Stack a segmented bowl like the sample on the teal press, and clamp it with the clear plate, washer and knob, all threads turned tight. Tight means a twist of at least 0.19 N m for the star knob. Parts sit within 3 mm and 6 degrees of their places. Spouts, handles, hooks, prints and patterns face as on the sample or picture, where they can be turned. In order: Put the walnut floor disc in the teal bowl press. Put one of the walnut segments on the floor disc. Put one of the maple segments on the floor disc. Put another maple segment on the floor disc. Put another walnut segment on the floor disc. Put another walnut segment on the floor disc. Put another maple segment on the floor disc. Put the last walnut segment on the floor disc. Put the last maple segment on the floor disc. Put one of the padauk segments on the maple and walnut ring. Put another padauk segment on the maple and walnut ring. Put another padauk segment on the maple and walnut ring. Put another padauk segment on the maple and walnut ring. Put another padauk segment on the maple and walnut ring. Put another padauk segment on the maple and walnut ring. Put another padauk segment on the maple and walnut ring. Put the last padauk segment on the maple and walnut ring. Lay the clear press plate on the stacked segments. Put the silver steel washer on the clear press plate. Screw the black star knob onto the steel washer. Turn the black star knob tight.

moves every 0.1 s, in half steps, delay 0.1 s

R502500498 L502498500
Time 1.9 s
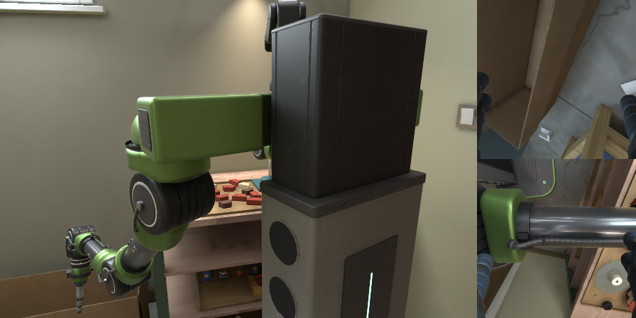C513 R552530461500600500451500587126t500425646i512574647m488574647e529551510 L346678474464588531541545420126t500575645i512426647m488426647e423615412

R502494498 L502492500
R502482498e500486500 L502480498e498480502
R502462498e500466500 L502460498e498462502
R502444498e500448500 L502444498e498446502
R502434498e500440500 L502434498e498442502
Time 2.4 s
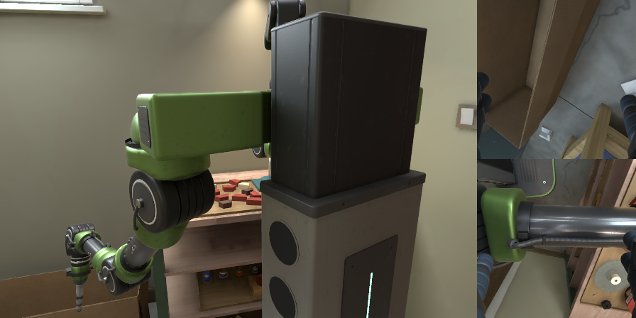C513 R552528461500600500450500587126t500426646i512574647m488574647e529548510 L346675474464588531541545420126t500575645i512426647m488426647e423613412

R502434498e500440500 L502434498e498442502
R502440498e500446500 L500440500e498442502
R502446498e500450500 L500444500e497442503
R502456498e500462500 L500456500e497442503
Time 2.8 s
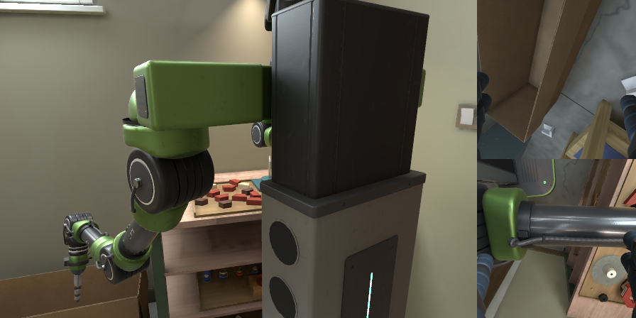C513 R552517461500600500450500587126t500426646i512574647m488574647e529538510 L346665474464588531541545420126t500575645i512426647m488426647e423604412

R502472498 L502470500e498456502
hold
hold
hold
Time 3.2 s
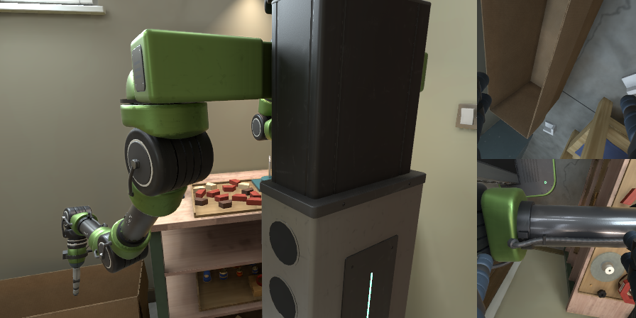C513 R552511461500600500450500587126t500425646i512574647m488574647e529533510 L346659474464588531541545420126t500575645i512426647m488426647e423597412

hold
hold
R506500507496494493500
R509502521492486481500
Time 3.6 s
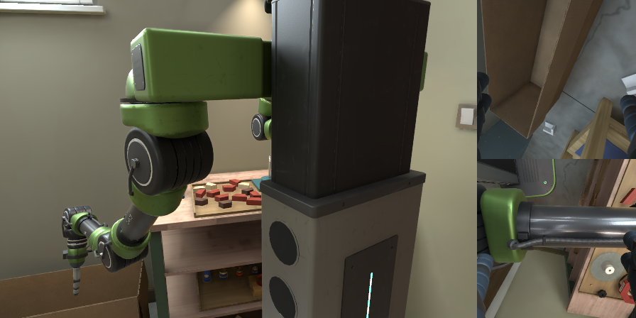C513 R552512461500600500450500587126t500425646i512574647m488574647e529533510 L346659475464588531541545420126t500575645i512426647m488426647e423597412

R510506545485472462500
R509512566480460449500
R501516584477450437500
R494520592477444435500
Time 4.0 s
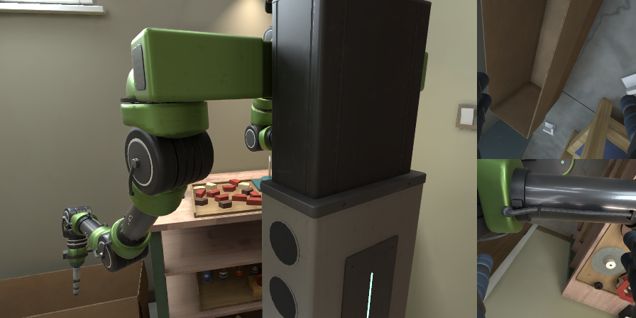C513 R554513468522597493439519577126t500425646i512574647m488574647e522542506 L346659474464588531541545420126t500575645i512426647m488426647e423597412

R485526598479442435500
R478532601481442435500
R469538606483440434500
R461542607485440436500
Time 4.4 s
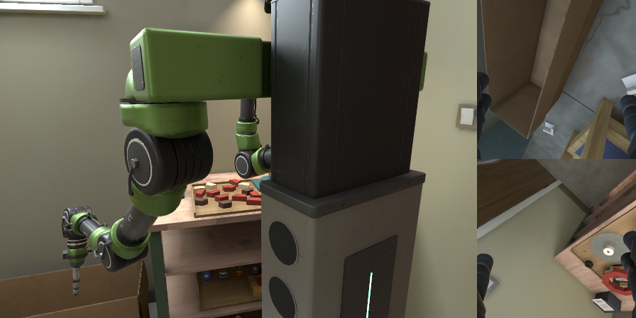C513 R552517484558581494432552551126t500425646i512574647m488574647e513563493 L346659474464588531541545420126t500575645i512426647m488426647e423597412

R455548609486440438500
R453554607488440437500
R450560606488440439500
R451562601489442441500
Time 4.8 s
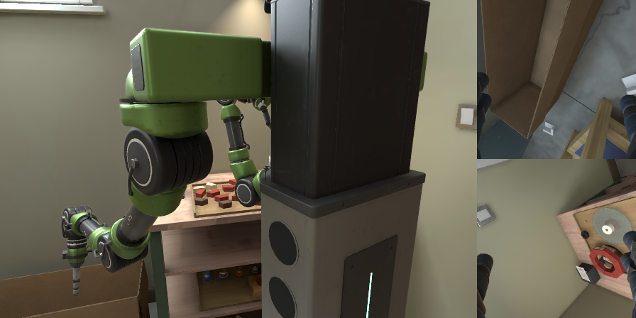C513 R545524503582555512443579524126t500425646i512574647m488574647e513584478 L346659474464588531541545420126t500575645i512426647m488426647e423597412

R460554583491452453500
R471542562494464464500
R484526537497478480500
hold
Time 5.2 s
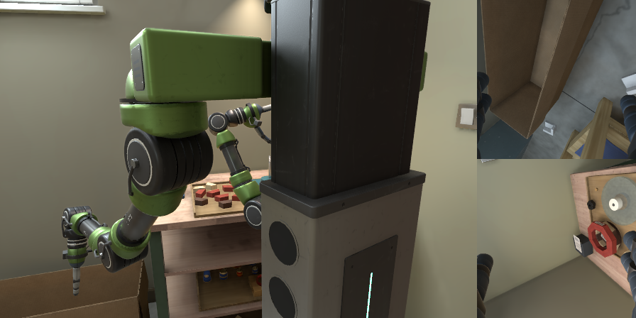C513 R538532517589533533463592507126t500425646i512574647m488574647e520598465 L346659474464588531541545420126t500575645i512426647m488426647e423597412

hold
hold
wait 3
R505498497
R507496496
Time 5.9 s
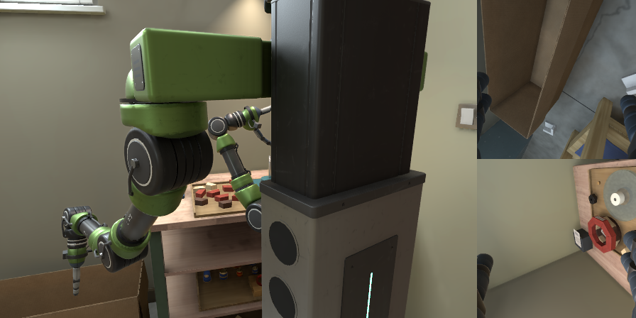C513 R537533518588531535465593506126t500425646i512574647m488574647e521600464 L346659474464588531541545420126t500575645i512426647m488426647e423597412

hold
hold
hold
hold
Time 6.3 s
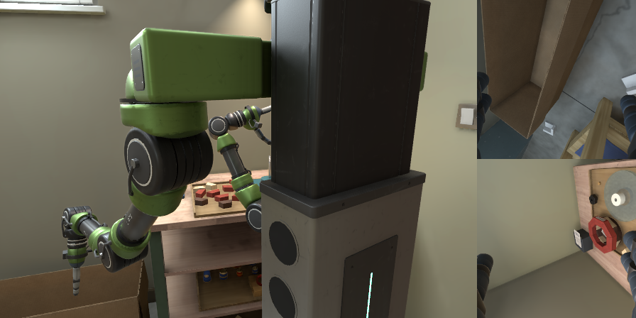C513 R538533518588531535465593506126t500425646i512574647m488574647e521600464 L346659474464588531541545420126t500575645i512426647m488426647e423597412

R504496499 L502494498
R504490499e500490500 L502488498e498488502
R504482499e500482500 L502480498e498478502
R502472500e502472500 L502472500e498466502
R502464500e502464500 L502462500e498458502
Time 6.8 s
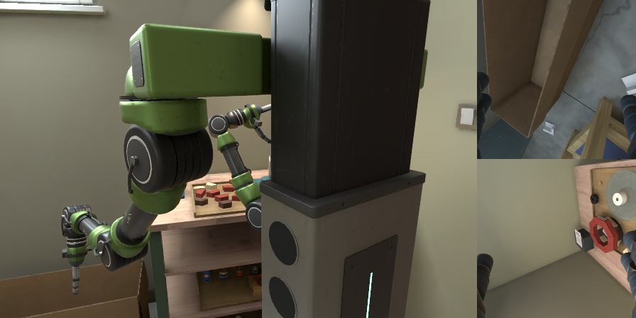C513 R538531518588531535465593506126t500425646i512574647m488574647e521599464 L346657474464588531541545420126t500575645i512426647m488426647e423596412

R502454500e500454500 L502452500e498450502
R503446497e500448500 L502444500e498446502
R503438497e497442503 L502436500e498444502
R503434497e495440505 L502432500e498444502
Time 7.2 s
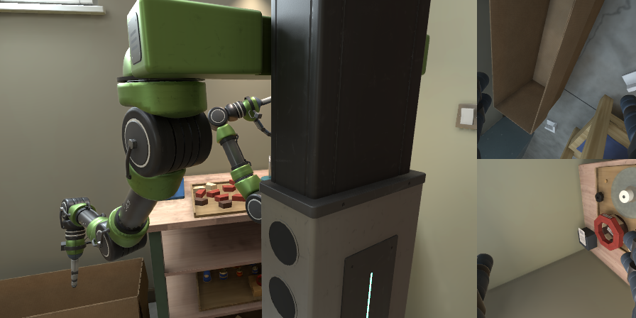C513 R538523518588531535465593506126t500425646i512574647m488574647e521592464 L346650474464588531541545420126t500575645i512426647m488426647e423589412

R502438500e497442505 L502436498e498444502
R502444500e498444502 L502442498e498444502
R502448500e502446500 L502446498e498444502
R504446499e502446500 L502444500e498442502
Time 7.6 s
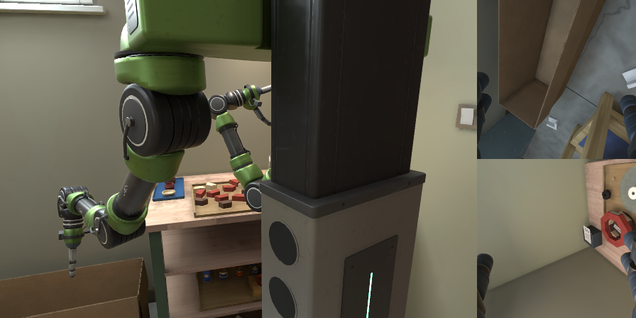C513 R538513518588531535465593506126t500425646i512574647m488574647e521582464 L346640474464588531541545420126t500575645i512426647m488426647e423580412

R504444499e500446500 L504442499e498442502
R504444499e500444502 L504442499e498442502
R504442499e498444502 L504440499e498442502
R504444499e500444500 L502442500e497442503
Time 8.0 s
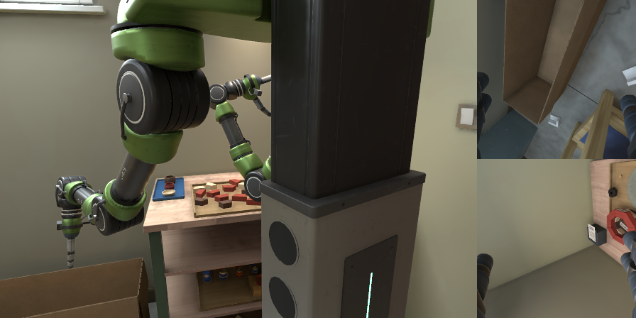C513 R538504518588531535465593506126t500425646i512574647m488574647e521573464 L346631474464588531541545420126t500575645i512426647m488426647e423571412

R504446499e500446500 L502444500e497442503
R503446497e500446500 L502444500e497442503
R503446497e500446500 L502444500e497442503
R503446497e500446500 L502444500e498442502
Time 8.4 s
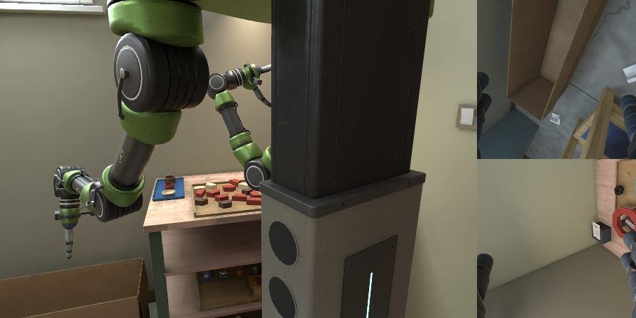C513 R538495518588531535465593506126t500425646i512574647m488574647e521564464 L346622474464588531541545420126t500575645i512426647m488426647e423562412

R502446500e500446500 L502444498e498442502
R502444500e500444502 L502442498e498442502
R502444500e500444502 L502442498e498442502
R504446499e500446500 L502444500e498442502
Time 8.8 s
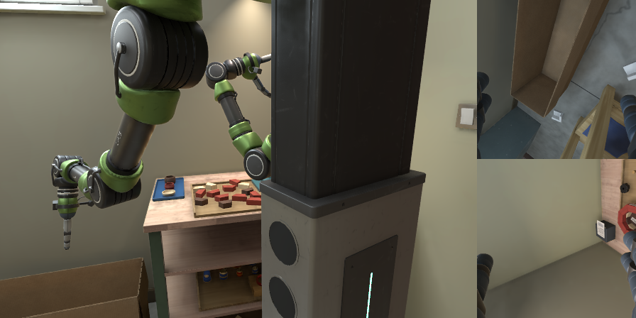C513 R538486518588531535465593506126t500425646i512574647m488574647e521555464 L346612474464588531541545420126t500575645i512426647m488426647e423553412

R504448499e502448500 L504446499e498442502
R504446499e500446500 L504444499e498442502
R504442499e500444502 L504442499e498442502
R503444497e500444500 L502442500e497442503
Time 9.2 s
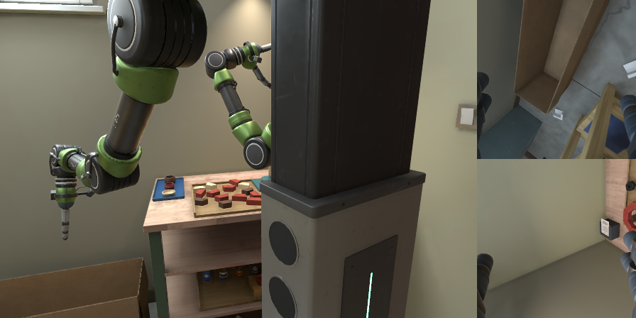C513 R538477518588531535465593506126t500425646i512574647m488574647e521546464 L346604474464588531541545420126t500575645i512426647m488426647e423544412

R503444497e500446500 L502442500e497442503
R503446497e500446500 L502444498e497442503
R504444499e500446502 L502444498e497442503
R504446499e500446502 L502444498e497442503
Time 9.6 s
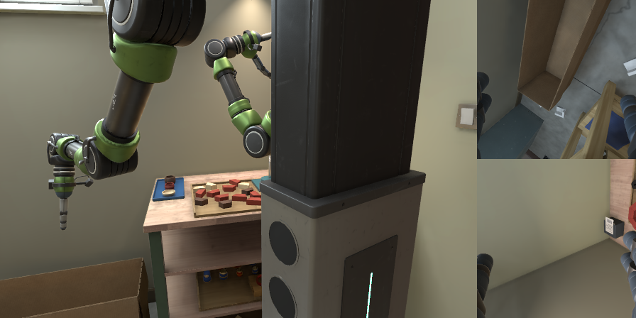C513 R538468518588531535465593506126t500425646i512574647m488574647e521537464 L346595474464588531541545420126t500575645i512426647m488426647e423535412

R504448499e500446500 L504446499e497442503
R504448499e502446500 L504444499e497442503
R504446499e500444500 L504444499e498442502
R504444499e500444502 L502442500e497442503
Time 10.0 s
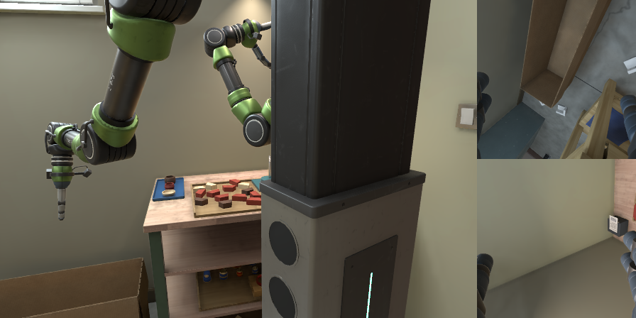C513 R538460518588531535465593506126t500425646i512574647m488574647e521529464 L346586474464588531541545420126t500575645i512426647m488426647e423526412

R503444497e498444502 L502442500e497442503
R503444497e498446502 L502444500e497442503
R503448497e500448500 L503448497e497444503
R504456499e503452497 L503454497e497444503
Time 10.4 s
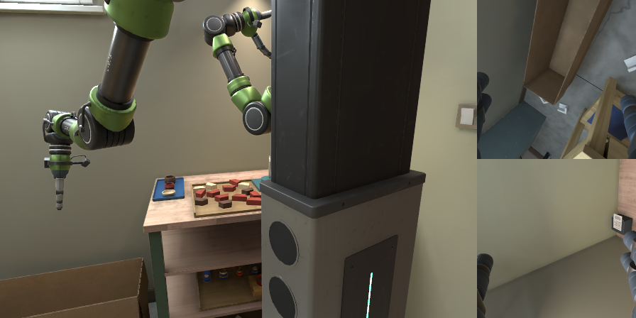C513 R538451518588531535465593506126t500425646i512574647m488574647e521520464 L346577474464588531541545420126t500575645i512426647m488426647e423517412

R504464499e507458494 L503462497e497448503
R504474499e505468497 L504472499e497458505
R504484499 L504482499
hold
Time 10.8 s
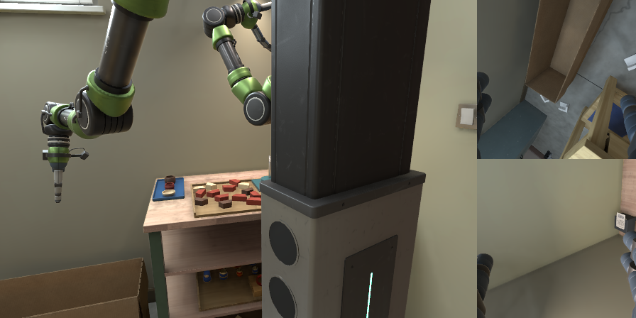C513 R538445518588531535465593506126t500425646i512574647m488574647e522513464 L346571474464588531541545420126t500575645i512426647m488426647e423509412

L502494500
hold
hold
hold
R498506509499492494500 L506494499504494499500
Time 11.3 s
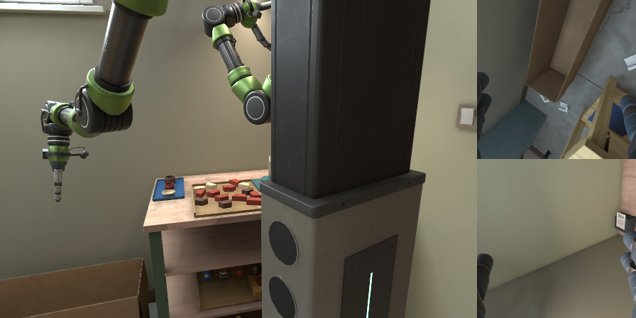C513 R538445518588531535465593506126t500425646i512574647m488574647e522512464 L346571475464588531541545420126t500575645i512426647m488426647e423508412

R491516523496484484500 L508494500508488498500
R478536546494470473500 L513492503514476497500
R470550564492462463500 L518490506518468496500
R462562576490454457500 L522488507521460495500
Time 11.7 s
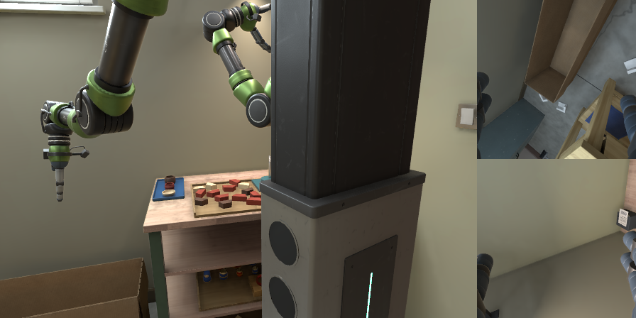C513 R536447522587526541471596502126t500425646i512574647m488574647e524514461 L347570475463587532546547424126t500575645i512426647m488426647e424509411

R459568581489450453500 L526488506523458493500
R459572579489448453500 L530488504523456491500
R458572575487446454500 L531486501522456487500
R455574572488446456500 L533488501521456485500
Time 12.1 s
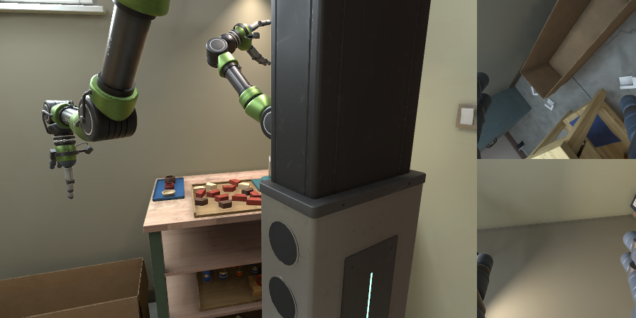C513 R528457535578507562497600492126t500425646i512574647m488574647e535523452 L350569476458585533563553443126t500575645i512426647m488426647e426513409

R454574568486446456500 L534488498519456483500
R453578562484446456500 L538490497518458481500
R451578556482446457500 L540488497516458480500
R450580548482446459500 L544488494515458478500
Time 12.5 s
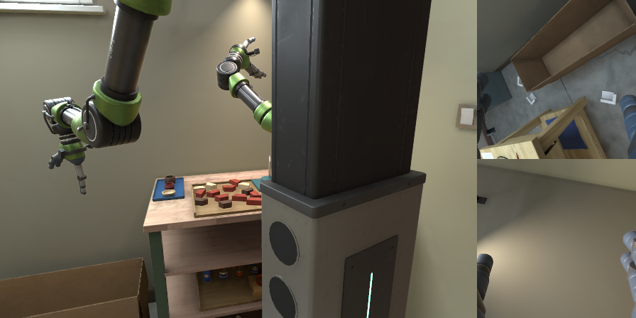C513 R520469547556495583526596488126t500425646i512574647m488574647e546529444 L355567476457585532579552468126t500575645i512426647m488426647e429516406

R448582543480448459500 L546488494513458476500
R448584534478448460500 L550488493512460473500
R449588528477450460500 L554488492512460471500
R449590520477450460500 L555486491509462469500
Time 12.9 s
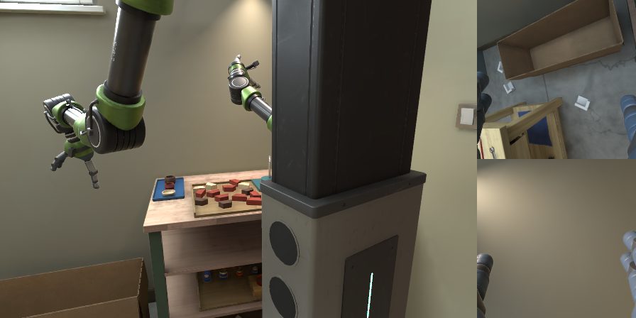C513 R510483556528495596551585490126t500425646i512574647m488574647e555531437 L363566475461588528590542492126t500575645i512426647m488426647e432518403

R448592514475450461500 L559486491509462469500
R448594508475452461500 L563484488507464468500
R451596501471454462500 L565484487504464464500
R454598494471456462500 L569482486502466463500
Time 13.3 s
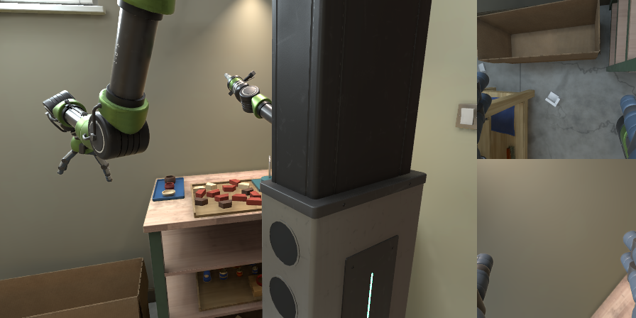C513 R500498559500505600571570496126t500425646i512574647m488574647e559532433 L372564474471592526595526515126t500575645i512426647m488426647e435521400

R458602487467456462500 L567480487502470463500
R461602482467458462500 L558484487501476469500
R464600475467458462500 L545486490500482475500
R467598471467458462500 L527490494
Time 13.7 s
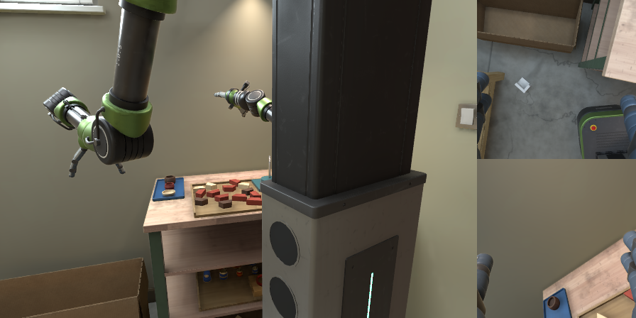C513 R492515557479524595585553505126t500425646i512574647m488574647e561532432 L383561472486596523594506532126t500575645i512426647m488426647e438523397

R472598467465458463500
R475596463463460463500
R478592460462460461500
R483588453462462461500
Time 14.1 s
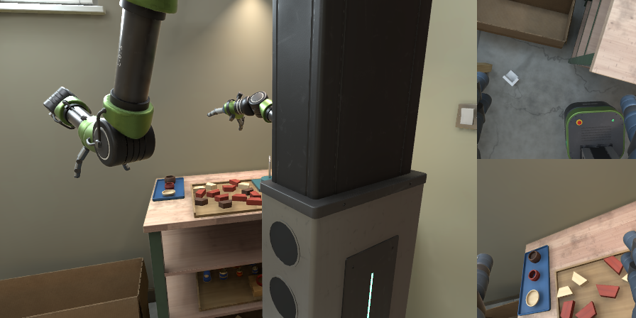C513 R487532552466547581592536517126t500425646i512574647m488574647e560532434 L387560472491597522593500537126t500575645i512426647m488426647e439523396

R488584449462462461500
R492576446462462459500
R495570444462462459500
R497560441460462458500 L502498498
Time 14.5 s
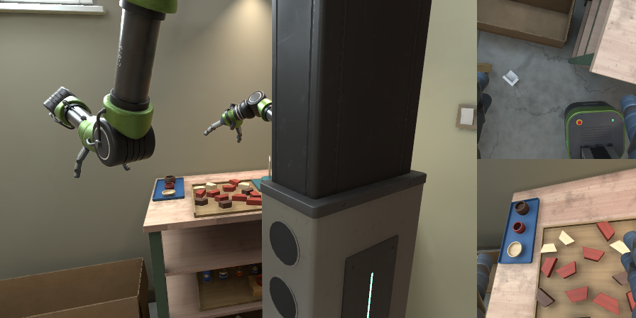C513 R484547544464570561593520532126t500425646i512574647m488574647e558531439 L387560472491597522593500537126t500575645i512426647m488426647e439523396

R500554438460462458500
R502540438462462458500
R503530442464464457500
R503518450469468464500
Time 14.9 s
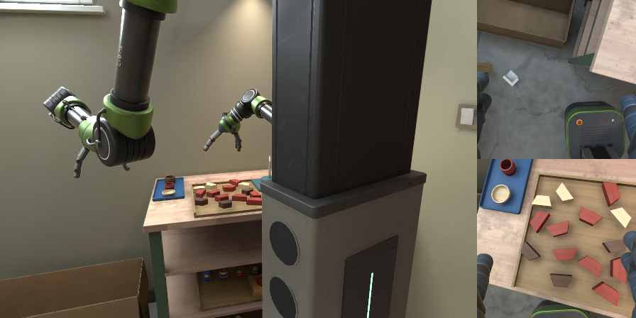C513 R484557534472589537587507548126t500425646i512574647m488574647e553529447 L387560472491597522593500536126t500575645i512426647m488426647e439523396

R504508462477476472500
R503502477486486485500
hold
hold
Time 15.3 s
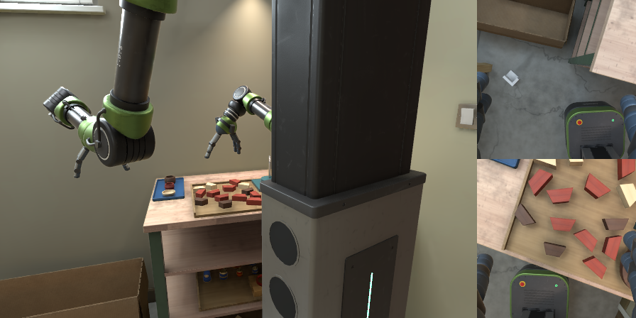C513 R484560527484597520580500561126t500425646i512574647m488574647e549527453 L386560472491597522593500536126t500575645i512426647m488426647e439523396

hold
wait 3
R500500500 L502498498
hold
R500500498
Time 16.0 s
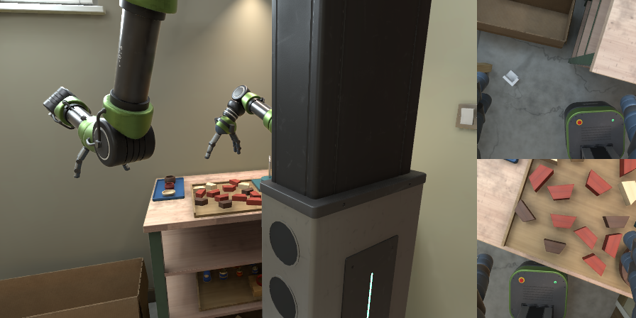C513 R484560526485597519579500561126t500425646i512574647m488574647e549526453 L386560471491597522593500536126t500575645i512426647m488426647e439523396

R500498498
hold
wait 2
B501498499
B505491494
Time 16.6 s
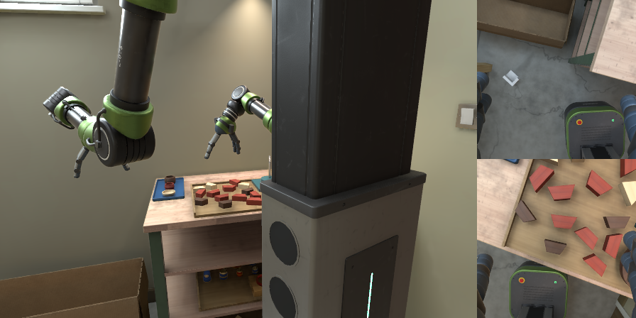C513 R484560526485597519579500561126t500425646i512574647m488574647e548526453 L387560471491597522593500536126t500575645i512426647m488426647e439523396

L504498499 B510481488
B516470481
R510504508498500500500 B520461476
B524452470
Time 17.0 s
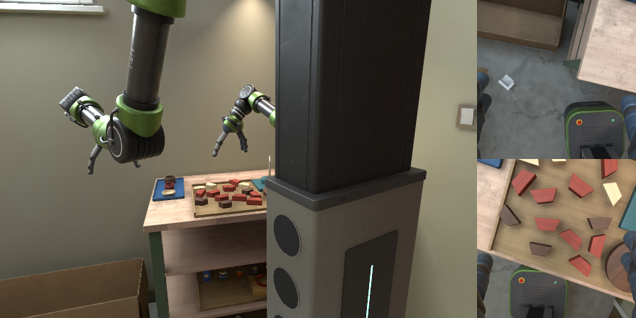C513 R494560535486597520582500558126t500425646i512574647m488574647e555526459 L395560484492597523594500533126t500575645i512426647m488426647e444523405

B527446466
B530441463
B531438462
B531437461
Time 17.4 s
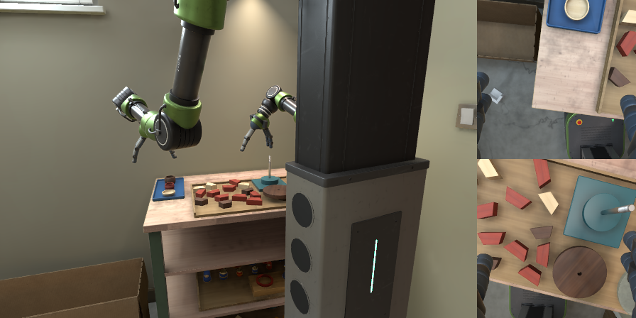C513 R525561560488597521587500550126t500425646i512574647m488574647e576526476 L421560519494597523597500523126t500575645i512426647m488426647e460524433

B530438461
B529441462
B528445465
B525451469
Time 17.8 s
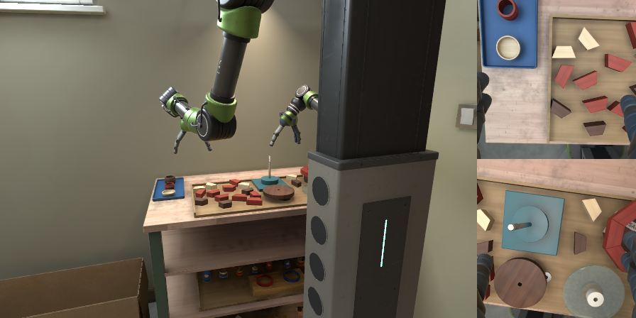C513 R561561581490597522592500540126t500425646i512574647m488574647e603526493 L454560552497597524599500513126t500575645i512426647m488426647e483524463

B521458474
B517467479
B512477485
B507488492
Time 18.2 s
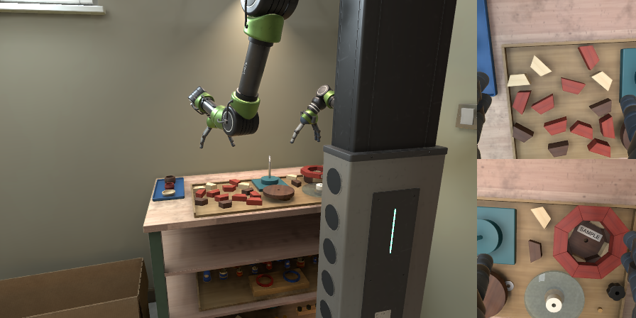C513 R586561594491597522594501533126t500425646i512574647m488574647e623526503 L477560572498597524600501505126t500575645i512426647m488426647e501524482

hold
hold
hold
hold
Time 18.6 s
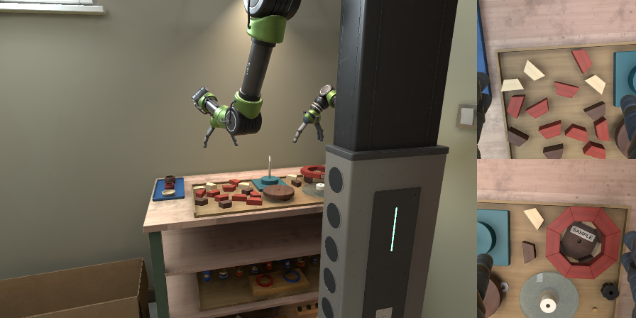C513 R588560594492597523595500533126t500425646i512574647m488574647e626526505 L479560574499597524600500505126t500575645i512426647m488426647e504524486

hold
R507500503
hold
hold
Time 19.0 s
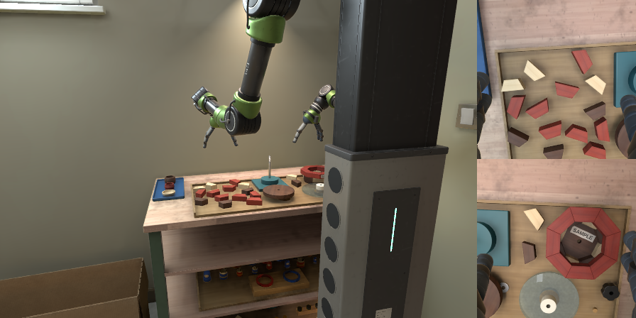C513 R588560595492597522595500532126t500425646i512574647m488574647e626526505 L479560574499597524600500505126t500575645i512426647m488426647e504523486

hold
hold
hold
hold
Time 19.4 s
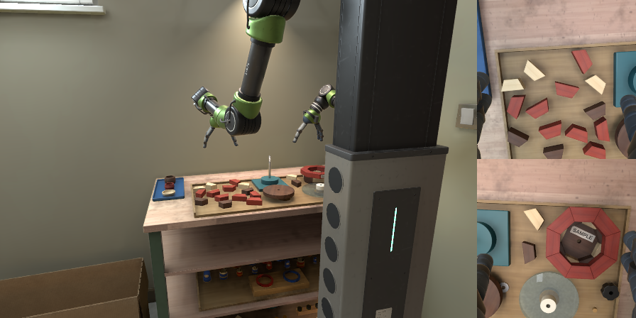C513 R588560595492597523595500532126t500425646i512574647m488574647e626526505 L479560574499597524600500505126t500575645i512426647m488426647e504524486

hold
Lt500502499i500498499m500498499
Lt500509496i500491496m500491496
Lt500519489i500481489m500481489
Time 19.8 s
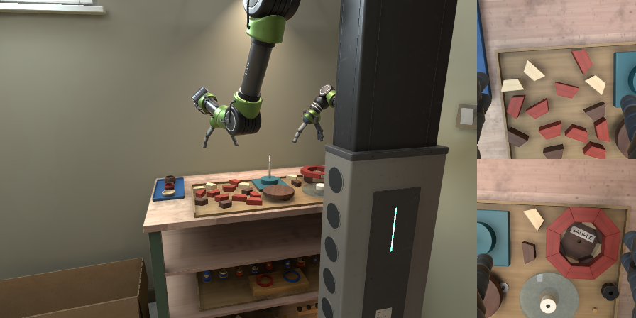C513 R588560595492597522595500532126t500425646i512574647m488574647e626526505 L479560574499597524600500505126t500576645i512425646m488425646e504524486

Lt500524484i500476485m500476485
Lt500520485i500479485m500479485
Li500487490m500487490
hold
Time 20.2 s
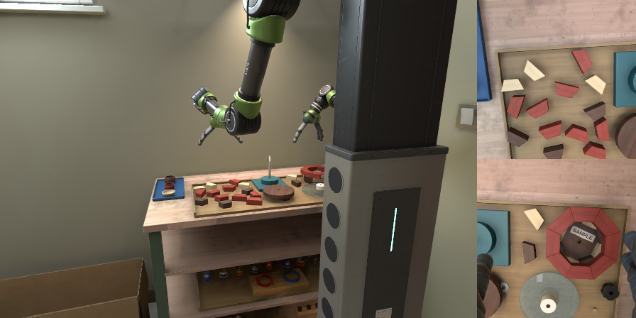C513 R588560595492597523595500532126t500425646i512574647m488574647e626526505 L479560574499597524600500505126t500600630i512401632m488401632e504524486

hold
hold
R515510493501492496500t500508500i500492500m500492500 L522510487502496500500t500491506i500510506m500510506
R529522485503482493500t500512500i500488500m500488500 L544524476502490500500t500487509i500513508m500513508
R548538477503472487500t500511500i500489500m500489500 L575544458504482499500i500513508m500513508
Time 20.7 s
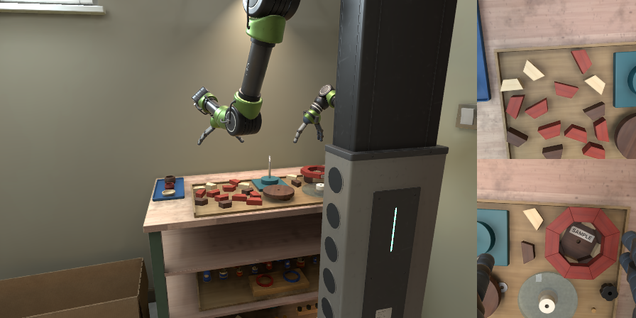C513 R589561595493597523594499534123t500429646i512569647m488569647e626526505 L480561573498597524600500506126t500599630i512402632m488402632e505524486

R559546472503464485500t500510499i500490499m500490499 L595554448504476501500t500490507i500511508m500511508
R565552469504460483500t500511500i500489500m500489500 L607562441504474501500t500493505i500505504m500505504
R569554468507458484500t500511500i500489500m500489500 L611564438504472501500i500505504m500505504
R567554468509458484500t500512500i500488500m500488500 L611566440506472501500t500492504i500506503m500506503
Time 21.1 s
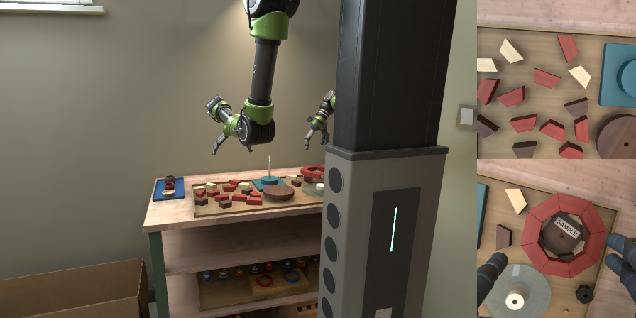C513 R599569590496597524585491552095t500443646i512555647m488555647e628527502 L495570566495596526598500519126t500587638i512414640m488414640e514530472

R567554468509458484500t500511500i500489500m500489500 L611568440506472501500t500499501i500502501m500502501
R567554468509456484500t500511500i500489500m500489500 L611568440506474501500
R565554469511458485500t500512500i500488500m500488500 L611568438506474501500t500502499
R559548472509462488500t500512500i500488500m500488500 L611568438506472501500
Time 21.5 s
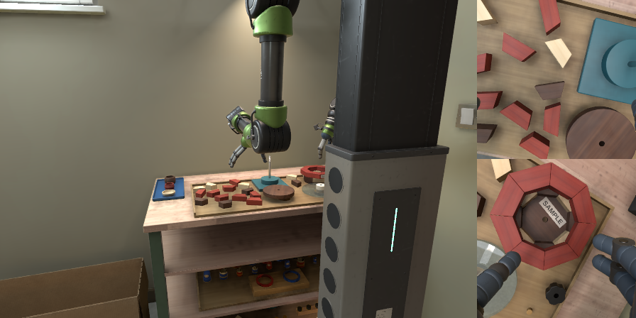C513 R610578586498596528568481570069t500456646i512542647m488542647e630529497 L513581556490596527594501534126t500585640i512417641m488417641e524533453

R550540476510468490500t500512500i500488500m500488500 L611568438506472501500
R531524485506480492500t500505500i500497500m500497500 L611566438506472501500
Rt500510498i500492499m500492499 L607564441506474501500
R503502497t500504500i500496500m500496500 L595556448504478501500
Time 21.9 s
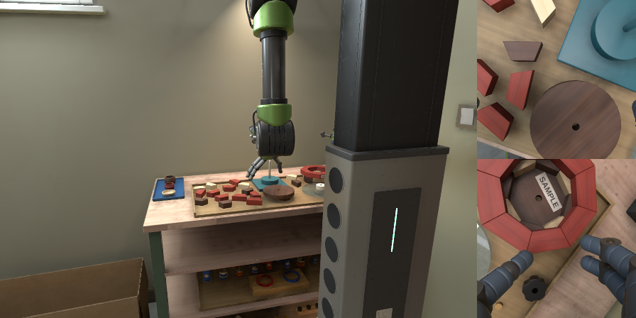C513 R618584583498594533554474580047t500468646i512532647m488532647e632530492 L532593546484595528587501549126t500585640i512417641m488417641e525532437

Rt500509498i500492499m500492499 L577546458504482501500
Rt500520494i500483496m500483496 L548528475
Rt500505499i500496499m500496499 L524514486
Rt500495502i500503501m500503501
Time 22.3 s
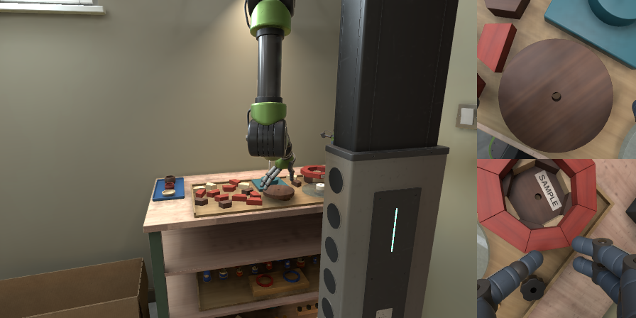C513 R618585583498594533554473580021t500482642i512520645m488520645e632530492 L544600540480594528582501557126t500585640i512417641m488417641e520531432

hold
hold
hold
hold
Rt500499500 L500516498500498500500
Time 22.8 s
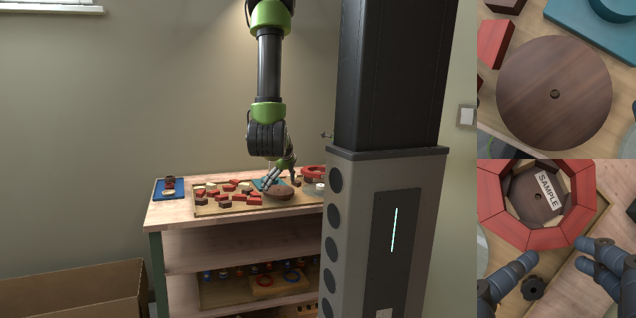C513 R618584583498594533554473580036t500473646i512526647m488526647e632530492 L544600540480594528582500557126t500585640i512417641m488417641e519531432

L500532498t500496503i500504503m500504503
L500542498t500488506i500512506m500512506
L500542498t500488505i500512505m500512505
L500530498t500488503i500513503m500513503
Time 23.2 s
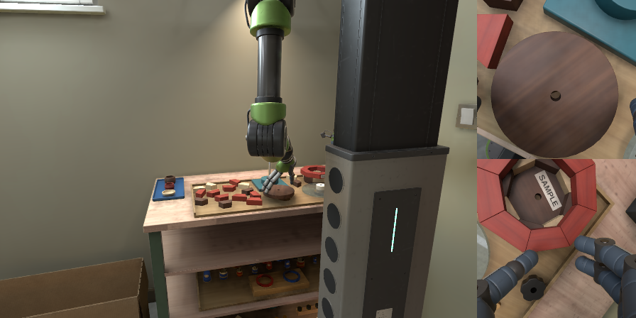C513 R618584583498594533554473580037t500473646i512526647m488526647e632530492 L544604540480594528581500558126t500581642i512420643m488420643e519531433

Lt500496501i500508501m500499499
Lt500482506i500513505m500513505
Lt500466508i500524507m500525507
Lt500453507i500535508m500536508
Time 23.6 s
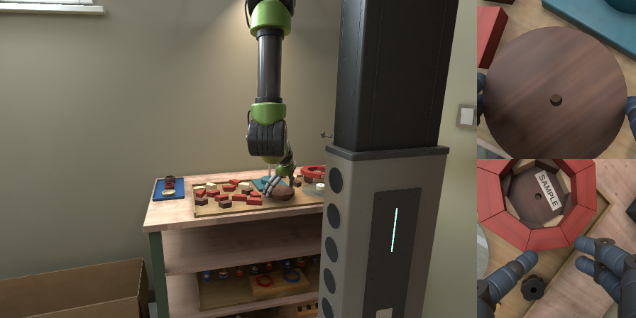C513 R618584582498594533554473580037t500473646i512526647m488526647e632530492 L544607540480594528581500558126t500576643i512426644m488425645e520531434

L499508496i500536507m500536507
L499508496
hold
L499500496
L500488498
L497464507
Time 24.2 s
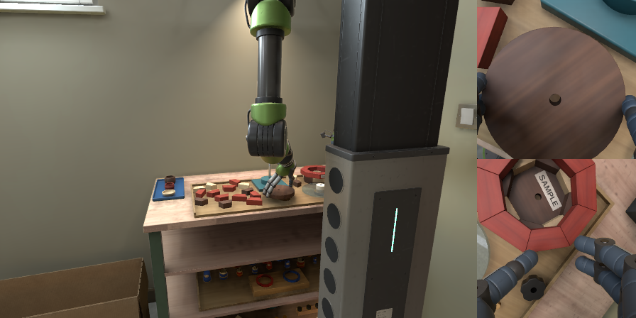C513 R618584583498594533554473580037t500473646i512526647m488526647e632530492 L544607540480594528581500558126t500574644i512426646m488426645e520531434

L495430524
R501498496 L493400543
L492382555
L491376561
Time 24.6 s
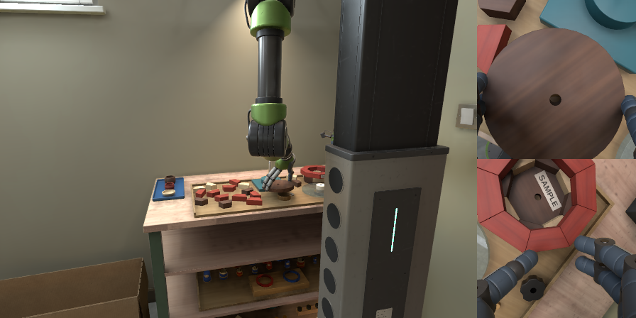C513 R618584583498594533554473580037t500473646i512526647m488526647e632530492 L543599543480594528582500558126t500574644i512426646m488426645e520531435

L490372566
L489380570
L488392574
L487424587
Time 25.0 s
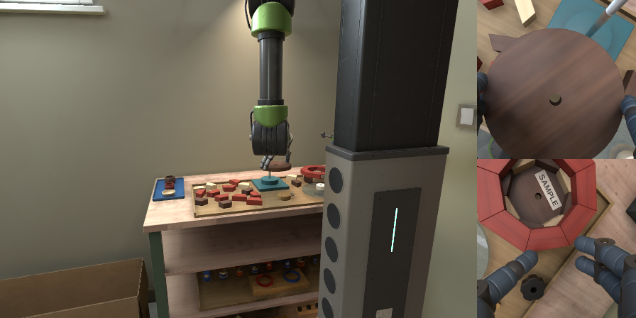C513 R618585583498594533554473580037t500473646i512526647m488526647e632530492 L542578554480594528582500558126t500574645i512426646m488426646e523532444

L485466604
L484500610
L486516602
L488514574500500500500
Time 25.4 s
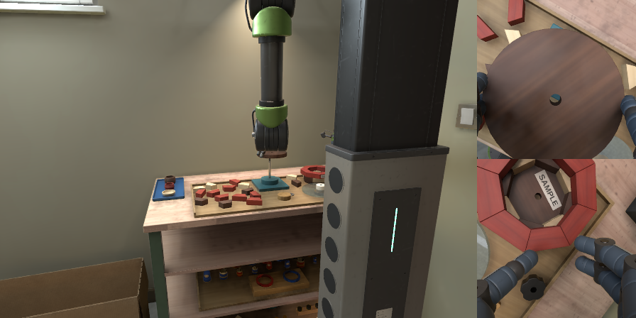C513 R618584582498594533554473580037t500473646i512526647m488526647e632530492 L540570570480594527581500558126t500574645i512427646m488426646e525532460

hold
L497500513
hold
hold
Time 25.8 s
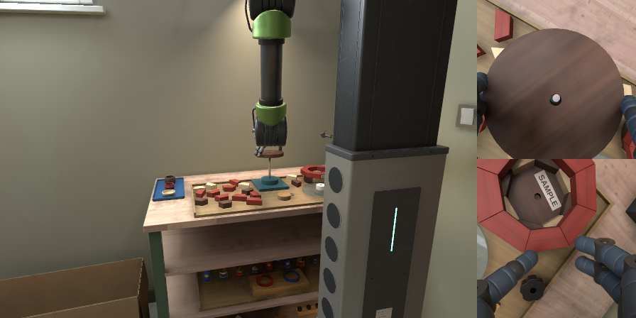C513 R618585583498594533554473580037t500473646i512526647m488526647e632530492 L538572580480594527581501558126t500574645i512427646m488426646e526531469

hold
L502498498504500499500
L502496498508500498500
L501500496
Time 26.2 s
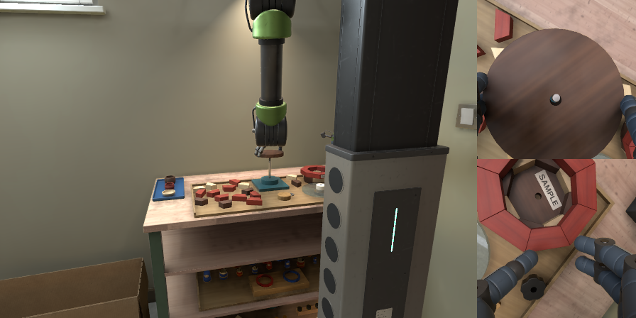C513 R618584582498594533554473580037t500473646i512526647m488526647e632530492 L538572580480594528581500558126t500574645i512427646m488426646e526531469

L501504496
L499510496
L499512496
hold
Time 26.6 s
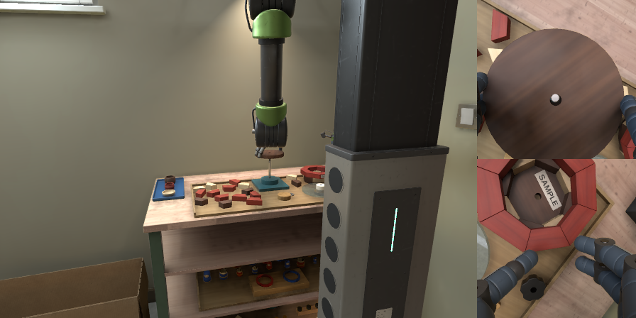C513 R618584582498594533554473580037t500473646i512526647m488526647e632530492 L538573580481593531581498558126t500574645i512427646m488426646e526531467

L500504498
hold
hold
hold
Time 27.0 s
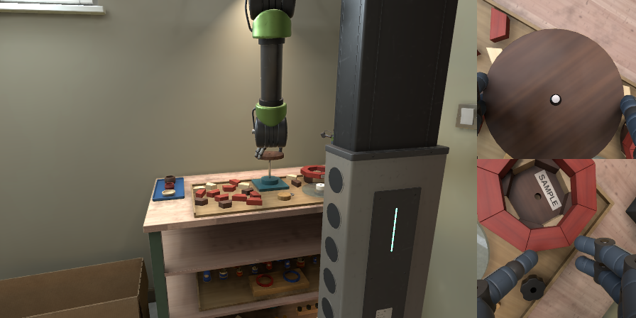C513 R618585583498594533554473580037t500473646i512526647m488526647e632530492 L538574580481593530581498558126t500574645i512427646m488426646e526531467

L500514498
L500534498
L500560498
L500574498
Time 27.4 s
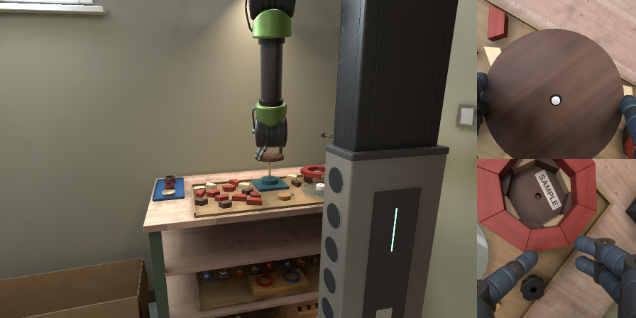C513 R618584582498594533554473580037t500473646i512526647m488526647e632530492 L538578580481593530581498558126t500574645i512427646m488426646e526531467

L500584498
L500586498
L502584500t500464501i500533504m500535505
L504576499
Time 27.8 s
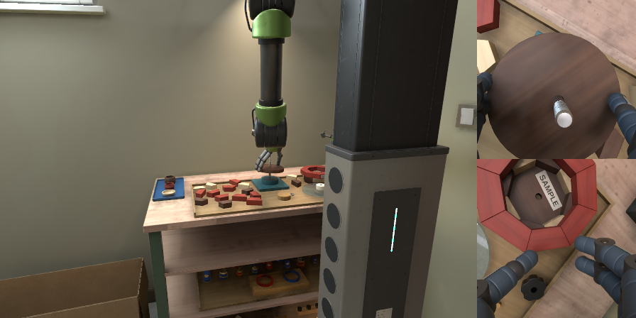C513 R618584582498594533554473580037t500473646i512526647m488526647e632530492 L538591580481593530581498558116t500563648i512431647m488429647e526531467

L504558499
L504536499
L504516499
hold
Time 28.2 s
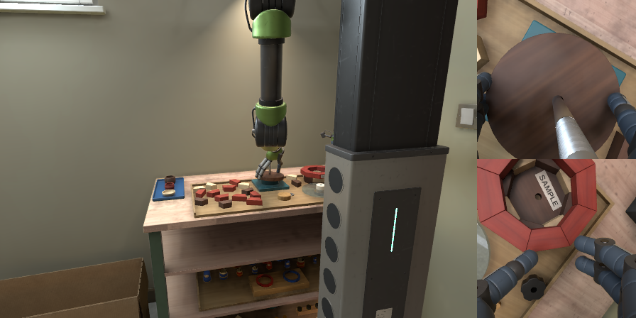C513 R618584582498594533554473580037t500473646i512526647m488526647e632530492 L538599580481593531581497558116t500563648i512430647m488429647e526531468

hold
hold
Lt500482502i500517503m500517504
Lt500501500i500501500m500501500
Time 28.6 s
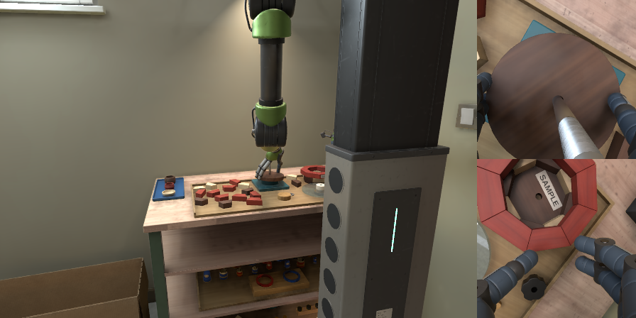C513 R618584582498594533554473580037t500473646i512526647m488526647e632530492 L538600580482593532581496558116t500563648i512430647m488429647e526531468

Lt500502500i500499500m500499500
Lt500504500i500498500m500498500
Lt500505501i500498500m500498500
L502512498t500512497i500494497m500494497
Lt500520491i500488493m500489493
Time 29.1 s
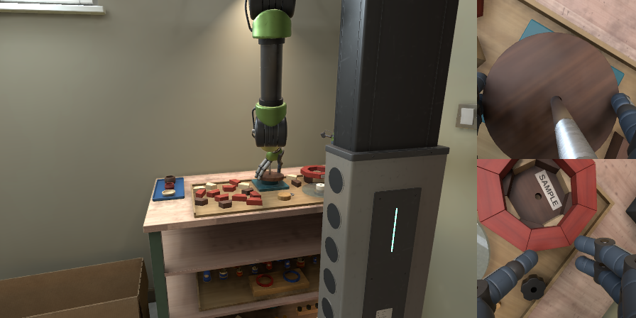C513 R618584582498594533554473580037t500473646i512526647m488526647e632530492 L538600580482593532581495558126t500568648i512425645m488423645e526531468

Lt500520490i500487493m500489493
Lt500514492i500494497m500495497
Lt500503498i500499500m500500501
L499486496t500498501i500502501m500502502
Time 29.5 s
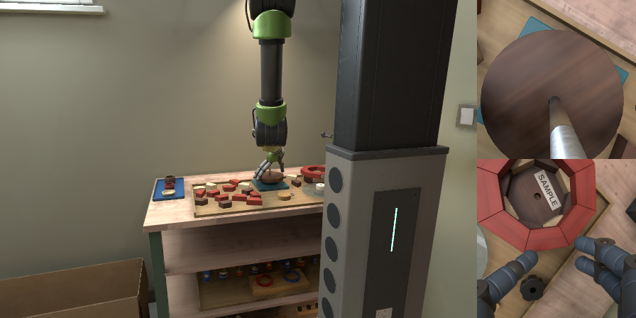C513 R618585583498594533554473580037t500473646i512526647m488526647e632530492 L538602580481593531581498558126t500589638i512414640m488414639e526531469

L499470496t500496502i500502501m500502501
L500448498
L500428500
L500416500t500491505i500509505m500510506
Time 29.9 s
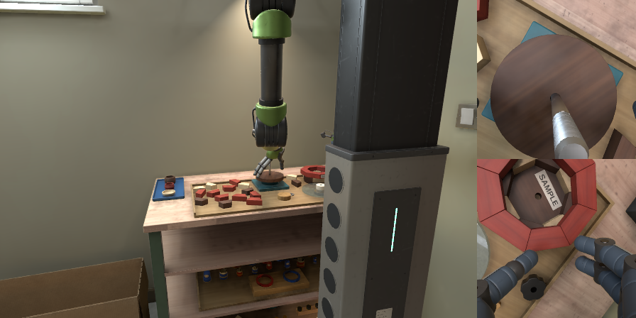C513 R618584582498594533554473580037t500473646i512526647m488526647e632530492 L538596580481593531582498558126t500585640i512416641m488416641e526531468

L500410500t500489506i500512506m500512506
L500410498t500489505i500512505m500512505
L500410498t500490502i500510502m500512502
L491418490500496500500t500487501i500512501m500513501
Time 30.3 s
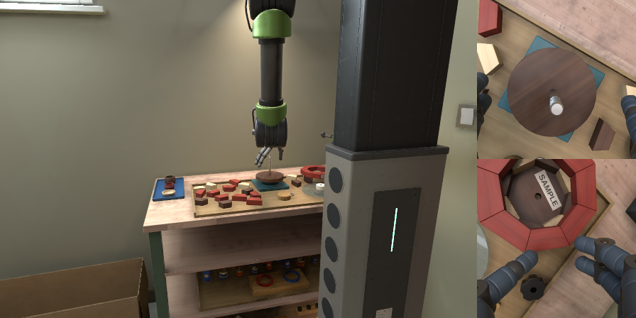C513 R618584583498594533554473580037t500473646i512526647m488526647e632530492 L538582580481593531582498558126t500574645i512427646m488428646e526531467

L480432476498488498500t500487500i500513500m500512500
L461454456493476497500t500488500i500512500m500511500
L444474435491464496500t500489500i500512500m500511500
L433492421488454494500t500488500i500512500m500511500
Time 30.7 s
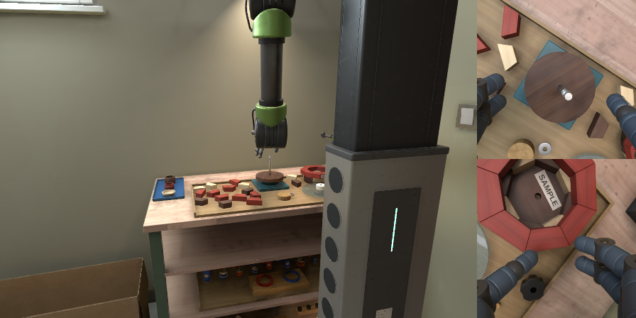C513 R618585583498594533554473580037t500473646i512526647m488526647e632530492 L535572576479594527577498564100t500559646i512442646m488442647e525532465

L429508414488450492500t500488500i500512500m500511500
L427522416488450492500t500488500i500512500m500511500
L430536420488450492500t500488500i500512500m500512500
L431546421488450492500t500488500i500512500m500512500
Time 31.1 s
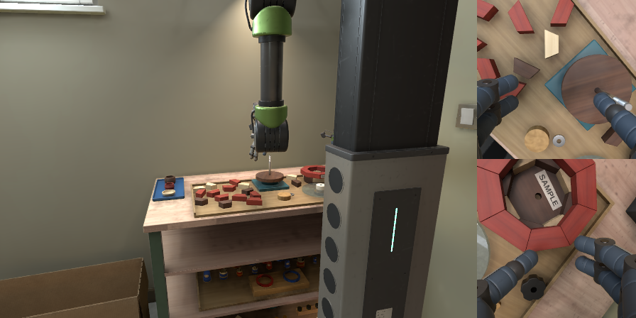C513 R618584582498594533554473580037t500473646i512526647m488526647e632530492 L523573562478596515556500583072t500545646i512456646m488455647e524532455

L433552421488450491500t500488500i500512500m500512500
L433552421490450490500t500493500i500507500m500507500
L432554419491450490500t500491498i500507499m500507499
L430554420491452490500t500497500i500503500m500503500
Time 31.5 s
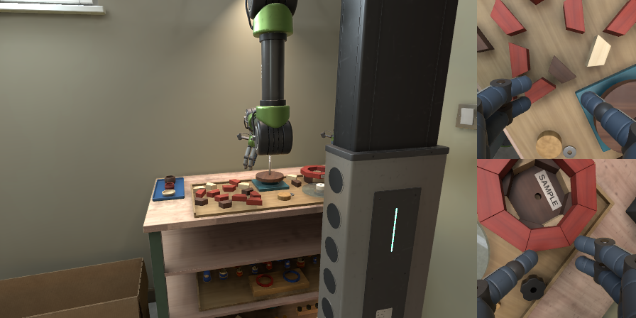C513 R618585583498594533554473580037t500473646i512526647m488526647e632530492 L512582549481598503530503595049t500533646i512468647m488467647e525532446

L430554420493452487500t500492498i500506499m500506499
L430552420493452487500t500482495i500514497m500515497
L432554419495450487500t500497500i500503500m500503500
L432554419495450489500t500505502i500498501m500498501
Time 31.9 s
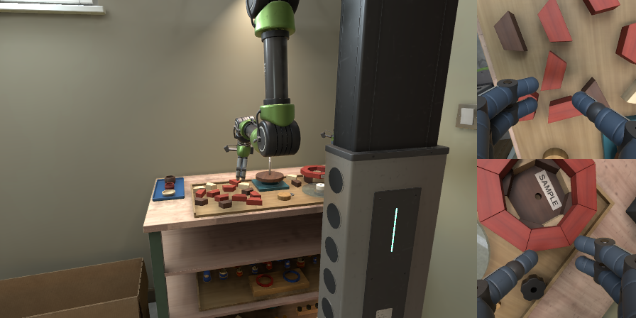C513 R618584582498594533554473580037t500473646i512526647m488526647e632530492 L501591536489599494503506600026t500520643i512477645m488477645e527532438

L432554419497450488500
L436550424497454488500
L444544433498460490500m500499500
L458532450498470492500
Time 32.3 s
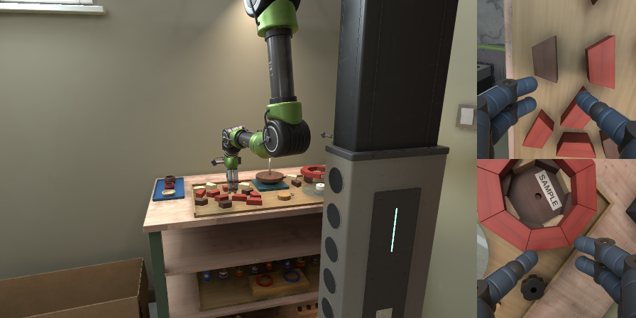C513 R618584582498594533554473580037t500473646i512526647m488526647e632530492 L490599523499600491476509597039t500529646i512473646m488472647e532531434

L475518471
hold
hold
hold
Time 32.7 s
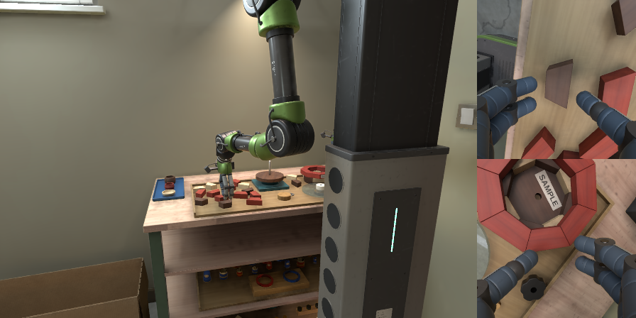C513 R618584583498594533554473580037t500473646i512526647m488526647e632530492 L486603518503599490467510594039t500529646i512473646m488472647e535530434

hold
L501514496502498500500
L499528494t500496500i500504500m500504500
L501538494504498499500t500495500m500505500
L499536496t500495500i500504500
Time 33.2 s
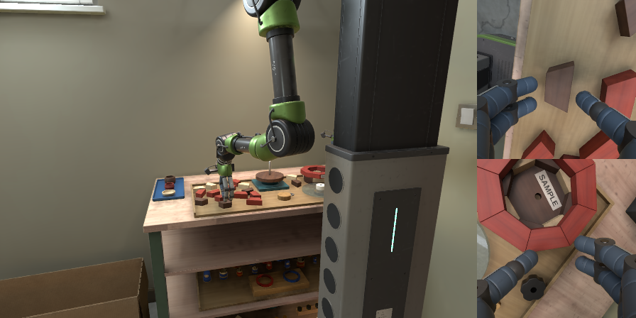C513 R618584582498594533554473580037t500473646i512526647m488526647e632530492 L486605518503600491466510594036t500527646i512474646m488474647e535530434

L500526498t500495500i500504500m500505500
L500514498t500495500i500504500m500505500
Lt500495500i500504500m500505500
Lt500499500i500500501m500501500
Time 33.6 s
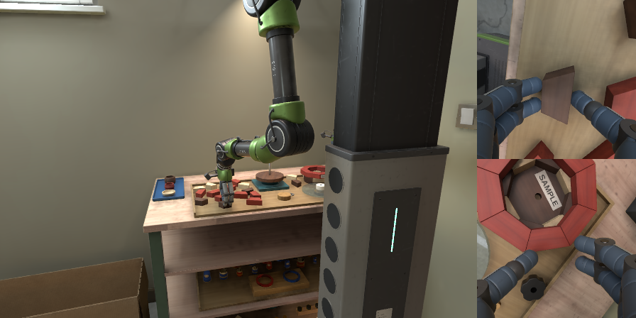C513 R618584582498594533554473580037t500473646i512526647m488526647e632530492 L486610518503600492466508594027t500522646i512478647m488479647e535531435

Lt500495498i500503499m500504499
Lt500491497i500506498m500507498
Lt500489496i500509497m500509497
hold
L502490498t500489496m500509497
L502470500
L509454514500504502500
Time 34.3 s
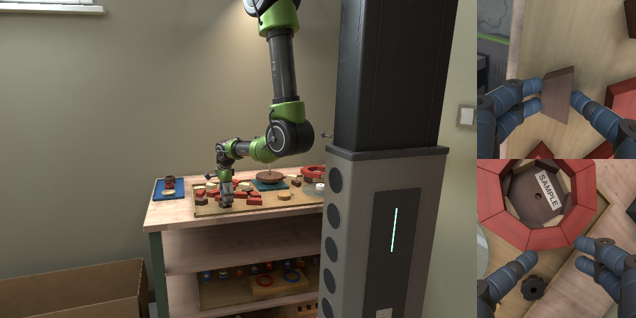C513 R618584583498594533554473580037t500473646i512526647m488526647e632530492 L486609518503600492466509594025t500521645i512478646m488479647e535531435

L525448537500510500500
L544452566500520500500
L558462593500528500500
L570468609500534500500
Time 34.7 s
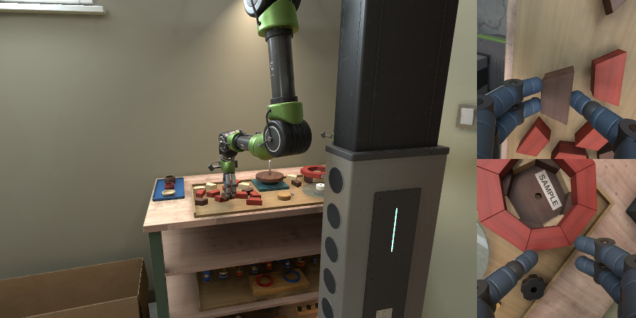C513 R618584582498594533554473580037t500473646i512526647m488526647e632530492 L490601524502600492472508596025t500520645i512478646m488479647e533531435

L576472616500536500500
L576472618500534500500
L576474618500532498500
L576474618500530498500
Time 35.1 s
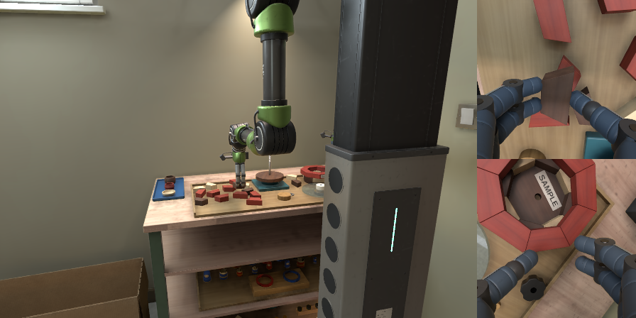C513 R618584583499594533554473580037t500473646i512526647m488526647e632530492 L502597544500600491492509599025t500520645i512478646m488479647e526532446

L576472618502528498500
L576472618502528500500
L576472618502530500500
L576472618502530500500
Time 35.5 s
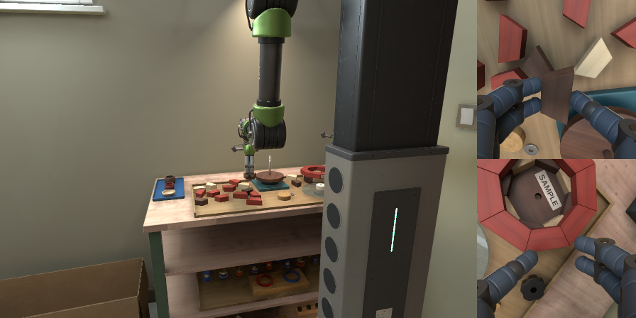C513 R618584583498594533554473580037t500473646i512526647m488526647e632530492 L514593564498600491508509599025t500520645i512478646m488479647e523532463

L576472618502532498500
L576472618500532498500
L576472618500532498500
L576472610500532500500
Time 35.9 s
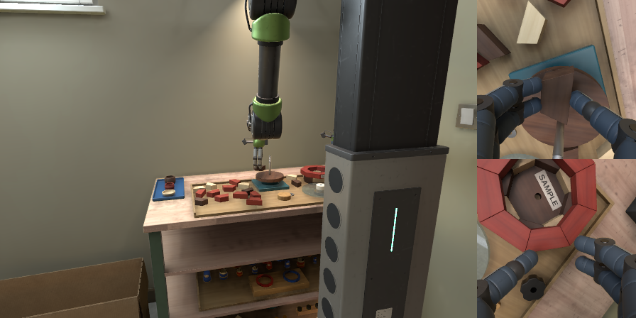C513 R618585583498594533554473580037t500473646i512526647m488526647e632530492 L527589584497600491526509596025t500520645i512478646m488479647e524527482

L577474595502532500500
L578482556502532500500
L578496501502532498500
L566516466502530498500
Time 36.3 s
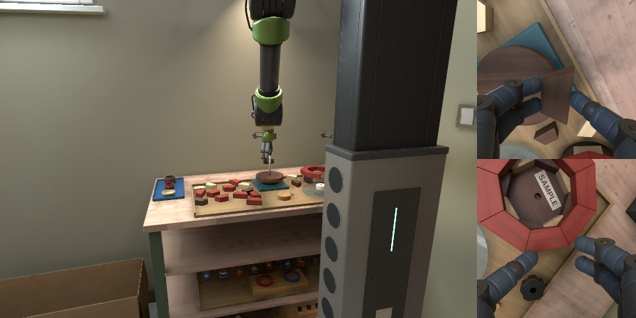C513 R618585583498594533554473580037t500473646i512526647m488526647e632530492 L539585598495600492543510590025t500520645i512478646m488479647e527519500

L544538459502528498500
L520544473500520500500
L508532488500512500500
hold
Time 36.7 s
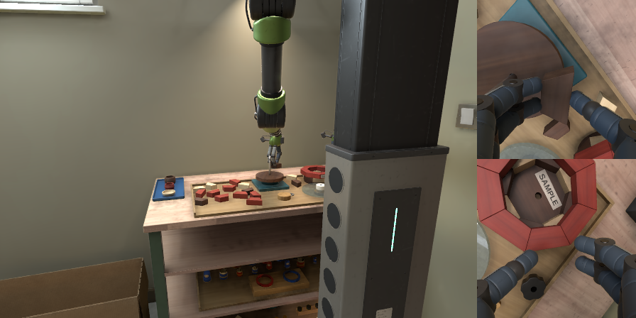C513 R618584582498594533554473580037t500473646i512526647m488526647e632530491 L547591593495600492556509582025t500520645i512478646m488479647e530520498

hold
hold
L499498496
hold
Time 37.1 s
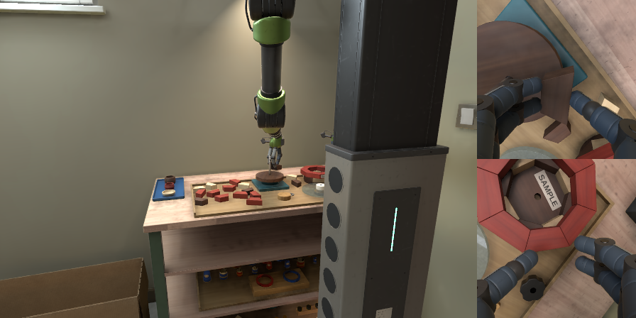C513 R618585583498594533554473580037t500473646i512526647m488526647e632530492 L547592593495600493557509582025t500520645i512478646m488479647e530520498

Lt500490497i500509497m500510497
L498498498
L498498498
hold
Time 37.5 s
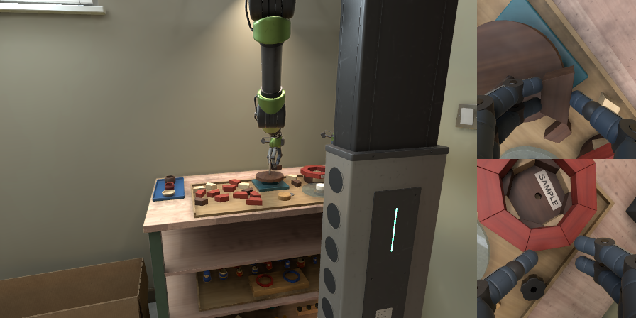C513 R618585582498594533554473580037t500473646i512526647m488526647e632530492 L547592593495600493557509582025t500521645i512479646m488479647e530520498

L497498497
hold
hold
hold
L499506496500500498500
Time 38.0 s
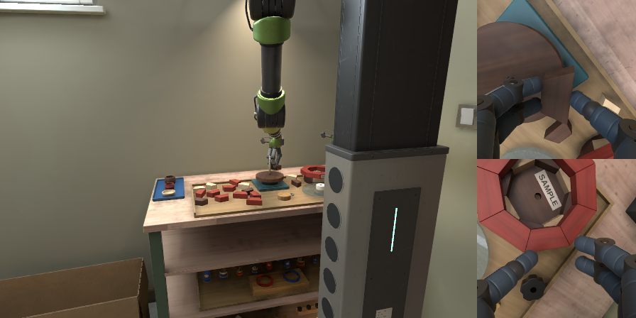C513 R618584583498594533554473580037t500473646i512526647m488526647e632530492 L547592593495600493557509582025t500521645i512479646m488479647e530520498

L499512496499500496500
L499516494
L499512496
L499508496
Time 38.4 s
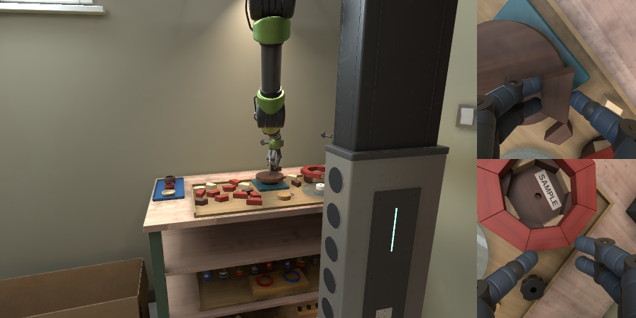C513 R618585583498594533554473580037t500473646i512526647m488526647e632530492 L547594593496600492557509582025t500521645i512479646m488479647e529520498

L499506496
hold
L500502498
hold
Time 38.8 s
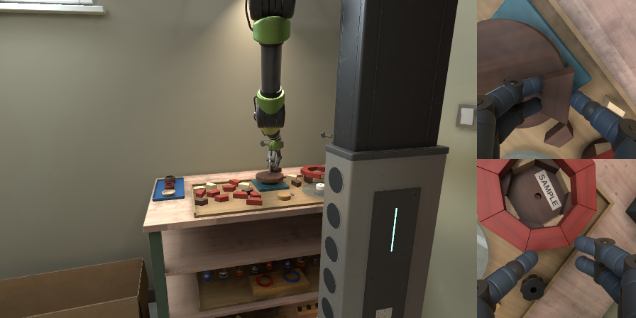C513 R618585583498594533554473580037t500473646i512526647m488526647e632530492 L547595592496600492557509582025t500521645i512479646m488479647e529520498

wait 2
Lt500493498i500507498m500508498
Lt500498499i500502499m500503499
Lt500501500i500499500m500499500
Lt500502500i500498500m500498500
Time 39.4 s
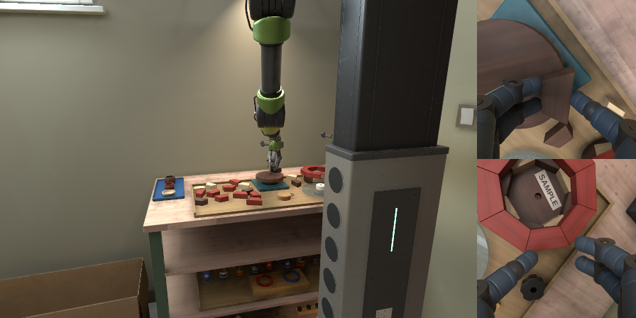C513 R618585583498594533554473580037t500473646i512526647m488526647e632530492 L547595593496600492557508582026t500522645i512478646m488479647e529520498

Lt500503500i500497500m500496500
Lt500504500i500496500m500496500
Lm500496500
Lt500503500i500498500
L500496498m500499500
L500488498
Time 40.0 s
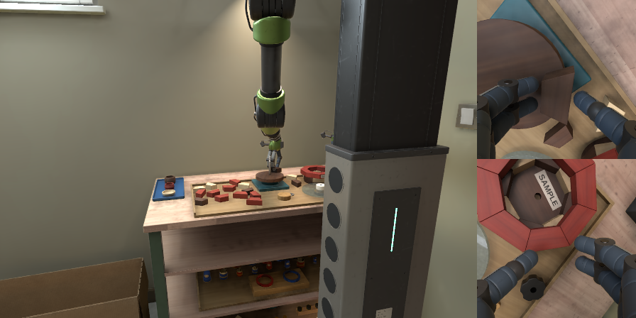C513 R618585583498594533554473580037t500473646i512526647m488526647e632530492 L547596593496600492557509582036t500526645i512474646m488474647e529520498

L498480498
L495468503502498500500
L489462515500496498500
L471462544502488498500
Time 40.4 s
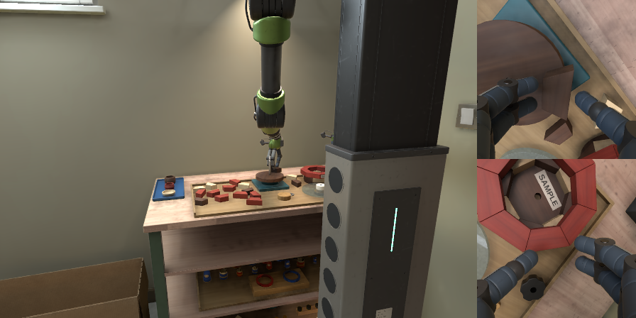C513 R618585583498594533554473580037t500473646i512526647m488526647e632530492 L546593593496600492557508582037t500527645i512474646m488473647e529520498

L450470567499480496500m500501500
L423482557501474496500t500496499i500502500m500504499
L403490524501472496500t500499500i500499500m500501500
L387496481501470496500t500497499i500503499m500503499
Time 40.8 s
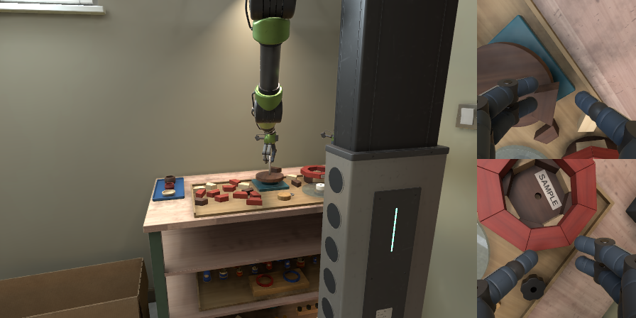C513 R618585582498594533554473580037t500473646i512526647m488526647e632530492 L540588602499600492549507587036t500527645i512474646m488474647e527515505

L378498450501470496500t500501500i500500501m500499500
L374502432501470496500
L371508431503470495500t500501501i500499501
L370516435503470495500
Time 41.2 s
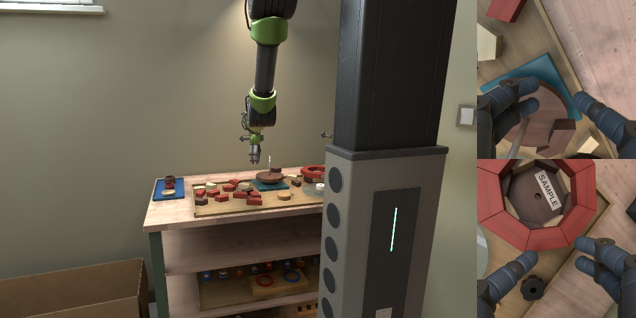C513 R618584583498594533554473580037t500473646i512526647m488526647e632530491 L521588597503600493534506594034t500526645i512475647m488475646e520520498

L369522440503470495500
L370526442501470496500
L370526442501470496500
L370526442501470496500
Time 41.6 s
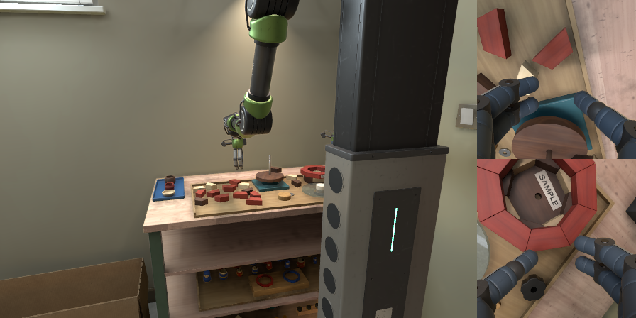C513 R618585583498594533554473580037t500473646i512526647m488526647e632530492 L499591586508600495518503598035t500526646i512474647m488475646e514524488

L369526440501470496500
L371526439503470495500
L369526440503468497500
L372526441503468497500
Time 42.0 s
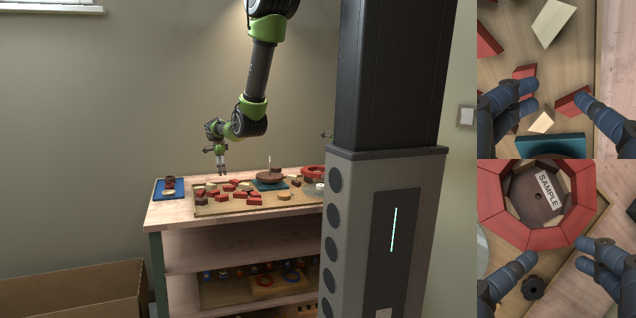C513 R618584582498594533554473580037t500473646i512526647m488526647e632530492 L478595577511599498500502600035t500526646i512474647m488475646e509525483

L372526441503470497500
L383524447503474497500
L401520453502478500500
L436512470502484500500
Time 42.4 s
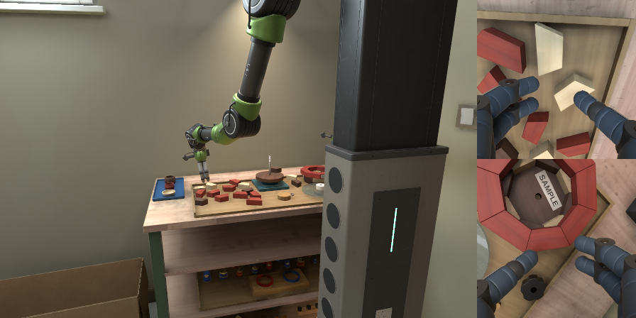C513 R618584582498594533554473580037t500473646i512526647m488526647e632530492 L457600567514599502483500599035t500526646i512474647m488475646e502525481

hold
L490500494
hold
hold
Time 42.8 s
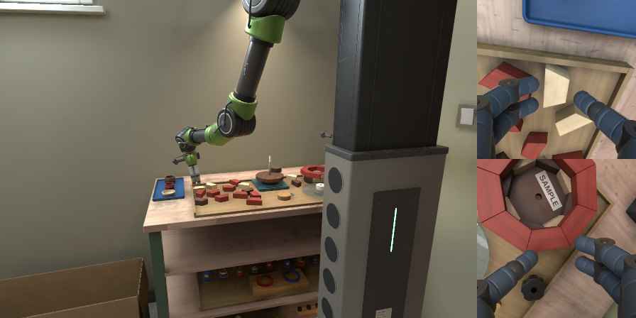C513 R618584582499594533554473580037t500473646i512526647m488526647e632530492 L448602564514599504476499597035t500526646i512474647m488475646e499524481

hold
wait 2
L504498499
hold
hold
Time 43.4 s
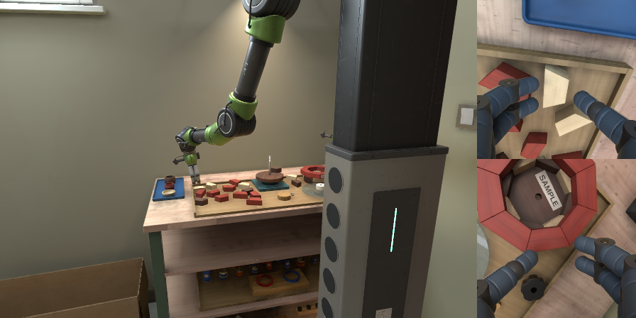C513 R618584582498594533554473580037t500473646i512526647m488526647e632530492 L448602564514599504476499597035t500526646i512474647m488475646e499524481

hold
hold
L502510500
L502522500498500500500
L502530500
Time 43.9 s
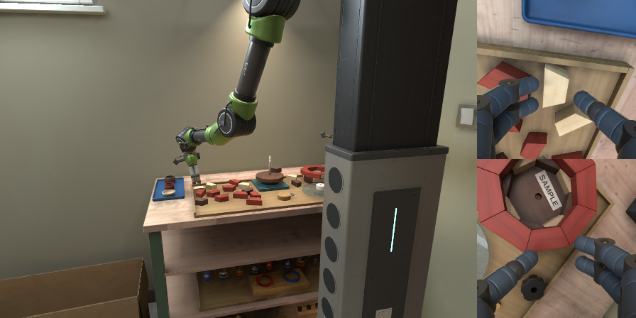C513 R618584582498594533554473580037t500473646i512526647m488526647e632530492 L449603564514599504476499597035t500526646i512474647m488475646e499524481

L502532500
L502528498
L502522498t500495500i500505500m500503501
L502514498500502502500i500506500m500504501
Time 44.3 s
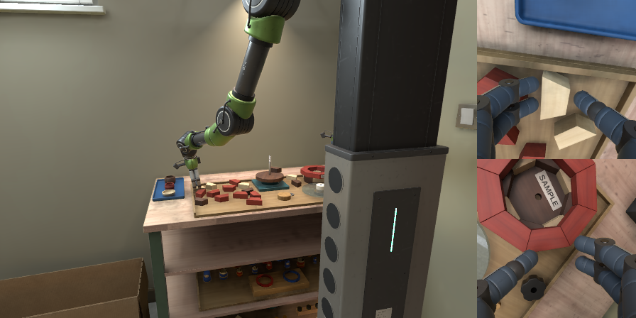C513 R618584583498594533554473580037t500473646i512526647m488526647e632530492 L449608564514599503476500597035t500526646i512474647m488475646e498523483

Lt500495500i500506500m500505500
Lt500495500i500506500m500506500
Lt500497499i500503499m500502499
Lt500493497i500506497m500505498
Lt500489496i500509497m500508497
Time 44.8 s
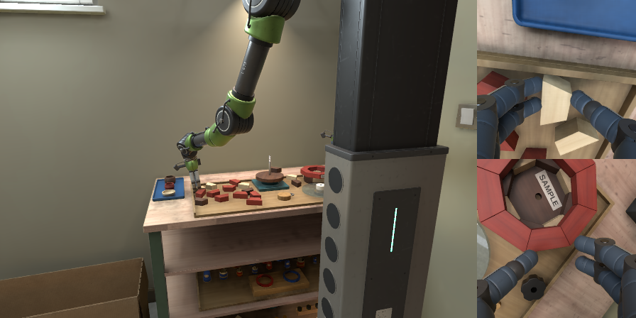C513 R618584582498594533554473580037t500473646i512526647m488526647e632530492 L449609564513599503477500597026t500522646i512479647m488478647e497523483

Li500509497
Lm500508498
L500490498
L500474498
L508460500500504500500
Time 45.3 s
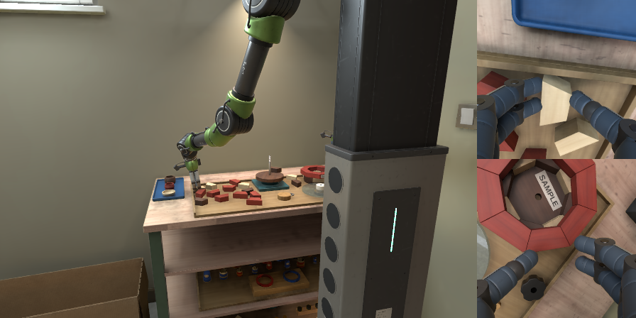C513 R618584583498594533554473580037t500473646i512526647m488526647e632530492 L449609564513599503477500597025t500521645i512479647m488479647e497523483

L523452501500512500500
L542458505500524500500
L560468511500536500500
L573478514500544500500
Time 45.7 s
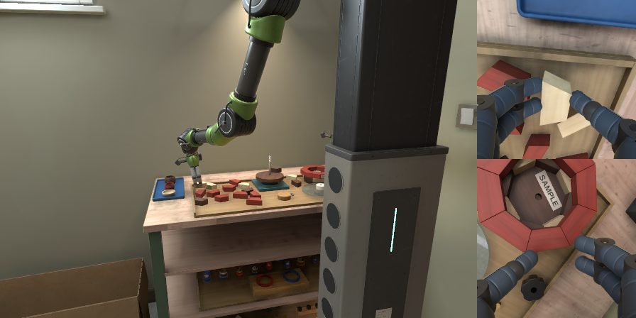C513 R618584582499594533554473580037t500473646i512526647m488526647e632530492 L451603565513599502483500598025t500521645i512479647m488479647e500524481

L580484517500548500500
L582486516500550498500
L582486516500550498500
L581486514500550498500
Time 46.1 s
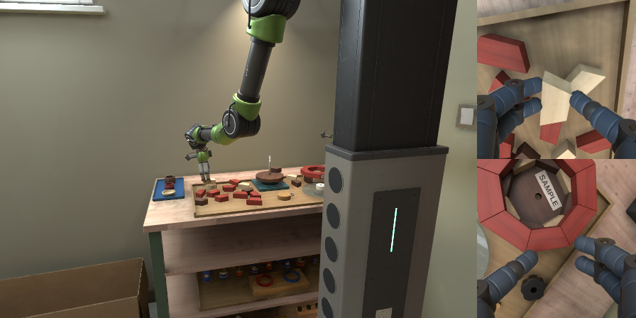C513 R618584582498594533554473580037t500473646i512526647m488526647e632530492 L464600567513599499508500600025t500521645i512479647m488479647e503525481

L579486515500550500500
L582486516502550500500
L582486516500550500500
L582486516500550498500
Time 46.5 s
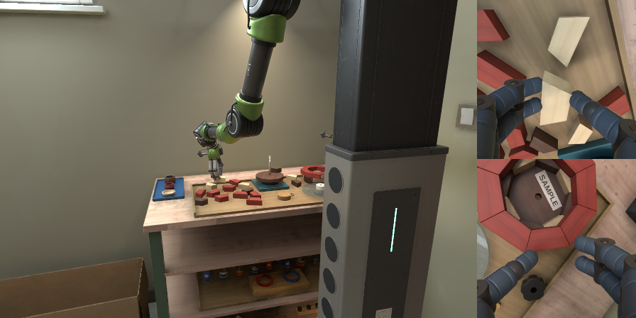C513 R618584582498594533554473580037t500473646i512526647m488526647e632530492 L477598570512599495537501593025t500521645i512479647m488479647e506525483

L582486516500550498500
L581486514500548498500
L581488514500548500500
L581486514500550500500
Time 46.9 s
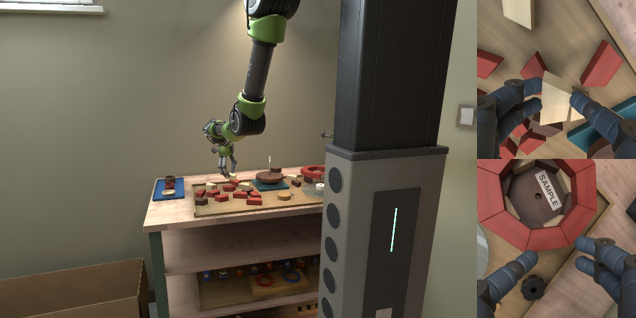C513 R618584583498594533554473580037t500473646i512526647m488526647e632530492 L490596573510599491561501579025t500521645i512479647m488479647e508524486

L581486514502550500500
L582486516502550498500
L581488514500550498500
L581488514500550498500
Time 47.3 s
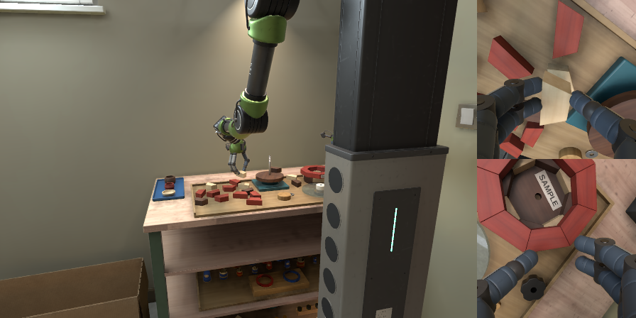C513 R618584582498594533554473580037t500473646i512526647m488526647e632530492 L503594576507599489581500559025t500521645i512479647m488479647e511523490

L580486517500550500500
L575488514500544500500
L564488512500538500500
L546492506500528500500
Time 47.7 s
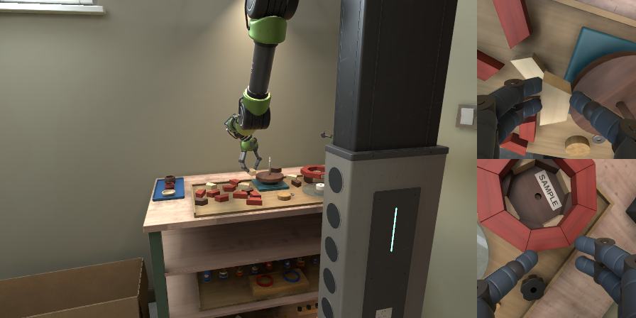C513 R618585583498594533554473580037t500473646i512526647m488526647e632530492 L516592579504599487594500533025t500521645i512479647m488479647e515520497

hold
L510496500500506498500
hold
hold
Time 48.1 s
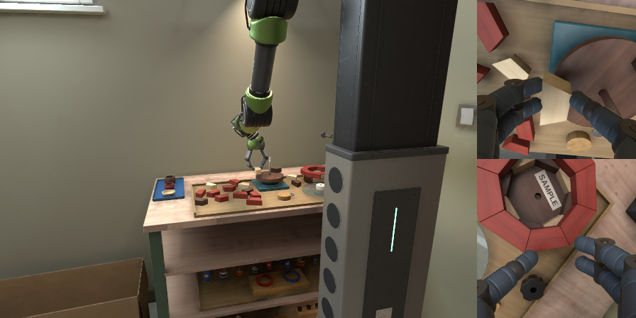C513 R618585583498594533554473580037t500473646i512526647m488526647e632530492 L522591580502599487598501522025t500521645i512479647m488479647e517519499

hold
hold
hold
L500502498
L502508498
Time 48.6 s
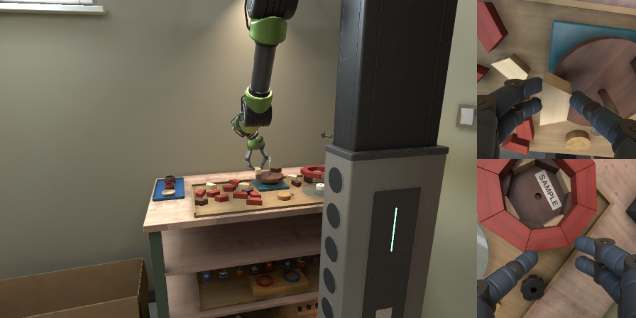C513 R618585583498594533554473580037t500473646i512526647m488526647e632530492 L522591580503599487598500522025t500521645i512479647m488479647e517519500

L502512498498502500500
L503514497
L504510499
L504510499
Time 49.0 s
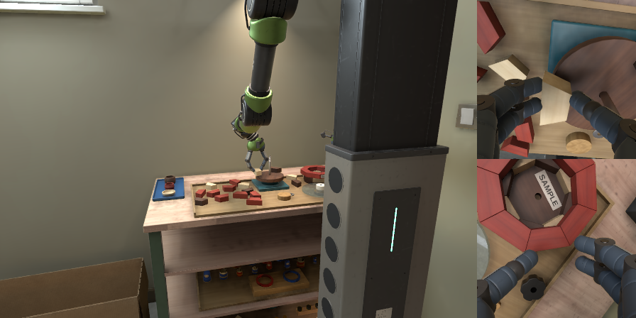C513 R618584583498594533554473580037t500473646i512526647m488526647e632530492 L523593580503599486598500521025t500521645i512479647m488479647e517518501

L502508500
L500506498
L499504496
hold
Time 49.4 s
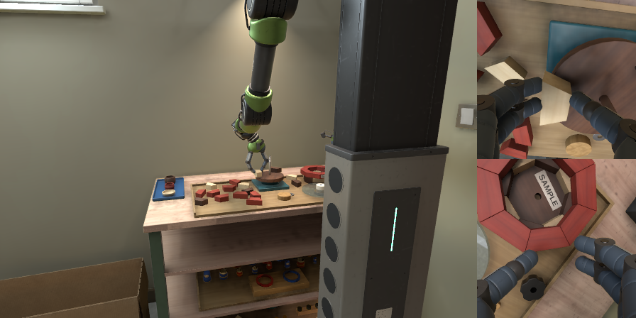C513 R618584583498594533554473580037t500473646i512526647m488526647e632530492 L523595580503599486598500521025t500521645i512479647m488479647e517518502

hold
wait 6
Lt500495499i500504499m500504499
Lt500500501i500501500m500501500
Lt500502500i500498500m500498500
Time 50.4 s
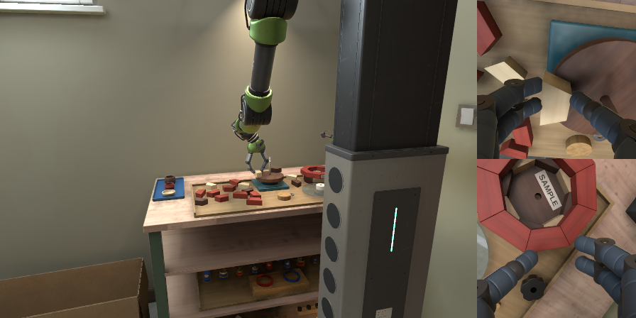C513 R618584583498594533554473580037t500473646i512526647m488526647e632530492 L523595580503599486598500521026t500522645i512479647m488479647e517518501

Lt500503500i500497500m500497500
Lt500503499i500496500m500496500
Lt500505500i500495500m500495500
Lm500497500
Lm500498500
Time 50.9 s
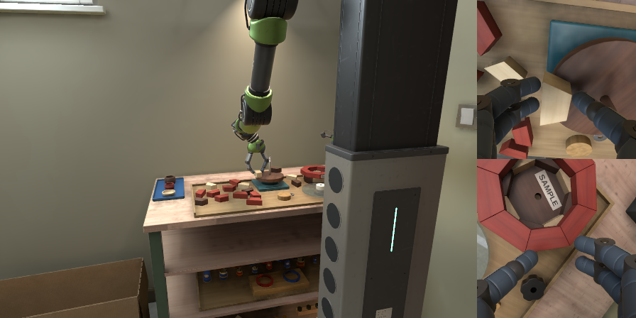C513 R618585583498594533554473580037t500473646i512526647m488526647e632530492 L523595580503599486598500521034t500526645i512475647m488475647e517518501

hold
hold
L500494498
L499486496
L497476497500498502500
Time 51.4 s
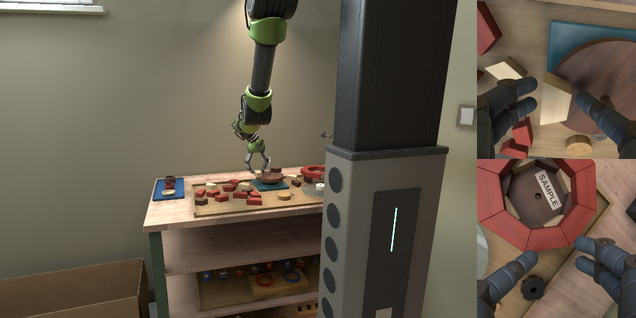C513 R618584583498594533554473580037t500473646i512526647m488526647e632530492 L523595580503599486598500521038t500528646i512473647m488473647e517518501

L493466497
L473466500501490504500
L442474499503480503500
L409492496504468507500t500501500m500499500
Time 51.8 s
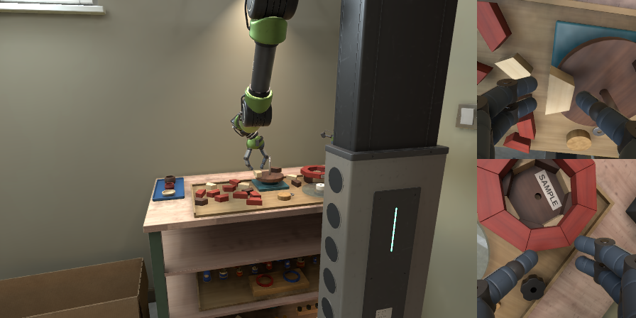C513 R618584582498594533554473580037t500473646i512526647m488526647e632530492 L521590580502599486597502524038t500528646i512473647m488473647e517519500

L387510491506460509500
L376522487505456511500
L371530484505454511500
L371532484505452513500
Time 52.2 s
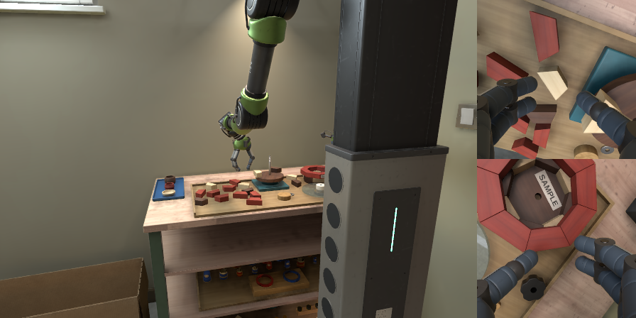C513 R618584582498594533554473580037t500473646i512526647m488526647e632530492 L503592579500599489589505545039t500529646i512473647m488472647e512520496

L371532484505452513500
L373532484503452514500
L373530484501452514500
L381528484501456512500
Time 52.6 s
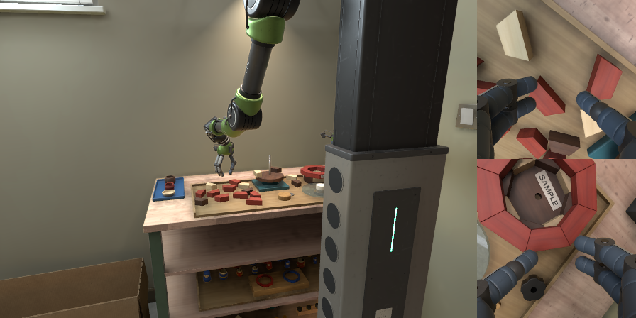C513 R618584582498594533554473580037t500473646i512526647m488526647e632530492 L481597577496599490573509568040t500529646i512473647m488472647e506521493

L399524488501464512500
L428516490502474508500
L462508494501486506500
hold
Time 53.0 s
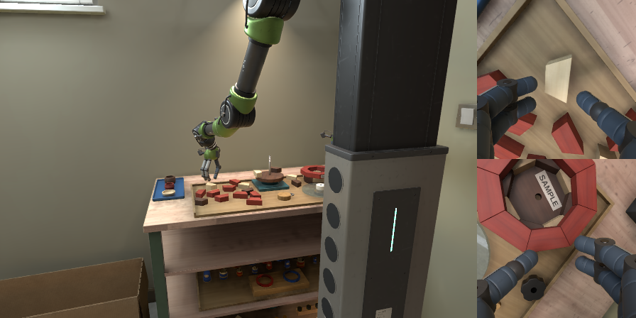C513 R618584583498594533554473580037t500473646i512526647m488526647e632530492 L465602575493599489558513581040t500529646i512473647m488472647e500518494

hold
hold
L502498498
L502502498
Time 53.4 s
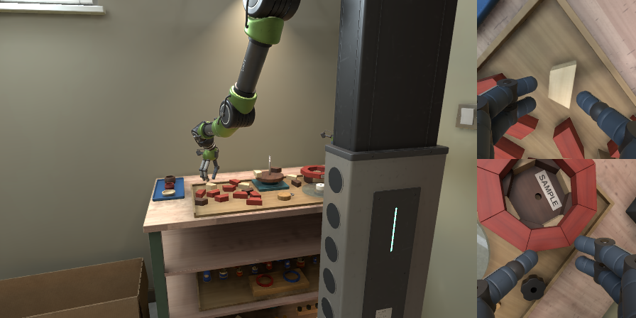C513 R618584582498594533554473580037t500473646i512526647m488526647e632530492 L464602575492599489556513582040t500529646i512473647m488472647e500518494

L502516498
L504532499t500495500i500505500m500505500
L502542500i500506500
L502540500t500495500m500506500
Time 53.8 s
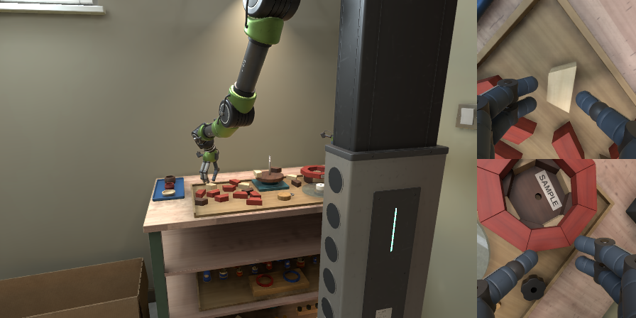C513 R618584582498594533554473580037t500473646i512526647m488526647e632530492 L464605575492599489556513582036t500527646i512474647m488474647e499518495

L502528498t500495500i500506500m500506500
L502514500t500495500i500506500m500506500
L502506498t500497500i500501500m500506500
Lt500496499i500504499m500503499
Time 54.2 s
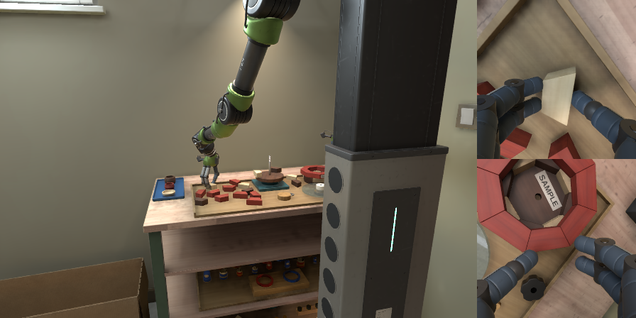C513 R618584583498594533554473580037t500473646i512526647m488526647e632530492 L464610575492599489556513582027t500523646i512479647m488479647e498516498

Lt500492497i500507497m500506497
Lt500489495i500510496m500509496
Lt500489496i500509497
L502498498
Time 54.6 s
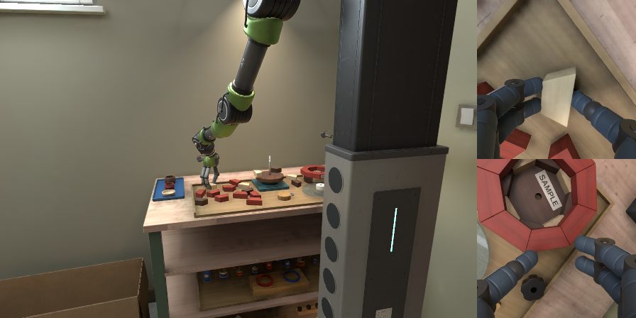C513 R618584582498594533554473580037t500473646i512526647m488526647e632530492 L464610575492599489556513582025t500522645i512480646m488480646e497515498

L502488498t500490497
L502474498
L513458503500502500500
L531448511500506500500
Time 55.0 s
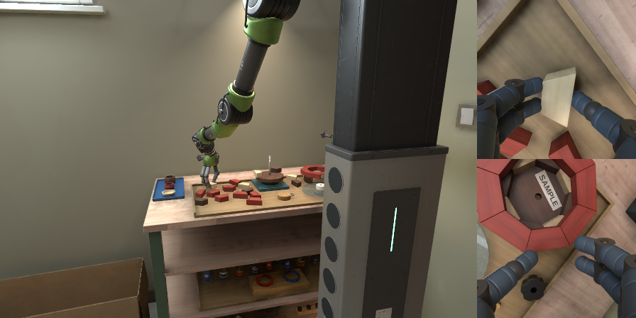C513 R618584583498594533554473580037t500473646i512526647m488526647e632530492 L464608575492599489556513581025t500522645i512480646m488480646e498516497

L559446525500512500500
L589454537500518498500
L609460547500522500500
L621466552500526500500
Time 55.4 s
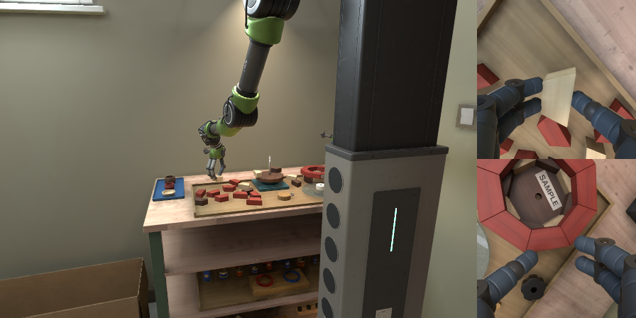C513 R618584582499594533554473580037t500473646i512526647m488526647e632530492 L474600580492599490562513577025t500522645i512480646m488480646e502518496

L625466553500526500500
L625468553500526498500
L625466553500526498500
L625468553500526498500
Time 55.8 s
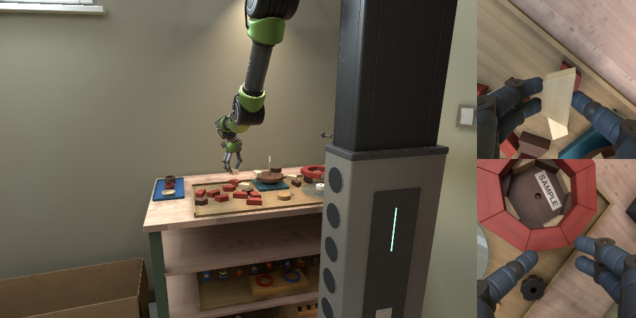C513 R618584583498594533554473580037t500473646i512526647m488526647e632530492 L494595589490599491573514567025t500522645i512480646m488480646e509517500

L625466553500526500500
L625466553502526500500
L624468550502526500500
L626474539502526500500
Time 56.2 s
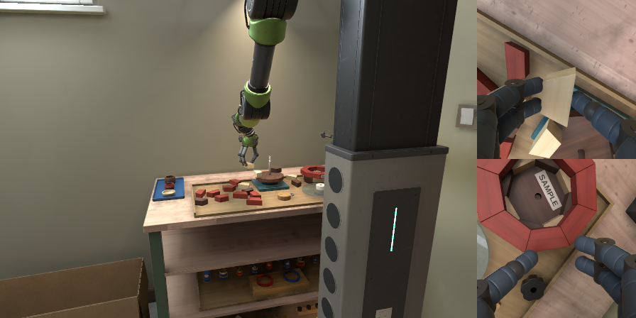C513 R618585583498594533554473580037t500473646i512526647m488526647e632530492 L515590598489599492582514555025t500522645i512480646m488480646e516513508

L631482525500526498500
L634488510500526498500
L632494494500528498500
L624498478502528500500
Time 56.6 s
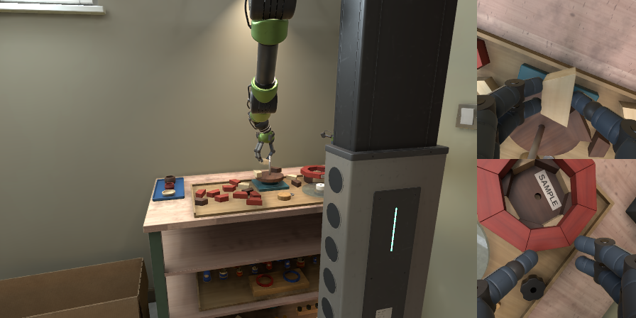C513 R618585583498594533554473580037t500473646i512526647m488526647e632530491 L536587603488599494589513543025t500522645i512480646m488480646e524508514

L600500453502528500500
L567502417500526500500
L538504395500524498500
L517502396500520498500
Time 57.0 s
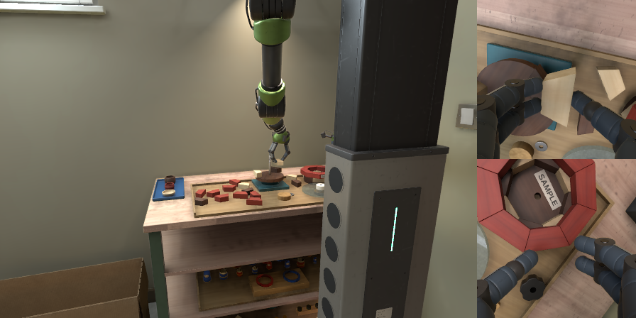C513 R618585583498594533554473580037t500473646i512526647m488526647e632530491 L552587595487599497595514528025t500522645i512480646m488480646e532512510

L506500421500514498500
L502500454
L502500481
hold
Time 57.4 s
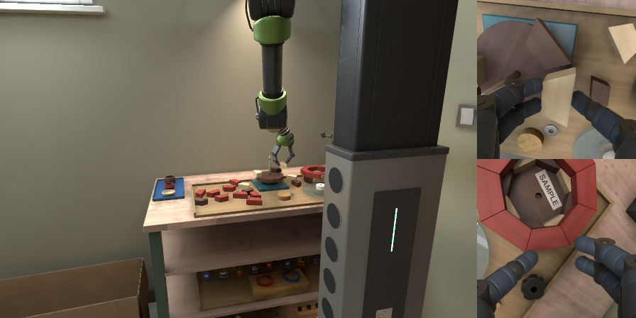C513 R618584582498594533554473580037t500473646i512526647m488526647e632530492 L554588583488599498597513520025t500522645i512480646m488480646e531521496

hold
hold
L499508496
L497518495502500502500
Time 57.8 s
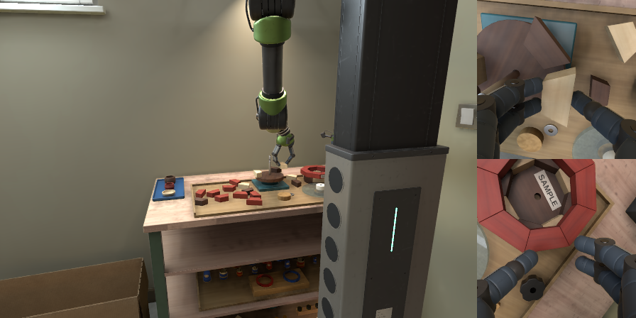C513 R618585583498594533554473580037t500473646i512526647m488526647e632530492 L554588583488599497597513520025t500522645i512480646m488480646e531521496

L495528497
L494530499
L492528500
L494522499
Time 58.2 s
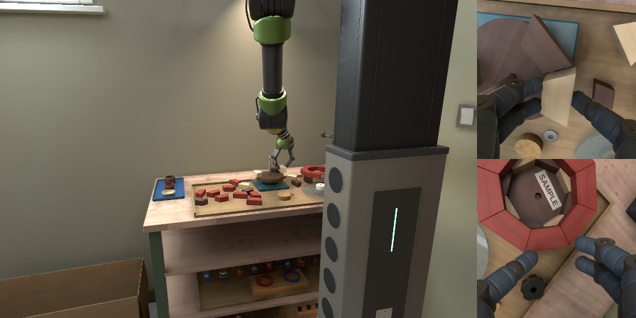C513 R618585582498594533554473580037t500473646i512526647m488526647e632530492 L554592583487599498597513520025t500522645i512480646m488480646e531521496

L496516499
L498510498
hold
hold
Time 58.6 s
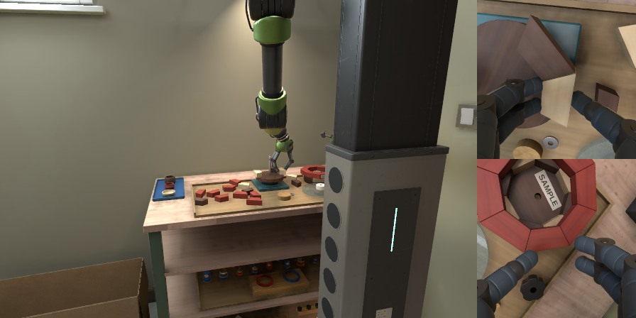C513 R618585583498594533554473580037t500473646i512526647m488526647e632530492 L553595583487599498597513520025t500522645i512480646m488480646e531521496

hold
Lt500493498i500507498m500506498
Lt500498499i500502499m500502499
Lt500501500i500499500m500499500
Lt500502500i500498500m500498500
Lt500503500i500497500m500497500
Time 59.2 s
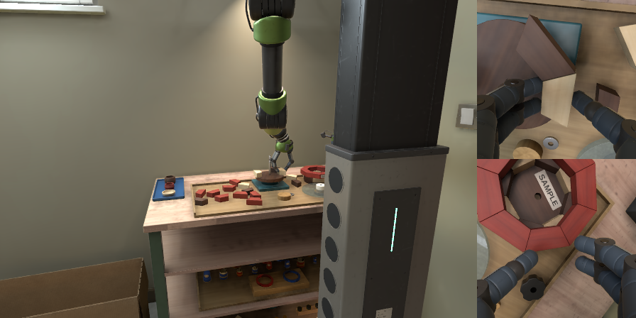C513 R618585583498594533554473580037t500473646i512526647m488526647e632530492 L553596583487599498597513520027t500523645i512479646m488479646e531521496

Lt500504500i500496500m500496500
Lt500504500i500495500m500495500
hold
hold
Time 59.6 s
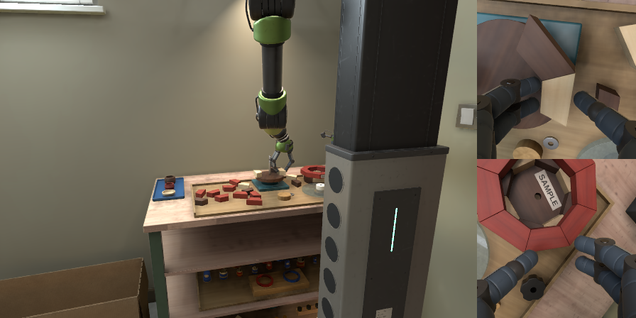C513 R618585583498594533554473580037t500473646i512526647m488526647e632530492 L553596583487599498597513520035t500527645i512475647m488475646e531521496

hold
hold
L500490498
L500480498502502500500
L499464496502504500500
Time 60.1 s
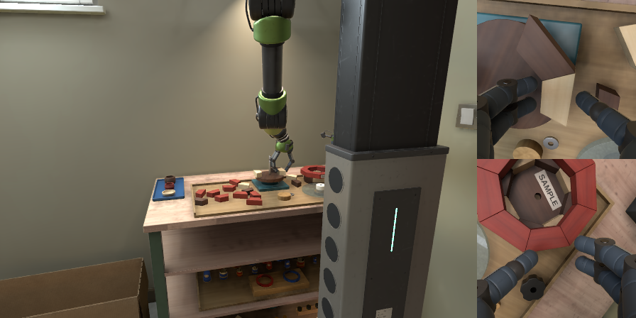C513 R618585583498594533554473580037t500473646i512526647m488526647e632530492 L553595583487599498597513521038t500528645i512473647m488473646e531521496

L500452492502508502500
L505444476506518501500
L513446456509530502500
L517454430511542502500t500497500i500503500m500503500
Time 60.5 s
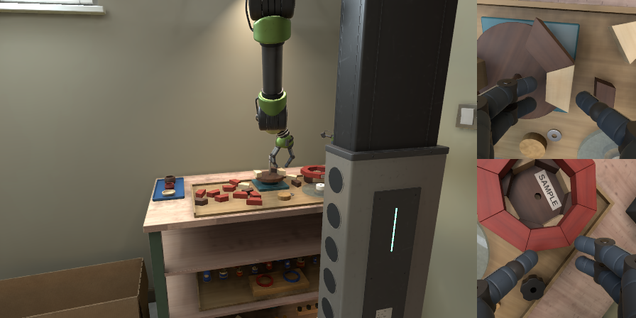C513 R618585583498594533554473580037t500473646i512526647m488526647e632530492 L553589583486599500598513517038t500528645i512473647m488473646e531522494

L518464418513546501500t500498500i500502500m500502500
L496484421512548499500t500497499i500503499m500503499
L468504433514548499500t500500501i500501500m500501500
L437522451514548497500i500499500
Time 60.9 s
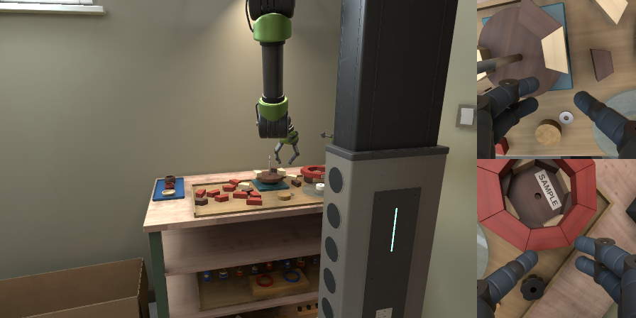C513 R618584582498594533554473580037t500473646i512526647m488526647e632530492 L556582571487599511599514493034t500526645i512475646m488475646e530527481

L419532461514548497500t500501501m500499501
L410538465512550497500i500499500
L407540468512550497500
L407542468511550495500
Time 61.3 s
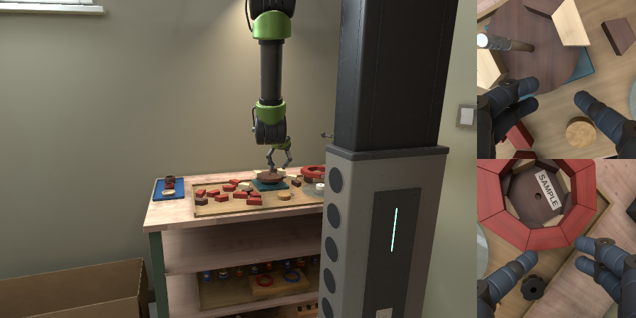C513 R618585583498594533554473580037t500473646i512526647m488526647e632530492 L545587564493597521594514467035t500527646i512474646m488474647e526530472

L407540468513548493500
L406542466511548493500
L407540468511548493500
L407540468511548493500
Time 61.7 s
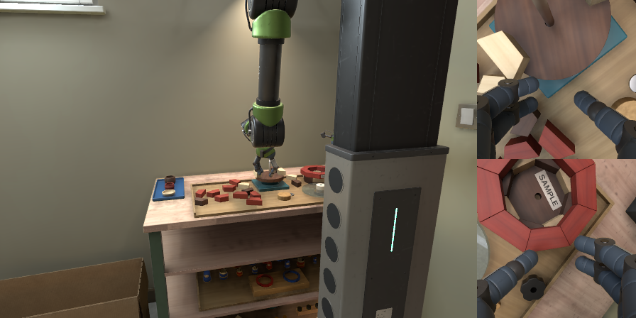C513 R618584582498594533554473580037t500473646i512526647m488526647e632530492 L529594559504596529581514443035t500527646i512474646m488474647e522531467

L409540470510548491500
L416536472508544492500
L429530477506538492500
L453518484503526495500
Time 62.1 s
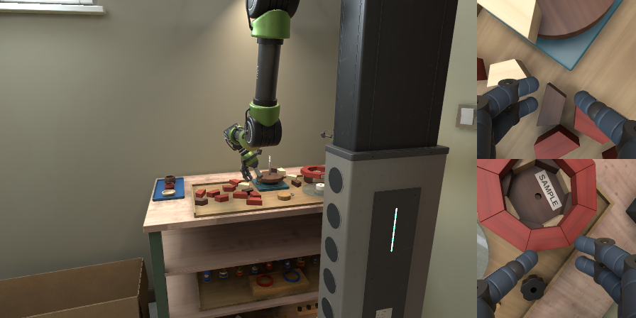C513 R618584582498594533554473580037t500473646i512526647m488526647e632530492 L514601554517593531564514424035t500527646i512474646m488474647e519531469

hold
hold
L500500498
hold
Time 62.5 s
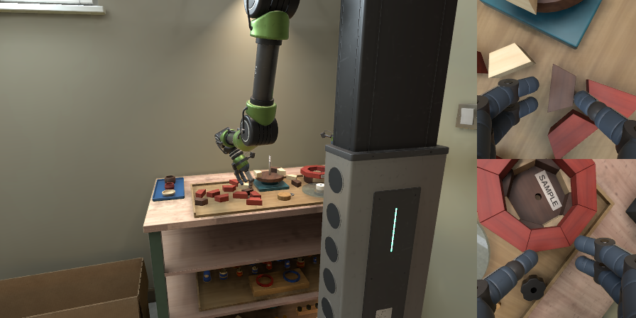C513 R618584583498594533554473580037t500473646i512526647m488526647e632530492 L509603552523592531555514418035t500527646i512474646m488474647e517530471

hold
L502510498498500498500
L501522496493502497500
L502532498491502498500
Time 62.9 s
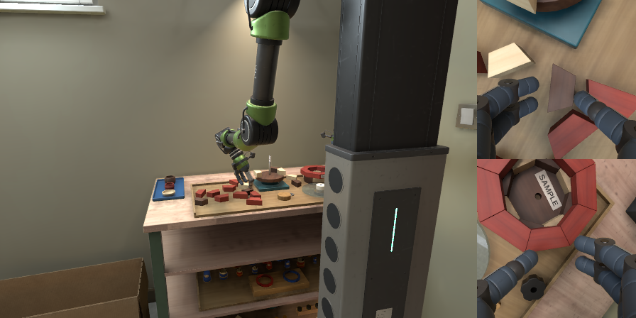C513 R618584582498594533554473580037t500473646i512526647m488526647e632530492 L509603552523593530555513418035t500527646i512474646m488474647e516530471

L500534498491502498500
L500530500
L500522498t500495500i500504500m500505500
L500512498t500494500i500505500m500506500
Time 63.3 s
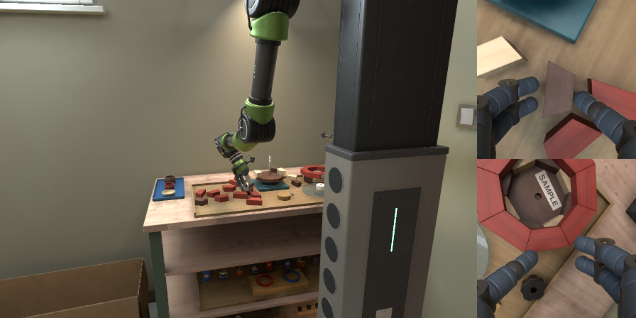C513 R618585583498594533554473580037t500473646i512526647m488526647e632530492 L509609552524594525554509417035t500527646i512474646m488474647e515529475

L502506498t500494500
L502502498t500494500i500505500m500506500
Lt500497499i500501500m500503499
Lt500494498i500504499m500506498
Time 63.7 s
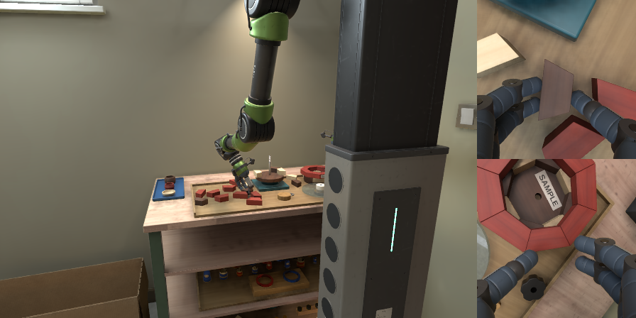C513 R618584582498594533554473580037t500473646i512526647m488526647e632530492 L509611552524594525554508417027t500522646i512478647m488478647e515529476

Lt500490496i500507498m500509497
Lt500489496i500509497m500510497
Lt500489496i500509497m500510497
L500490498504500501500
L501472496509500504500
L503446503513496505500
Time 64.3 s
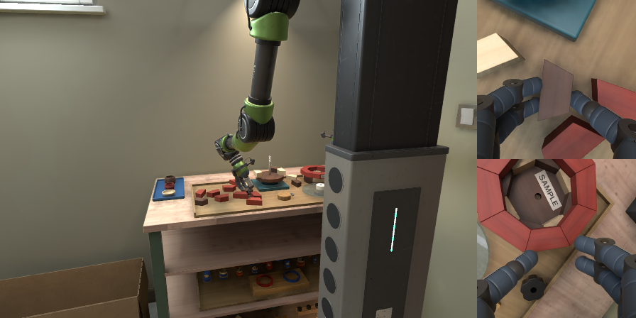C513 R618584583498594533554473580037t500473646i512526647m488526647e632530492 L509611552524594526554509417025t500520645i512478646m488479647e515529476

L506420519517490504500
L508402537517482502500
L512390555515474501500
L521400573510468498500
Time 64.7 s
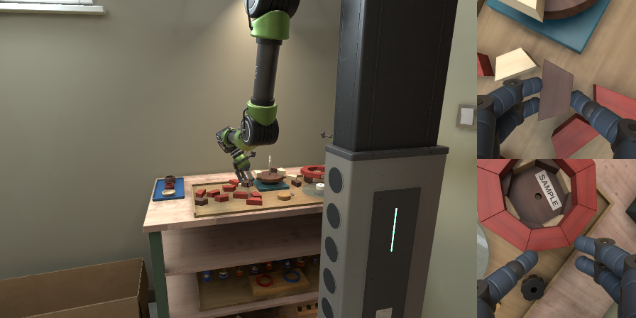C513 R618584582498594533554473580037t500473646i512526647m488526647e632530492 L509600555520592534558517420025t500520645i512478646m488479647e517530470

L535426589503466495500
L548462602494466493500
L562494609488466491500
L564510609486468491500
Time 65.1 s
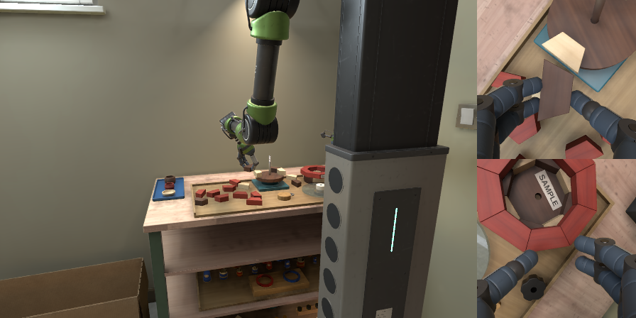C513 R618584582498594533554473580037t500473646i512526647m488526647e632530492 L514587569515590540572518433025t500520645i512478646m488479647e517529475

L559516597484472493500
L545512570487480495500
L527506539493488497500
hold
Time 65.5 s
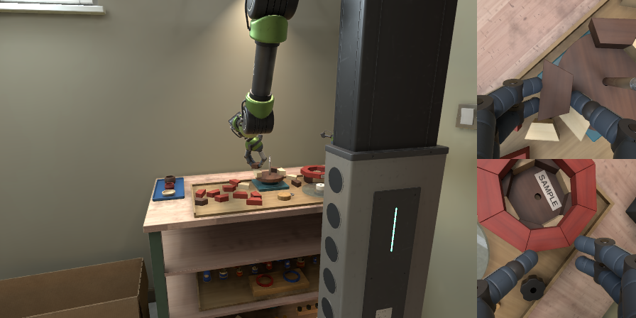C513 R618585583498594533554473580037t500473646i512526647m488526647e632530492 L523589585512593534583509444025t500520645i512478646m488479647e517523492

hold
hold
hold
L500510498
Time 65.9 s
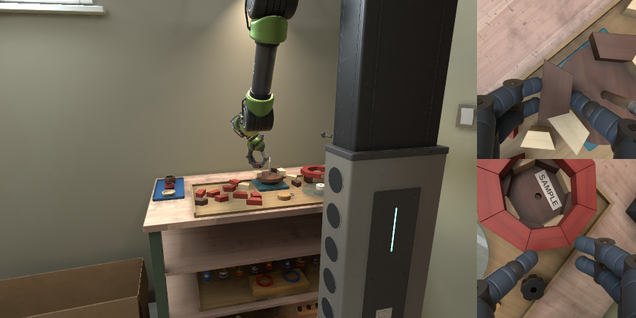C513 R618584582498594533554473580037t500473646i512526647m488526647e632530491 L525589587512594533584508446025t500520645i512478646m488479647e517522494

L500520498
L501528496
L501528494
L502526491
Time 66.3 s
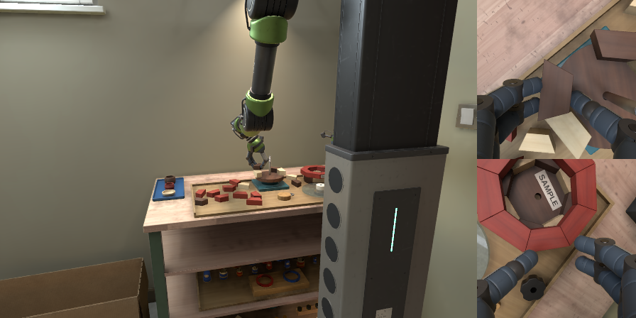C513 R618585583498594533554473580037t500473646i512526647m488526647e632530492 L525592587512594533584508446025t500520645i512478646m488479647e517522494

L502522491
L502516491
L501510496
hold
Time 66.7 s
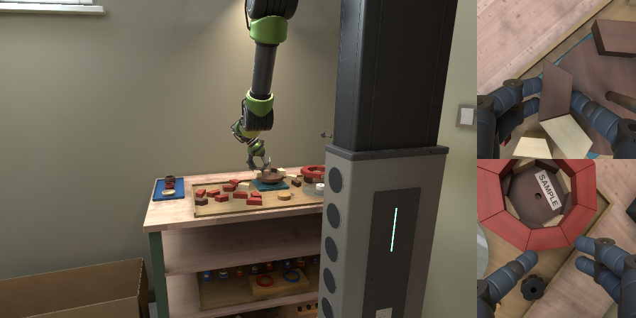C513 R618584582498594533554473580037t500473646i512526647m488526647e632530492 L525596586512594533584508446025t500520645i512478646m488479647e517522494

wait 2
Lt500492498i500507498m500508498
Lt500497499i500502499m500503499
Lt500501500i500499500m500499500
Lt500502500i500498500m500498500
Lt500503500i500497500m500497500
Lt500504500i500496500m500496500
Lt500506500i500495500m500496500
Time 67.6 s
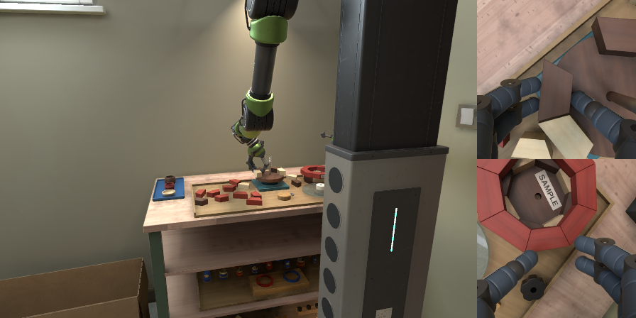C513 R618585583498594533554473580037t500473646i512526647m488526647e632530492 L525597586512594533584509446030t500523646i512476646m488476647e517522494

Lt500504500i500498500
Li500499500
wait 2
L500490498
L499480496502500502500
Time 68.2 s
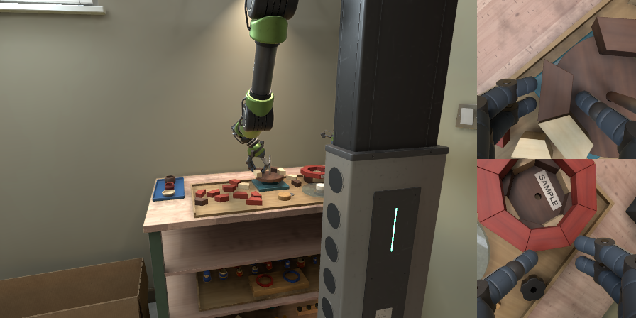C513 R618584583498594533554473580037t500473646i512526647m488526647e632530492 L525597586512594533584509446038t500528646i512473647m488473647e517522494

L499470494511502502500
L493464487520504506500
L475462471525514509500
L456462453522526515500
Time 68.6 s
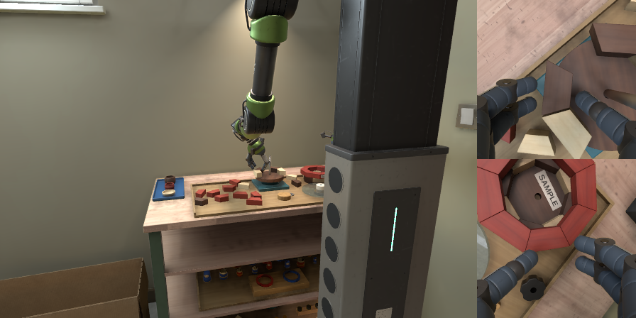C513 R618585583498594533554473580037t500473646i512526647m488526647e632530492 L524592586511591539583513446038t500528646i512473647m488473647e518524490

L439466438517536519500
L429472432510540524500t500501500
L424482427504540528500
L424490427501540531500
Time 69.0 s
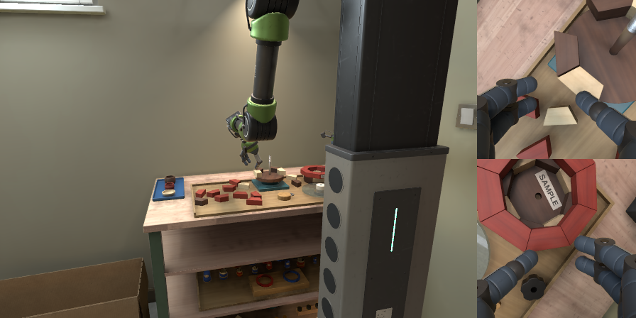C513 R618584582498594533554473580037t500473646i512526647m488526647e632530492 L515587576509588546569528433039t500528646i512473647m488473647e518528479

L426502427499540533500
L426512427499540533500
L426522427495538534500
L426524427493536534500
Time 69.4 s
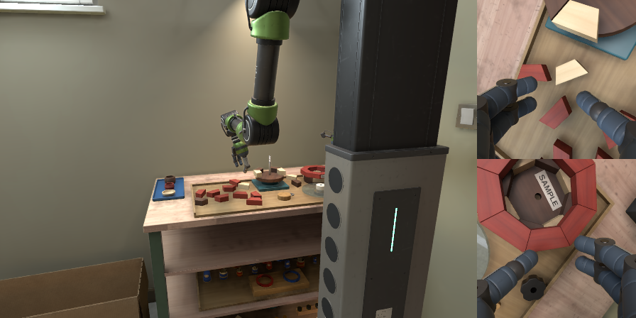C513 R618584583498594533554473580037t500473646i512526647m488526647e632530492 L502587564504589545546538420039t500529646i512473647m488473647e518530472

L426526427490536535500
L426526427487536534500
L426524429483536533500
L426524429480536531500
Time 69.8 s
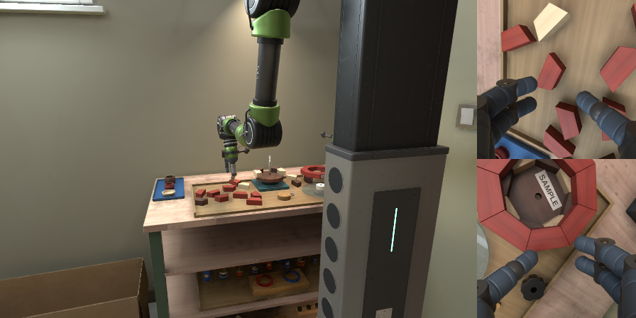C513 R618584582498594533554473580037t500473646i512526647m488526647e632530492 L490592552495592540520540410039t500529646i512473647m488473647e519531466

L427524431478536528500
L427524433475536526500
L430524434470536521500
L431522434469536517500
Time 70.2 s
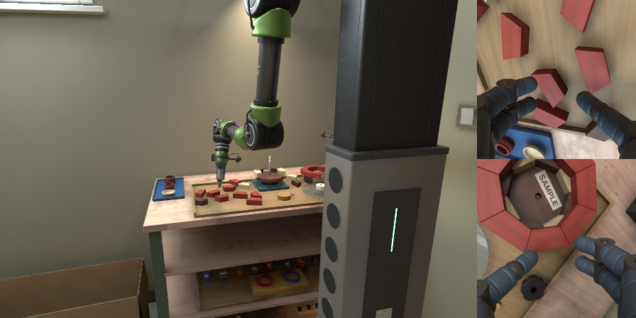C513 R618584582498594533554473580037t500473646i512526647m488526647e632530492 L477596541488595529495529404039t500529646i512473647m488473647e519532462

L432522436469538515500
L432522436468538511500
L440520442469534507500
L450516452472528502500
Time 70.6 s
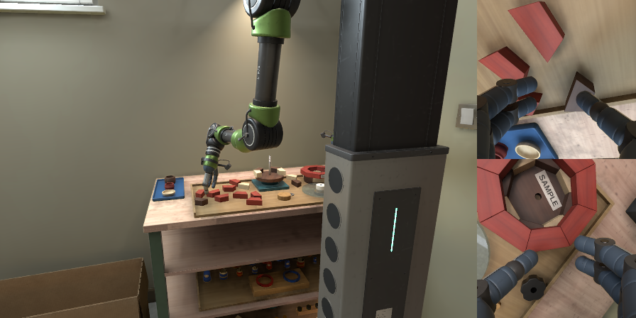C513 R618584583498594533554473580037t500473646i512526647m488526647e632530492 L466600530486598515472511404039t500529646i512473647m488473647e519532462

L468510468480518501500
hold
hold
L500498498500500500500
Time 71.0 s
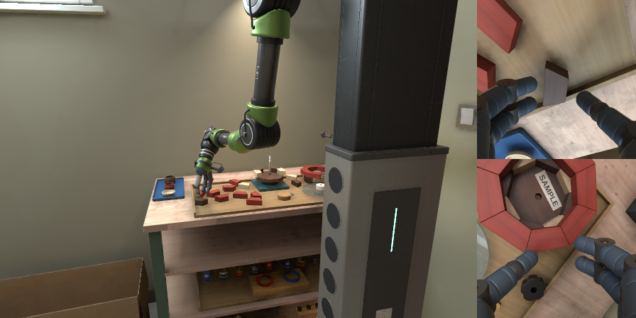C513 R618584583498594533554473580037t500473646i512526647m488526647e632530492 L461602525487599505463500407039t500529646i512473647m488473647e517531464

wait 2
L502516500
L502532502t500496500i500504500m500505500
L502542502t500495500i500505500m500506500
L500540502t500495500i500505500m500506500
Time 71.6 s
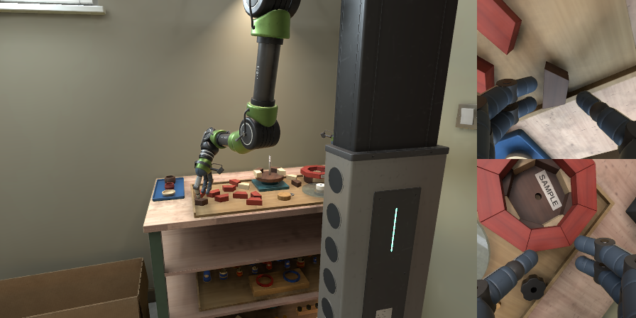C513 R618584582498594533554473580037t500473646i512526647m488526647e632530492 L461604525487599505463500407038t500528646i512473647m488473647e516531465

L500528500t500495500i500505500m500506500
L500516500t500495500i500505500m500506500
Lt500499500i500505500m500501500
Lt500498499i500501500m500503499
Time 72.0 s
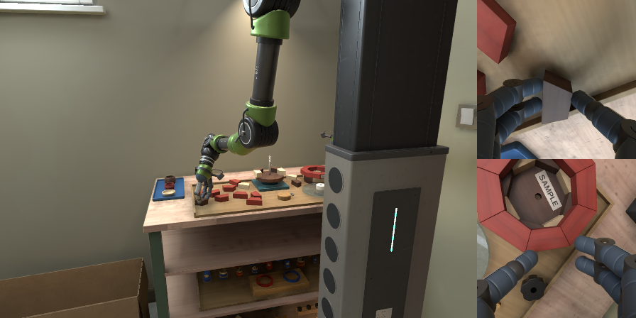C513 R618584583498594533554473580037t500473646i512526647m488526647e632530492 L461609525487599505463500407027t500523646i512479647m488479647e516531466

L502500498t500494498i500503499m500505498
Lt500489497i500506498m500509497
Lt500488496i500508497m500510497
hold
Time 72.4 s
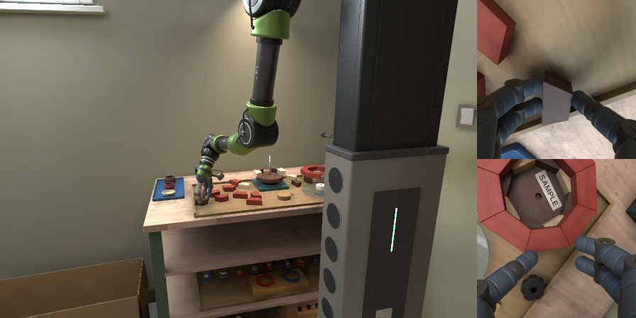C513 R618584582498594533554473580037t500473646i512526647m488526647e632530492 L461610525487599505463500407025t500522645i512480647m488480647e516531466

L502490498
L502472498m500510497
L509458504500506500500
L527452510500514500500
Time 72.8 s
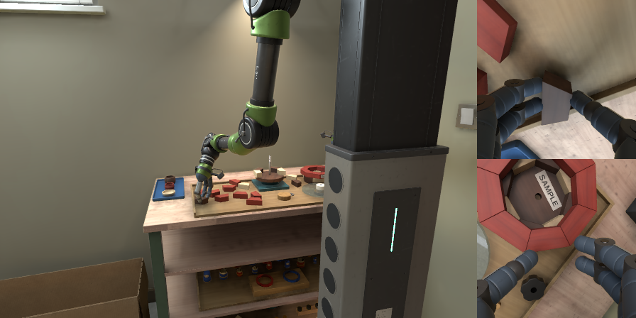C513 R618584583498594533554473580037t500473646i512526647m488526647e632530492 L461607525487599506463500407025t500522645i512480646m488480647e516531466

L548458520500526500500
L568468528500538500500
L580476535500546500500
L587482540500550500500
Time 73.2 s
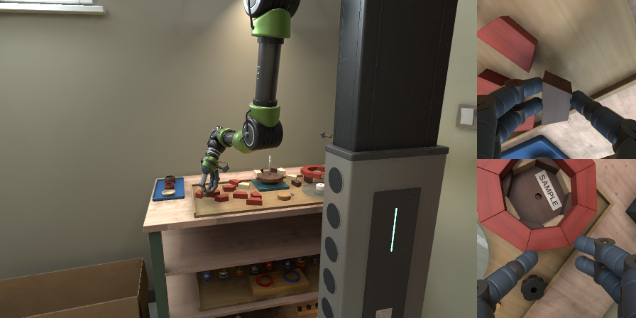C513 R618584582498594533554473580037t500473646i512526647m488526647e632530492 L468601529488599507449500414025t500522645i512480646m488480647e519532463

L589484539500552498500
L589486539500552498500
L589486539502552498500
L589486539502550500500
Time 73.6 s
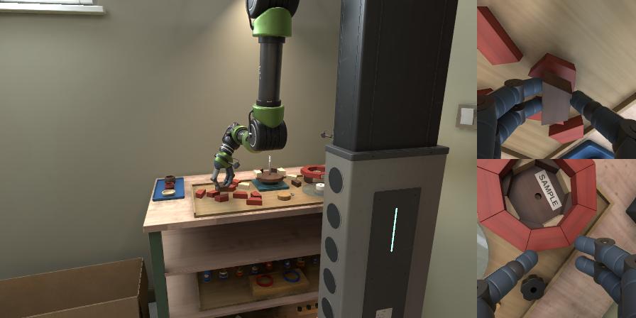C513 R618585583498594533554473580037t500473646i512526647m488526647e632530492 L483598536491599510426500433025t500522645i512480646m488480647e522532459

L589484539502550500500
L589484539500550500500
L587484540500550498500
L587484540502552498500
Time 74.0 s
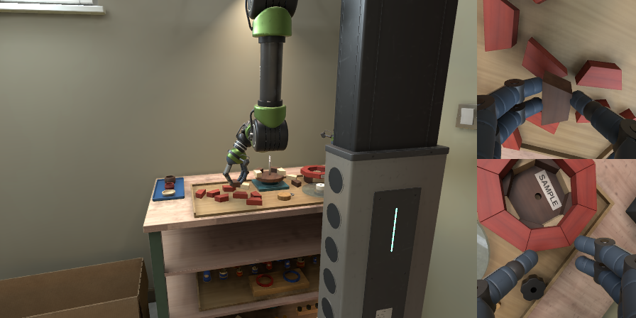C513 R618584582498594533554473580037t500473646i512526647m488526647e632530492 L498596543494599512410500457025t500522645i512480646m488480647e524532458

L587484540502552498500
L587484540502552500500
L587484540500550500500
L587484540500550500500
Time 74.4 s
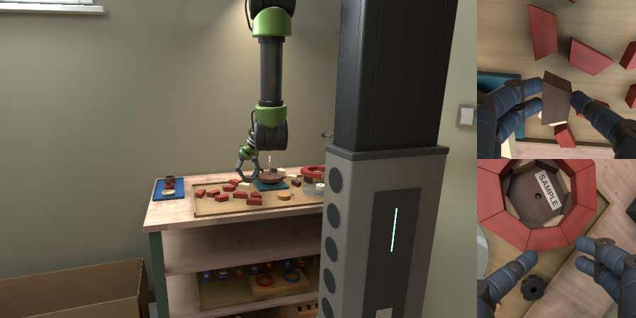C513 R618584583498594533554473580037t500473646i512526647m488526647e632530492 L512594550498599514401500485025t500522645i512480646m488480647e525532459

L587486540502550498500
L589486539502550498500
L587486540502550498500
L587484540502552500500
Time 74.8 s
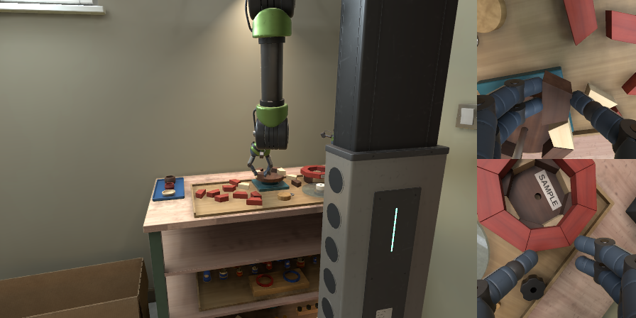C513 R618585583498594533554473580037t500473646i512526647m488526647e632530492 L527592557502599513401501513025t500522645i512480646m488480647e526532462

L587484540502552500500
L587484540500552500500
L583484539500546500500
L571486533500540498500
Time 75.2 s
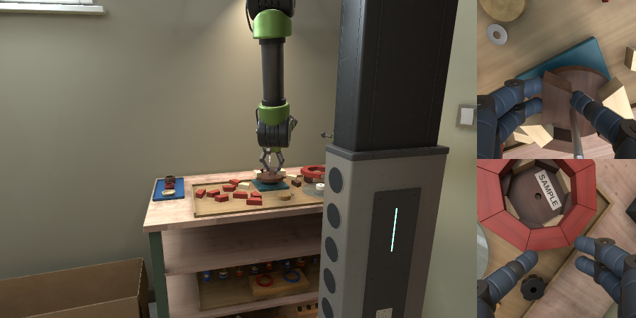C513 R618584582498594533554473580037t500473646i512526647m488526647e632530492 L541589564506599512409500542025t500522645i512480646m488480647e529531466

L552490523502530498500
L529494512
L513496503502508500500
hold
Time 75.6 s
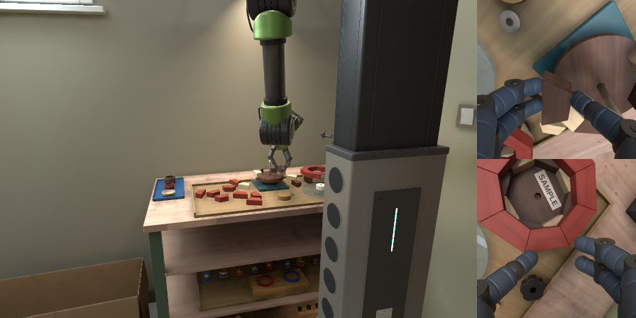C513 R618585583498594533554473580037t500473646i512526647m488526647e632530492 L550588568509599511417501556025t500522645i512480646m488480647e531530470

hold
hold
L495508497502500498500
L493518495
L493528495501500496500
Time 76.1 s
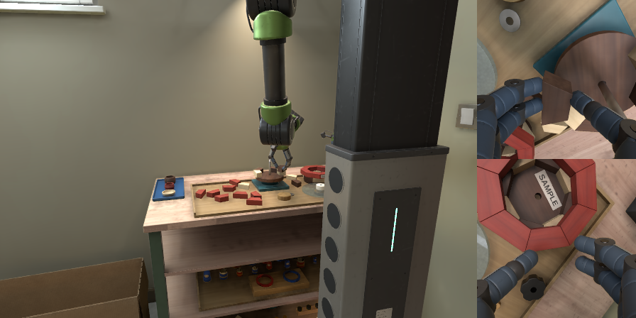C513 R618585582498594533554473580037t500473646i512526647m488526647e632530492 L550588568509599512417501556025t500522645i512480646m488480647e531530470

L494530499
L494528501
L497522505502500500500
L497516503
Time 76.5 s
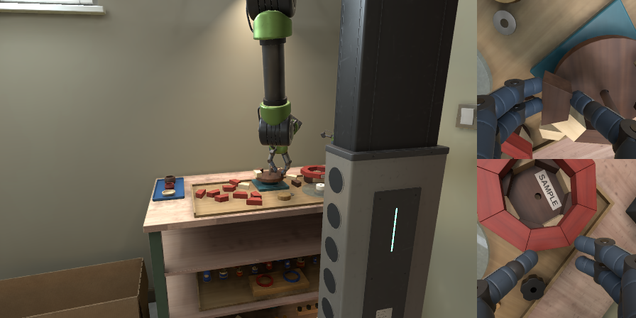C513 R618584582498594533554473580037t500473646i512526647m488526647e632530492 L549593568510599512418502556025t500522645i512480646m488480647e531530470

L498510500
hold
L500502498
L500500498
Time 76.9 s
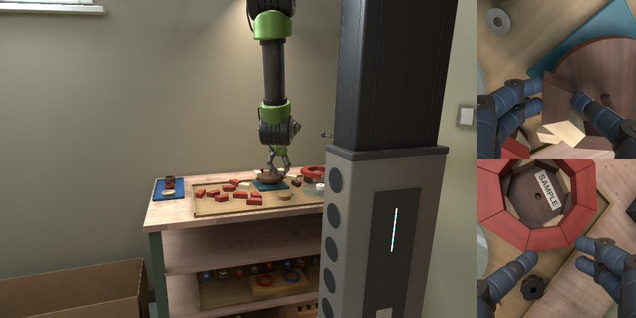C513 R618585583498594533554473580037t500473646i512526647m488526647e632530492 L549595569510599513417501556025t500522645i512480646m488480647e531530470

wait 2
Lt500495499i500505499m500505499
Lt500501500i500501500m500501500
Lt500502500i500498500m500498500
Lt500502500i500497500m500497500
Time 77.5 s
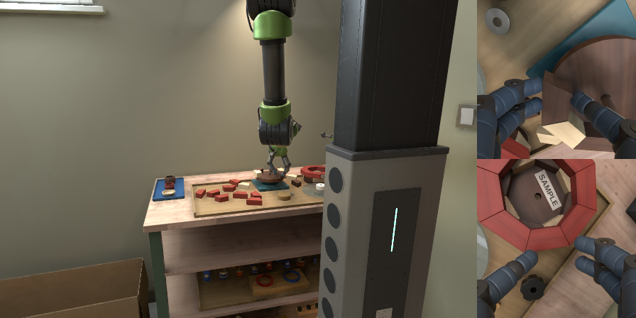C513 R618585583498594533554473580037t500473646i512526647m488526647e632530492 L549595569510599513417501556026t500522645i512479647m488480647e531530470

Lt500503500i500496500m500496500
Lt500505500i500495500m500494500
Lt500503500
Lt500502500m500497499
hold
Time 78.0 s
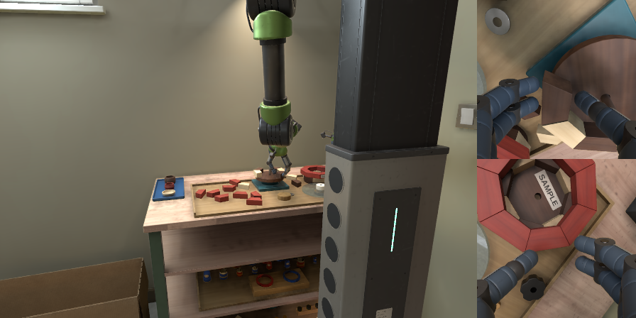C513 R618585583498594533554473580037t500473646i512526647m488526647e632530492 L549595569510599513417501556037t500528645i512474647m488474647e531530470

hold
L500494498
L500486498
L500476498500498500500
L497466497
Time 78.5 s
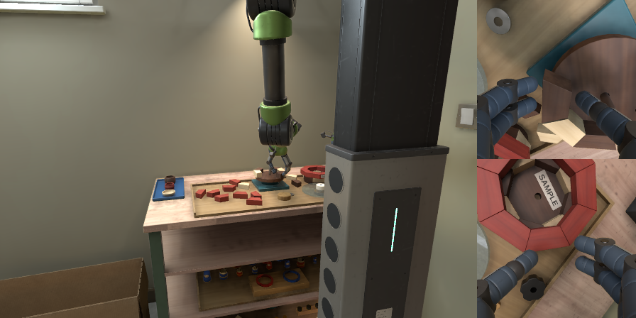C513 R618585583498594533554473580037t500473646i512526647m488526647e632530492 L549594569510599513417501556038t500528645i512473647m488473646e531530470

L487464499498490500500
L473466498498478500500
L459474499496466499500
L448482498496458499500
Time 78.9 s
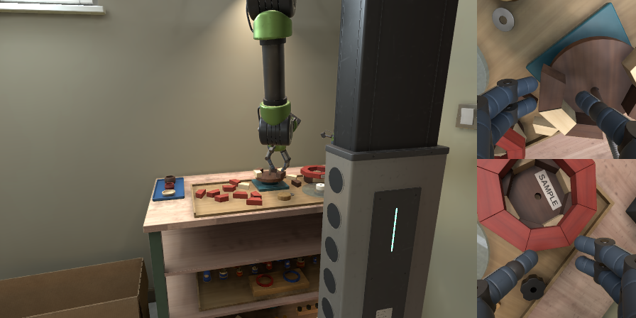C513 R618584582498594533554473580037t500473646i512526647m488526647e632530492 L546589569509599513414502550038t500528645i512473647m488473646e530530470

L444486498494454499500t500501500i500499500m500499500
L442490497494452499500
L442490497493450497500
L442490497493450497500
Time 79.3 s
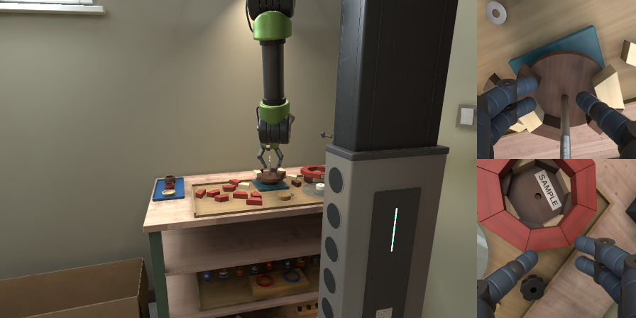C513 R618585583498594533554473580037t500473646i512526647m488526647e632530492 L537587569507599511404504526039t500529645i512472647m488472646e530530473

L442488499495450497500
L442488499495452497500
L440488499495452497500
L440490497495452497500
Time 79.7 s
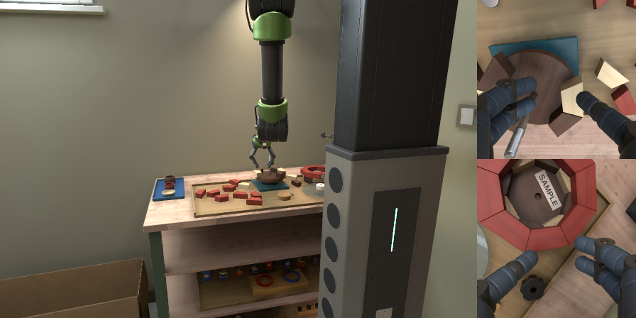C513 R618585583498594533554473580037t500473646i512526647m488526647e632530492 L528585569506599511400506498040t500529645i512472647m488472646e529529477

L442496499495452497500
L447504502495450497500
L450516507495450497500
L455526508497452495500
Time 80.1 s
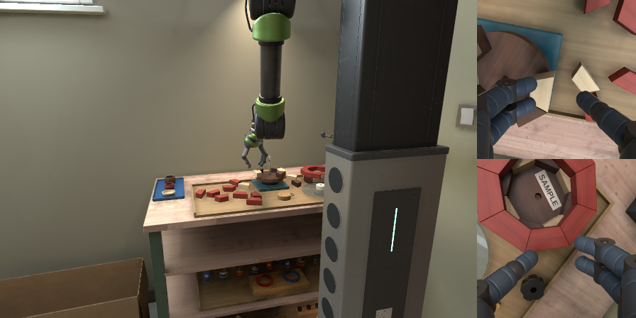C513 R618584582498594533554473580037t500473646i512526647m488526647e632530492 L518585569505599509405508470040t500529645i512472647m488472646e527527482

L456532512497452495500
L458536512497452495500
L460538511497450495500
L463538508499450494500
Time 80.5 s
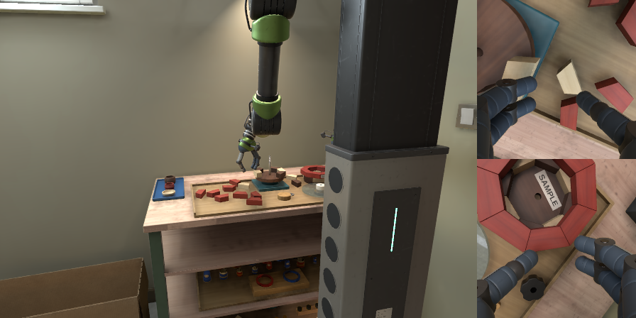C513 R618585583498594533554473580037t500473646i512526647m488526647e632530492 L511590571506599509417510445040t500529645i512472647m488472646e524525489

L473540506499450494500
L484542502501452494500
L492540500501456496500
L497536497501462496500
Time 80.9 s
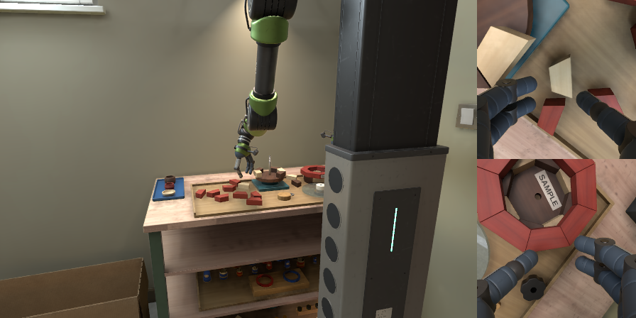C513 R618584583498594533554473580037t500473646i512526647m488526647e632530492 L507598572507599510436512424040t500529645i512472647m488472646e521521495

L500526498500472498500
L500514498500484498500
hold
hold
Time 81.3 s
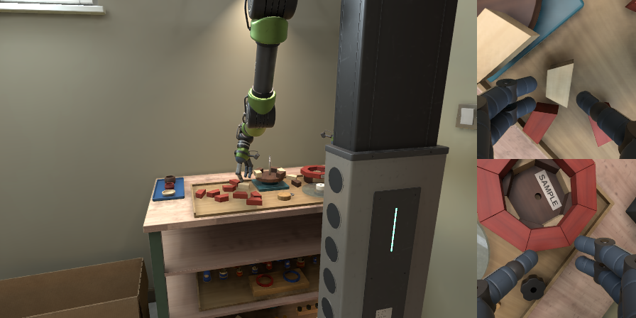C513 R618584583498594533554473580037t500473646i512526647m488526647e632530492 L507602572506599511449512415040t500529645i512472647m488472646e520520498

hold
L502516498
L502532500t500496500i500504500m500504500
L504544499t500495500i500505500m500505500
L502540498t500495500i500505500
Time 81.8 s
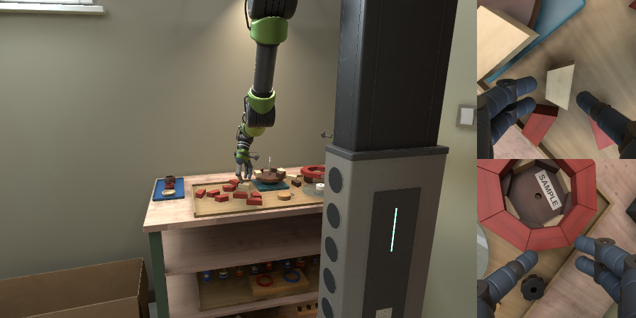C513 R618584582498594533554473580037t500473646i512526647m488526647e632530492 L507604572507599511449513415039t500528645i512473647m488472646e520519499

L502528498t500495500i500505500m500505500
L500514498t500495500i500505500m500505500
Lt500495500i500505500
Lt500498500i500502500m500501500
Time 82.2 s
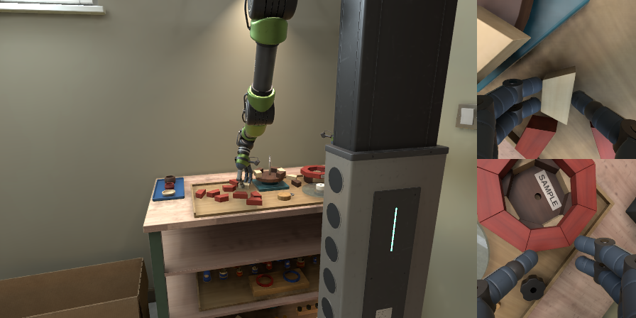C513 R618585583498594533554473580037t500473646i512526647m488526647e632530492 L507610573507599511449513415028t500523646i512478647m488478647e520517502

Lt500495498i500504498m500504499
Lt500491496i500508497m500507497
Lt500489496i500509497m500508497
Li500509497m500509497
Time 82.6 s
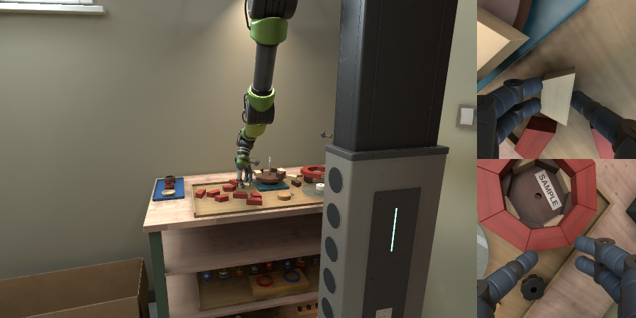C513 R618585582498594533554473580037t500473646i512526647m488526647e632530492 L507610573507599511449513415025t500521645i512479647m488479646e520517503

L500488498
L499470496
L500452498500506500500m500508498
L500444500500516500500
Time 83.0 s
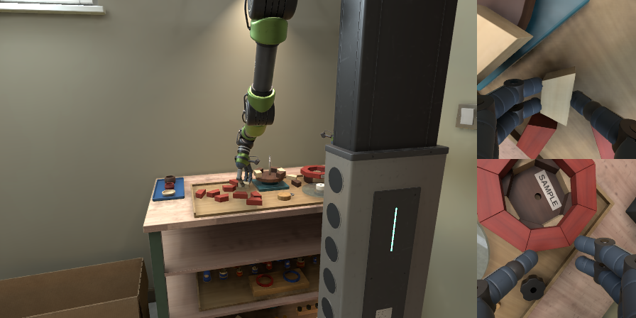C513 R618585583498594533554473580037t500473646i512526647m488526647e632530492 L507608573507599511449513415025t500521645i512479646m488479646e520518502

L499444506500530500500
L500452508500540500500
L499458513500546500500
L499462513500550500500
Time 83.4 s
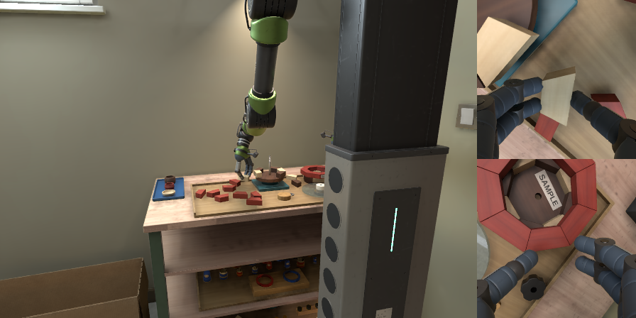C513 R618584582498594533554473580037t500473646i512526647m488526647e632530492 L507599574508599510436513425025t500521645i512479646m488479646e520520498

L501462512500550500500
L501462512500552500500
L501462512500550500500
L499462513500552500500
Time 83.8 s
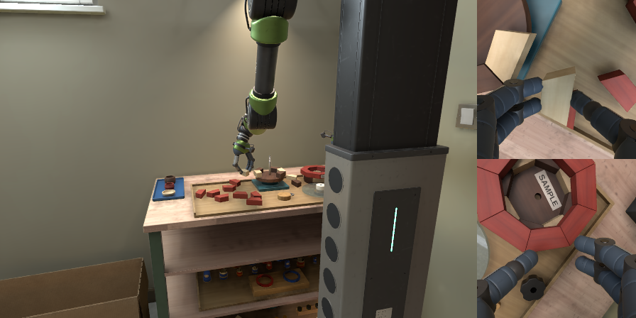C513 R618585583498594533554473580037t500473646i512526647m488526647e632530492 L507593576511599507417513446025t500521645i512479646m488479646e521521497

L499462513502550500500
L499462513502550500500
L503464514502550500500
L505470513500550500500
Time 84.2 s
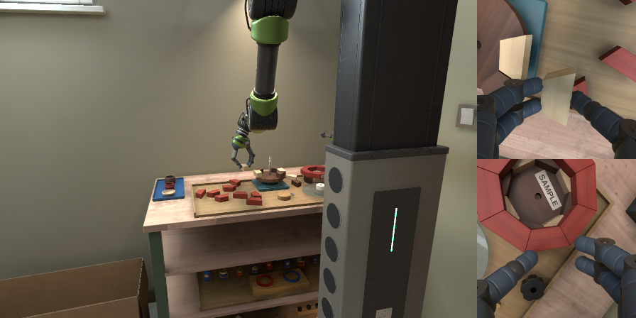C513 R618585583498594533554473580037t500473646i512526647m488526647e632530492 L507587579513599504405513472025t500521645i512479646m488479646e522521495

L514478515500552500500
L520490516500550502500
L528498516502550502500
L533502517502550500500
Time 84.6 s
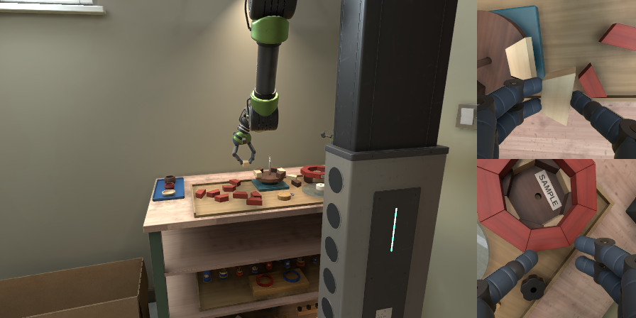C513 R618585583498594533554473580037t500473646i512526647m488526647e632530492 L509584582513599500401513501025t500521645i512479646m488479646e522522495

L535504517500552500500
L533504517500552500500
L533504517500550500500
L533504517502550500500
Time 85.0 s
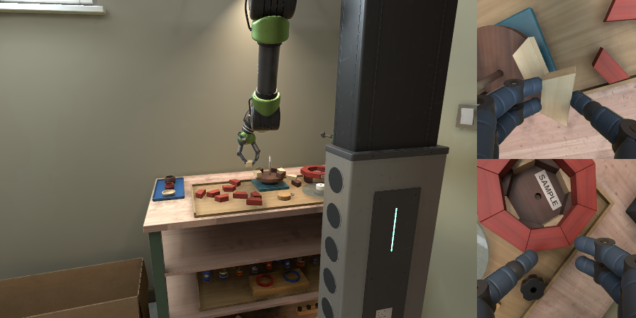C513 R618584583498594533554473580037t500473646i512526647m488526647e632530492 L515585585512599496405513530025t500521645i512479646m488479646e524522495

L535504519502550500500
L535504519502550500500
L535504519502550500500
L533504517500550500500
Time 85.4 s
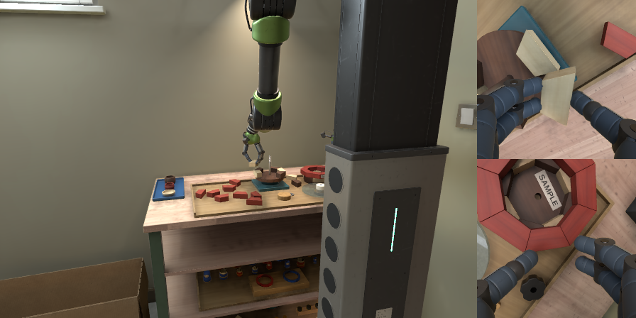C513 R618584583498594533554473580037t500473646i512526647m488526647e632530492 L520586588511599493418513556025t500521645i512479646m488479646e526521496

L533504517500550500500
L533504517502552500500
L535504517502552500500
L535504517502552500500
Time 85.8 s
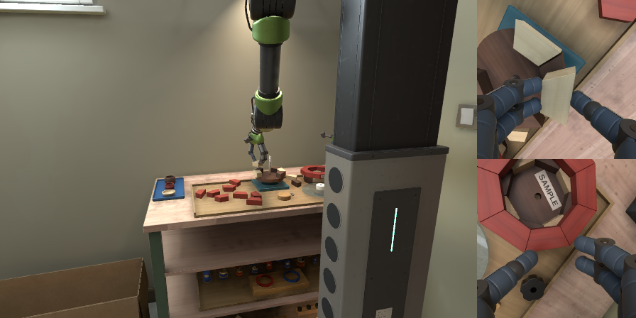C513 R618585583498594533554473580037t500473646i512526647m488526647e632530492 L526587591508599490438513577025t500521645i512479646m488479646e527521497

L535504517500550500500
L533504517500550500500
L531504518500548500500
L528502516502542498500
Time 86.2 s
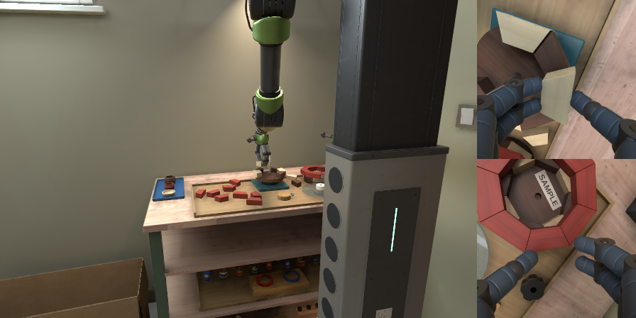C513 R618585583498594533554473580037t500473646i512526647m488526647e632530492 L531588594505599488462513592025t500521645i512479646m488479646e528519499

L523502509502532498500
hold
hold
L500498498500502500500
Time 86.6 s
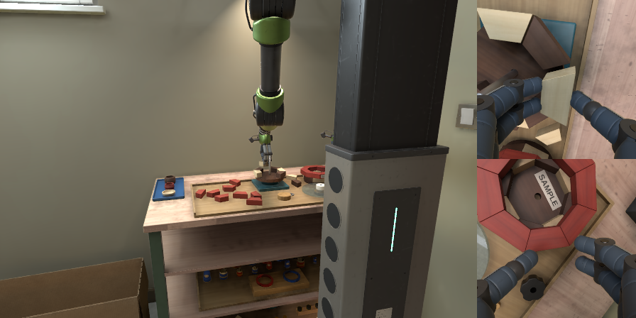C513 R618585583498594533554473580037t500473646i512526647m488526647e632530492 L535588596503599487479513597025t500521645i512479646m488479646e529518500

hold
hold
L500508498
L500518498502500498500
L499526494
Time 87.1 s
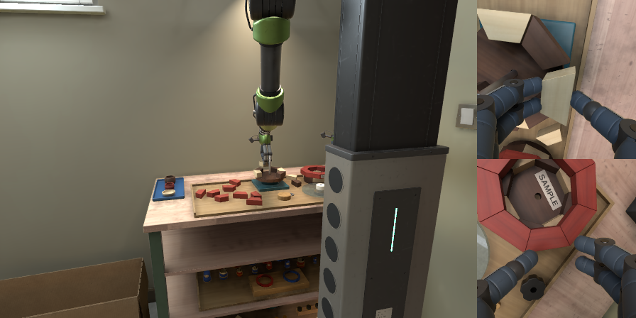C513 R618585583498594533554473580037t500473646i512526647m488526647e632530492 L535589596503599487479513597025t500521645i512479646m488479646e529518501

L500528492
L501526487
L502522489
L500516492
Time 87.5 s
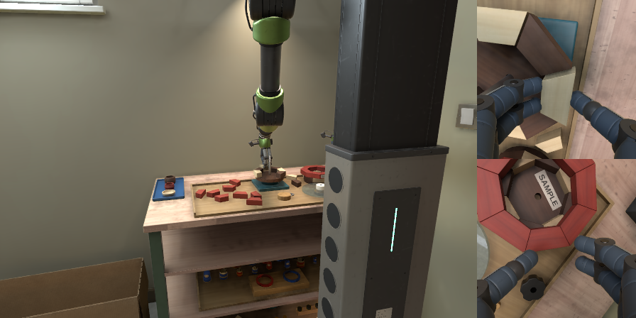C513 R618585583498594533554473580037t500473646i512526647m488526647e632530492 L535594595504599488480513597025t500521645i512479646m488479646e529518500

L501510494
hold
hold
hold
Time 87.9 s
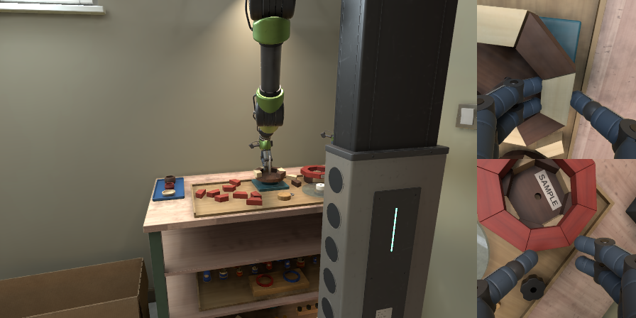C513 R618585583498594533554473580037t500473646i512526647m488526647e632530492 L535596595504599488480513597025t500521645i512479646m488479646e529519500

Lt500493498i500507498m500507498
Lt500498499i500502499m500502499
Lt500501500i500499500m500499500
Lt500502500i500498500m500498500
Lt500503500i500497500m500496500
Lt500504500i500496500m500495500
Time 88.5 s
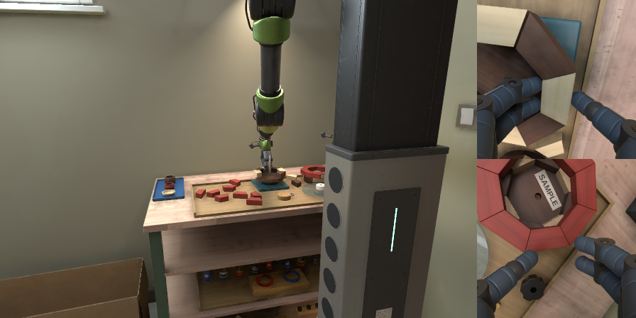C513 R618585583498594533554473580037t500473646i512526647m488526647e632530492 L535595595504599488480513597029t500523645i512477646m488477646e529519500

Li500496500m500497500
Lt500503500m500498500
R498498498502498500500 Li500498500
R493498495508490498500 L500490498
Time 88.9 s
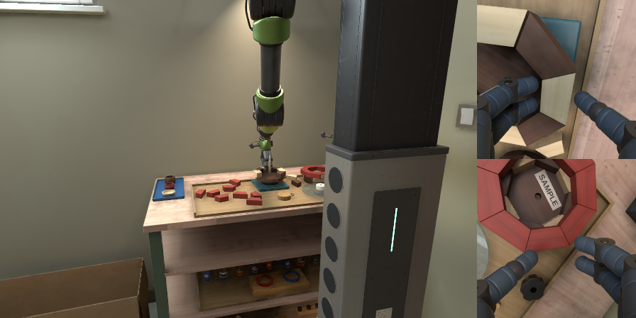C513 R618585583498594533554473580037t500473646i512526647m488526647e632530492 L535595595504599488480513597037t500527645i512474647m488474646e529519500

R487500495516480498500 L498480498t500501500m500499500
R478500493518468496500 L496468499500498500500
R471500490515458494500 L488460501500496500500
R465498490512452491500 L465452510502490500500
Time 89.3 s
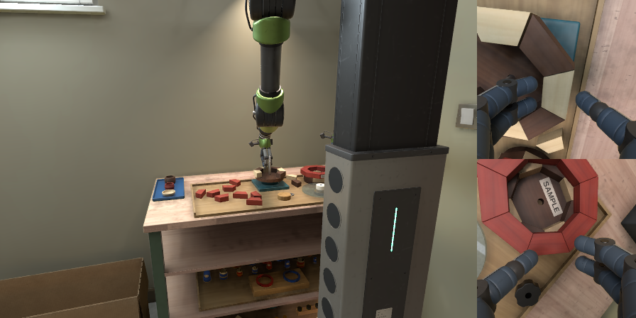C513 R616585582495592540544466583037t500473646i512526647m488526647e632531489 L535592595504599488479513597038t500528645i512473647m488473646e529519500

R463498492512450489500 L437450512502482502500t500502500i500498500m500499500
R463500492510450490500 L417460486502474502500
R463500492509452488500 L404474450505472503500m500499500
R465504492507452486500 L402488414505470503500
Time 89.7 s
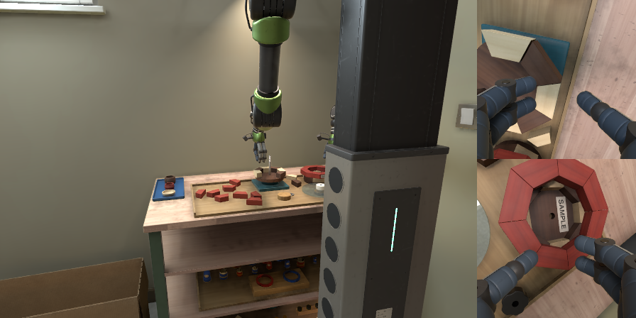C513 R610585581489589543517459590037t500473646i512526647m488526647e631531487 L525585595505599490469511594041t500530645i512471647m488472646e526519499

R465506492505452485500 L403494397505470503500
R467508491503452485500 L405496390505470503500
R466510493502454483500 L405498390503470503500
R468512495502454483500 L406500392503470503500
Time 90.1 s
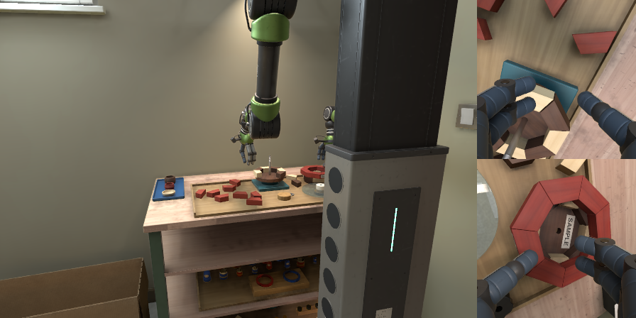C513 R604586580484589542489456589037t500473646i512526647m488526647e629531488 L509584579505600494453508588042t500530645i512471647m488472646e522527483

R466512495502454481500 L406500392503468503500
R466514493500454482500 L406500392503468505500
R466512493498454482500 L405498390503468505500
R468512493497454480500 L407498390503470505500
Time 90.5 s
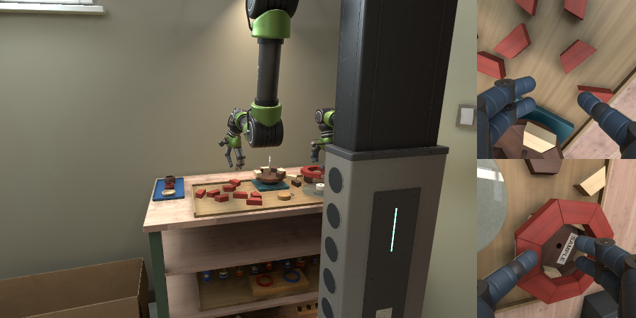C513 R598588579483591538461458582037t500473646i512526647m488526647e627531490 L493584562504600497438505578042t500530645i512471647m488472646e521531467

R468512493497454480500 L408498392503470505500
R468512493495454479500 L408500392501470506500
R468512495495454479500 L408498396501470506500
R466512495493454479500 L419498408501474504500
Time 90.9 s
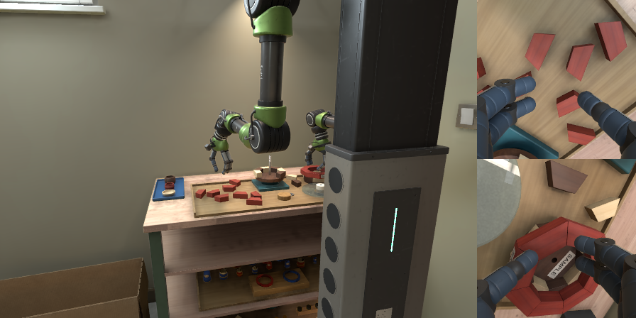C513 R593591578484593532436466569037t500473646i512526647m488526647e624530492 L478584544502600499425502567042t500530645i512471647m488472646e523533454

R466514495493454479500 L436498424501480504500
R466512495493454477500 L460500452500488502500
R468512495491454477500
R468512493491454477500
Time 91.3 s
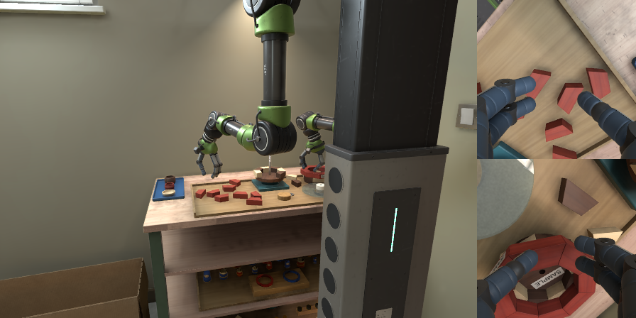C513 R587593578489596525417478551037t500473646i512526647m488526647e620528496 L468584532501600500418500558042t500530645i512471647m488472646e526533448

R468512495489456478500
R468512495491456477500
R468510495491454479500
R468512493494452483500 L502498498
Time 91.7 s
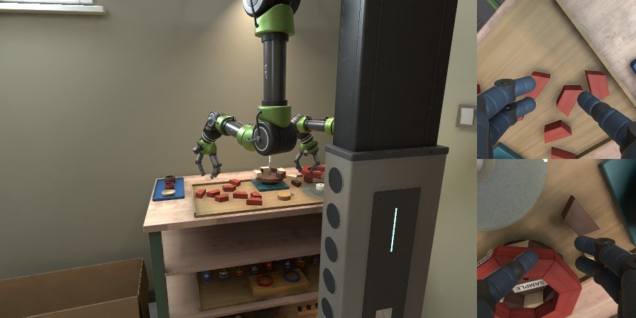C513 R582595577496599517404492528037t500473646i512526647m488526647e614526500 L467584532500600500418500558042t500530645i512471647m488472646e526532448

R468512493499452486500
R468512493504452489500
R470512493506452492500
R475516491509452494500
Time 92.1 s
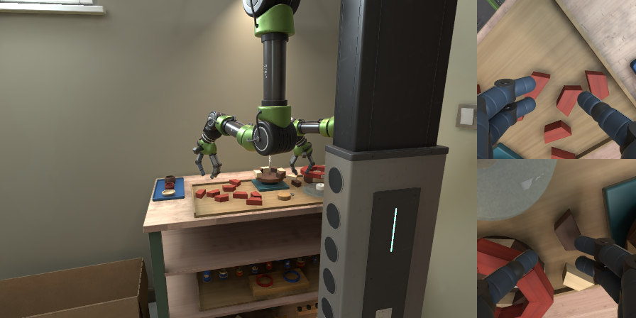C513 R576597576500599515400500501037t500473646i512526647m488526647e611525501 L467584532500600500418500558042t500530645i512471647m488472646e526532448

R482520494509452494500
R490520494509458496500
R497518497507466496500
R500512498504478499500
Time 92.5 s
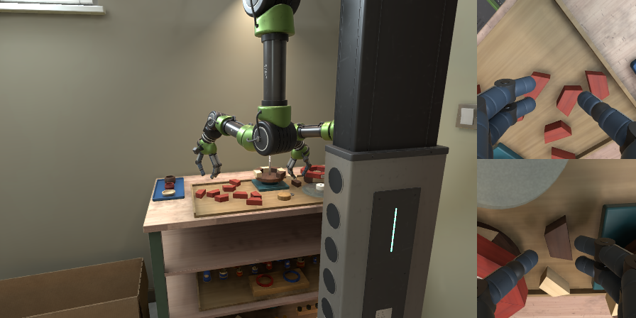C513 R573601575499598520403504475037t500473646i512526647m488526647e611527496 L467584532500600500418500558042t500530645i512471647m488472646e526532448

hold
hold
hold
R502516498
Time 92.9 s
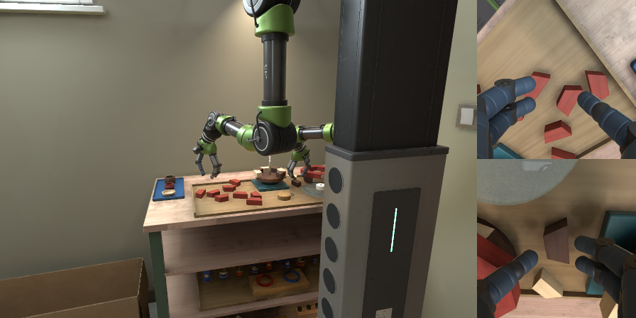C513 R573602575498598521405505468037t500473646i512526647m488526647e613527495 L467584532500600500418500558042t500530645i512471647m488472646e526532448

R503532497500500502500t500505500i500496500m500496500
R503542497i500495500m500495500
R502540500t500505500i500495500m500495500
R502528500t500505500i500495500m500495500
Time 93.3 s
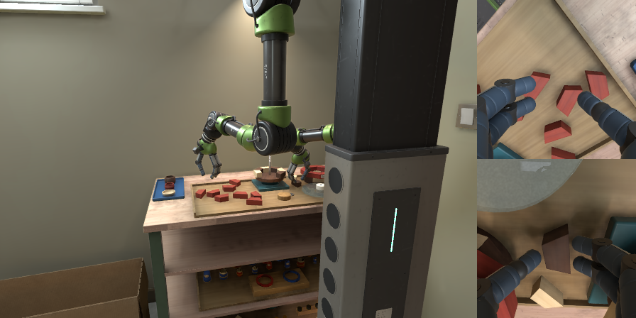C513 R573607575497598521405504468030t500476646i512523647m488523647e612527495 L467584532500600500418500558042t500530645i512471647m488472646e526532448

R502516498t500505500i500495500m500495500
R502506498t500502500i500499500m500499500
Rt500505498i500496499m500496499
Rt500510496i500493497m500493497
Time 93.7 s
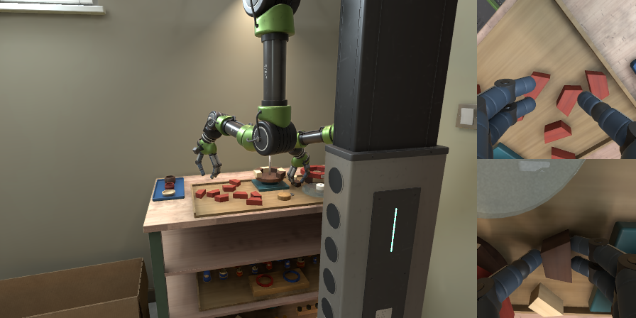C513 R573610575497598521405504468027t500477646i512521647m488521647e611527496 L467584532500600500418500558042t500530645i512471647m488472646e526532448

Rt500512495i500491497m500491497
Rt500511496i500492497
Rt500511496i500491497
R502490498m500491497
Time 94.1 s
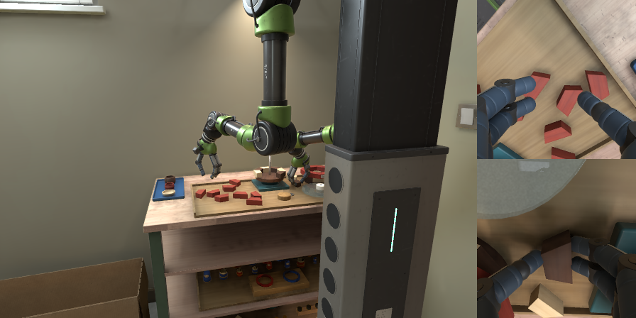C513 R573610575497598521405504468025t500479645i512521646m488521647e611527496 L467584532500600500418500558042t500530645i512471647m488472646e526532448

R502476498
R500448500502496500500
R495420505500488500500
R488396511500478500500
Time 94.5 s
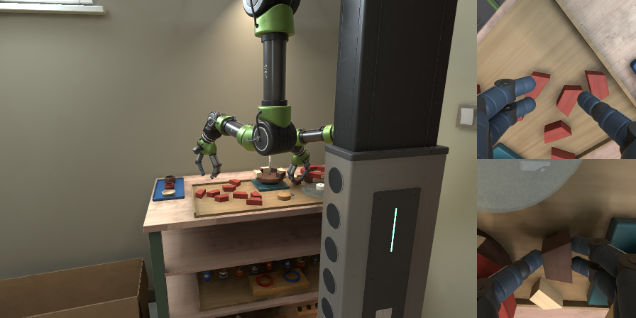C513 R573605575497598521406504467025t500479645i512521646m488521647e612527495 L467584532500600500418500558042t500530645i512471647m488472646e526533448

R481380517500468500500
R463394510500460500500
R437426494500456500500
R408464476500456500500
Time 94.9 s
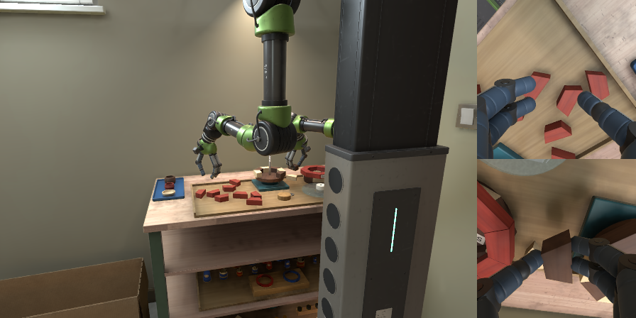C513 R569587577493598520413504451025t500479645i512521646m488521647e614528493 L467584532500600500418500558042t500530645i512471647m488472646e526532448

R386492460502456500500
R374508453502456500500
R371516447500454502500
R380516452500458502500
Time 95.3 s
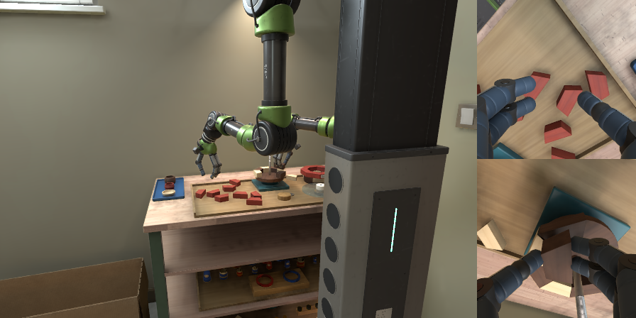C513 R550586571489598518428505431025t500479645i512521646m488521647e610527492 L467584532500600500418500558042t500530645i512471647m488472646e526532448

R398512458500464502500
R427508469500474502500
R461504482
hold
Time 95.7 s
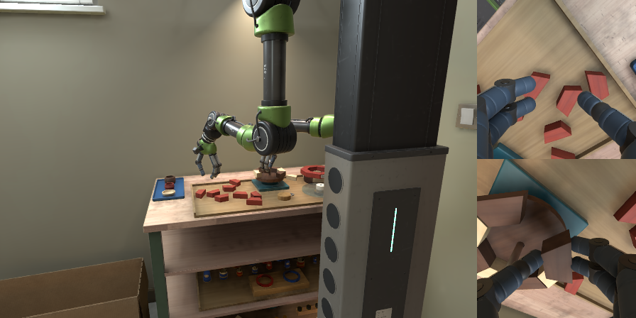C513 R533588565485598516443505418025t500479645i512521646m488521647e603525492 L467584532500600500418500558042t500530645i512471647m488472646e526532448

hold
hold
hold
R502498498
R502504498498500500500
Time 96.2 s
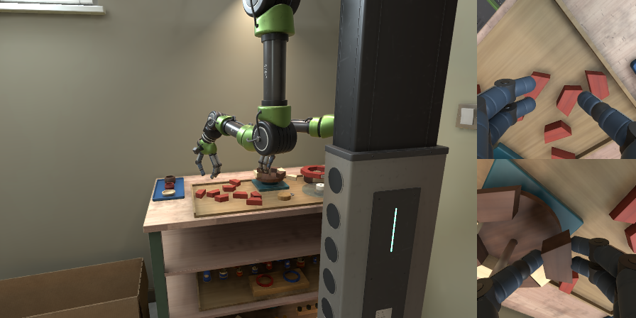C513 R532588564485598515444504417025t500479645i512521646m488521647e602525492 L467584532500600500418500558042t500530645i512471647m488472646e526532448

R504512499
R505522503497500503500
R505526505
R503526505
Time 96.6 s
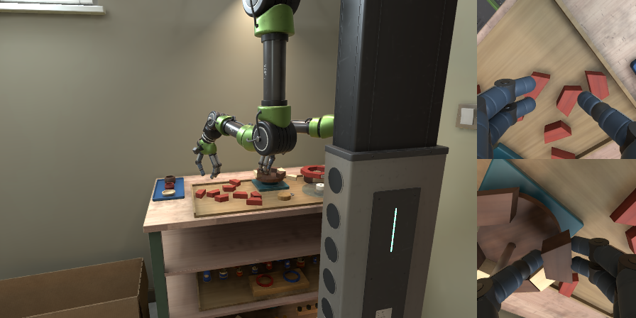C513 R533591565484598514444503417025t500479645i512521646m488521647e602525493 L467584532500600500418500558042t500530645i512471647m488472646e526532448

R503524505
R503518503
R502512502
R504506499
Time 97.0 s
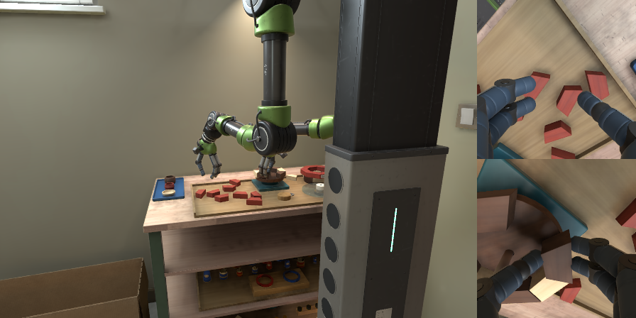C513 R533595566483598514444502417025t500479645i512521646m488521647e601524494 L467584532500600500418500558042t500530645i512471647m488472646e526532448

R502502500
hold
hold
hold
Rt500508498i500493498m500493498
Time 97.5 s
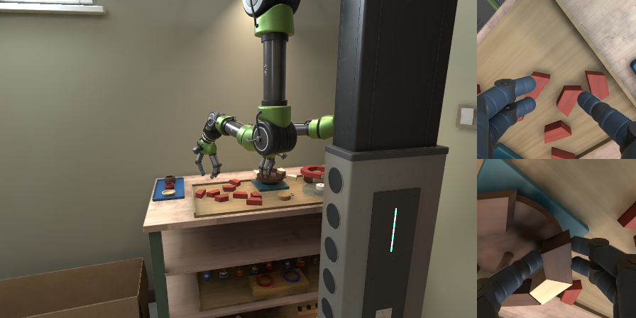C513 R533595566483598514444502417025t500479645i512521646m488521647e601524494 L467584532500600500418500558042t500530645i512471647m488472646e526532448

Rt500503499i500498499m500497499
Rt500499500i500501500m500501500
Rt500498500i500502500m500502500
Rt500497500i500503500m500503500
Rt500496500i500504500m500504500
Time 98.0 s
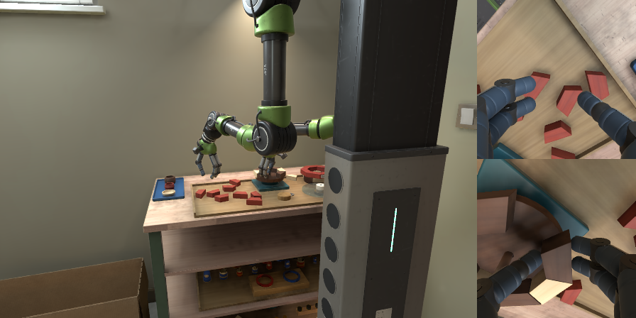C513 R533595566483598514444502417028t500477645i512522647m488522647e601524494 L467584532500600500418500558042t500530645i512471647m488472646e526532448

Rt500496500i500504500m500504500
hold
Rt500498500
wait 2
R503490497
R503480497
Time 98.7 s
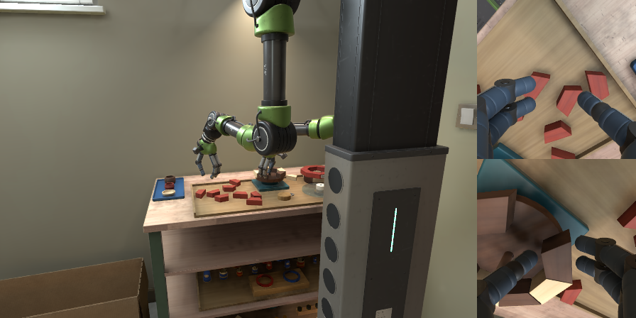C513 R533595566483598514444502417038t500472645i512527647m488527647e601524494 L467584532500600500418500558042t500530645i512471647m488472646e526532448

R506470501
R513464505
R541462517500502498500
R571464531498504498500t500499500i500501500m500501500
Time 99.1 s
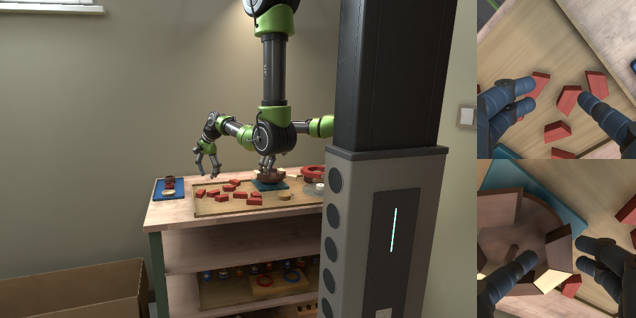C513 R534591566483598514444502417038t500472645i512527647m488527647e602525494 L467584532500600500418500558042t500530645i512471647m488472646e526532448

R598468543497506497500
R614474552495508497500
R618482557497508497500
R615494562497508497500
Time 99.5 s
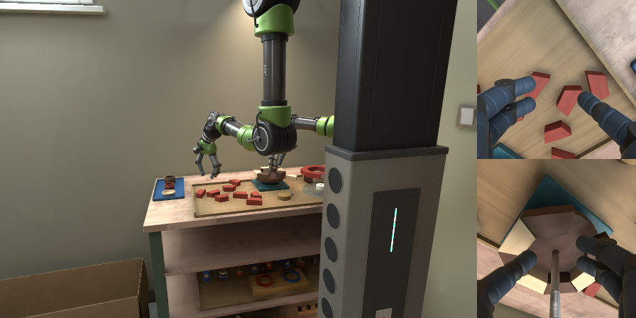C513 R549586574485598512441501419039t500471645i512528647m488528647e609527493 L467584532500600500418500558042t500530645i512471647m488472646e526532448

R598518570497508497500
R583544577497508497500
R569566585495508497500
R561574587497508497500
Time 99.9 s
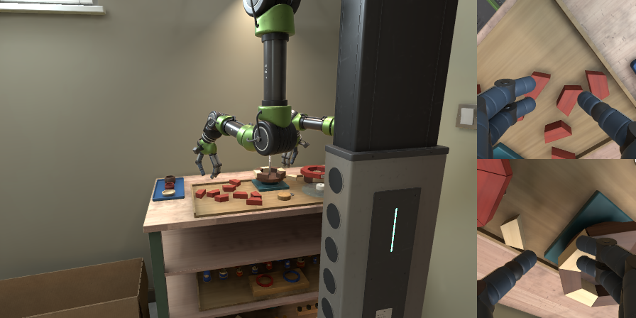C513 R565589586488599511438501422040t500471645i512528647m488528647e613527496 L467584532500600500418500558042t500530645i512471647m488472646e526532448

R552568576497508497500
R542554560
R527532537500504498500
hold
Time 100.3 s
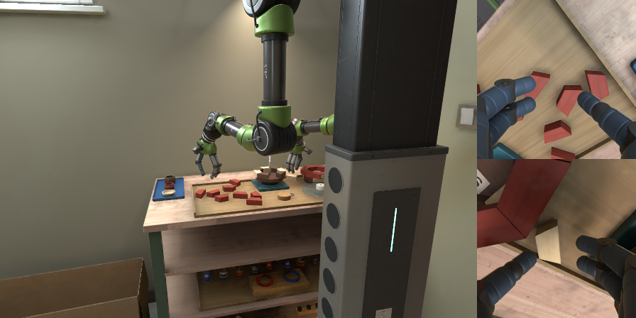C513 R573601598490599509435500424040t500471645i512528647m488528647e611523507 L467584532500600500418500558042t500530645i512471647m488472646e526532448

hold
hold
R502498498
hold
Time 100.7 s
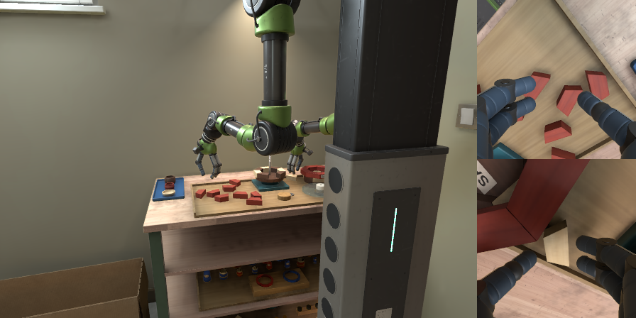C513 R574602600490599509434500424040t500471645i512528647m488528647e610521510 L467584532500600500418500558042t500530645i512471647m488472646e526532448

R502508500
R500524498500500502500
R500538498t500505500i500495500m500495500
R500542498
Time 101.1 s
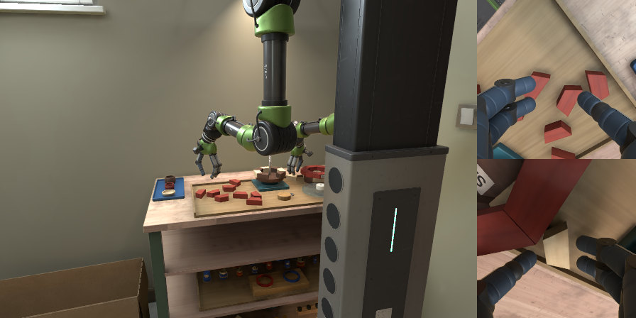C513 R574604600490599509434500425040t500471645i512528647m488528647e610521510 L467584532500600500418500558042t500530645i512471647m488472646e526532448

R502534498i500495500m500495500
R502522498t500505500i500495500m500495500
Rt500505500i500495500m500495500
Ri500495500m500495500
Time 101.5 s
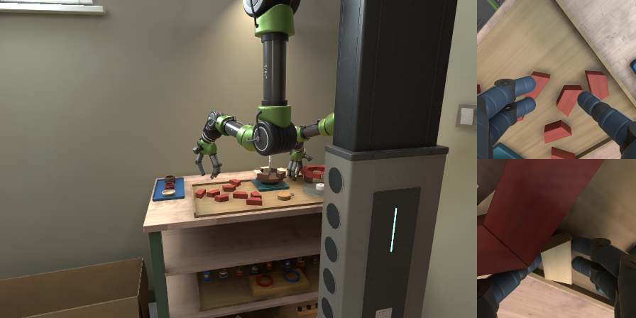C513 R574609600489599509434500424028t500477645i512522647m488522647e608520513 L467584532500600500418500558042t500530645i512471647m488472646e526532448

R502500498500502500500t500502499i500498499m500498499
Rt500506498i500495498m500495498
Rt500510496i500492497m500492497
Rt500511496
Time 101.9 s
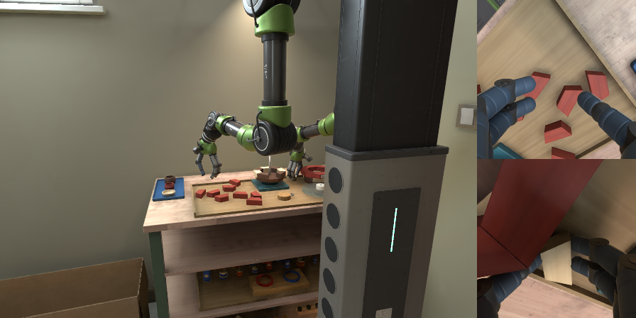C513 R574610600489599509434500425026t500478645i512521646m488521647e608519513 L467584532500600500418500558042t500530645i512471647m488472646e526532448

R502496500i500492498m500492498
R502478498
R501458496500498500500
R495434489500488500500i500491497m500491497
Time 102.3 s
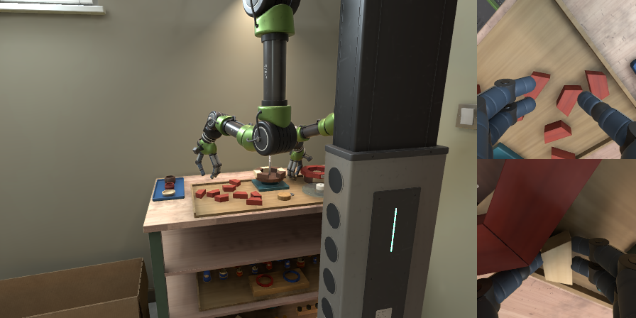C513 R574608600489599509434500425025t500479645i512521647m488521647e608519513 L467584532500600500418500558042t500530645i512471647m488472646e526532448

R487418478500476500500
R478410468500464500500
R471406462500456502500
R465414455500452502500
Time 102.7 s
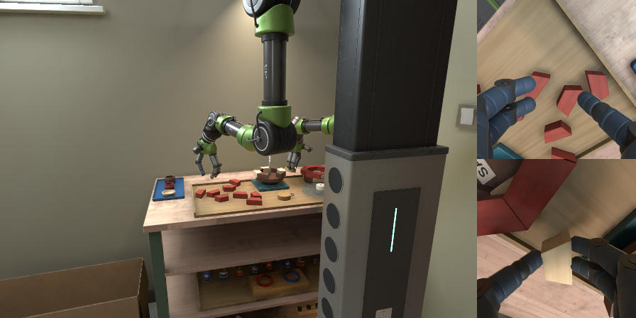C513 R571595596488599508445500417025t500479645i512521646m488521646e612524506 L467584532500600500418500558042t500530645i512471647m488472646e526532448

R460426450500450500500
R451454437500448500500
R445480429500448500500
R439502420500448500500
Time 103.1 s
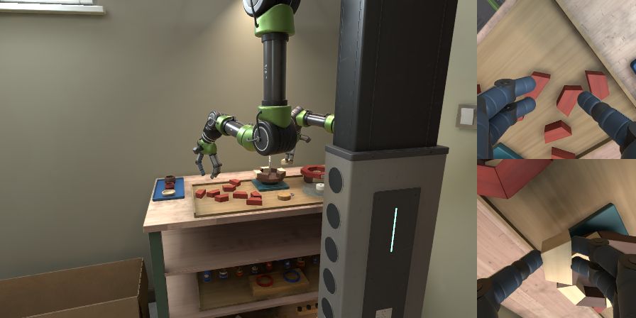C513 R564584588487599504471500404025t500479645i512521646m488521646e615527498 L467584532500600500418500558042t500530645i512471647m488472646e526532448

R434510419500450502500
R433514415498450502500
R434514417498450502500
R439512424500454500500
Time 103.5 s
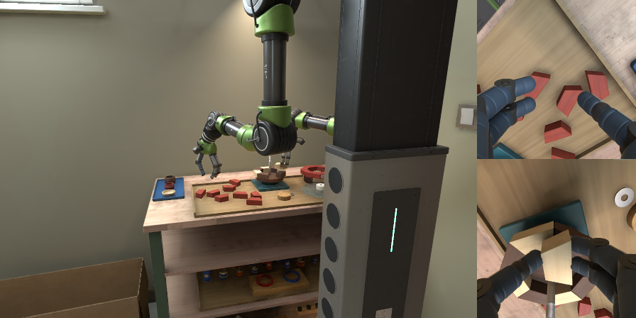C513 R553586574486599500499500400025t500479645i512521646m488521646e617529491 L467584532500600500418500558042t500530645i512471647m488472646e526532448

R450510435500462500500
R468506458500474500500
R484502477
hold
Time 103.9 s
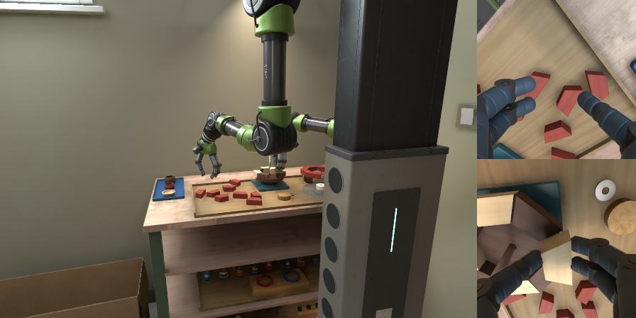C513 R545588564487599497520500402025t500479645i512521646m488521646e617530487 L467584532500600500418500558042t500530645i512471647m488472646e526532448

hold
hold
R500510500498500502500
R498520500497502503500
R499528504
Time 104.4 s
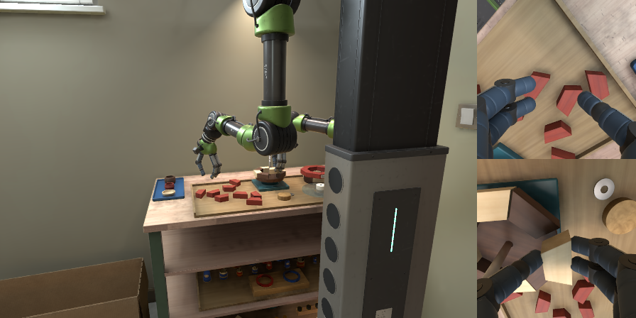C513 R545588564486599497521500402025t500479645i512521646m488521646e617530487 L467584532500600500418500558042t500530645i512471647m488472646e526532448

R499528506
R500526508
R500522508
R501516504
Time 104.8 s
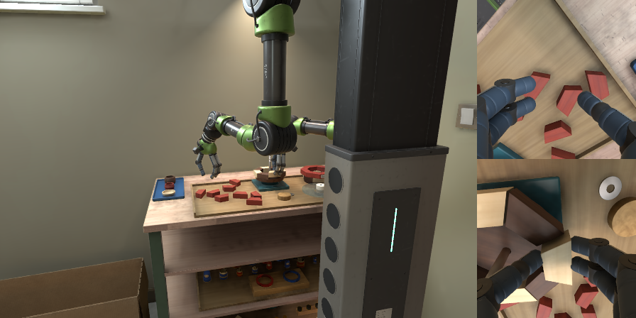C513 R544593565485599495520498402025t500479645i512521646m488521646e616530488 L467584532500600500418500558042t500530645i512471647m488472646e526532448

R500510502
R502506500
hold
hold
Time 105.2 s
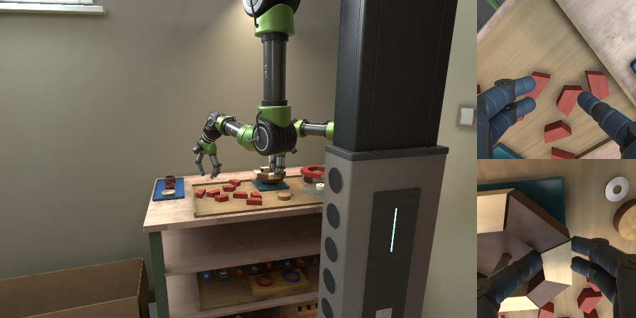C513 R544595566485599495520498402025t500479645i512521646m488521646e616529489 L467584532500600500418500558042t500530645i512471647m488472646e526532448

hold
Rt500505499i500496499m500495499
Rt500499500i500499500m500499500
Rt500498500i500501500m500502500
Rt500497500i500503500m500503500
Rt500497500i500504500m500504500
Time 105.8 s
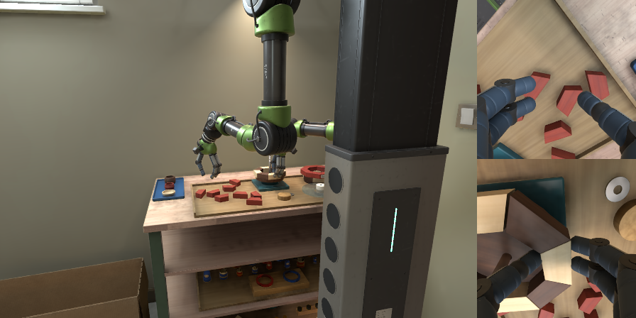C513 R544595566485599495520498402028t500477645i512521647m488521647e616529489 L467584532500600500418500558042t500530645i512471647m488472646e526532448

Rt500497500i500504500m500504500
Ri500504500m500504500
R502498498t500498500
hold
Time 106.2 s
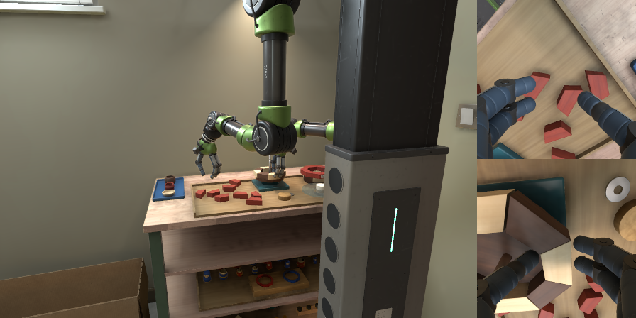C513 R544596566485599495520498402035t500474645i512526647m488526647e616529489 L467584532500600500418500558042t500530645i512471647m488472646e526532448

hold
R502494498t500499501 L504508507500504502500
R502486498 L508524525500512502500
R504474499 L513548548500524500500
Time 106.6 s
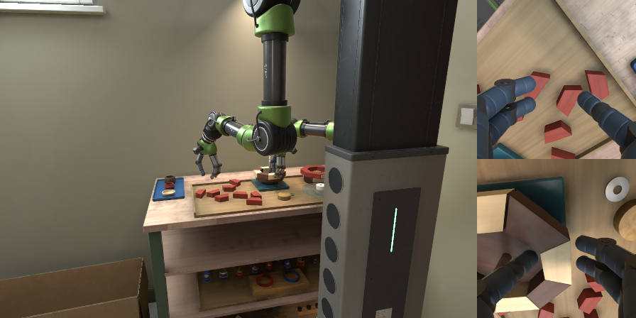C513 R544595566485599495520499402038t500472645i512527647m488527647e616529489 L468585533500600500419500558042t500530645i512471647m488472646e526532448

R508466500500502500500 L516570570500536500500
R530464507500510498500 L520580578500542500500
R565470514499522496500 L518574572500540500500
R599476520501536494500t500492500i500508500m500508500 L514552552502528500500
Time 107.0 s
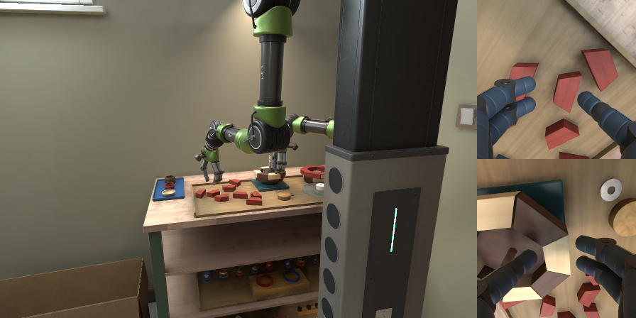C513 R546590566486599496518498402039t500472646i512527647m488527647e616530489 L470596544500600499432501573042t500530645i512471647m488472646e523533454

R623482525501544494500 L509528529502516500500
R635486526500550492500
R640490528500550492500
R640492530500550490500
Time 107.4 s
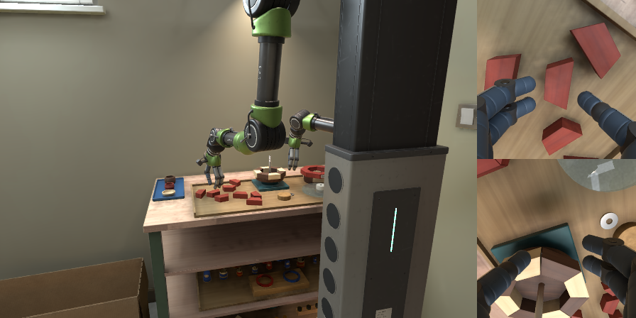C513 R566587571488599499493498400053t500465646i512534647m488534647e622531485 L471601549500600499439500579042t500530645i512471647m488472646e520532459

R638492530500550490500
R637492532500550490500
R637490532498550490500
R638490530498550490500
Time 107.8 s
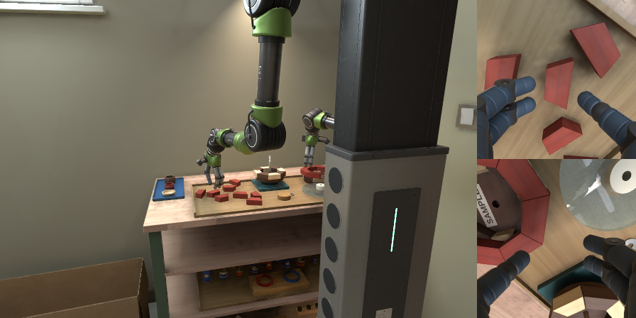C513 R589586577493600501465499406054t500464646i512535647m488535647e626532483 L471601549500600500439500579042t500530645i512471647m488472646e520532459

R638490530496552491500
R628492528496548491500
R608492524496540493500
R578494517499528494500
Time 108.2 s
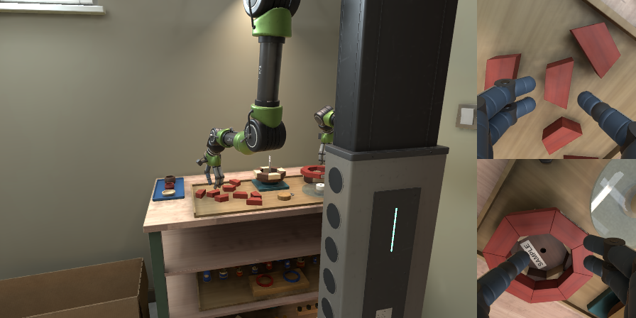C513 R611585582498600500440499420054t500464646i512535647m488535647e628531485 L471601549500600500439500579042t500530645i512471647m488472646e520532459

R545496508499516496500
R519498502
hold
hold
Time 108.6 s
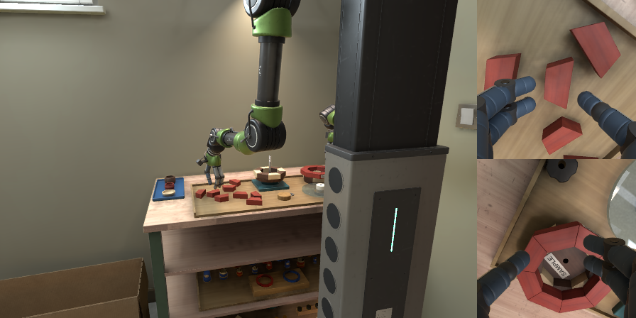C513 R618584584500600499432499426054t500464646i512535647m488535647e629531487 L471601549500600500439500579042t500530645i512471647m488472646e520532459

hold
L502516500
L502534502t500496500i500504500m500504500
L502544502i500505500
L500542500t500496500i500505500m500504500
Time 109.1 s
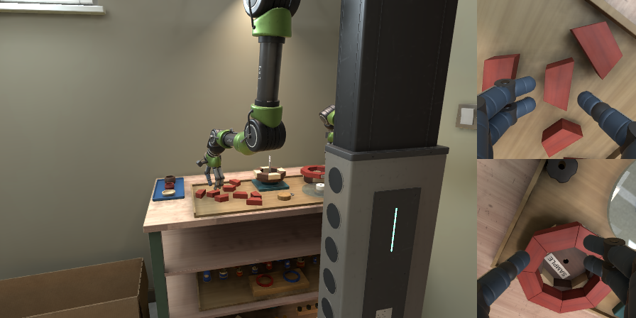C513 R618584584500600499432500426054t500464646i512535647m488535647e629531487 L471604549500600500439500579041t500530645i512471647m488472646e520532459

L500528498t500496500i500505500m500504500
L502516498t500496500i500505500m500504500
Lt500496500i500505500m500504500
L502500498t500501500i500502500m500504500
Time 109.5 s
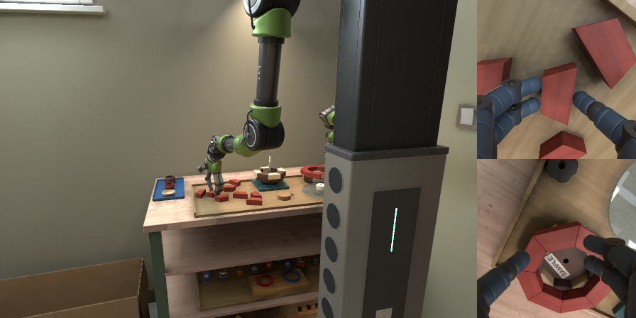C513 R618584584500600499432500426054t500464646i512535647m488535647e629531487 L471609549500600500439500579030t500525645i512477647m488477646e519532461

Lt500498499i500502499m500501499
Lt500493498i500505498m500504499
Lt500488497i500507498m500506498
Lt500489497i500507498m500507498
L500488498i500508498
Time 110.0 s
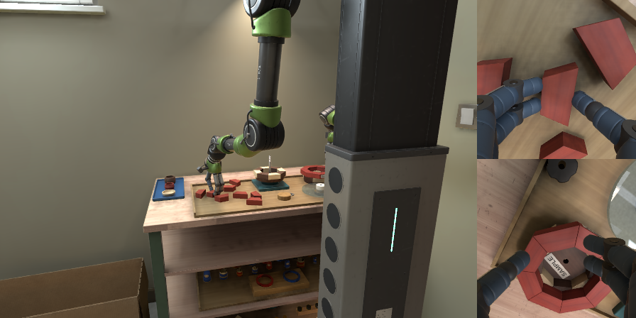C513 R618584584500600499432500426054t500464646i512535647m488535647e629531487 L471610549500600500439500579027t500523645i512479646m488478646e520532460

L502470500m500508498
L514452509
L535440527
L560440548500502500500
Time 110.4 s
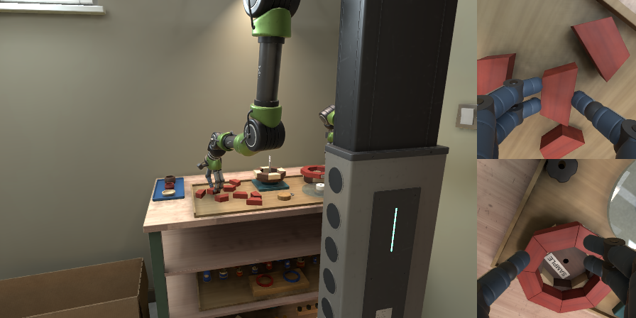C513 R618584584500600499432500426054t500464646i512535647m488535647e629531487 L472605550500600500439500579027t500523645i512479646m488478646e520532460

L582444570
L596448581500504500500
L602450587
L604452587
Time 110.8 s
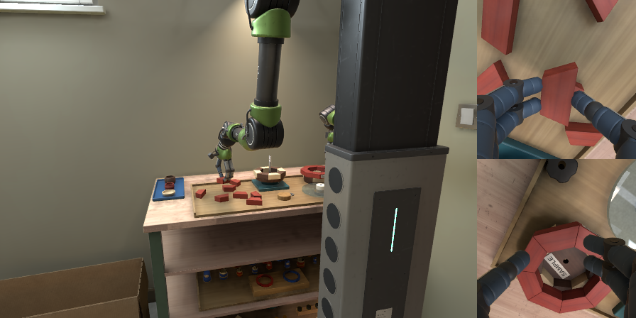C513 R618584584500600499432500426054t500464646i512535647m488535647e629531487 L485596561500600500440500580027t500523645i512479646m488478646e520532464

L604450587500502500500
L606454587500504500500
L607460584
L613474581
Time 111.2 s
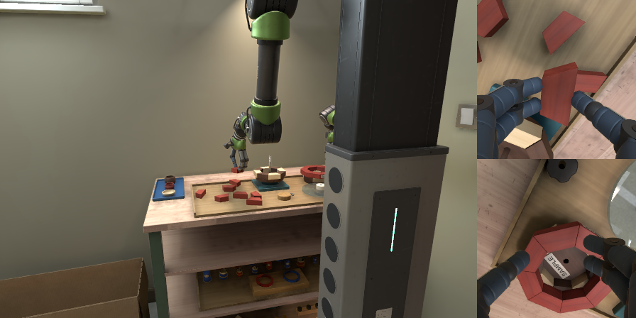C513 R618584584500600499432500426054t500464646i512535647m488535647e629531487 L502588576499600499441500581027t500523645i512479646m488478646e521530474

L616484578502502500500
L615492572502504500500
L605496562
L578498546
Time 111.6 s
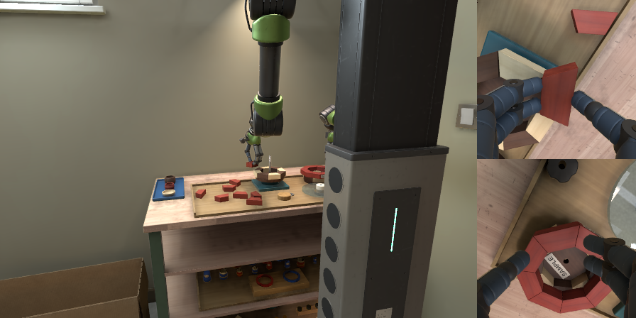C513 R618584584500600499432500426054t500464646i512535647m488535647e629531487 L521586590499600500443500582027t500523645i512479646m488478646e526525487

L545498527
hold
hold
L499498496
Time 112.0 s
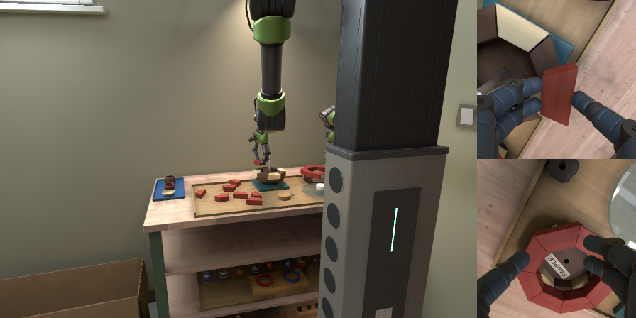C513 R618584584500600499432500426054t500464646i512535647m488535647e629531487 L529586595499600500443500582027t500523645i512479646m488479646e529522494

hold
hold
L501504496
L501508494500500498500
L501510494
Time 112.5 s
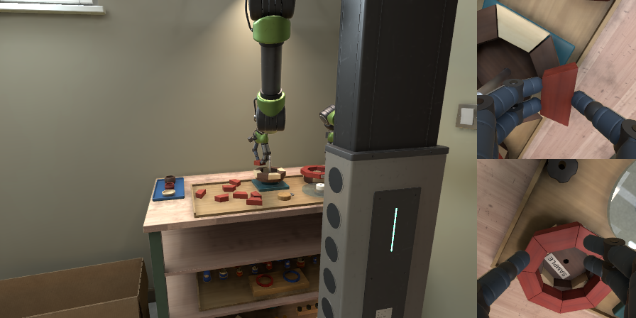C513 R618584584500600499432500426054t500464646i512535647m488535647e629531487 L529586594499600500443500582027t500523645i512479646m488479646e529522494

L501510494
L501510494
L501510494
L501508496
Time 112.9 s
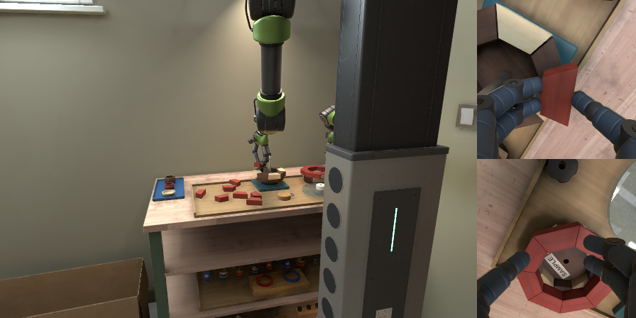C513 R618584584500600499432500426054t500464646i512535647m488535647e629531487 L529588594500600500443500582027t500523645i512479646m488479646e529522493

L502506498
hold
hold
hold
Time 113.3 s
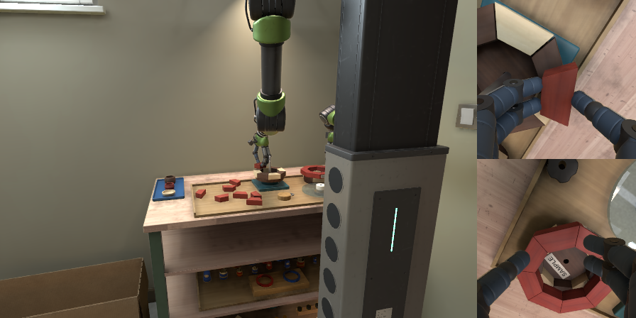C513 R618584584500600499432500426054t500464646i512535647m488535647e629531487 L529589593500600500443500582027t500523645i512479646m488479646e529522493

Lt500493498i500506498m500506498
Lt500498499i500502499m500502499
Lt500501500i500499500m500499500
Lt500502500i500498500m500498500
Lt500503500i500497500m500497500
Lt500504500i500496500m500496500
Li500496500m500496500
Li500496500
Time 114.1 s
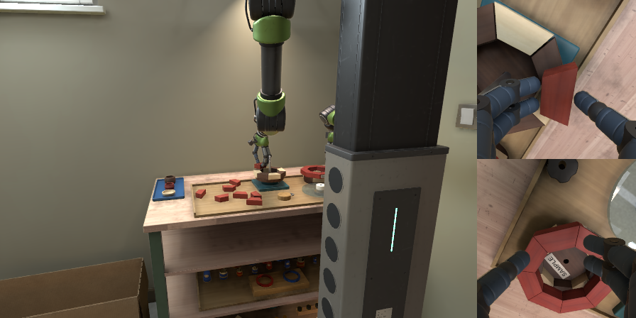C513 R618584584500600499432500426054t500464646i512535647m488535647e629531487 L529589593500600500443500582035t500527645i512475646m488475646e529522493

Lt500501500m500498500
L500490498
L497480497t500501500
L491468496498502502500
L477460491499506504500
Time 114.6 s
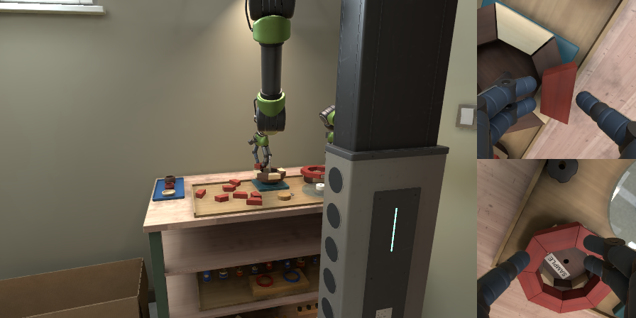C513 R618584584500600499432500426054t500464646i512535647m488535647e629531487 L529588593500600500443500582040t500529645i512472646m488472646e529522493

L456470477496516509500
L438486455495526513500t500501500m500499500
L445508420494534518500
L467522391496538519500
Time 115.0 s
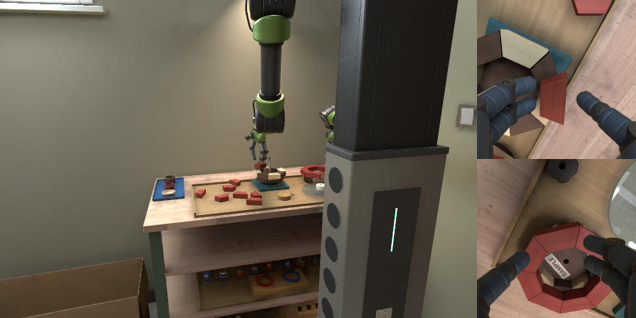C513 R618585584500600499432499426054t500464646i512535647m488535647e629531487 L523584590496600498449500586040t500529645i512472646m488472646e527524490

L487532370497540521500
L499536361497540521500
L502538358499540523500
L502538358499540523500
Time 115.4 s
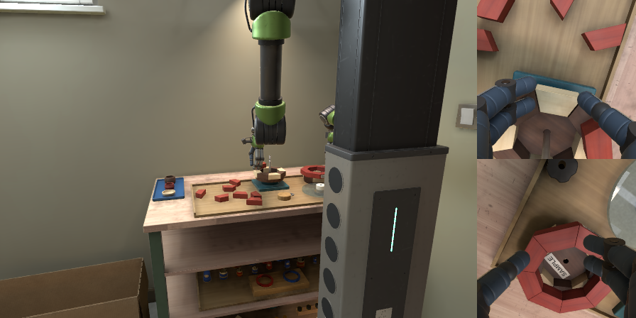C513 R618584584500600499432500426054t500464646i512535647m488535647e629531487 L519588571484599498470497595041t500530645i512472646m488471646e526531469

L500538358501542522500
L500538358501542520500
L500538358503542520500
L501538360503540520500
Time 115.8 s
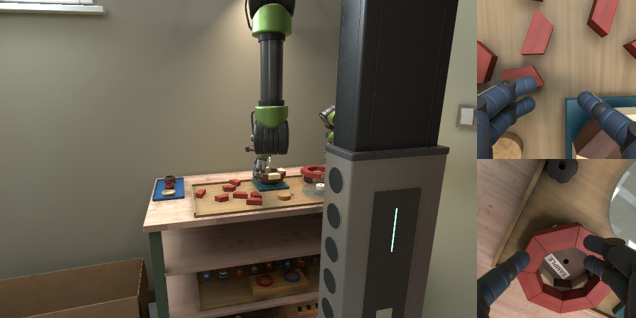C513 R618584584500600499432499426054t500464646i512535647m488535647e629531487 L519594548472596504494494600041t500530645i512472646m488471646e523532444

L501534369504536519500
L500530385504532516500
L501520422504522509500
hold
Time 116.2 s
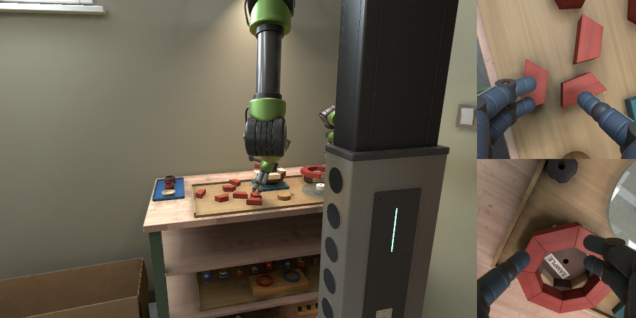C513 R618584584500600499432500426054t500464646i512535647m488535647e629531487 L519600527463592513516493598041t500530645i512472646m488471646e517528422

L501504487500504502500
hold
hold
hold
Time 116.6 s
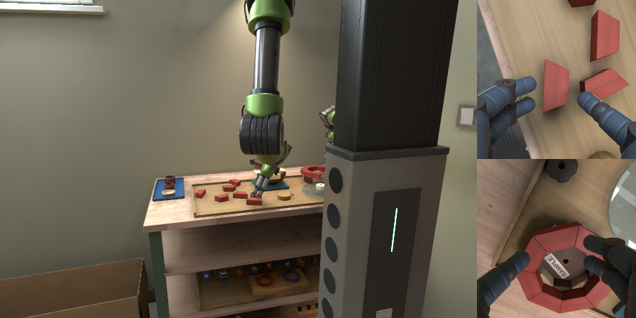C513 R618584584500600499432500426054t500464646i512535647m488535647e628531488 L519602522461591515521493597041t500530645i512472646m488471646e515526417

L500498498
Lt500498500i500502500m500502500
L500500498502500500500
hold
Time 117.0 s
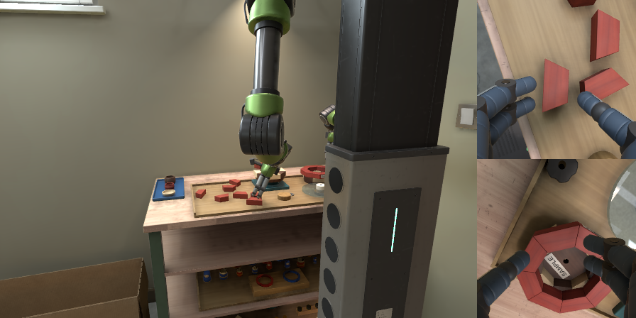C513 R618584584500600499432500426054t500464646i512535647m488535647e629531487 L519602522461591515521493597041t500530645i512472646m488471646e515526417

Lt500497500i500503500m500502500
L502500498502500500500t500501500i500500501m500499500
Lt500496500i500503500m500503500
Lt500500501i500499500m500500501
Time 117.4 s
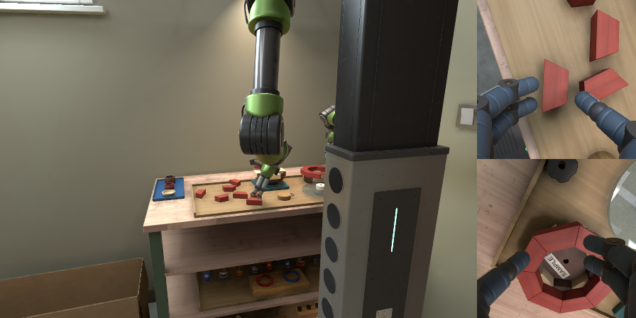C513 R618584584500600499432500426054t500464646i512535647m488535647e628531487 L519602522462591516521492597036t500527645i512474647m488474646e515526417

hold
Lt500502500m500499500
L500508500t500501500
L500524500
L500538500
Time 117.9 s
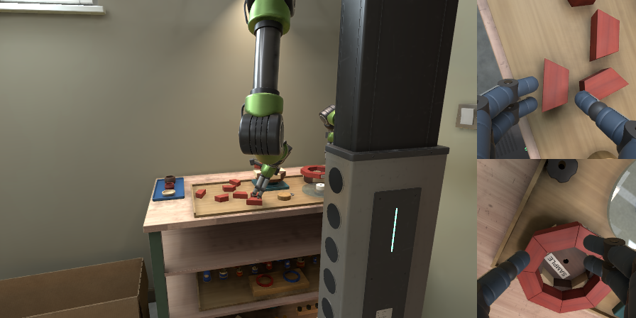C513 R618584584500600499432500426054t500464646i512535647m488535647e629531487 L519602522462591516521492597037t500527646i512474647m488474647e514526417

L500544498
L502536498t500495500i500505500m500505500
L502522498
L502510498t500495500i500505500
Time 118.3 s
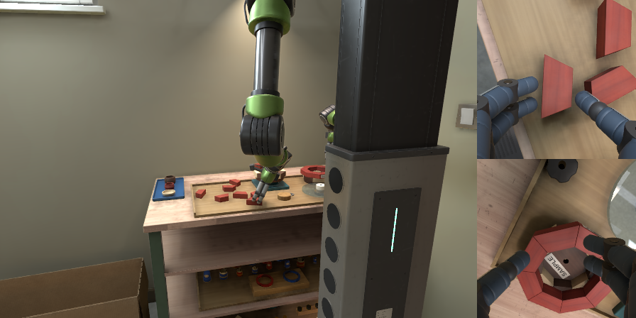C513 R618584584500600499432500426054t500464646i512535647m488535647e629531487 L519608522462591516521492597036t500527646i512474647m488474646e515526419

Lt500495500i500505500m500505500
Lt500497499i500502499m500501499
Lt500493498i500504499m500504499
Lt500489496i500507498m500507498
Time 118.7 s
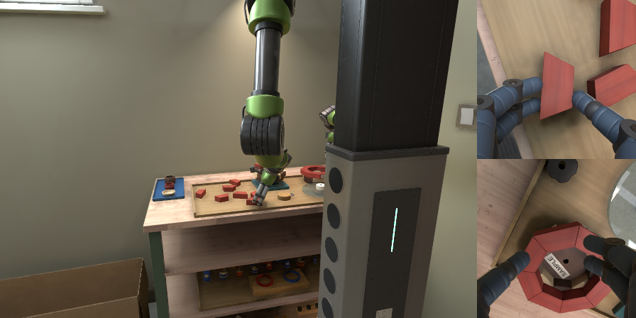C513 R618584584500600499432500426054t500464646i512535647m488535647e629531487 L519610522462591516521492597029t500524646i512478647m488477647e515527419

Lt500489496i500508498m500509498
L500496500t500489496i500509497
L500478500t500490497
L503458505500498500500m500509497
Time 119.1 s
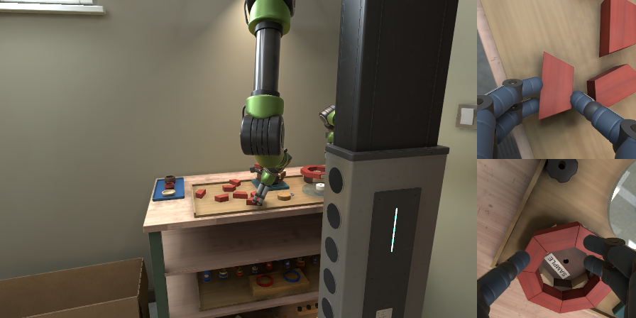C513 R618584584500600499432500426054t500464646i512535647m488535647e629531487 L519610522462591516521492597027t500522645i512478647m488477647e515527419

L517442523500488500500
L535440545500476500500
L551442570500464500500
L563448586498454500500
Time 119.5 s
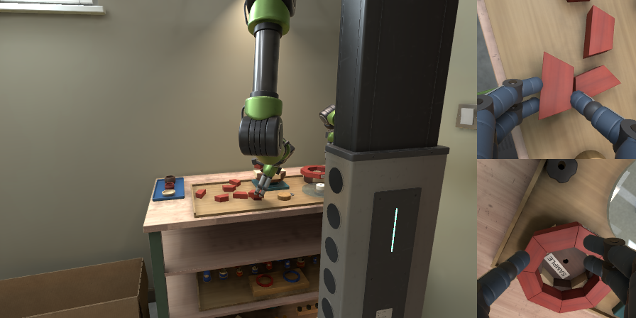C513 R618584584500600500432500426054t500464646i512535647m488535647e629531487 L522601527461591513514492599027t500522645i512478646m488478646e515527422

L569450595498450500500
L572450598500450500500
L572450598500450500500
L569452597500450500500
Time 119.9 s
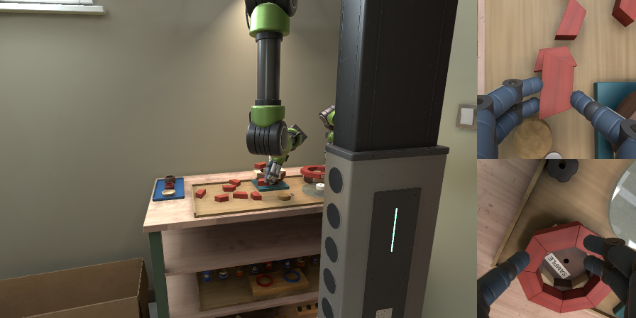C513 R618585584500600499432500426054t500464646i512535647m488535647e628531488 L533593542458591501486492599027t500522645i512478646m488478646e521532443

L570458599500448500500
L570468599500450500500
L567480594500454500500
L558490583500460500500
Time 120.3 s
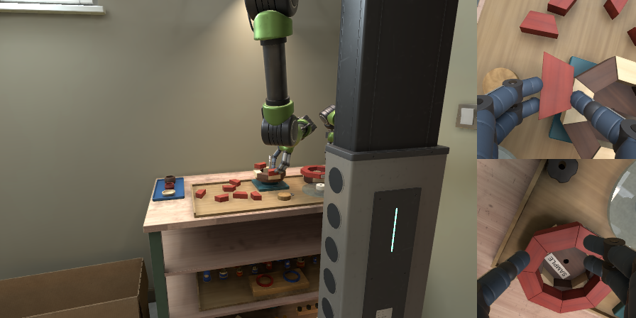C513 R618584584500600500432500426054t500464646i512535647m488535647e629531487 L544587559460591489459492591027t500522645i512478646m488478646e533530469

L539494555500472500500
hold
hold
L500498498502500500500
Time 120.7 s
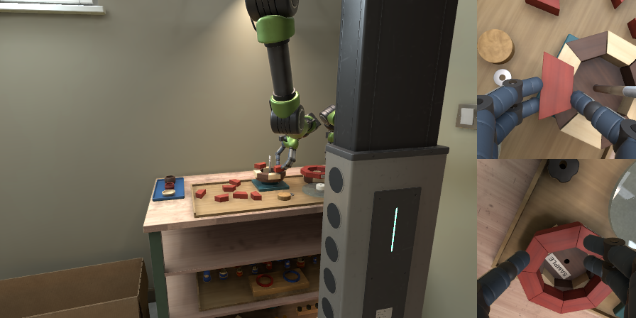C513 R619585584500600499433499426054t500464646i512535647m488535647e629531487 L551586568462591483445493583027t500522645i512478646m488478646e542524486

hold
hold
L498506500500500498500
L496514501
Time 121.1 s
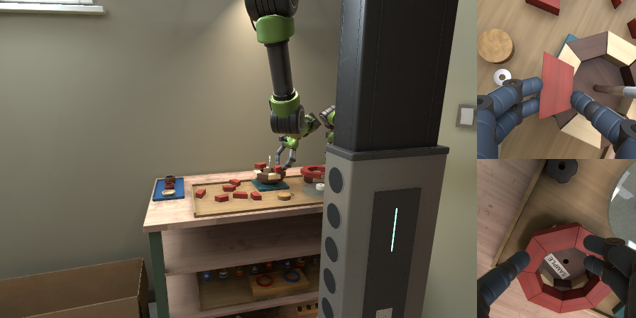C513 R618584584500600499432500426054t500464646i512535647m488535647e629531487 L551586568462591484445492583027t500522645i512478646m488478646e543524486

L496516501
L496514499
L498508498
L498506498
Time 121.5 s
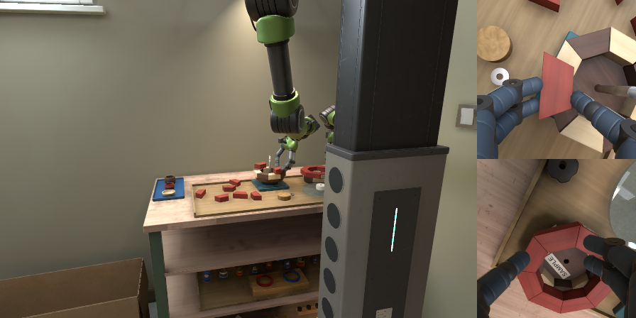C513 R618584584500600499432500426054t500464646i512535647m488535647e629531487 L550589568462591483445493583027t500522645i512478646m488478646e543524487

hold
hold
hold
hold
Lt500495499i500505499m500505499
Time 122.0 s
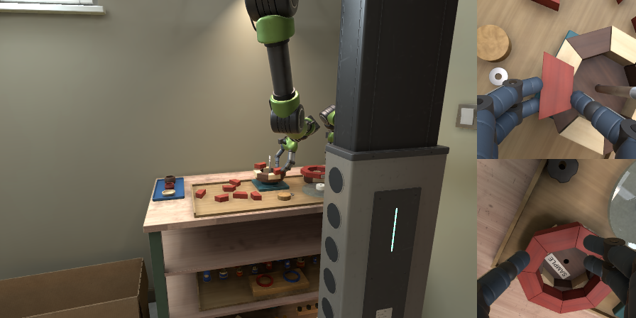C513 R618585584500600499432500426054t500464646i512535647m488535647e629531487 L550590568462591483445493583027t500522645i512478646m488478646e543523487

L499500496t500499500i500501500m500501500
Lt500501500i500498500m500498500
Lt500503500i500497500m500497500
Lt500504500i500496500m500496500
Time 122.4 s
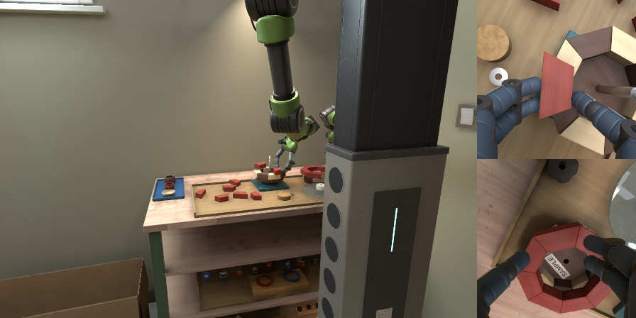C513 R618584584500600499432500426054t500464646i512535647m488535647e629531487 L550590568462591483445493583030t500524645i512477647m488476647e543524487

Lt500505500i500496500m500496500
hold
hold
hold
Lt500501500
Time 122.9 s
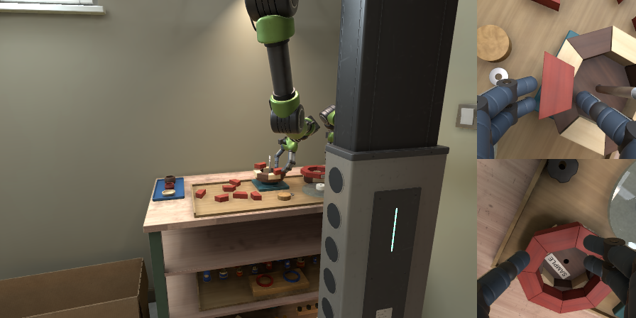C513 R618584584500600499432500426054t500464646i512535647m488535647e629531487 L550590568462591483445493583040t500529645i512472647m488472647e543524487

L500494498
L500484498
L497474497
L492466494500498498500
L475466479501494496500
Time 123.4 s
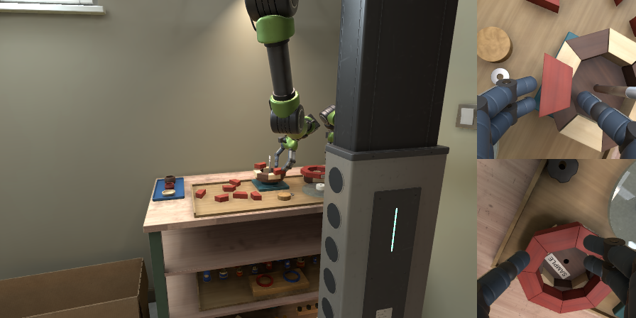C513 R618584584500600499432500426054t500464646i512535647m488535647e629531487 L550587568462591483445493583040t500529645i512472647m488472647e542524487

L449472454503486493500
L418486439504478491500i500499500
L392498439506472488500
L376512452508468488500
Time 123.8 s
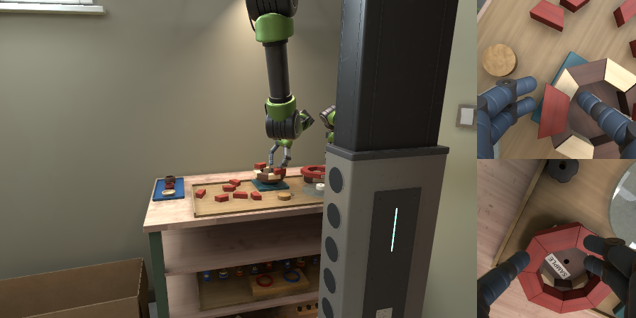C513 R619585584500600499433499426054t500464646i512535647m488535647e629531487 L542583561468593482438494578041t500529645i512472647m488472647e537527480

L366522471508468488500
L361528485508468490500
L359530491508468490500
L359530491510468490500
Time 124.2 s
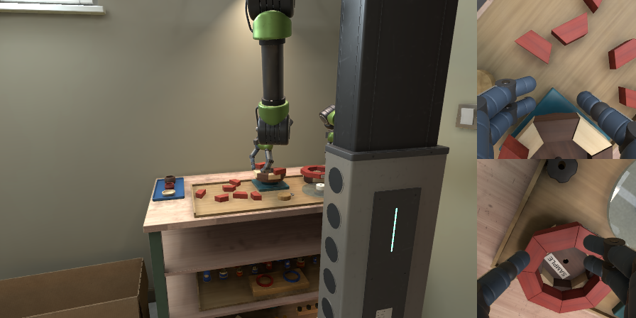C513 R618584584500600499432500426054t500464646i512535647m488535647e629531487 L520587557478596481425496566041t500529645i512471647m488472647e529530471

L360530489510470491500
L360530489510470491500
L360530489510470491500
L358530489512470491500
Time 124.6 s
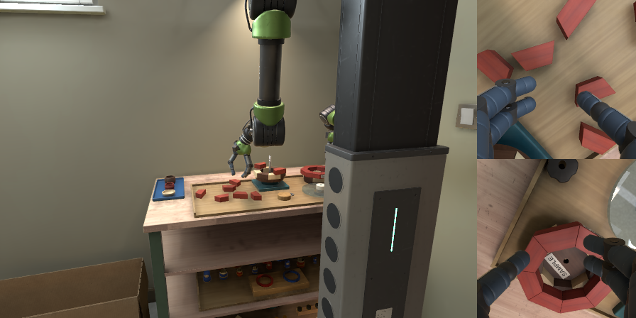C513 R618584584500600499432500426054t500464646i512535647m488535647e629531487 L497592555487598483414498551041t500529645i512471647m488472647e524531470

L359532491513470493500
L359530491513470493500
L360530491513468493500
L371528491511470495500
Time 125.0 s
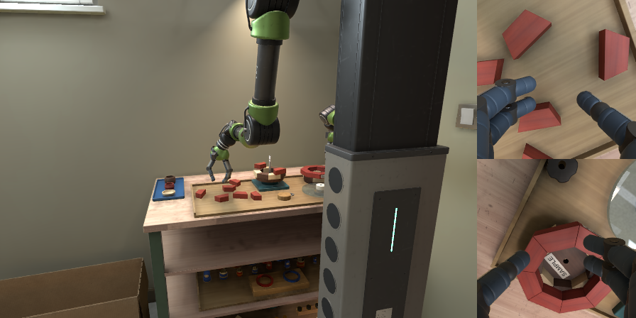C513 R618584584500600499432500426054t500464646i512535647m488535647e629531487 L474598554495599488406500535041t500529645i512471647m488472647e519530472

L389522490509476496500
L423516493508484498500
L456508496
L485502497502496502500
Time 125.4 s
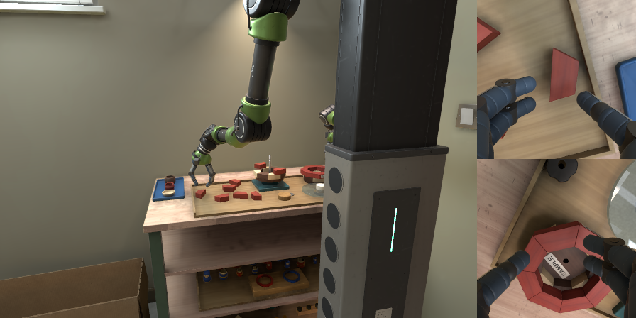C513 R618584584500600499432500426054t500464646i512535647m488535647e629531487 L457602553500600493402501522041t500529645i512471647m488472647e512528477

hold
hold
L502498498
L502502498
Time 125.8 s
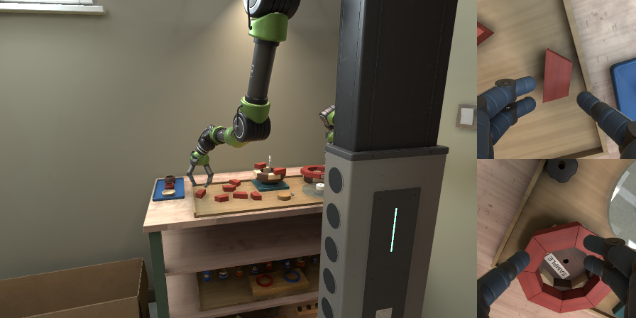C513 R618584584500600499432500426054t500464646i512535647m488535647e629531487 L455602553499600493402500521041t500529645i512471647m488472647e511528477

L502514500
L502530500t500496500i500505500m500504500
L502538500t500495500m500505500
L502536498t500495500i500506500m500505500
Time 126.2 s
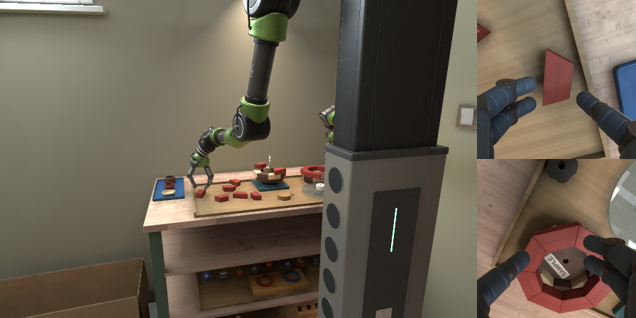C513 R618584584500600499432500426054t500464646i512535647m488535647e629531487 L456605553499600493402500521038t500528645i512473647m488473647e511528478

L502526498t500495500i500506500m500505500
Lt500495500i500506500m500505500
Lt500499500i500502500m500505500
Lt500497499i500503499m500502499
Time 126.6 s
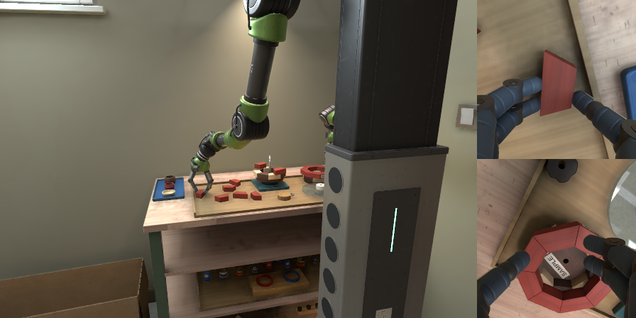C513 R618584584500600499432500426054t500464646i512535647m488535647e629531487 L456609553499600493402500521029t500524646i512478647m488478647e510527479

Lt500493498i500506498m500505498
Lt500488496i500509497m500507497
L500500500
Li500509497m500508498
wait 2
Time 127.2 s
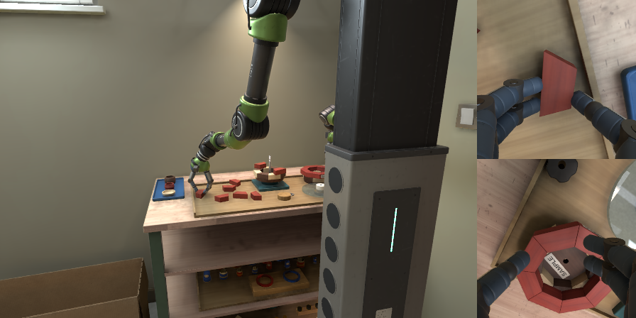C513 R618584584500600499432500426054t500464646i512535647m488535647e629531487 L456609553499600493402500521027t500523645i512479647m488478646e510527479

hold
L502484498
L504468499
L522450499
L547442499
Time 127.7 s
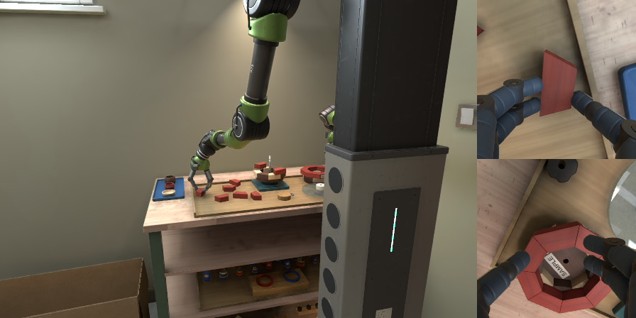C513 R618584584500600499432500426054t500464646i512535647m488535647e629531487 L456607553499600493402500521027t500523645i512479647m488478646e511527479

L582444500500498500500
L610450504
L628456504
L635458506
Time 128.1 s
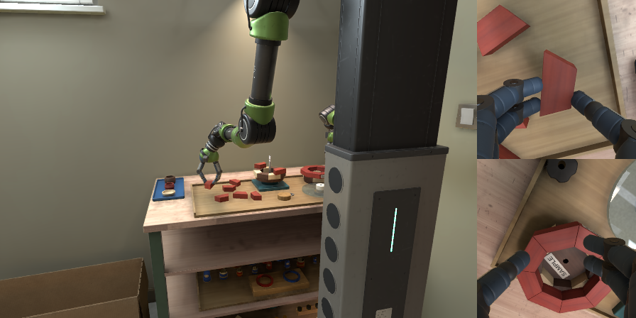C513 R618584584500600499432500426054t500464646i512535647m488535647e629531487 L469598554498600493402500520027t500523645i512479647m488478646e515529474

L635460506500498500500
L634460504
L632460505
L632460505
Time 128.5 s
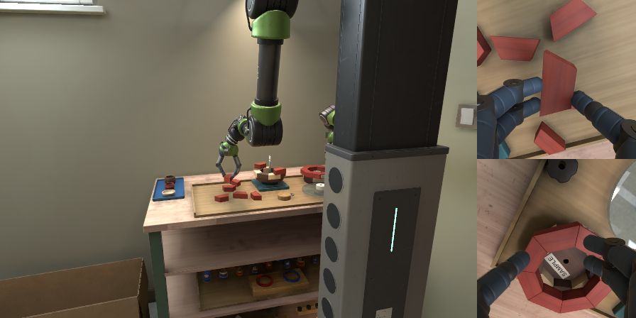C513 R618584584500600499432500426054t500464646i512535647m488535647e629531487 L491591555498600493402499519027t500523645i512479647m488478646e521531470

L634460504
L634460504500498498500
L634460504
L633460507
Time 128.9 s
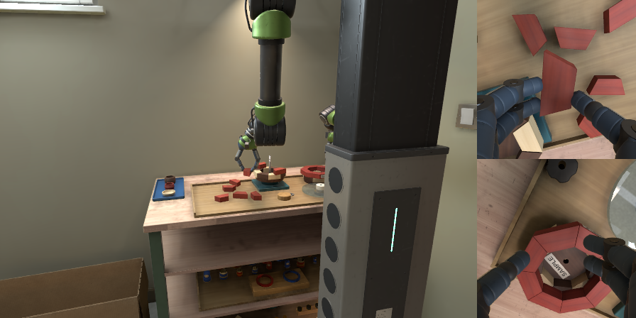C513 R618584584500600499432500426054t500464646i512535647m488535647e629531487 L513585556498600494402499519027t500523645i512479647m488478646e525531470

L632462511
L628466520
L616482541
L605498566500498498500
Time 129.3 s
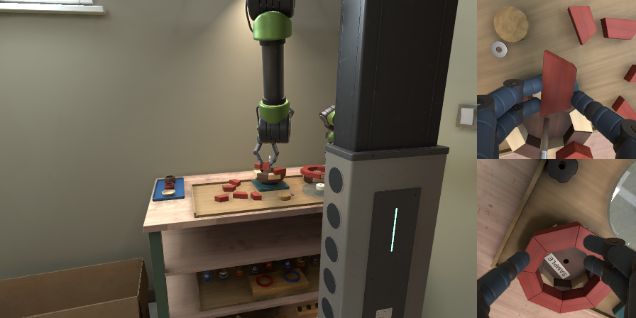C513 R618584584500600499432500426054t500464646i512535647m488535647e629531487 L535579559498600494402499519027t500523645i512479647m488478646e530529475

L596512587
L587518595
L575516585
L559512569
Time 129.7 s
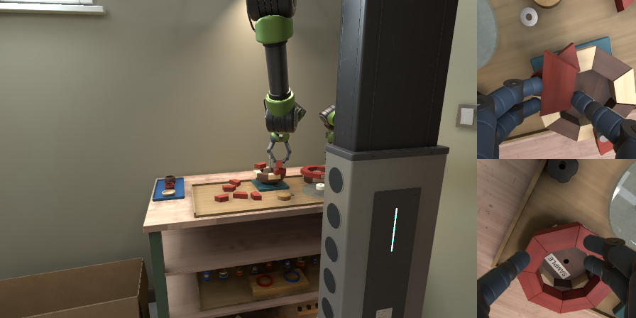C513 R618585584500600499432500426054t500464646i512535647m488535647e629531487 L550581573498600493402500518027t500523645i512479647m488478646e538523490

L536506541
L517502519
hold
hold
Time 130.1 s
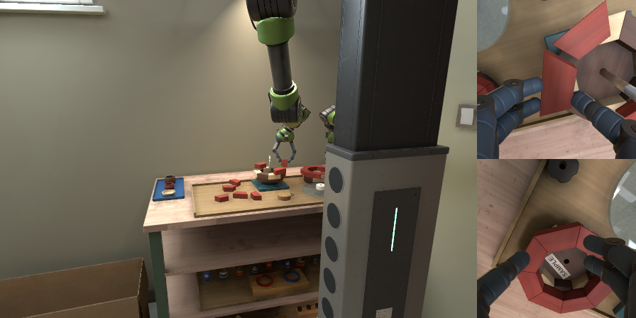C513 R619585584500600499433500426054t500464646i512535647m488535647e629531487 L557583580498600493402500518027t500523645i512479647m488478646e544516501

hold
hold
hold
L499506494
L498514492500500498500
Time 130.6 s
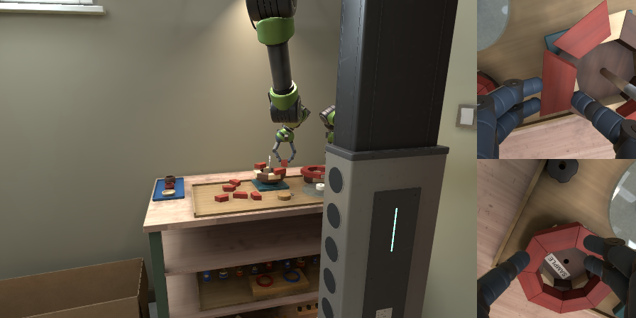C513 R618585584500600499432499426054t500464646i512535647m488535647e629531487 L557583580499600493402500518027t500523645i512479647m488478646e544516501

L496522491
L492524494
L491524496
L493520495
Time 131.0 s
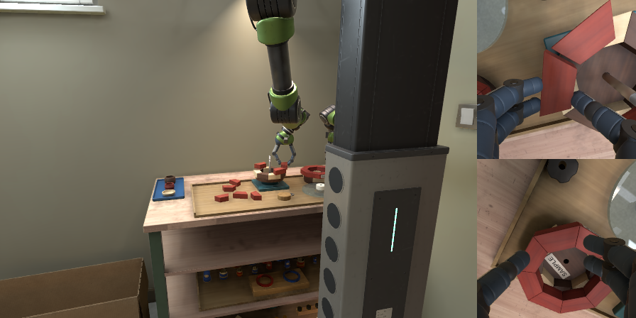C513 R618584584500600499432500426054t500464646i512535647m488535647e629531487 L556586580500600493402501518027t500523645i512479647m488478646e543516500

L495516497
L497510497
hold
hold
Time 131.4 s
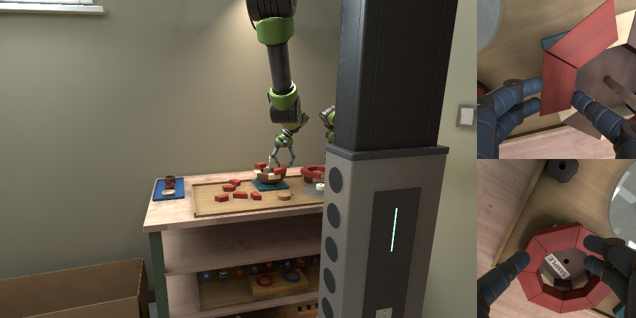C513 R618585584500600499432500426054t500464646i512535647m488535647e629531487 L555589579500600493402501518027t500523645i512479647m488478646e543516500

hold
Lt500492498i500507498m500507498
Lt500497499i500502499m500502499
Lt500501500i500499500m500499500
Lt500502500i500498500m500498500
Lt500503500i500497500m500497500
Lt500504500i500496500m500496500
Lt500505500i500495500m500495500
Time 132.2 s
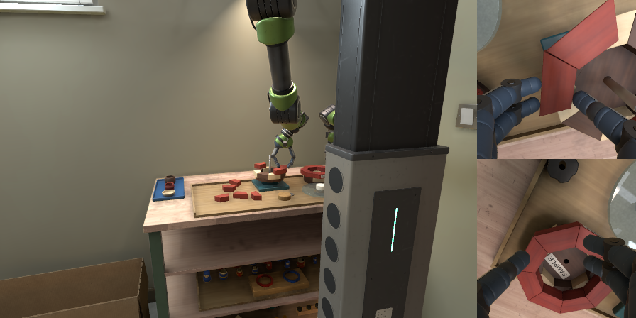C513 R618584584500600499432500426054t500464646i512535647m488535647e629531487 L555589579500600493402501518033t500525645i512476647m488476647e543516500

Lt500503500
Lm500498500
hold
L500496498
L500490498
L500480498
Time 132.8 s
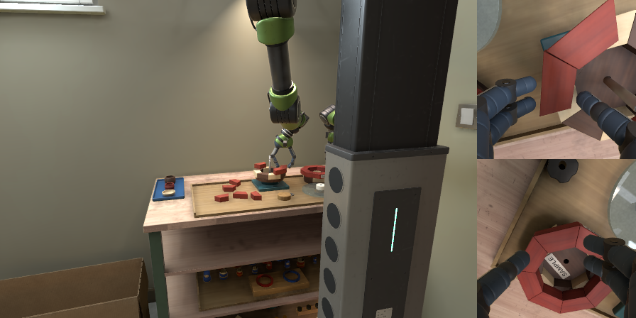C513 R618584584500600499432500426054t500464646i512535647m488535647e629531487 L555589579500600493402501518040t500529645i512472647m488472647e543516500

L496470493
L494466485500498500500
L483468455502490500500
L472478422504482499500t500501500
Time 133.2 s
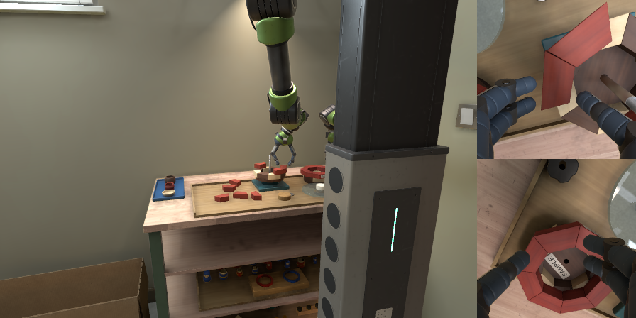C513 R619585584500600499432499426054t500464646i512535647m488535647e629531487 L555585579500600493402501518040t500529645i512472647m488472647e542517499

L459490394506474501500
L447504383508470500500
L431524388508468500500
L416542402508468500500
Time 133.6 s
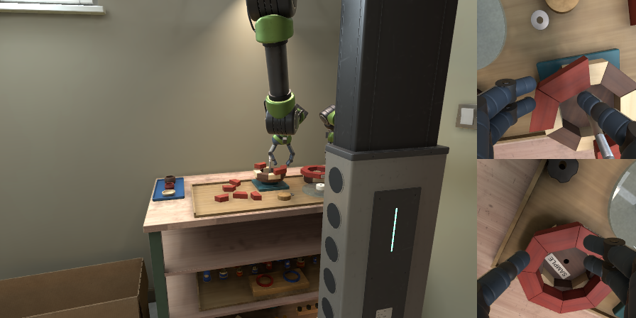C513 R619584584500600499432499426054t500464646i512535647m488535647e629531487 L550583565500600496400500505041t500530645i512472647m488472647e537525485

L407554415508468500500
L404558419509468502500
L402560420509468502500
L404558419507468503500
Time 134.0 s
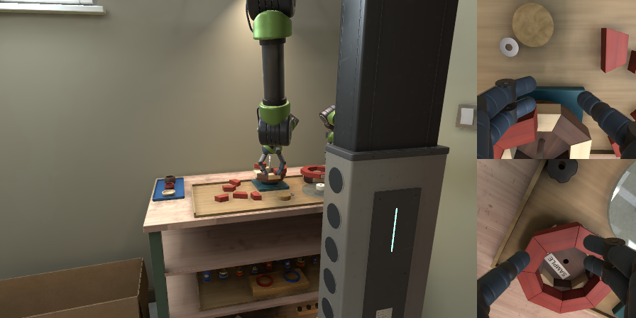C513 R618584584500600499432499426054t500464646i512535647m488535647e629531487 L536591550501600502401501487041t500530645i512472647m488472647e529531468

L416552429507472503500
L434540443505478503500
L459524464
L480512484502494502500
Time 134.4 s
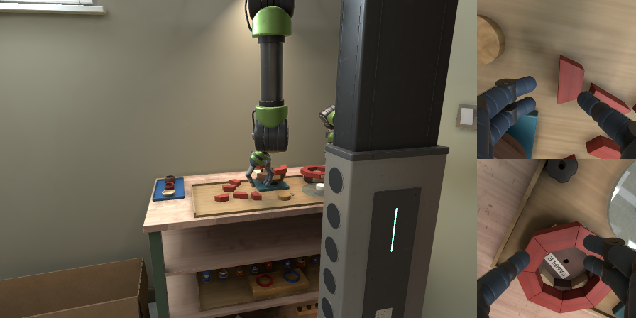C513 R618584584500600500432500426054t500464646i512535647m488535647e629531487 L521600538499600506404501471041t500530645i512472647m488472647e525532455

hold
L500500498
L500498498
hold
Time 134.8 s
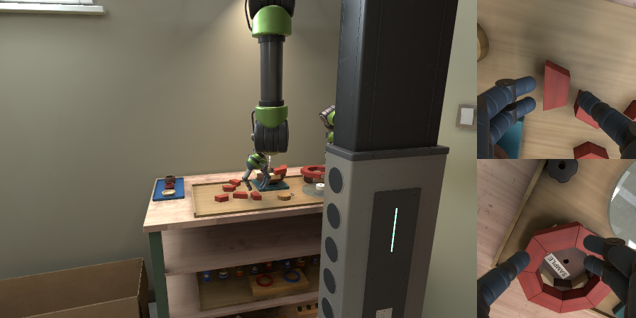C513 R618584584500600499432500426054t500464646i512535647m488535647e629531487 L519601536498600506405500468041t500530645i512472647m488472647e525533453

L500508498
L500524498500500502500
L502538498t500495500i500505500m500505500
L502542498
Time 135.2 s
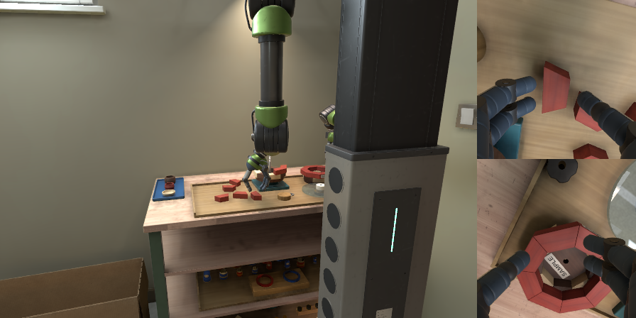C513 R618584584500600499432500426054t500464646i512535647m488535647e629531487 L519604536498600506405500468041t500530645i512472647m488472647e525533453

L502534500i500505500m500505500
L500522498500498500500t500495500i500505500m500505500
Lt500496500i500505500m500505500
Lt500498500i500505500m500505500
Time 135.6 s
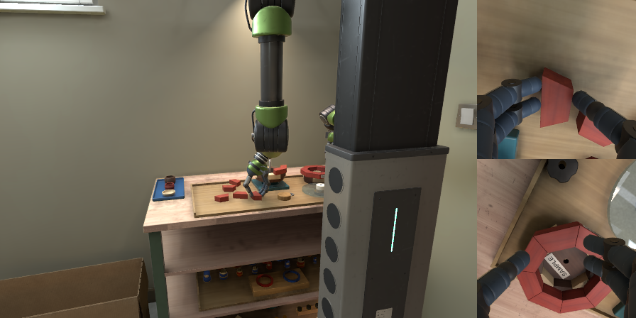C513 R618584584500600499432500426054t500464646i512535647m488535647e629531487 L519609536497600506405499468030t500524645i512477647m488477647e525532455

Li500502499m500502499
Lt500494498i500505498m500505498
L500502498t500489496i500507497m500507497
Lt500489496i500508497m500508497
L500498498502500500500t500489497i500508498m500508498
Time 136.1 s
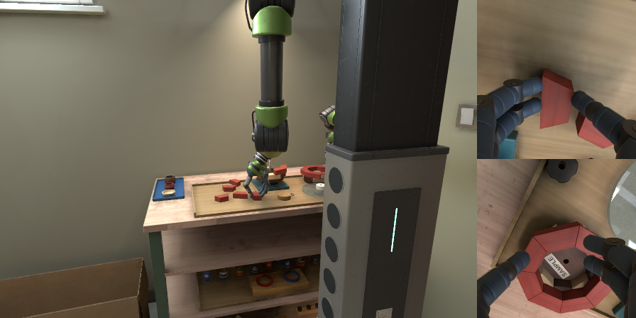C513 R618584584500600499432500426054t500464646i512535647m488535647e629531487 L519609536497600506405499468027t500523645i512479646m488479646e525532455

L500484498510500498500t500490497
L503466497520500497500
L516442507526498496500
L534426521525496494500
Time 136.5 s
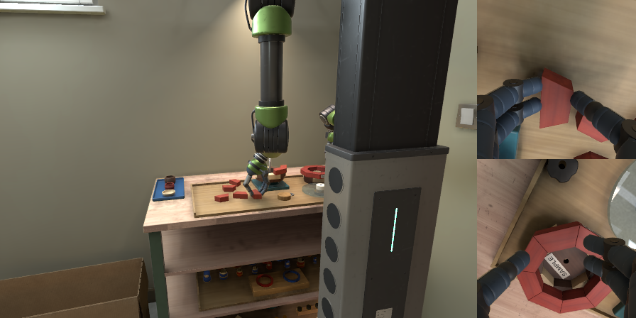C513 R618585584500600499432500426054t500464646i512535647m488535647e629531487 L519606536498599512405502467027t500522645i512478647m488478646e524533452

L557416542523492493500
L575416557521490491500
L587416566518488490500
L592416569518488488500
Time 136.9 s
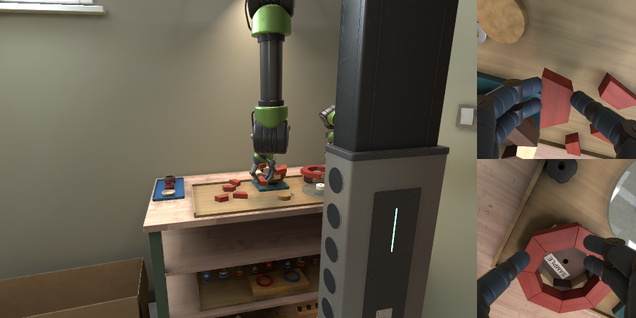C513 R618584584500600499432500426054t500464646i512535647m488535647e629531487 L528593543501597526407510464027t500522645i512478647m488478646e524533450

L594416569517488486500
L592418569515488484500
L581434578509488488500
L568452593502488491500
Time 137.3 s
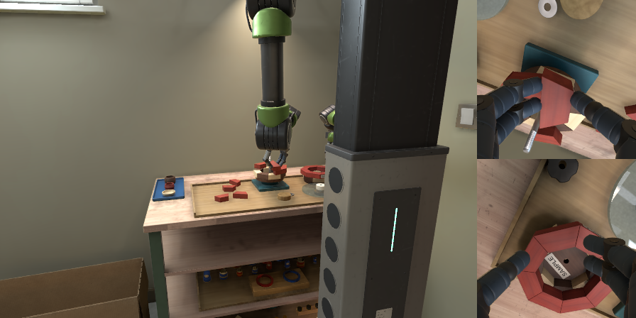C513 R618584584500600499432500426054t500464646i512535647m488535647e629531487 L543580556506594535411521459027t500522645i512478647m488478646e527532460

L553480613491488498500
L539502626484488502500
L528518623475488506500
L523522608467488510500
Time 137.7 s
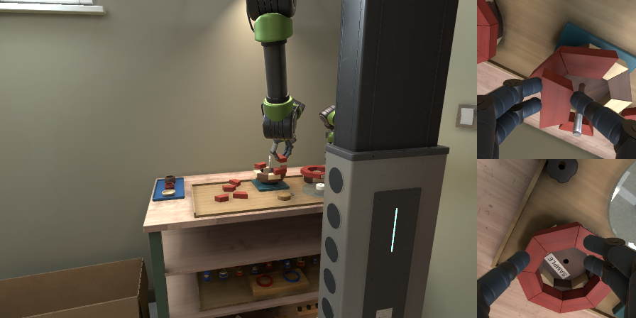C513 R618584584500600500432500426054t500464646i512535647m488535647e629531487 L552577574505595530414520452027t500522645i512478647m488478646e535527481

L516522580464490512500
L510522553462492513500
L504518526471496509500
L499510506483498506500
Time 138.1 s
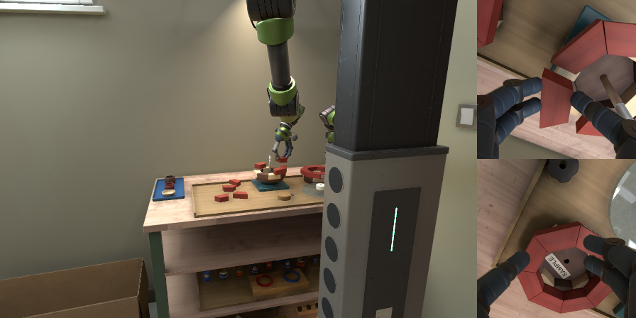C513 R619585584500600499432500426054t500464646i512535647m488535647e629531487 L555581588497599510417503445027t500522645i512478647m488478646e543511508

hold
L497498495498500500500
hold
hold
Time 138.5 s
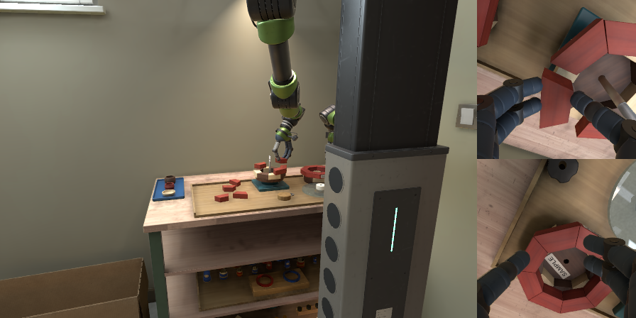C513 R618584584500600500433500426054t500464646i512535647m488535647e629531487 L555582588495600505417499444027t500522645i512478647m488478646e546504515

L497508497502500498500
L497518495503500497500
L496526491503500497500
L495526489
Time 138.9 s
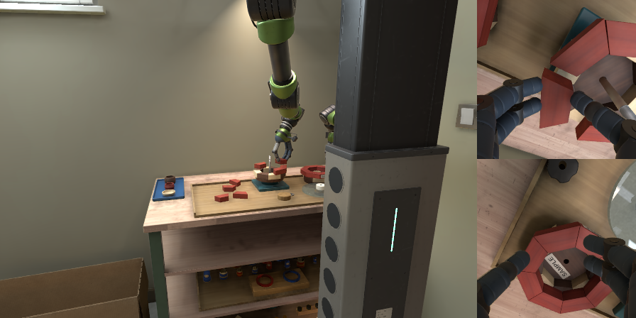C513 R619585584500600499432499426054t500464646i512535647m488535647e629531487 L554584588497600506417501444027t500522645i512478647m488478646e545504515

L495524489502500498500
L496520491
L497514495
L497510497
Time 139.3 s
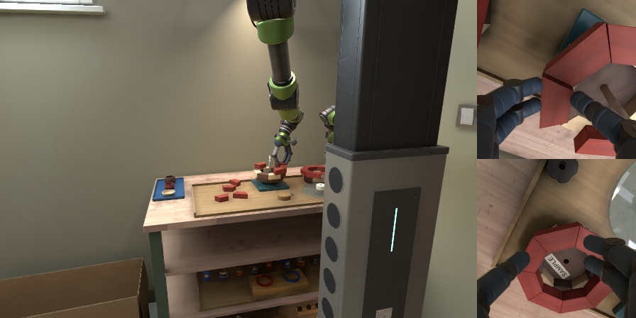C513 R618584584500600499432500426054t500464646i512535647m488535647e629531487 L554588587498600507417502444027t500522645i512478647m488478646e545505514

hold
hold
hold
Lt500493498i500507498m500507498
Lt500498499i500502499m500502499
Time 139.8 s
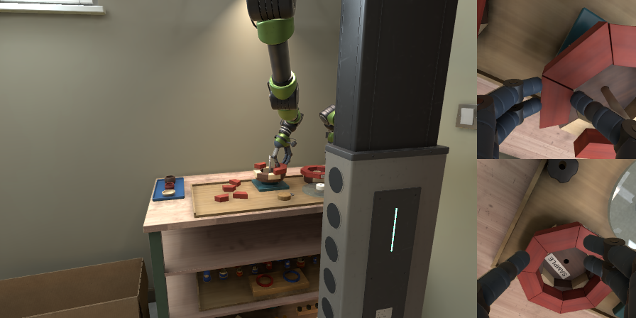C513 R618584584500600499432500426054t500464646i512535647m488535647e629531487 L554589587498600507417502444027t500523645i512478647m488478646e545505514

Lt500501500i500499500m500499500
Lt500502500i500498500m500498500
Lt500503500i500497500m500497500
Lt500504500i500496500m500496500
Li500495500m500496500
hold
L499496496t500501501i500498500m500498500
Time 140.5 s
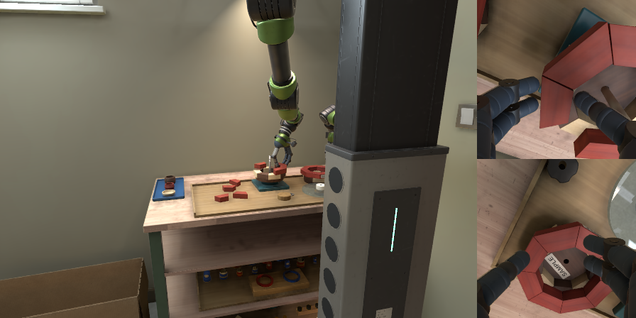C513 R618584584500600499432500426054t500464646i512535647m488535647e629531487 L554589587498600507417502444036t500527645i512474647m488474647e545505514

L499488496t500501501
L499480496502500500500
L496470493511500495500t500501500
L492466483521496493500
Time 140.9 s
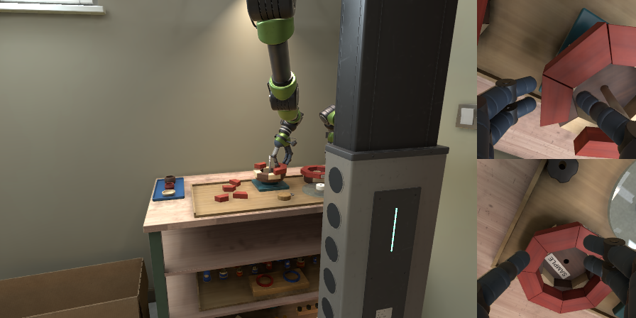C513 R619584584500600499432500426054t500464646i512535647m488535647e629531487 L554588587498600507417502444040t500529646i512472647m488472647e544506514

L478470456530488489500
L464476430534480486500
L449486403533472484500
L440494391533466484500i500499500m500499500
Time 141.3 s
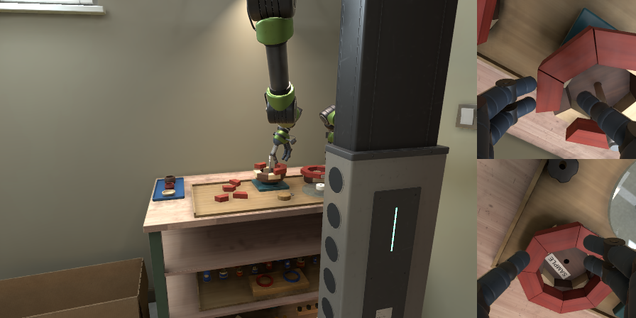C513 R619585584500600499432499426054t500464646i512535647m488535647e629531487 L552583582502598521420514441040t500529646i512472647m488472647e539519498

L434500382529462485500
L427504385526460486500
L415514415516460488500
L399528451506460492500
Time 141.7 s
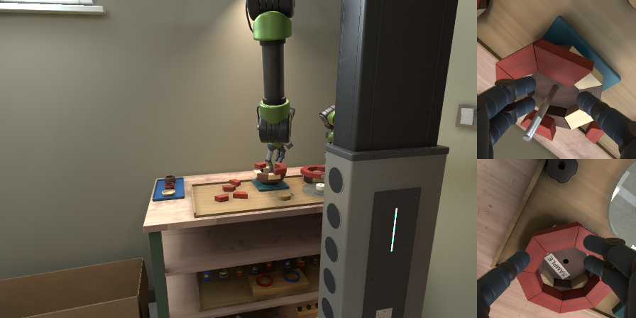C513 R618584584500600499432499426054t500464646i512535647m488535647e629531487 L542582565504592539435532431041t500529646i512471647m488471647e529530471

L384540487495458497500
L375548510489458498500
L371550519482458500500
L372550523477458499500
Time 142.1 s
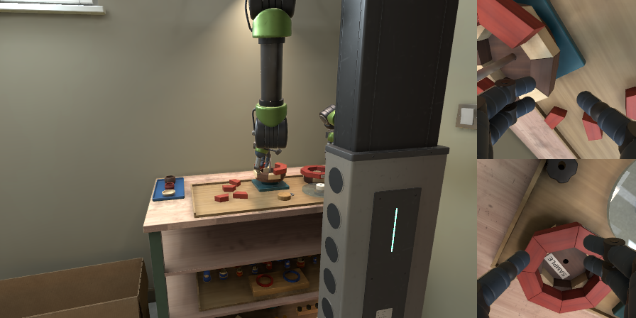C513 R618584584500600499432500426054t500464646i512535647m488535647e629531487 L524588559498592540454535418041t500529646i512471647m488471647e525531465

L371548521473458498500
L373546521471460498500
L388540520469464497500
L409532517470472496500
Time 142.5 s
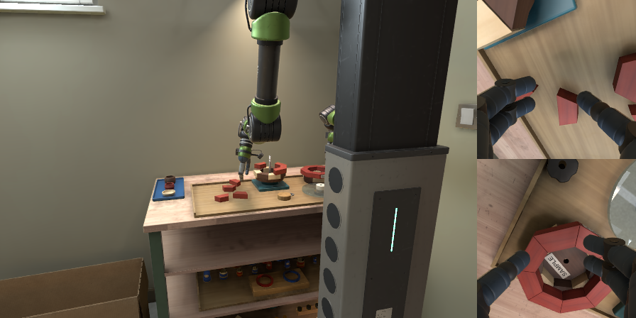C513 R618584584500600499432500426054t500464646i512535647m488535647e629531487 L502597563492596525476522406041t500529646i512471647m488471647e521528480

L443520511479482497500
hold
L493500497496496501500
hold
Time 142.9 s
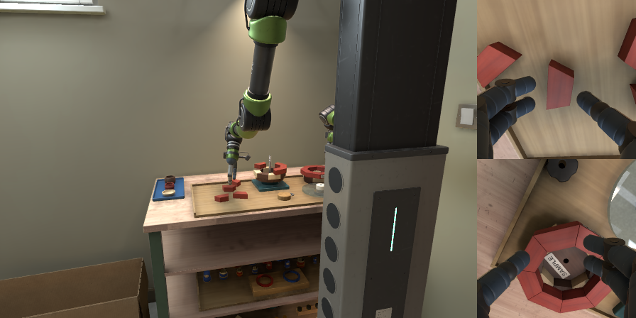C513 R618585584500600499432500426054t500464646i512535647m488535647e629531487 L490602565492599510488509401041t500529646i512471647m488471647e515521495

hold
hold
L500518502491500498500
L501534504483498496500t500496500i500504500m500504500
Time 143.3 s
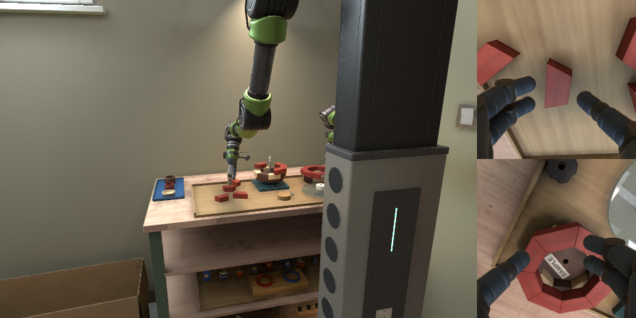C513 R618584584500600500433500426054t500464646i512535647m488535647e629531487 L490601564491599510489509401041t500529646i512471647m488471647e515521495

L502542502483498496500t500495500i500505500m500505500
L502540500487498497500t500495500i500505500m500505500
L501528496t500495500i500505500m500505500
L501514496t500495500i500505500m500505500
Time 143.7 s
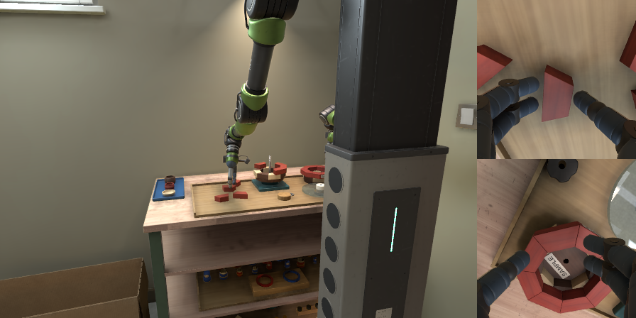C513 R618585584500600499432500426054t500464646i512535647m488535647e629531487 L490608565493600501490501400033t500525645i512475647m488475647e513515505

Lt500495500i500505500m500505500
Lt500498499i500502499m500502499
Lt500494498i500505498m500505498
Lt500490496i500508497m500508497
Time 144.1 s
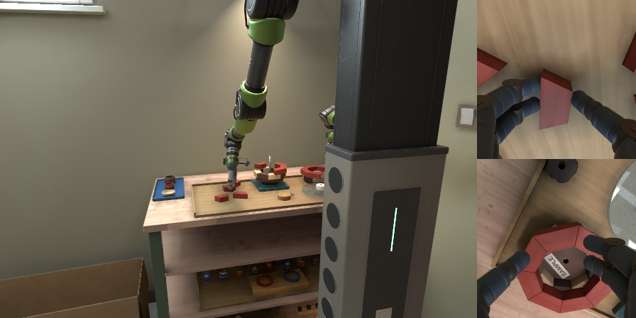C513 R618584584500600500432500426054t500464646i512535647m488535647e629531487 L490609565493600500490500400029t500523646i512477647m488477647e512513507

Lt500489496
Li500509498m500509498
L500490498507500503500
L502474498517500504500
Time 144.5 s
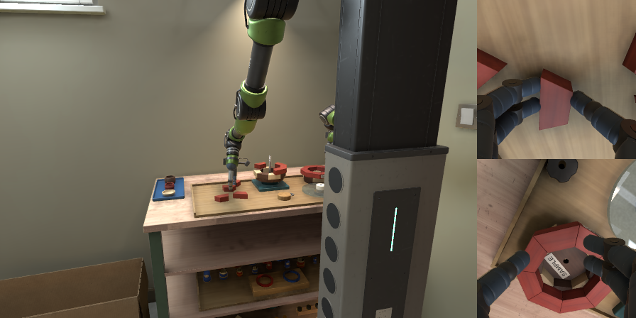C513 R618584584500600499432500426054t500464646i512535647m488535647e629531487 L490610565493600500490500400027t500522645i512478646m488478646e512513507

L505458497526496504500
L512448499528488504500
L519450504527476502500
L527460512522464499500
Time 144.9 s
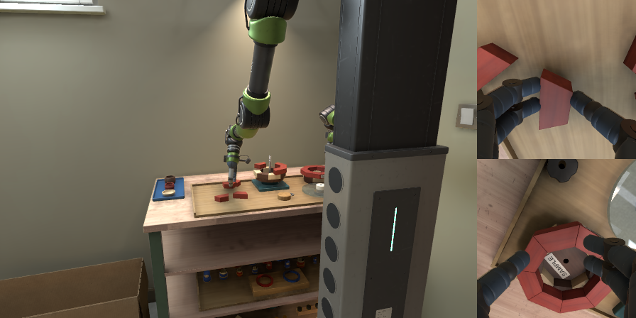C513 R618584584500600499432500426054t500464646i512535647m488535647e629531487 L491604565491599511492511401027t500522645i512478647m488478647e515521495

L533470517519456496500
L536474523517452492500
L538476522514452489500
L538474522511452487500
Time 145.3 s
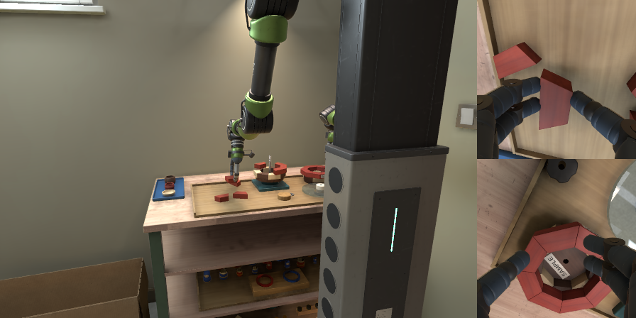C513 R618584584500600499432500426054t500464646i512535647m488535647e629531487 L496599568488597521515523404027t500522645i512478647m488478647e516524490

L538474522508452488500
L538474522503450487500
L538474524501450485500
L538474524496450484500
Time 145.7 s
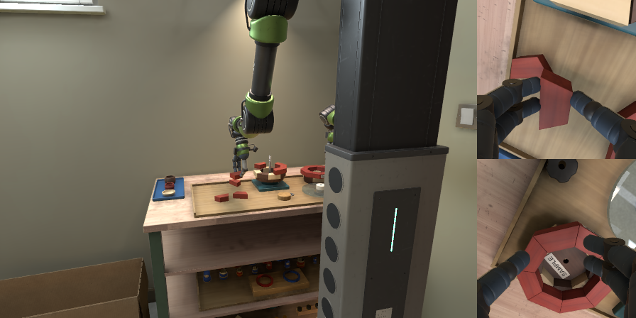C513 R618584584500600500432500426054t500464646i512535647m488535647e629531487 L502595572488597523542525413027t500522645i512478647m488478647e517523491

L538474522494452485500
L536474523491452486500
L536474523487452487500
L536474525485452487500
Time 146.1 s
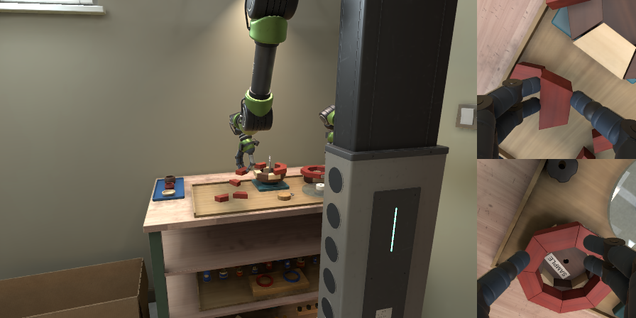C513 R618584584500600499432500426054t500464646i512535647m488535647e629531487 L508591576491598517567519428027t500522645i512478647m488478647e516521495

L536476525483454489500
L534476523483454489500
L534476523482454492500
L534476523482452492500
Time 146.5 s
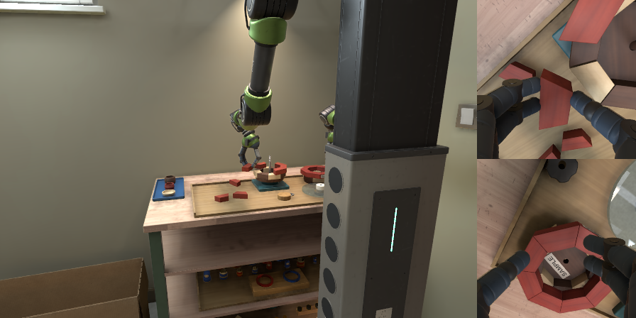C513 R618584584500600499432500426054t500464646i512535647m488535647e629531487 L514587581494600506585508447027t500522645i512478647m488478647e516517502

L534476523484454493500
L531478518488458494500
L524482513493466497500
L516488507
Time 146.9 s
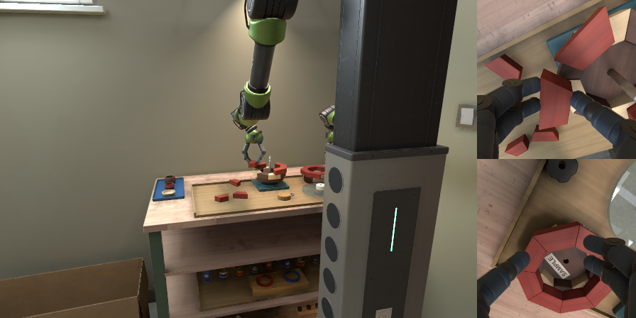C513 R618584584500600499432500426054t500464646i512535647m488535647e629531487 L520583584498600495596501471027t500522645i512478647m488478647e516513508

hold
hold
L500498498
L500498498500500500500
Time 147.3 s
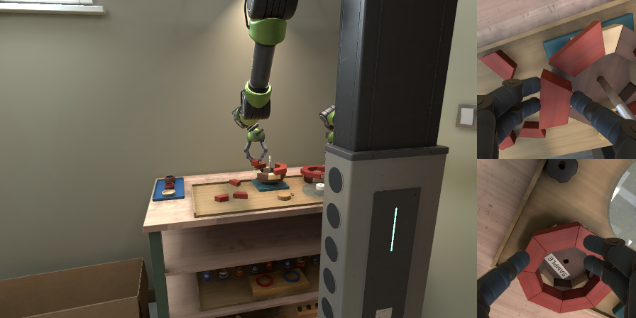C513 R618584584500600499432500426054t500464646i512535647m488535647e629531487 L522582586499600493598500480027t500522645i512478647m488478647e517513508

hold
L500506498500498502500
L501516496499498504500
L503526497499498506500
L506528499499498504500
L506526501
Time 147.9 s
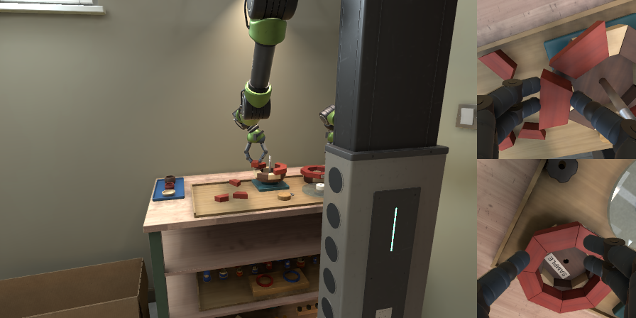C513 R618584584500600499432500426054t500464646i512535647m488535647e629531487 L521584585497600493598502481027t500522645i512478647m488478647e517513508

L506522499t500491498i500509497m500510497
L503518497
L502512498
L502506498
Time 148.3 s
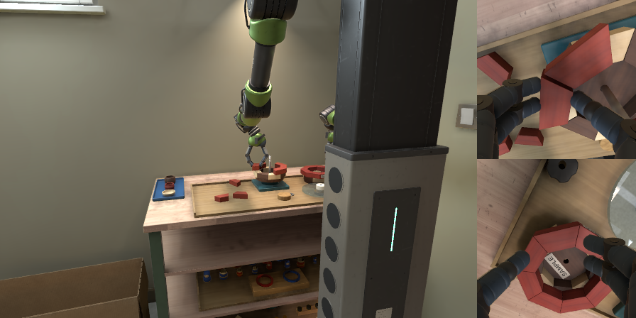C513 R618584584500600499432500426054t500464646i512535647m488535647e629531487 L522589586496600492598502481027t500522645i512478646m488478647e517512510

hold
hold
Lt500491498i500507498m500507498
Lt500496499i500503499m500503499
Lt500501500i500499500m500499500
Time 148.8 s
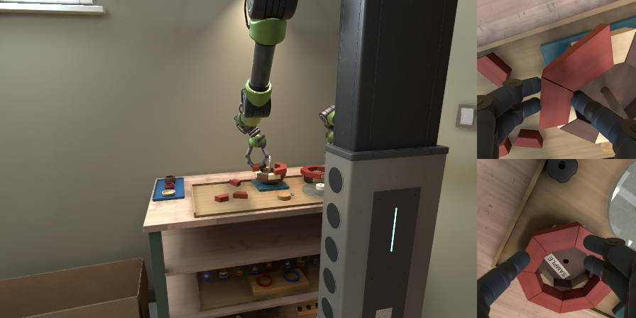C513 R618584584500600499433500426054t500464646i512535647m488535647e629531487 L523590586496600492598502481027t500522645i512478646m488478647e517512510

Lt500502500i500498500m500498500
Lt500503500i500497500m500497500
Lt500504500i500496500m500496500
Lt500505500i500496500m500496500
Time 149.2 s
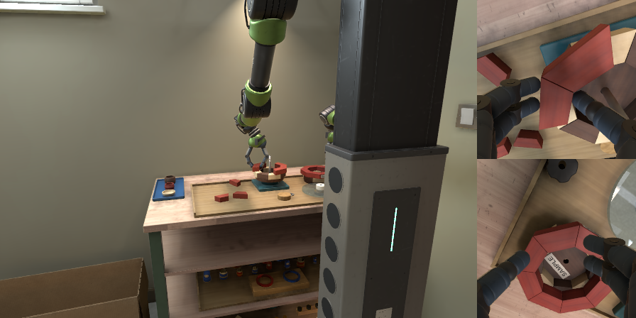C513 R618584584500600499432500426054t500464646i512535647m488535647e629531487 L523590586496600492598502481032t500525646i512476646m488476647e517512510

hold
hold
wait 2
L500492498
L500482498
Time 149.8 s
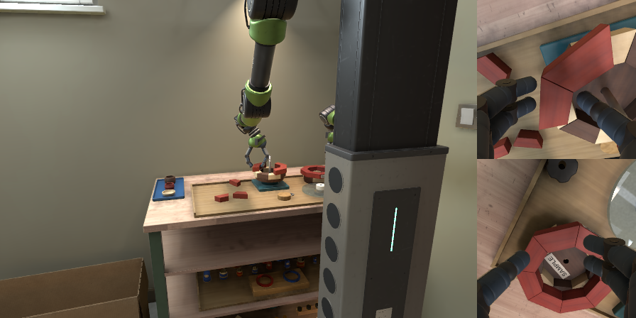C513 R618584584500600499432500426054t500464646i512535647m488535647e629531487 L523590586496600492598502481040t500529646i512472647m488472647e517512510

L497470497500498500500
L491460496502494500500
L474464496504482499500
L455474494506470499500
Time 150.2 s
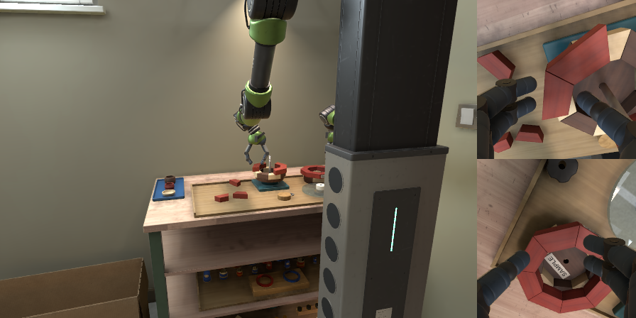C513 R618584584500600499432500426054t500464646i512535647m488535647e629531487 L522585586496600493599502483040t500529646i512472647m488472647e517513509

L441488495508460498500
L433500493508454498500i500499500m500499500
L437516494508450500500
L443534494508450500500
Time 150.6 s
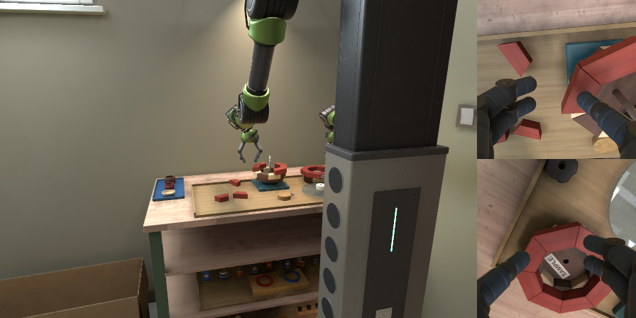C513 R618584584500600499432500426054t500464646i512535647m488535647e629531487 L513583585499600496600502505041t500529646i512472647m488472647e514516503

L452548495510450500500
L458556495511450502500
L460558495511450502500
L460558495509450504500
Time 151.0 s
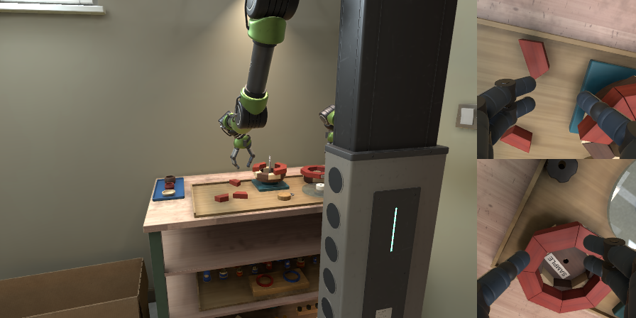C513 R618584584500600499432500426054t500464646i512535647m488535647e629531487 L504591585499600501594501534041t500529646i512471647m488471647e512520497

L462554494509454504500
L468548495509460504500
L477532497507472503500
hold
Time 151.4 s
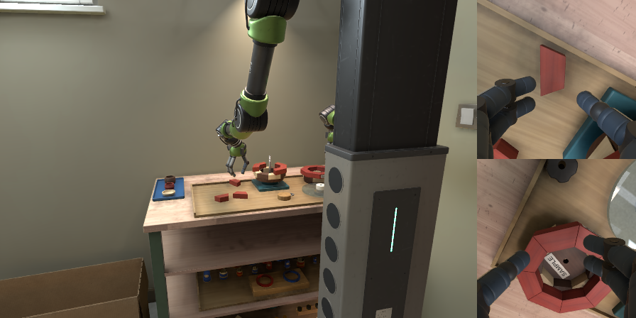C513 R618584584500600499432500426054t500464646i512535647m488535647e629531487 L498600585496600505582500557041t500529646i512471647m488471647e511522492

hold
hold
L502498498
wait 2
L502514498
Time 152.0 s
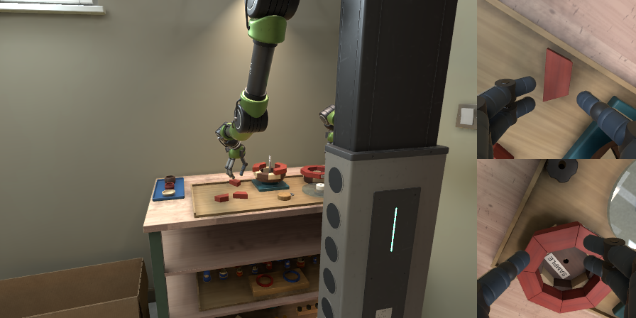C513 R618584584500600499432500426054t500464646i512535647m488535647e629531487 L497602584496600506580500560041t500529646i512471647m488471647e511523491

L502532498t500496500i500504500m500504500
L502542498t500495500i500505500m500505500
L500540498t500495500m500505500
L500528498t500495500i500505500m500505500
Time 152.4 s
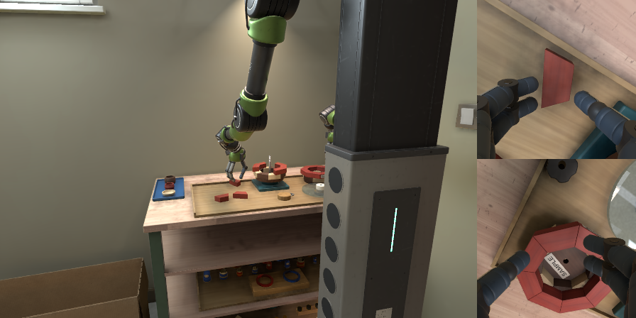C513 R618584584500600499432500426054t500464646i512535647m488535647e629531487 L497606584496600506580500560034t500526646i512475647m488475647e511522493

Lt500495500i500505500m500505500
Lt500498500i500505500m500505500
Lt500497499i500501499m500502499
Lt500493497i500504498m500505498
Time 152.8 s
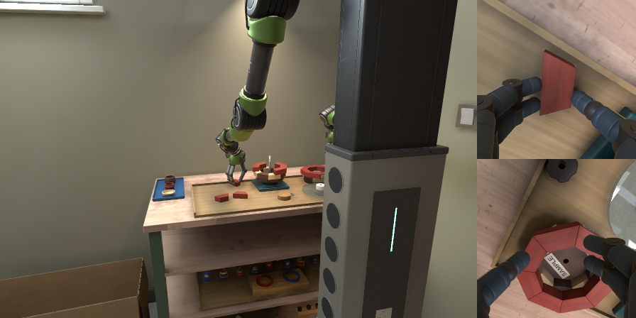C513 R618584584500600499432500426054t500464646i512535647m488535647e629531487 L497609584496600506580500560029t500523646i512478647m488478647e510521494

L502500498t500489496i500507498m500507497
Lt500489496i500508498m500508497
Lm500509498
L502490498
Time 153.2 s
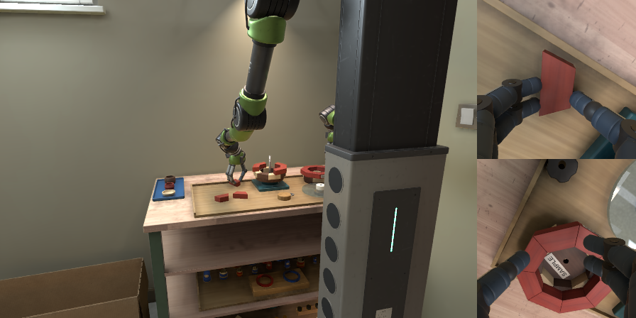C513 R618584584500600499432500426054t500464646i512535647m488535647e629531487 L497609584496600506580500560027t500522645i512478646m488478646e510521494

L502476498
L507452494
L516426488500502500500
L532406476
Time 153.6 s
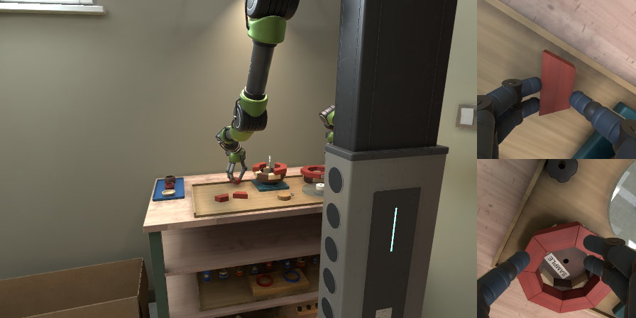C513 R618584584500600499432500426054t500464646i512535647m488535647e629531487 L498605584496600506580500560027t500522645i512477646m488478647e511522493

L548390468500504500500
L560388459
L568390456500504500500
L577414450
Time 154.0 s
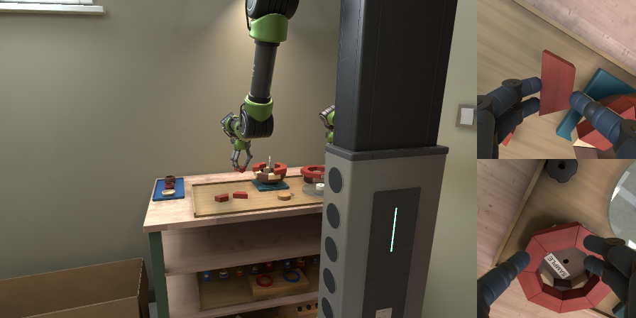C513 R618584584500600499432500426054t500464646i512535647m488535647e629531487 L505588580496600506581500559027t500522645i512477646m488478647e515526483

L588452445500504498500
L591488442498504498500
L584512446
L562516459
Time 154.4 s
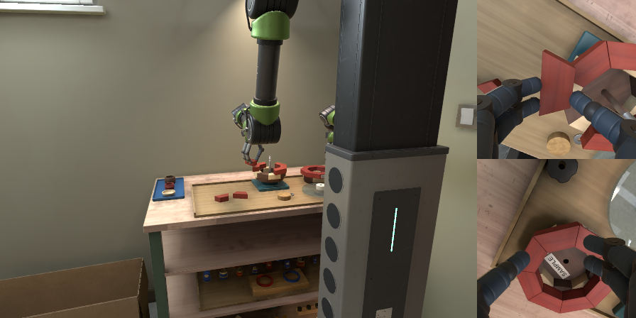C513 R618584584500600499432500426054t500464646i512535647m488535647e629531487 L519580571496600506582500557027t500522645i512477646m488478647e520530473

L535512475
hold
hold
hold
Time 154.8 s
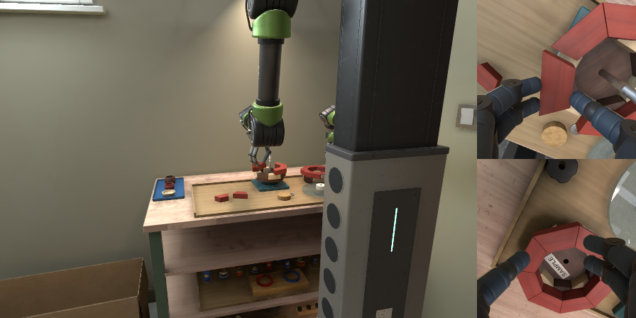C513 R618584584500600499432500426054t500464646i512535647m488535647e629531487 L525582567496600505582500557027t500522645i512477646m488478647e522531468

hold
hold
L502508500
L502518502500502502500
L503526503
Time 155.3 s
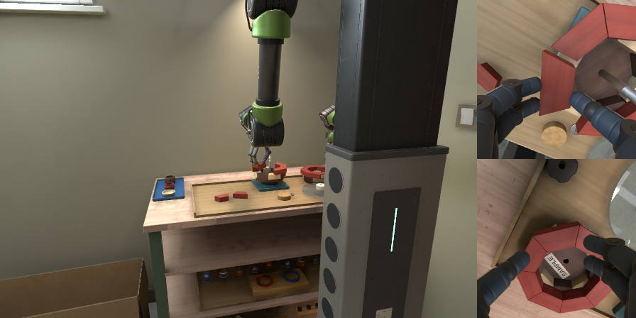C513 R618584584500600499432500426054t500464646i512535647m488535647e629531487 L525582567496600505582500557027t500522645i512477646m488478647e522531468

L503526503
L505524503
L505520503t500491498i500509498m500509497
L502516502
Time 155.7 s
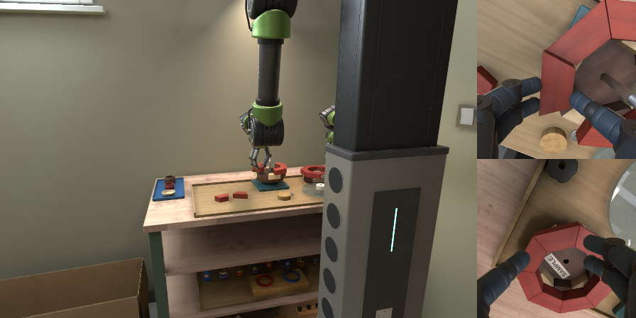C513 R618584584500600499432500426054t500464646i512535647m488535647e629531487 L526587568495600505583501556027t500522645i512477646m488478647e522531469

L500510500
hold
hold
hold
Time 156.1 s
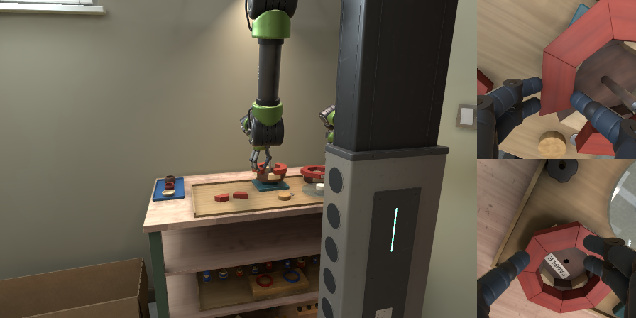C513 R618584584500600499432500426054t500464646i512535647m488535647e629531487 L526589569495600505583501556027t500522645i512478646m488478646e522531470

Lt500493498i500506498m500506498
Lt500498499i500502499m500502499
Lt500501500i500499500m500499500
Lt500502500i500498500m500498500
Lt500503500i500497500m500497500
Lt500504500i500496500m500496500
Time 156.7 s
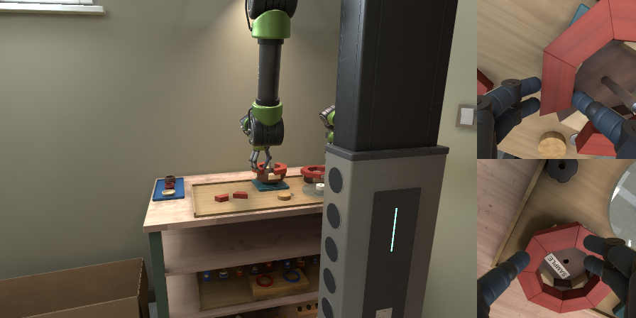C513 R618584584500600499432500426054t500464646i512535647m488535647e629531487 L526589569495600505583501556031t500524645i512476647m488476646e522531470

Lt500505500i500496500m500496500
hold
Lt500502500
hold
L502498498
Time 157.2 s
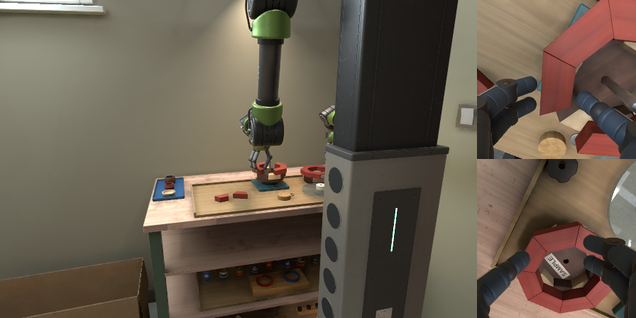C513 R618584584500600499432500426054t500464646i512535647m488535647e629531487 L526589569495600505583501556040t500529645i512472647m488472646e522531470

L502490498
L499480496
L494468493500496500500
L489462488498492498500
L473468473495480495500
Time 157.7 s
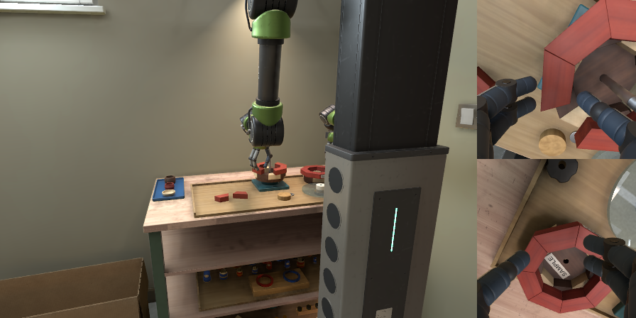C513 R618584584500600499432500426054t500464646i512535647m488535647e629531487 L526587568495600505583501556040t500529645i512472647m488472646e522531469

L456482461492468494500
L444504451490458490500
L441524448489454488500i500499500m500499500
L443538447489454488500
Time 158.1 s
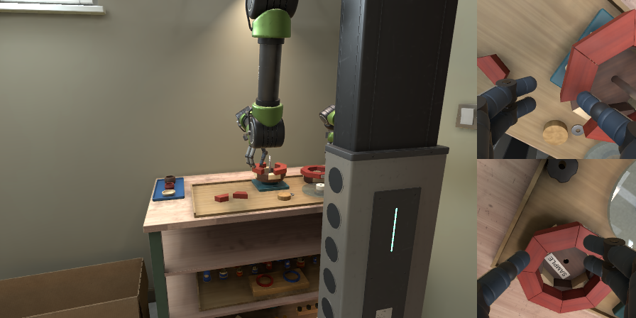C513 R618584584500600499432500426054t500464646i512535647m488535647e629531487 L520583563498600501573500568040t500529645i512472647m488472646e522531465

L443546447489454488500
L445550449491452486500
L445550449491452486500
L445550449493452485500
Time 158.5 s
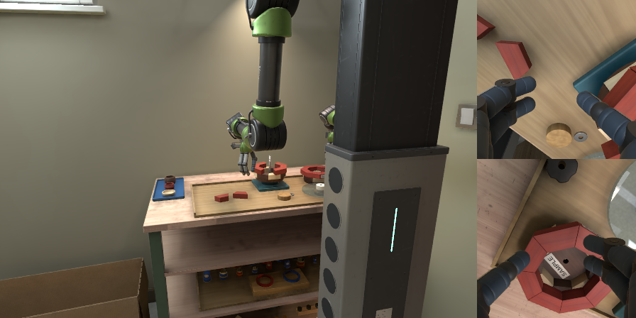C513 R618584584500600499432500426054t500464646i512535647m488535647e629531487 L511590555507600496553500585041t500529645i512471647m488471646e522532459

L445550449495454487500
L448548452497456486500
L456540459497462488500
L471526470498474492500
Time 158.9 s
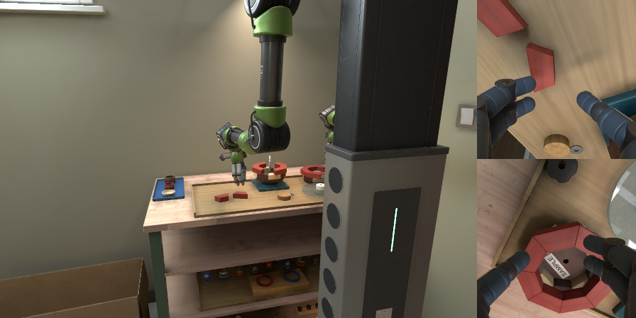C513 R618584584500600499432500426054t500464646i512535647m488535647e629531487 L502598547517598495528500596041t500529645i512471647m488471646e523533454

hold
hold
L500500498
hold
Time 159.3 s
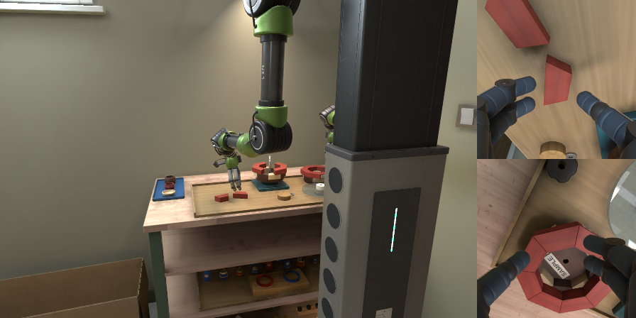C513 R618584584500600499432500426054t500464646i512535647m488535647e629531487 L499602543521598497517500599041t500529645i512471647m488471646e524533452

hold
L500516500
L498532500t500496500i500504500m500504500
L498544500t500495500i500505500m500505500
L498540500t500495500i500505500
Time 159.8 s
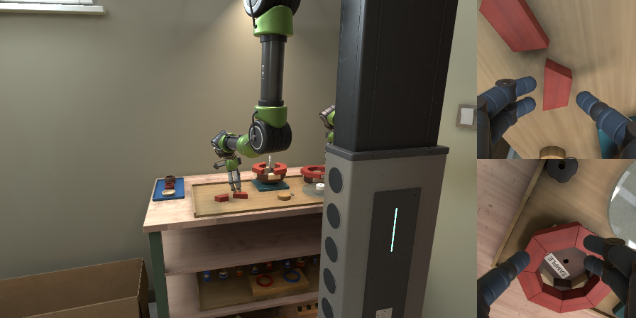C513 R618584584500600499432500426054t500464646i512535647m488535647e629531487 L498605543521598496517500599038t500528645i512473647m488473646e523533453

L500528498t500495500i500505500m500505500
L500516498t500495500i500505500m500505500
Lt500498500i500505500m500505500
Lt500498499i500502499m500501499
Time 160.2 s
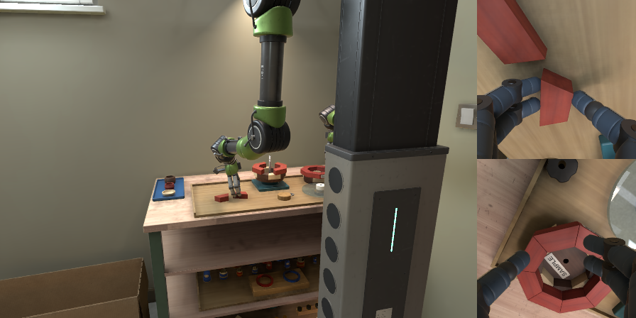C513 R618584584500600499432500426054t500464646i512535647m488535647e629531487 L498610544520598497517500598029t500523646i512477647m488477647e523533454

Lt500494498i500504499m500504499
Lt500489497i500507498m500507498
Lt500489496i500508498
Lt500489497m500508498
L502490498i500509498
L502476498t500490497
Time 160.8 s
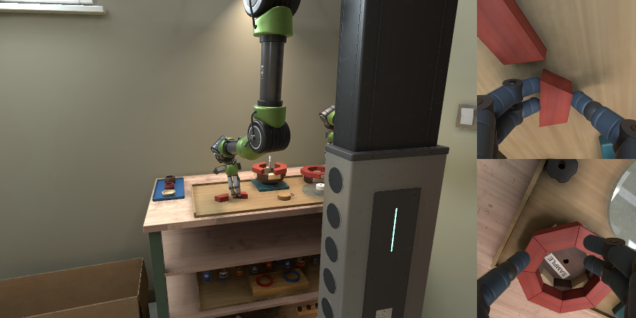C513 R618584584500600499432500426054t500464646i512535647m488535647e629531487 L498610544520598497517500599027t500522645i512478647m488478646e523533454

L509452502
L525432513500502500500
L549416526
L572408537
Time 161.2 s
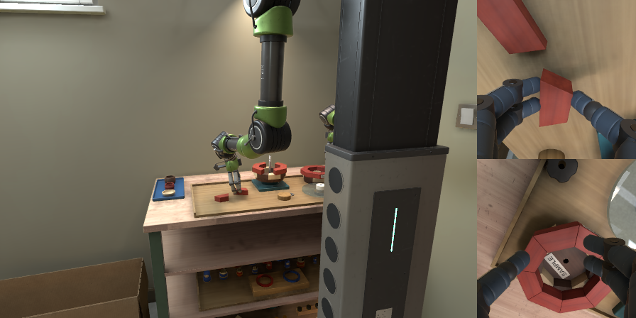C513 R618584584500600499432500426054t500464646i512535647m488535647e629531487 L499604544520598497517500598027t500522645i512478647m488478647e523533453

L586404544
L594404550500502500500
L596414552
L598432553
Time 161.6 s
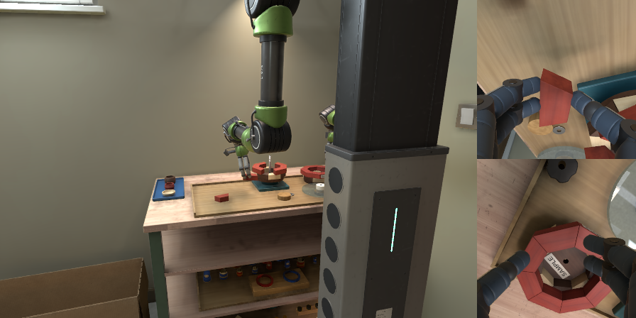C513 R618584584500600499432500426054t500464646i512535647m488535647e629531487 L512589551520598496518500598027t500522645i512478647m488478647e524533453

L593462548
L584494542500502498500
L562512531
hold
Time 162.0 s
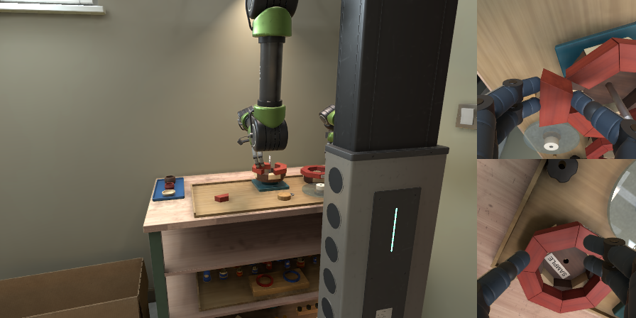C513 R618584584500600499432500426054t500464646i512535647m488535647e629531487 L527581560520598496519500598027t500522645i512478647m488478647e523532459

hold
L502500500
hold
hold
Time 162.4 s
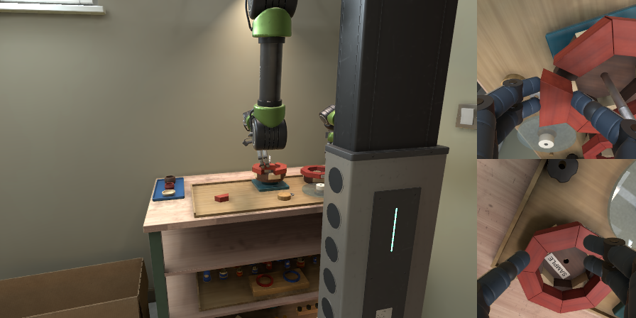C513 R618584584500600499432500426054t500464646i512535647m488535647e629531487 L532583562520598495520500598027t500522645i512478647m488478647e523532461

L500510500
L500520502
L501528504498498502500
L502528508
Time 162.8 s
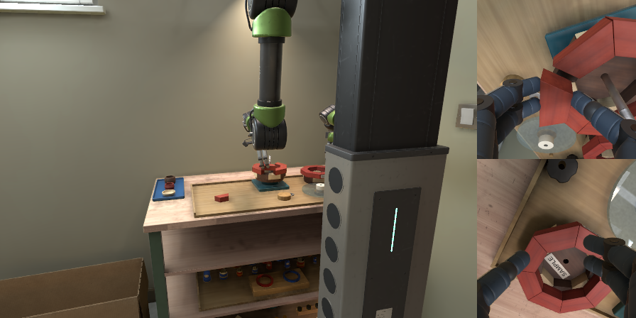C513 R618584584500600499432500426054t500464646i512535647m488535647e629531487 L532584562520598495520500598027t500522645i512478647m488478647e523532461

L502524508
L502520508500500500500
L501516504
L500510502
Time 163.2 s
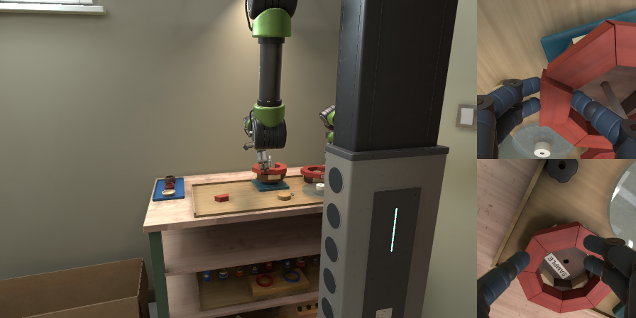C513 R618584584500600499432500426054t500464646i512535647m488535647e629531487 L532588564519598495519501598027t500522645i512478647m488478647e523532463

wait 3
Lt500493498i500507498m500507498
Lt500498499i500502499m500502499
Lt500501500i500499500m500499500
Lt500502500i500498500m500498500
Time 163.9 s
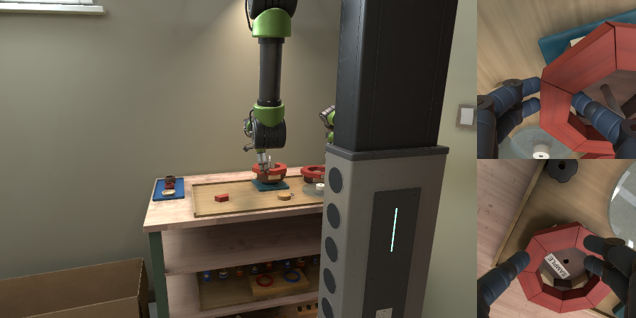C513 R618584584500600499432500426054t500464646i512535647m488535647e629531487 L532590564520598495519501598028t500523645i512478647m488477646e523532464

Lt500503500i500497500m500497500
Lt500504500i500496500m500495500
Lt500505500i500495500m500496500
Li500497500
hold
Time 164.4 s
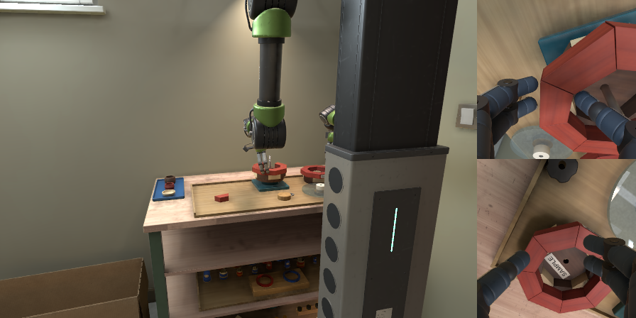C513 R618584584500600499432500426054t500464646i512535647m488535647e629531487 L532590564520598495519501598038t500528645i512473647m488472647e523532464

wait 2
L500490498
L500482498
L497470495
L488466491500496500500
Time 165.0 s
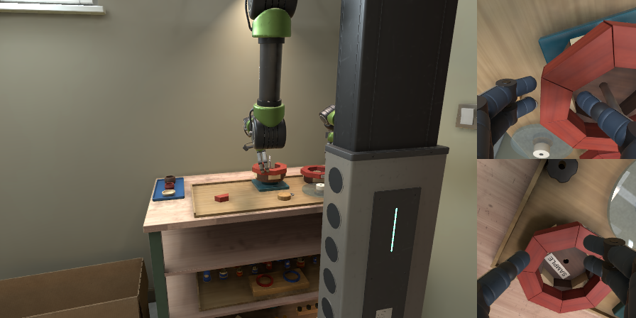C513 R618584584500600499432500426054t500464646i512535647m488535647e629531487 L532588564520598495519501598040t500529645i512472647m488472647e523532464

L462468476498488498500
L431478460497478495500t500501500i500499500m500499500
L405498444496468493500
L393518434496462491500
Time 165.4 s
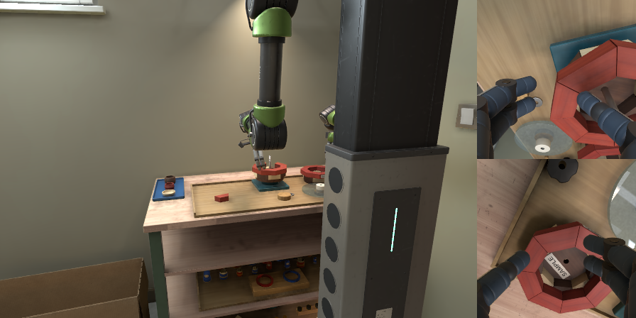C513 R618584584500600499433499426054t500464646i512535647m488535647e629531487 L525584561522598496512502599041t500530645i512472647m488472647e523532461

L388536431496460491500
L388548433496460491500
L389554435496462493500
L391556435496462493500
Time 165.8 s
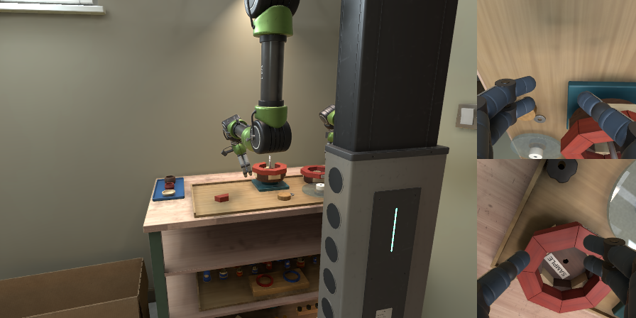C513 R618584584500600499432500426054t500464646i512535647m488535647e629531487 L507590550528596499489504599042t500530645i512471647m488471647e524533453

L390556433496460493500
L393554434498462490500
L405548442498466492500
L426538453499474494500
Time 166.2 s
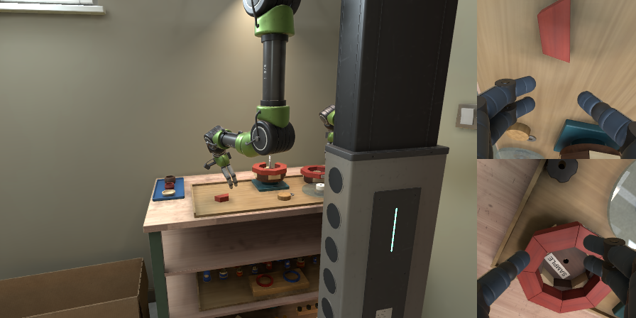C513 R618584584500600499432500426054t500464646i512535647m488535647e629531487 L489599539533594504468507595042t500530645i512471647m488471647e525533450

L454524471500482498500
L478510485
hold
hold
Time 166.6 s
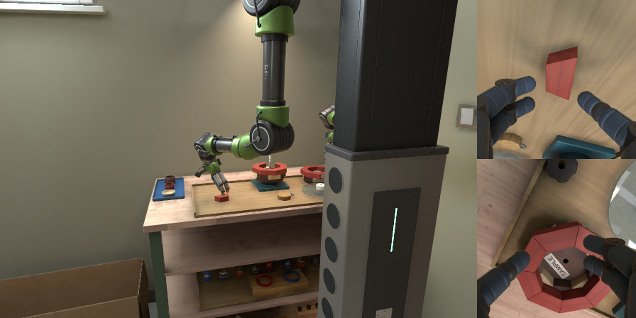C513 R618584584500600499432500426054t500464646i512535647m488535647e629531487 L481603535535593508459508591042t500530645i512471647m488471647e525533450

hold
hold
hold
L500516500
L500532500t500496500i500505500m500504500
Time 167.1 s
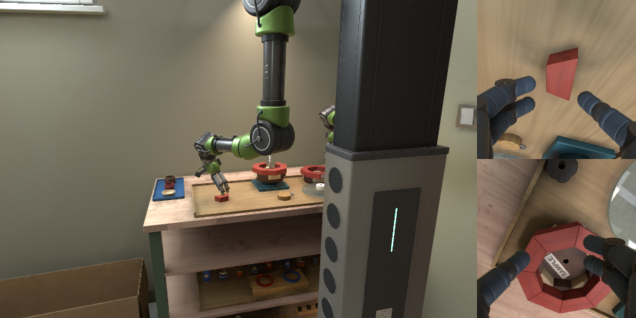C513 R618584584500600499432500426054t500464646i512535647m488535647e629531487 L481603534534594507459508591042t500530645i512471647m488471647e525533450

L500544500i500506500m500505500
L500540500500500500500t500496500m500505500
L502528498t500496500i500506500m500505500
L502516498t500496500i500506500m500505500
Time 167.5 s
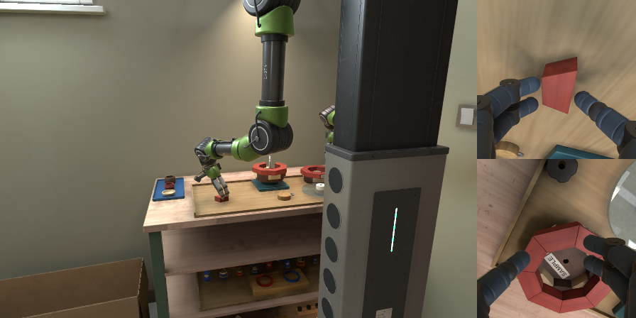C513 R618584584500600499432500426054t500464646i512535647m488535647e629531487 L481609535534594507459508591034t500527645i512476647m488475647e524533452

L502506498t500496500i500506500m500505500
Lt500501500i500501499m500502500
Lt500496499i500504498m500503499
Lt500492497i500507497m500505498
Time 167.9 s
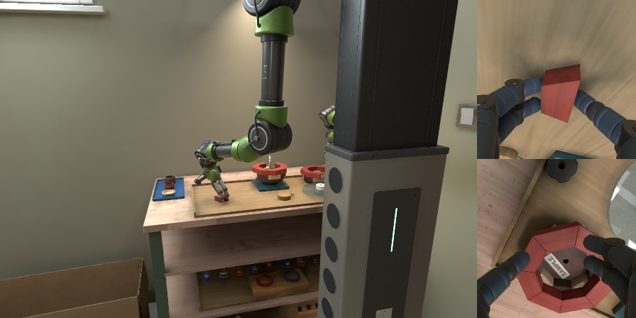C513 R618584584500600500432500426054t500464646i512535647m488535647e629531487 L481611535534594507459508591030t500525646i512479647m488478647e523533452

Lt500488496i500509497m500508497
hold
L500490498t500490497
L502474498
L508454508500504500500
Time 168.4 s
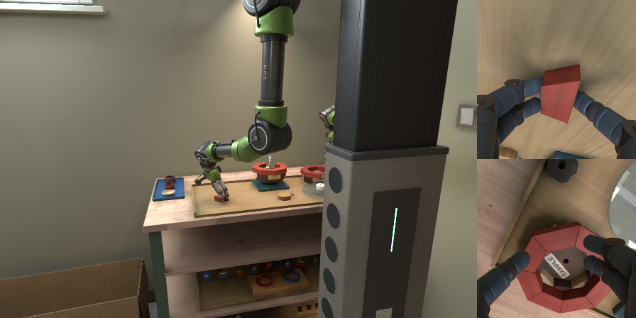C513 R618584584500600499432500426054t500464646i512535647m488535647e629531487 L481611535534594507459508591027t500523645i512480646m488479646e523533452

L519440529500508500500
L533432556500514500500
L548432583500520500500
L560434601500524498500
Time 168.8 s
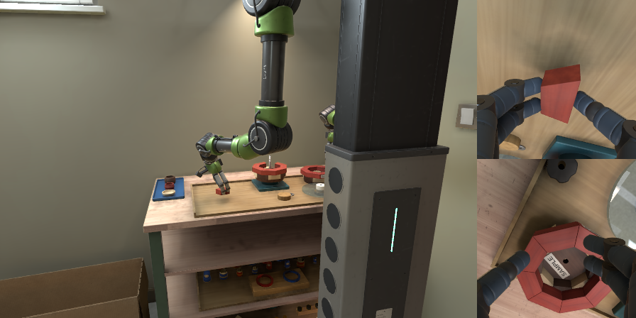C513 R618584584500600500432500426054t500464646i512535647m488535647e629531487 L483602539534594506462508592027t500523645i512480646m488479646e523533452

L564434610500528498500
L567436612500530498500
L567434612500532500500
L567436612502532500500
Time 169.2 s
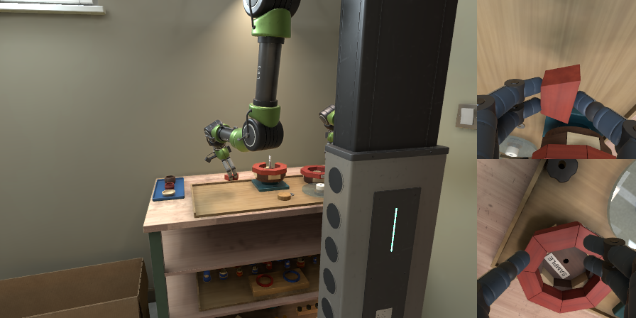C513 R618584584500600499432500426054t500464646i512535647m488535647e629531487 L493592556535594500476509597027t500523645i512480646m488479646e518532463

L567436612502530500500
L574446606502528500500
L587462595500526500500
L603482583500524500500
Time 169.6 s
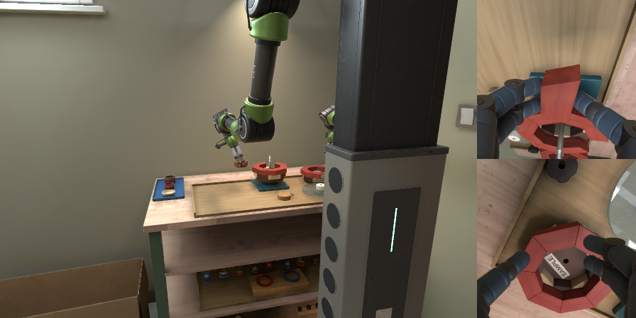C513 R618584584500600499432500426054t500464646i512535647m488535647e629531487 L504582575535594494494509599027t500523645i512480646m488479646e514528479

L617498572502524500500
L626510566502522500500
L629514563502522498500
L620514557502520500500
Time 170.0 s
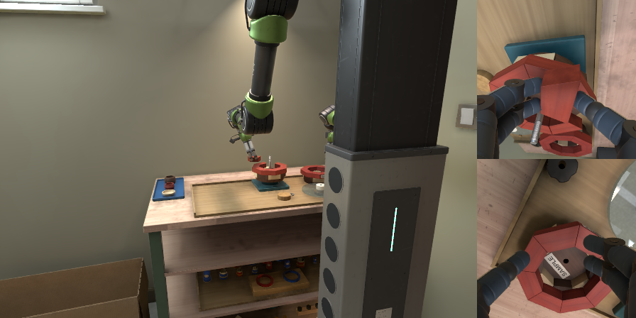C513 R618584584500600499432500426054t500464646i512535647m488535647e629531487 L522581588533594489508509599027t500523645i512480646m488479646e517523491

L601512549502516500500
L573508533502512500500
L541504517
hold
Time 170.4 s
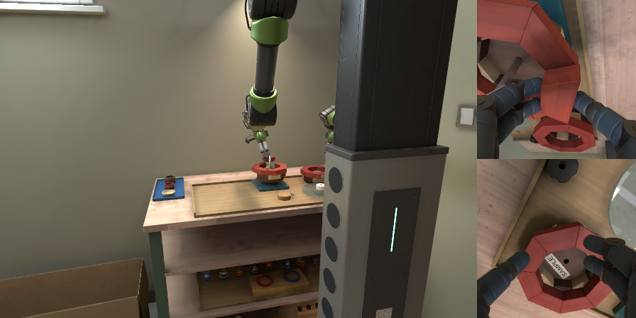C513 R618585584500600499432500426054t500464646i512535647m488535647e629531487 L539583597532594486518509598027t500523645i512480646m488479646e522518501

hold
hold
hold
L498508498
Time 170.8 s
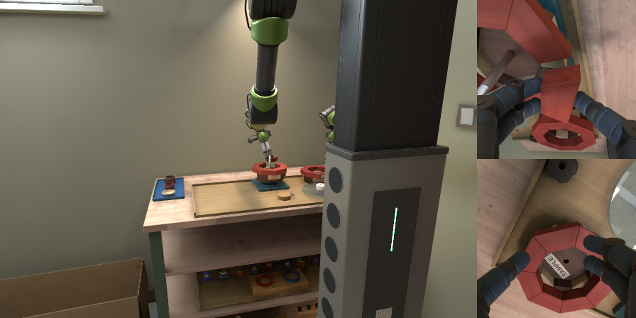C513 R618584584500600499432500426054t500464646i512535647m488535647e629531487 L541584598532594486519508598027t500523645i512480646m488479646e523517503

L498518498498500498500
L497526495
L496528493
L495526489
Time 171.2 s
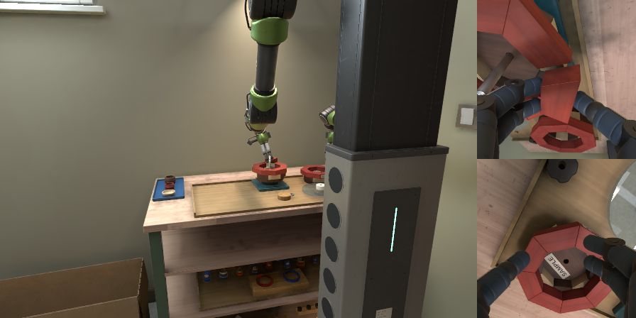C513 R618584584500600499432500426054t500464646i512535647m488535647e629531487 L541586598533593485519509598027t500523645i512480646m488479646e522517504

L497520488
L498514490
L501510494
hold
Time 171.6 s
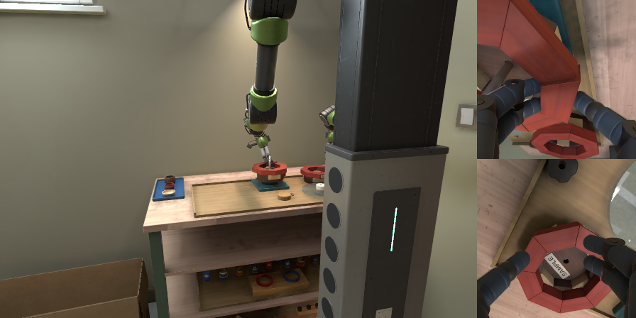C513 R618584584500600499432500426054t500464646i512535647m488535647e629531487 L541590596533593485519509598027t500523645i512480646m488479646e522517503

hold
hold
L500498498
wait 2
Lt500495499i500504499m500504499
Lt500499500i500501500m500501500
Lt500502500i500498500m500498500
Lt500503500i500497500m500497500
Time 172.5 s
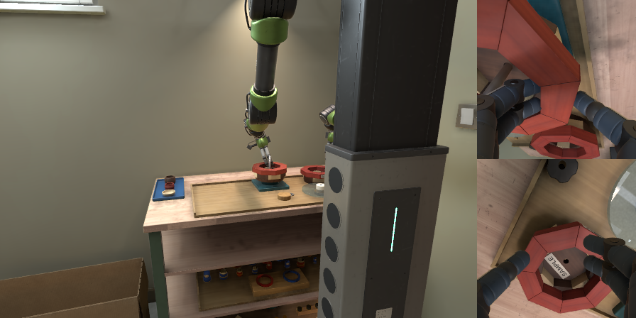C513 R618584584500600499432500426054t500464646i512535647m488535647e629531487 L541591596533593485519509598029t500525645i512479647m488478647e522517503

Lt500504500i500496500m500496500
hold
Li500495500m500496500
hold
R493502487 L500494498
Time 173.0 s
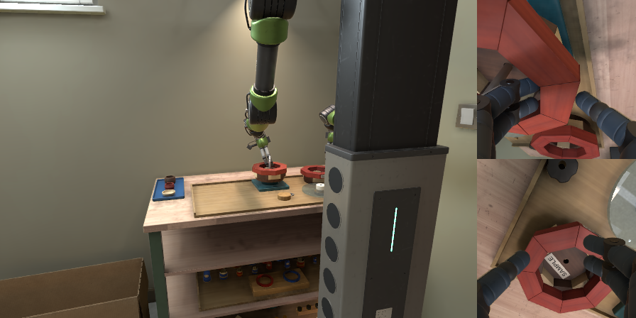C513 R618584584500600499432500426054t500464646i512535647m488535647e629531487 L541591596533593485519509598037t500528645i512475647m488474647e522517503

R481508471 L500484498
R463516447 L497474497
R445526420 L493464495500502500500t500501501
R433532405 L471458490503508503500
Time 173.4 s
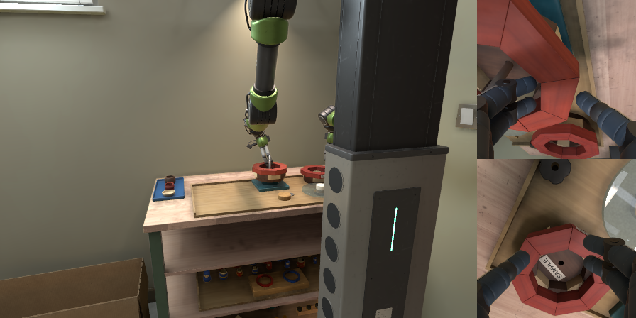C513 R616586580500600499432500426054t500464646i512535647m488535647e629532484 L541589597533593485519509598039t500528645i512472647m488472647e522517503

R426536394 L437456484504518507500
R426536392 L404460475506528509500
R426536392 L382464469507534511500
R433534403 L379474454507538511500
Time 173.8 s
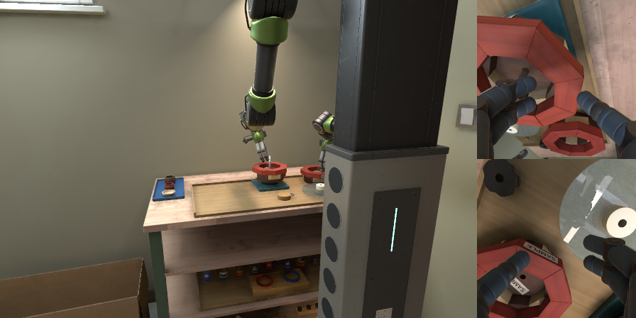C513 R605591564500600500432500426054t500464646i512535647m488535647e632533474 L532583594529594484527508596040t500530646i512472647m488472647e520518500

R442528419 L386486432509538512500
R460518443 L397498409509538512500
R480510466 L405504397509538512500
L408506392511540512500
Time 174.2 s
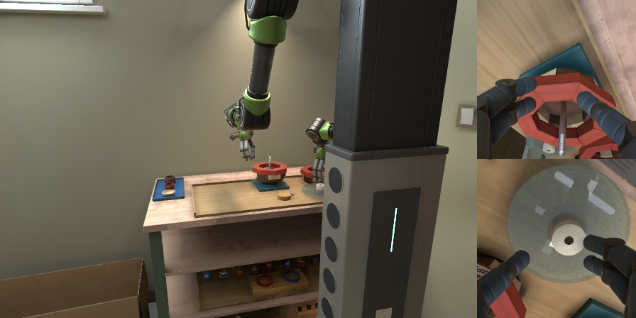C513 R595596550500600500432500426054t500464646i512535647m488535647e635532469 L513580585519597484546506589040t500530646i512472647m488472647e514522494

L407508390510540510500
L407508390510540510500
L407508390510540508500
L407508390512540508500
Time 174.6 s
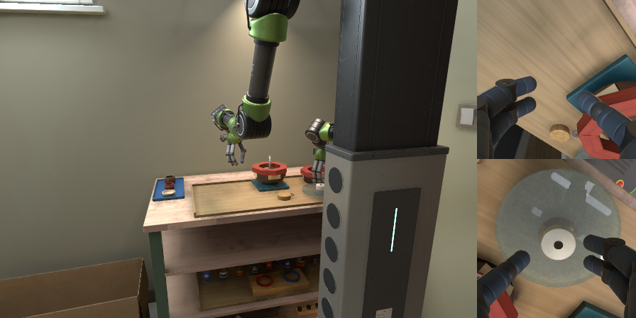C513 R594597548500600500432500426054t500464646i512535647m488535647e635532468 L497581567510599487564504576040t500530646i512472647m488472647e513527480

L409508389512540508500
L409508388512540508500
L409508388514540507500
L415508396512536506500
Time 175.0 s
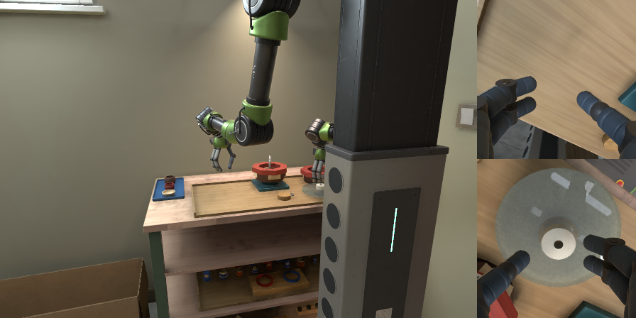C513 R594597548500600499432500426054t500464646i512535647m488535647e635532468 L482583549503600493580502560040t500530646i512472647m488472647e513530469

L427506412511530504500
L449504438507522503500
L472502465
hold
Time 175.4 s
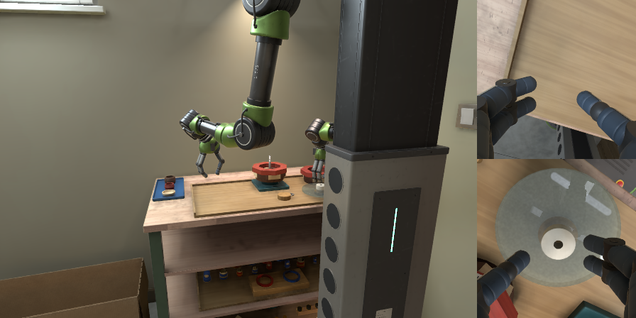C513 R594597548500600499432500426054t500464646i512535647m488535647e635532468 L469584534501600500590499544040t500530646i512472647m488472647e512531463

hold
hold
hold
hold
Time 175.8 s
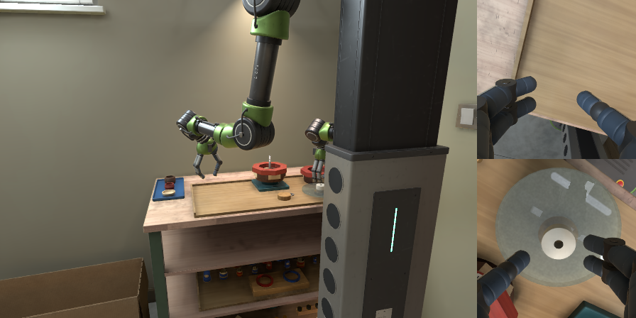C513 R594597548500600499432500426054t500464646i512535647m488535647e635532468 L467584532500600500591500542040t500530646i512472647m488472647e512531463

R499514496
R499530494500502500500t500505500i500496500m500496500
R499542494i500495500m500495500
R501542496t500506500i500495500m500495500
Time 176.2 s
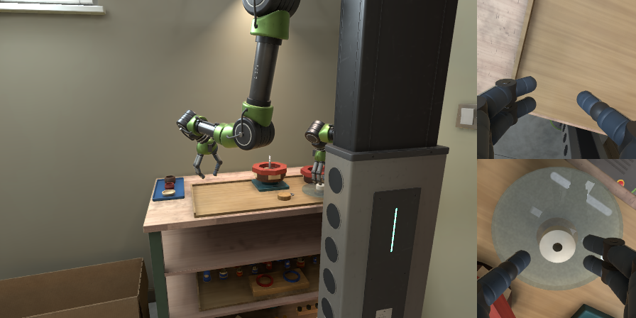C513 R593600548500600499432500427051t500466646i512534647m488534647e635532468 L467584532500600500591500542040t500530646i512472647m488472647e512531463

R501530496t500506500i500495500m500495500
R502518498502500502500t500506500i500495500m500495500
Rt500506500i500495500m500494500
R502502498t500501500i500495500m500494500
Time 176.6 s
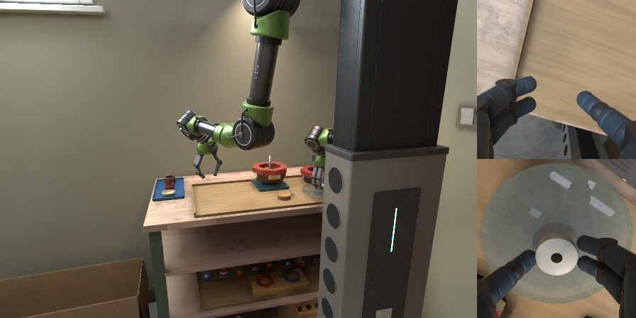C513 R593605548500600500432500427038t500472646i512528647m488528647e635533469 L467584532500600500591500542040t500530646i512472647m488472647e512531463

Ri500495500m500495500
Ri500495500m500499500
Ri500498500
Rt500510497i500495498m500493498
R502494500t500517494i500491497m500488496
R500482500t500516495
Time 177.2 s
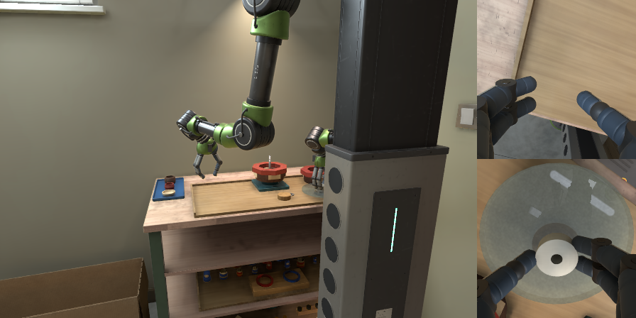C513 R593605548500600500432500427033t500474646i512523647m488524647e635533469 L467584532500600500591500542040t500530646i512472647m488472647e512531463

R489460505t500516495i500489497m500487496
R473436514t500517494i500487496m500485495
R454414525t500519493i500486495m500483494
R441400536t500521492i500484495m500482494
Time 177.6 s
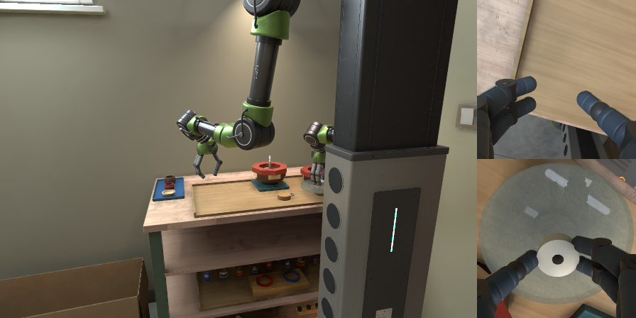C513 R591598549500600500432500427032t500475645i512523646m488524647e634533469 L468584532500600500591500542040t500530646i512472647m488472647e512531463

R431394540
R428394543
R425394542t500520493
R425394542
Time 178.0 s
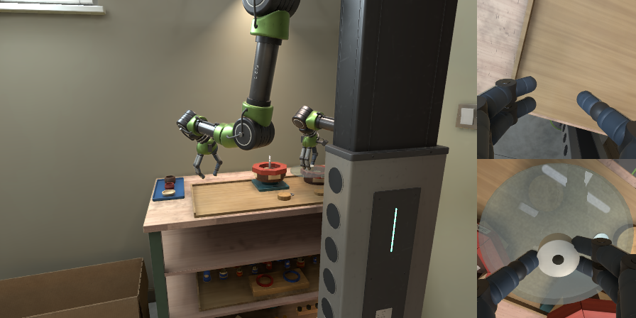C513 R579582556500600500432500427031t500476645i512523646m488524647e627532478 L467584532500600500591500542040t500530646i512472647m488472647e512531463

R423398542
R420410547
R414438553
R403470559 L502498498
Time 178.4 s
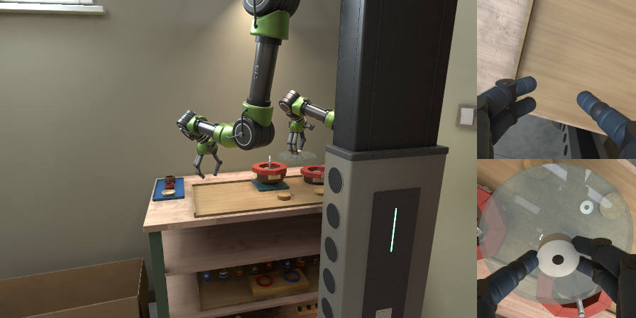C513 R566566563500600500432500427031t500476645i512523646m488524647e616529489 L467584532500600500591500542040t500530646i512472647m488472647e512531463

R395496563
R390510566500500500500
R397514561
R413512551
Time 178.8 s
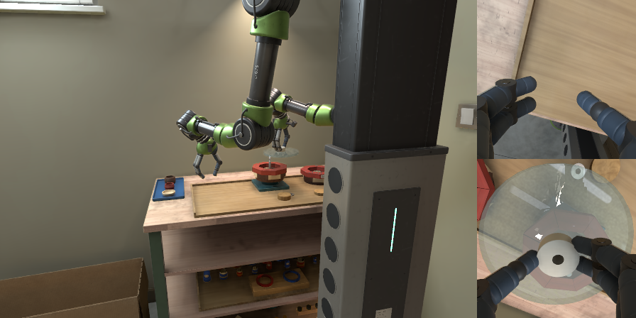C513 R549566574500600500432500427031t500476645i512523646m488524647e601522501 L467584532500600500591500542040t500530646i512472647m488472647e512531463

R443508536
R470502519500500502500
hold
hold
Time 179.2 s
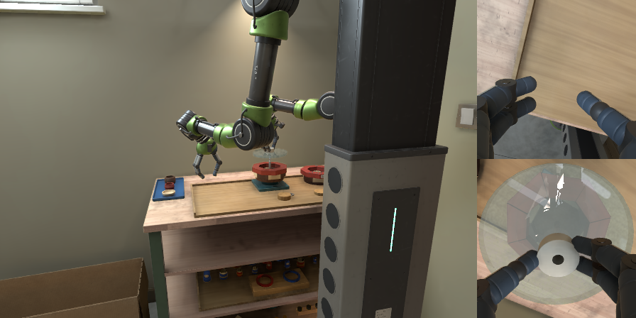C513 R538567580500600500432500427031t500476645i512523646m488524647e591514509 L467584532500600500591500542040t500530646i512472647m488472647e512531463

hold
hold
R504502499498500502500
R504508499497500505500
R506510499
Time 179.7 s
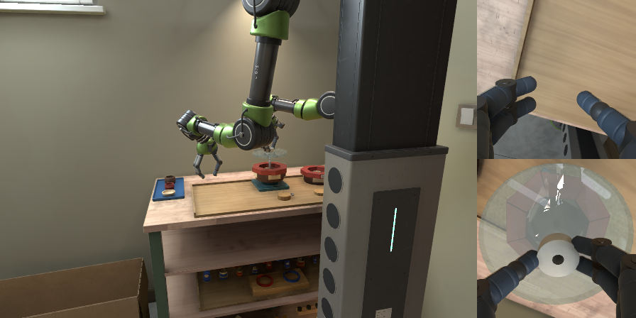C513 R538567580500600499432499427031t500476645i512523646m488524647e591514509 L467584532500600500591500542040t500530646i512472647m488472647e512531463

R506512499
R504510499
R503510497
R502506498
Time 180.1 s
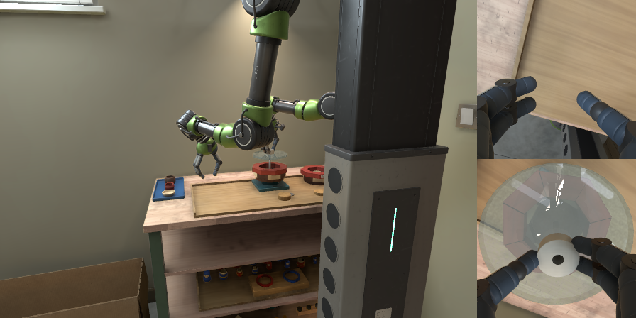C513 R539570580498600498432497427031t500476645i512523646m488524647e592514509 L467584532500600500591500542040t500530646i512472647m488472647e512531463

hold
hold
hold
hold
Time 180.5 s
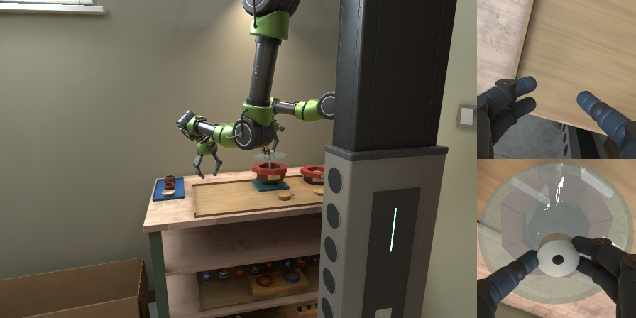C513 R539571580498600498432497427031t500476645i512523646m488524647e592514509 L467584532500600500591500542040t500530646i512472647m488472647e512531463

hold
R503496497
hold
hold
R503512497
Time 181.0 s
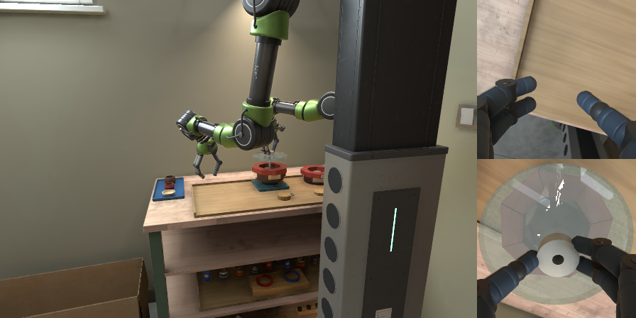C513 R539571580498600498432497427031t500476645i512523646m488524647e592514509 L467584532500600500591500542040t500530646i512472647m488472647e512531463

R503530497
R503550497
R504556499
R502548500
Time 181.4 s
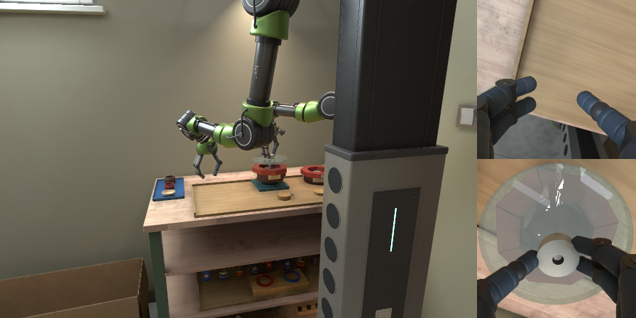C513 R539577580498600498432497427031t500476645i512523646m488524647e592514509 L467584532500600500591500542040t500530646i512472647m488472647e512531463

R502532500
Rt500519494i500483494m500481494
hold
R503498497
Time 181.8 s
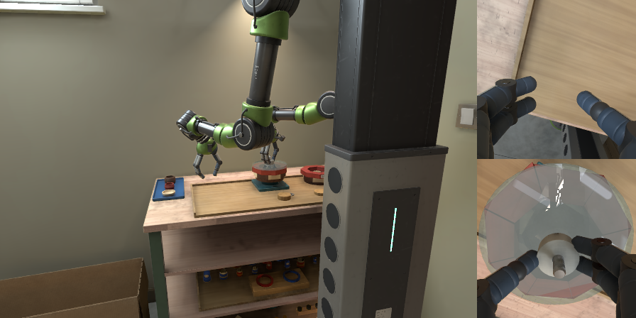C513 R539582580498600498432497427031t500475645i512523646m488524647e591514510 L467584532500600500591500542040t500530646i512472647m488472647e512531463

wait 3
Lm500499500
Lt500507502i500493502m500493502
Lt500521504i500479504m500478504
Lt500533502i500468502m500468502
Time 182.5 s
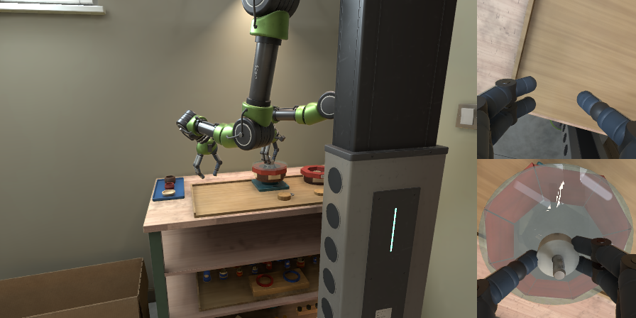C513 R539583580498600498432497427031t500475645i512522646m488524647e591514510 L467584532500600500591500542043t500531646i512471647m488471647e512531463

Lt500537498i500462498m500462498
Lt500527496
Li500483497m500484497
Lt500506498
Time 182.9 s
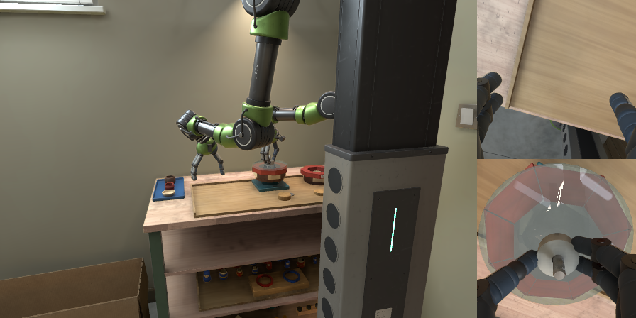C513 R539583580498600498432497427031t500475645i512522646m488524647e591514510 L467584532500600500591500542119t500569647i512433648m488432648e512531463

hold
R502498500t500515496i500488496m500486496
Rt500505499i500496499m500495499 Lt500501500
Rt500499500i500501500m500501500
Rt500498500i500502500m500502500
Rt500497500i500503500m500503500
Rt500496500i500504500m500504500
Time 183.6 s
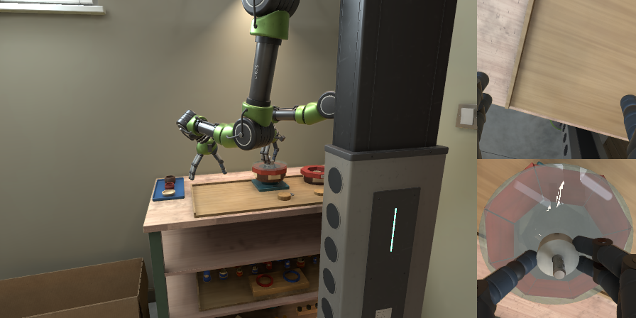C513 R539582580498600498432497427036t500473645i512525646m488526647e591514510 L467584532500600500591500542126t500575646i512426647m488426647e512531463

Rt500491500i500511500m500509500
Rt500493500i500509500
Rm500505500
Rt500498500
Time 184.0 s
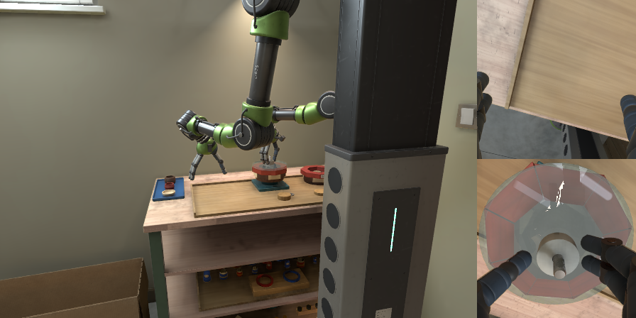C513 R539583580498600498432497427051t500465645i512533647m488534647e591514510 L467584532500600500591500542126t500575646i512426647m488426647e512531463

R503496497 L508498498500502500500t500496500i500505500m500504500
R503482497 L533502503500510500500t500488500i500512500m500512500
R505466497 L565504508500520500500
R520450499 L602508514500530500500t500489499i500510499m500510499
R543442498500502500500 L627510516500538500500t500490499i500510499m500510499
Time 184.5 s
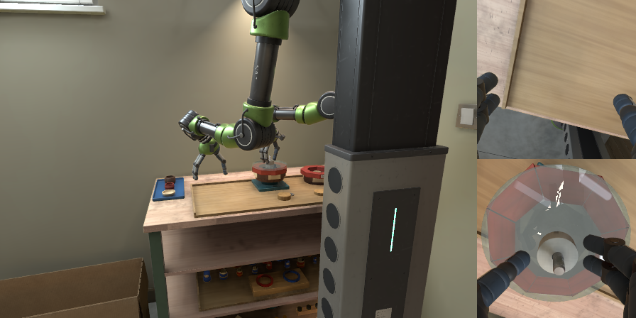C513 R539580580498600498432497427053t500464645i512535646m488534647e591514510 L471585533500600500592500538113t500566646i512436647m488436647e514531462

R580446500500504500500 L639512517500540500500t500489500i500511500m500511500
R609454502500506500500 L644512518500542500500t500488500i500511500m500512500
R630476503500508500500 L644512518500542500500t500487499i500512499m500512498
R638494503502510500500 L644514518500542500500t500488495i500511496m500512495
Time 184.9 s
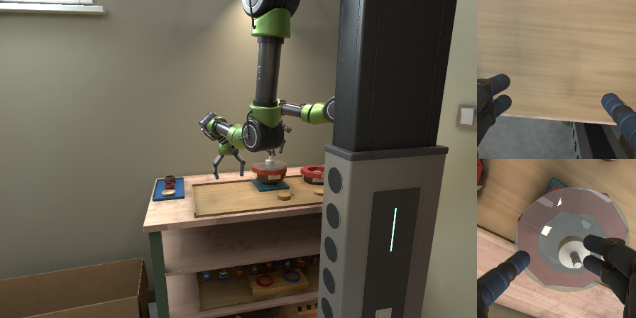C513 R549572580498600498431497428053t500464645i512535646m488534647e599519507 L492587536500600500598501517088t500553646i512448647m488448647e520532459

R638514503502510498500 L642514519500542500500t500488490i500512491m500513489
R638524503502508498500 L642514519502542500500t500487485i500513485m500513486
R638532503500508498500 L642512519502544500500t500488489i500512488m500511489
R638534501500508498500 L642512519502544500500t500499500i500500499m500499500
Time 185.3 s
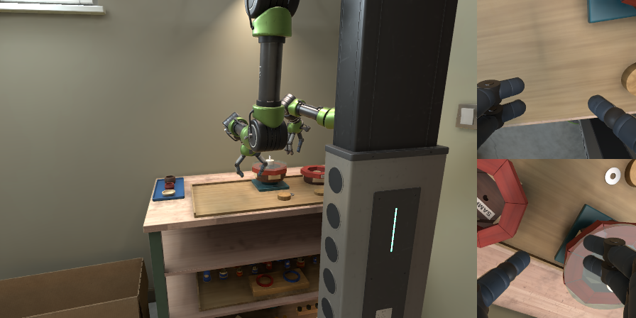C513 R571572582498600499427498432053t500464645i512535646m488534647e611525501 L516589540498600500600502493056t500537637i512464638m488465637e522532458

R640534501502508498500 L642512519500544498500t500497499i500501500m500501499
R638534501502508498500 L642514519500542498500t500502500i500498500m500498500
R638536503502508498500 L640516519500542498500t500497497i500503497m500502497
R634534502502508498500 L633520517502542500500t500496497i500504497m500503498
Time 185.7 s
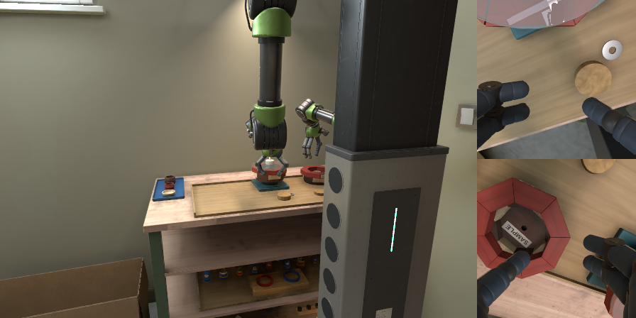C513 R594578582499600499424498435053t500464645i512535646m488534647e621529494 L539591543498600500595502468047t500532632i512468634m488469633e524532462

R619530501502508498500 L604542513502542500500t500493497i500505498m500505498
R595522501 L568564509502542498500
R559514499 L533580503500538498500t500500499i500501499m500501499
R528506498500502500500 L512580499500532498500t500503500m500499500
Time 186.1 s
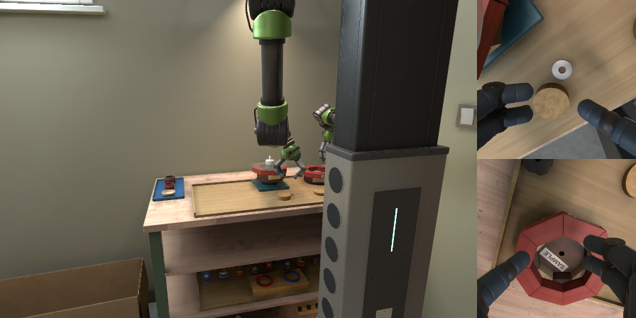C513 R615584583499600500421499439053t500464645i512535646m488534647e627531490 L557598546498600501584502447038t500527629i512472631m488472631e528530471

L502556498500522500500
Li500499500
hold
R500498498 L500500498
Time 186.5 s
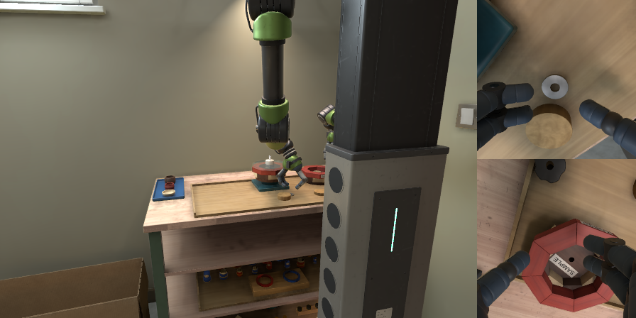C513 R618585583499600500421499439053t500464645i512535646m488534647e628531489 L559608546498600501576502435041t500529629i512472631m488472631e529529476

hold
hold
hold
hold
R496500499 L498500500
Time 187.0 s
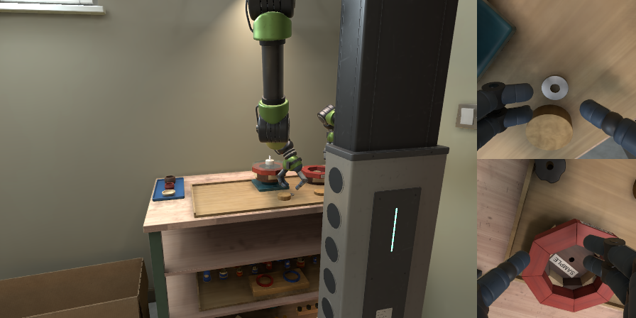C513 R618585583499600500421499439053t500464645i512535646m488534647e628531489 L559608546498600501575502434041t500530629i512471631m488472631e529529476

hold
hold
hold
hold
L500508498
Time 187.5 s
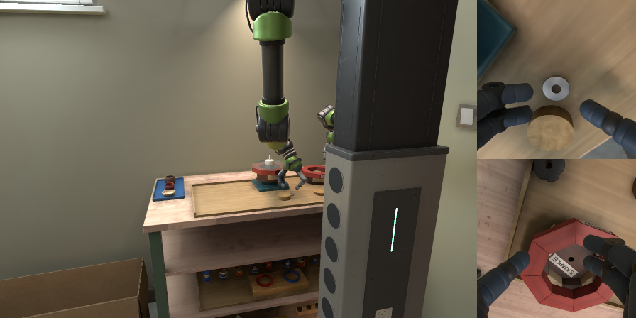C513 R618585584499600500421499439053t500464645i512535646m488534647e628531490 L559609547498600501575502434041t500530629i512471631m488472631e530529476

L500518498
L500532498502498498500
R500498498 L500538498
L500534498
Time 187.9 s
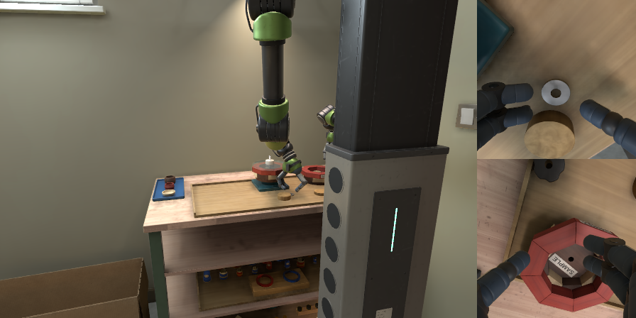C513 R618585584499600500421499439053t500464645i512535646m488534647e628531490 L559612547499600501576502435041t500530629i512471631m488472631e530529477

L500524498500500500500
L499514496
hold
hold
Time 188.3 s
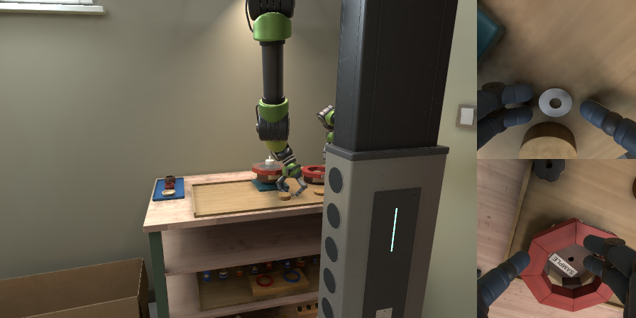C513 R618585584499600500421499439053t500464645i512535646m488534647e628531490 L559616547499600501576501435041t500530629i512471631m488472631e530528478

Lt500496501i500504500m500504500
L500500498i500505500m500505500
Lt500495500i500505500m500505500
Lt500495500i500505500m500505500
Lt500495500i500505500m500505500
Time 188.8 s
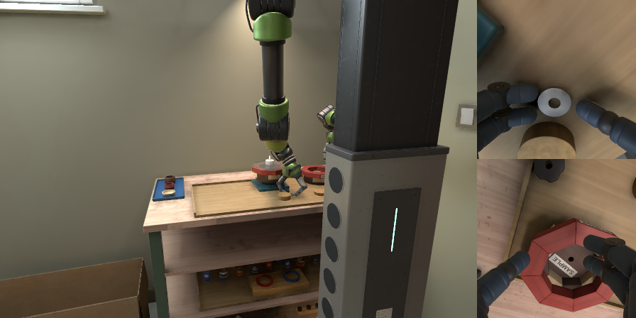C513 R618585584499600500421499439053t500464645i512535646m488534647e628531490 L559616546499600501576501435033t500526629i512476631m488476631e530528479

Lt500495500i500505500m500505500
Lt500495500i500505500m500505500
Lt500495500i500505500m500505500
Lt500496500i500505500m500505500
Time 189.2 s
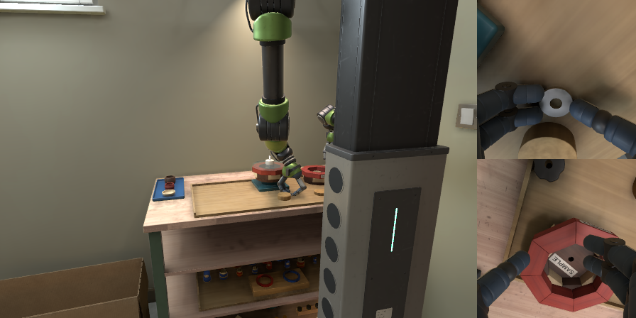C513 R618585584499600500421499439053t500464645i512535646m488534647e628531490 L559616547499600501576501435022t500520629i512481631m488481631e530528479

Lt500500499i500501499m500501499
Lt500498498i500502498m500502498
Lt500497498i500503498m500503498
hold
hold
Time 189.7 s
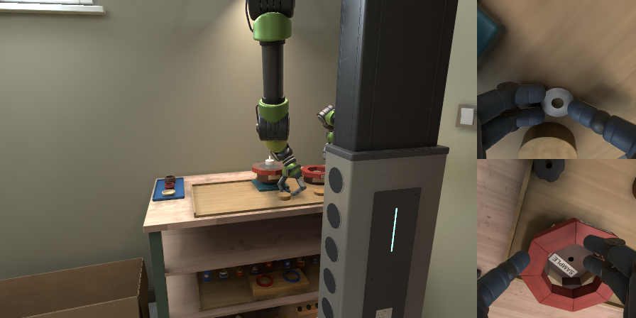C513 R618585584499600500421499439053t500464645i512535646m488534647e628531490 L559616547499600501576501435019t500518628i512482630m488483630e530528479

L500494498
L500488498
L500478498t500497499
L500466498500498500500
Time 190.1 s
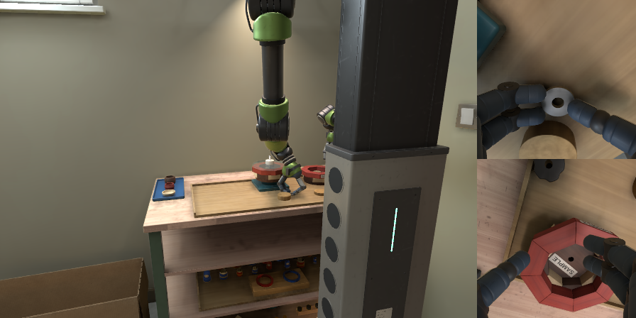C513 R618585584499600500421499439053t500464645i512535646m488534647e628531490 L559615547499600501576501435019t500518628i512482630m488483630e530528478

L496440501500494500500
L493412506500488500500
L489386513502486500500
L485372516504482499500
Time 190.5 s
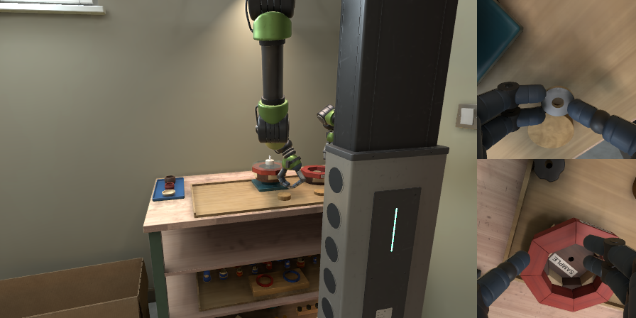C513 R618585584499600500421499439053t500464645i512535646m488534647e628531490 L558605547499600501578502438019t500518628i512482630m488483630e529529475

L481366517508482498500
L480364519512482497500
L477372526514482499500
L472390537512482499500
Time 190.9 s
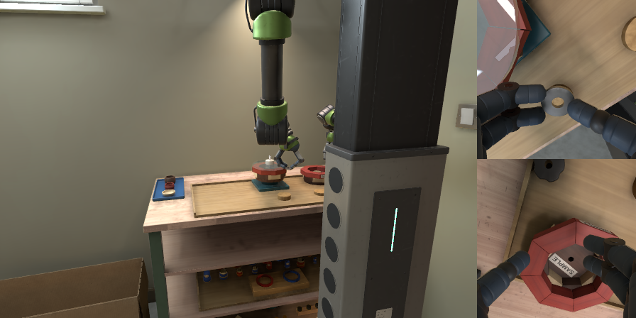C513 R618585584499600499421499439053t500464645i512535646m488534647e628531490 L555583551500600506584503446019t500518628i512482630m488483630e528530472

L461430562506480499500
L446470588498480500500
L437502609490480500500
L434514616486482501500
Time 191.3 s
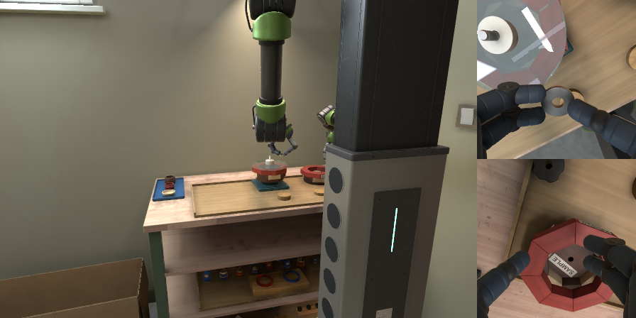C513 R618585583499600500421499439053t500464645i512535646m488534647e628531490 L549572561499600509590504456019t500518628i512482630m488483630e527529477

L442516604486484501500
L453512583490488502500
L470506548496492501500
hold
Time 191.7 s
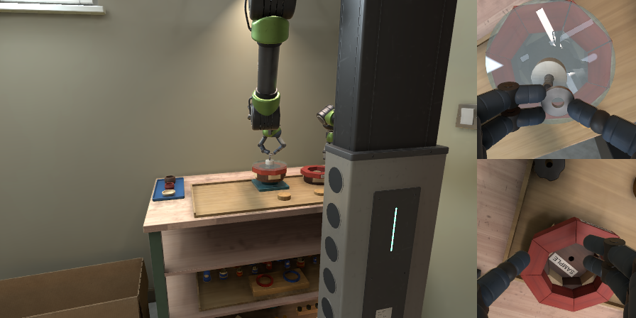C513 R618585584499600499421499439053t500464645i512535646m488534647e628531490 L539575578498600501593502464019t500518628i512482630m488483630e524521496

L497498503
hold
hold
hold
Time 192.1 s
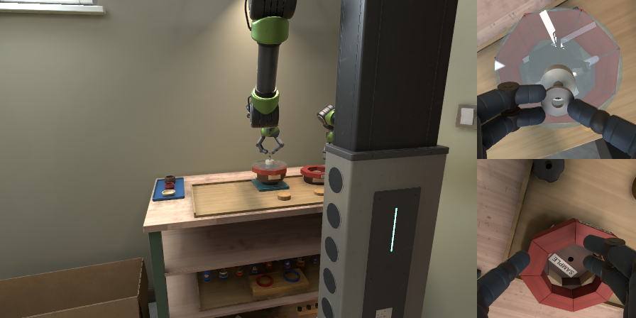C513 R618585583499600500421499439053t500464645i512535646m488534647e628531489 L538575580499600501594502465019t500518628i512482630m488483630e524520499

L500502500496500501500
L500504498494500501500
L500508498
L500512498
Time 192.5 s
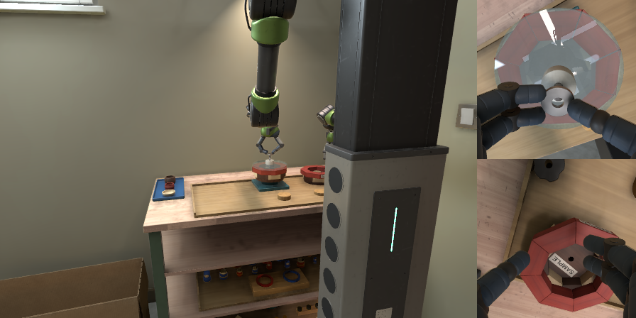C513 R618585584499600500421499439053t500464645i512535646m488534647e628531490 L538576580498600499594501465019t500518628i512482630m488483630e524519500

L500514498
L500514498
L500510498
hold
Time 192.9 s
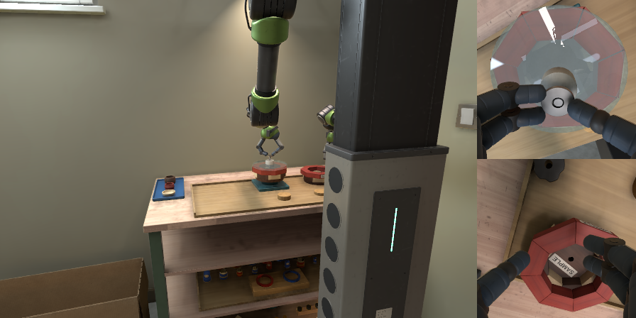C513 R618585584499600500421499439053t500464645i512535646m488534647e628531489 L538578580498600498594501465019t500518628i512482630m488483630e524518501

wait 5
L501498496
hold
hold
hold
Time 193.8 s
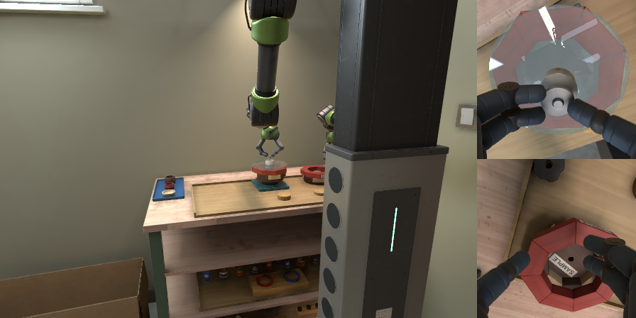C513 R618585584499600500421499439053t500464645i512535646m488534647e628531490 L538579580498600498594501465019t500518628i512482630m488483630e524519500

L500502498
L500508498
L500514498
L500518498
L500518498
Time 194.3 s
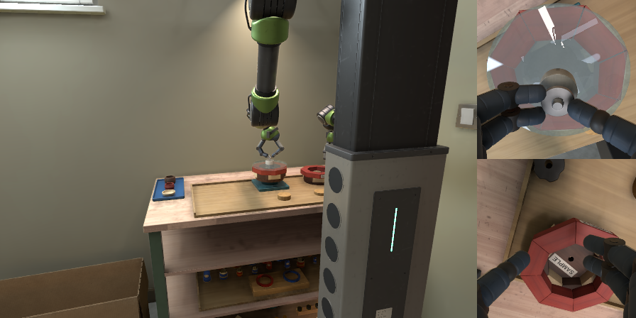C513 R618585584499600500421499439053t500464645i512535646m488534647e628531490 L538580580498600498594501465019t500518628i512482630m488483630e524519501

L500514498
L499508496
hold
L500500498
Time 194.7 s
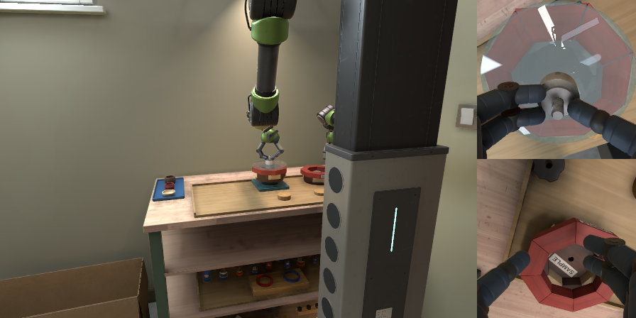C513 R618585584499600500421499439053t500464645i512535646m488534647e628531490 L538583580498600498594501465019t500518628i512482630m488483630e524518501

hold
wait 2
Lt500498499i500501500m500501500
Lt500500501i500501500m500501500
Lt500502500i500498500m500498500
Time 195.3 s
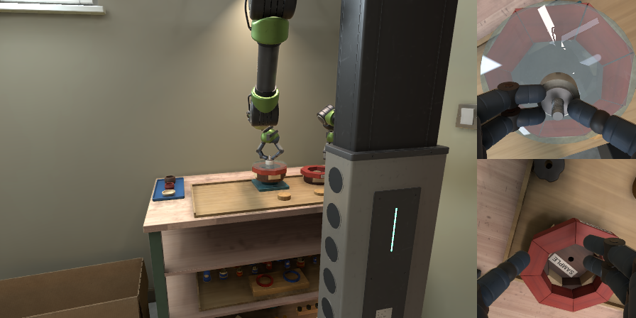C513 R618585584499600500421499439053t500464645i512535646m488534647e628531490 L538583580498600498594501465019t500518628i512482631m488483630e524518501

Lt500503500i500497500m500497500
Lt500505500i500495500m500495500
Lt500509500i500491500m500491500
Lt500509501i500492500m500491500
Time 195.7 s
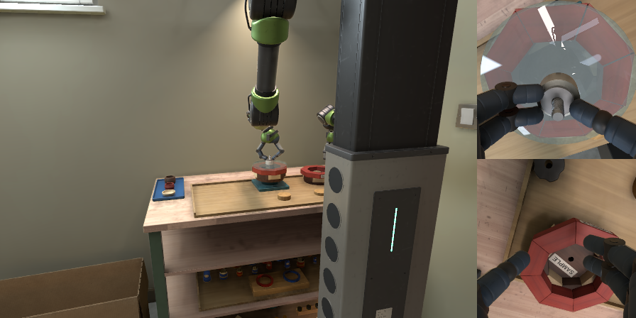C513 R618585584499600500421499439053t500464645i512535646m488534647e628531490 L538583580498600498594501465024t500521628i512480631m488481631e524518501

Li500494500
hold
hold
R503502493502496500500 L500490498
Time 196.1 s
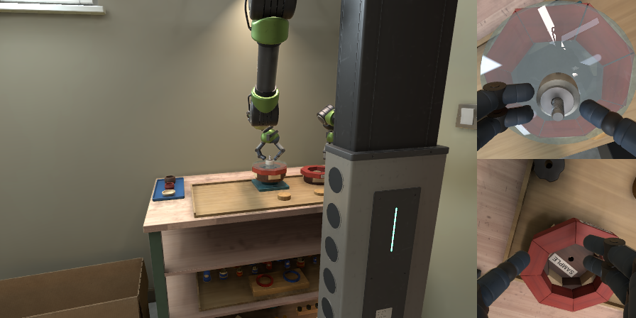C513 R618585584499600500421499439053t500464645i512535646m488534647e628531490 L538583580498600498594501465041t500530629i512472631m488472631e524518501

R509510486502488500500 L500474498
R517520476500476500500 L490462490500496500500
R525530466500464500500 L468460475500490500500
R531536458500456500500 L438472455500480500500
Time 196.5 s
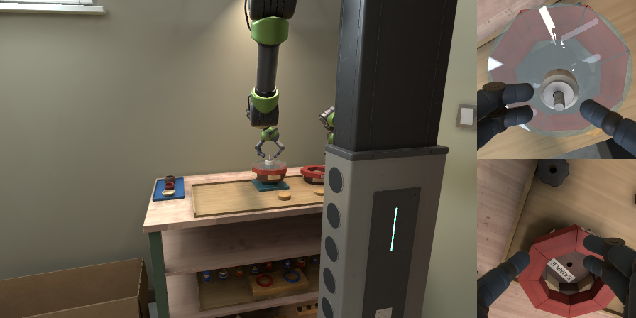C513 R619587582499600500426499433053t500464645i512535646m488534647e629531487 L537579580498600498594501466041t500530629i512472631m488472631e524519500

R535540455502450500500 L410488437500472500500
R534542453502450500500 L393502426500466498500
R532542454502450500500 L383510420500462498500
R533542456502450500500 L379514419500460500500
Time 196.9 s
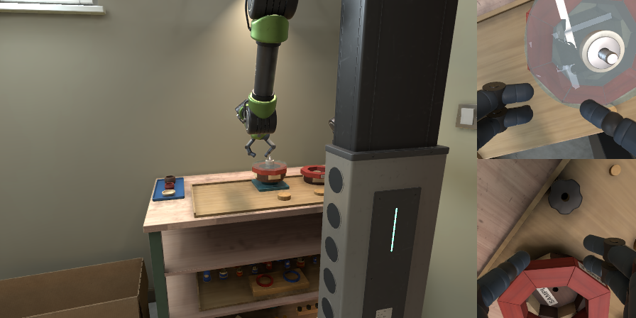C513 R625594575499600500447499415053t500464645i512535646m488534647e632532476 L523577570499600498598501481041t500530629i512472631m488472631e519524490

R533542456500450500500 L379514419500460500500
R532538460500454500500 L381514419500462502500
R529532465500462500500 L381514419500462500500
R521522475502472500500 L381514419502462502500
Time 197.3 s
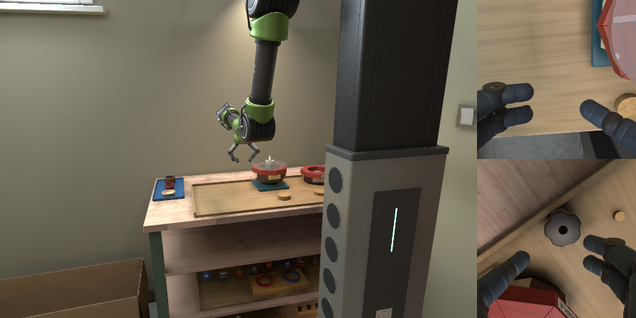C513 R630600568499600499472499404053t500464645i512535646m488534647e633532467 L503580557500600498600500503041t500530629i512472631m488472631e515528477

L381514419502462500500
R505504493 L380514417500462502500
L381512419500462502500
L388512425500464502500
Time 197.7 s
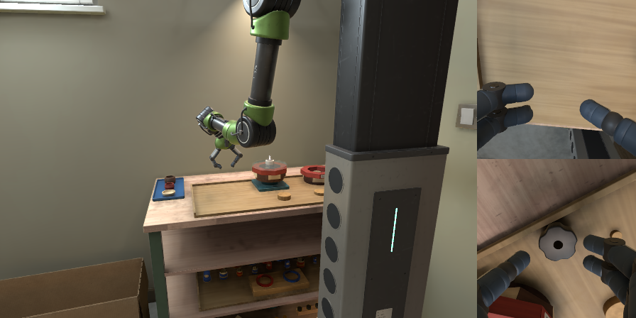C513 R632603565500600500481500402053t500464645i512535646m488534647e633532463 L483582543501600499597500525041t500530629i512472631m488472631e514530468

L405510436500468502500
L434508452500478500500
hold
L487500489
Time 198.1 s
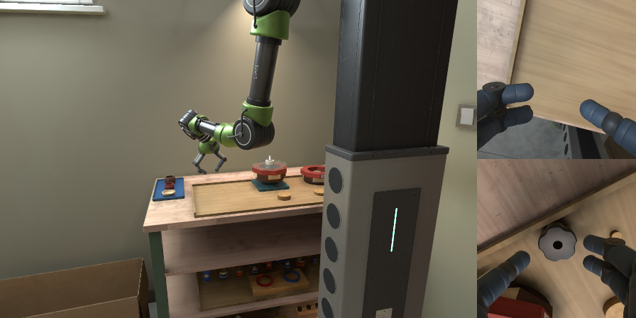C513 R632603565500600500481500402053t500464645i512535646m488534647e633532463 L468584533501600500591499541041t500530629i512472631m488472631e512531464

L497498497
hold
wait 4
R501500496
hold
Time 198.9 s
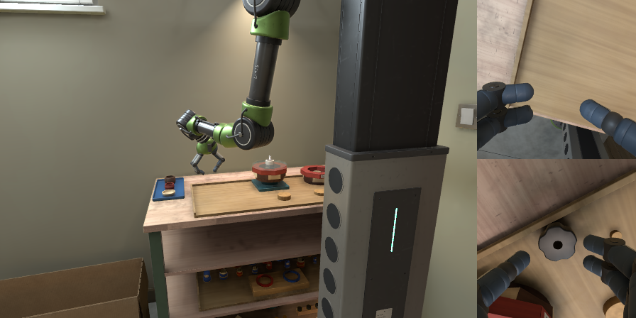C513 R632603565500600500481500402053t500464645i512535646m488534647e633532463 L467584532501600500591500542041t500530629i512472631m488472631e512531464

hold
hold
R503514497
R505528497t500504500i500496500m500495499
R506540499t500505500i500495500
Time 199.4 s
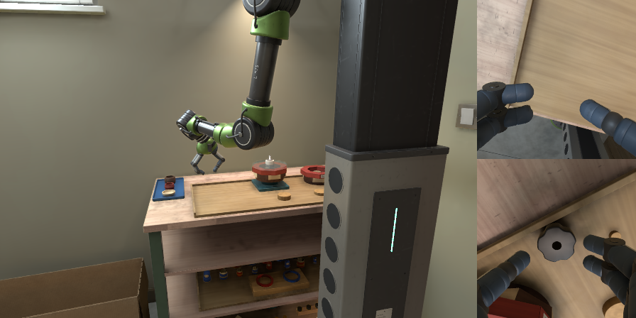C513 R632603565500600500481500402053t500464645i512535646m488534647e633532463 L468584532501600500591500542041t500530629i512472631m488472631e512531464

R504538499m500495500
R502528500t500505500i500495500m500495500
R500516498t500504500i500495500m500496500
Rt500504500i500495500m500495500
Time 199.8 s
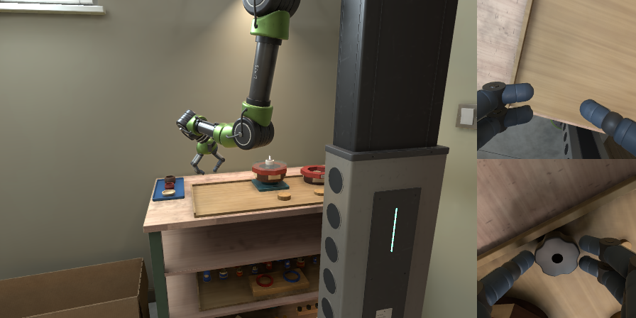C513 R633609565500600500481500402044t500469645i512530647m488529647e633532464 L468584532501600500591500542041t500530629i512472631m488472631e512531464

Rt500499500i500495500m500501500
R502500498t500502500i500499500m500498500
Rt500508498i500495499m500494499
Rt500515496i500492497m500489497
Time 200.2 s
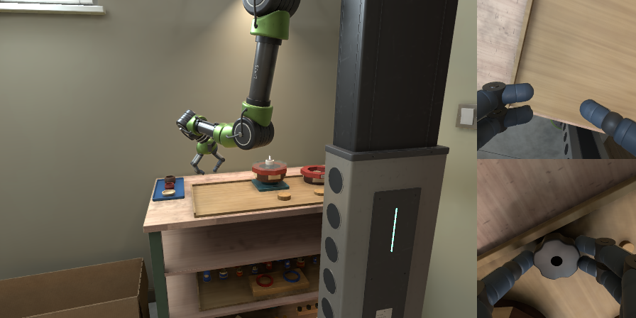C513 R633610565500600500481500402041t500470645i512527647m488529647e633532464 L467584532501600500591500542041t500530629i512472631m488472631e512531464

Rt500516495i500489497m500488497
R502492498t500510498i500493498m500492498
R500480498
R490462500500494500500
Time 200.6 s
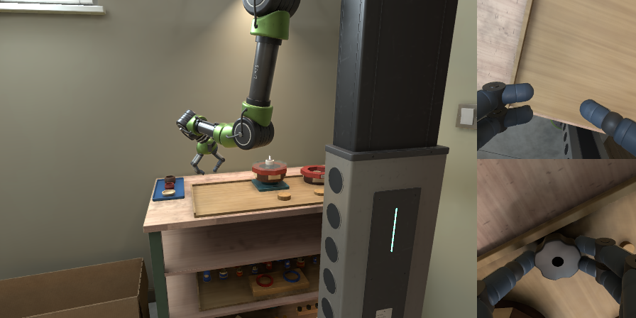C513 R633610565500600500481500402038t500472645i512526646m488528646e633532464 L468584532501600500591500542041t500530629i512472631m488472631e512531464

R469442501500488500500
R439430502500482500500
R408428503500478500500t500511497i500492498m500490498
R386430504500474500500t500513497i500491498m500489498
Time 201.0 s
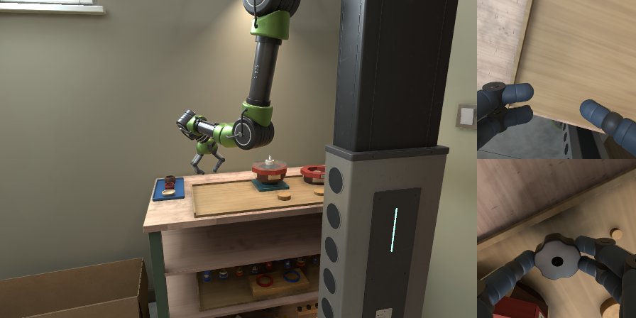C513 R629602565500600500486500401038t500472645i512526646m488528646e633532463 L468584532501600500591500542041t500530629i512472631m488472631e512531464

R376432506498472500500t500514496i500490497m500488497
R374432506498472500500
R374432506498472502500
R374432504500474502500
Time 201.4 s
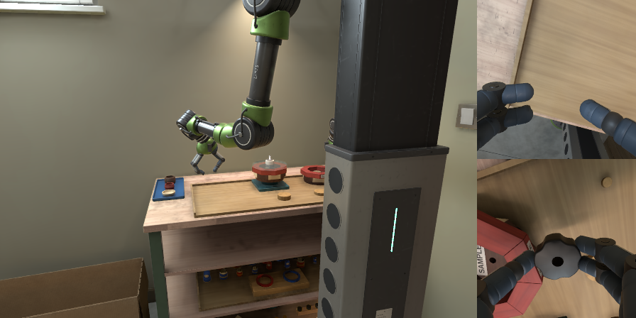C513 R610591566501600500501500400038t500472645i512526646m488528647e634532466 L467584532501600500591500542041t500530629i512472631m488472631e512531464

R374432504500474502500
R374434504500472502500
R374432506498472502500
R374432506498472500500
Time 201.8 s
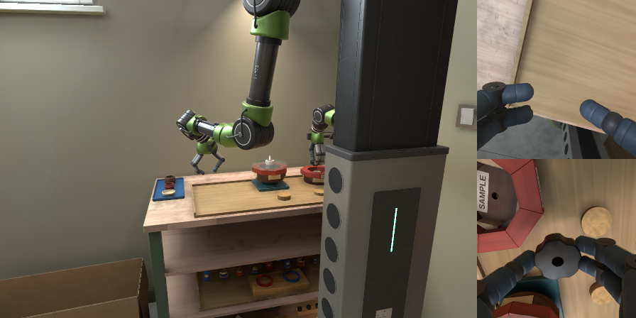C513 R588580567500600500517500401038t500472645i512526646m488528647e632533474 L467584532501600500591500542041t500530629i512472631m488472631e512531464

R374432504498472500500
R373440509500472500500
R374452516500472502500
R378472532500474502500
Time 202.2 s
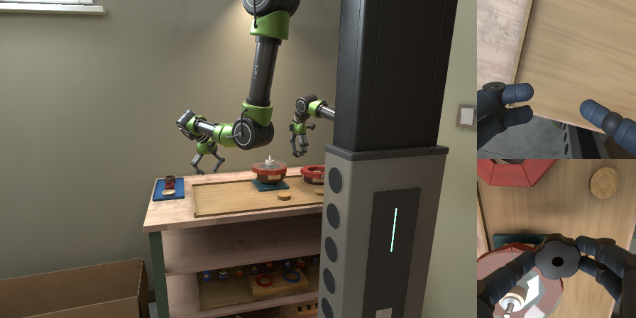C513 R567570568501600499532499405038t500472645i512526646m488528647e623531484 L467584532501600500591500542041t500530629i512472631m488472631e512531464

R382496548500474502500
R392512558500476502500
R408518554500478502500
R435514539500484502500
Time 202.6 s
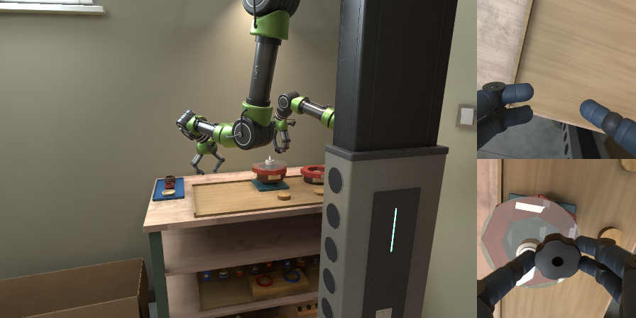C513 R547567575501600499546499411038t500472645i512526646m488528647e611527496 L467584532501600500591500542041t500530629i512472631m488472631e512531464

R466508522
hold
hold
hold
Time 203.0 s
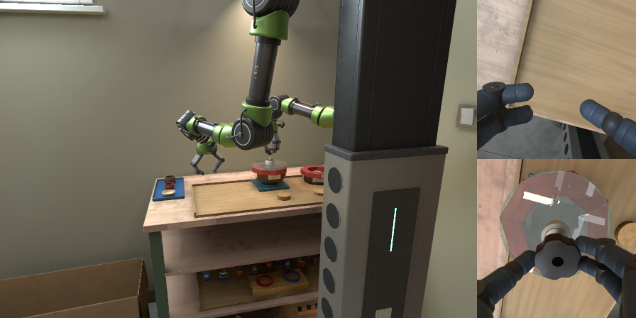C513 R538569580500600499552499415038t500472645i512526646m488528647e605523502 L467584532501600500591500542041t500530629i512472631m488472631e512531463

hold
hold
hold
hold
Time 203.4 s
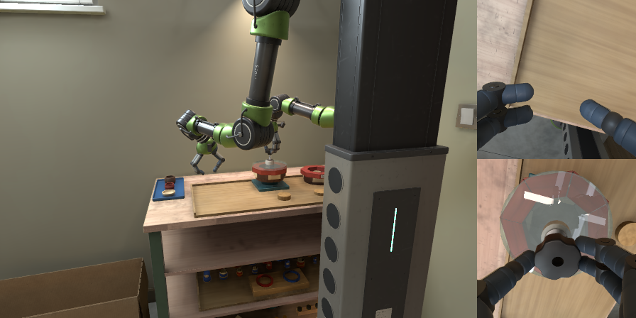C513 R539569580500600499552500415038t500472645i512526646m488528647e606523501 L467584532501600500591500542041t500530629i512472631m488472631e512531463

hold
R504498499
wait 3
R502502500
R502504500498500500500
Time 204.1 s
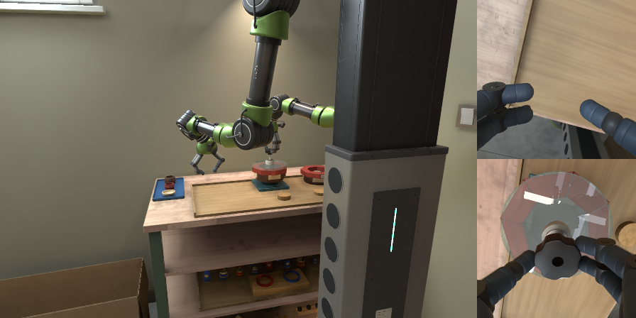C513 R539570580500600499552500415038t500472645i512526646m488528647e606523502 L467584532501600500591500542041t500530629i512472631m488472631e512531463

R502508500
R502510500
R502512498
R503512497
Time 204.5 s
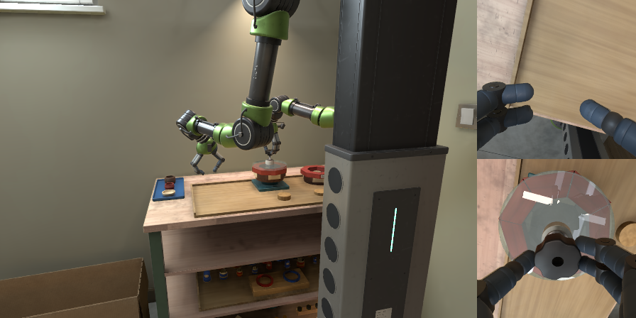C513 R539571581500600499552499415038t500472645i512526646m488528647e605523502 L467584532501600500591500542041t500530629i512472631m488472631e512531463

R503508497
hold
hold
hold
R502502498
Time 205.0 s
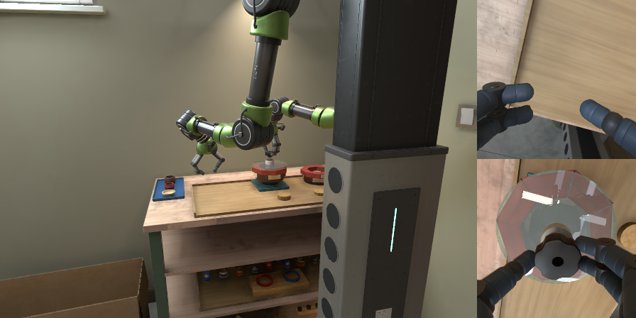C513 R539573580500600499552499415038t500472645i512526646m488528647e606523502 L467584532501600500591500542041t500530629i512472631m488472631e512531464

R502506498t500512497i500491498
R502510498500500498500t500511497i500492498m500489497
R502510498500506498500
R503508497500544498500t500510497m500490497
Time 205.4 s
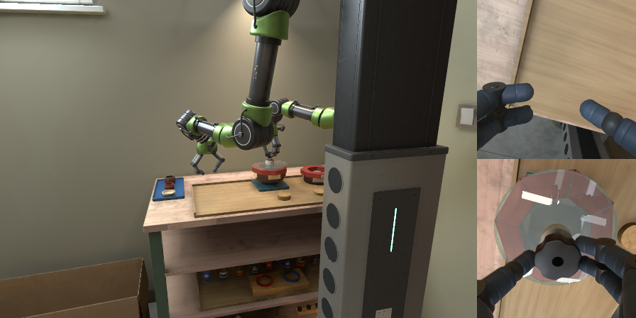C513 R539574580501600498552498415038t500472645i512526646m488528647e606523502 L467584532501600500591500542041t500530629i512472631m488472631e512531464

R503504497502586498500t500510498i500493499
R503502497502622498500
R503502497503636497500t500510498
R503502497504642499500m500491498
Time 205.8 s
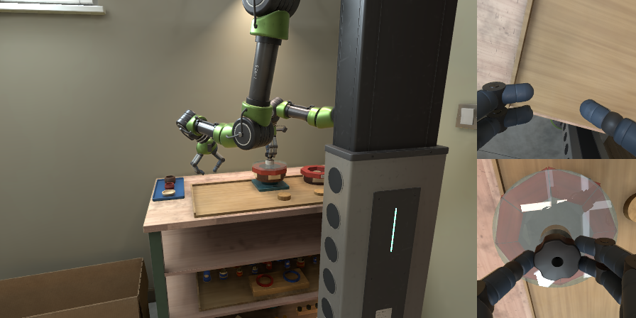C513 R539574580501600498509498400038t500472645i512526646m488528646e602522502 L467584532501600500591500542041t500530629i512472631m488472631e512531463

R503502497504642499500
R503502497502642498500
R503502497502642498500
R502502498502642498500
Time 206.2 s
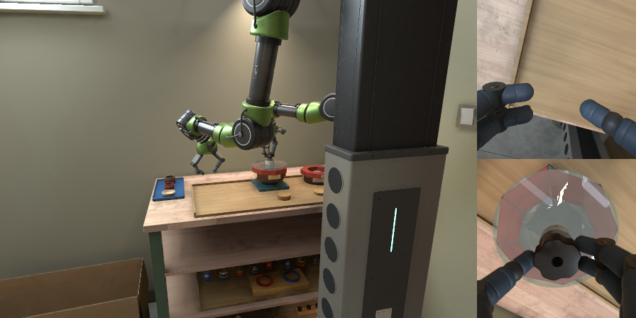C513 R539575580499600499435499424038t500472645i512526646m488528646e593516508 L467584532501600500591500542041t500530629i512472631m488472631e512531464

R502502498502642498500
R502502498500642498500
R502500498500642498500
R502502498500642500500
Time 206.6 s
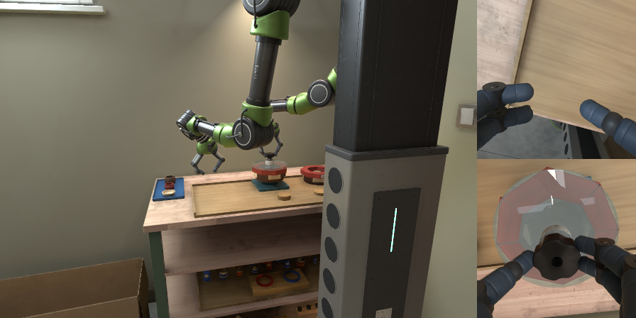C513 R538575580499600500400499494038t500471645i512526646m488527646e583504518 L467584532501600500591500542041t500530629i512472631m488472631e512531464

R503500497500642500500
R503500497498642500500
R503500497498642500500
R504500499498642500500
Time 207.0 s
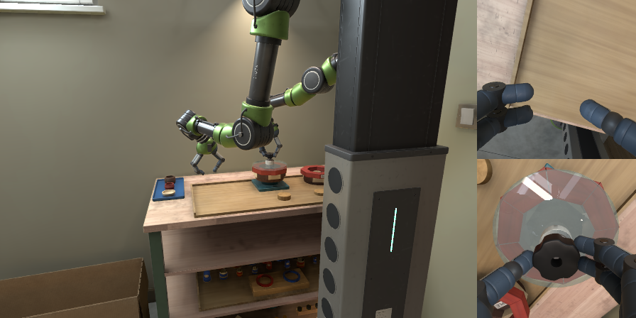C513 R538575580499600501426499567038t500471645i512525646m488527646e580491529 L467584532501600500591500542041t500530629i512472631m488472631e512531464

R504500499498642500500
R504500499498642500500
R502500498498642502500
R502500500498642502500
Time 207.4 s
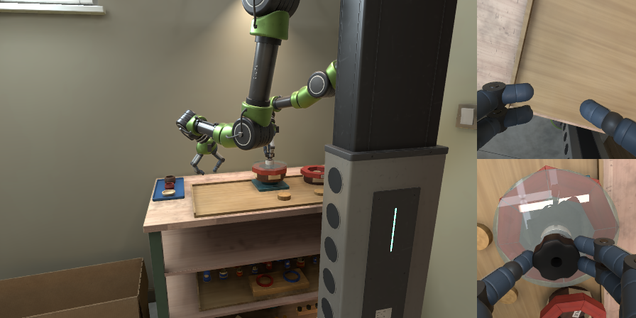C513 R538575580501600501497499600038t500471645i512525646m488527646e587495531 L467584532501600500591500542041t500530629i512472631m488472631e512531463

R502500500498642502500
R502500500498642500500
R502500500498642500500
R504500499500642500500
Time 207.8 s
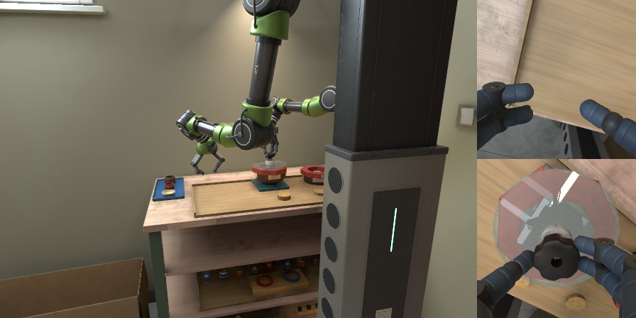C513 R538575580502600500569499572038t500471645i512525646m488527646e597509523 L467584532501600500591500542041t500530629i512472631m488472631e512531463

R504500499500642500500
R504500499502642500500
R504500499502642500500
R503500497504642499500
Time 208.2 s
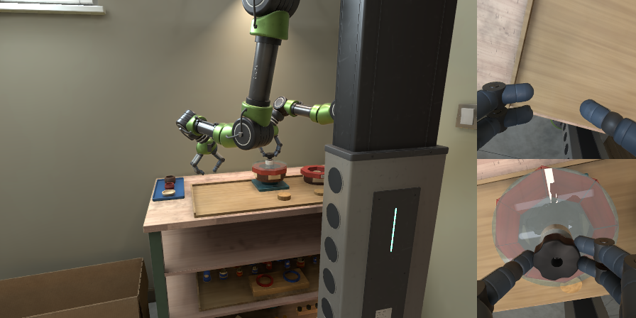C513 R538575580502600498600498501038t500471645i512525646m488527646e604519512 L467584532501600500591500542041t500530629i512472631m488472631e512531464

R502500498504634501500
R502500500504596501500
R502500500502554502500
hold
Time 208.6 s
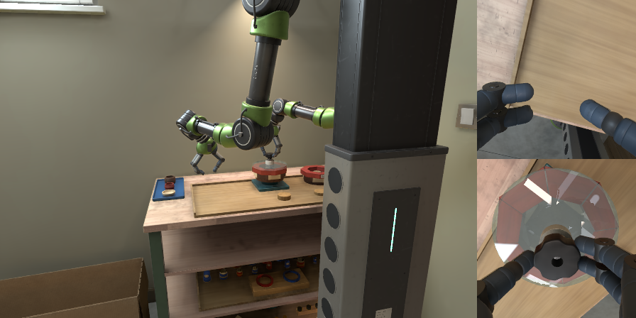C513 R538575580501600498578498437038t500472645i512526647m488528646e607523504 L467584532501600500591500542041t500530629i512472631m488472631e512531464

hold
hold
hold
R502500498502496502500t500505499i500497499m500495499
R503502495502486502500t500499500i500499500m500499500
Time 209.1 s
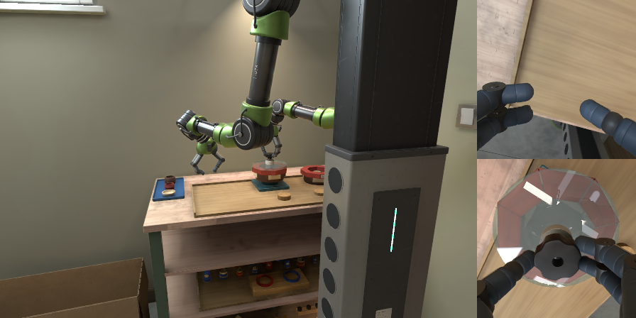C513 R538575580501600498575498434038t500472645i512526647m488528646e607523503 L467584532501600500591500542041t500530629i512472631m488472631e512531464

R503502495502448502500t500498500i500501500m500501500
R503502495500410500500t500497500i500502500m500503500
R503500497500378500500t500497500i500504500m500504500
R502498498500366502500t500498500i500504500
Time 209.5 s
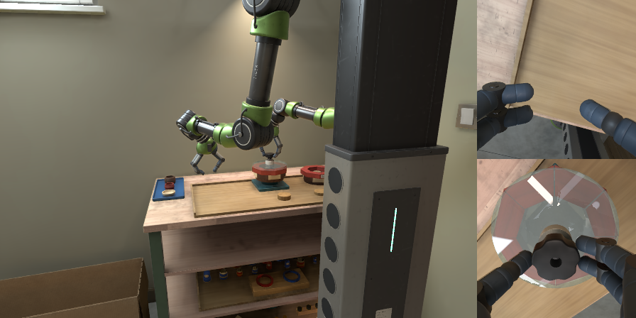C513 R539575580501600500592499460044t500468645i512528647m488530646e607523504 L467584532501600500591500542041t500530629i512472631m488472631e512531464

R500496500501362504500
R500496500499360504500
R500496500498360502500i500502500
R502496500500362502500i500502500
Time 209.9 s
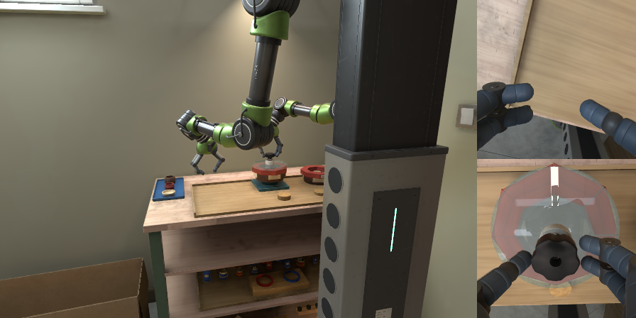C513 R539575580501600500593499536048t500467645i512531647m488532646e604518513 L467584532501600500591500542041t500530629i512472631m488472631e512531463

R502496500500362502500m500501500
R502498498500362502500
R502496498500362500500t500499500
R501496496500362500500
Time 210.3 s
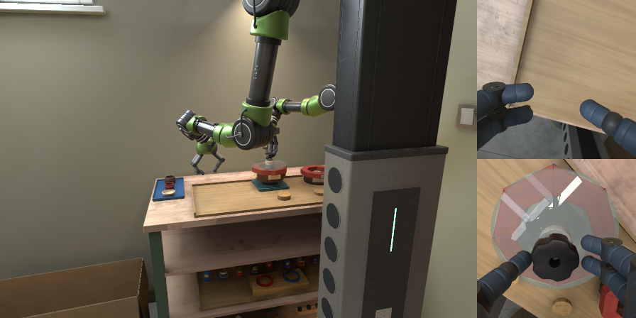C513 R539575580499600501540499592049t500466645i512533647m488533646e596508524 L467584532501600500591500542041t500530629i512472631m488472631e512531463

R501496496500362500500
R501496496500362498500
R503496495502362498500
R503496495502362498500
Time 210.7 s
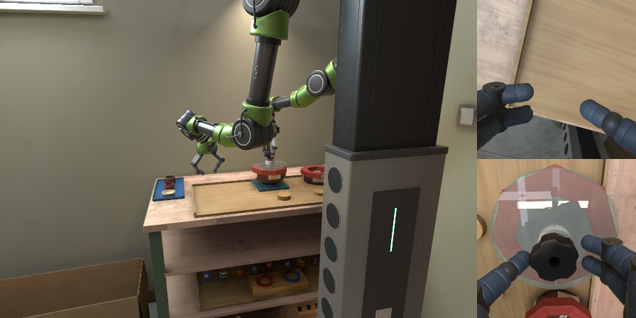C513 R538575580499600501463498593050t500466645i512533647m488533646e586494531 L467584532501600500591500542041t500530629i512472631m488472631e512531463

R503496495502360498500
R505496495502360498500
R505496495502362498500
R505498495502362498500
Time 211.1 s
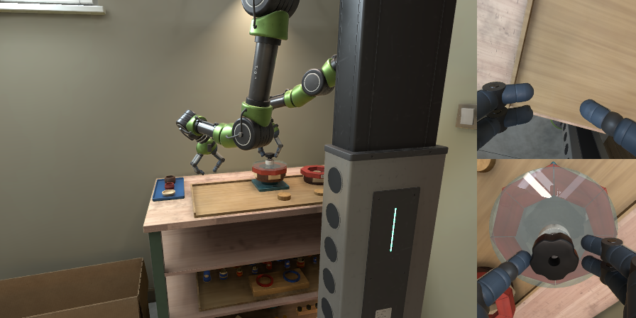C513 R538575580498600501408498539050t500466645i512533647m488533646e580493528 L467584532501600500591500542041t500530629i512472631m488472631e512531463

R505498495502362498500
R503498495502362498500
R505498497501362496500
R503498497502362498500
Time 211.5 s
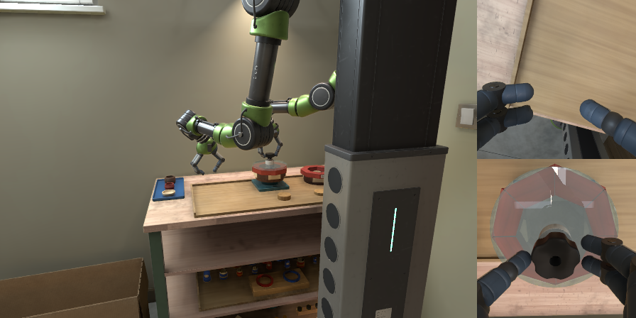C513 R538575580498600500407498463050t500466645i512533647m488533646e585506516 L467584532501600500591500542041t500530629i512472631m488472631e512531463

R505498497502362498500
R505498497502362498500
R505498497502362500500
R504498499500362500500t500504500i500496500m500496500
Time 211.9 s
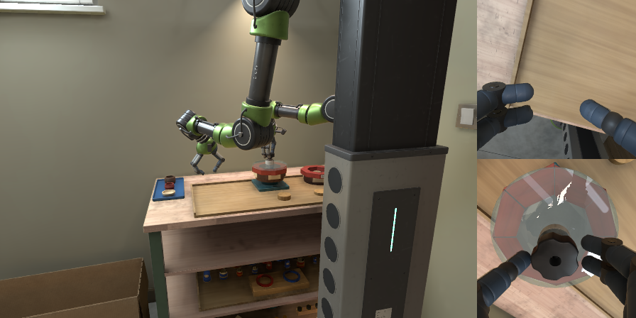C513 R538575580500600499461499408050t500466645i512533647m488533646e594517506 L467584532501600500591500542041t500530629i512472631m488472631e512531463

R504498499500362500500i500495500m500495500
R502498502500368502500t500504500i500495500
R502498502502402502500t500499500i500495500m500495500
R502498502502440502500i500495500m500495500
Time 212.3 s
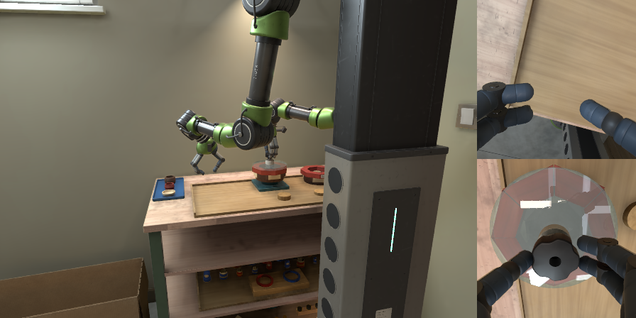C513 R538575580501600498536498407043t500468645i512528647m488529646e603523502 L467584532501600500591500542041t500530629i512472631m488472631e512531464

R504498499502470502500i500495500
R504498499500492502500t500503500i500498500m500499500
R504498499500536500500t500508499i500495498m500496499
R504500499500584500500t500512498i500492498m500493498
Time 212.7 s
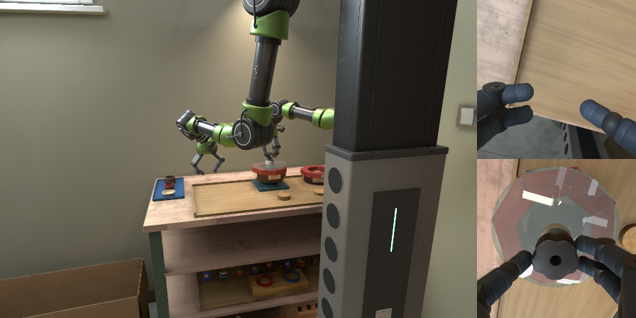C513 R538575580500600500553500415042t500468645i512527647m488526647e606524501 L467584532501600500591499542041t500530629i512472631m488472631e512531463

R502500500500620500500
R502500500502636500500t500511498i500491498m500491498
R502498500502640500500
R504498499502642500500
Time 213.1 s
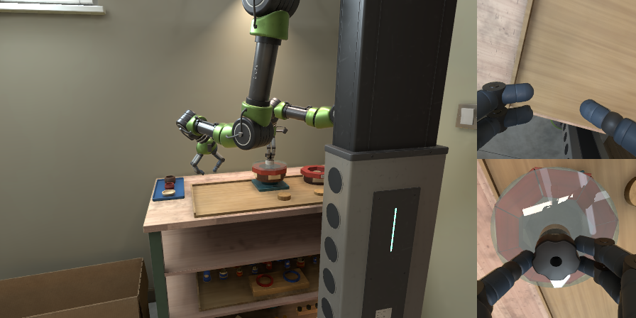C513 R538575580500600499491499400039t500470645i512526647m488526646e601522502 L467584532501600500591500542041t500530629i512472631m488472631e512531464

R502498500502642500500
R502498500502642500500
R502498500502642500500
R504498499500642500500
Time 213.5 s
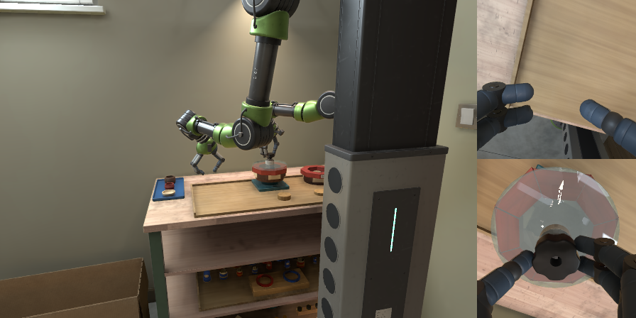C513 R538575580499600500422499437039t500470645i512526647m488526646e591514510 L467584532501600500591500542041t500530629i512472631m488472631e512531463

R504498499500640502500
R504498499498640502500
R504498499498640502500
R504498499498642500500
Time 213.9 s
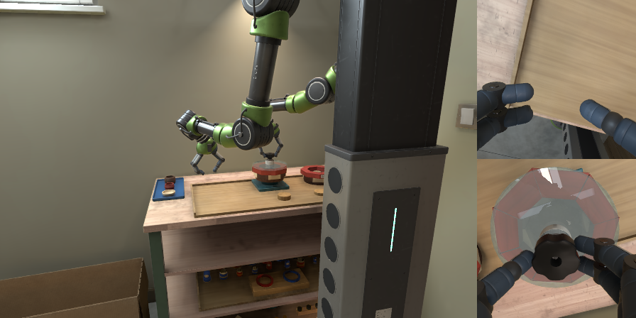C513 R538575580499600501401498512039t500470645i512525647m488526646e582501520 L467584532501600500591500542041t500530629i512472631m488472631e512531463

R503498497498642500500
R503498497498642502500
R503498497499642504500
R504498499499642504500
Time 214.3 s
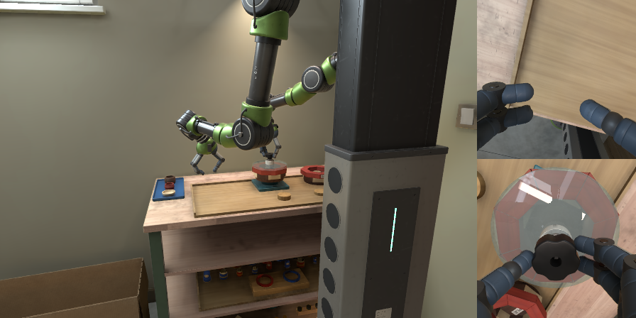C513 R538575580500600502440498580039t500470645i512525647m488526646e581490531 L467584532501600500591500542041t500530629i512472631m488472631e512531463

R503498497497642503500
R503498497497642503500
R503500497498642502500
R502500498498642502500
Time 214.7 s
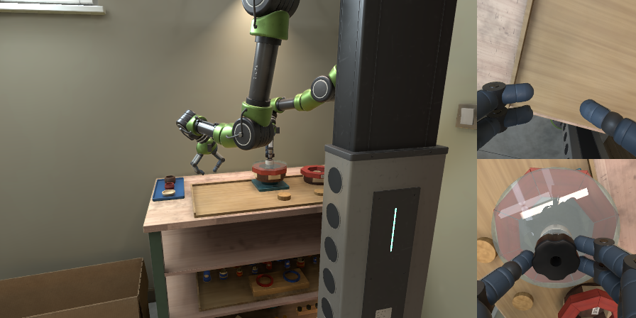C513 R538575580500600501516499599039t500470645i512525647m488526646e590499529 L467584532501600500591500542041t500530629i512472631m488472631e512531463

R502498498498642502500
R502498498498642502500
R502498498500642502500
R502498498500642502500
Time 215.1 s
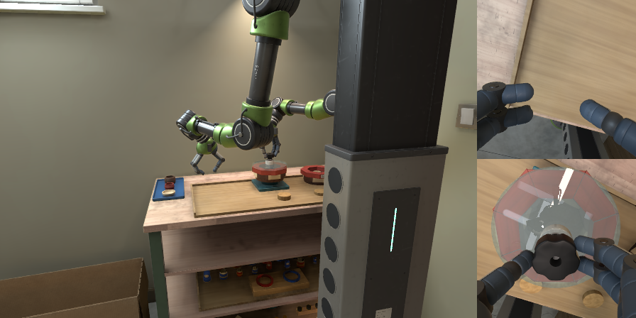C513 R539575580501600500582499557039t500470645i512525647m488526646e600512520 L467584532501600500591500542041t500530629i512472631m488472631e512531463

R502498498500640500500
R502498498500640500500
R502500498502640500500
R502498498502634502500
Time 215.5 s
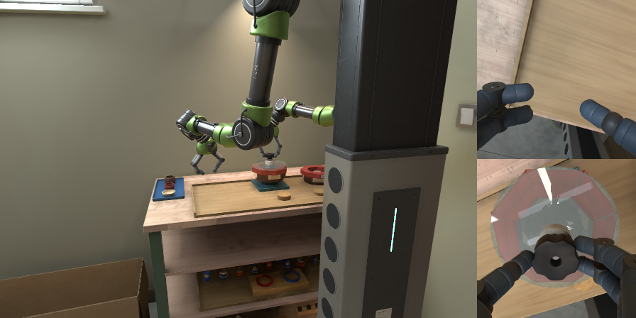C513 R539575580501600499598498480039t500470645i512525647m488526646e606521508 L467584532501600500591500542041t500530629i512472631m488472631e512531463

R502498498502596502500
R502498500502554502500
hold
R502498500
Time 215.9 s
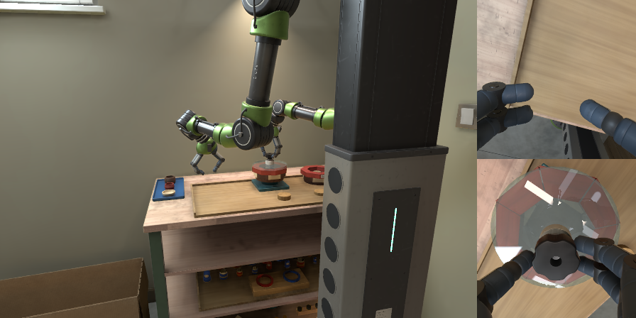C513 R538575580500600499575499434039t500470645i512525647m488526646e607524502 L467584532501600500591500542041t500530629i512472631m488472631e512531464

hold
hold
R502498500500496500500t500506499i500496499m500496499
R502498500500486500500t500499500i500499500m500499500
R504498499500450500500t500498500i500501500m500501500
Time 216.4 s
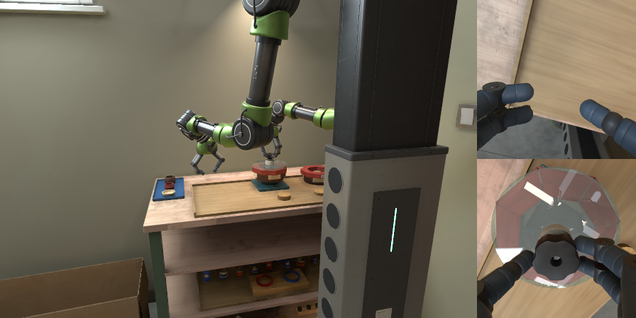C513 R538575580501600500575499434039t500470645i512526647m488526647e607524502 L467584532501600500591500542041t500530629i512472631m488472631e512531464

R503498497500410500500t500497500i500502500m500503500
R504500499500378502500t500496500i500504500m500504500
R502500500498364502500m500504500
R500498500499360504500
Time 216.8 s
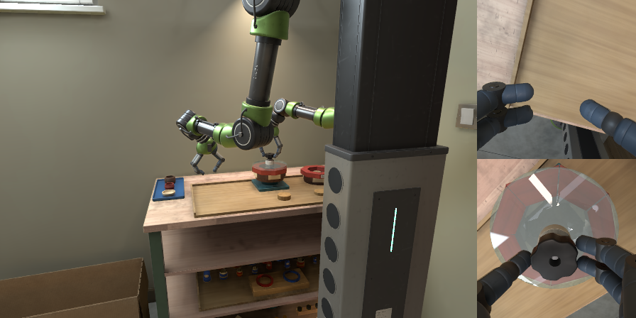C513 R539576580502600500595498468045t500467645i512528647m488529647e607523505 L467584532501600500591500542041t500530629i512472631m488472631e512531464

R500496500501360504500t500501500i500504500m500503500
R500496498501362504500t500501500
R502496498500362502500
R502496498500362502500
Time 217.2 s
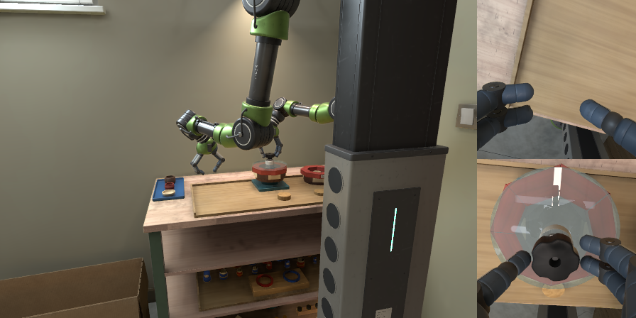C513 R539576580500600501589499545050t500466645i512532647m488532647e603516516 L467584532501600500591500542041t500530629i512472631m488472631e512531464

R502496498500362500500
R502496498500362500500
R502496498502362500500
R501496496502362500500
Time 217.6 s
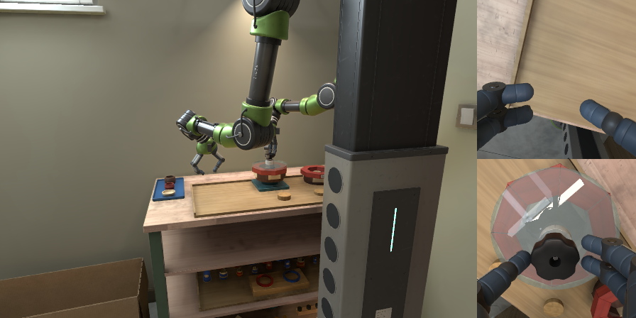C513 R539576580499600501531499595050t500466645i512533647m488532647e594504526 L467584532501600500591500542041t500530629i512472631m488472631e512531463

R501496496502362498500
R501496496502362498500
R503496495500360498500
R503496493500360498500
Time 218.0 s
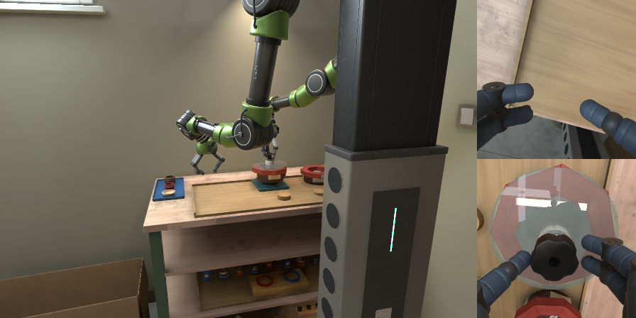C513 R538576581499600502455497589050t500466645i512533647m488532647e584492531 L467584532501600500591500542041t500530629i512472631m488472631e512531463

R505496495502360498500
R505498495502362498500
R505498495502362498500
R505498497501362496500
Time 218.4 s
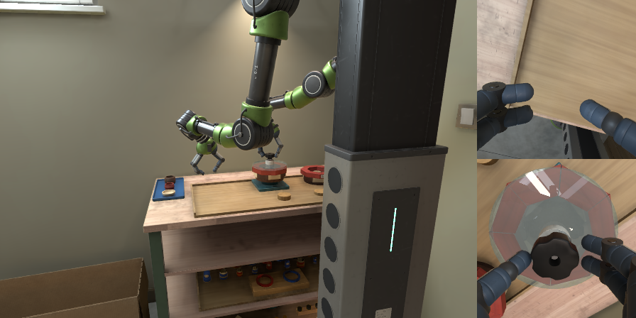C513 R538576580498600501405498530050t500466645i512533647m488533647e581497525 L467584532501600500591500542041t500530629i512472631m488472631e512531463

R503498497503362495500
R503498497503362497500
R503498497502362498500
R505498497502362498500
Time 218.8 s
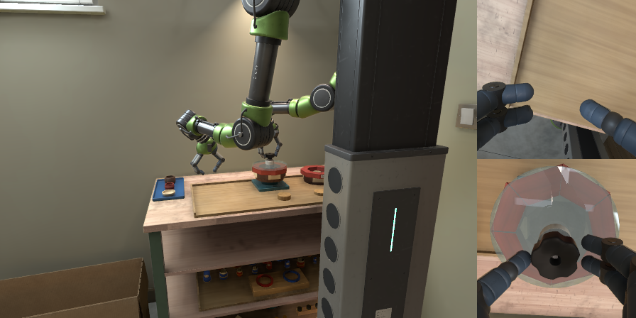C513 R538576580499600500411499454050t500466645i512533647m488533647e587509514 L467584532501600500591500542041t500530629i512472631m488472631e512531463

R505498497502362498500
R505498497500362500500
R506498499500362500500t500504500i500495500m500496500
R504498499500362500500t500505500m500495500
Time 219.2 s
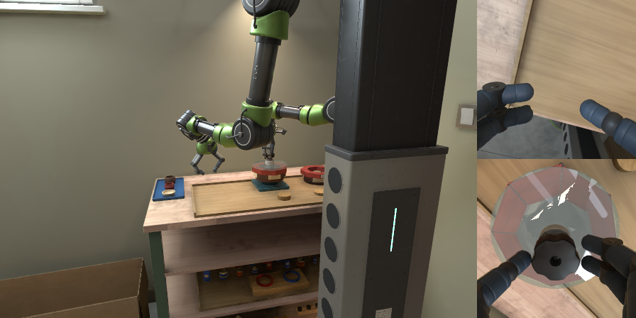C513 R538576580500600499470499404050t500466645i512533647m488533647e597519504 L467584532501600500591500542041t500530629i512472631m488472631e512531463

R502498500502368502500t500505500i500495500m500495500
R502498502502402502500t500499500i500494500m500495500
R502498500502440502500t500499500i500494500m500495500
R504498499502470502500i500494500m500495500
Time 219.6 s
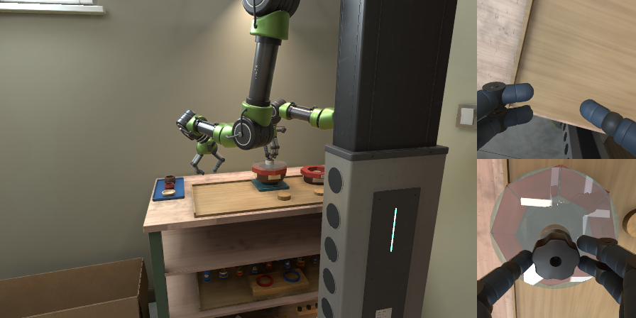C513 R538575580501600499542499409042t500468646i512528647m488528647e605523501 L467584532501600500591500542041t500530629i512472631m488472631e512531464

R504498499500492502500t500504499i500497499m500498499
R504498499500536500500t500508498i500494498m500496498
R504500501500584500500t500512497i500491497m500493498
R502498500500620500500
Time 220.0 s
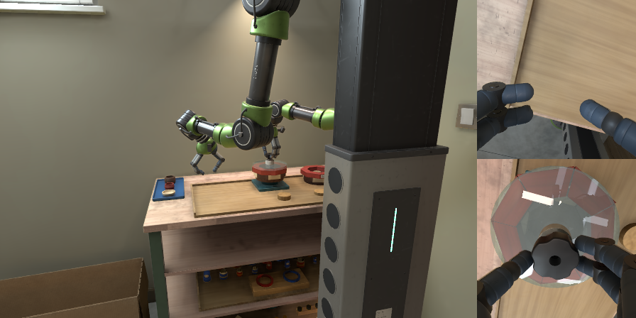C513 R538575580500600499550500413040t500469645i512526647m488525646e606524501 L467584532501600500591499542041t500530629i512472631m488472631e512531463

R502498500502636500500t500511498m500492499
R502498500502640500500i500491498m500492498
R504498499502642500500
R504498499502642500500
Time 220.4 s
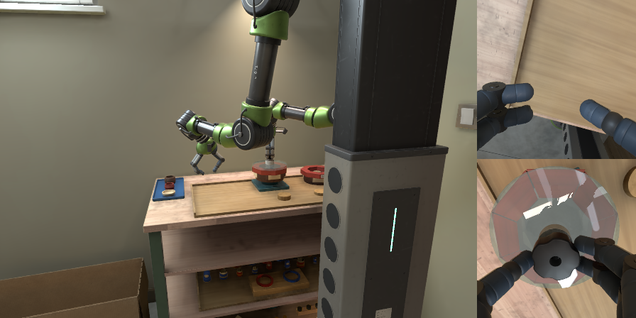C513 R538576580500600499481499402038t500470645i512526647m488525646e599520504 L467584532501600500591500542041t500530629i512472631m488472631e512531463

R504498499502642500500
R504498499500642500500
R504498499500642500500
R504498499500640500500
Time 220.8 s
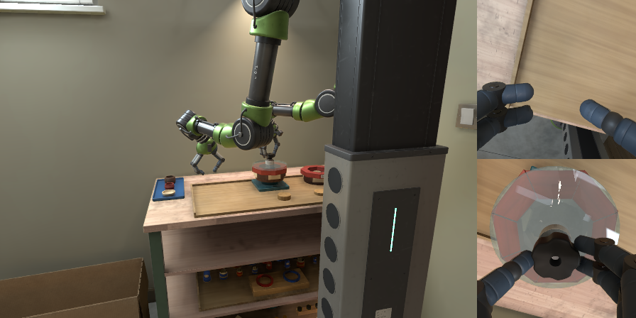C513 R538576580499600500416499446038t500470645i512526647m488525646e588511512 L467584532501600500591500542041t500530629i512472631m488472631e512531463

R505498497500640500500
R505498497498640500500
R505498497498642502500
R505498497498642502500
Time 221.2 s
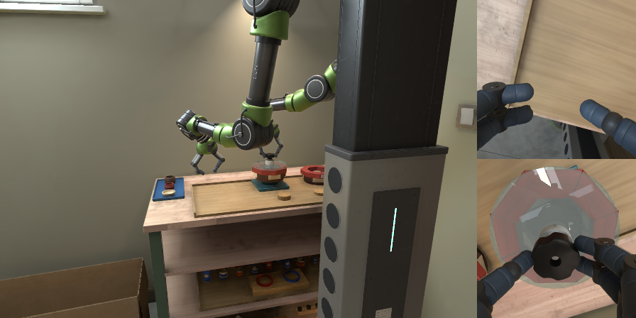C513 R538576580499600501403498522038t500470645i512526647m488525646e581497524 L467584532501600500591500541041t500530629i512472631m488472631e512531463

R503498497498642502500
R503496497498642502500
R503498497497640503500
R503498497497640503500
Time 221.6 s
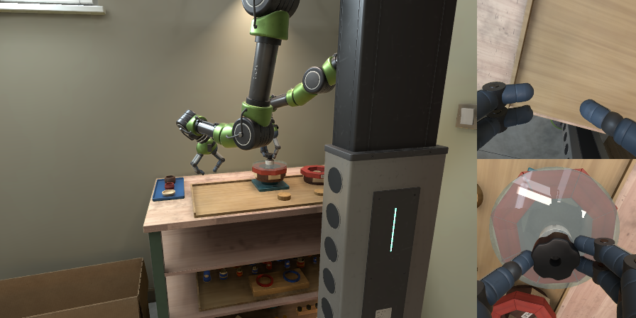C513 R538576580499600502449498586038t500470645i512526647m488525646e583491531 L467584532501600500591500542041t500530629i512472631m488472631e512531463

R503498497497640503500
R502498498498642502500
R502498498498642502500
R502498498498642500500
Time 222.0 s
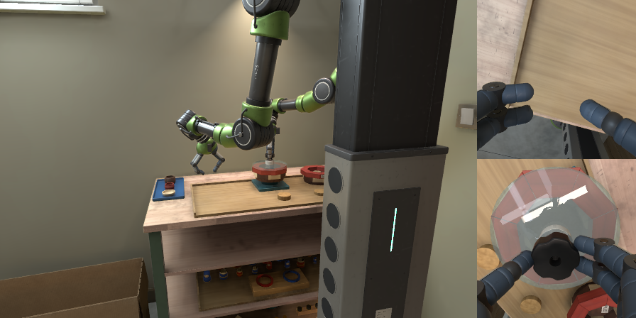C513 R539576580500600501526499597038t500470645i512526647m488524646e593503527 L467584532501600500591500542041t500530629i512472631m488472631e512531463

R502498498498642502500
R502498498498642502500
R502498498498640502500
R502498498500640500500
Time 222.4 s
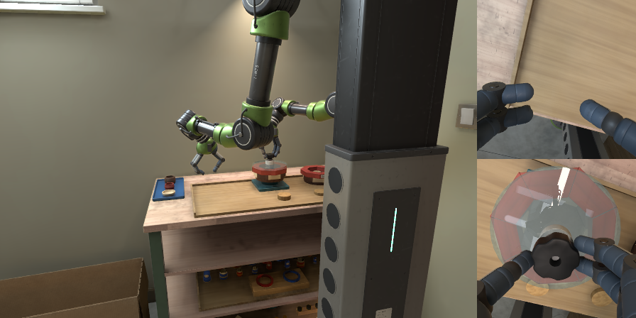C513 R539576580501600500588499548038t500470645i512526647m488524646e602515516 L467584532501600500591500542041t500530629i512472631m488472631e512531463

R502498498500640500500
R502498498500642500500
R500498500502634502500
R500498500502596502500
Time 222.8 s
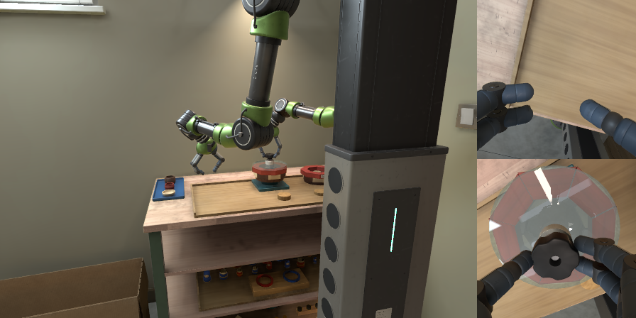C513 R539576580501600499596498471038t500470645i512526647m488524646e607522506 L467584532501600500591500542041t500530629i512472631m488472631e512531464

R500498500502552502500
hold
hold
hold
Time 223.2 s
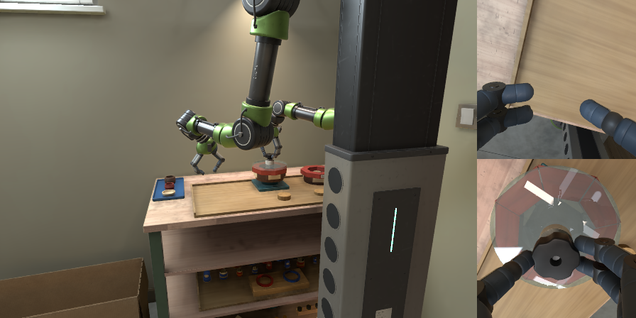C513 R538576580500600500575500434038t500470645i512526647m488525646e607524502 L467584532501600500591500542041t500530629i512472631m488472631e512531464

hold
R504498499500496500500t500505499i500495499m500496499
R504498499500486500500t500499500i500499500m500499500
R504498499500450500500t500498500i500501500m500501500
R504498499500410500500t500497500i500503500m500503500
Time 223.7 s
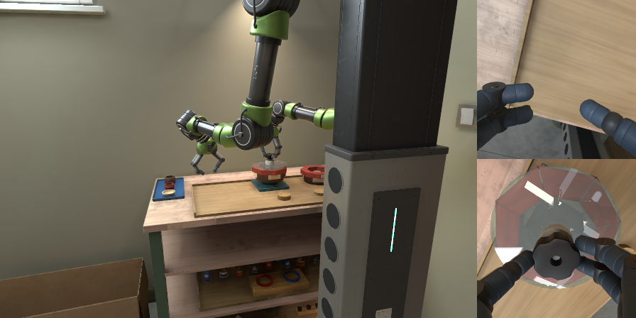C513 R538576580500600500576500435040t500470645i512527647m488526646e607524502 L467584532501600500591500542041t500530629i512472631m488472631e512531464

R504498499500378502500t500497500i500504500m500504500
R502498500500364502500t500497500i500504500m500504500
R500498498501360504500t500497500
R500496498500360502500t500499500i500503500m500504500
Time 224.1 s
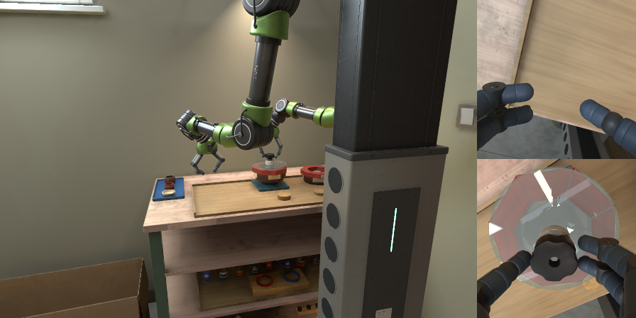C513 R539576580501600500599499487047t500466645i512530647m488529646e607522507 L467584532501600500591500542041t500530629i512472631m488472631e512531464

R500496498500360502500t500501500
R502496500500362502500
R502498500500362502500t500501500
R502498498500362500500
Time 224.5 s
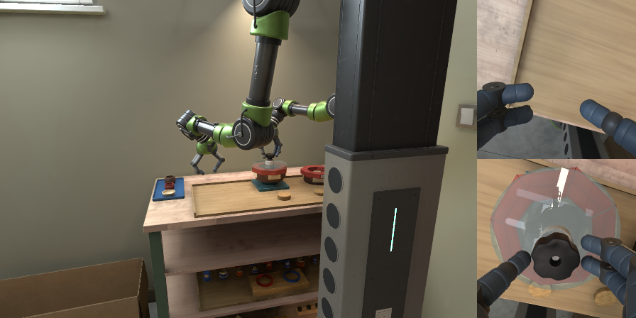C513 R539576580500600502579499562050t500466645i512533647m488532646e601514518 L467584532501600500591500542041t500530629i512472631m488472631e512531463

R502496498502362500500
R501496496502362498500
R501496496502362498500
R501496496502362498500
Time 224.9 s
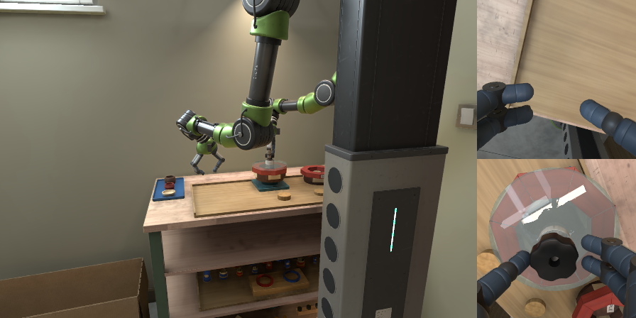C513 R539576580499600502512498599050t500466645i512533647m488533646e592502528 L467584532501600500591500542041t500530629i512472631m488472631e512531463

R501496496500362498500
R503496495500360498500
R503496495502360498500
R505496495502362498500
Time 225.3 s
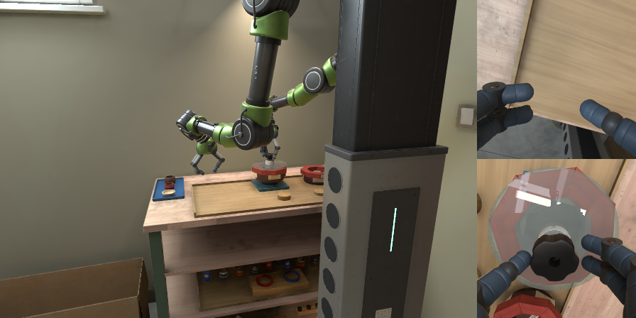C513 R538576580498600502438497578050t500466645i512533647m488533646e582491531 L467584532501600500591500542041t500530629i512472631m488472631e512531463

R505496495503362495500
R505496495503362495500
R505498495503362495500
R503498495501362496500
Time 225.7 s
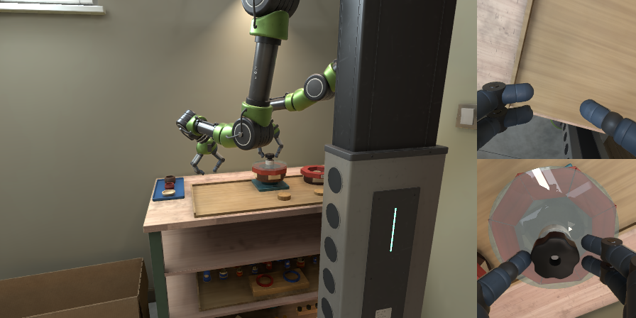C513 R538576580498600501401498511050t500466645i512533647m488533646e582500522 L467584532501600500591500542041t500530629i512472631m488472631e512531463

R503498497502362498500
R505498497502362498500
R506498499502362498500
R505498497502362498500
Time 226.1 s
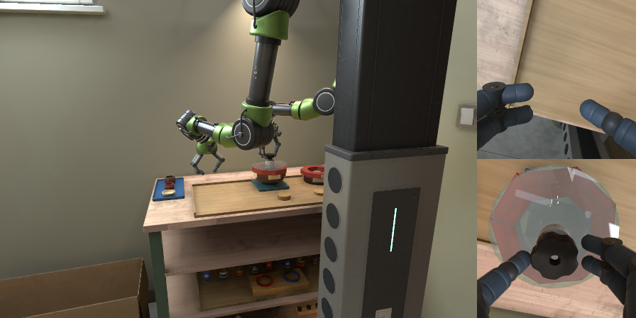C513 R538576580498600500422499437050t500466645i512533647m488533646e589512511 L467584532501600500591500542041t500530629i512472631m488472631e512531463

R503498497502362498500
R504498499502362500500t500504500i500495499m500496500
R504498499502362500500i500494499m500495500
R504498501502368502500t500505500
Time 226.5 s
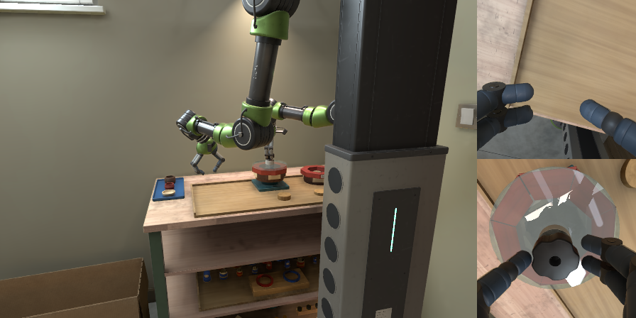C513 R538576580500600499490499401049t500466645i512532647m488532646e599521503 L467584532501600500591500542041t500530629i512472631m488472631e512531463

R504498501502402502500t500499500i500495500m500495500
R502498500502440502500i500496500m500495500
R502498500500470502500t500499500i500501500m500495500
R502498500500490500500t500503500i500499500m500499500
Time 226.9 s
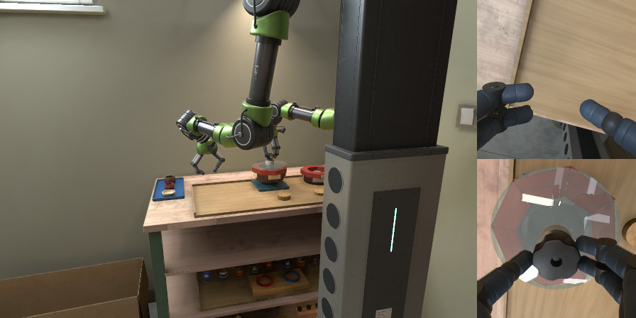C513 R538576580500600500549500413042t500468645i512527647m488527647e606524501 L467584532501600500591500542041t500530629i512472631m488472631e512531464

R504498499500536500500t500507499i500496499m500497499
R504500499500584500500t500511498i500493498m500494498
R504500499500622500500i500493498m500493498
R502498500502636500500t500510498i500493499m500492498
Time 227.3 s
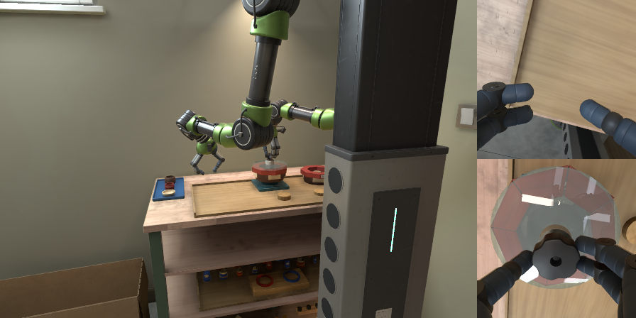C513 R538576580500600499538499407039t500470645i512526646m488526646e605523501 L467584532501600500591500542041t500530629i512472631m488472631e512531464

R502498498502640500500
R502498500502642502500
R502498500502642502500t500506499i500496499m500495499
R504498499502642502500
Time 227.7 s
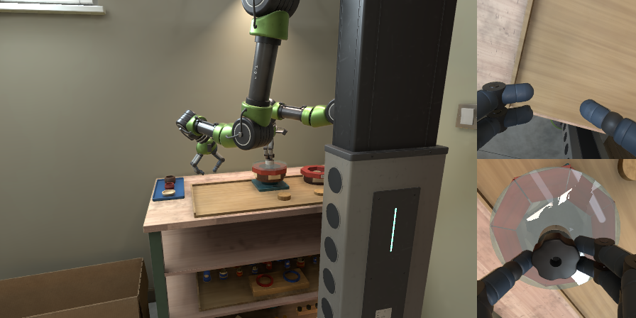C513 R538576580499600500462499408038t500470645i512525646m488525646e596518505 L467584532501600500591500542041t500530629i512472631m488472631e512531463

R504498499500642500500
R504498499500642500500
R504498499498642500500
R504498499498642502500
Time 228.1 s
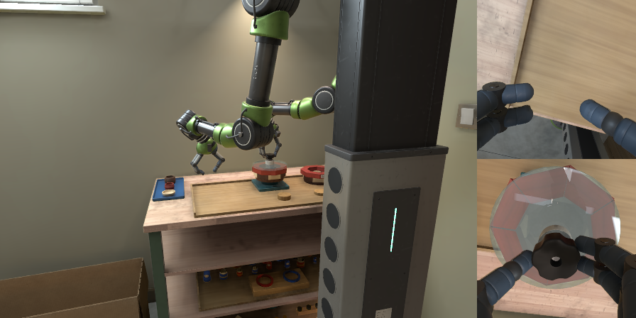C513 R538576580498600501407499464039t500470645i512526646m488526646e586508515 L467584532501600500591500542041t500530629i512472631m488472631e512531463

R504498499498642502500t500508499i500495499m500494499
R504498499498642502500t500509498i500494499m500493498
R504498499498640502500t500510498i500493499m500492498
R504498499498642502500
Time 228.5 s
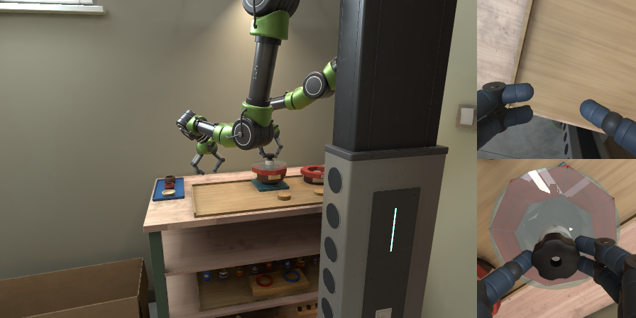C513 R538576580498600502409498542038t500470645i512526646m488526646e581494526 L467584532501600500591500542041t500530629i512472631m488472631e512531463

R503498497497642503500
R503498497497642503500
R504498499497642505500
R503498497498642502500
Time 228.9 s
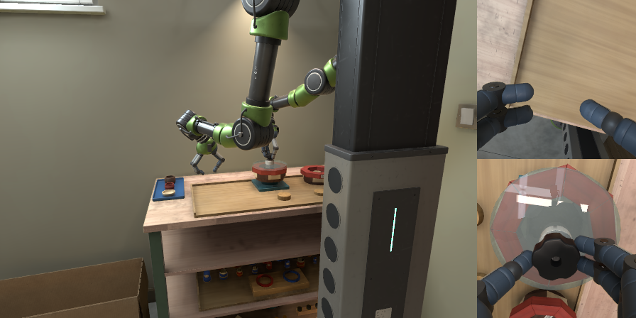C513 R538576580499600502468498595038t500471645i512526647m488526646e585494531 L467584532501600500591500542041t500530629i512472631m488472631e512531463

R503498497498642502500
R503498497498642502500
R503498497498642502500
R503498497498642502500
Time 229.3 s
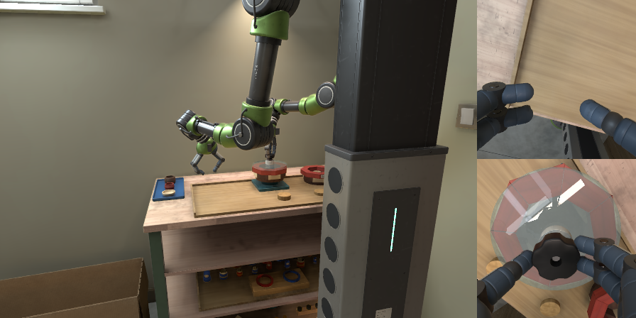C513 R538576580500600502546499589038t500471645i512526647m488526646e596507524 L467584532501600500591500542041t500530629i512472631m488472631e512531463

R502498498498642502500t500508498i500494498m500494498
R502498498498642502500t500509498
R502498498498640502500i500493498m500493498
R502498498498634502500t500507499i500496499m500495499
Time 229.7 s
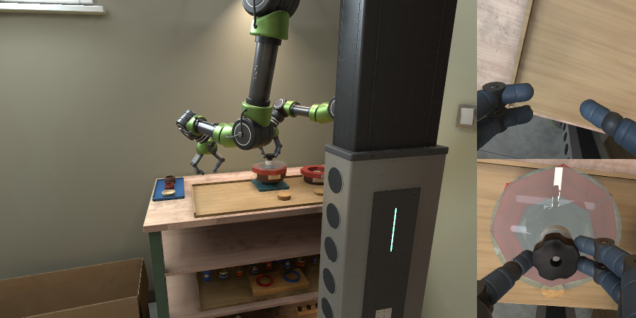C513 R539576580501600501596499528038t500470645i512526646m488526646e604518513 L467584532501600500591500542041t500530629i512472631m488472631e512531463

R502498498500596502500
hold
hold
hold
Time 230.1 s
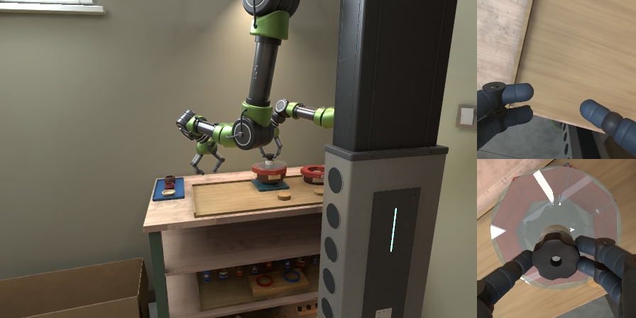C513 R538576580500600500595500469039t500470645i512526646m488526646e607523505 L467584532501600500591500542041t500530629i512472631m488472631e512531463

R502498500500502500500t500508498i500494499m500494499
Rt500509498i500493499m500493499
Rt500510497i500493498m500492498
hold
R502498498500498502500t500505499i500496499m500496499
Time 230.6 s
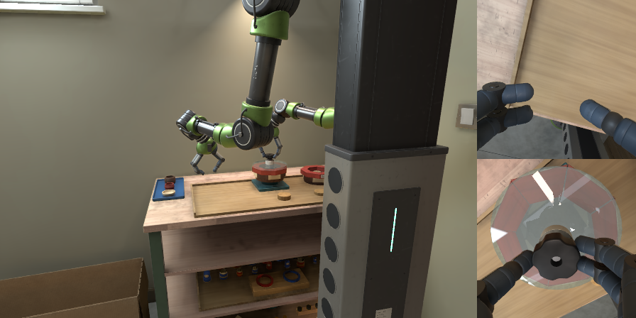C513 R538576580500600500594500467038t500471645i512526646m488526647e607523505 L467584532501600500591500542041t500530629i512472631m488472631e512531464

R502498498500494500500t500499500i500500501m500501500
R503498497500472500500t500498500i500501500m500502500
R504498499500436500500t500497500i500503500m500503500
R504498499500402500500t500496500i500504500m500504500
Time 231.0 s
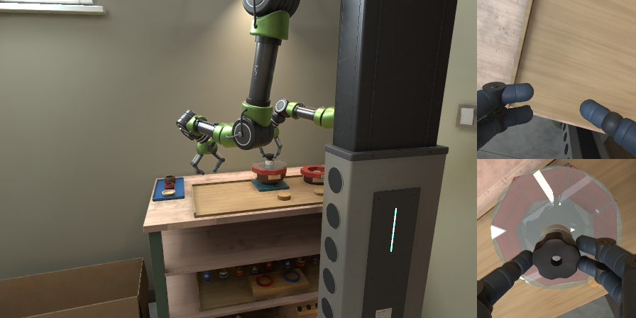C513 R538576580500600500597500474042t500469645i512527647m488528647e607522505 L467584532501600500591500542041t500530629i512472631m488472631e512531464

R502498500500382502500i500504500m500504500
R502498498500376502500t500497500
R502498498500374502500t500499500i500503500m500503500
R502498498500374502500
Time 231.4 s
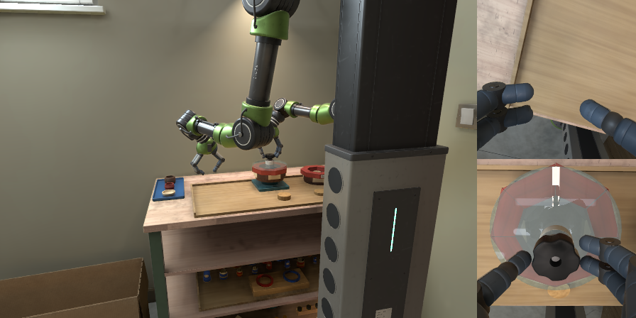C513 R539576580500600501593500538049t500465645i512531647m488531647e604518513 L467584532501600500591500542041t500530629i512472631m488472631e512531463

R502496498500374502500t500501500
R502496498500376502500
R502496498502376500500
R502496498502376500500
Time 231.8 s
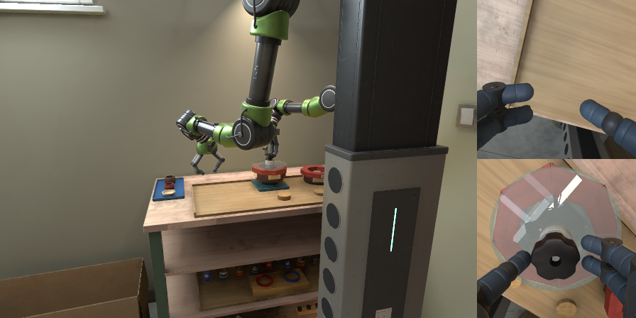C513 R539576580499600501545499589050t500466645i512533647m488533647e597509523 L467584532501600500591500542041t500530629i512472631m488472631e512531463

R502496498502374500500
R501496496502374498500t500505500i500495500m500495500
R501496496502374498500
R503496495500394498500i500495500m500495500
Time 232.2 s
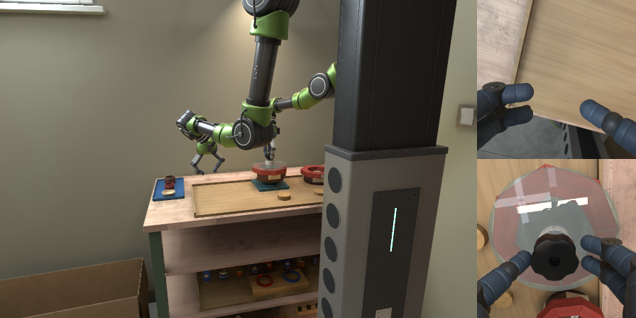C513 R538576580498600502476498597047t500468645i512531647m488531647e588497530 L467584532501600500591500542041t500530629i512472631m488472631e512531463

R503496495500428498500t500499500i500495500m500495500
R503496497500460500500i500495500m500495500
R503498497500480500500i500495500m500495500
R505498497500510500500t500501500i500499500m500499500
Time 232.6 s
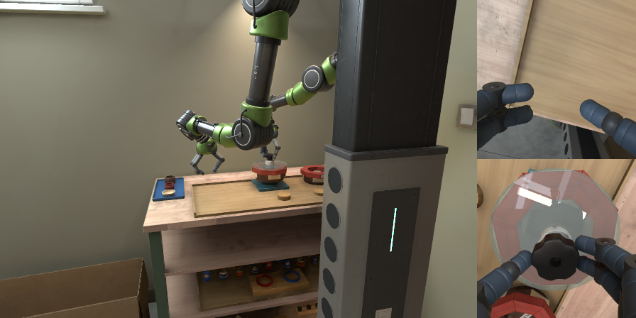C513 R538576580498600501439498579042t500467645i512526647m488526647e581490532 L467584532501600500591500542041t500530629i512472631m488472631e512531463

R505498495500556500500t500505499i500497499m500498499
R505498495500598502500t500509498i500494498m500495498
R505498497498622502500t500511498i500493498m500493498
R505498497498628502500t500510498
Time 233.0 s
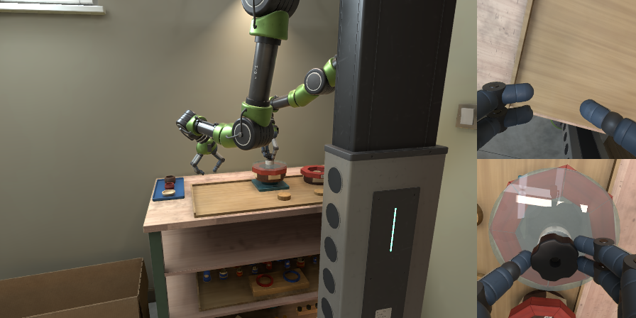C513 R538576580499600502466498594040t500469645i512525646m488526646e584492531 L467584532501600500591499542041t500530629i512472631m488472631e512531463

R505496497497630503500i500493498m500491498
R503498497497632503500
R503498497497634503500
R505498497497634503500
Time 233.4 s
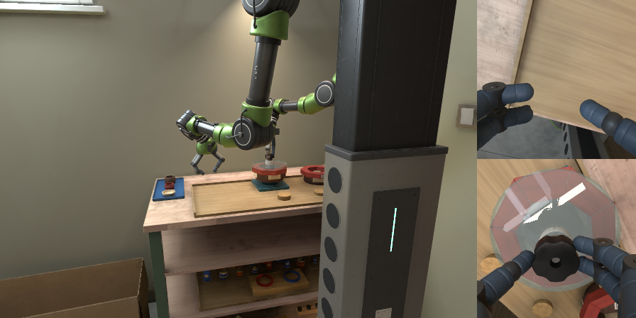C513 R538576580499600502538499593038t500470645i512524646m488526646e593504527 L467584532501600500591500542041t500530629i512472631m488472631e512531463

R505498495496634501500
R505498495498632502500
R503498495498632502500
R502498498500634502500
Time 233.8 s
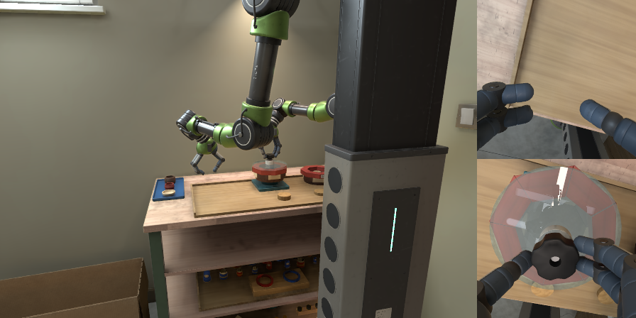C513 R539576580500600500591500542039t500469645i512525646m488525646e602515517 L467584532501600500591500542041t500530629i512472631m488472631e512531463

R502498498500634500500
R500498498500610502500
R500498502502570502500
hold
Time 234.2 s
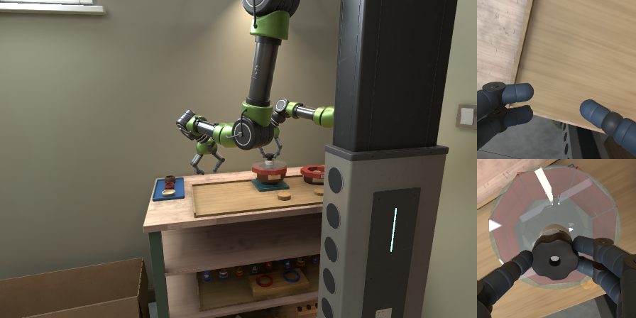C513 R539576580500600499597500475038t500470645i512524646m488525646e607522507 L467584532501600500591500542041t500530629i512472631m488472631e512531463

hold
hold
hold
R501498496500544500500t500511498m500490498
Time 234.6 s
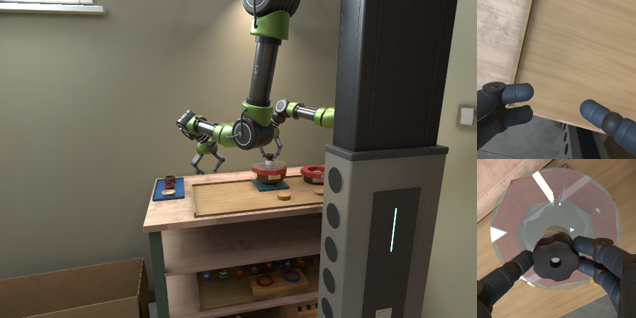C513 R539576580500600500595500468038t500470645i512524646m488525646e608523505 L467584532501600500591500541041t500530629i512472631m488472631e512531464

R501498496500580500500t500513497i500491498m500488497
R499498496500580500500
hold
R499498496502520502500
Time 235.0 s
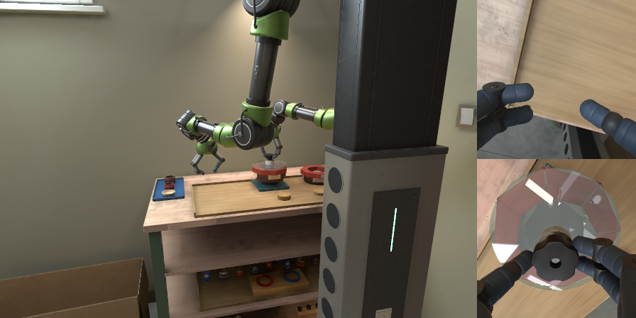C513 R539576580500600499578500438038t500470645i512524646m488526647e608524503 L467584532501600500591500542041t500530629i512472631m488472631e512531463

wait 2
R500498498500502500500
Rt500507498i500496499m500493498
Rt500499500i500499500m500499500
Rt500498500i500501500m500501500
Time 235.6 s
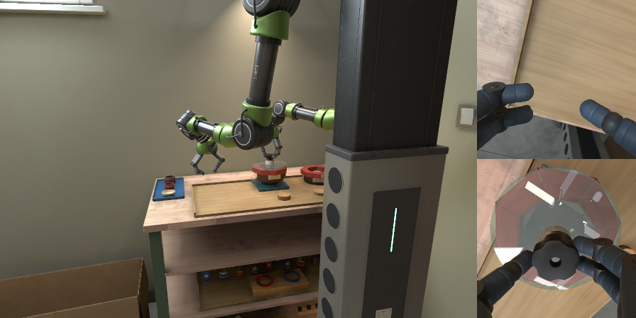C513 R539576580500600500575500434038t500470645i512524646m488526647e608524502 L467584532501600500591500542041t500530629i512472631m488472631e512531463

Rt500497500i500502500m500503500
Rt500496500i500504500m500504500
Rt500493500i500510500m500509500
Rt500496500i500511500
Ri500508500
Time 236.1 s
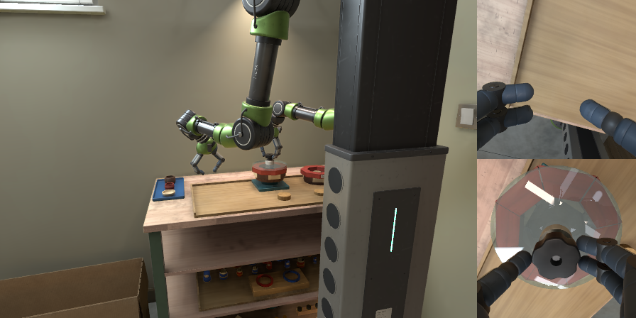C513 R538576580500600500575500434048t500465645i512529647m488530647e607524502 L467584532501600500591500542041t500530629i512472631m488472631e512531463

Ri500503500m500502500
hold
R504494499500498500500t500492500i500507500m500508500
R504482499500494500500
R504466499500492500500
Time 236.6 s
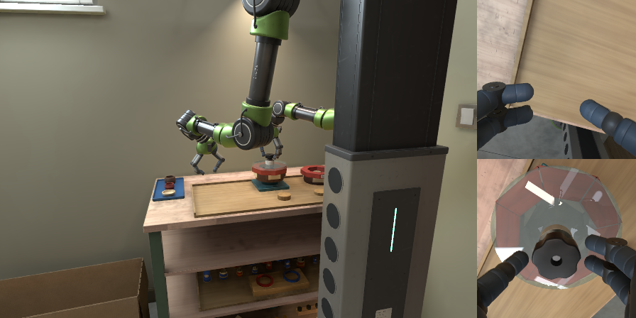C513 R538576580500600500575500434058t500462645i512537647m488537647e607524502 L467584532501600500591500542041t500530629i512472631m488472631e512531463

R506448501
R520438508
R539434520500498500500i500501500
R551442527
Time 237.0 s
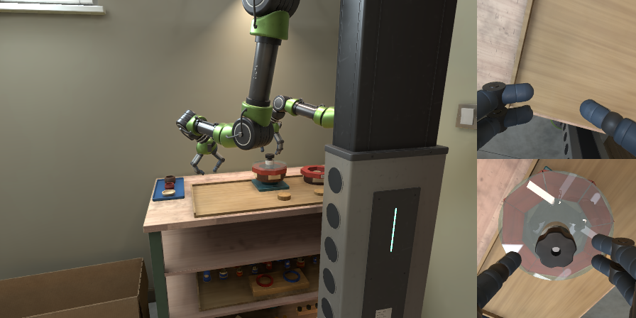C513 R539569580500600500577500437071t500455645i512543647m488543647e608524502 L467584532501600500591500542041t500530629i512472631m488472631e512531463

R554452529500498500500
R542466521
R525480513
hold
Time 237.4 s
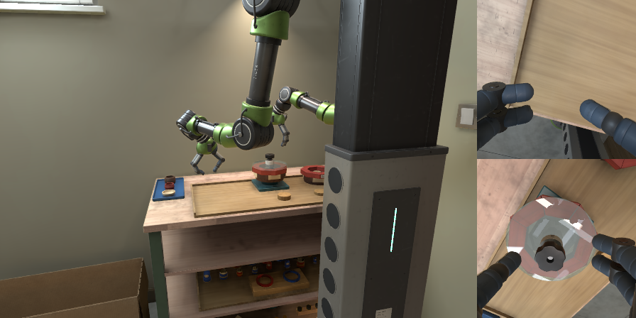C513 R547561585500600500578500437071t500455645i512544647m488543647e610524505 L467584532501600500591500542041t500530629i512472631m488472631e512531463

hold
hold
hold
hold
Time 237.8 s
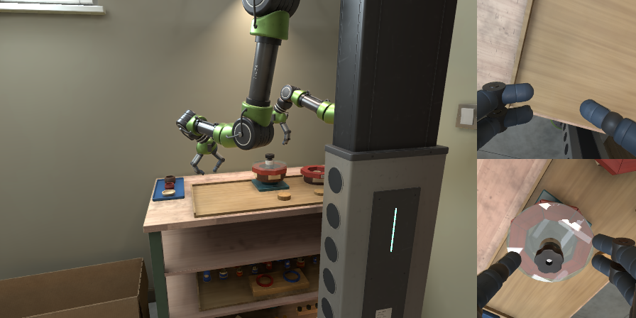C513 R548560586500600500578500438071t500455645i512544647m488543647e610523505 L467584532501600500591500542041t500530629i512472631m488472631e512531463

hold
hold
hold
hold
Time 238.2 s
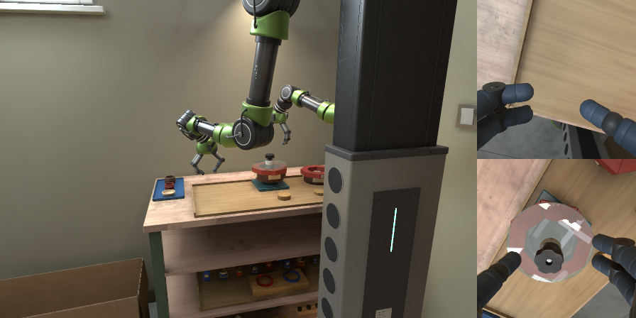C513 R548560586500600500578500438071t500455645i512544647m488543647e610523505 L467584532501600500591500542041t500530629i512472631m488472631e512531463

hold
hold
hold
hold
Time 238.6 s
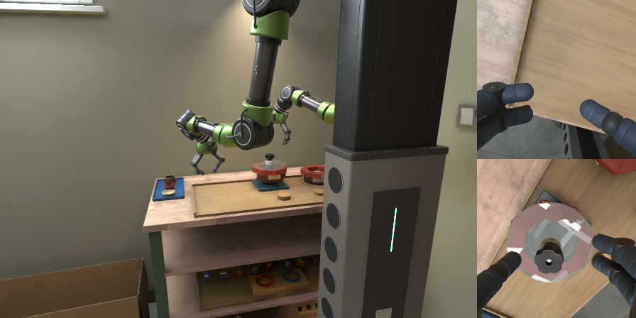C513 R548560586500600500578500438071t500455645i512544647m488543647e610523505 L467584532501600500591500542041t500530629i512472631m488472631e512531463

done
